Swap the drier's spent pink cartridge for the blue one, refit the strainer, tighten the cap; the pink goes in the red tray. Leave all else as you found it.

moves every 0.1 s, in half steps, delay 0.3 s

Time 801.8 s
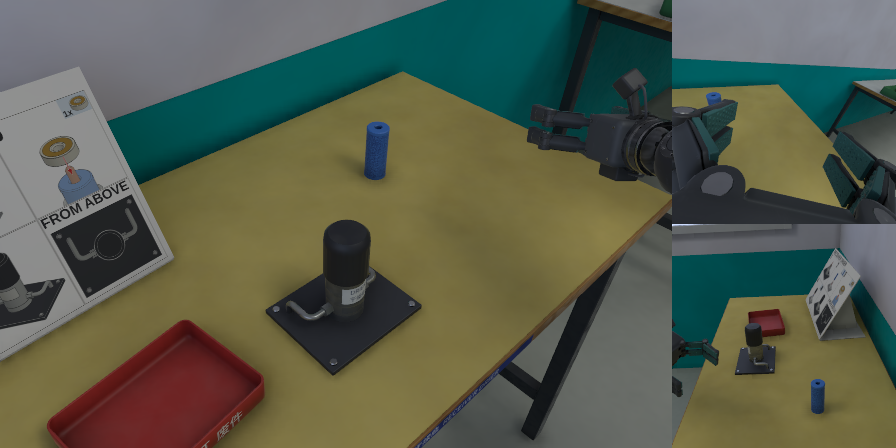C539 R583599431480535592598510518112e660500441

hold
R486500493494500500500
R467502482484502499500
R446504471476504503500
R428506462468506506500
R420506457462508506500
R418506457460510506500
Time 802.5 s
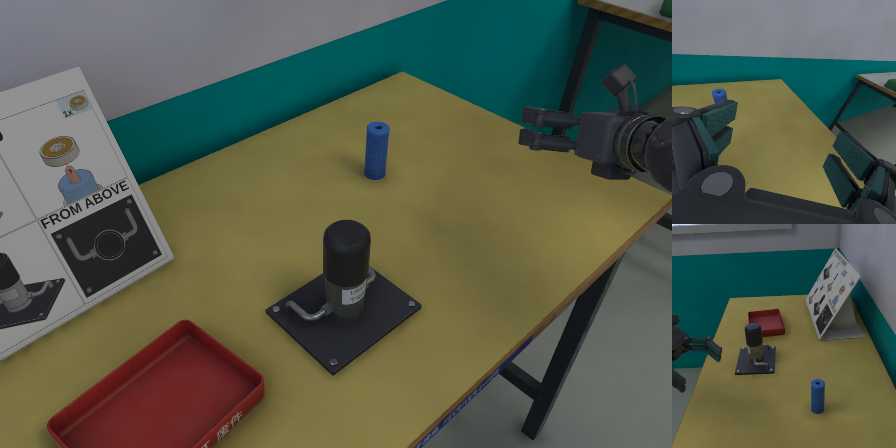C539 R578599428481542589598512516112e659501442

R418506457461510508500
R418504457461510508500
R419504455462512506500
R419504455462514504500
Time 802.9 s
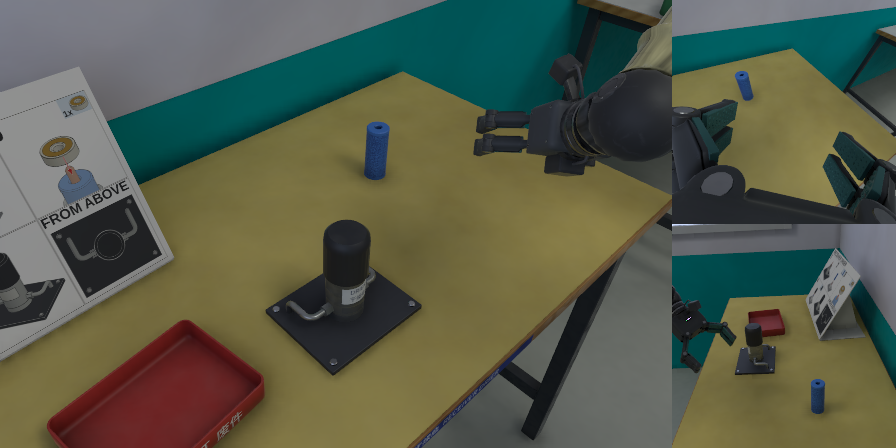C539 R560601419484564575598519504112e652508445

R419506455462514504500e451554509
R418506457462514502500e449558509
R418506457462514502500
R417504455462516502500
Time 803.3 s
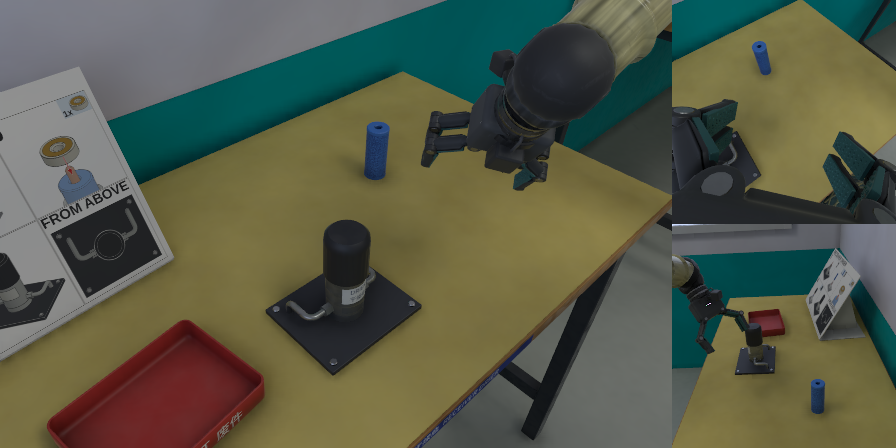C539 R542601409489583555597521488112e642517446

R419504455462516500500
R418504457464516498500
R422506457466516498500
R424504457466518498500e443560481
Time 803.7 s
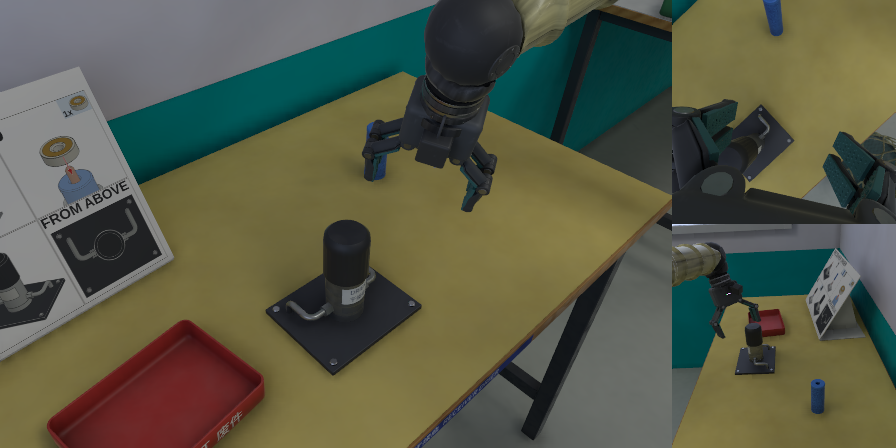C539 R524602399494595530595515471112e630529446

R442502468474514496500
R467502482484508499500
R485500491
R496498498498500502500
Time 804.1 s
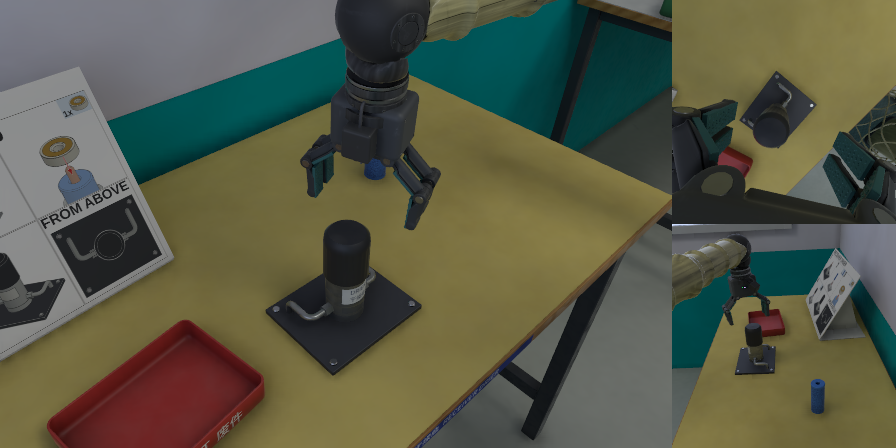C539 R508603390500600505590503457112e617541441

R498500500498500500500
hold
hold
R502500498
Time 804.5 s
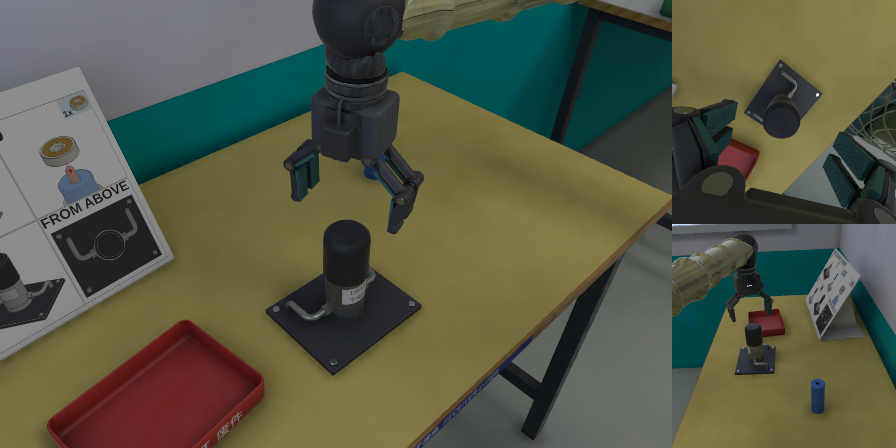C539 R504603389500600500589500455112e613545440

hold
hold
R498504500500500500470
R496526500500502500500
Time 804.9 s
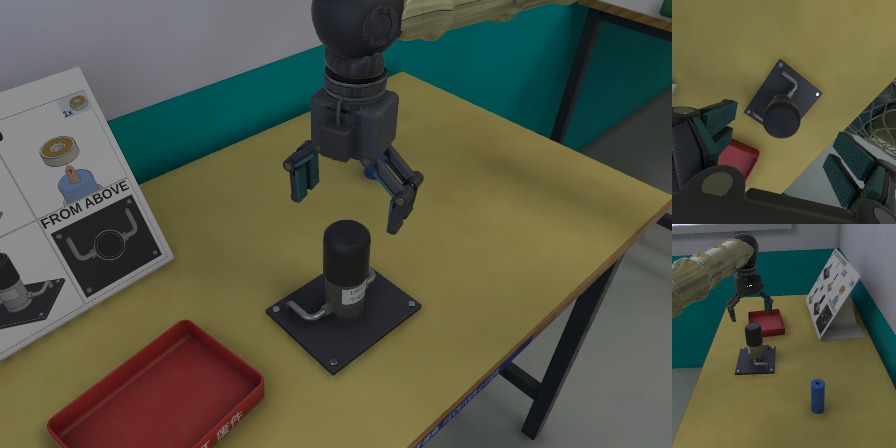C539 R504603388500600500589500455112e613545440

R496548500500508500500
R496562500500518500500
R498562500500526500500
R500552498500522500500
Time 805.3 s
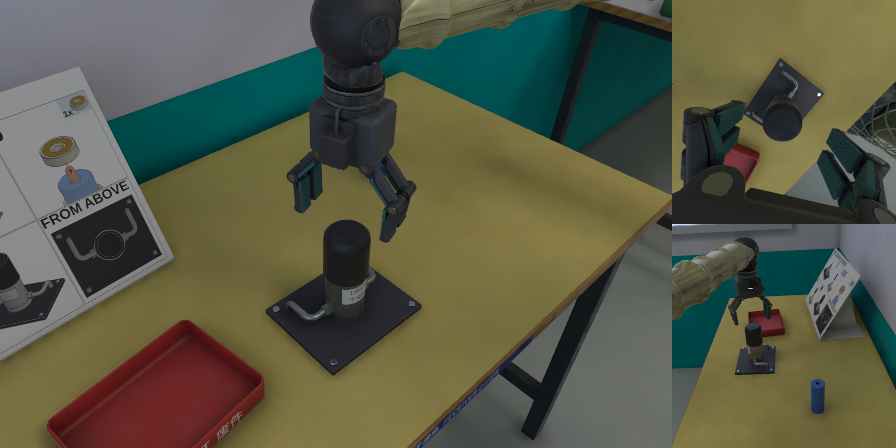C539 R504607388500600500588500453089e613546440

R502540500500514500500
R500520500
R500504500502502500500
hold
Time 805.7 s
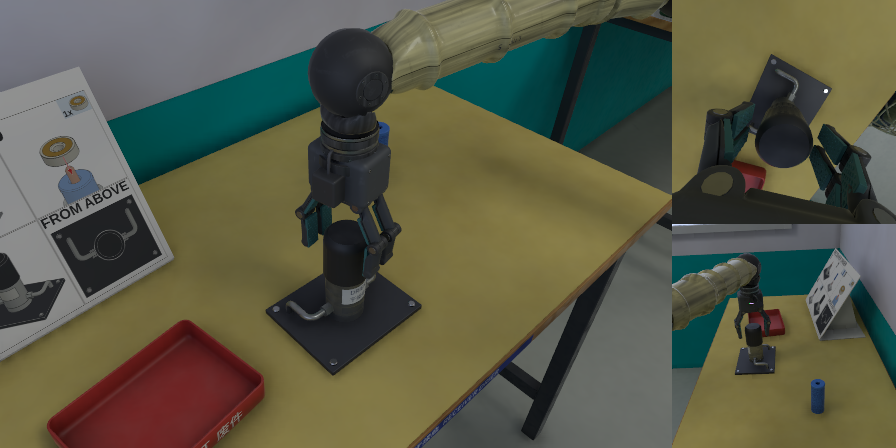C539 R504620388500600500580499440082e611551441

R500500498500500500500
R500500500500500500465
hold
hold
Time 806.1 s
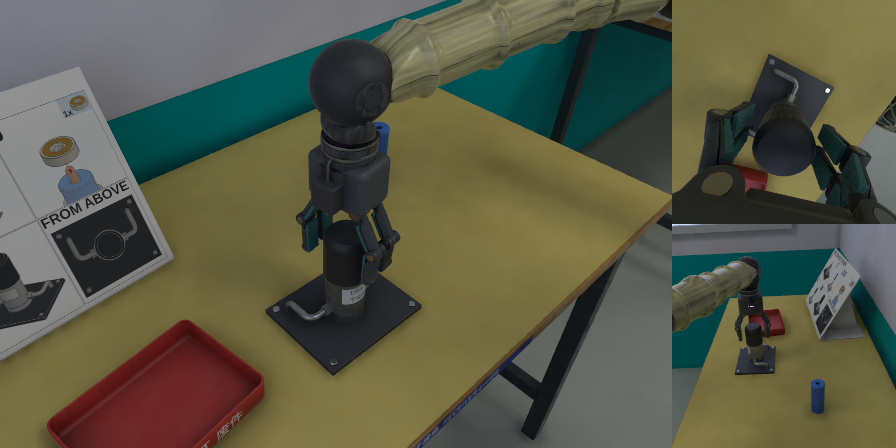C539 R503621388500600500579500438082e611551440

hold
hold
hold
R500500500500496500500
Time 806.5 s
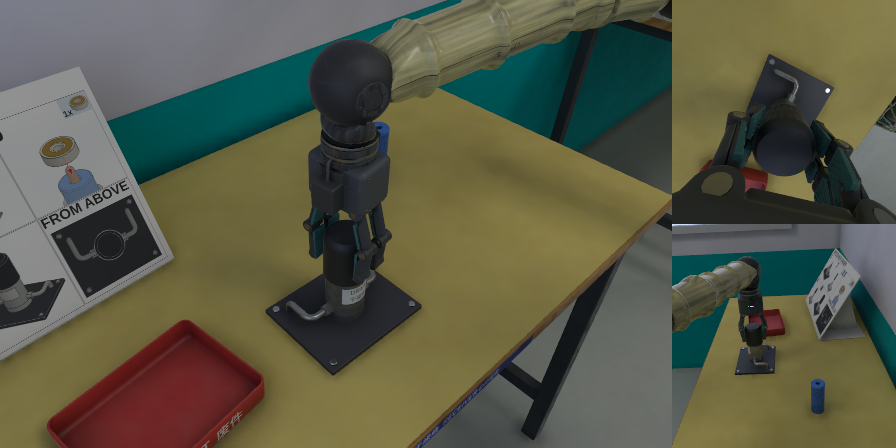C539 R503621389500600500579500438058e611551440

R500500500498476500500
R500500500498450500500
R500500500498424500500e499528512
R500500500498406500500
R500500500498398500500
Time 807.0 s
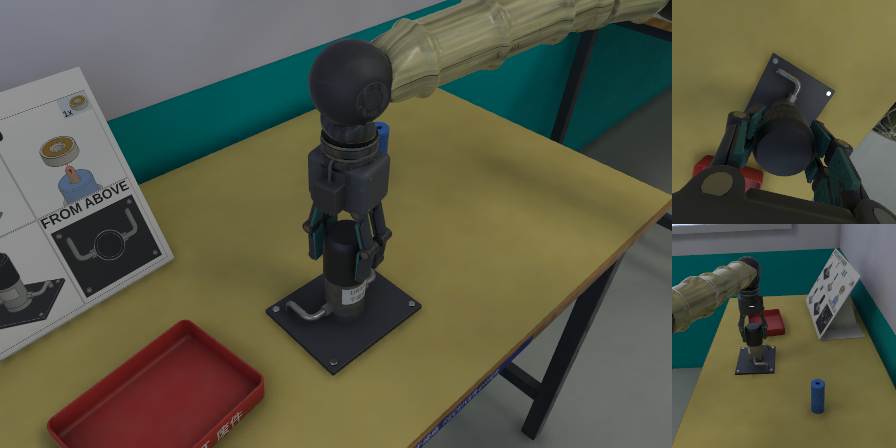C539 R503621389500600500586500448058e611552441

R500500500498398502500
R500500500498400502500
R500500500498398500500
R500500500498398502500
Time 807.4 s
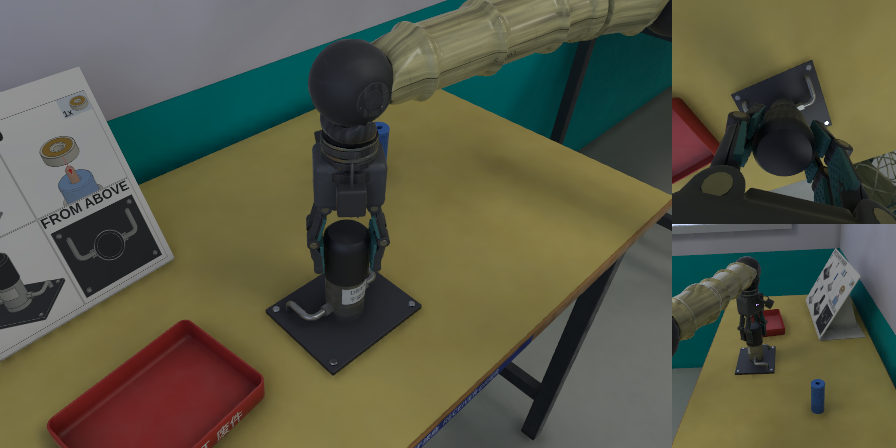C539 R503621389500600501599500517058e610557442

R500500500498398502500e498528508
R500500500498398502500
R500500500496398502500
R500500500496398500500
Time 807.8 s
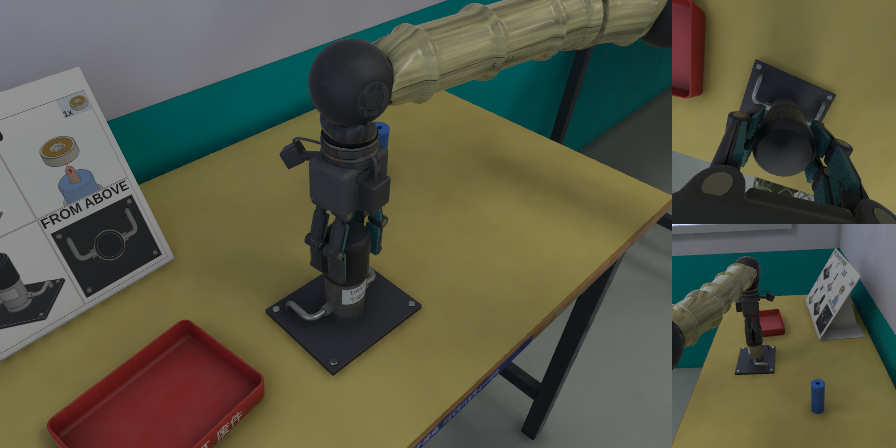C539 R504621389500600501558499581058e610561444

R500500500496398500500
R500500500496398500500
R500500500496400500500
R500500498496400500500e500526506
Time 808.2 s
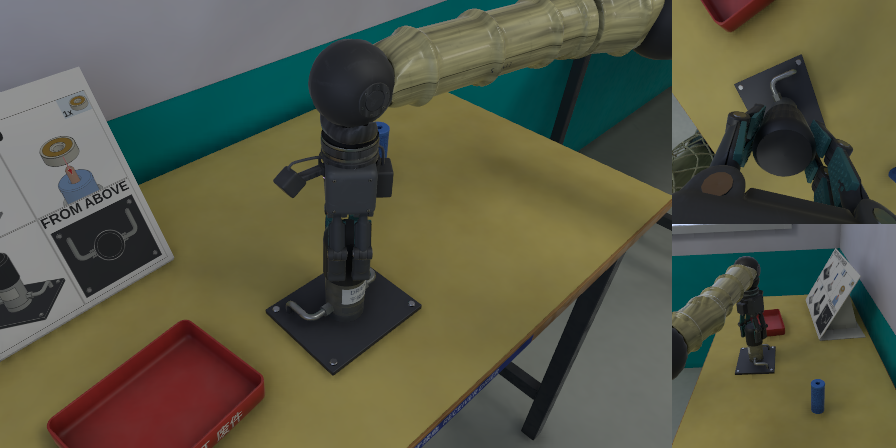C539 R504621389500600502483499599058e609566445

R500500498496398500500
R500500498496396498500
R500500498496398498500
R500500498498398498500
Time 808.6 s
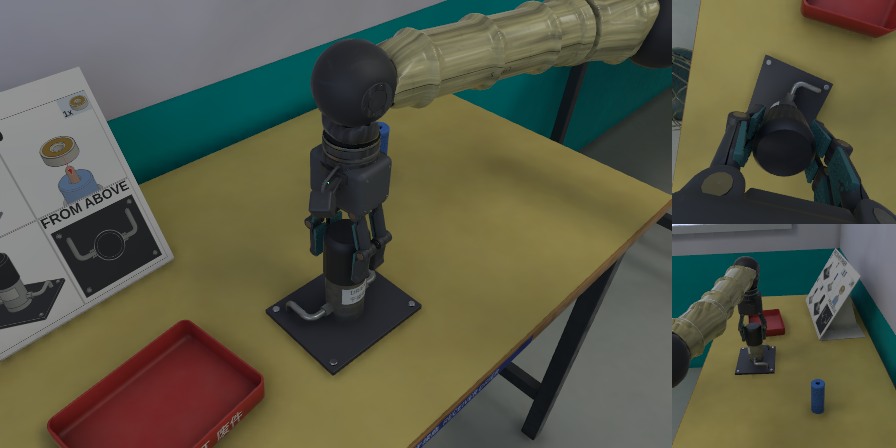C539 R504621389499600502419498559058e609569445

R500500498498398498500
R500500498498398498500
R500498498500398498500e492516496
R500498498500398498500
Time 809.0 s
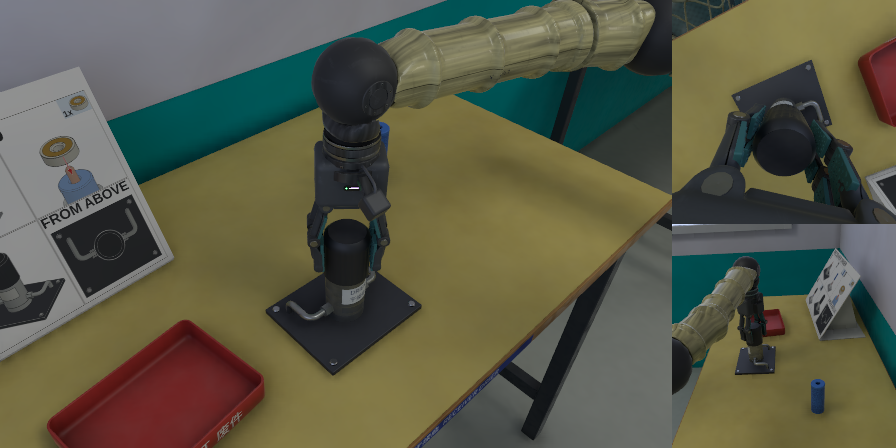C539 R504621389499600500401499484058e609572446

R500496498500398500500
R500496498500398500500
R500494498500398500500
R500494498500398500500
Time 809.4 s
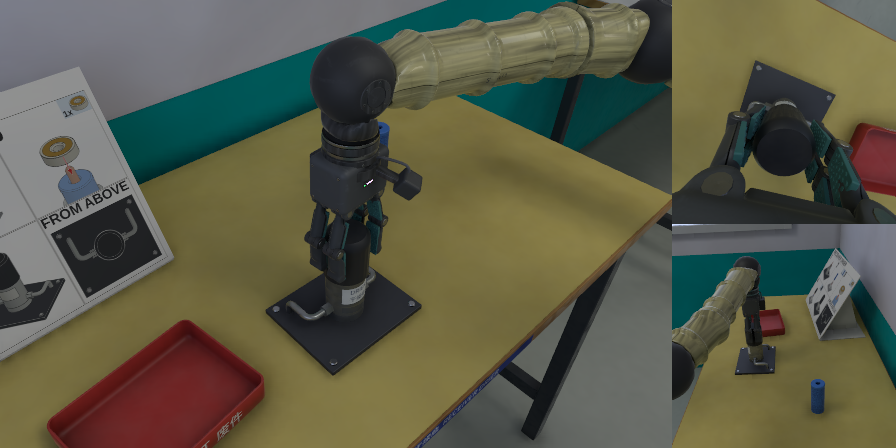C539 R503621389500600500441500419058e609575446

R500492498500406500500
R500492498498442500500
R500492498498480500500
hold
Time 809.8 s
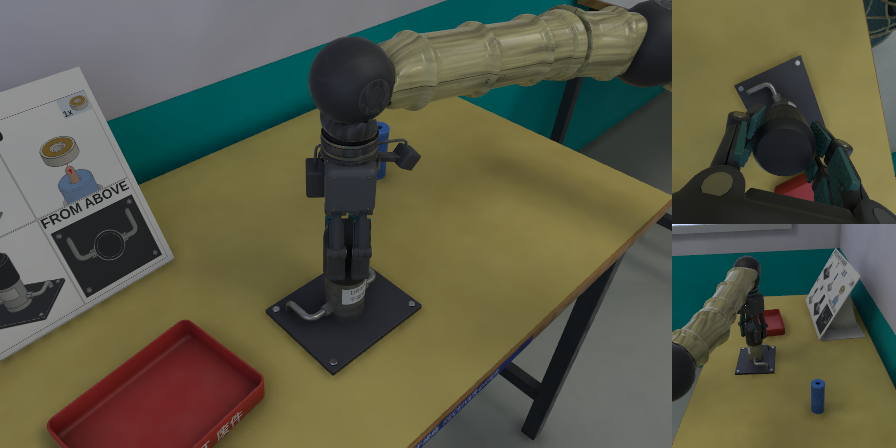C539 R503621389500600500515500401058e608577446

hold
R502492498500512500515
R502492498500528500500
R500492498500558500500e506464498
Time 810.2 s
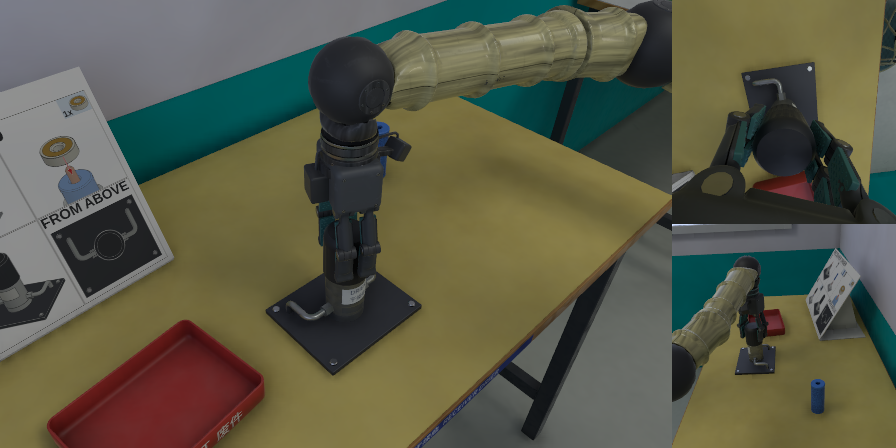C539 R503621389500600500531500405058e608577446

R500500500500586500500e506460498
R500502502500598498500
R500502502500600498500
R500500500500598500500
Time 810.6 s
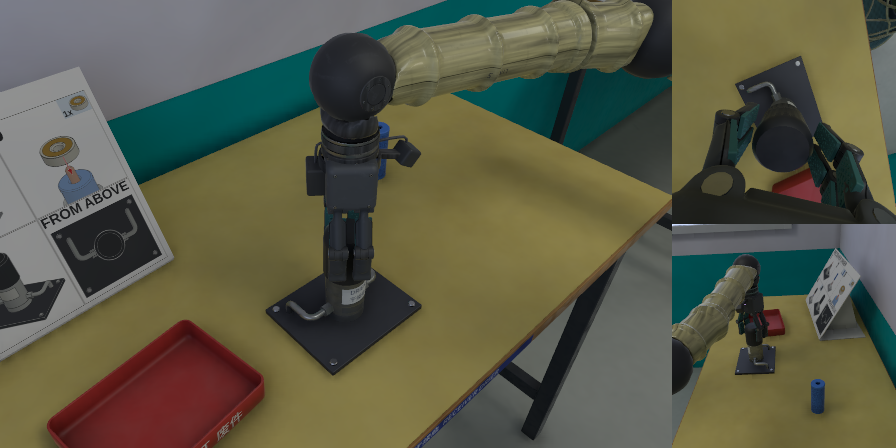C539 R503620388500600500499500400073e609573446

R502498498500598500500
R502498500500598500500
R500500500500600500500
R500500500500600498500
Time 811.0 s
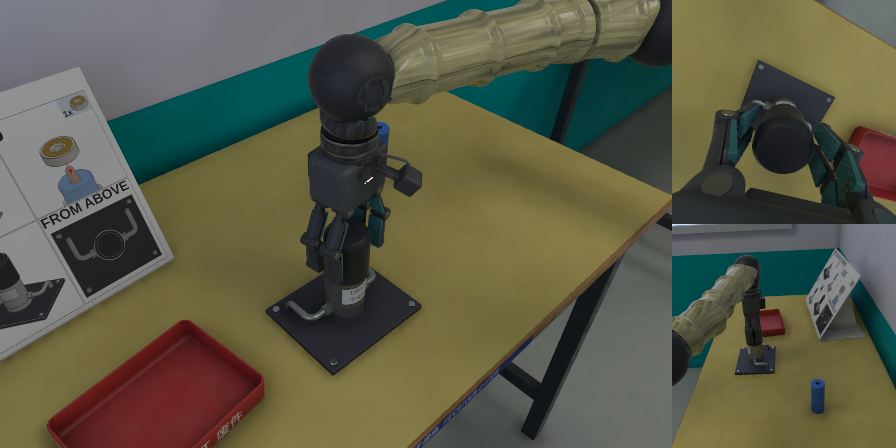C539 R503620388500600500430500428073e609569445

R500498500500598498500e500488496
R500498500502598500500
R500500500502598500500
R500498498500598500500
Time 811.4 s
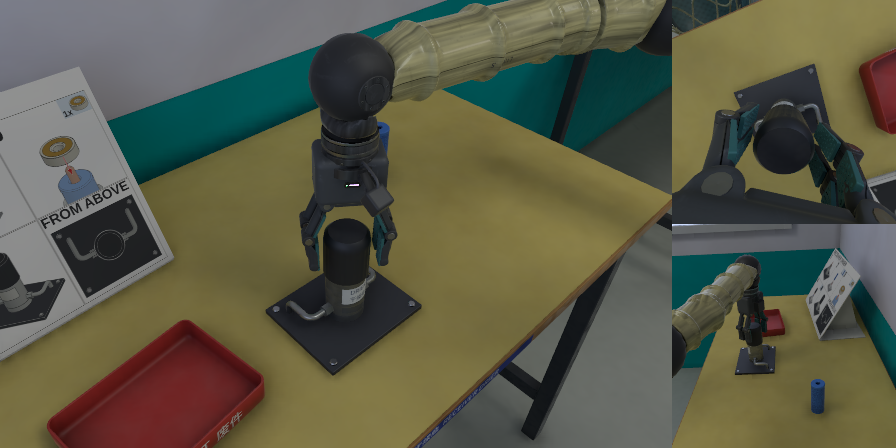C539 R504620388500600500400500497073e610564445

R500500500500598500500
R500500500500600498500
R500498500500602500500
R500498500500604500500
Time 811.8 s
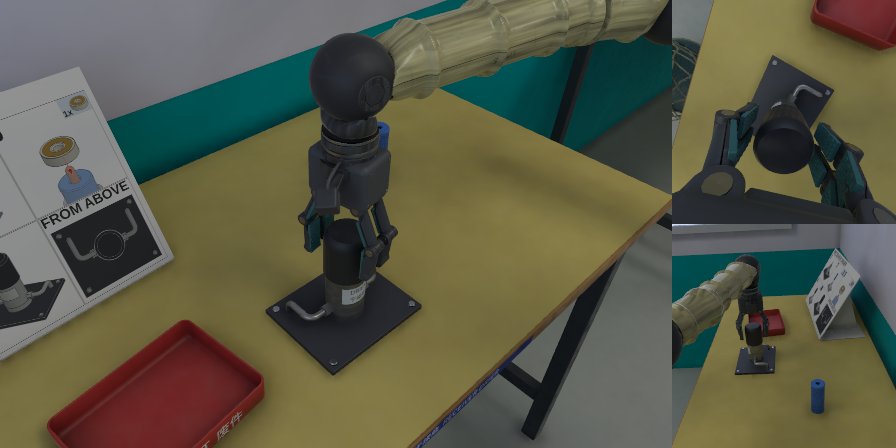C539 R503620388500600500425500566073e610560444

R502500500500604500500e500480494
R500500500500602498500
R500500498500602498500
R500500498502604500500
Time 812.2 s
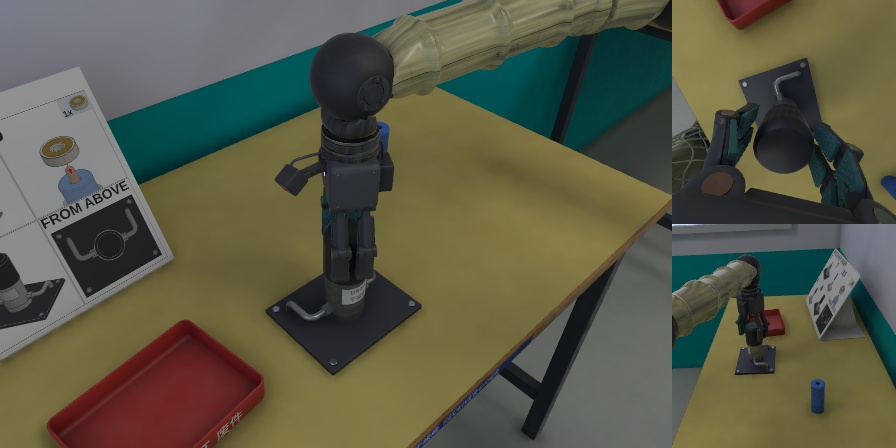C539 R503620389500600500494500600073e611555442

R500498500502604500500
R500500500500604500500
R500502500500604498500
R500502500500604498500
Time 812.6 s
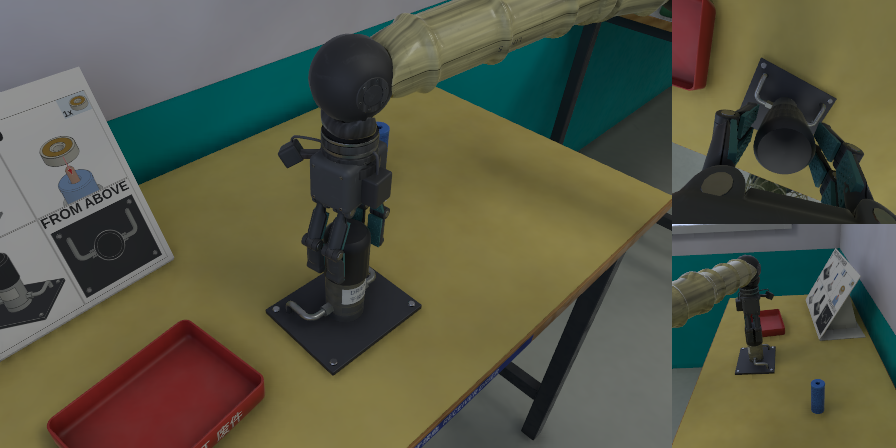C539 R504620388500600500567500574073e611549440

R500500500502604500500
R502500500502604500500e503470482
R502500500500604500500
R500502500500588500500
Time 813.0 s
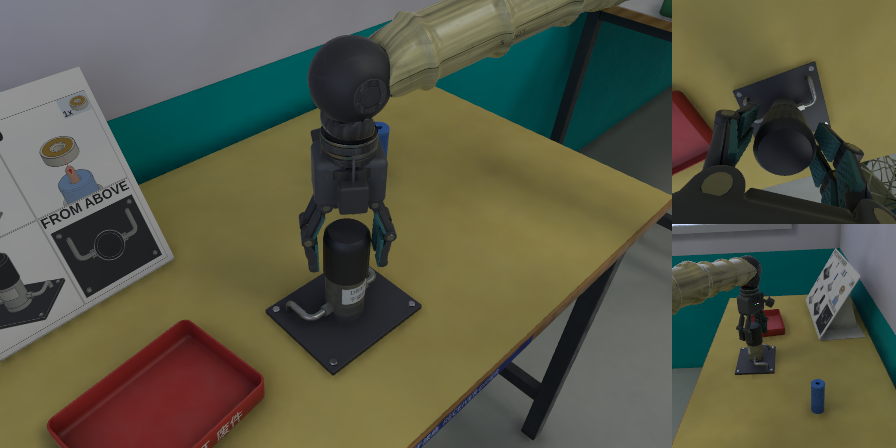C539 R503621389500600500600500503073e612542436

R500500500500546498500
hold
R500500502500500500500
R500500500
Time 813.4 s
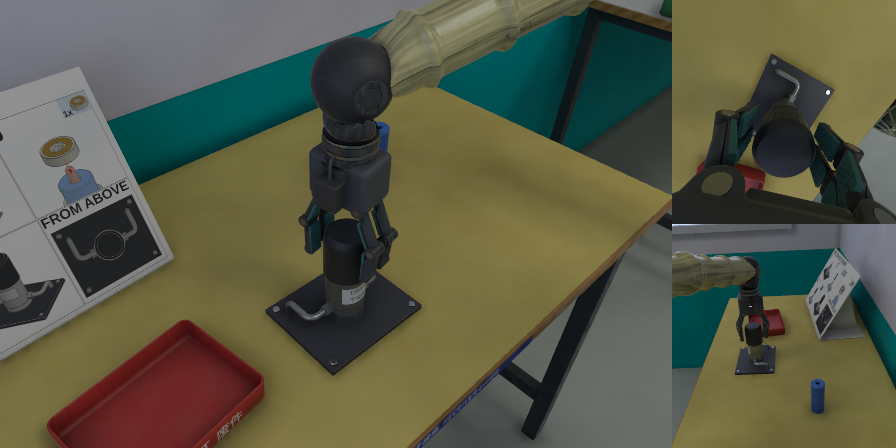C539 R504621388500600500578500438073e612535431

R500498498500500500474
hold
hold
hold
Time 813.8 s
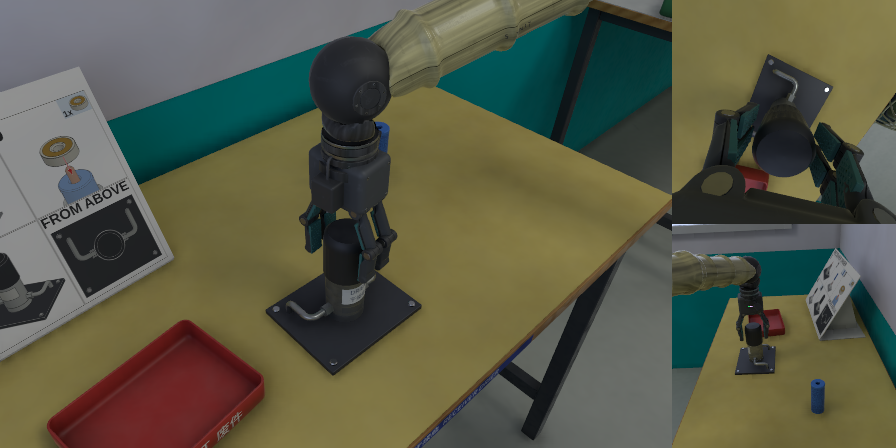C539 R504621388500600500578500437073e612535431

R502502500500490500500
R502502500500470500500
R502502500500444500500
R500500500500418502500
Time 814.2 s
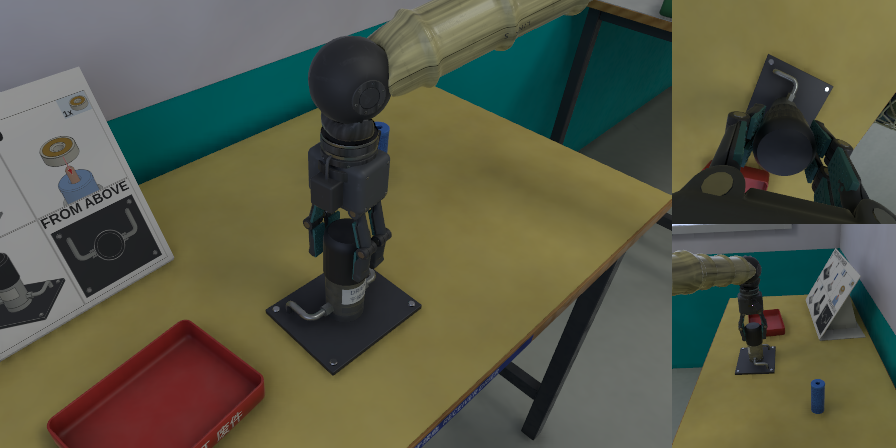C539 R503621388500600500578500438058e612535431

R500500500500404502500
R500500500498398502500
R500500500498396502500
R500500500498398502500
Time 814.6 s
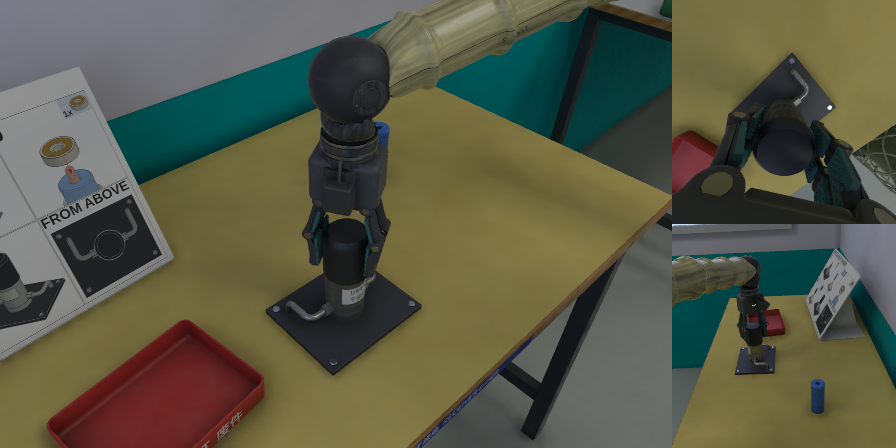C539 R503621388501600500600500491058e612541435

R500500500498398502500
R500500500498398502500
R500500500496398502500
R500500500496398502500
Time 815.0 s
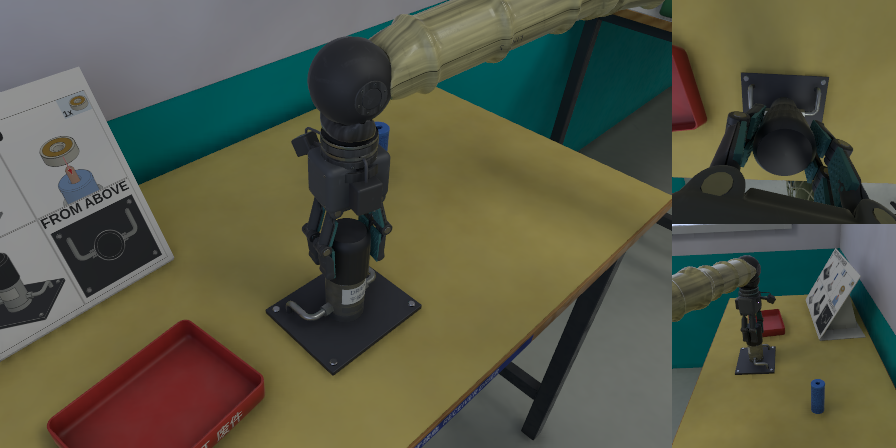C539 R504621388501600501576499565058e611548439

R500500500496398502500
R500500500496398500500
R500500500496398500500
R500500500496398500500
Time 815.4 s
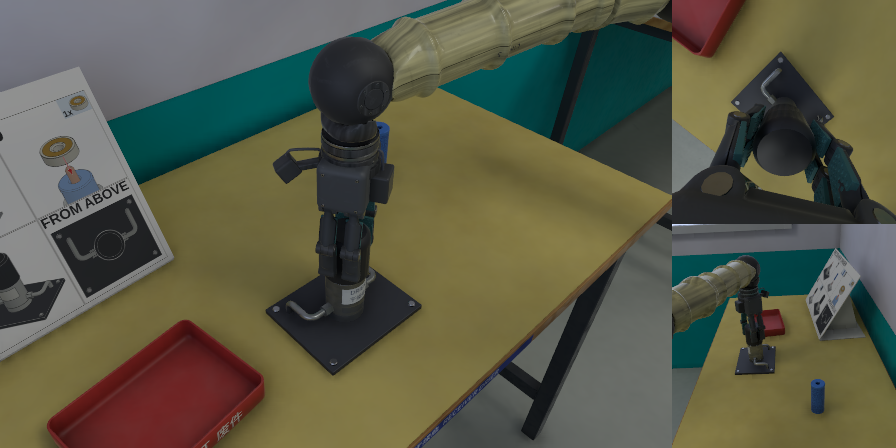C539 R504621389500600502508498600058e611554441

R500500500496398500500
R500500500494398498500
R500500498496398498500
R500500498496398498500
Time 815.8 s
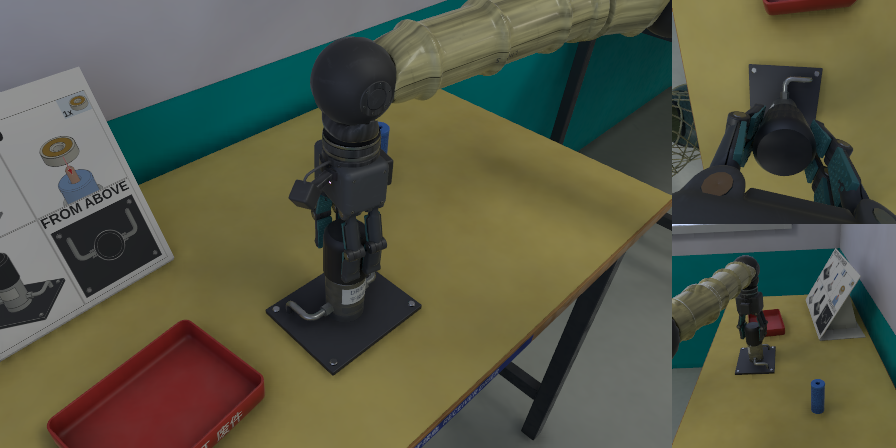C539 R504620389499600502443498582058e610558443

R500500498496398498500
R500500498498398498500
R500500498498398498500
R500500498498398498500
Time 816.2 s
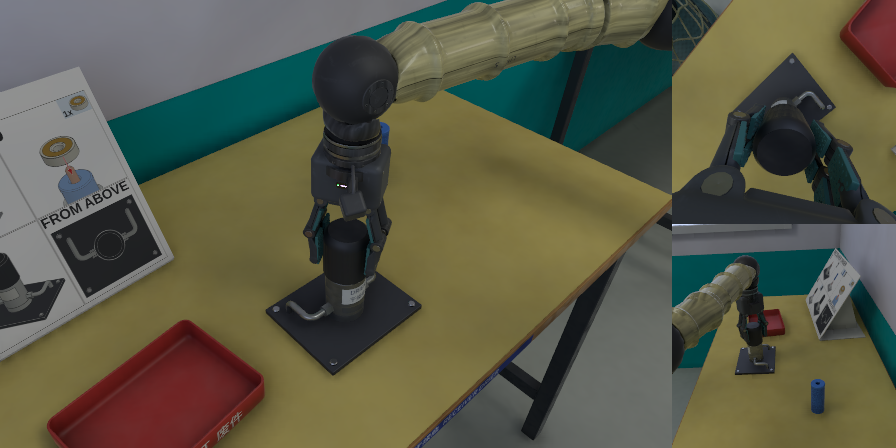C539 R504620389499600501402498518058e610563445

R500498498500398498500
R500498498500398498500
R500496498500398498500
R502496498500398498500
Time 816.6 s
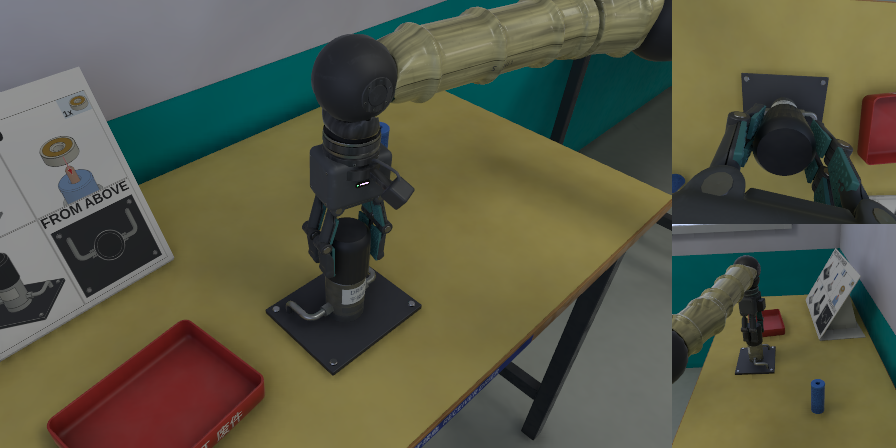C539 R503620389499600500418499443058e610567446

R502494498500398500500
R502494498500398500500
R502492498500414500500e496516500
R502492498500454500500e498510500
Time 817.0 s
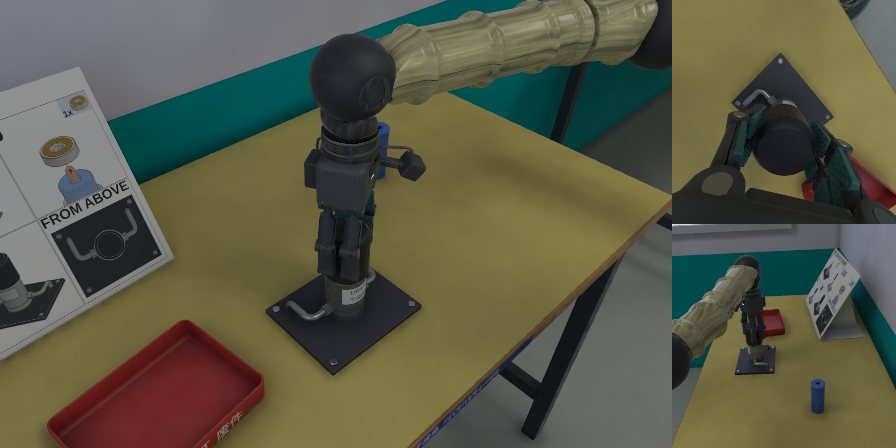C539 R503620389500600500482500402058e609570446

hold
hold
hold
R502494500500512500515
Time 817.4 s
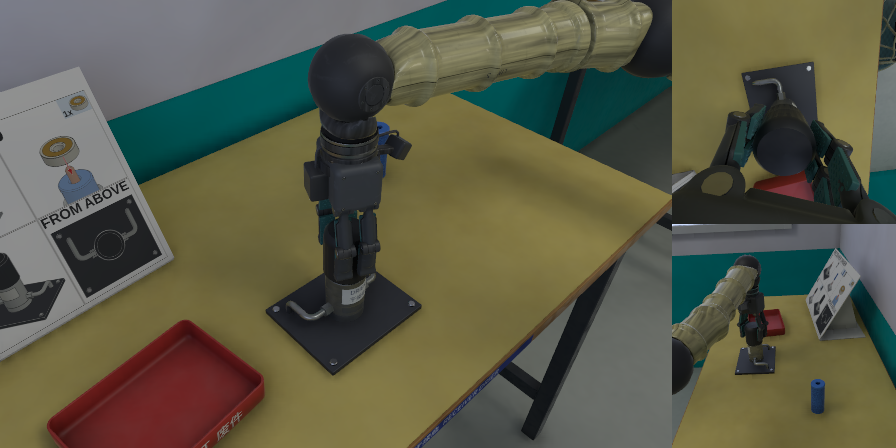C539 R503620389500600500531500405058e609573446

R502494498500528500500e504484500
R500496498500560500500e504456494
R500500500500588498500
R500498500500598498500
R500500502500600500500
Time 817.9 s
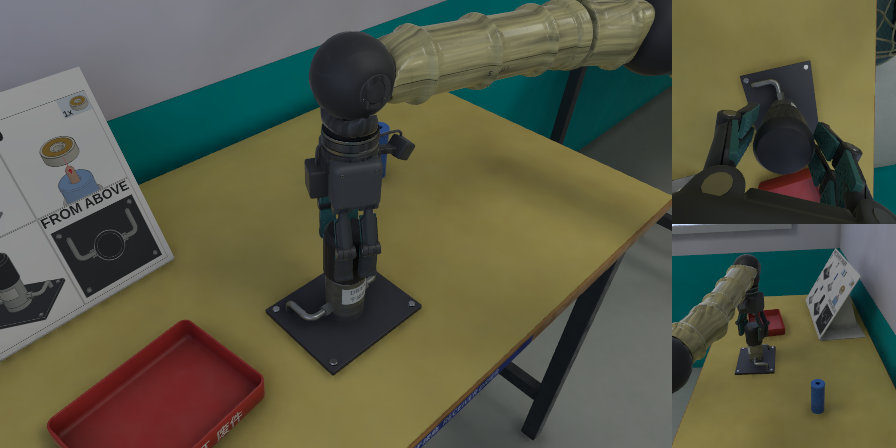C539 R504619388500600500521500402074e609571446

R500500500500600500500
R502500500500600500500
R500500500502600498500
R500498500500600498500
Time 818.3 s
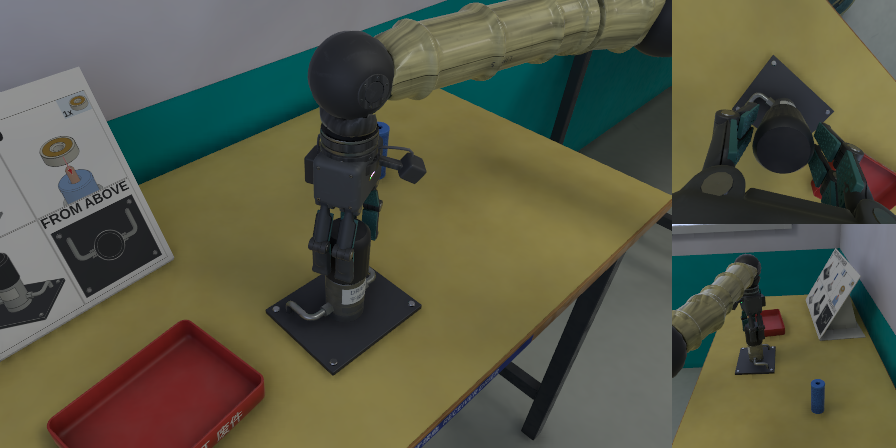C539 R503619389500600500452500412073e610564445

R500498498500600500500
R500498500500600500500
R500498500502600500500
R500500500500600498500
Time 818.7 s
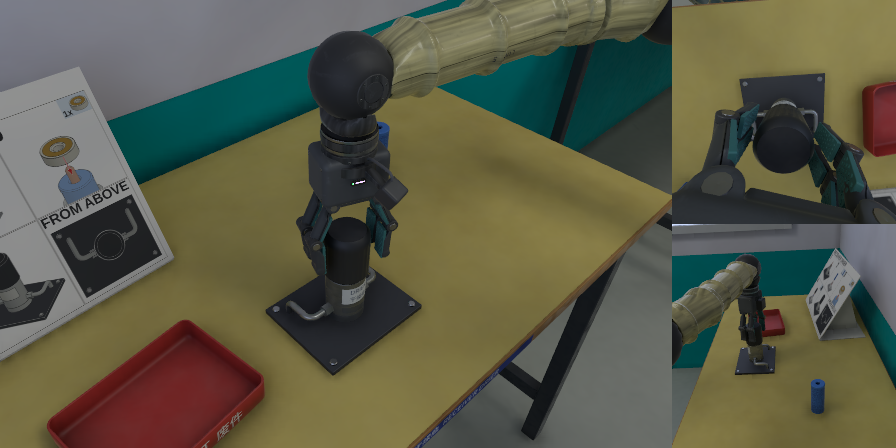C539 R504620388500600500402500480073e611558443

R500500500500600500500
R500500500500602500500
R502500498500604500500
R500498498500606498500
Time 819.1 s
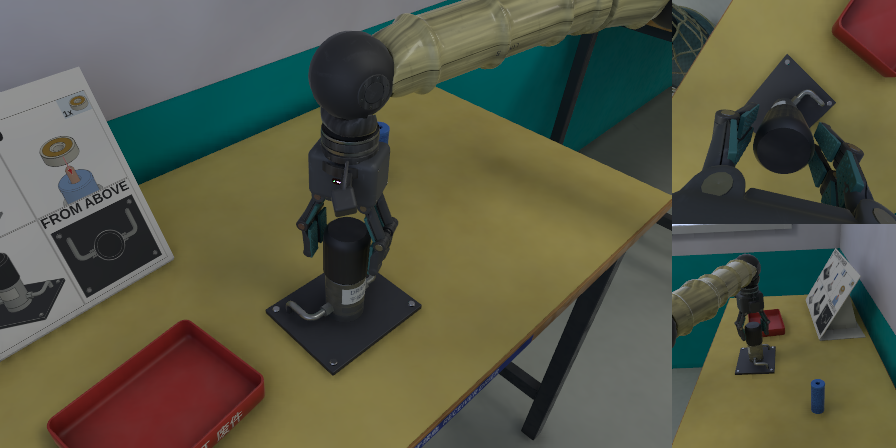C539 R503619388500600500411500546073e611554442

R500498500500606498500
R500498500502604500500
R502500500502600500500
R500498500500594500500
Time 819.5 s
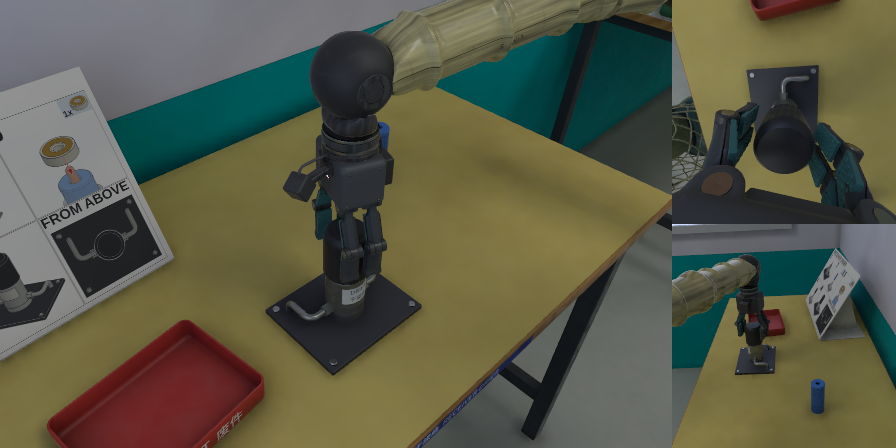C539 R503619388500600500481501598073e612546438

R500500500500592500500e501480488
R500500500500596498500
R500502500500600498500
R500500500502604500500
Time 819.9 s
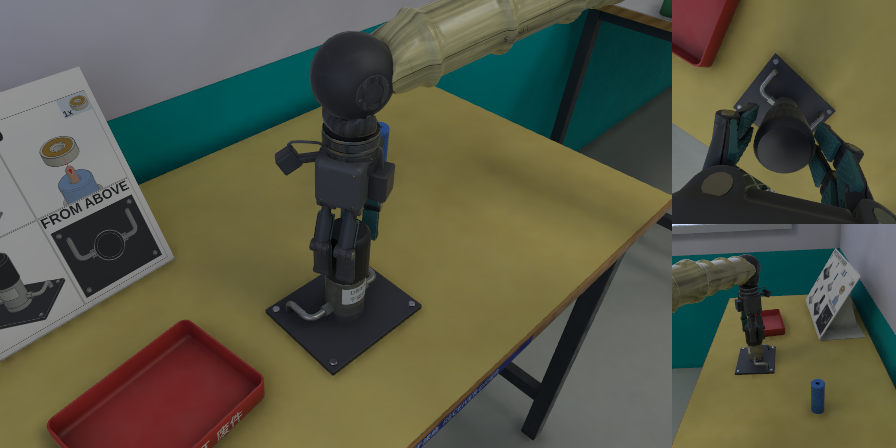C539 R504619388500600500546500589073e612541435

R500500498502606500500
R500500500500604500500
R500502500500604500500
R500502500500606498500
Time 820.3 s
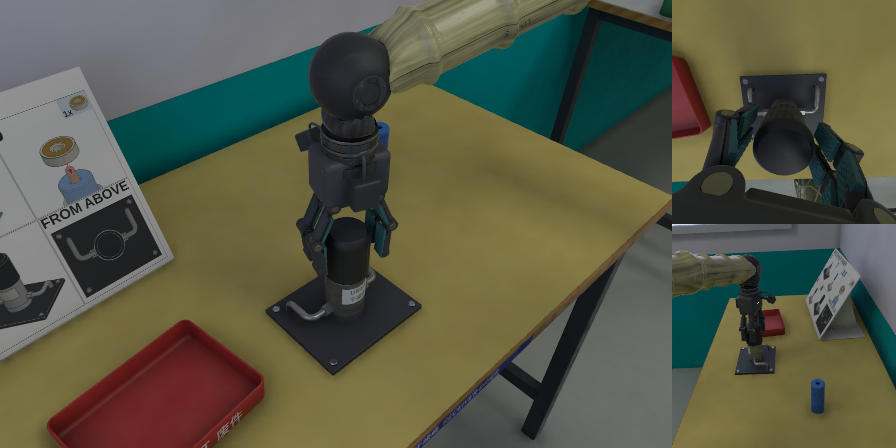C539 R504620389500600500595500532073e612534431

R500500498500598498500
R500500500500560500500
hold
R500500502500502500500
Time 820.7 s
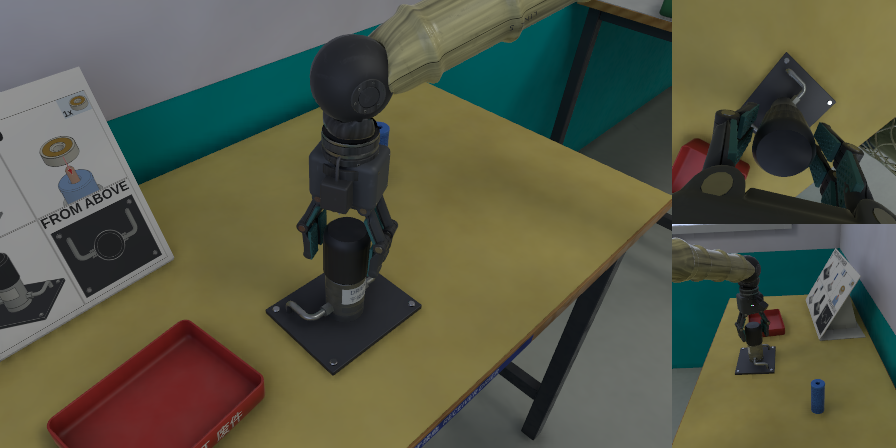C539 R504620388500600500589500454073e612526424

hold
R500500498500500500474
hold
hold
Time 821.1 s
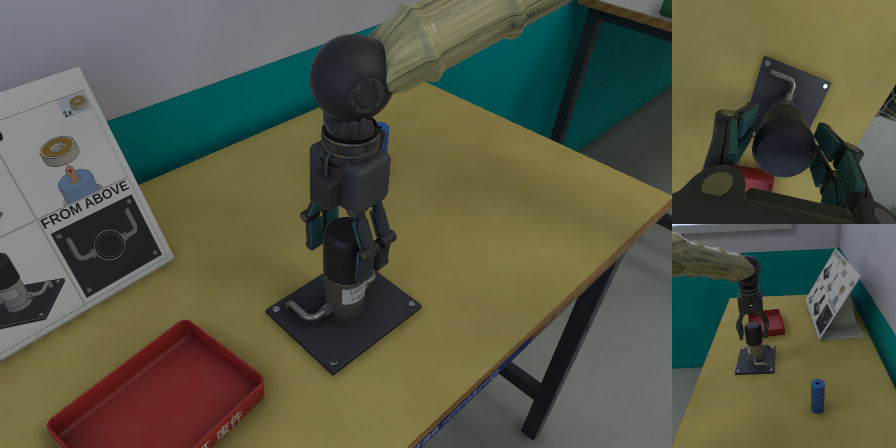C539 R503620389500600500573500432073e612524421

hold
R500500500500496500500
R500500500500476500500
R500500500500452500500
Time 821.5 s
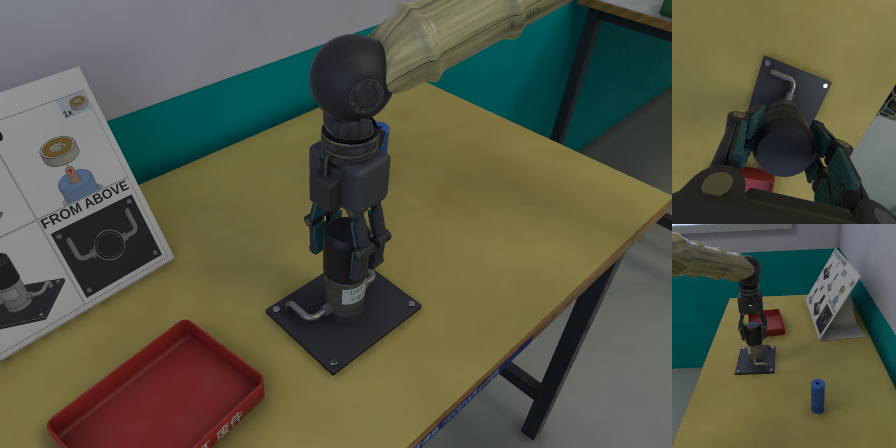C539 R503620388500600500573500432058e612524421

R500500500500426500500
R500500500500406500500
R500500500500398502500
R500500500498396502500
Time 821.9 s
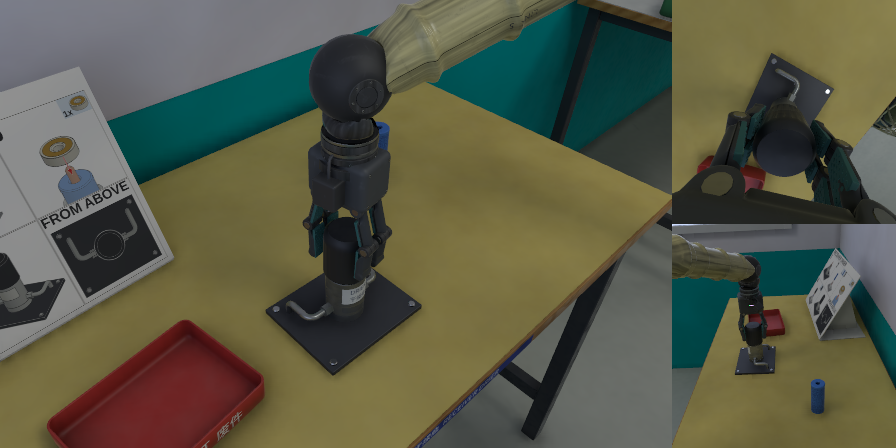C539 R503620388500600500584500446058e612526423

R500498500498396502500
R500498500498396502500
R500498500498398502500
R500500500496398502500
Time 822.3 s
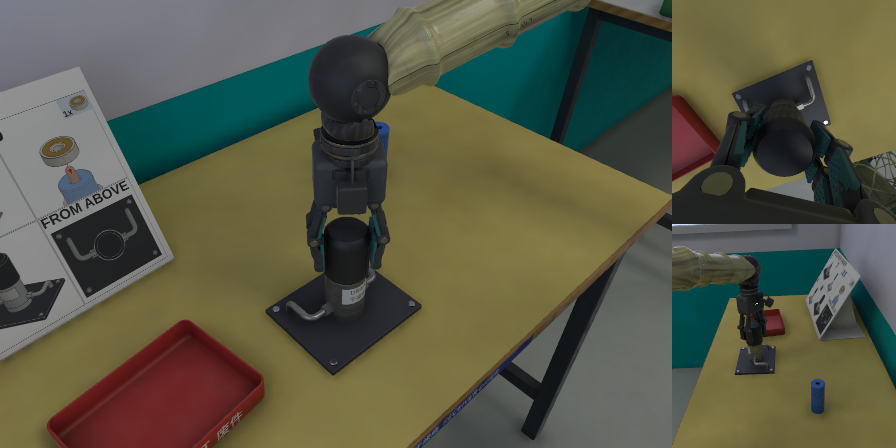C539 R504620388501600501598499519058e612534430

R500500500496396502500
R500498500496396502500
R500500500496398502500
R500500500496398500500
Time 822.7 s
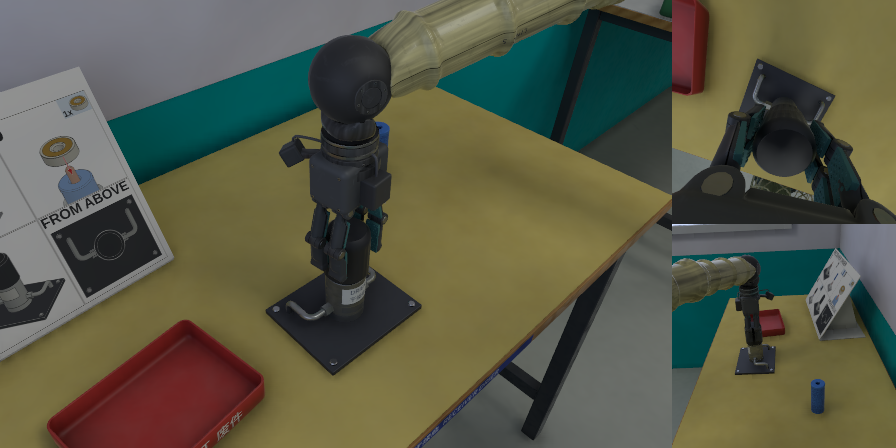C539 R504620388500600501556499583058e612542436

R500500500496396500500
R500498498496396500500
R500500498496398500500
R500500498494398500500
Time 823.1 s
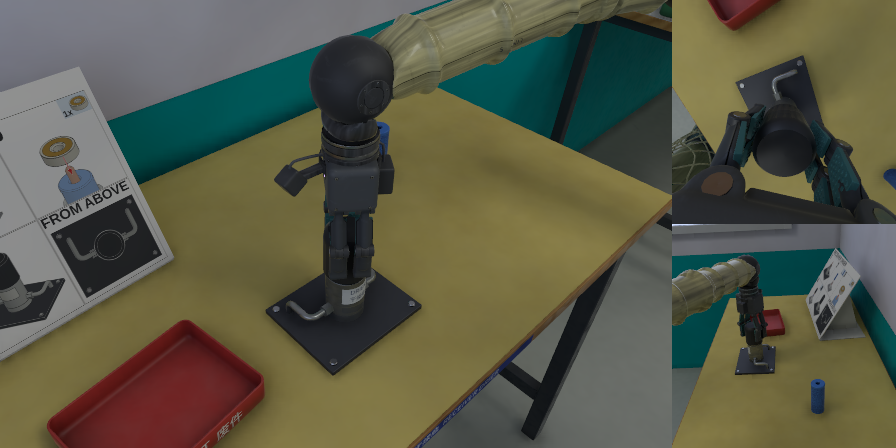C539 R504620389500600502480498598058e611549439

R500500498496396498500
R500498498496396498500
R500498498498398498500
R500498498498398498500
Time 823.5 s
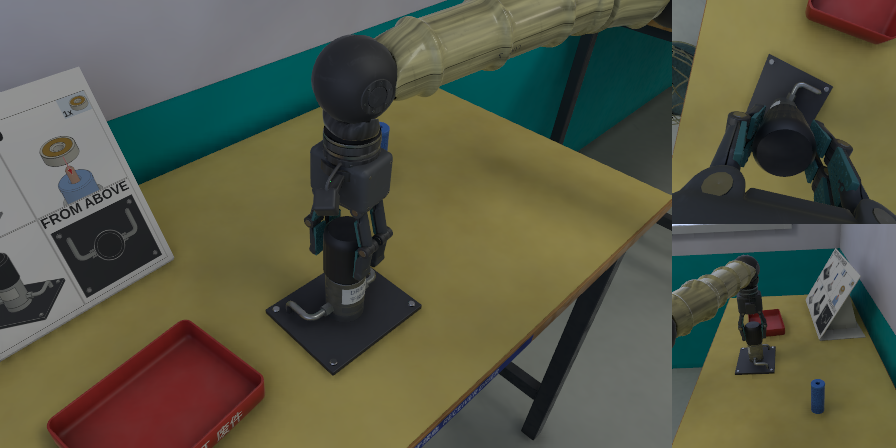C539 R504620389499600501416498554058e611555443

R500498498498396498500
R500498498500396498500
R500496498500396498500
R500494498500398498500
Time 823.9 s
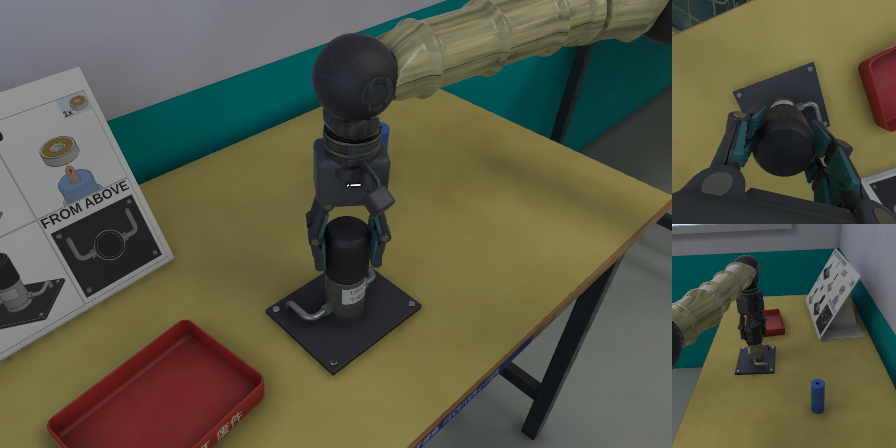C539 R504620389499600500402499478058e611561444

R500494498500400500500
R502494498500400500500
R502492498500400500500
R502492498500404500500
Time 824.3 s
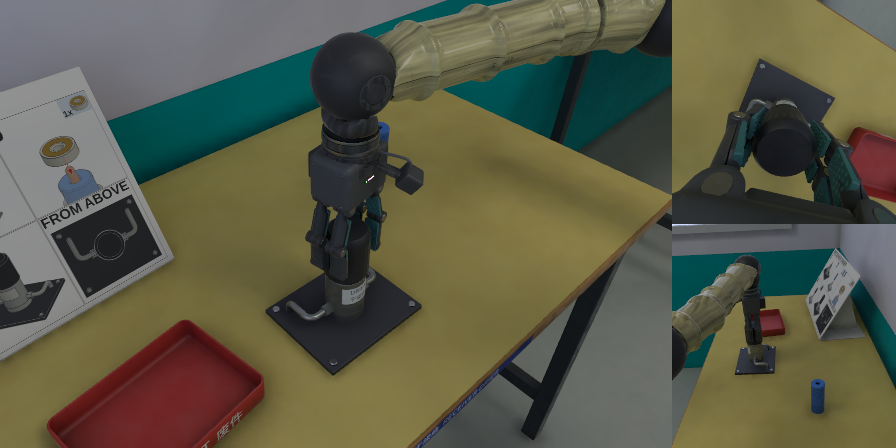C539 R503620389500600500447500415058e610566445

R502492498500436500500
R502492498500476500500
hold
hold
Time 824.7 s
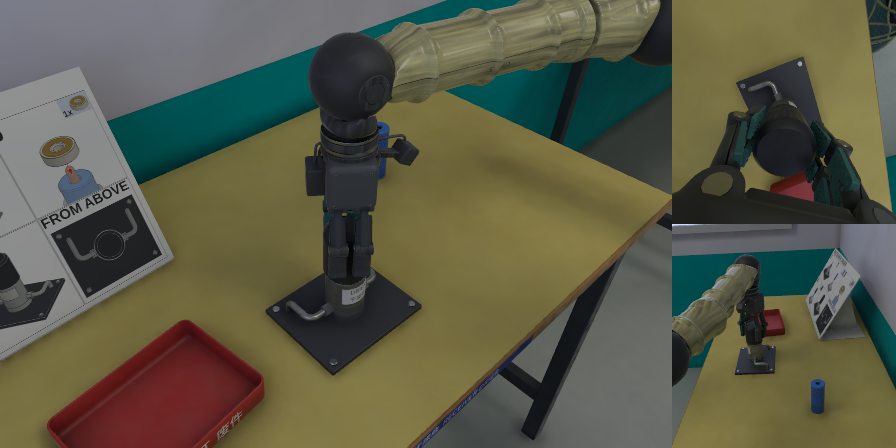C539 R503620389500600500520500402058e609569445

R502492500500512500515
R502492500500528500500
R502492500500558500500
R500498498500586500500
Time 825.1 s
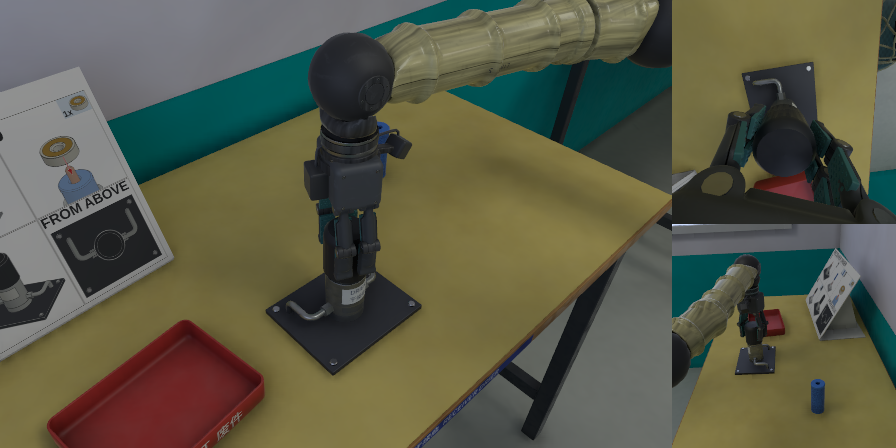C539 R503620389500600500530500405058e609569445

R500502500500598498500
R500500500500600498500
R500500500500598500500
R500502500500598500500
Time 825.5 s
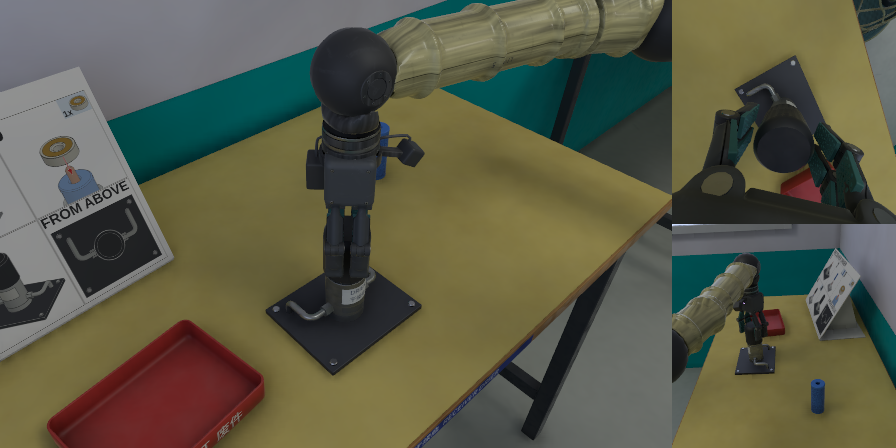C539 R504619388500600500489500401073e610566445

R500502500500598498500
R500500498500600498500
R500500498502600500500
R502502500502598500500
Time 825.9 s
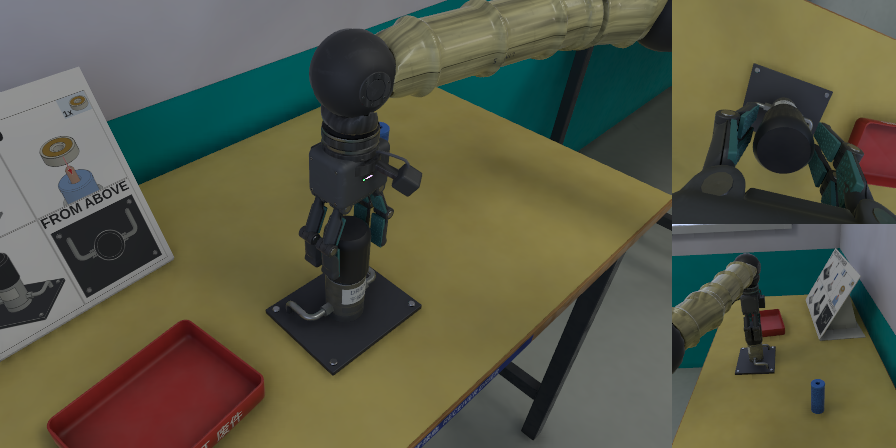C539 R504619389500600500423500436073e610562444

R500502500500600500500
R500502500500602500500
R500500500500578500500e502490498
R500500500500538500500
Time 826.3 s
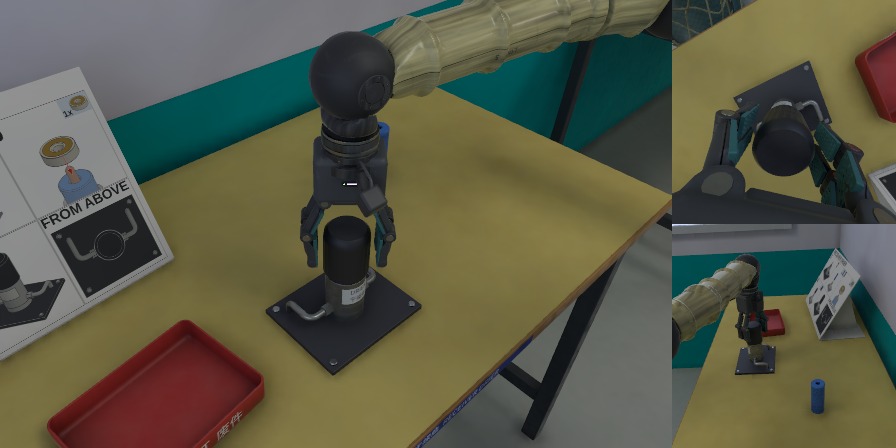C539 R504620388500600500401500517073e611556442

hold
hold
hold
hold
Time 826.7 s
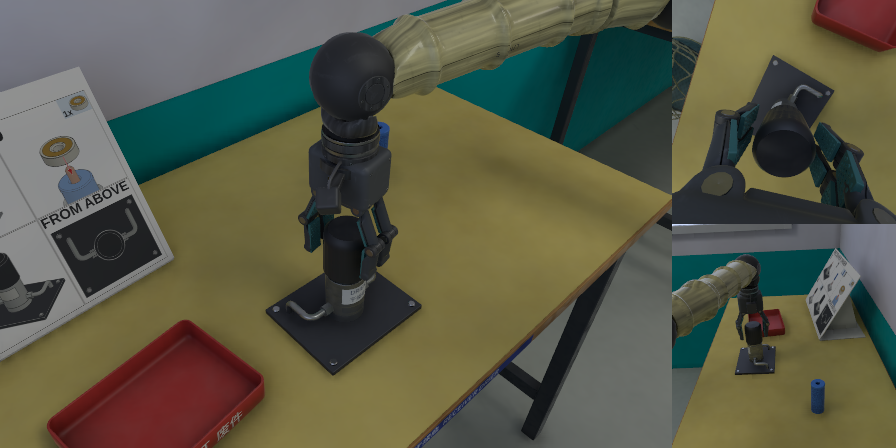C539 R503620388500600500419500559073e611555442

R500498500500500500474
hold
hold
hold
R500500500500496500500
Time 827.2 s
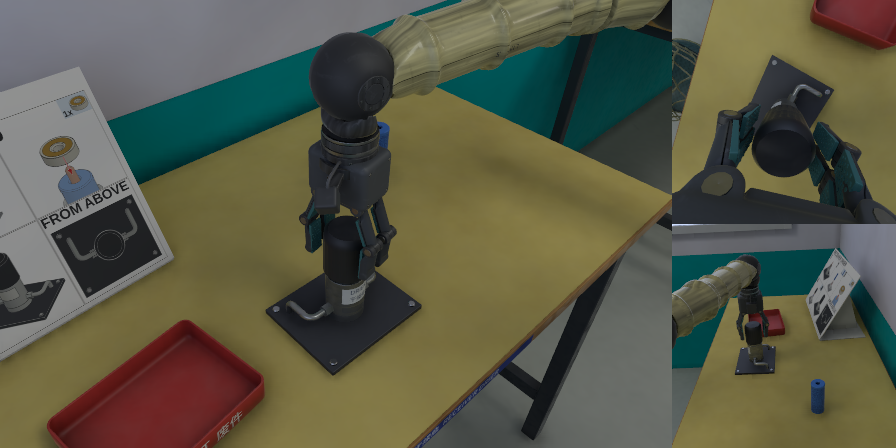C539 R503620389500600500419500559061e611555442

R500500500500476500500
R500500500500452500500
R500500500500428500500
R500500500500412500500
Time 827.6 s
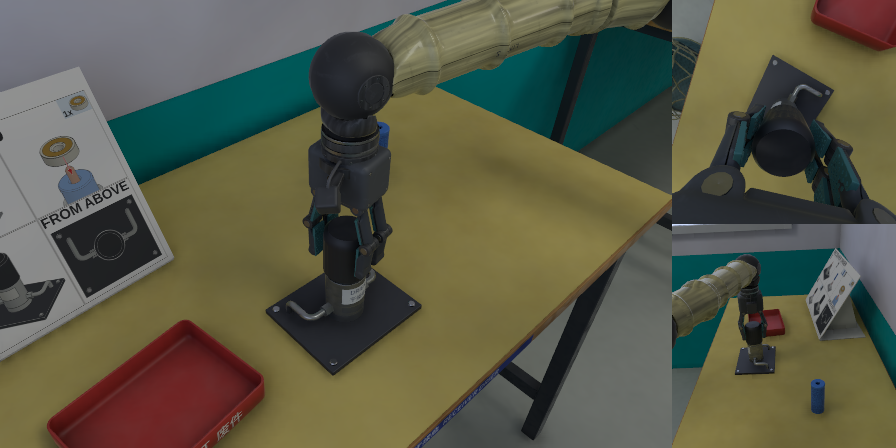C539 R503620389500600500417500556058e611555442

R500500500498406500500
R500498500498404500500
R500498500498404502500
R500496500498402502500
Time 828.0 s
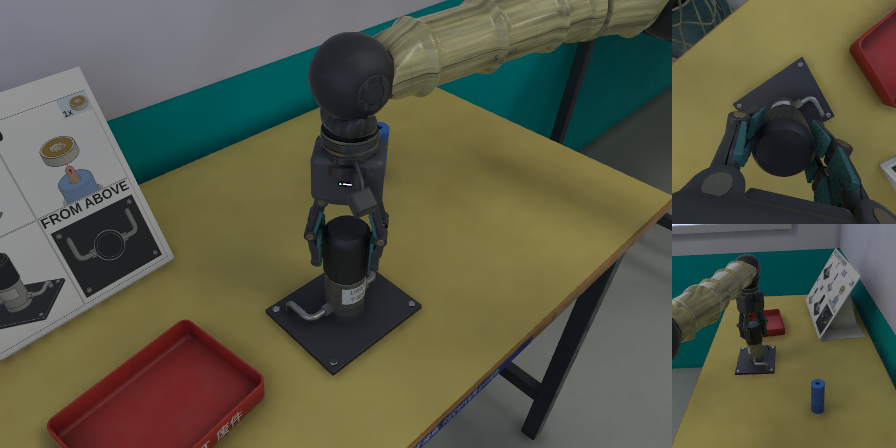C539 R503620388500600500400500502058e610558443

R500496500498402502500
R500494500498404502500
R500494500498404502500
R500492500498410502500
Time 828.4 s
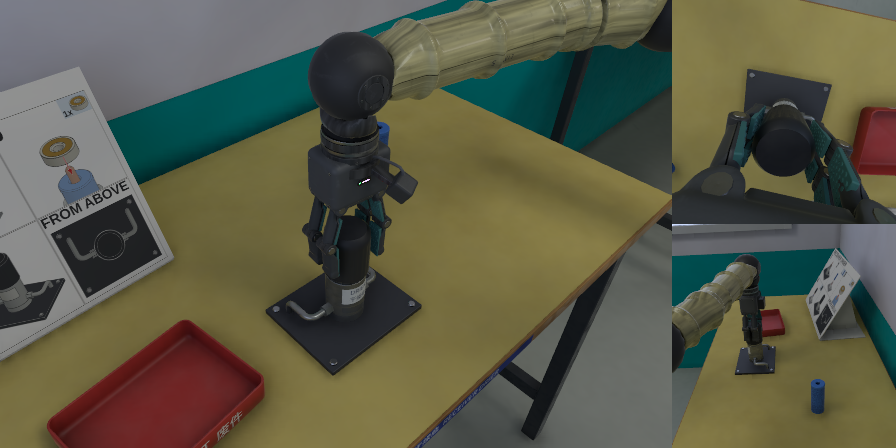C539 R504620388500600501426501433058e610563444

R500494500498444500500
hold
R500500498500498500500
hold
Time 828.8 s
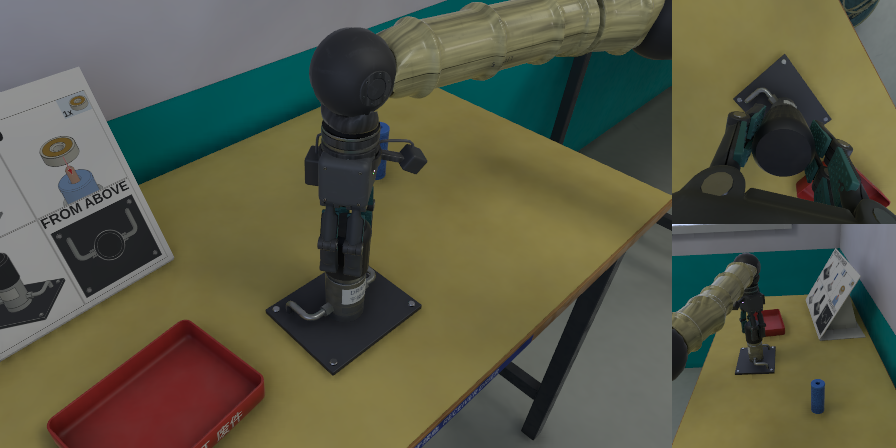C539 R504618389500600500484500401058e610566445

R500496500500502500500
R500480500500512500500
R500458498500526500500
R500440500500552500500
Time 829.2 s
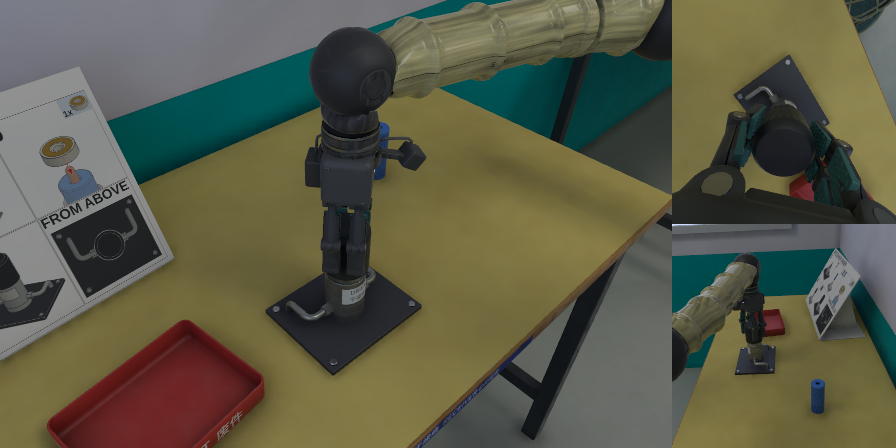C539 R504618389500600500487500401058e610566445

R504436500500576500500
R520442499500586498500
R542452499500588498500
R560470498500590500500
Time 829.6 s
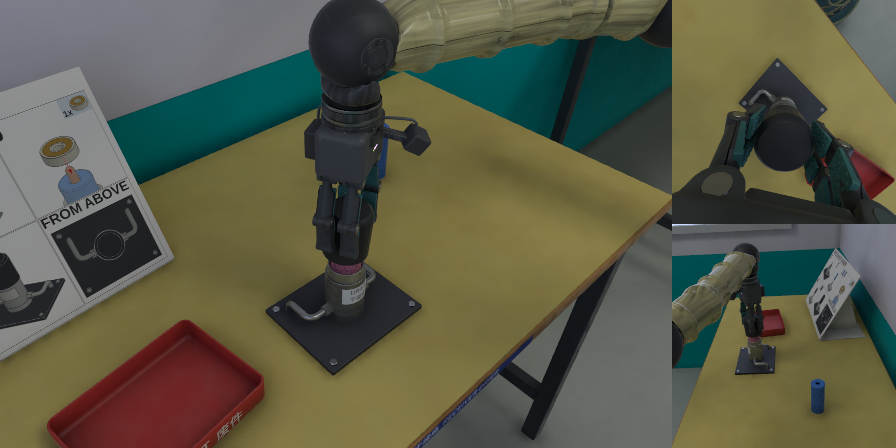C539 R504609389500600500458500409060e610561444

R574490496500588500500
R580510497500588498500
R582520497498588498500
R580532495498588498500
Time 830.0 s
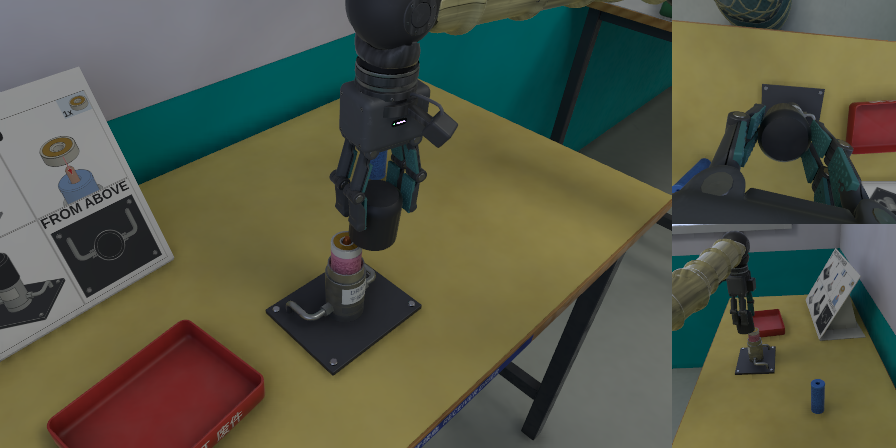C539 R514600388499600500410499456058e617551447

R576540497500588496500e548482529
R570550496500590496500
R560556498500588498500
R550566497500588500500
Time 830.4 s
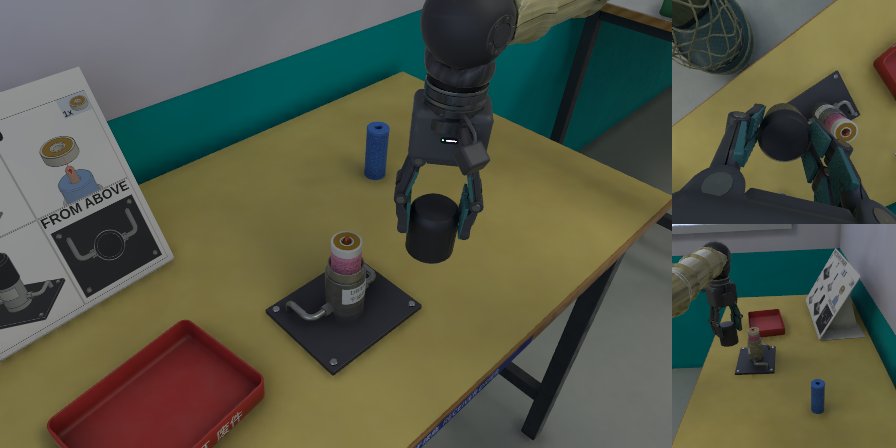C539 R531606387499600500403499522058e629544455

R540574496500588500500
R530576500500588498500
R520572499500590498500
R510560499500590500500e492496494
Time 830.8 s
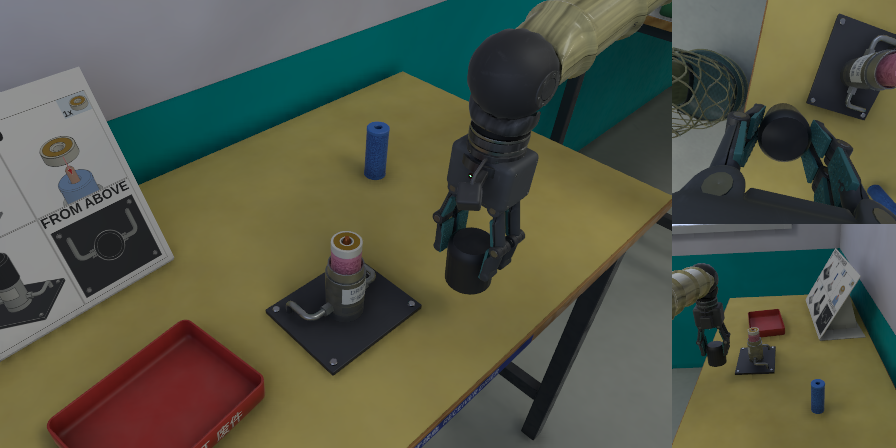C539 R544620387500600500438499579058e637540458

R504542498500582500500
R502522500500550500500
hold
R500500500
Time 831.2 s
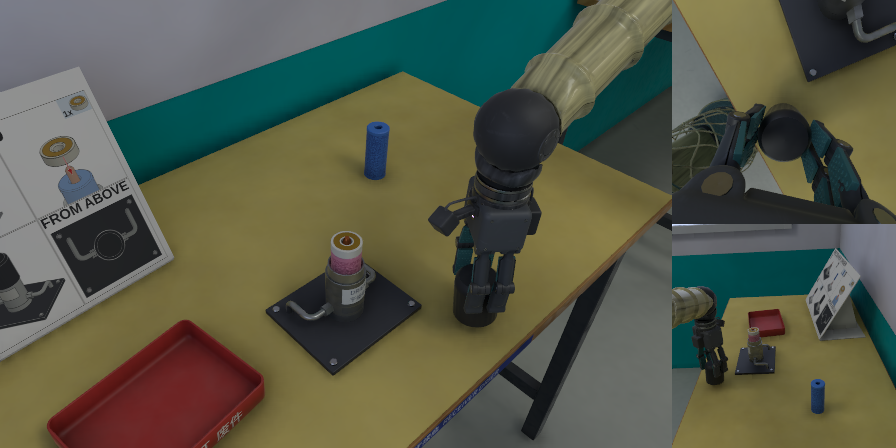C539 R548634386500600500502500600058e637538457

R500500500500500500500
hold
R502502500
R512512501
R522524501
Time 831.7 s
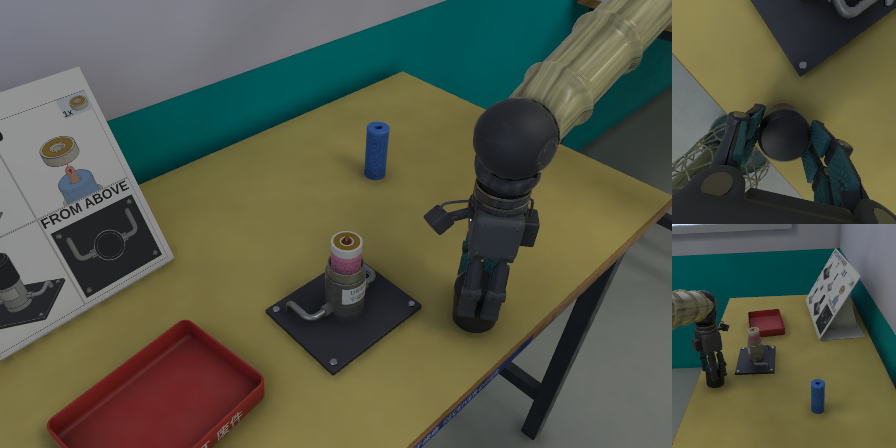C539 R548636387500600500516500599058e636537456

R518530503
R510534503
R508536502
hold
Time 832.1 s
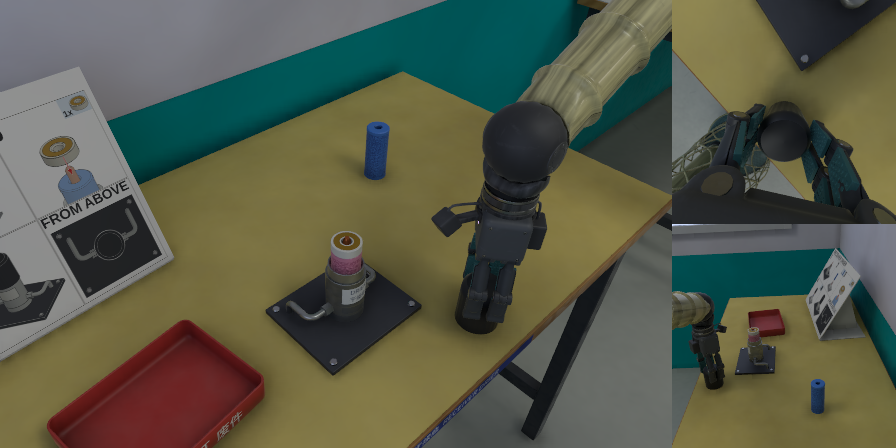C539 R550637386499600500516500599058e637537457

hold
hold
R506512502500500496522
R506504502
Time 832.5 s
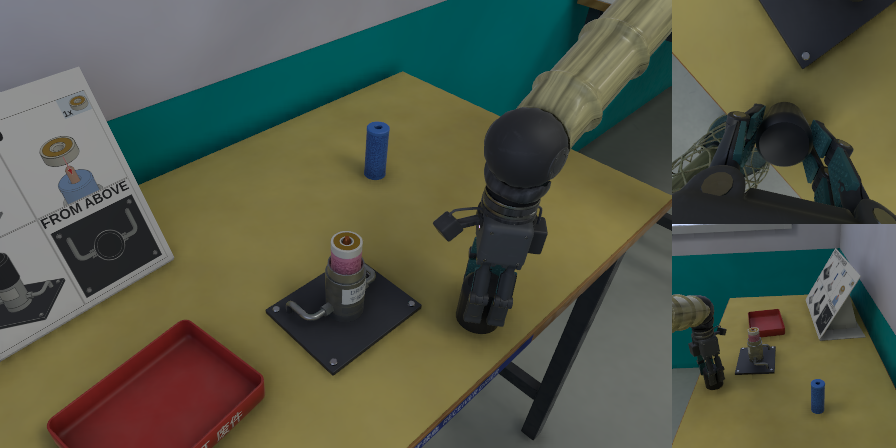C539 R550639387499600500516500599058e638538458

R502502500
hold
hold
hold
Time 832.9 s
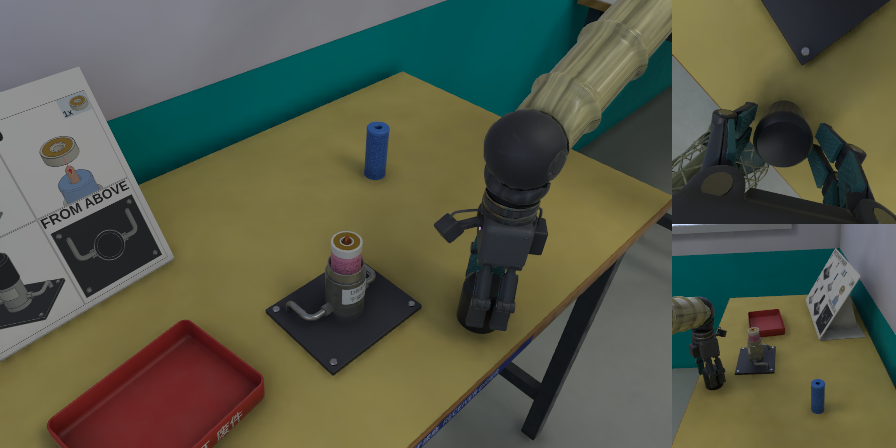C539 R551640387500600500516500599081e638538458

hold
R500498500
hold
hold
hold
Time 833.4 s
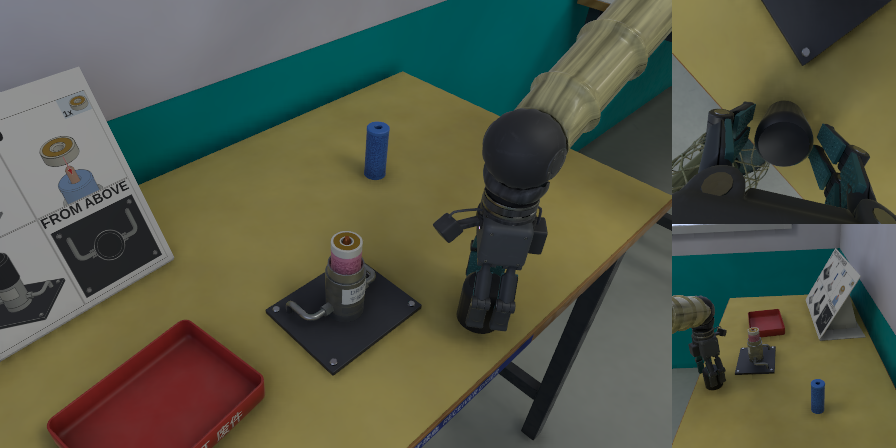C539 R551639387500600500516500599080e637538458

R500484500
R500466500
R500450500
R496444500500500502500
R470440500501500512500
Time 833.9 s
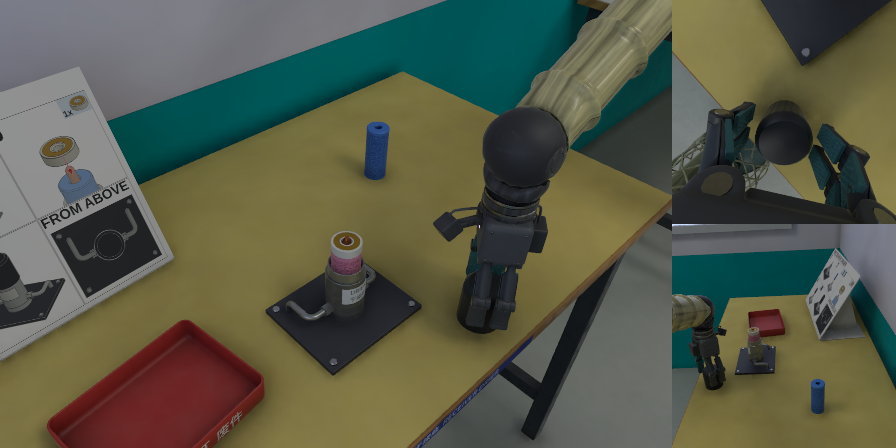C539 R551637387500600500516500599080e639536457

R442440501503500522500
R422448501504500528500
R412458503506498532500
R410464503506498532500
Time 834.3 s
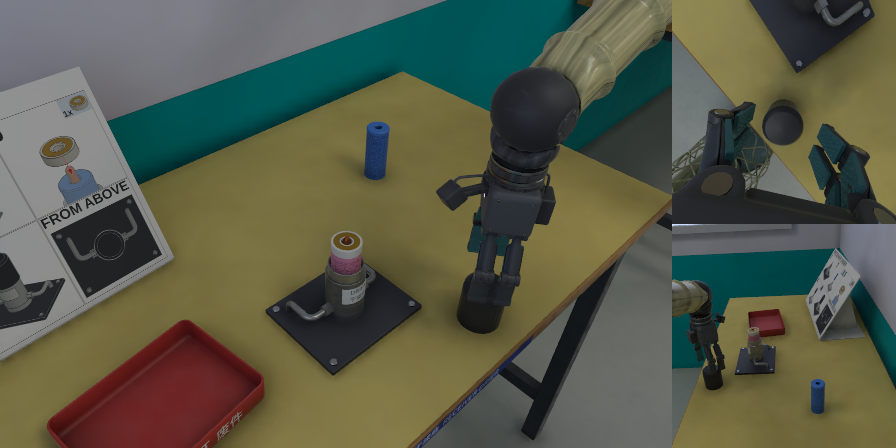C539 R548626387496600500516500599080e641531456

R410466503506500534500
R410468503506500536500
R410468503506498536500
R414468505504498534500
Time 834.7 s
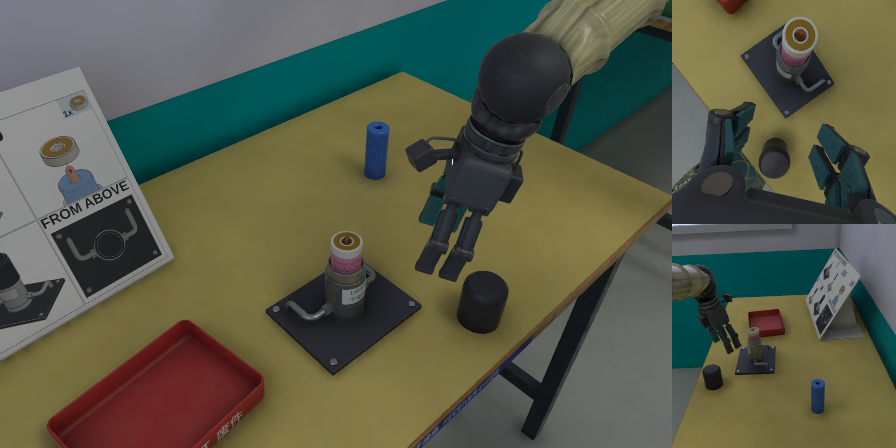C539 R530615388474597504515500599080e639527452

R424472503504498530500
R448480503503500522500
R470488500501500514500
R486494501502500508500
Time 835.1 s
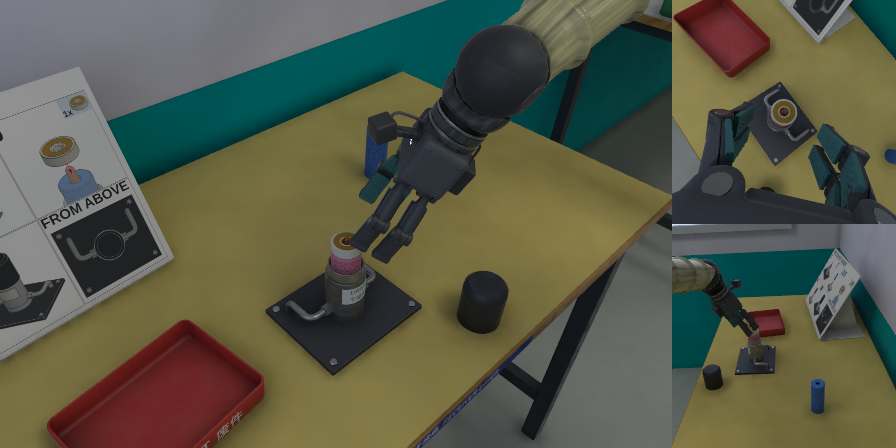C539 R508607388449585507514500599080e634526447

hold
hold
hold
R498500500
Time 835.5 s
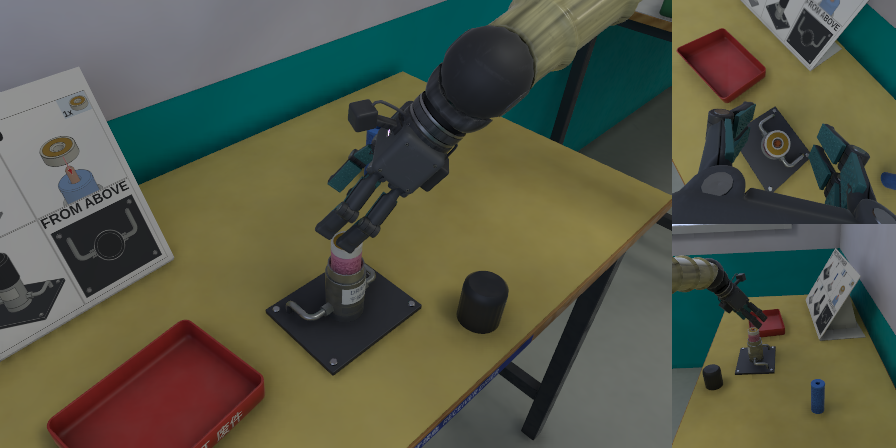C539 R502605389441581508514500599080e633526446

hold
hold
hold
R500518500500500500482e496514506
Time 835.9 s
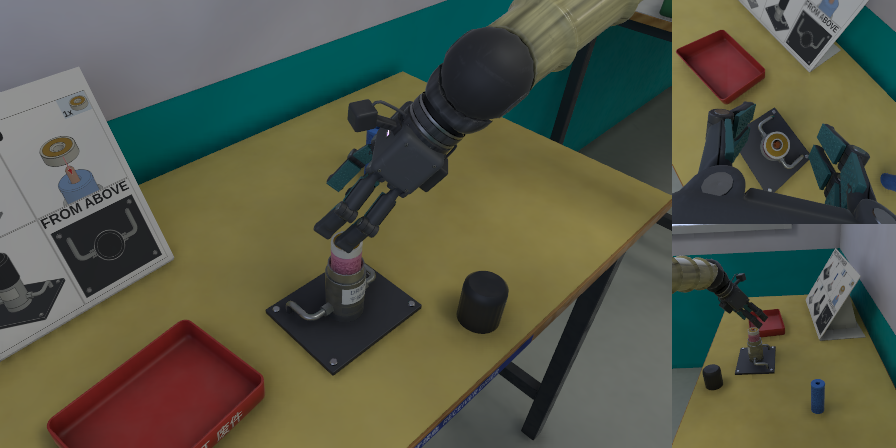C539 R502605389441580508514500599080e633526446

R500538500
R500542500
R500530498
R502516498
hold
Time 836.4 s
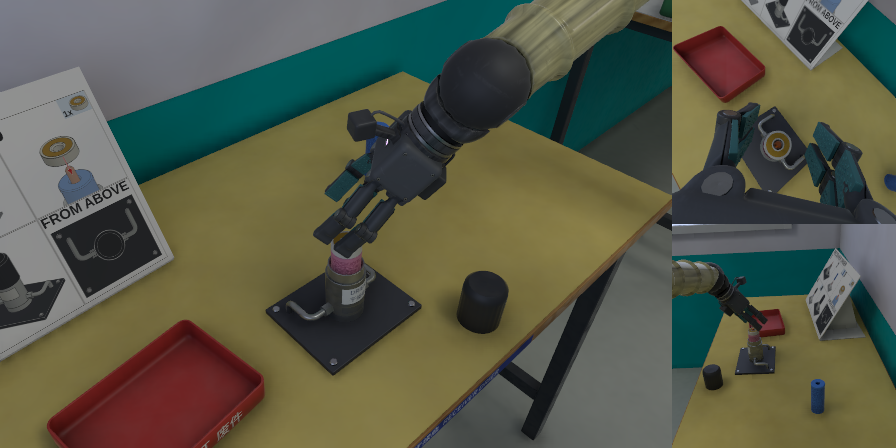C539 R502609389441580508514500599062e632528447

hold
hold
R500500500500500500460
R500500500500500500460
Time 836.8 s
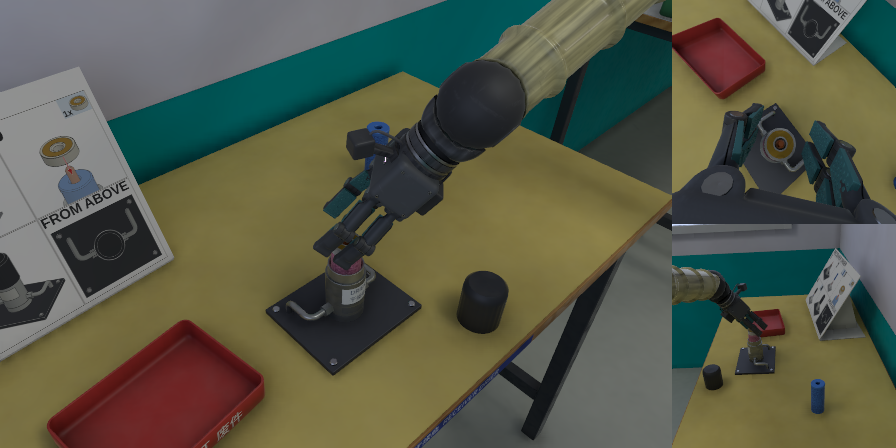C539 R502613389441580508514500599062e631530447

R500500500500500500460
R500498498500500500461
R500496498
R500486500
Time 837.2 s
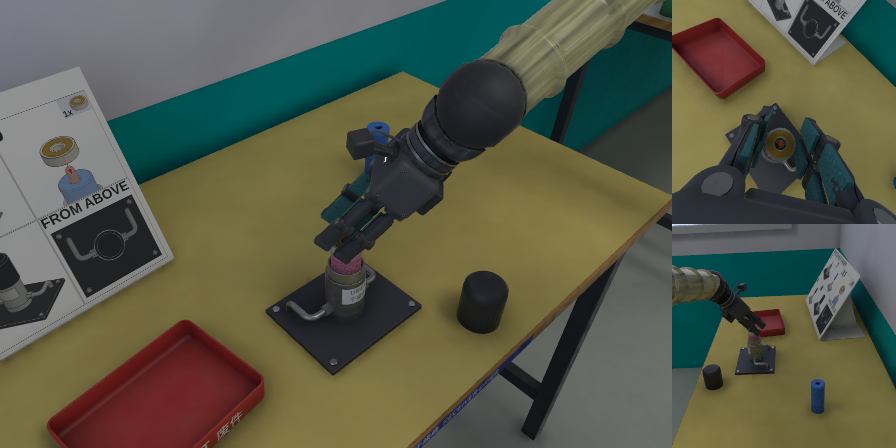C539 R502613389441580508514500599039e631530447

R500476500
R500470500
R502466502
R513458515500502500500
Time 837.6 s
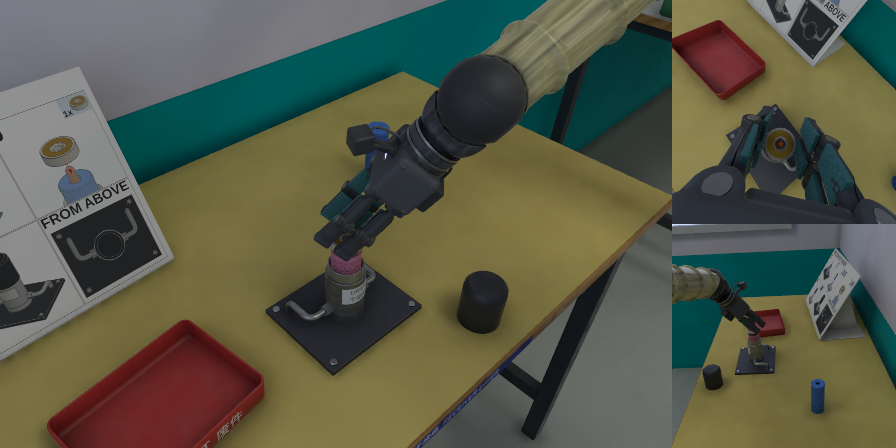C539 R502611389441580508514500599039e631529447

R530458528500506500500
R549484545500508500500
R563518558500510500500
R566540564500512500500
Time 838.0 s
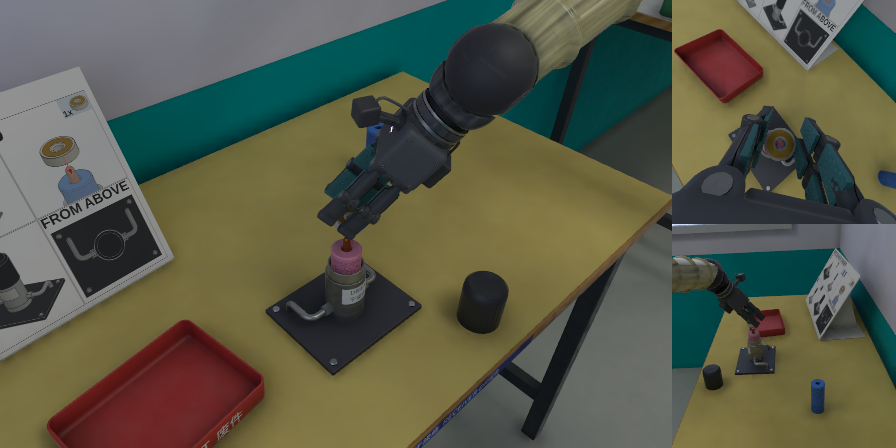C539 R504603391441580509515500599039e635526448

R565548560500512498500
R561554556500510498500
R559560556500510498500
R555566551500510500500
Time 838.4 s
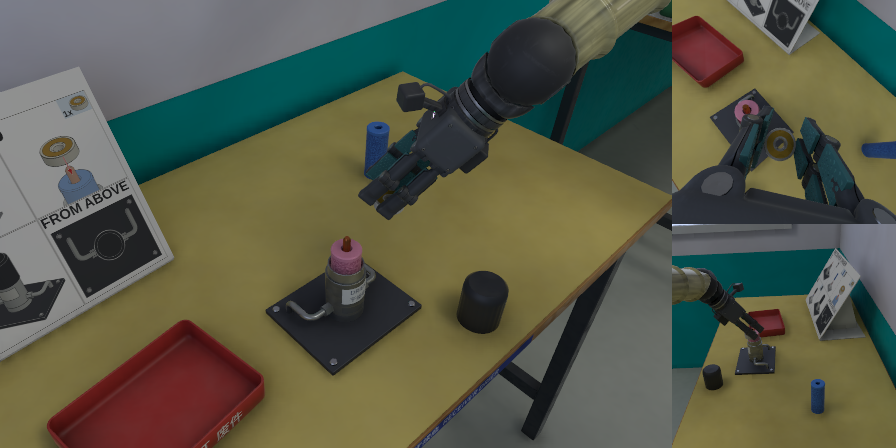C539 R518607403441580513523500597039e647524455

R551570547500510500500
R544576539500508498500e518540533
R534578532502506498500e508546531
R521570519e497540520
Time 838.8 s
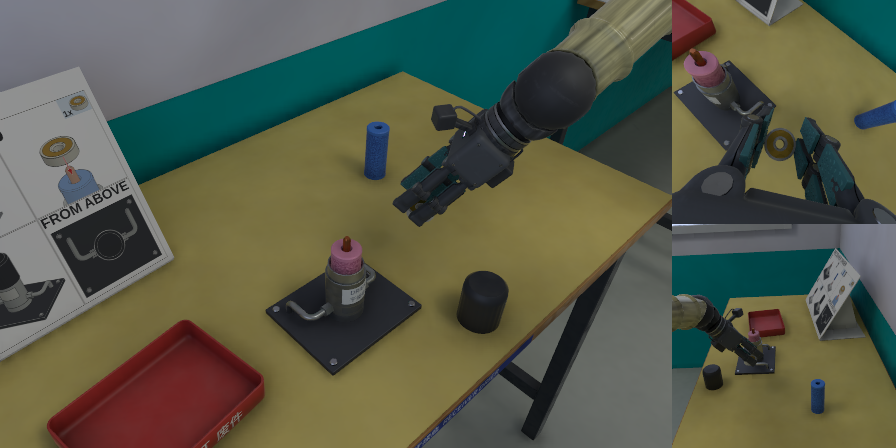C539 R530621415443580517530501595039e656528463

R512554507500502500500
R504526500
hold
R500500500
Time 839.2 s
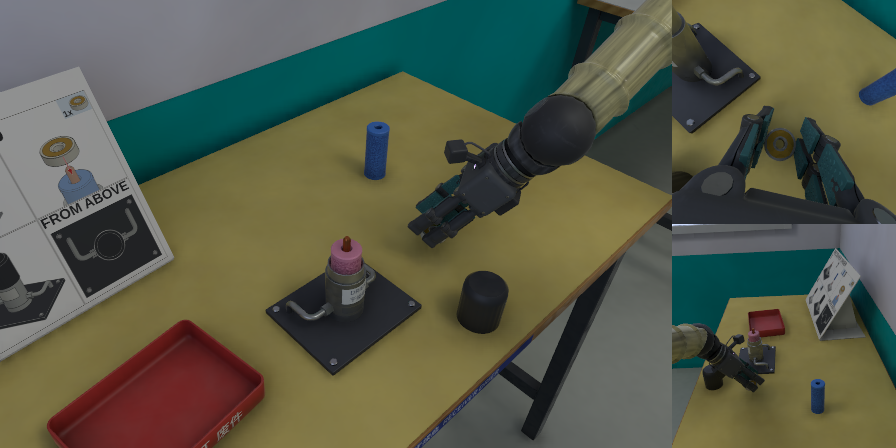C539 R537637421444580520533500594039e659537469

hold
R500502500
R500510500
R498518500
R498520500
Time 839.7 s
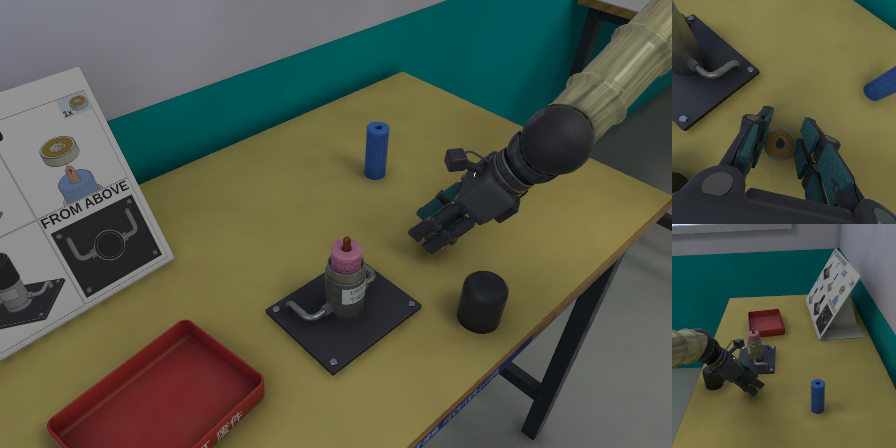C539 R537639421444580520534500594039e658539470

R500516500
hold
hold
hold
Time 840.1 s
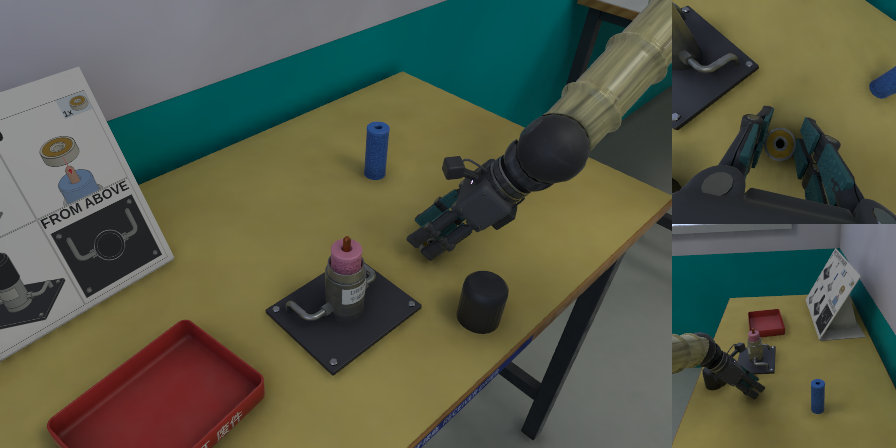C539 R537643421444580520534500594039e657541470

R498502500500500500521
hold
hold
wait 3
R500500498
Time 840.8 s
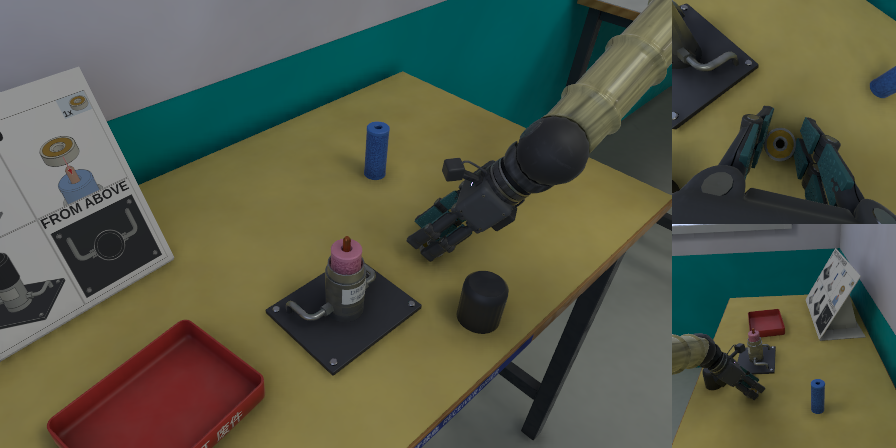C539 R537643422444580521534500594039e657541470

hold
hold
hold
R500482500500500500508
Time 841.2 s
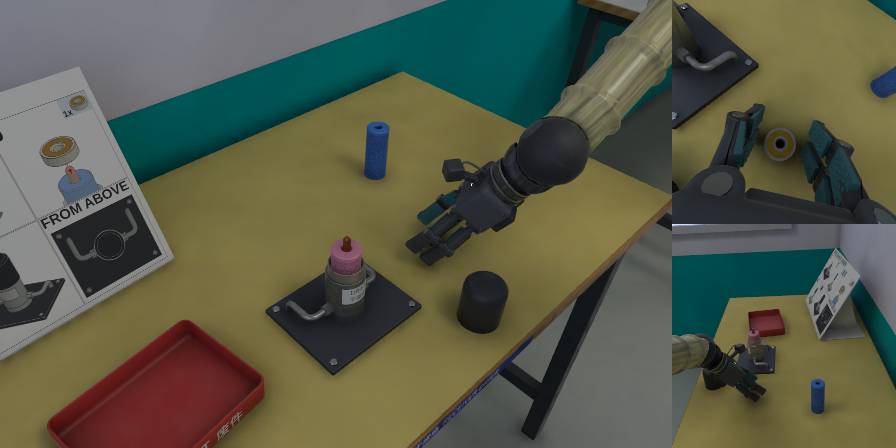C539 R537643421444580520534500594060e656542470

R498460498
R490428491500498500500
R481408483500496500500
R466404468500494500500
R453412453500492500500
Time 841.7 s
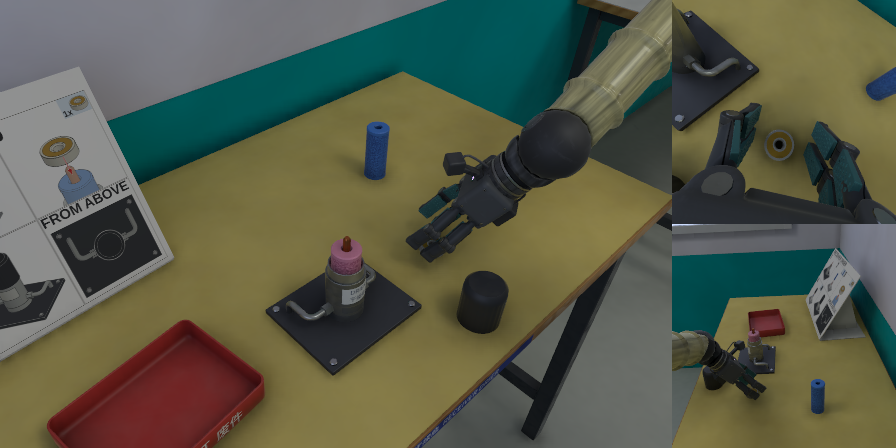C539 R537639421444580520534500594068e658539469

R441422444500490500500
R435430440500490502500
R432440436500488502500
R430446432500486502500
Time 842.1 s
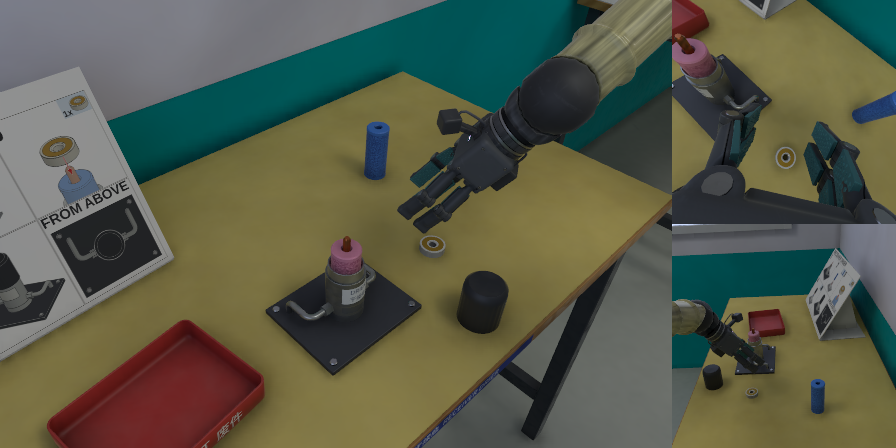C539 R530619414443580518530500596068e657527463

R426458427500486502500
R428472430500488504500
R447504449500490504500
R470532472
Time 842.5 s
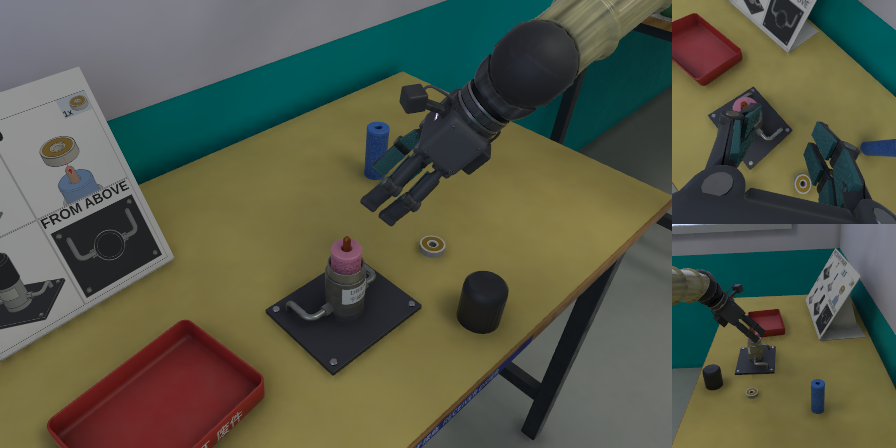C539 R515605400441580513521500598068e646523453

R489546489500498502500
R498548498
R500546498
R500540500
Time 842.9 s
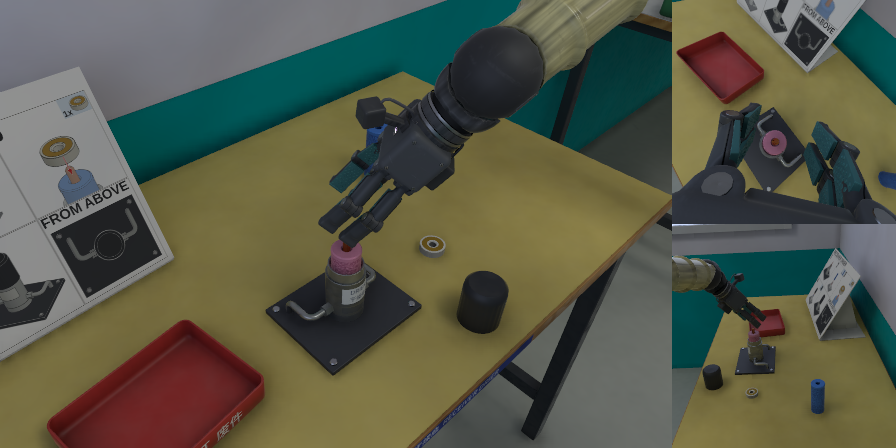C539 R503605389439579509514500599068e634525447

R502534500
R502524500
R500512500
hold
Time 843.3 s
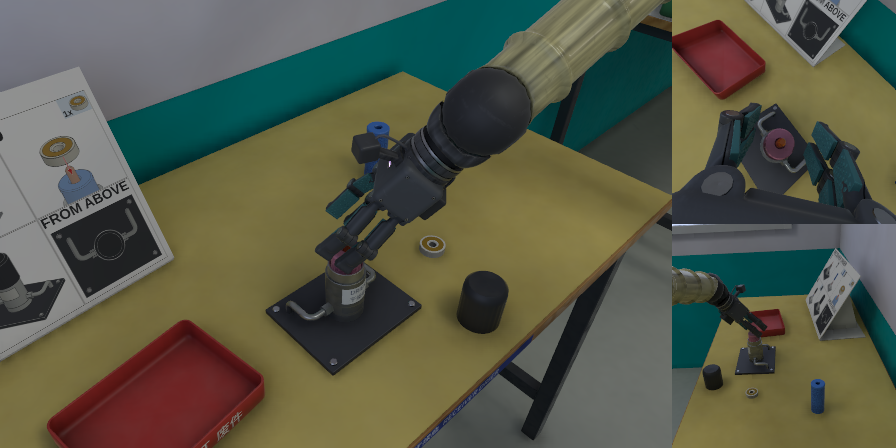C539 R502615389439579508514500599068e631529447

hold
hold
R500500500500500500460
R500500500500500500460
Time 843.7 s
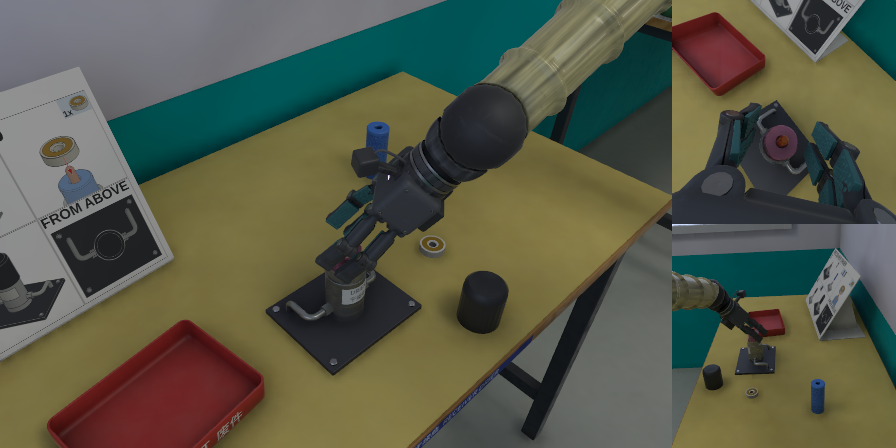C539 R502619389439579508514500599068e630531447

R500500500500500500460
R500500498500500500460
R500500498500500500490
R500500500500500500490
R500488500500500500490
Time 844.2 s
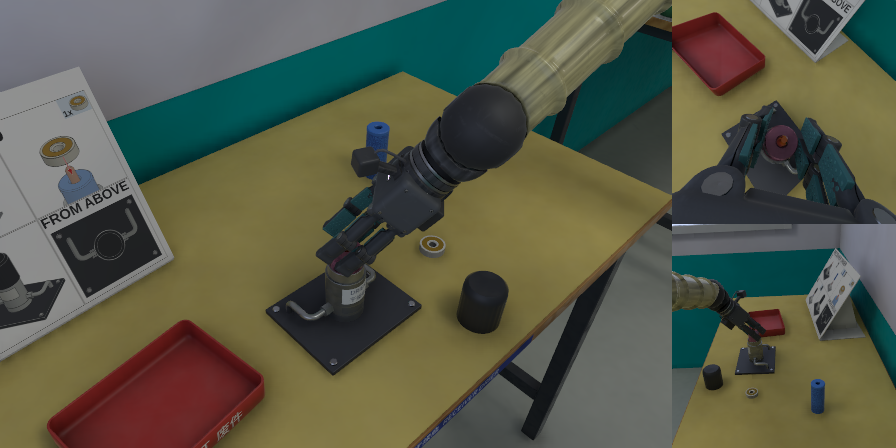C539 R502619389439579508514500599039e630531447

R500466500
R500442500
R500428500
R500424500
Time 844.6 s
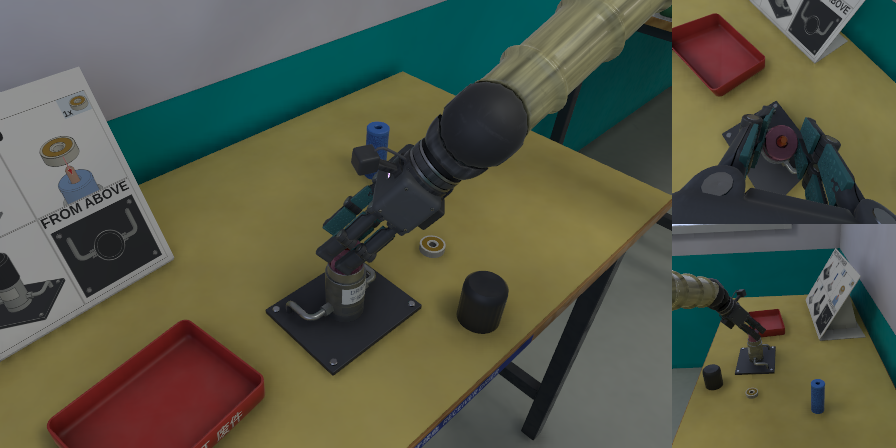C539 R502617389439579508514500599039e630530447

R500422500
R500422500
R500422500
R487430489500498500500
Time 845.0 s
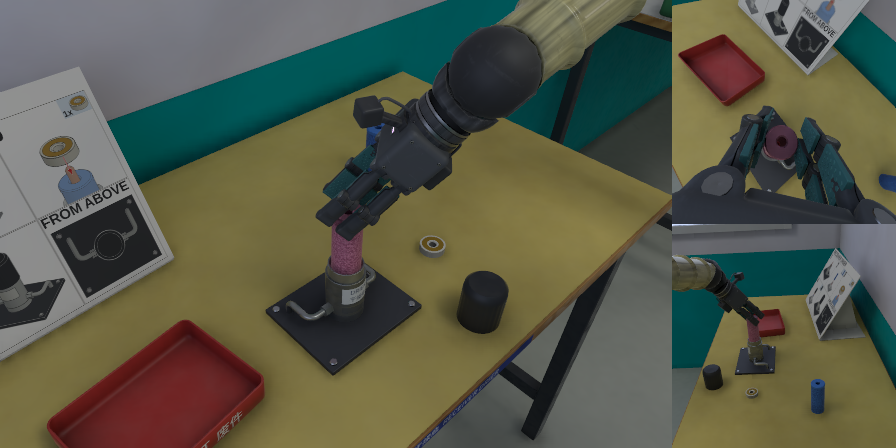C539 R502601389439579509514500599039e634524446

R466444472500496500500
R447472455500494500500
R435506444500492500500
R431532442500492502500
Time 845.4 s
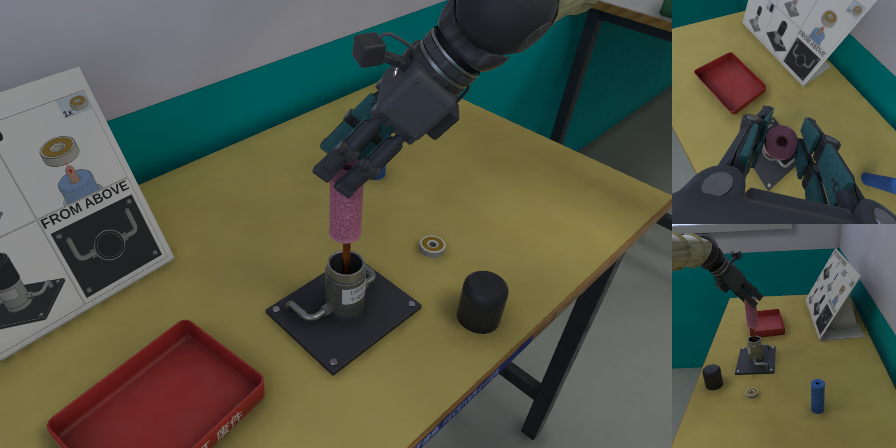C539 R501585387439579508513500599039e638519444

R431542442500492502500
R433546442500492502500
R435550442500492502500
R437552444500492502500
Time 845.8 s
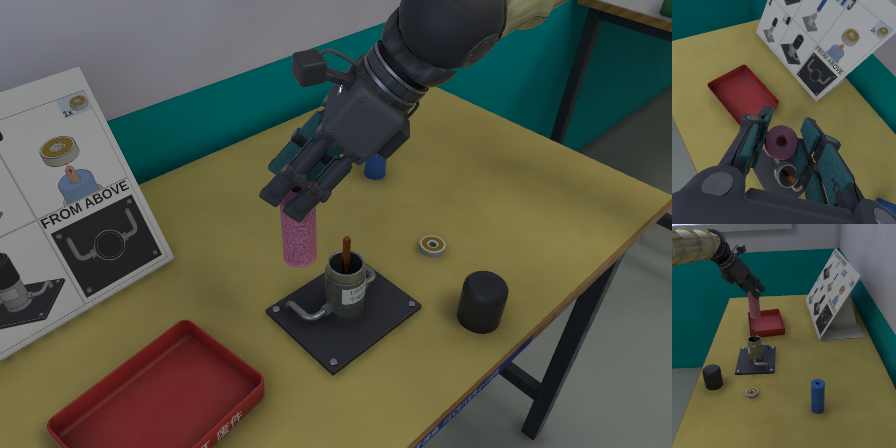C539 R486588375439579504507500600039e625523436

R437552446500492502500
R437550446500492502500
R437550446500492502500
R445546453500492502500
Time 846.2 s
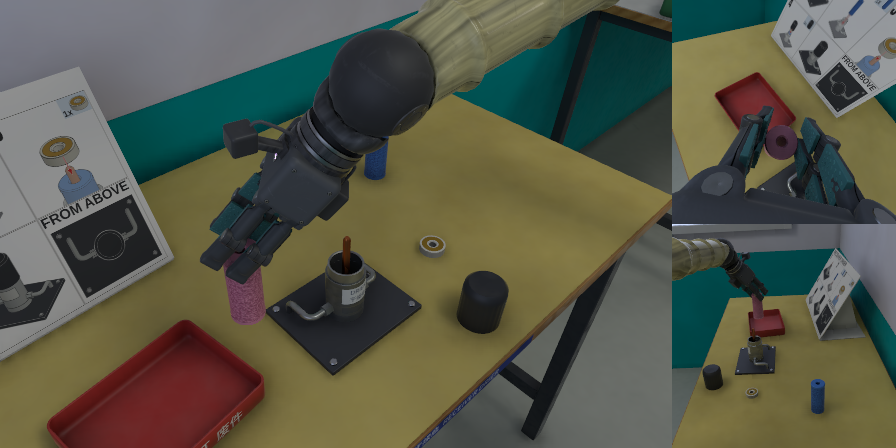C539 R472599363439579500501500600039e610532426

R458534463502494502500
R475520478
R490508491
hold
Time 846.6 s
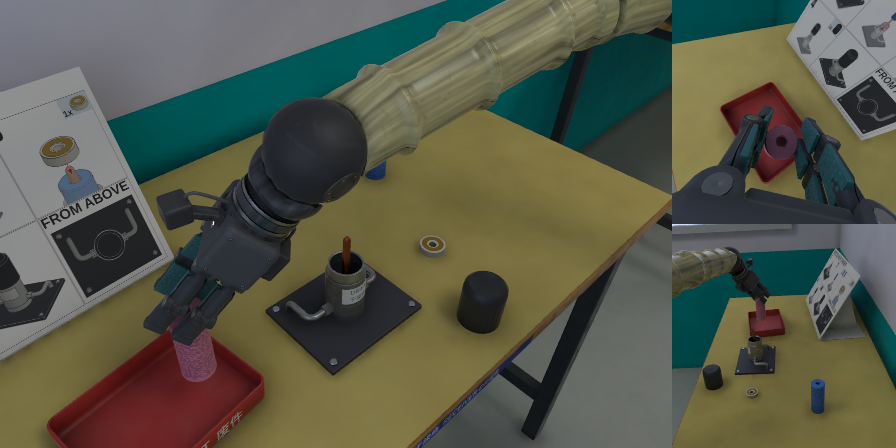C539 R459609352439579497495500600039e597544415

hold
hold
R500522498
R498542498
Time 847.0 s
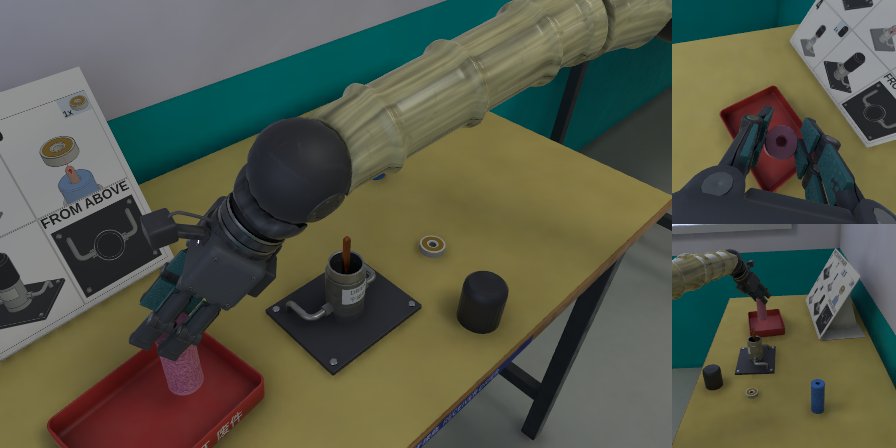C539 R457611350439579497495500600039e595546411

R498548498
R500542500
R502532500
R502520500
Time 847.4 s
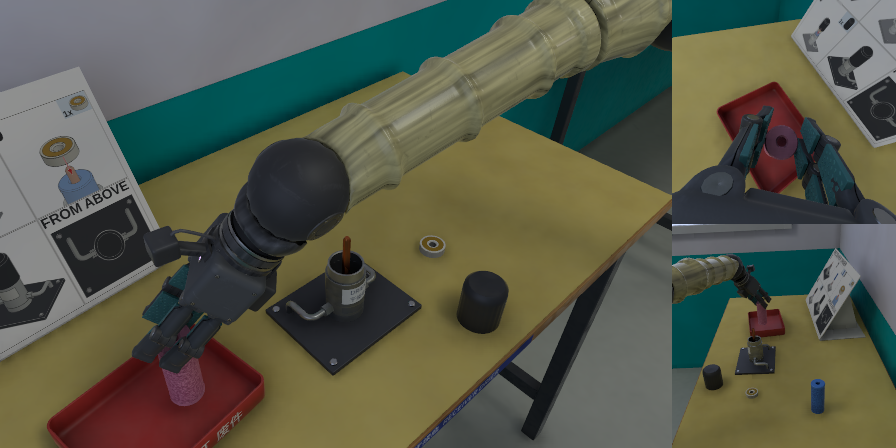C539 R456617350439579497494500600039e594549411

R500510500
hold
R500504500
hold
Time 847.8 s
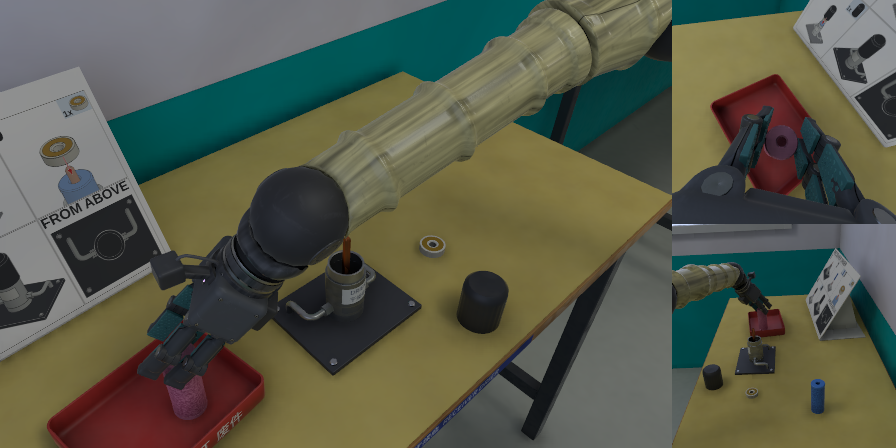C539 R456623350438579497494500600039e593552412

R500504500500500500521
hold
R500500500
hold
hold
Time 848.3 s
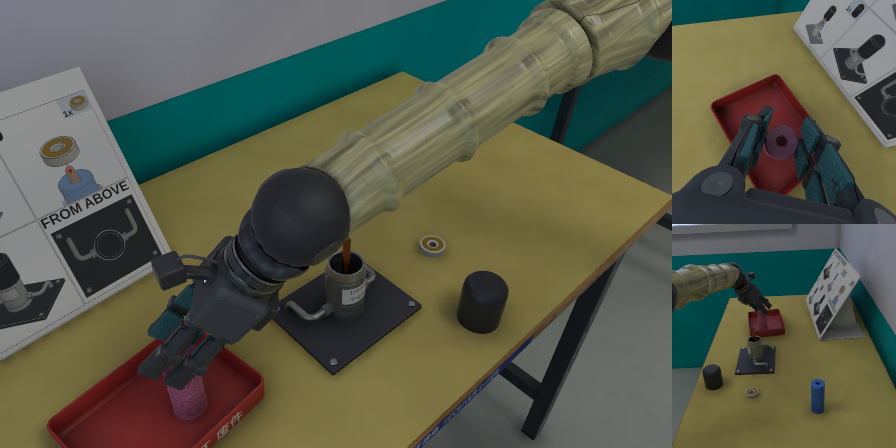C539 R456623350438579497494500600044e593552412

hold
R500472502500500500540
R504444506
R520444537500504500500
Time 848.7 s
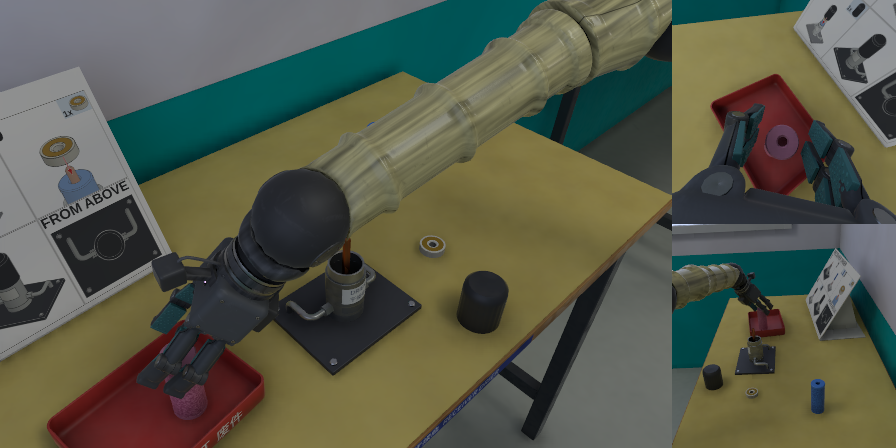C539 R456623350438579497494500600060e593552412

R536462570500510498500
R544476595498514500500
R548490599498514500500
R550496601500514498500
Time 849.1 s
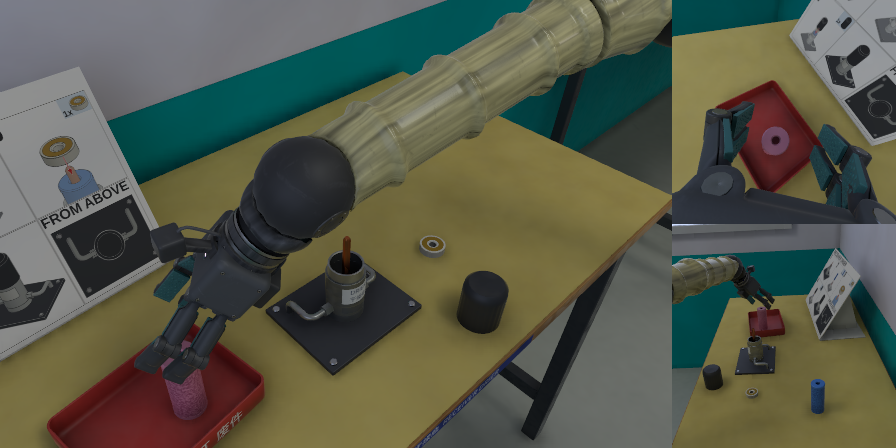C539 R458615353438579498496500600095e596547414

R550500601500514498500
R550502601500514498500
R550502601500514498500
R550502601500514500500
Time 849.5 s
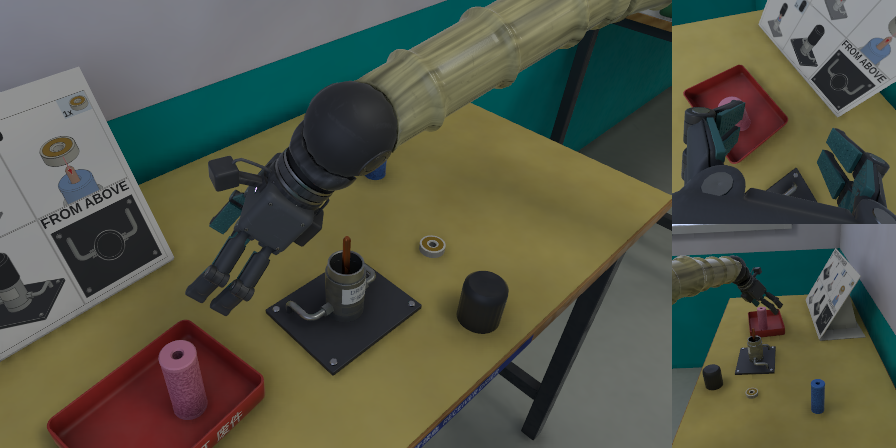C539 R469611374438579504506500600100e607540428

R550502599500514500500
R550500599502514498500
R550500601502514498500
R550502599500514498500
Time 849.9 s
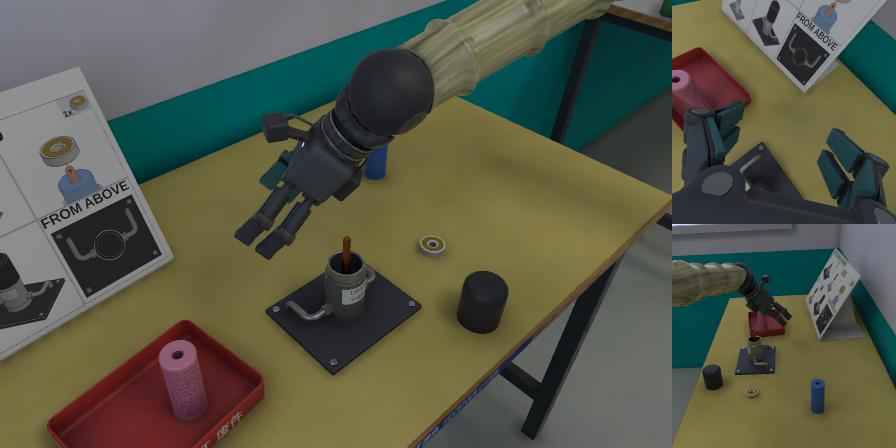C539 R480612396439578510517501599100e620537441

R550502601500514498500
R548502599500514498500
R548500599500514500500
R550500599500514500500
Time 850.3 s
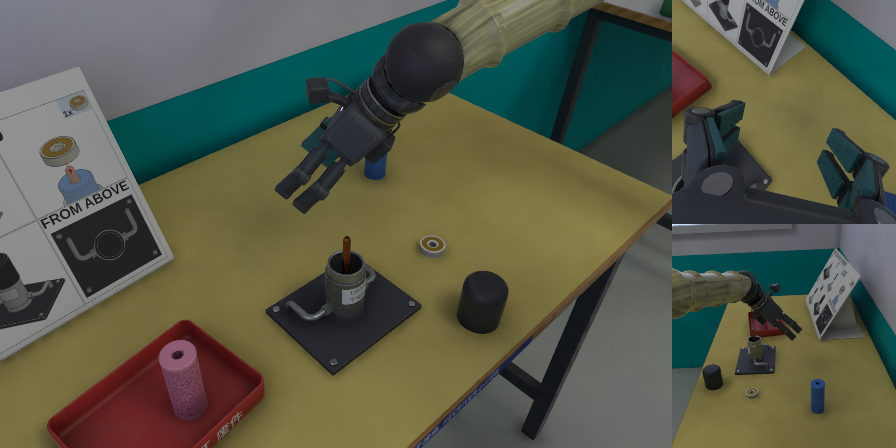C539 R491612419440579517527500596100e633534452

R550500599500514500500
R550502599500516498500
R548502597500516498500
R547500593500514500500
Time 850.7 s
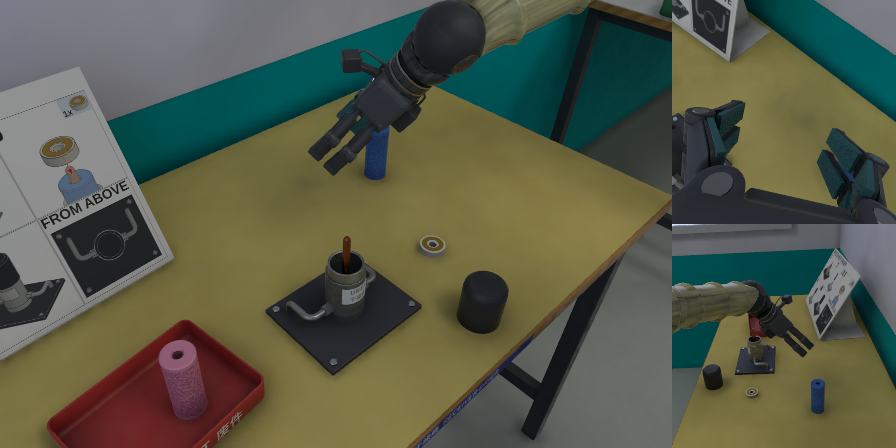C539 R502612441442579522537500593100e646534461

R543502585502512500500
R529502558502508498500
R514500531500504498500
R505500512500502500500
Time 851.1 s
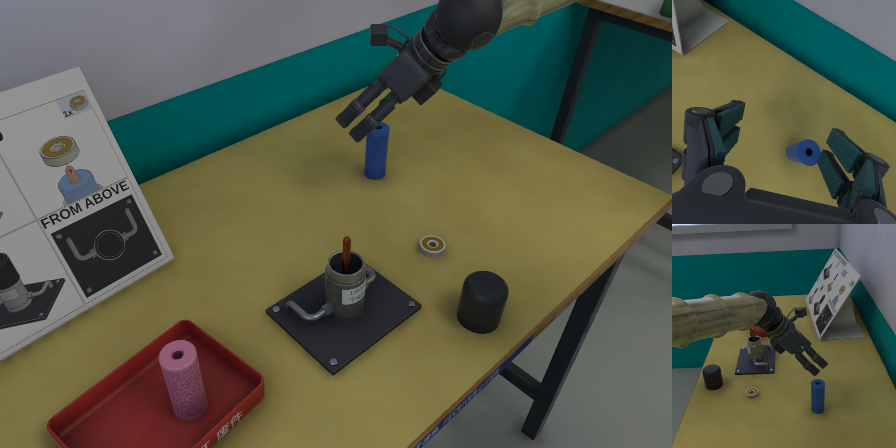C539 R514612465446579529548501588100e660535469

hold
hold
hold
hold
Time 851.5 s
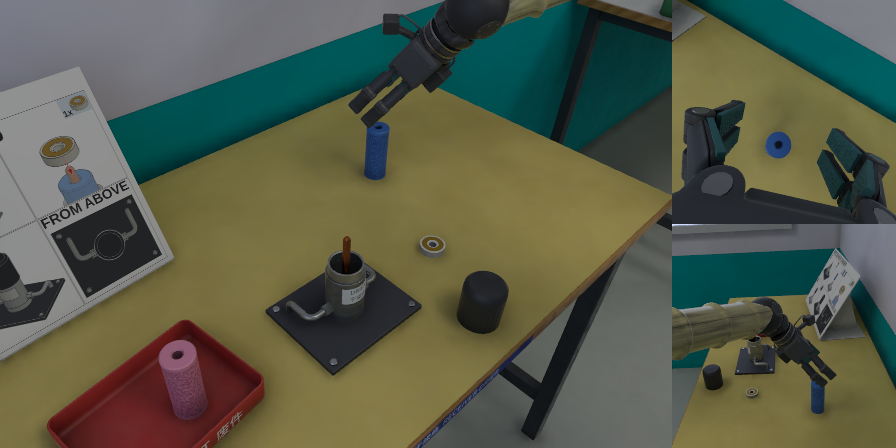C539 R517612471447579531550500586100e662535470

hold
R502524500500500500462
R502548498
R500554500
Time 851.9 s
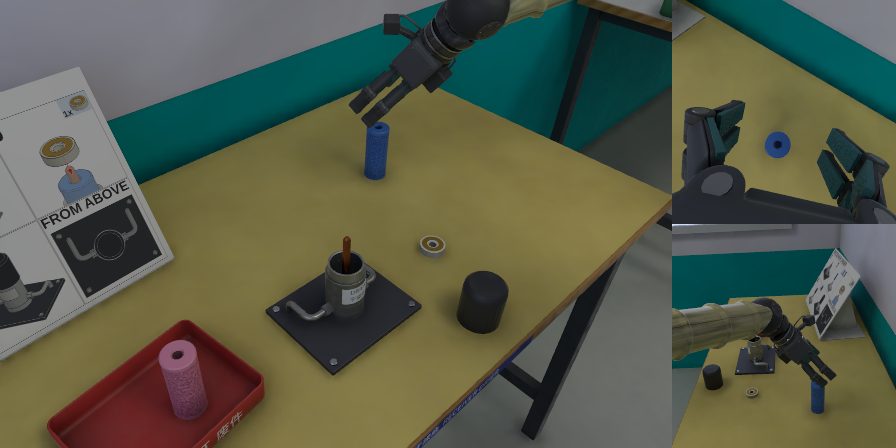C539 R517612471447579531551500586100e662535470

R500542500
R500522498
hold
hold
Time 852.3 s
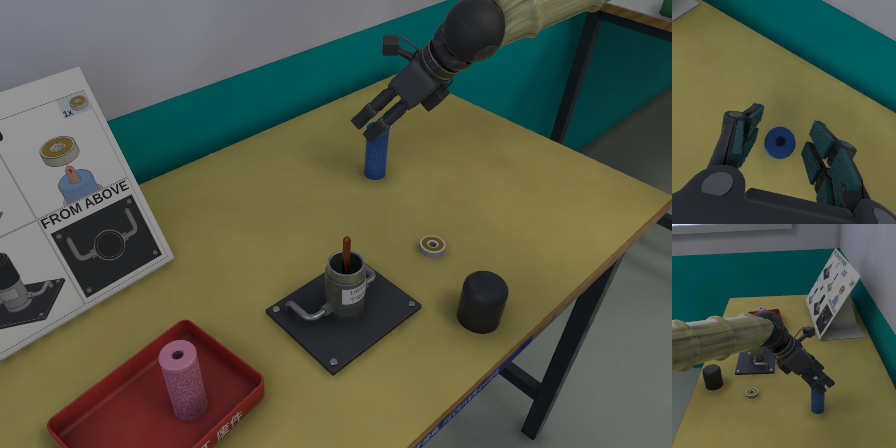C539 R517622472447579531551500586062e661538471

R500500498500500500460
R500500498500500500460
R500498500500500500460
R500500500500500500461
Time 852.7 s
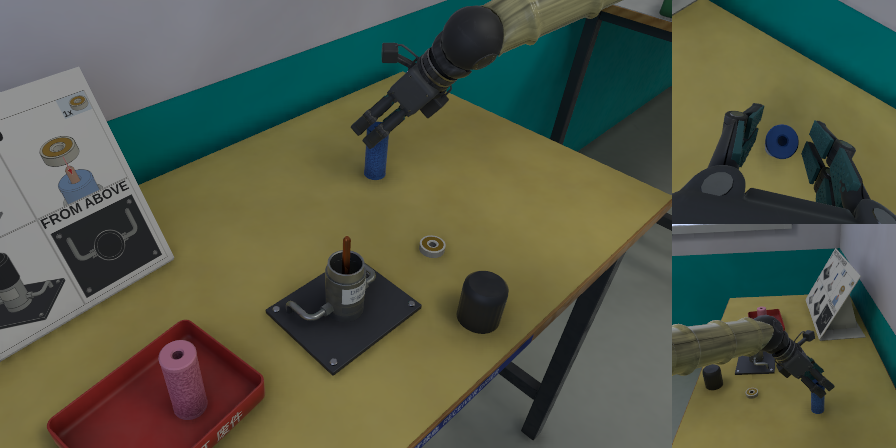C539 R517624471447579531551500586061e660540471

R500494500
R498472492
R497446482500498500500
R493432453500494500500
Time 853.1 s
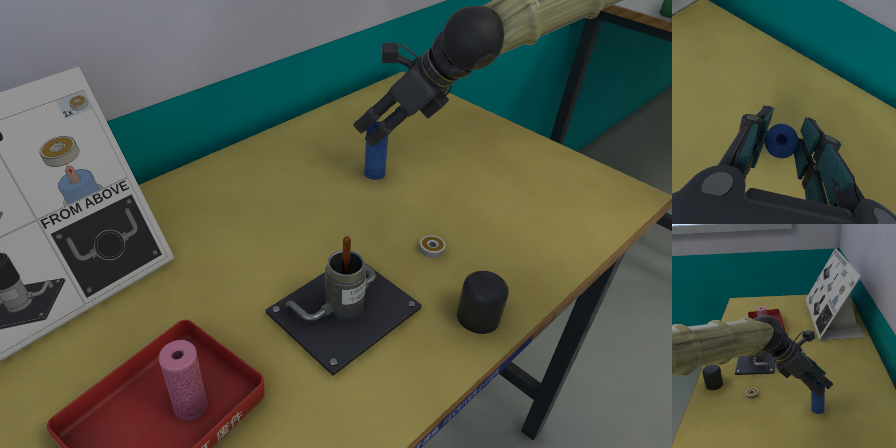C539 R517624471447579531551500586039e660540471

R486430427500490500500
R483438411500488498500
R482444405500486500500
R482452403500486500500
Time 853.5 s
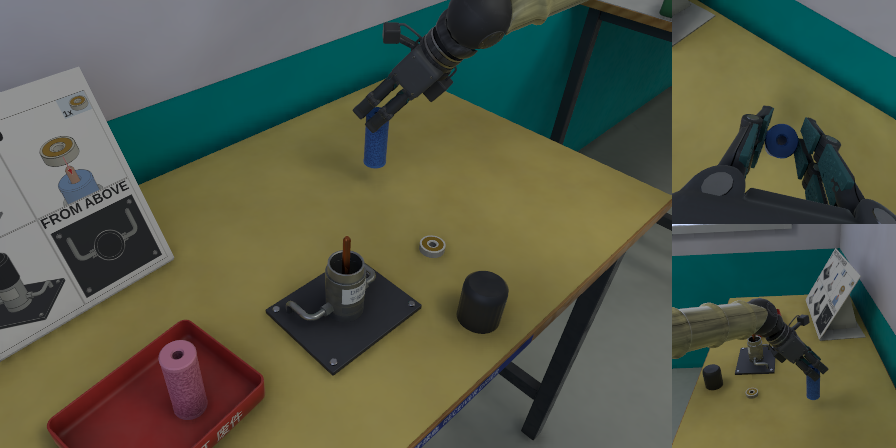C539 R516612464446579529548501588039e661535469

R482454403500486500500
R482456401500486500500
R482456399500486500500
R482456401500486500500
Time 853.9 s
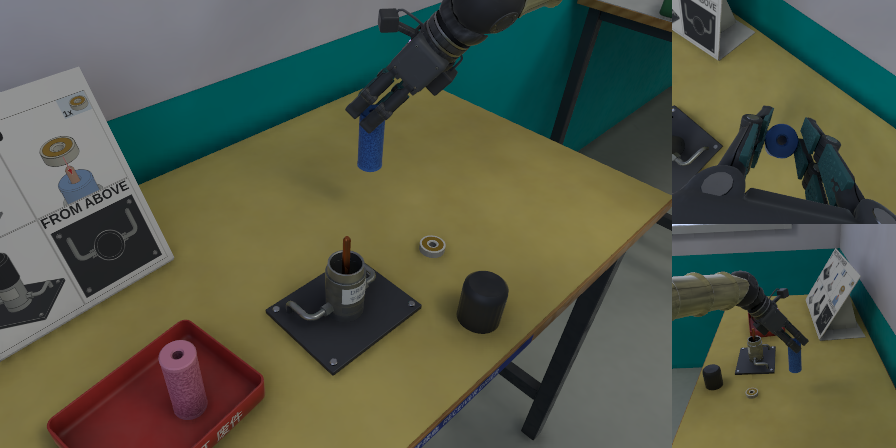C539 R512600443443579524539500592039e658527463

R482458399498486500500
R480460399498486500500
R480462399500486500500
R480466397500486502500
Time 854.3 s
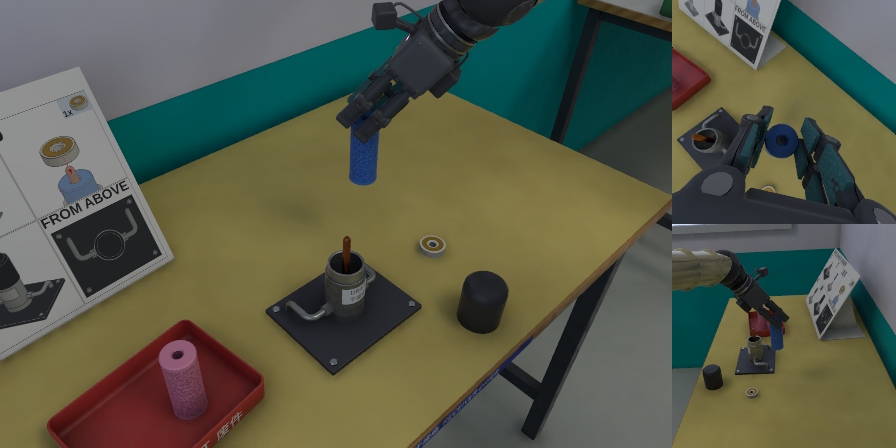C539 R508591421441579518529500596039e652521456

R482476401500486502500
R487496421500488500500
R491512447500492500500
R495512476
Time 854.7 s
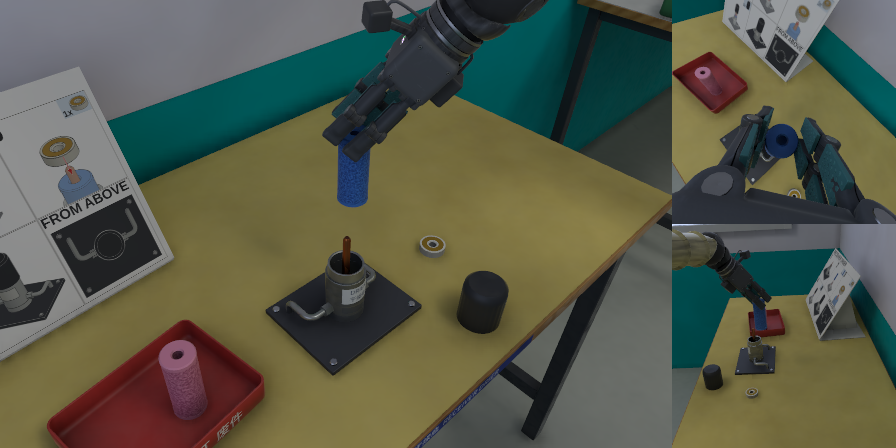C539 R504583398439579512519500598039e645517448

hold
R502500500
hold
R500502500
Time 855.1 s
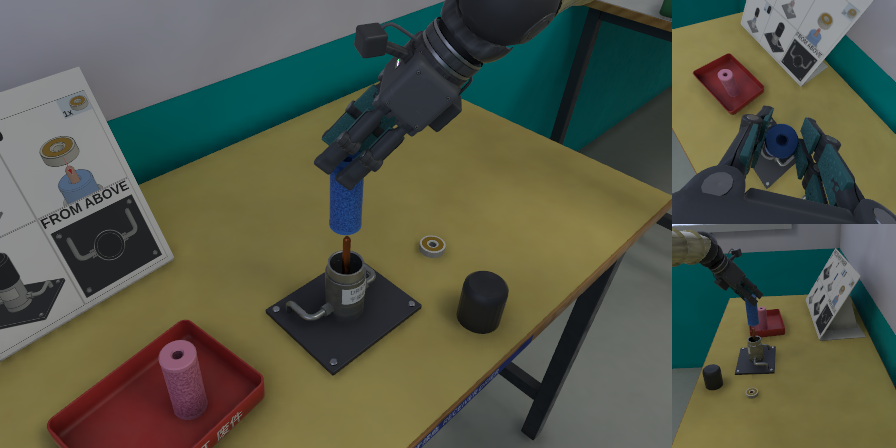C539 R502585389439579509514500599039e639516443

R500514500
R502528500
R502534498
R500532498
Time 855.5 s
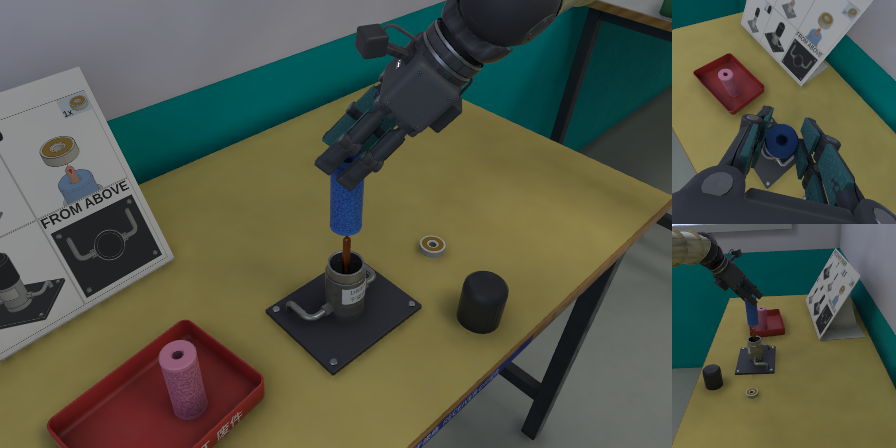C539 R502586389439579509514500599039e639516443

R500546500
R500564502
R500574500
R500574500
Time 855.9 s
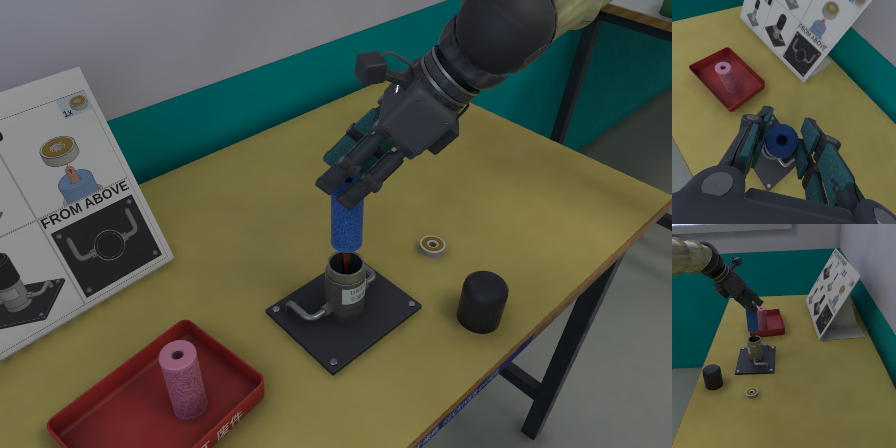C539 R503593388439579509514500599039e638518443

R500576500
R500568500
R500552500
R500532500
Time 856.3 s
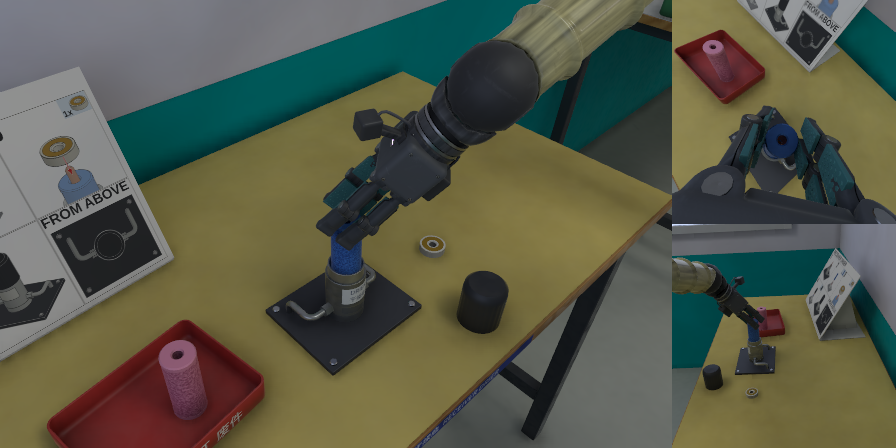C539 R503609388439579509514500599039e634523444

R500514500
hold
hold
R498504500500500498521
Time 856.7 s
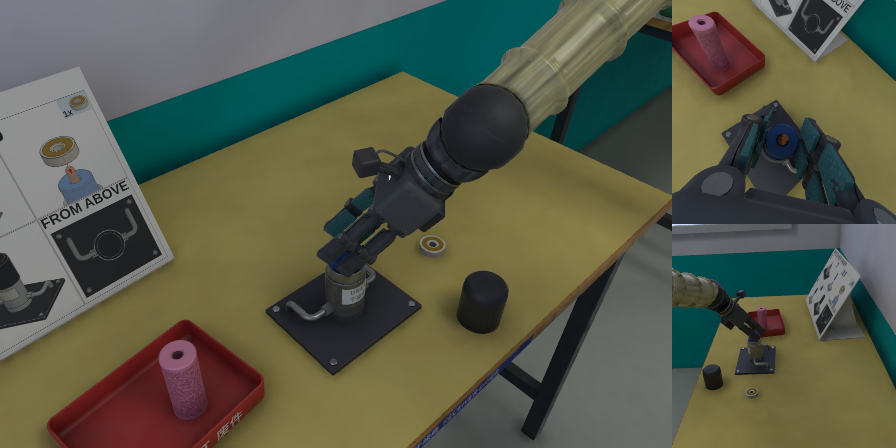C539 R503619389439579509514500599039e630528445

R498502500
hold
hold
hold
hold
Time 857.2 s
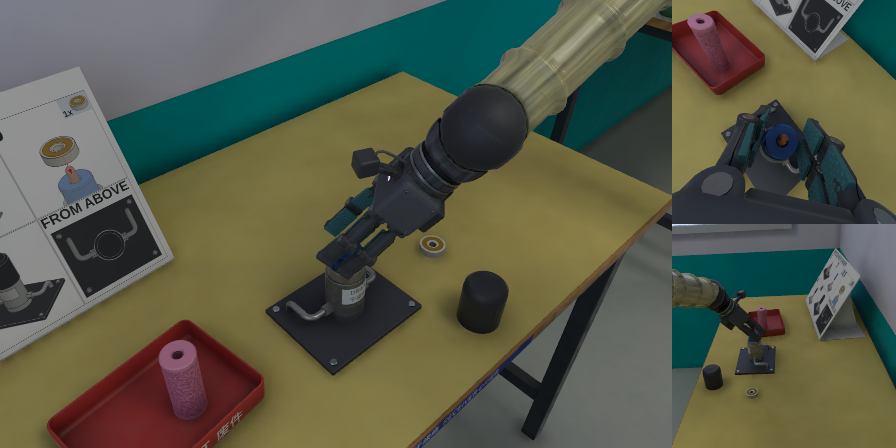C539 R503619389439579509514500599056e630528445

hold
R500482498500500500540
R500462498
R502446500
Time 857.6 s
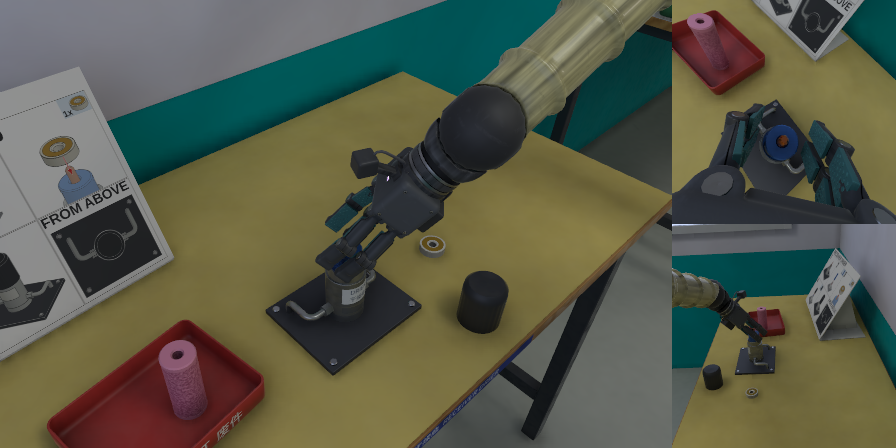C539 R502619389439579509514500599060e630528445

R506440506
R526452528500504500500
R551474549500508500500
R566504564500512500500
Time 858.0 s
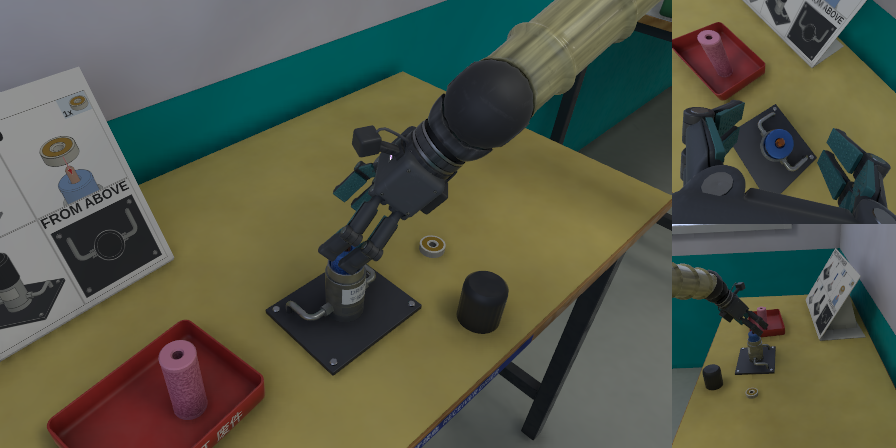C539 R503609389439579509514500599100e634523445

R572532568498514498500
R570548568498512496500
R570554568500512498500
R568560564500512498500
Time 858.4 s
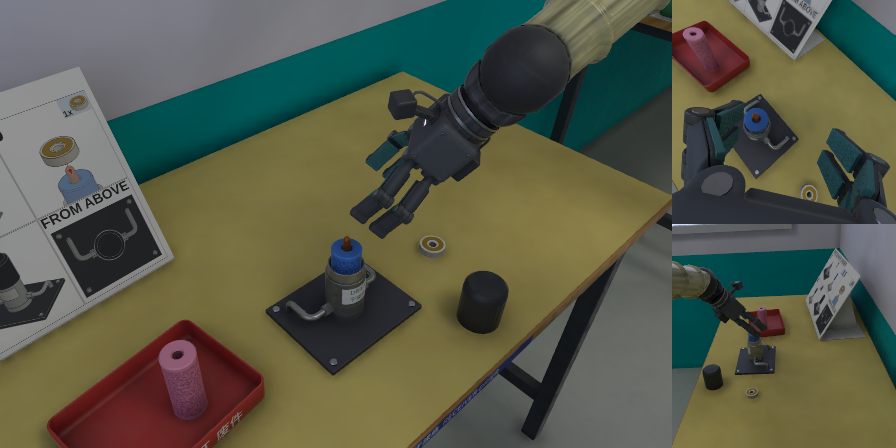C539 R514607400440579513521500598100e644520450

R563566558500512498500
R551574549500510498500e526536536
R540574538500508498500e512542533
R523556521
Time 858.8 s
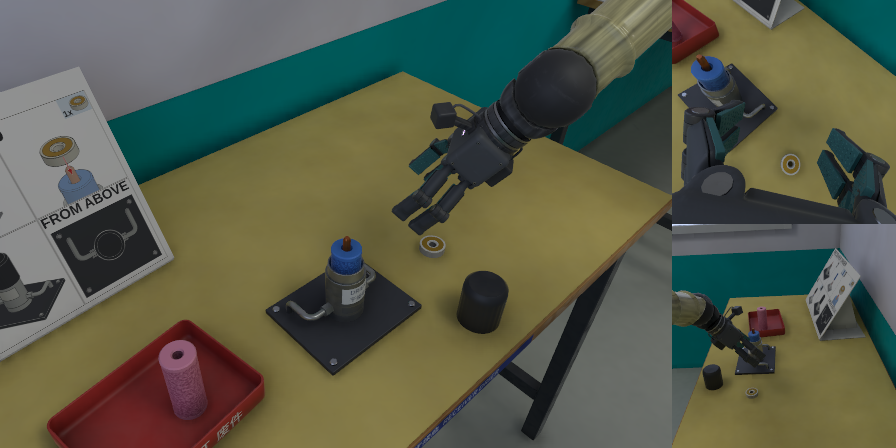C539 R530620414442580517529501596100e656523459

R508532506
R502514500
hold
hold
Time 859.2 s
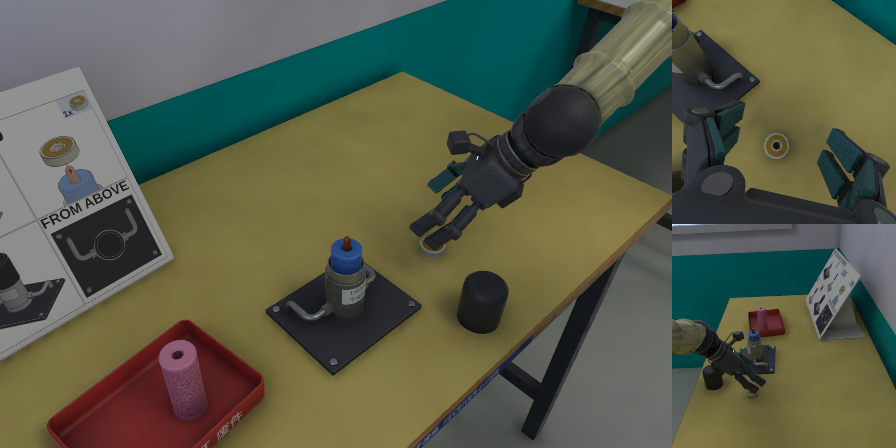C539 R537633422443580520534501594100e659531466

hold
R498500498
hold
hold
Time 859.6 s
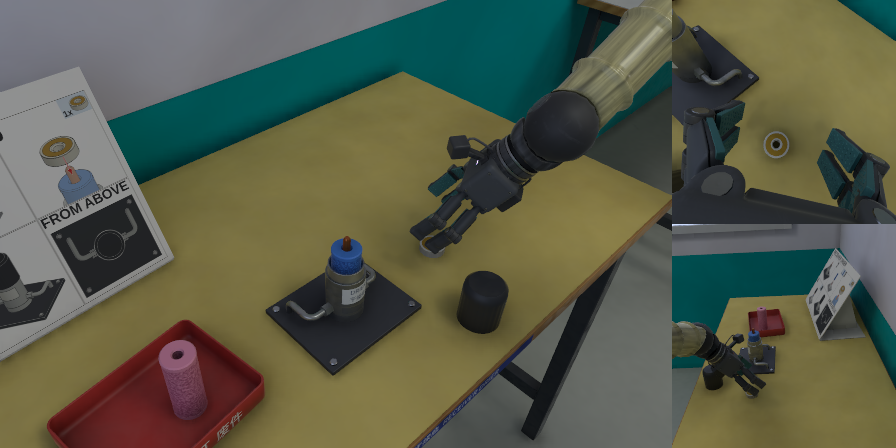C539 R537634422444580520534500594100e659532466

hold
R500518500500500500462
R498536498
R498540498
R500530500
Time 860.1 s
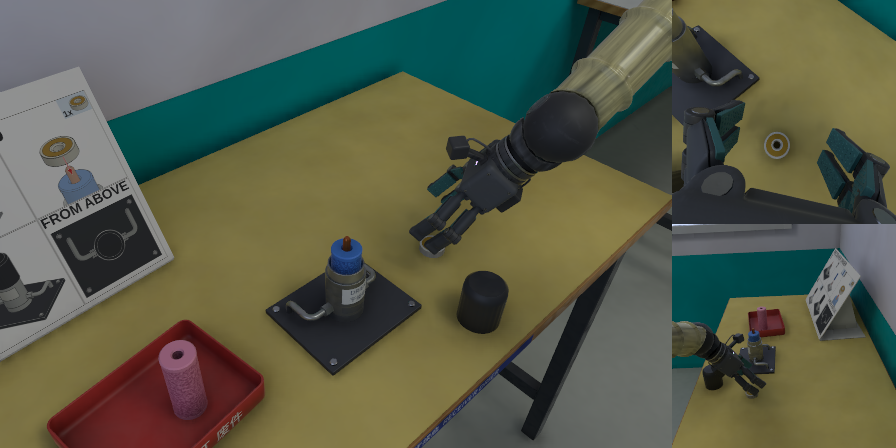C539 R537635422444580520534500594100e659532466

R500516500
hold
hold
hold
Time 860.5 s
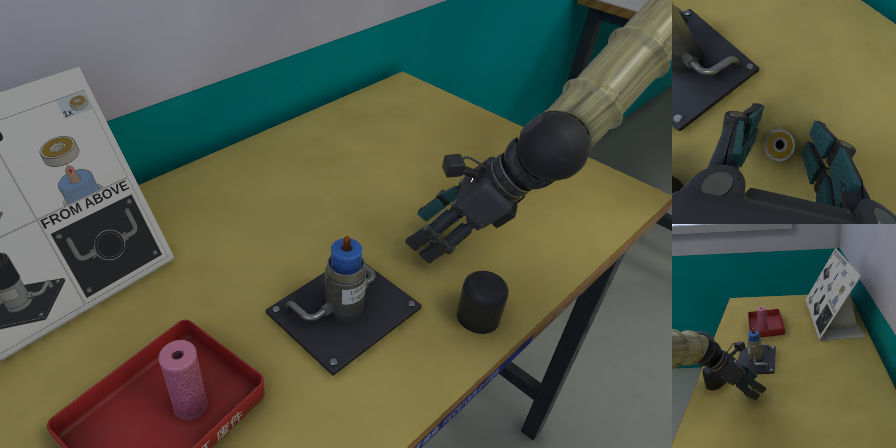C539 R537642421444580520534500594062e656536468

hold
R500500500500500500460
R500500498500500500460
R500500498500500500460
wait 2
R500500500500500500460
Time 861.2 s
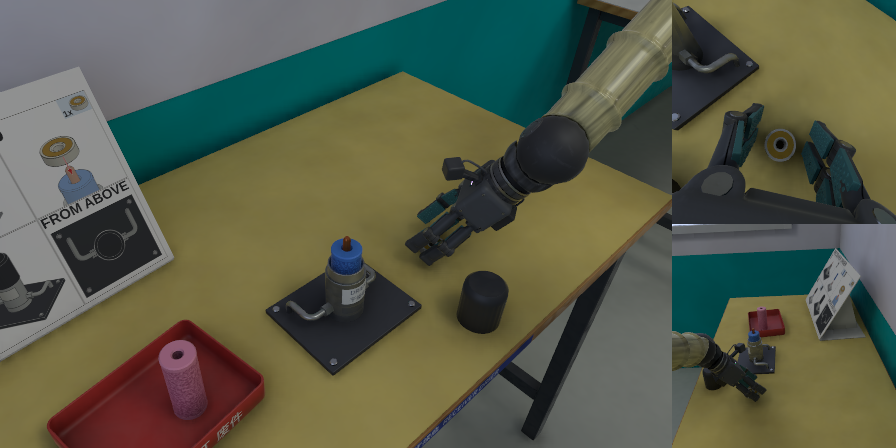C539 R537643421444580520534500594062e656537468

R500500500500500500460
R500500500500500500490
R500494500500500500490
R500472500500500500490
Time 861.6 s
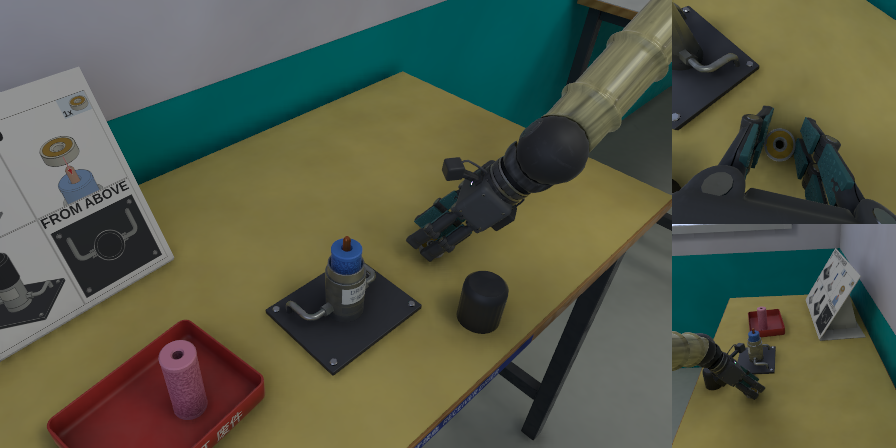C539 R537643421444580520534500594039e655537468

R496444496
R485420483500498498500
R470410472500494498500
R456414461500492500500
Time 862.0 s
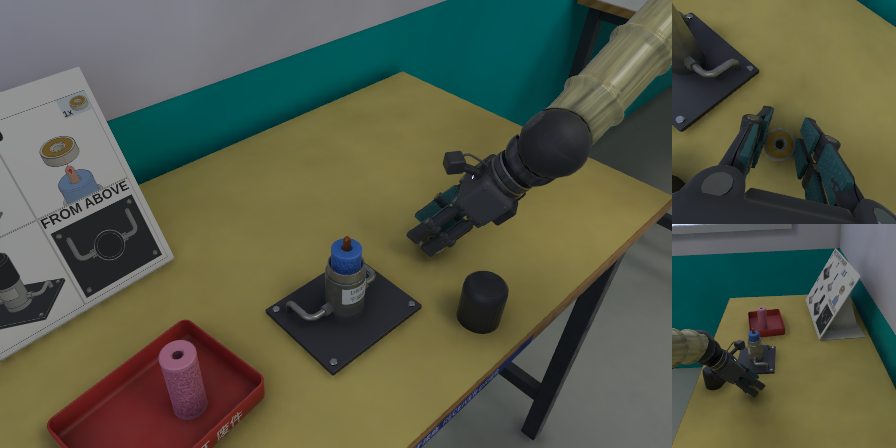C539 R536639421443580520534501594039e656535467

R449420453500492500500
R441428444500490500500
R437436440500488500500
R433442440500488502500
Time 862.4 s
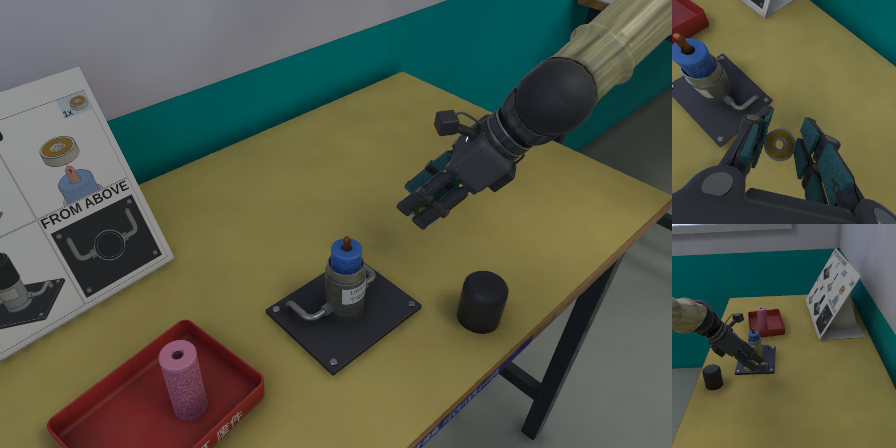C539 R529620414443580517530500596039e657524461

R432446438500488502500
R430458434500488502500
R432474434500488502500
R449502451500492502500
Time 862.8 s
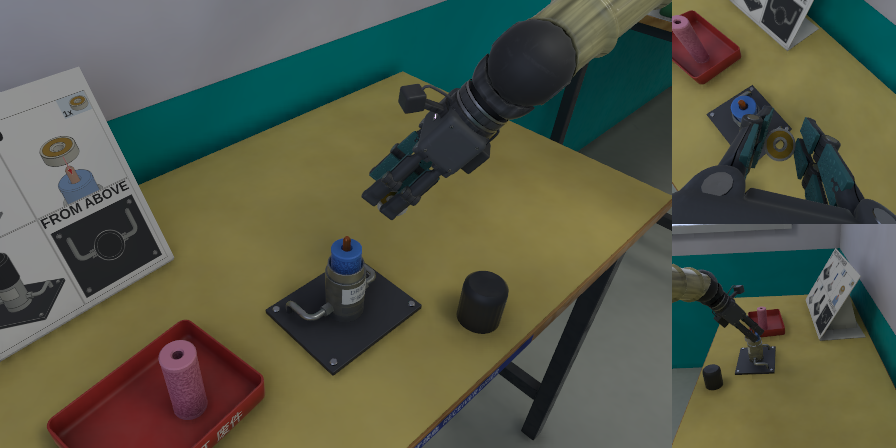C539 R515606401442581513522500598039e648519452

R472526472500494502500
R489522489
hold
hold
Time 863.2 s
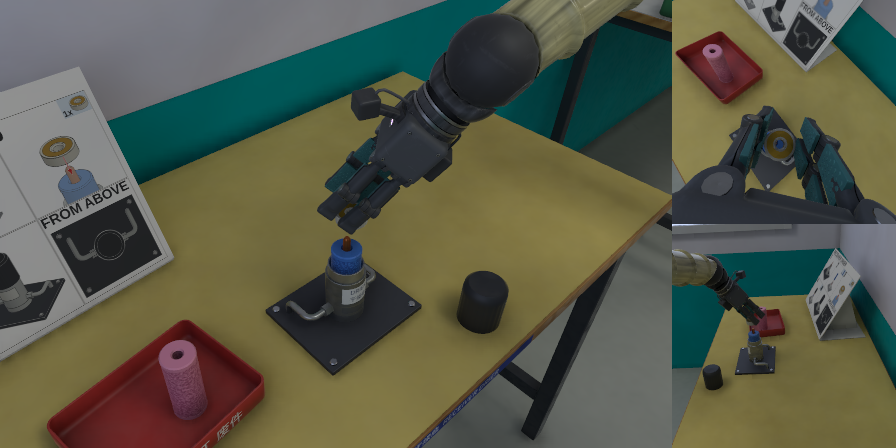C539 R502603389441581509515500599039e635520444

hold
R500514502
R500528502
R500530500
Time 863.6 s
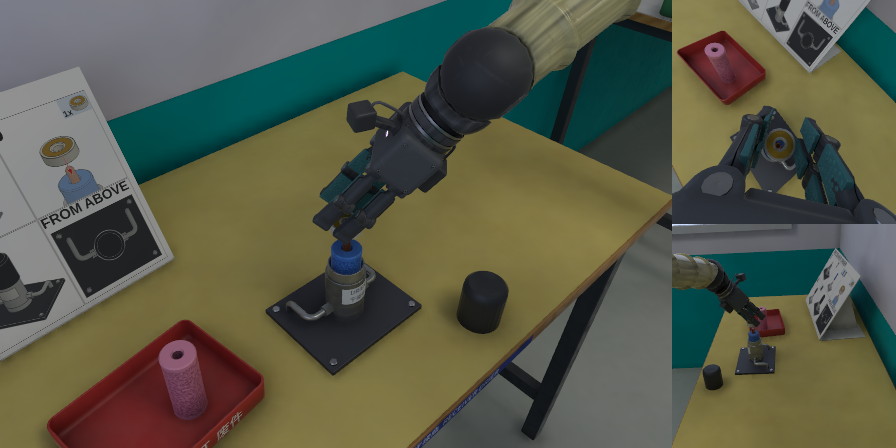C539 R502605388441580508513500599039e633522443

R500524498
R500522498
R498522500
R498512500
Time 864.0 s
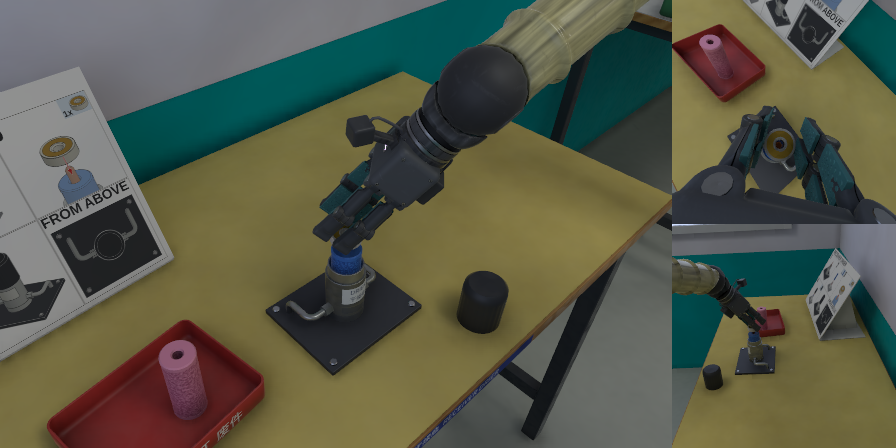C539 R502610389441580508513500599039e632523444

hold
R500504500
hold
R498504500500500500521
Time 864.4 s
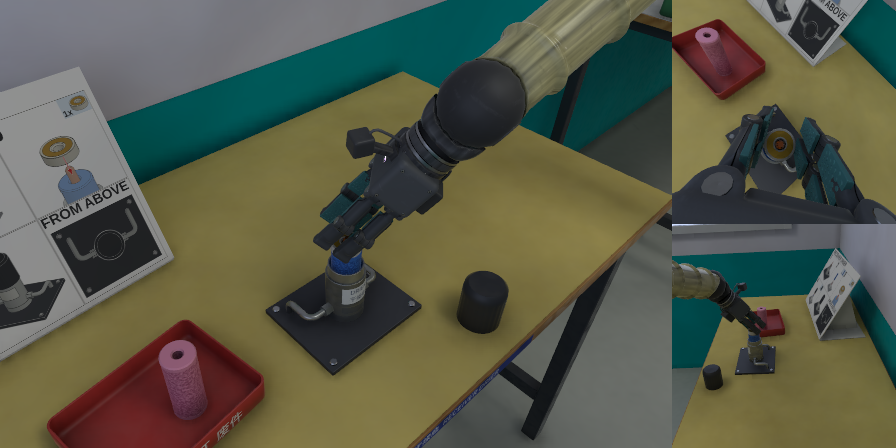C539 R502613389441580508513500599039e631525444

hold
R500500500
hold
hold
hold
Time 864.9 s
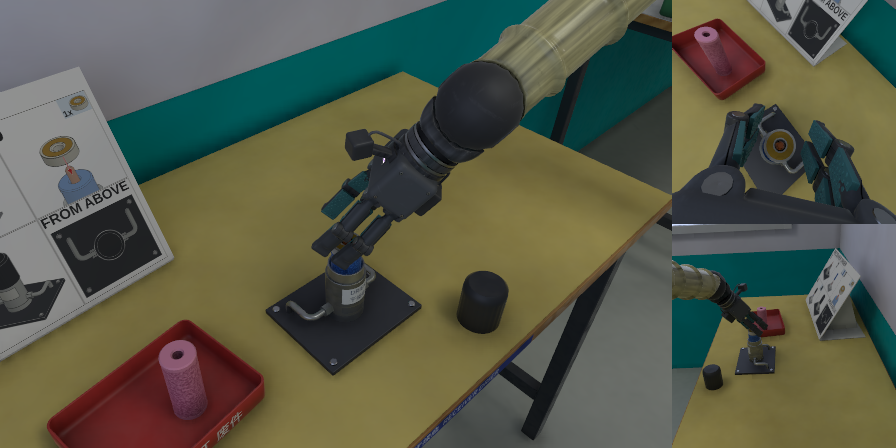C539 R501614389441580508513500599060e631525444

hold
R500478500500500500540
R504458498500500498540
R534466498499502486540
R564492496495502476534
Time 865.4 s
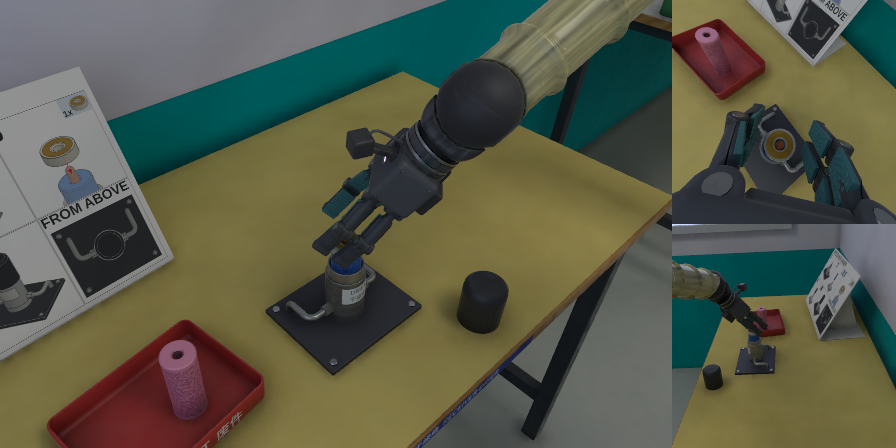C539 R502613389441580508513500599060e631525444

R580516497494500470500
R586532497494500466500
R586538495496502466500
R589540493496502466500
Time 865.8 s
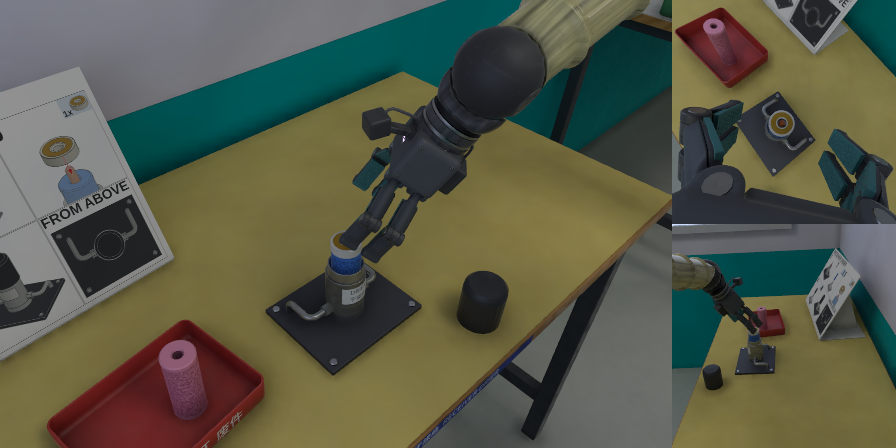C539 R511608388451587507514500599106e635522445

R588542495494500466500
R586544497494500466500
R584542497496502466500
R574536494496502470500
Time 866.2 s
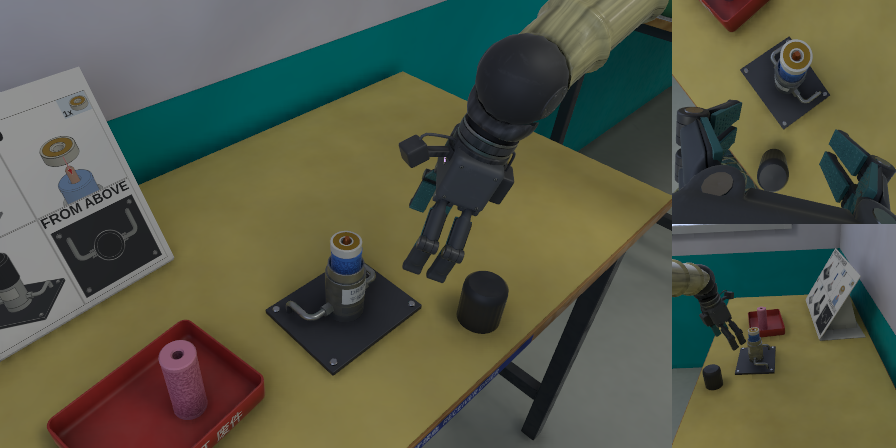C539 R530616387473596504515500599105e639523449

R552526495497500478500
R530516500499500486500
R514506499498500492500
R506502498
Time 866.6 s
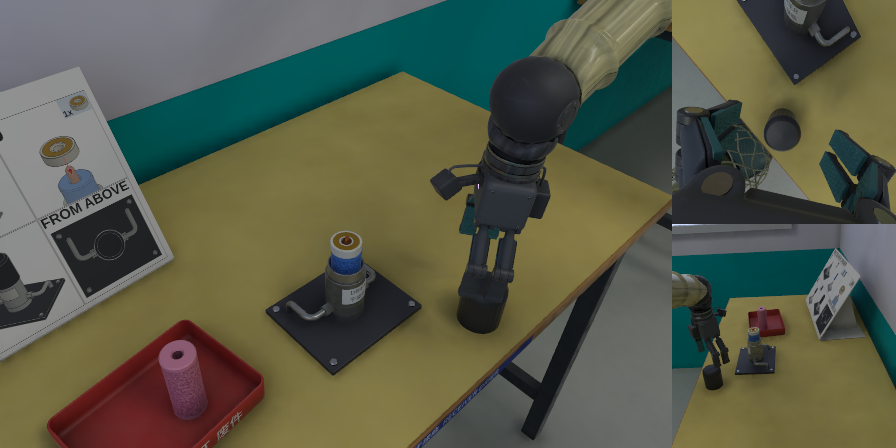C539 R547625387495600501516500599105e641526453

hold
hold
hold
R502522500500500500477
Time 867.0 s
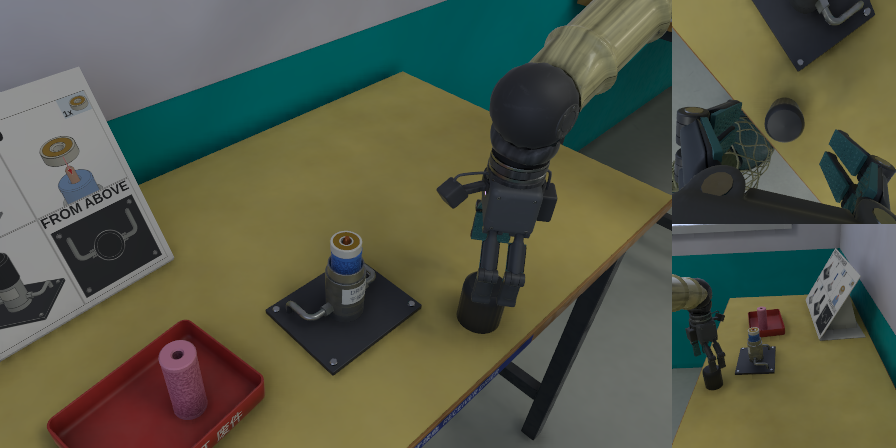C539 R550626387500600500516500599105e641527454

R502544502
R502554502
R502552500
R500546498
R500538498
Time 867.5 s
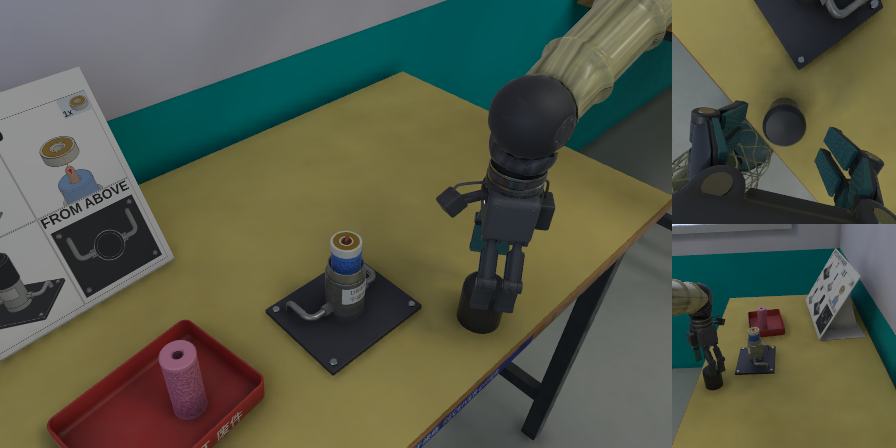C539 R550631387500600500516500599084e640529454

R500520500
R500504500
hold
hold
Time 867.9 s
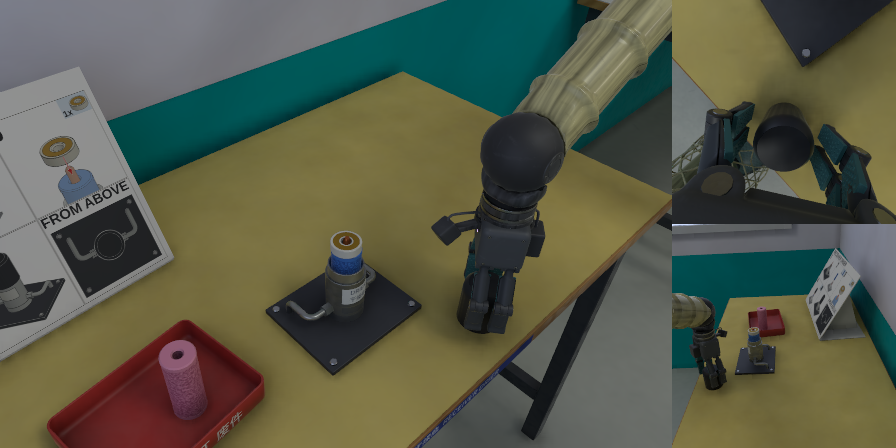C539 R551641387500600500516500599082e636534455

R500500500500500500460
R500500500500500500460
R500500500500500500460
R500500500500500500460
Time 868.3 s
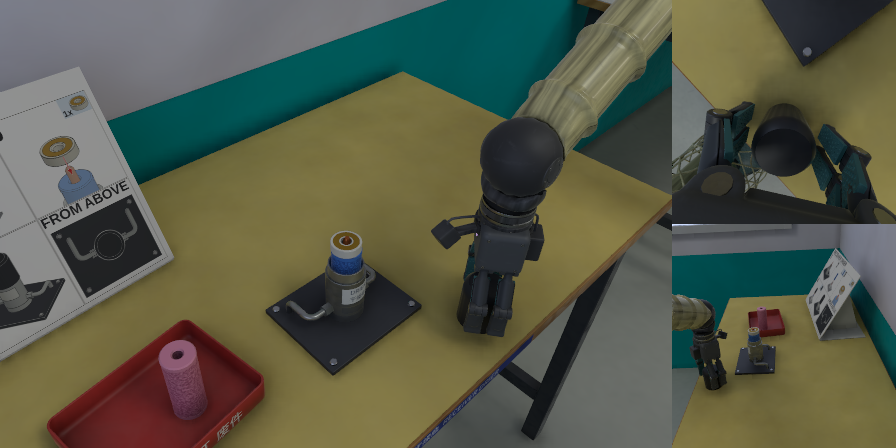C539 R551642387500600500516500599082e636534455

R500500500500500500490
R500500500500500500490
R500498500500500500490
R498482500500490500500
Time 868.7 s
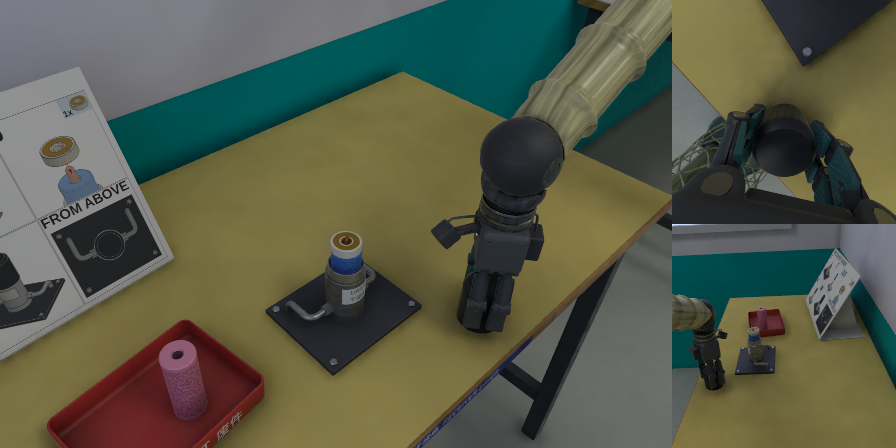C539 R551642387500600500516500599058e636534455

R498464500500476500500
R494452500500450500500
R490446499500428500500
R484442499500418500500
R478438501500416500500
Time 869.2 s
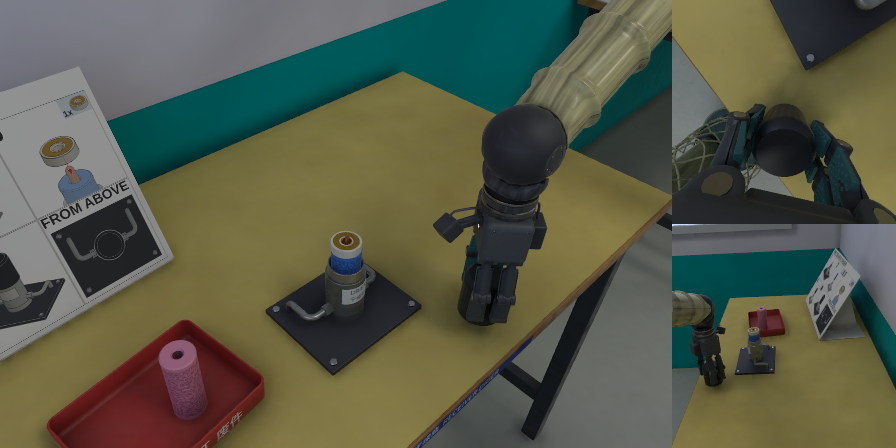C539 R550637387500600500502500600058e637533455

R468440500500416500500
R460444500498416500500
R456448499500416500500
R452452501500418500500
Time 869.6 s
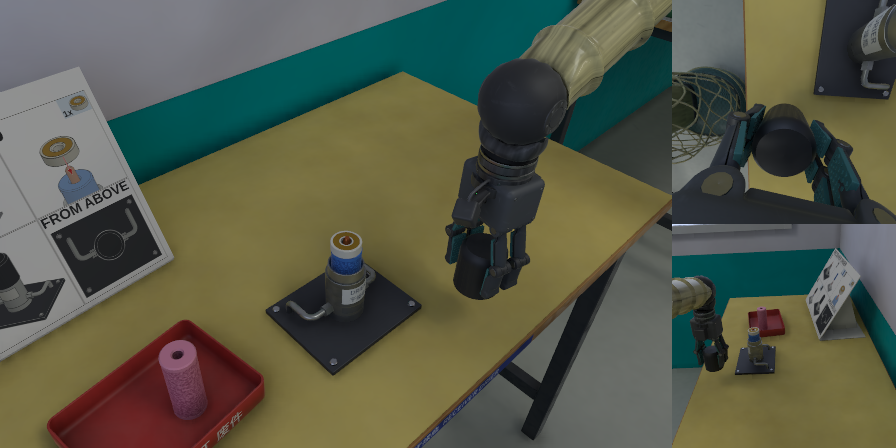C539 R546623387500600500443500582058e639536458

R448454501500418500500
R446458501500416502500
R444462503500416502500
R440464502500416502500
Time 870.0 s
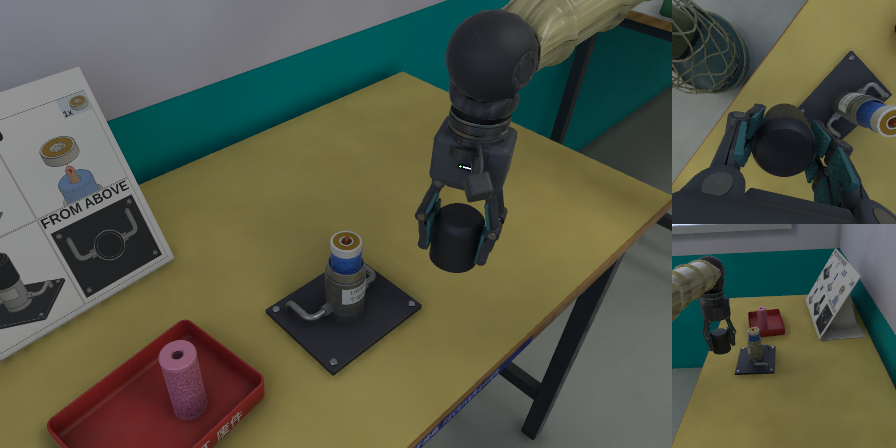C539 R536612387501600500405501532058e634540457

R438468500500416502500
R438472500500416502500
R438476502500416502500
R436484502500416502500
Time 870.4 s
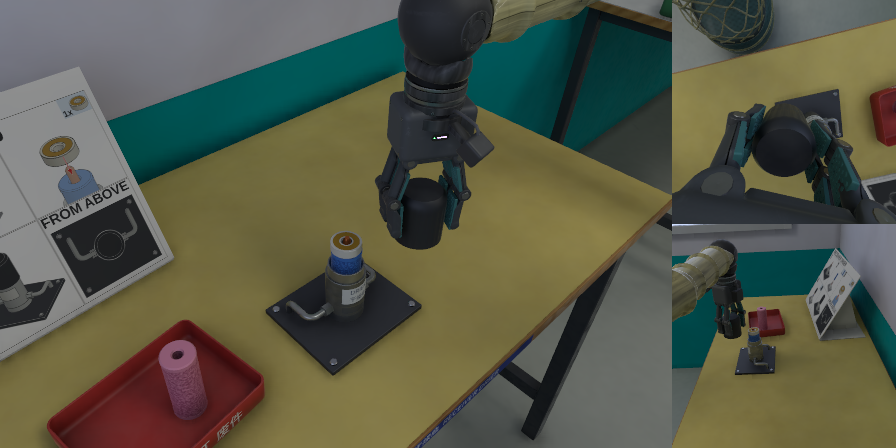C539 R523603388500600499405500468058e626546453

R444496501502416502500
R458508499502418502500
R472518500500418502500
R480522501500422502500
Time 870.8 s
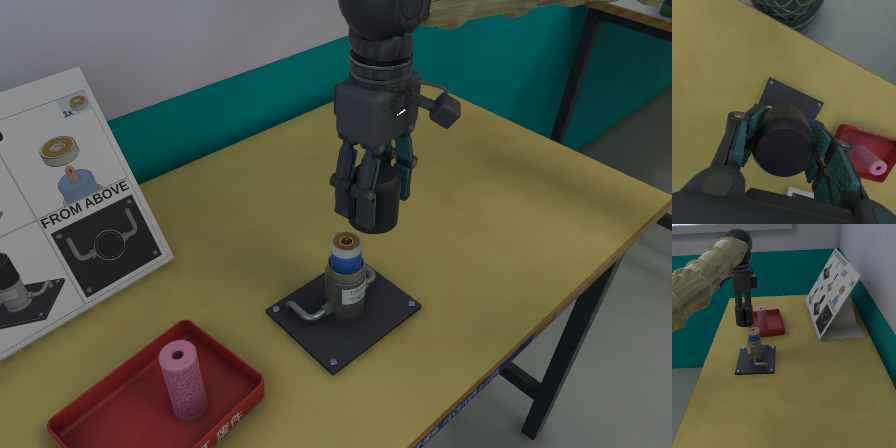C539 R509599388501600499444500417058e616551446

R488516501500452502500
R496504500500484502500
R502498498
hold
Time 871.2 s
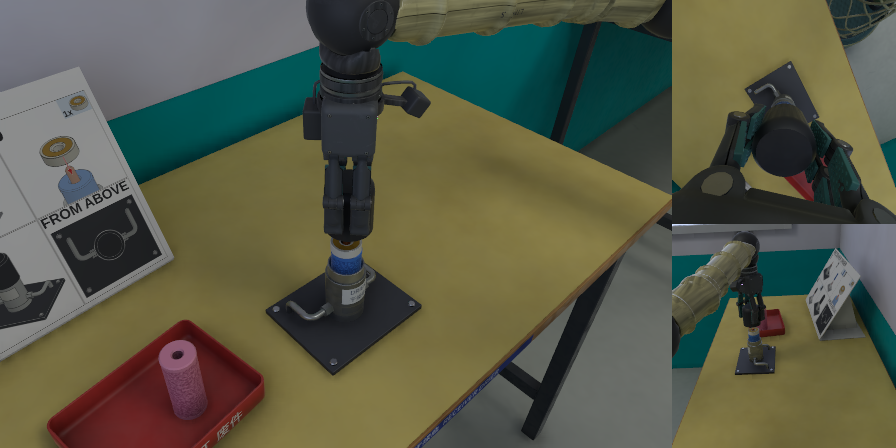C539 R503603389501600500499500400058e610557442

R500502500
R500516498
R502532498500498500500
R502534498500492500500
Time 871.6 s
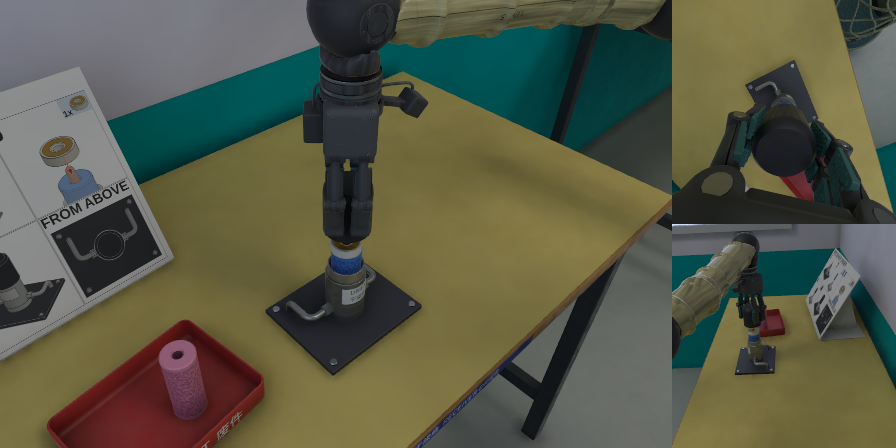C539 R503603389500600500501500400058e610558442

R500530500500484500500
R500530500500474500500
R500534500500468500500
R500534500500474500500
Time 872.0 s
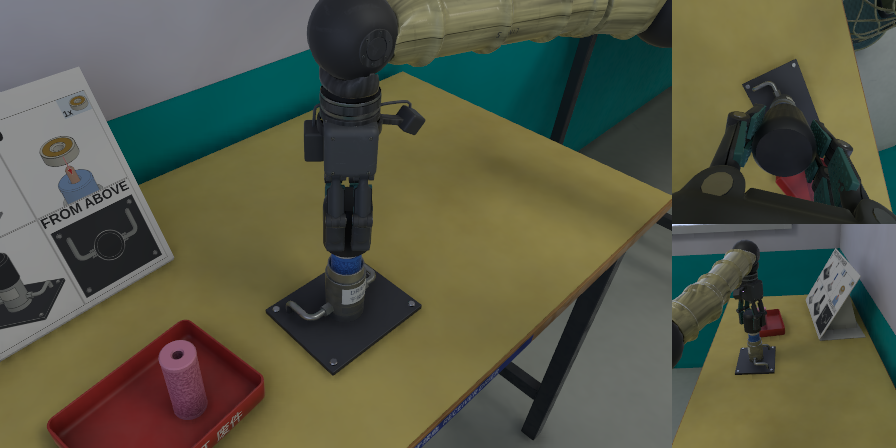C539 R503609388500600500506500400058e610561443

R502530500500486500500
R502526500
R500522500
R500514498
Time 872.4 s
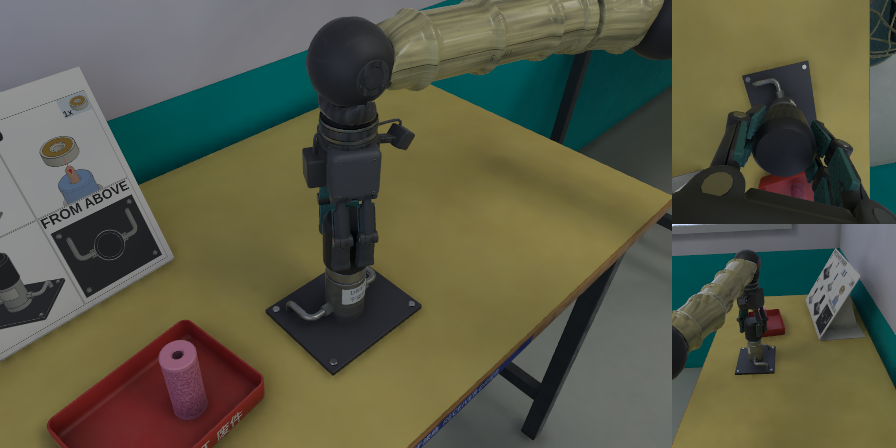C539 R503617388500600500525500403058e609566444

R500506498
hold
hold
R500506498500522500500
R500506498500550500500
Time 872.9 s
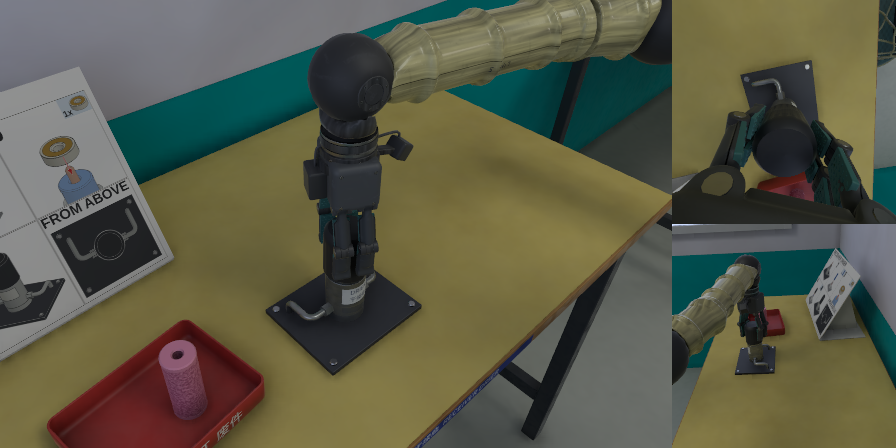C539 R503620389500600500526500404058e609568445

R500506498500574500500
R500506498500592500500
R500506498500600498500
R500506498500600498500e498492496
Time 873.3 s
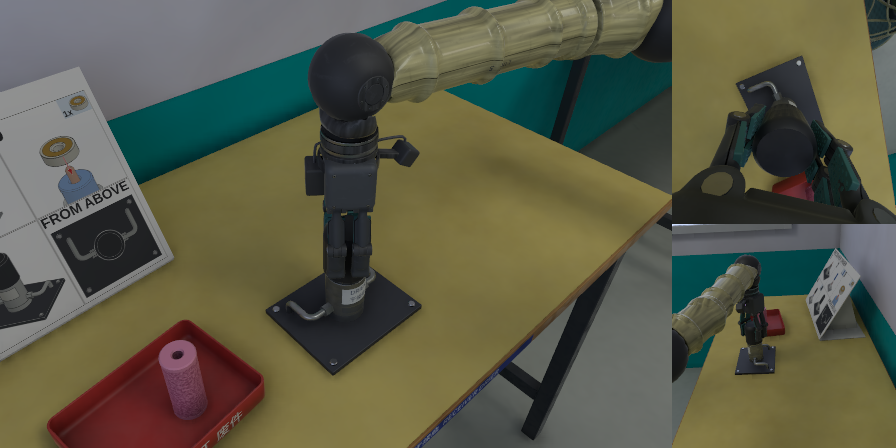C539 R503620389500600500501500400058e609567445

R500506496500600498500
R500506496500602498500
R500506496502602498500
R498506496502600498500
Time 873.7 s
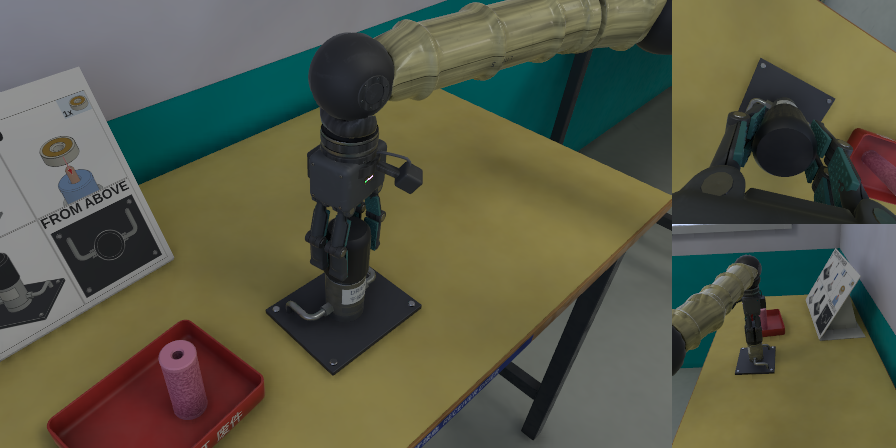C539 R503620389500600500433500426058e610564445

R498506496500600498500
R498506496500602498500
R498506496500602496500
R496506496500600496500
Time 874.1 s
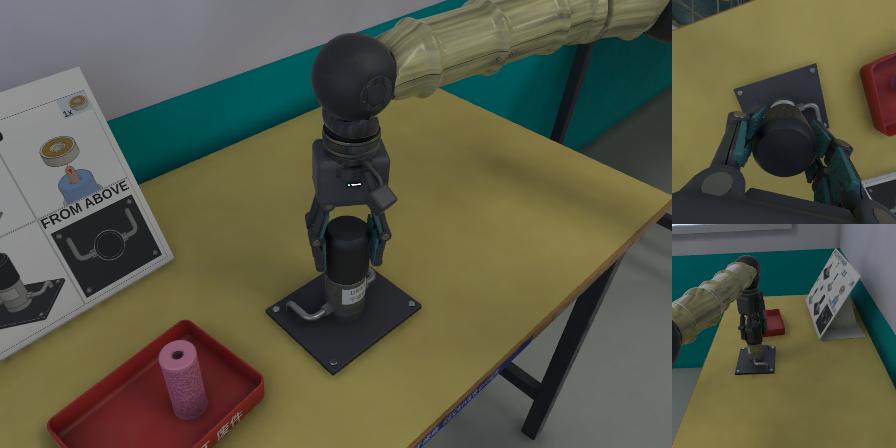C539 R504620389499600500400499493058e611560444

R496506496500602498500
R496506496498604498500
R496506496498606498500
R496506498500606498500
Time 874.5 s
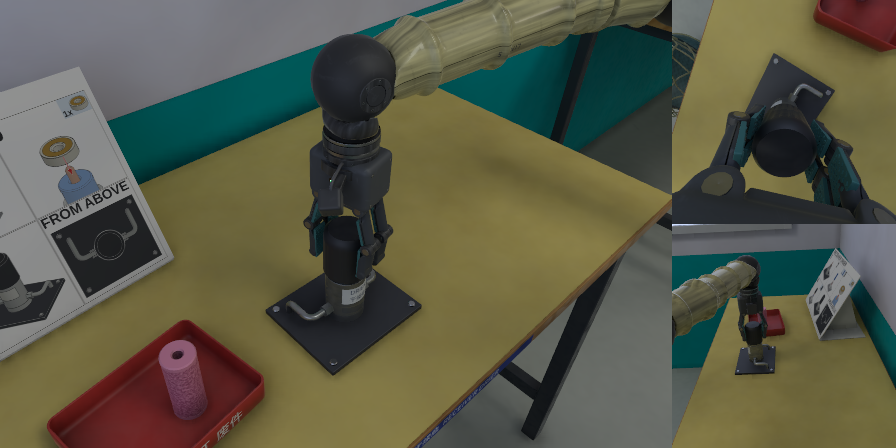C539 R504620389500600501423499564058e611554442

R496506498500606500500
R496506498500606500500
R496506498500606500500
R496506498500606500500
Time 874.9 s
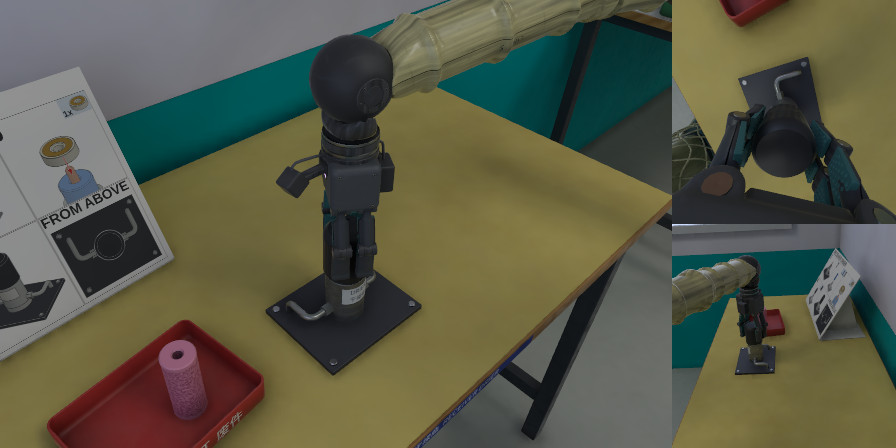C539 R504620389500600500493500600058e611548439

R496506500500606500500
R496504500500606500500
R496504500502606498500
R496504500502608498500
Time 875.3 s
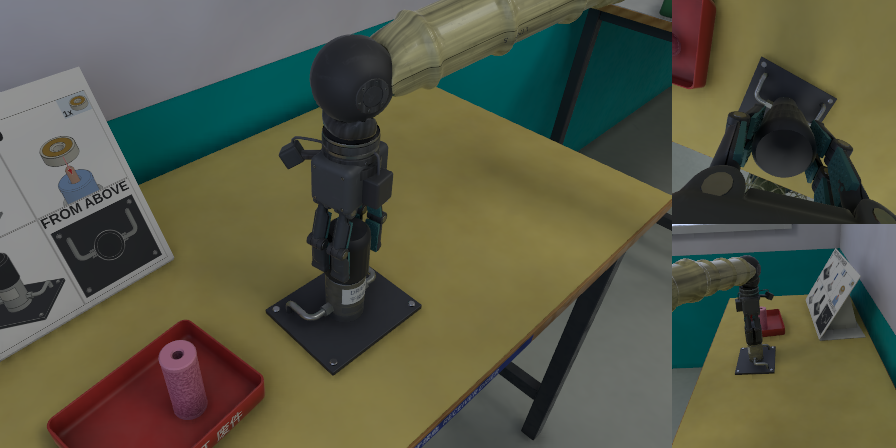C539 R504620388500600500567500575058e612541435

R496502500502606498500
R498502500502606498500
R498500500502606496500
R498500500502606496500
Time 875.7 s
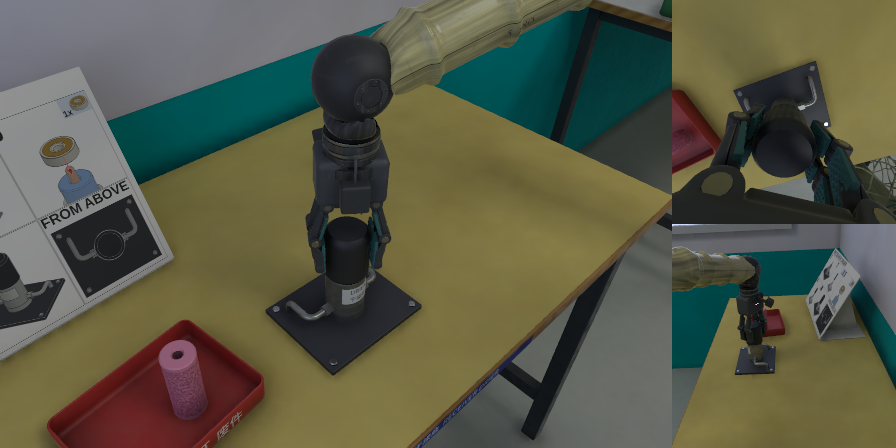C539 R504620388499600499600501503058e612533430

R498500500500586498500
R498500500500544498500
hold
hold
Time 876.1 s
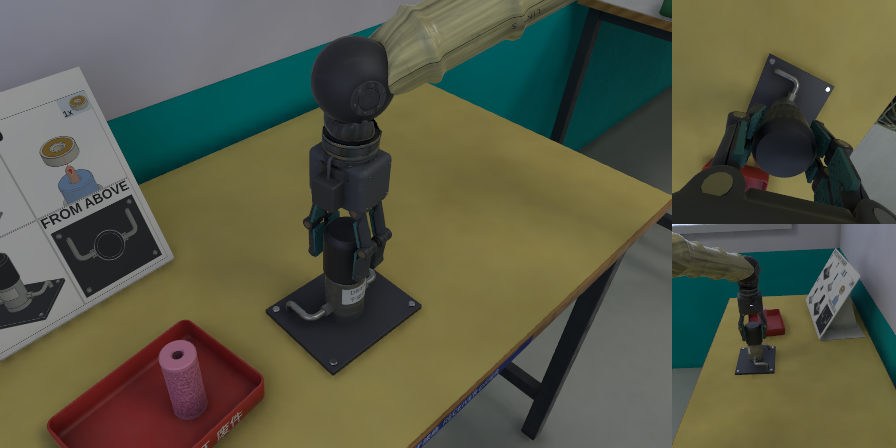C539 R503621388499600500573501432058e612524421

R498498500498490498515
R498500500498472498500
R500500500498438500500
R502500500498408500500
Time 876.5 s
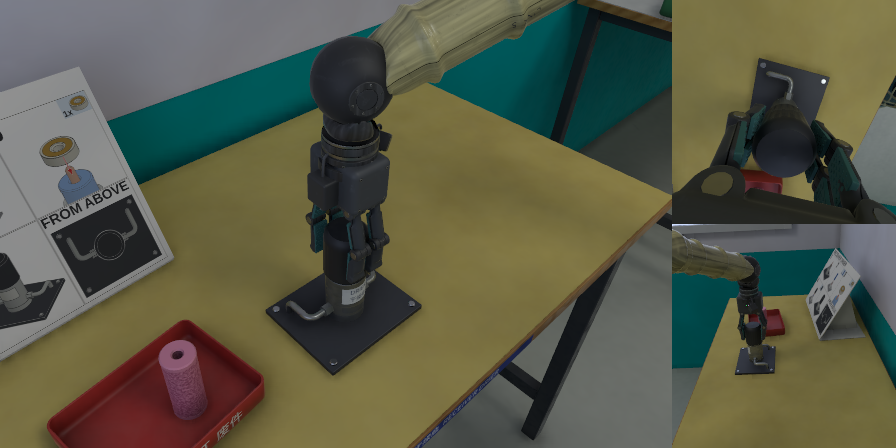C539 R503621388500600501566501425058e612522419

R502500500498394500500
R498500500500392500500
R498500498500392502500
R500500498498394502500
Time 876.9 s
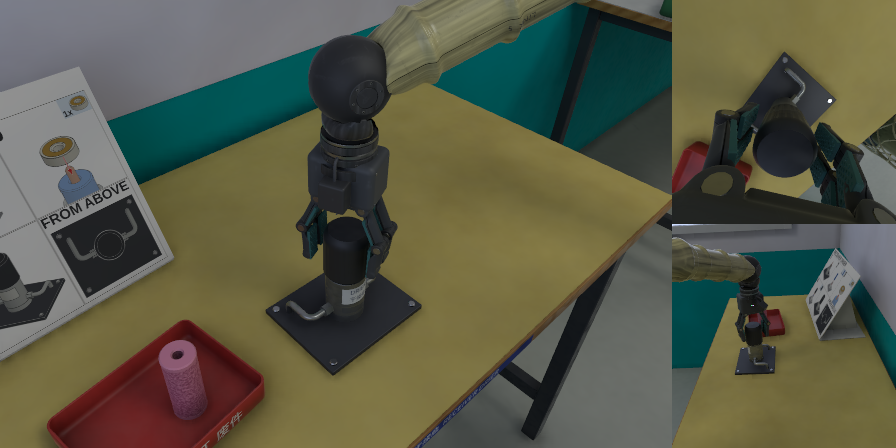C539 R503620388500600500598500479073e612530427

R502500500498394500500
R500500500500394500500
R500502498500394502500
R500502498500396502500
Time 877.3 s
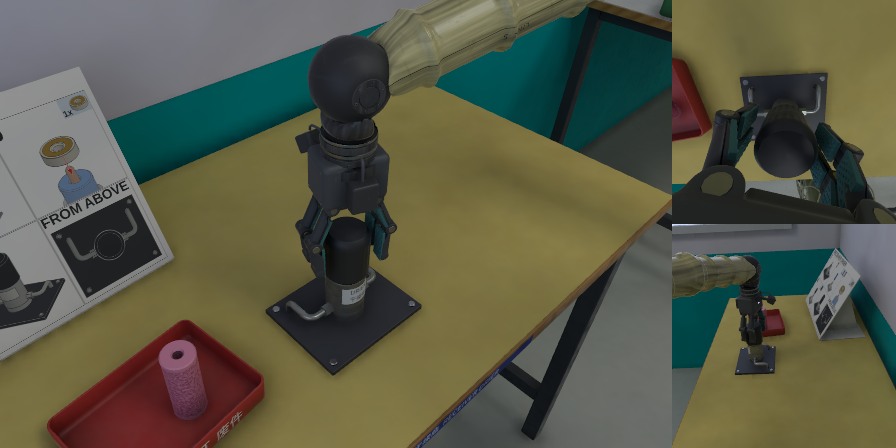C539 R503620388500600500587500549073e612536432

R500500500500398500500
R500500500500398500500
R500500500498398500500
R502500500500400500500
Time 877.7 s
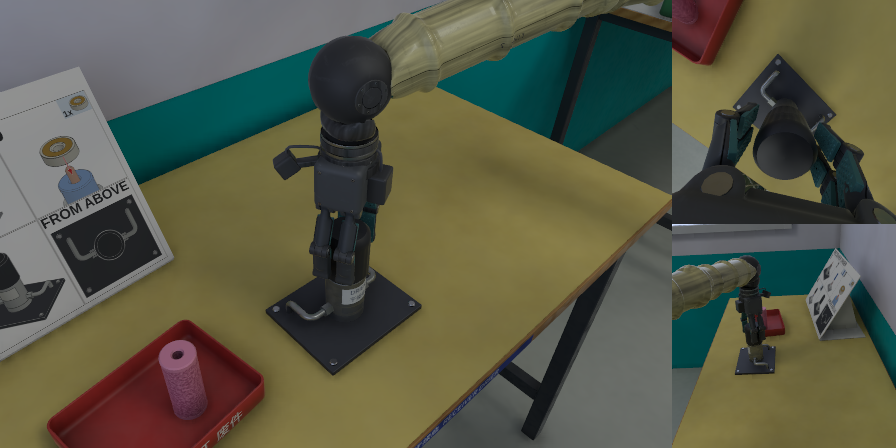C539 R503621388500600500525500597073e611545437

R500500498500400502500
R500500498500398500500
R500500500500398500500
R500500500498398500500
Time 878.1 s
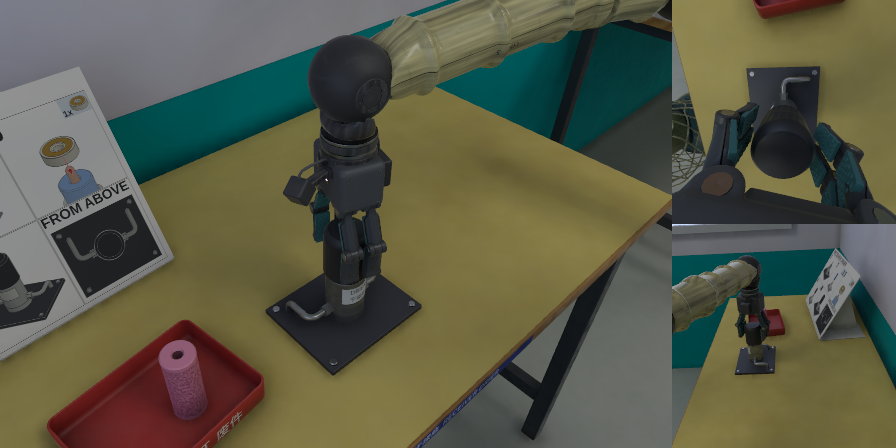C539 R503621389500600500449500586073e611552441

R500500500498398500500
R500502500500398500500
R500500500500398502500
R500500498498398502500
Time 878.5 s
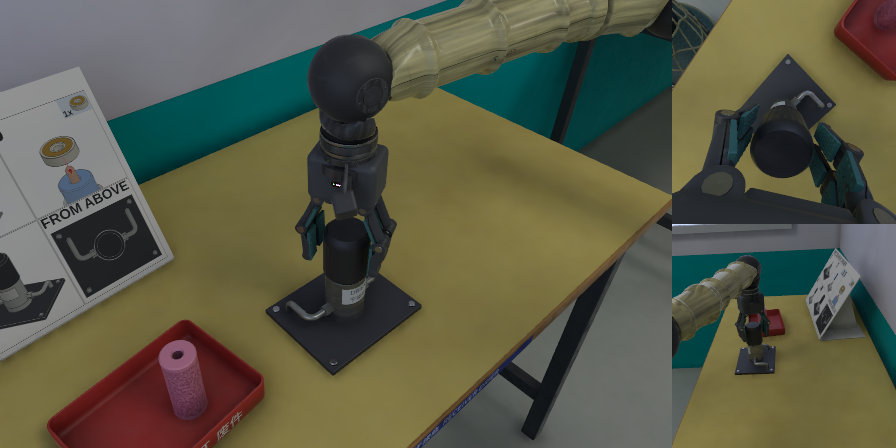C539 R503620388500600500403500525073e610558443

R500500500500398500500
R500500500500398500500
R500500498500398500500
R502500500500398502500
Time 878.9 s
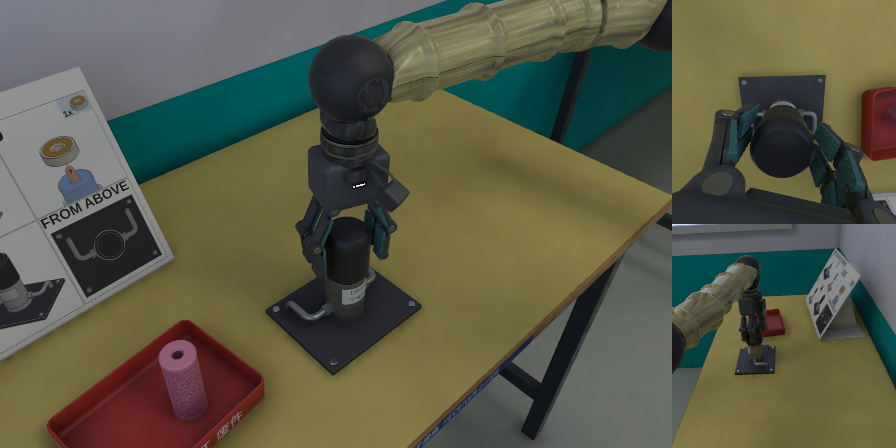C539 R503621388500600500414500449073e610563444

R500500500500398502500
R500500500500398500500
R500500500500406500500
R500500500500442500500
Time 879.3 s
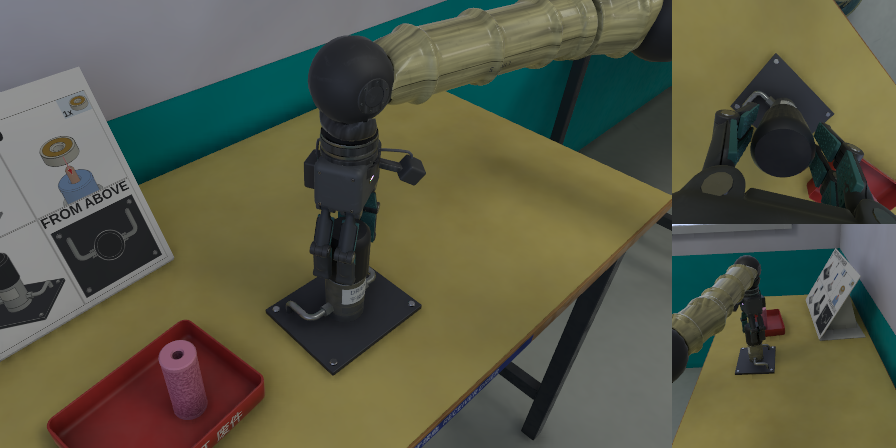C539 R503620388500600500475500403073e609567445

R500498500500480500500
hold
R500500498
hold
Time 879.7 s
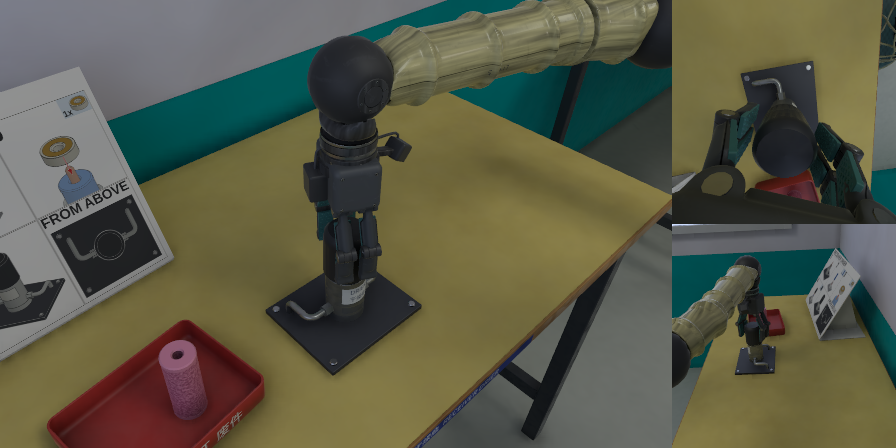C539 R503621389500600500530500405073e609569445

hold
R500500500500500500474
hold
hold
hold
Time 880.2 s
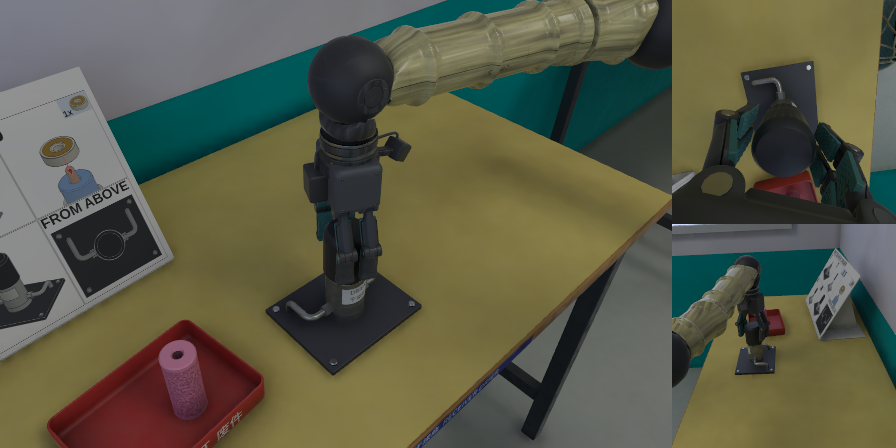C539 R503621388500600500530500405073e609569445

R500500498500514500500
R500500498500536500500
R500500498500560500500
R500500498500582500500
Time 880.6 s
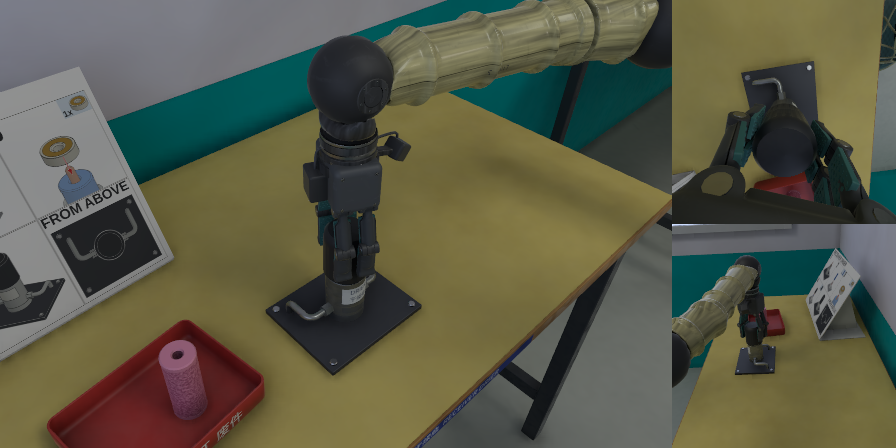C539 R503621389500600500529500404058e609569445

R500500498500596500500
R500500498500600498500
R500500498500600498500
R500500496500600498500
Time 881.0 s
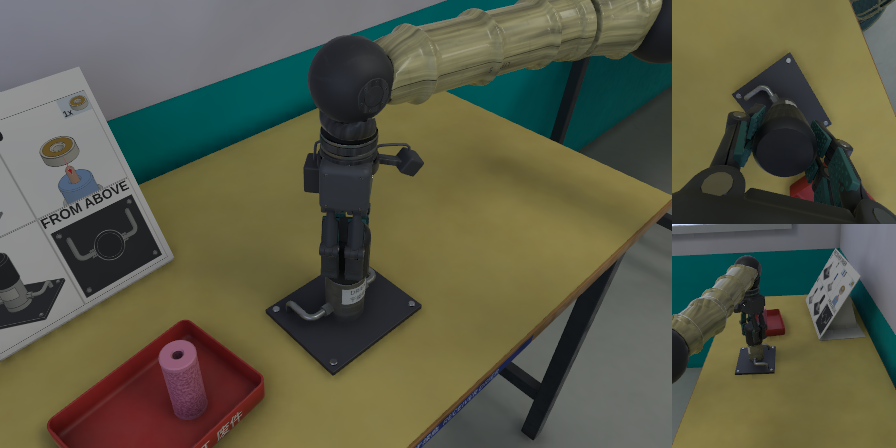C539 R503621389500600500478500402058e609567445

R500500496502600498500
R500500496502600498500
R498500496502602498500
R498500496500602498500
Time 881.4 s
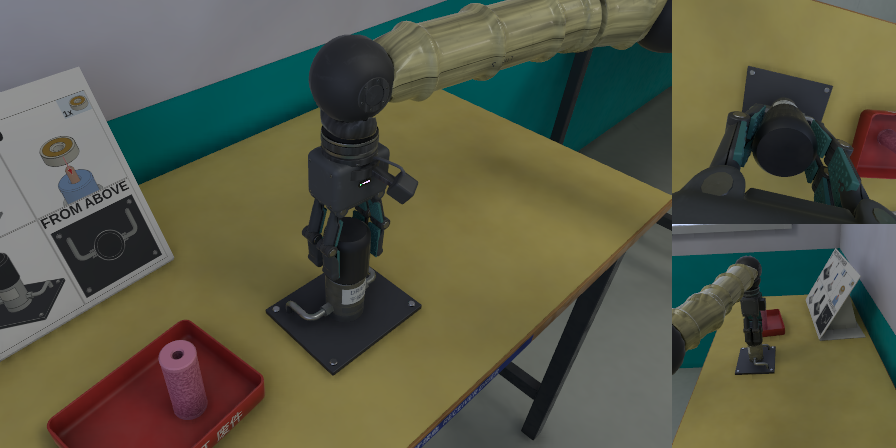C539 R503621389499600500412499453058e610562444

R498500496500600496500
R496500496500600496500e497484488
R496500496498602498500
R496500496498602498500
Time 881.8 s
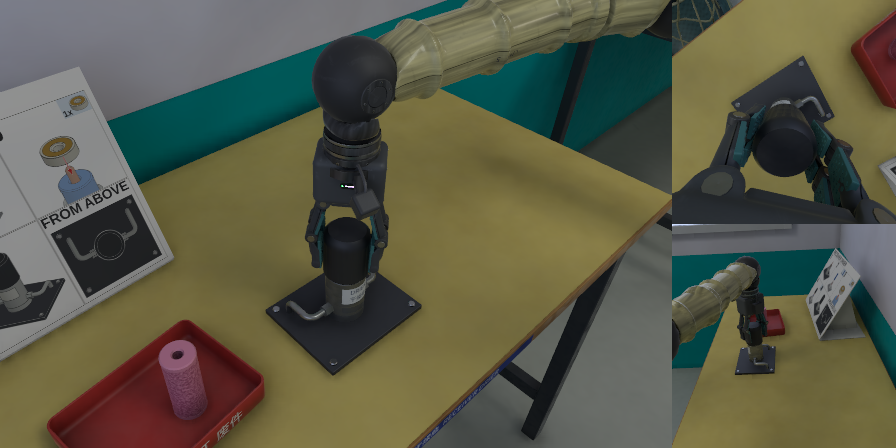C539 R504621389499600500402499519058e611558444

R496500496498604498500
R496500496498606498500
R496500498498606500500
R494500498498606500500
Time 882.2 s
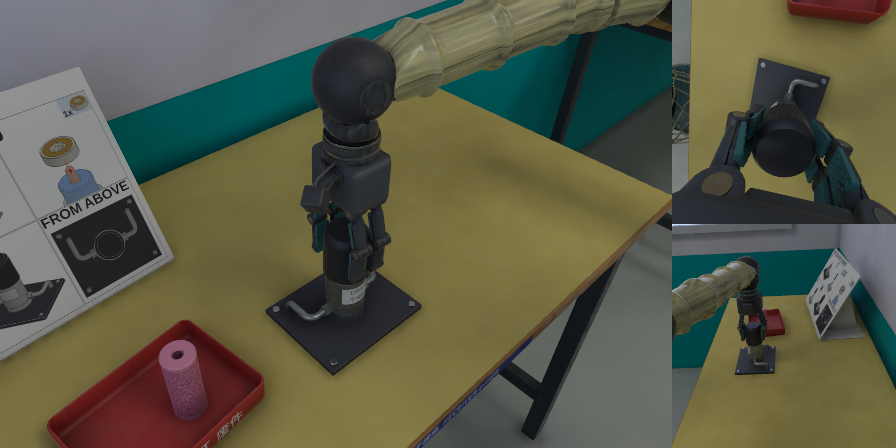C539 R504621389500600501443499582058e611553441

R494500498500606500500
R494500498500606500500
R496500500500606500500
R496500500502606500500
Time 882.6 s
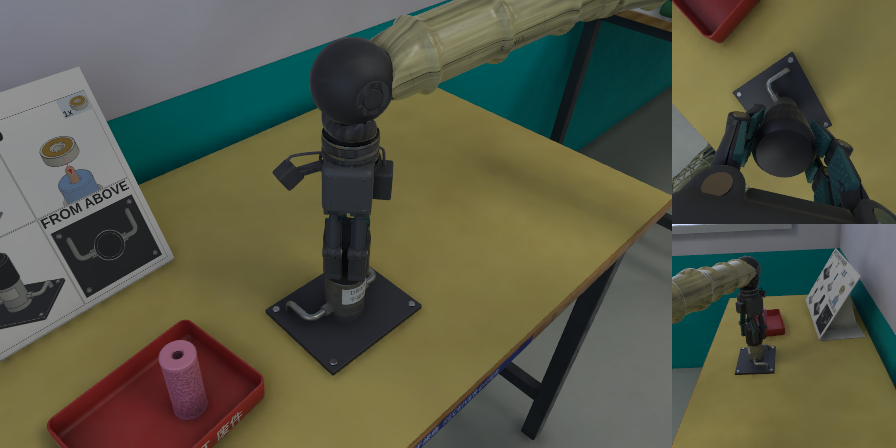C539 R504621388501600500529500596058e611545437

R496500500502606500500
R496500500502606500500
R496500500502606498500
R496500500502606498500
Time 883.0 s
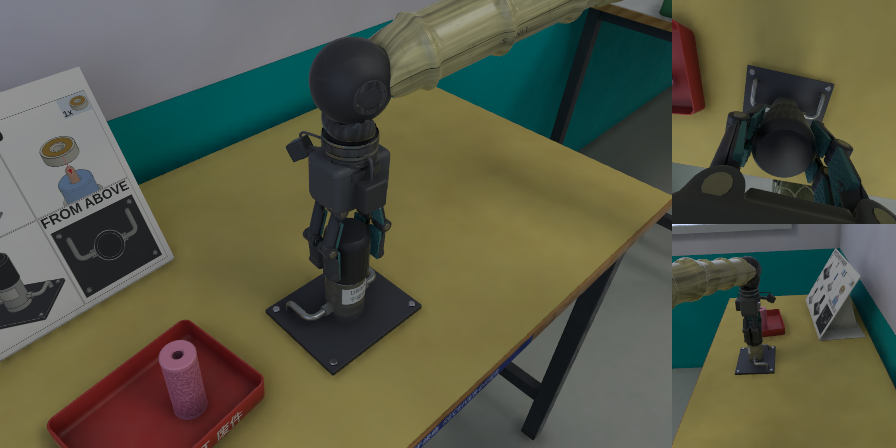C539 R504621388500600499584500554058e612540434

R498500500502606498500
R498500500502606496500
R498500500502600496500
R498500500500564498500
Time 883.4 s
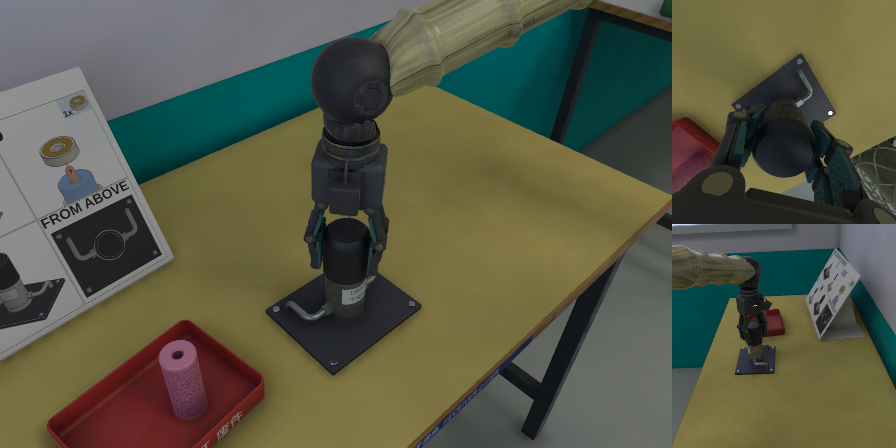C539 R503621388499600499597501476058e612531428

R498500500500524498500
hold
hold
R500500500498488500515
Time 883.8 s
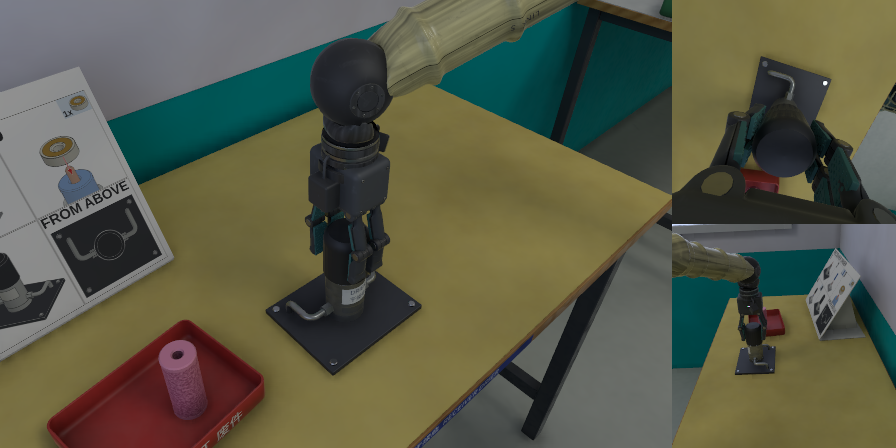C539 R503621388499600500567501426058e612524421

R500500500498470500500
R500500500498438500500
R500500500500408500500
R500500500500396500500
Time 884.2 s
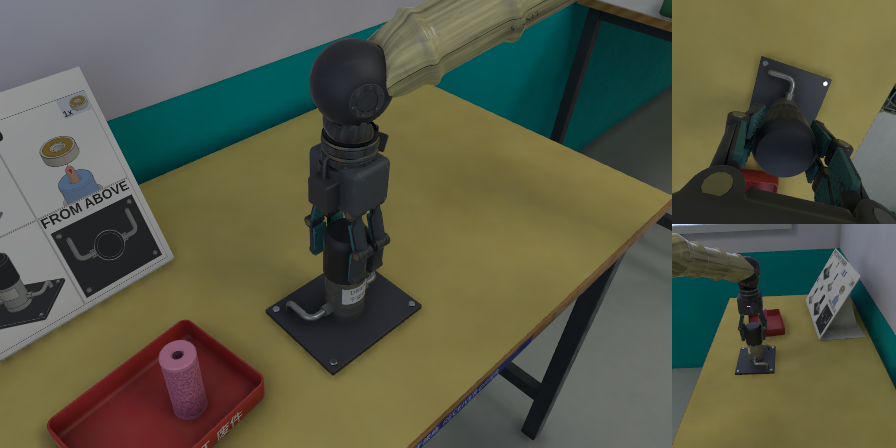C539 R503621388500600500572501430065e612524421

R500500500500394500500
R500500500500392500500
R500500500498394500500
R500500500498394500500
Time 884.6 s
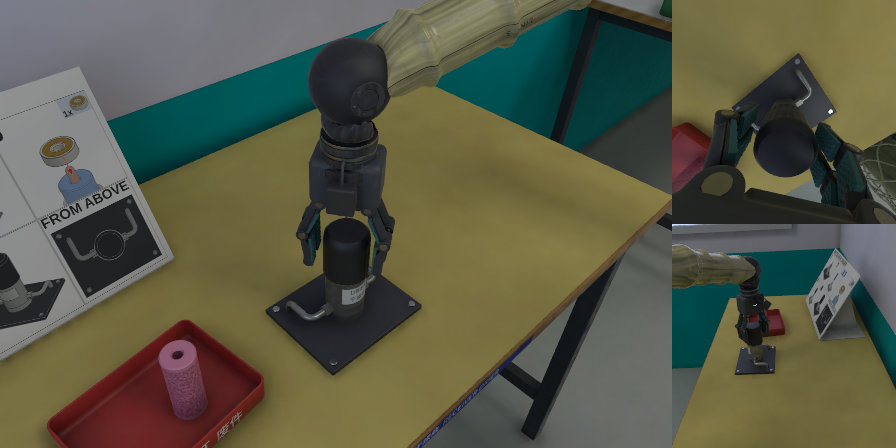C539 R503621388500600500600500492073e612531428

R500502500500394502500
R500502498500394502500
R502500498500394500500
R500500500500396500500
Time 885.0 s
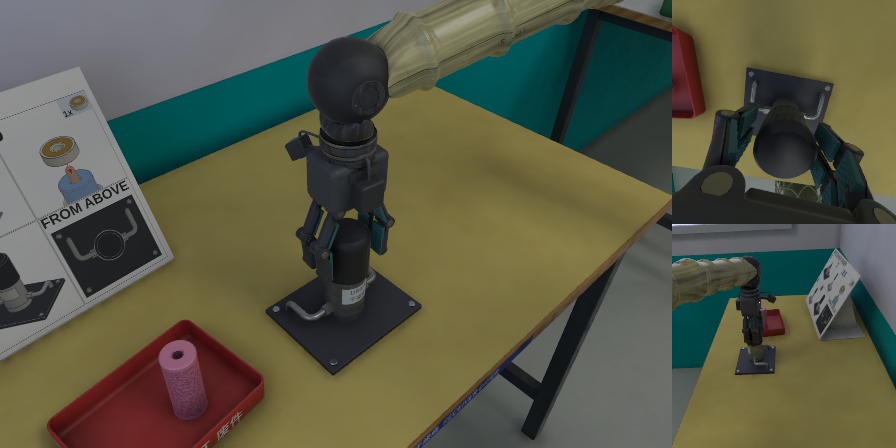C539 R503621388500600500574500567073e612540434

R500500500498398500500
R500500500498398500500
R500500500500398502500
R500500500500398502500
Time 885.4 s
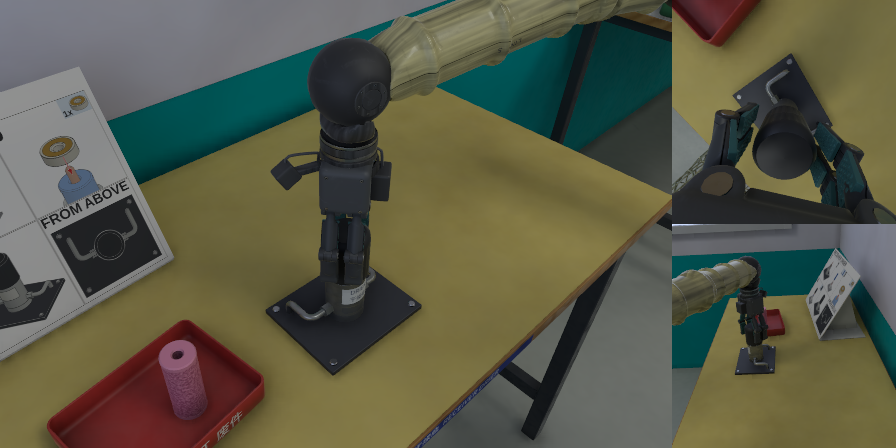C539 R503621388500600500502500600073e611548439

R500500498500398500500
R500502500500400500500
R500500500500400500500
R502500500498398500500
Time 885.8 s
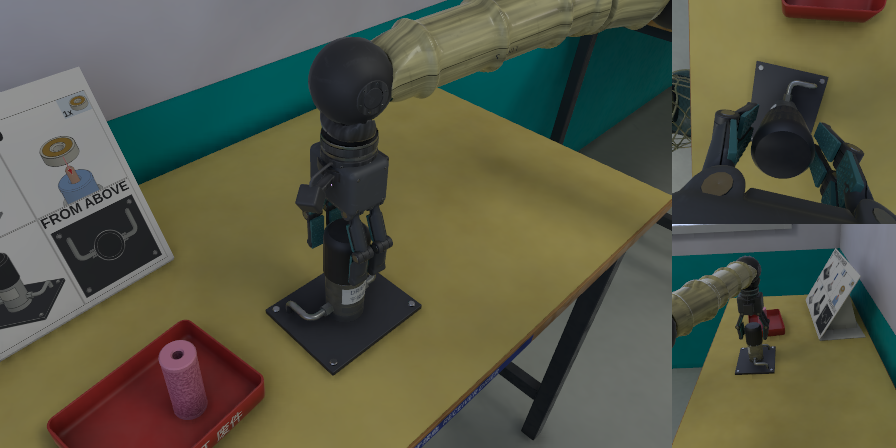C539 R503621388500600500431500572073e611555442

R500498500498398500500
R500500500500398502500
R500500498500398502500
R500500500500400500500
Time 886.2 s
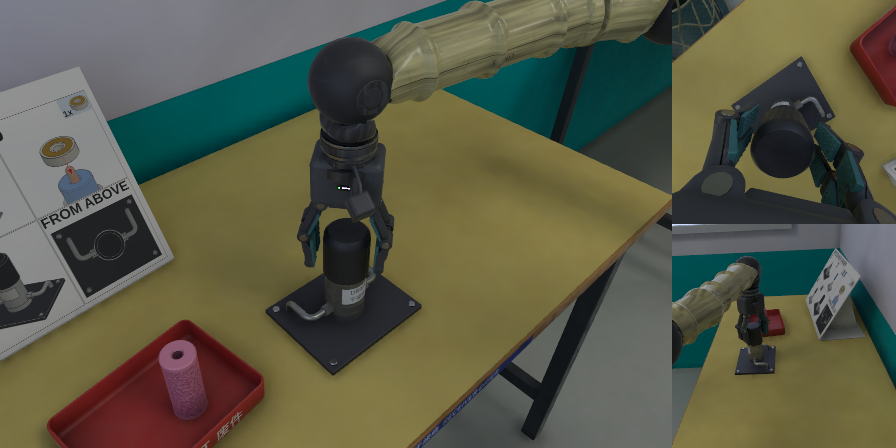C539 R503621389500600500400500502073e610560443

R500500500500400500500
R500500498500398500500
R500500500500398500500
R500500500500398502500
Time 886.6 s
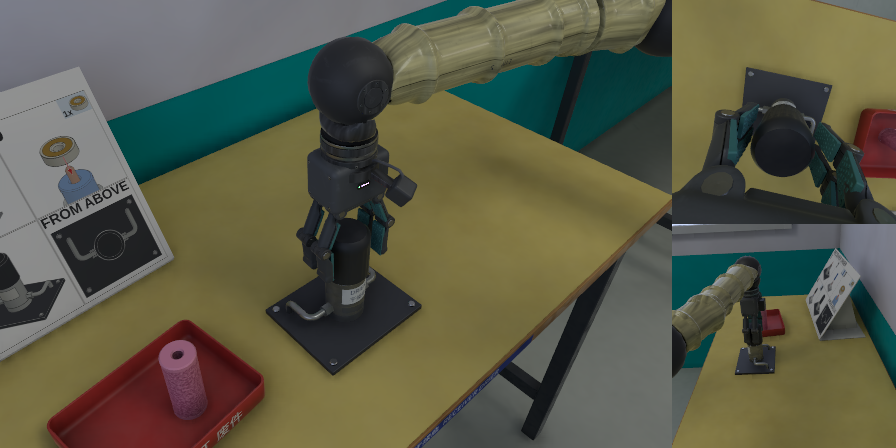C539 R503621388500600500427500431073e610565444

R500500500498400502500
R500500500500410500500
R500500500500446500500
R500500498500482500500
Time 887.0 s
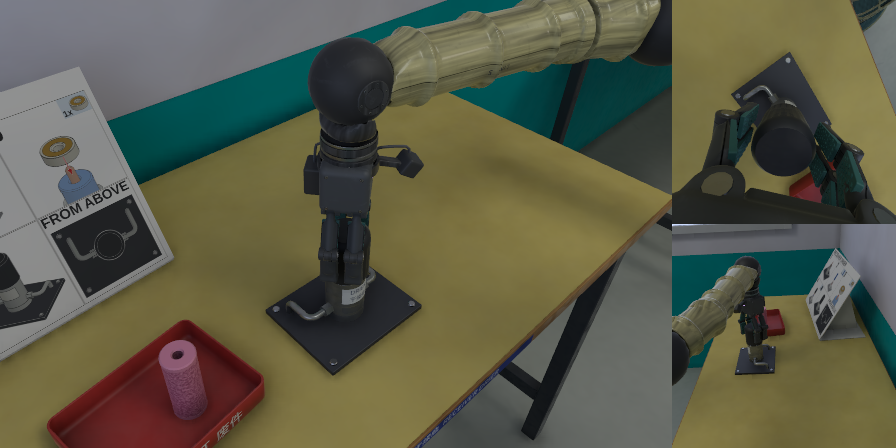C539 R503621388500600500497500400073e609568445

hold
hold
R500500500500502500474
hold
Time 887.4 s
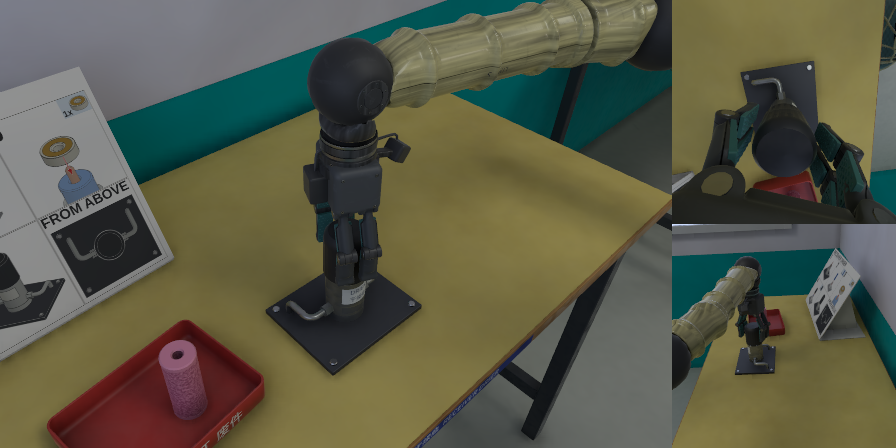C539 R503621388500600500531500405073e609570445

R500498500500500500500
hold
R500500498500506500500
R500500498500526500500
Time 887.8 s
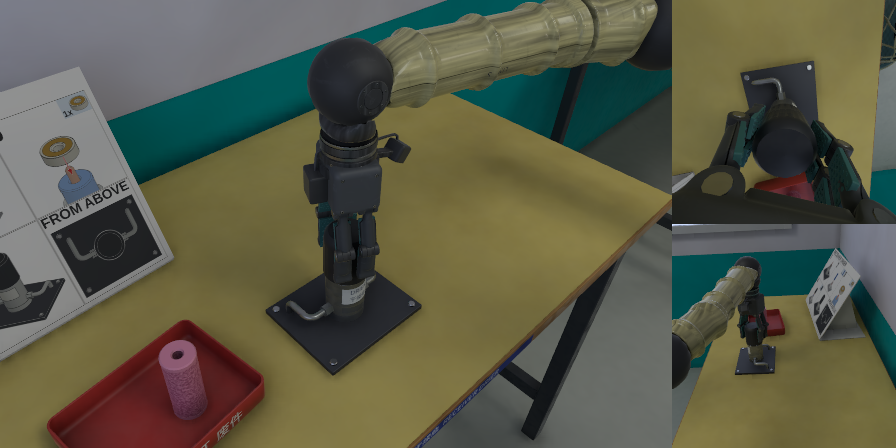C539 R503621388500600500530500405058e609570445

R500500498500548500500
R500500498500574500500
R500500498500592498500
R500500498500598498500
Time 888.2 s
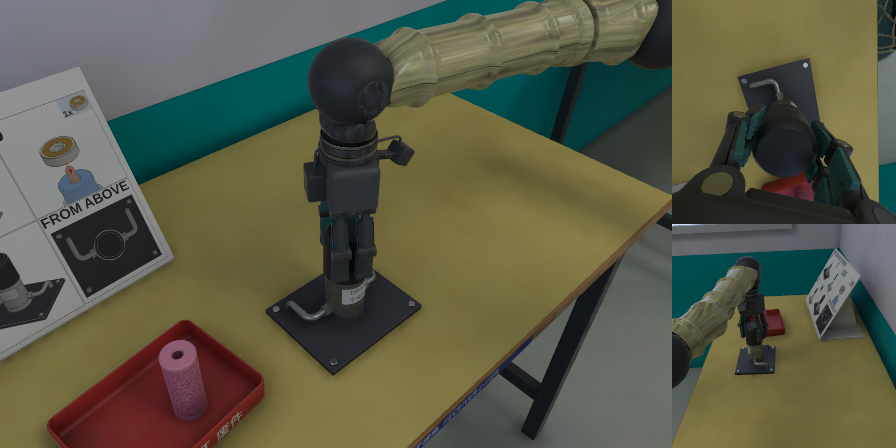C539 R503621389500600500517500401058e609570445

R500500498502600498500
R500500498502600498500
R500500496500600498500
R500500496500600498500
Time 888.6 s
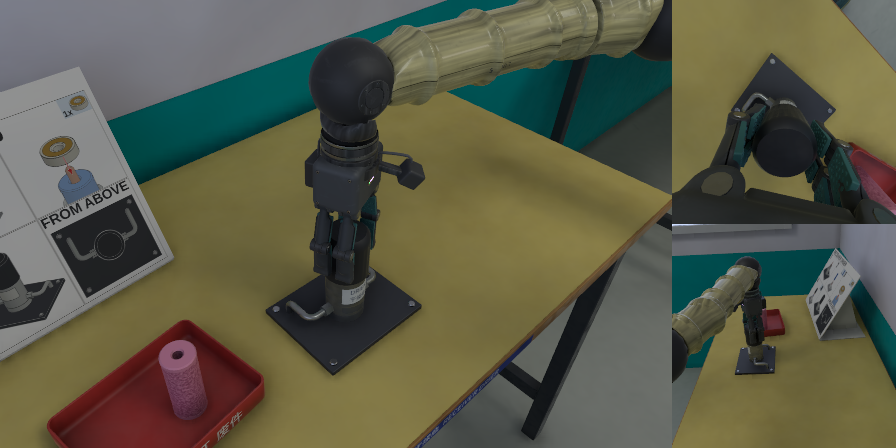C539 R503621389499600500450499413058e610567445

R500500496500600496500
R498500496500600496500e497484490
R498500496500600496500
R498500496500600496500
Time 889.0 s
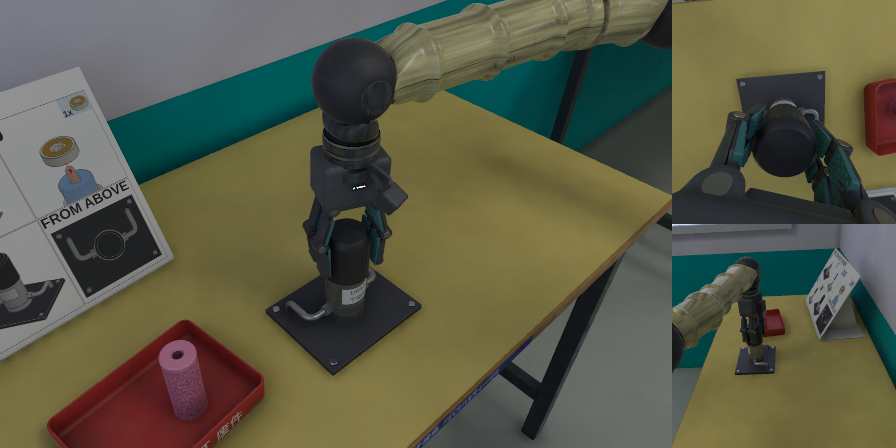C539 R503621389499600500404499473058e611562445

R498500496500600496500
R496500496500602498500
R496500496498604498500
R496500496498604498500
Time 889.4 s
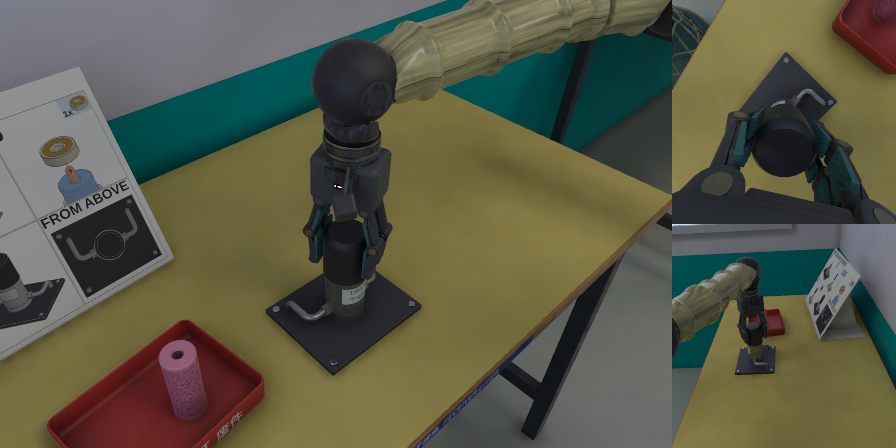C539 R504621389499600501412499547058e611557443

R496500498498604500500
R496500498498606500500
R496500498500606500500
R496500498500604500500
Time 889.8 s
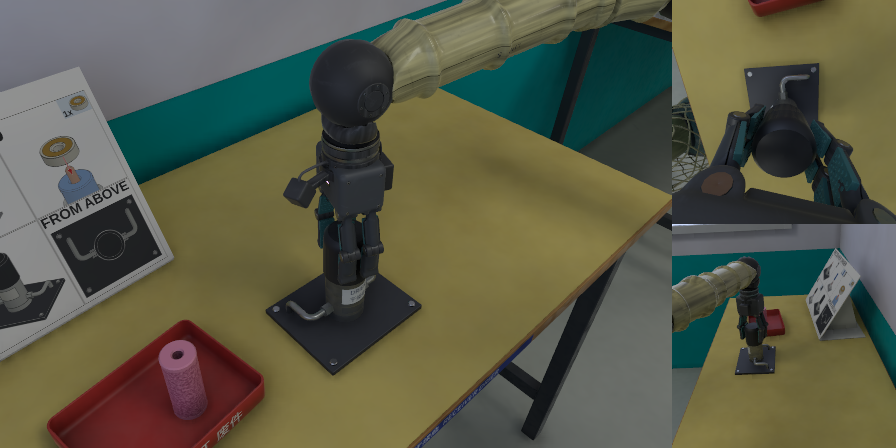C539 R504621389500600501471499596058e611551440

R496500498500604500500
R496500498500606500500
R496500500502606500500
R496500500502604500500
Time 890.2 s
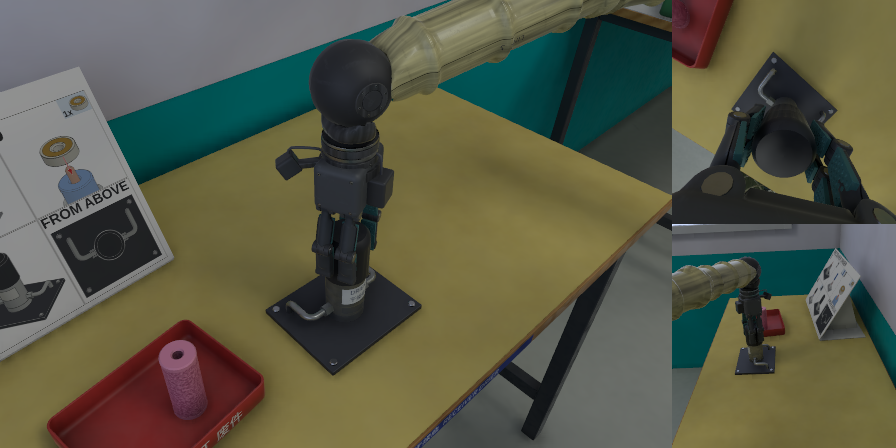C539 R504622388500600500549500587058e611545437

R496500500502604498500
R496500500502606498500
R496500500502606498500
R498500500502606496500
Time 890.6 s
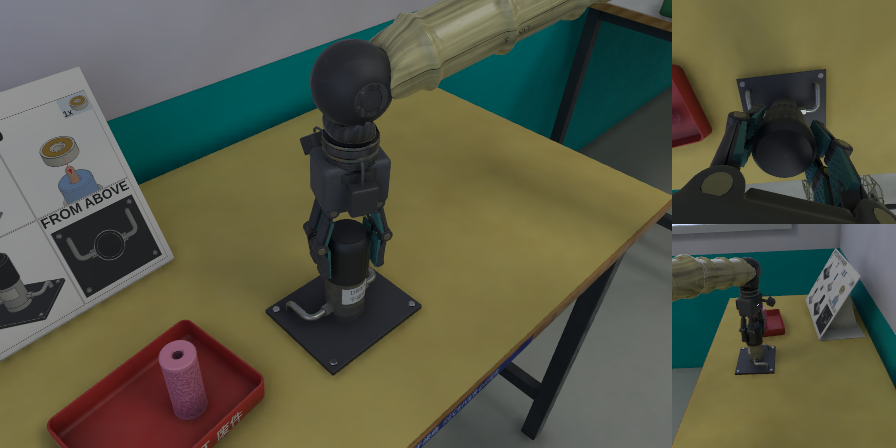C539 R504622388500600499597501525058e612537433

R498500500502604496500
R498500500500580496500
R498500500500538498500
hold
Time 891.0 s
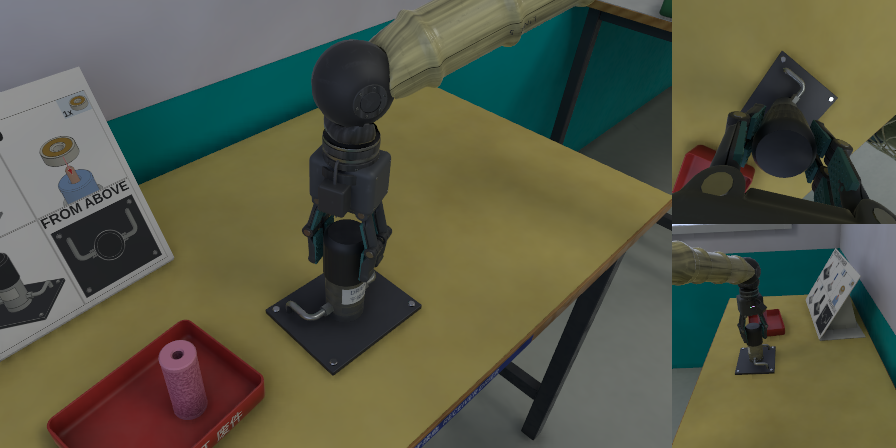C539 R503622388499600500585501447058e612529426

hold
R498500500498488498515
R498500500498472500500
R500500500498442500500
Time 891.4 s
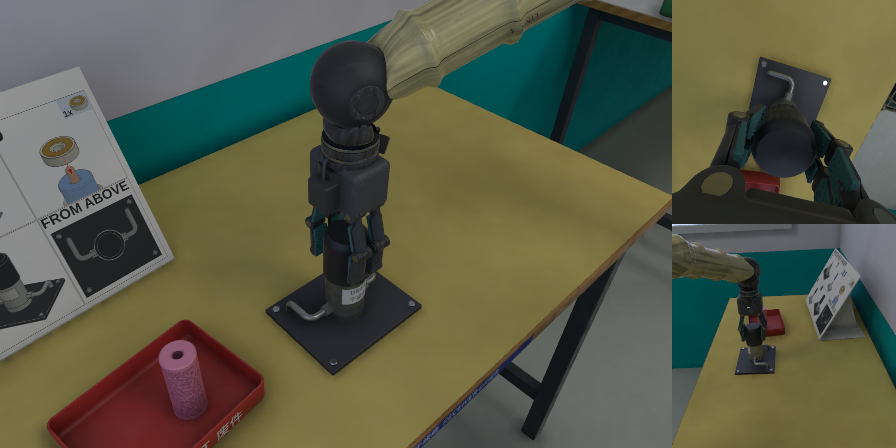C539 R503622388500600501568501426058e612525421

R502500500500416500500
R500500500500404500500
R500500500500402500500
R500500500500404500500
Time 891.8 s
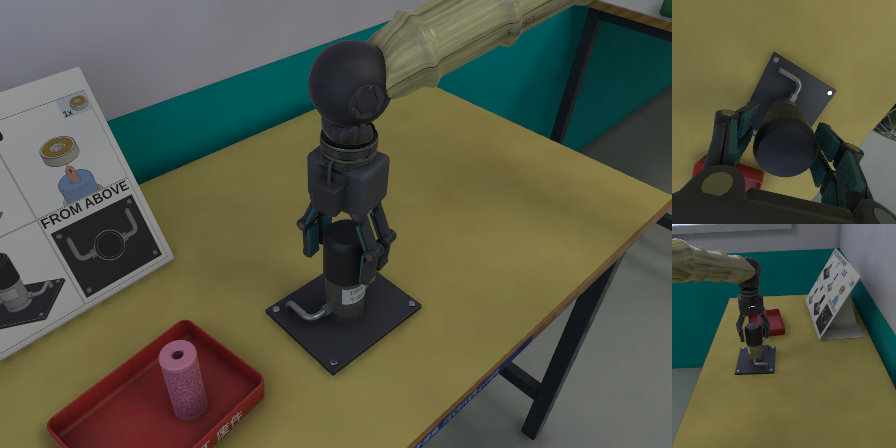C539 R503622388500600500588500452073e612527424

R500500500500404500500
R500500500498404500500
R500500500498404500500
R500500500500404502500
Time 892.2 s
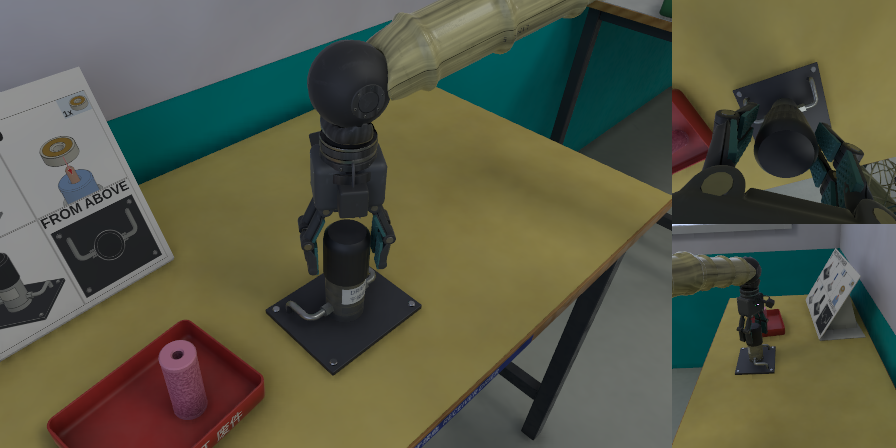C539 R503622388500600500597500524073e612536431

R500502498500402502500
R500500498498402500500
R500500500498410500500
R500500500500446500500
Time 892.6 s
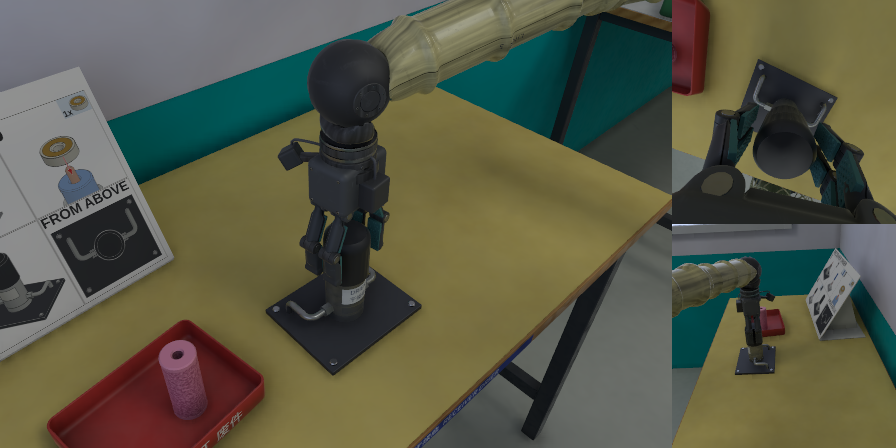C539 R503622388500600500555500583073e611543436

R502500500500482500500
hold
hold
R500500500500502500474
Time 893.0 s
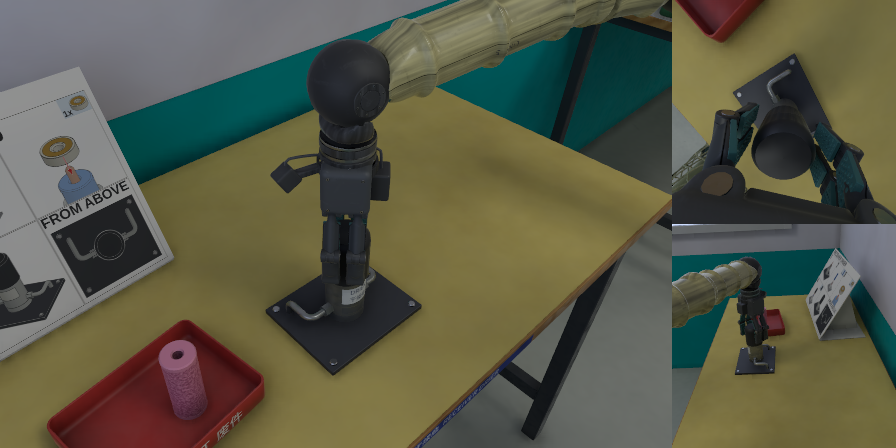C539 R503622388500600500506500600073e611549439

hold
R500500498
hold
R500500498500504500500
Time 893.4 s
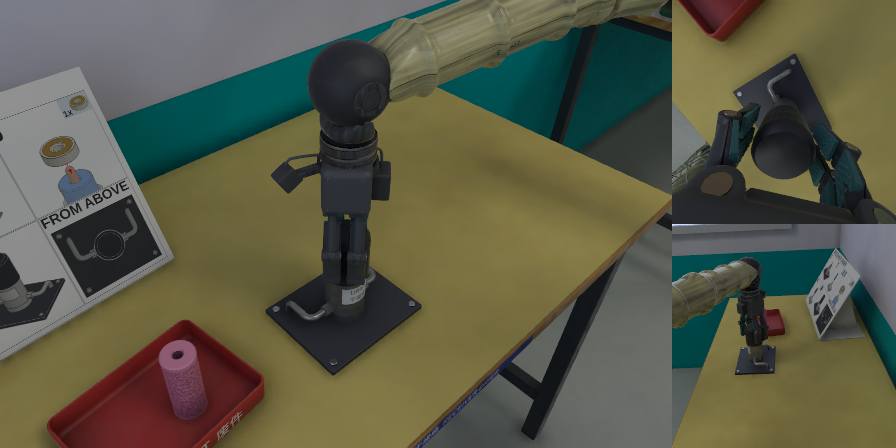C539 R503622389500600500506500600062e611549439

R500500498500522500500
R500500498500546500500
R500500498502574500500
R500500498502596500500
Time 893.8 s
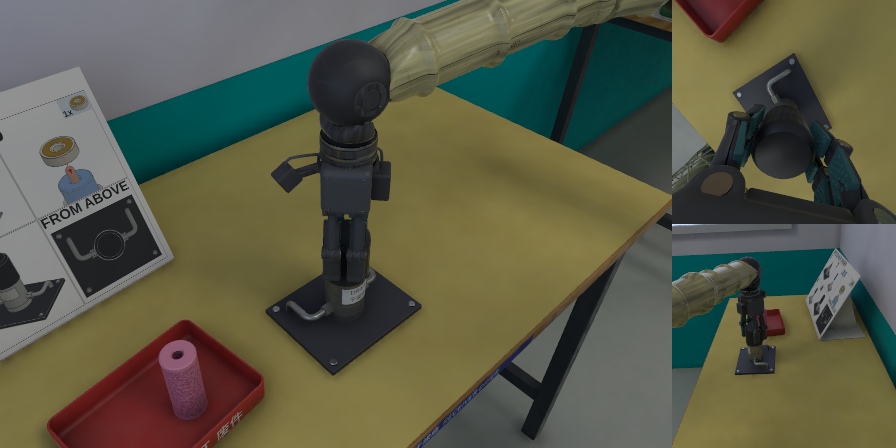C539 R503622389500600500509500600058e611549439

R500500498502604498500
R500500498502604498500
R500500496502604498500
R498500496502600498500
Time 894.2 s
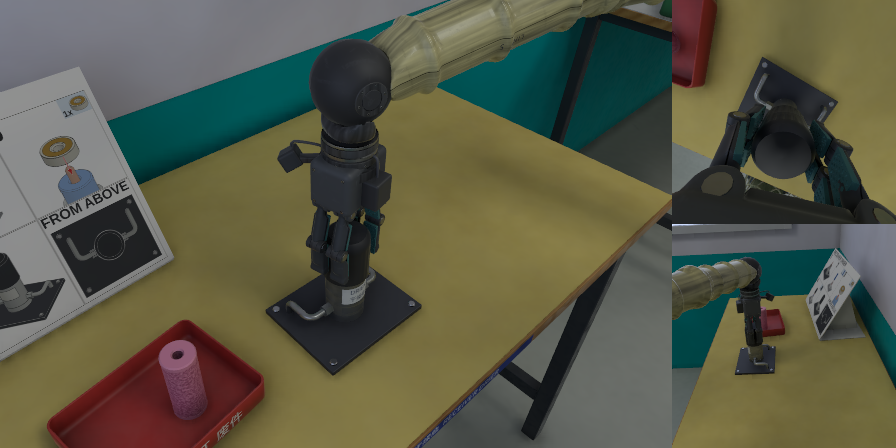C539 R503622389500600499565501576058e612544437

R498500496502588496500
R498500496500572496500
R498500498500562498500
R498500498500552500500
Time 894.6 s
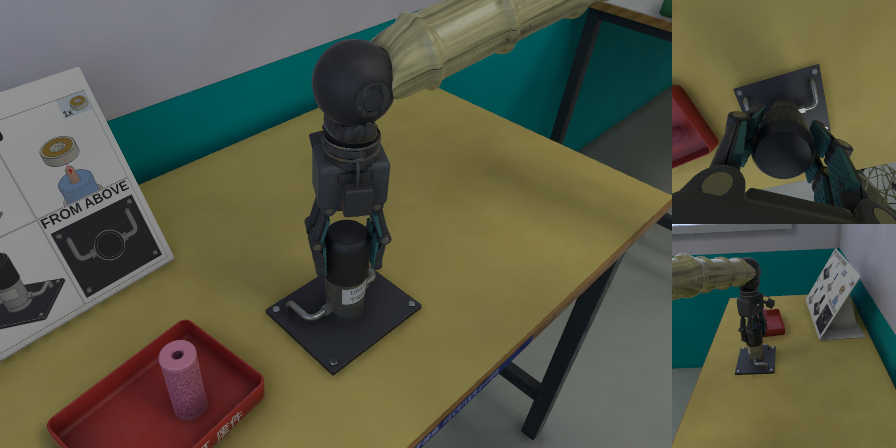C539 R504622389499600500599501511058e612536433

R498500498500534500500
hold
hold
R498500500500504502527
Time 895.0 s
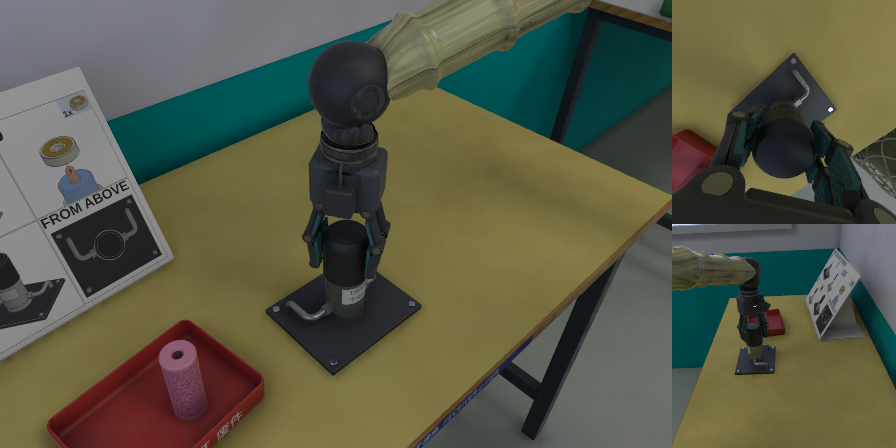C539 R503622389501600501596500473059e612532428

hold
R498500500500504500500
hold
hold
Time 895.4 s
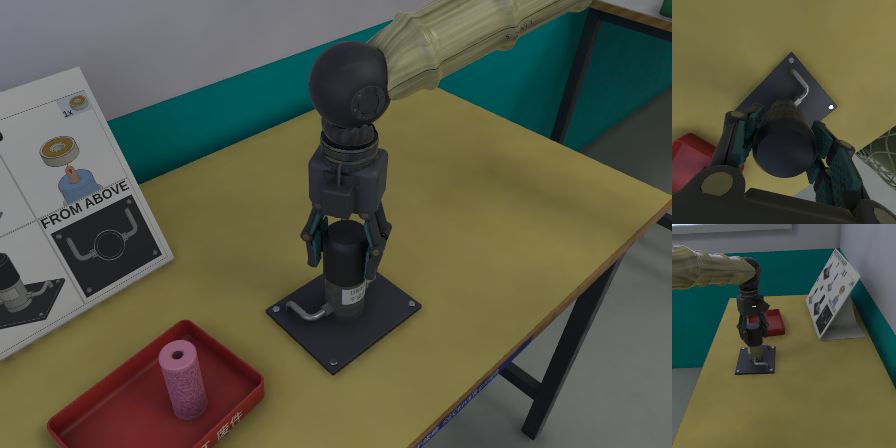C539 R503622388500600500596500470070e612531428

hold
R502474500500500500527
R500446500
R500426500
R502420498500498502500
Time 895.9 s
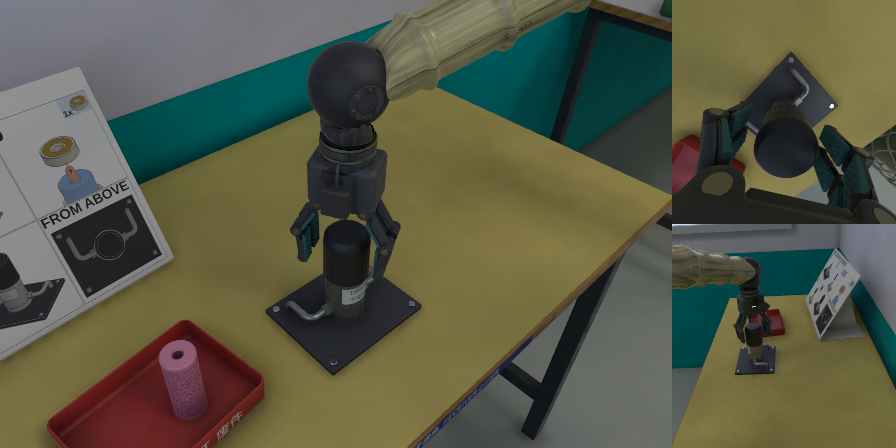C539 R503622388500600500595500469086e612531427

R512420499503494510500
R524424497507488516500
R532442498509482523500
R534466496508480527500
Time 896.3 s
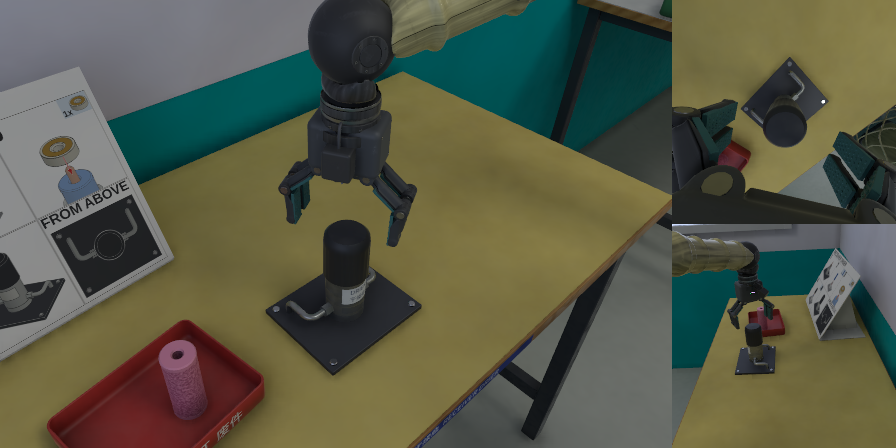C539 R503607388499600500595501470112e615525426

R536480496508480527500
R536482496509480525500
R536484494508478527500
R536486494510478527500
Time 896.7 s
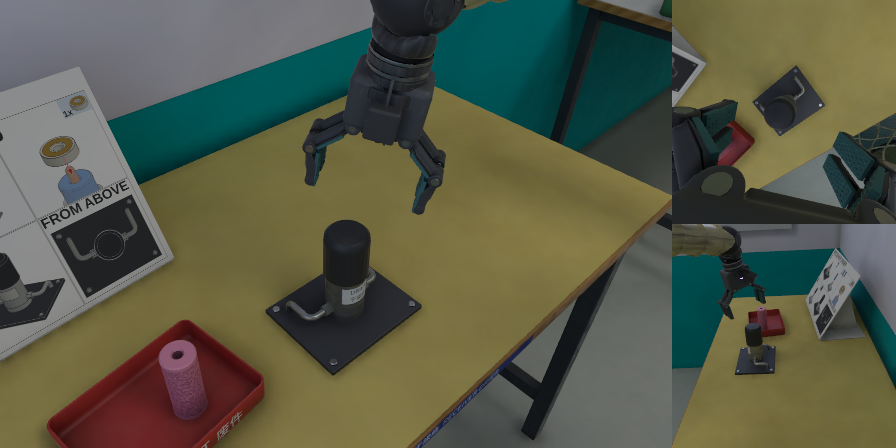C539 R510595388482598505597518482112e628514430

R536486496511480525500
R534486496509482525500
R528490496507484520500
R520492497505488514500
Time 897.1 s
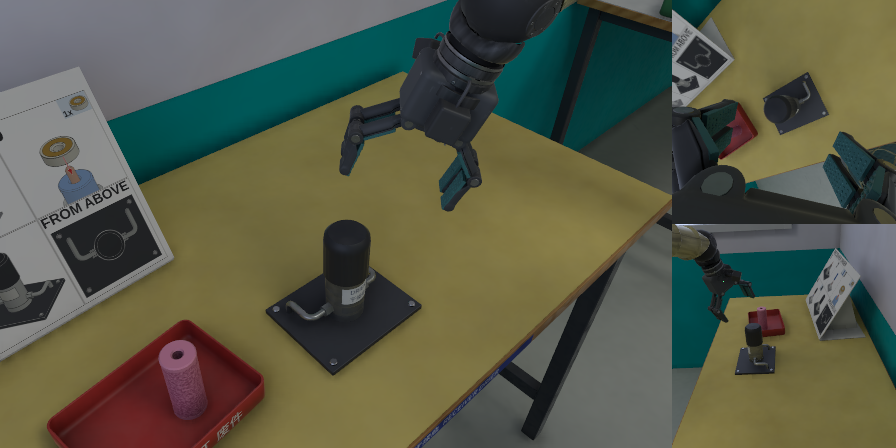C539 R518592386462592508592538500112e642505434

R510496499502494506500
R502500498
hold
R500500500500500500500
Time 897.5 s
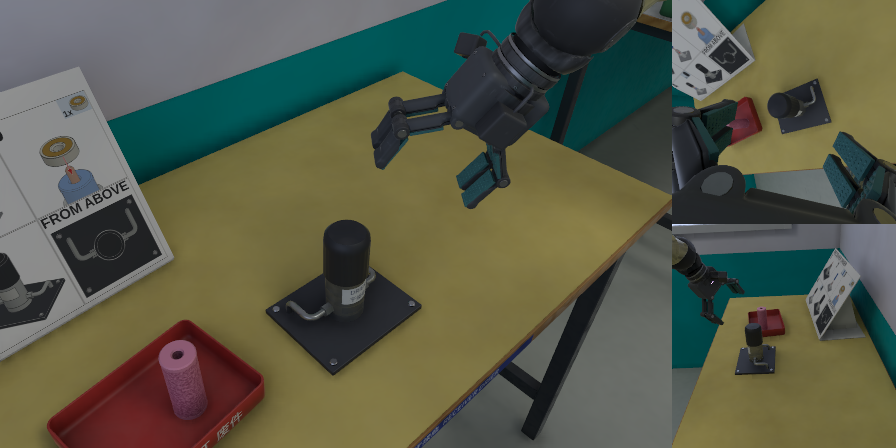C539 R524589386447584508584552513112e653500436

hold
hold
hold
hold
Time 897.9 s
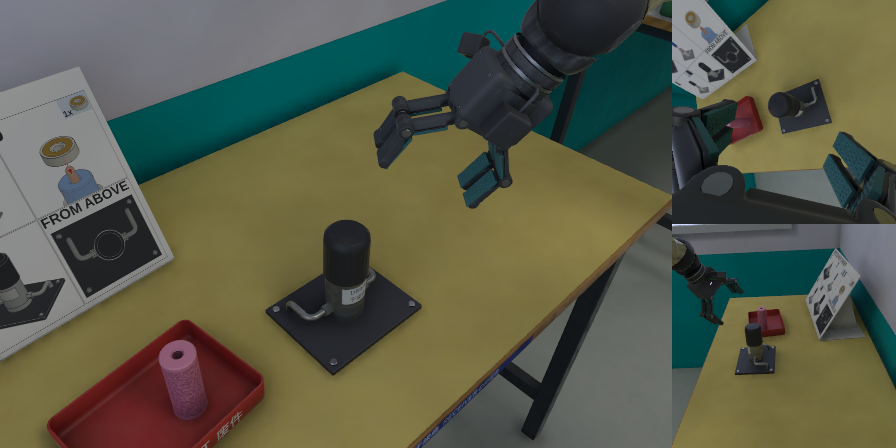C539 R524589385446584507584552514112e654500437

hold
hold
hold
hold
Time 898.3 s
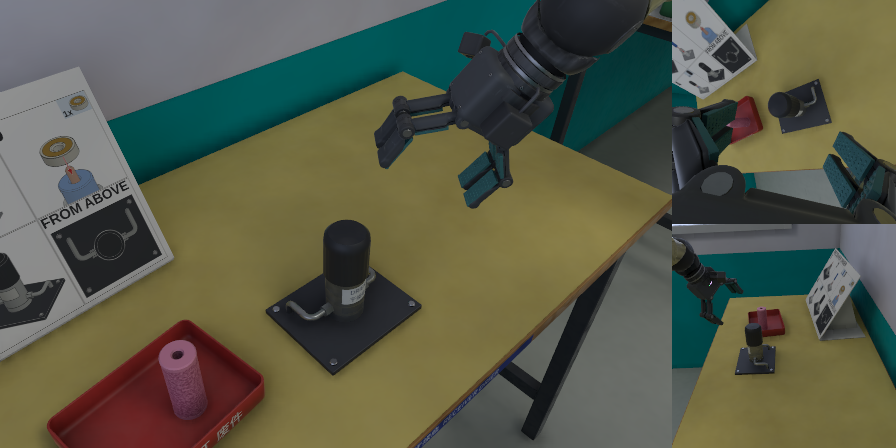C539 R524589386446584507584553514112e654500437

hold
hold
hold
hold
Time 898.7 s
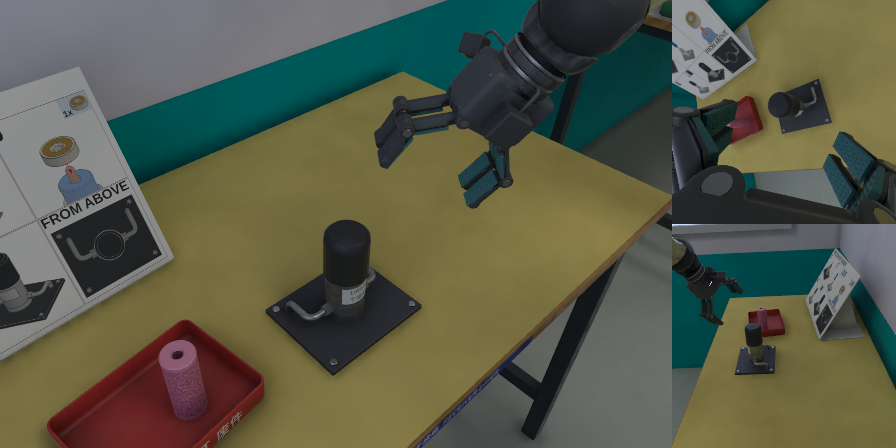C539 R524589386446584507584553514112e654500437

done
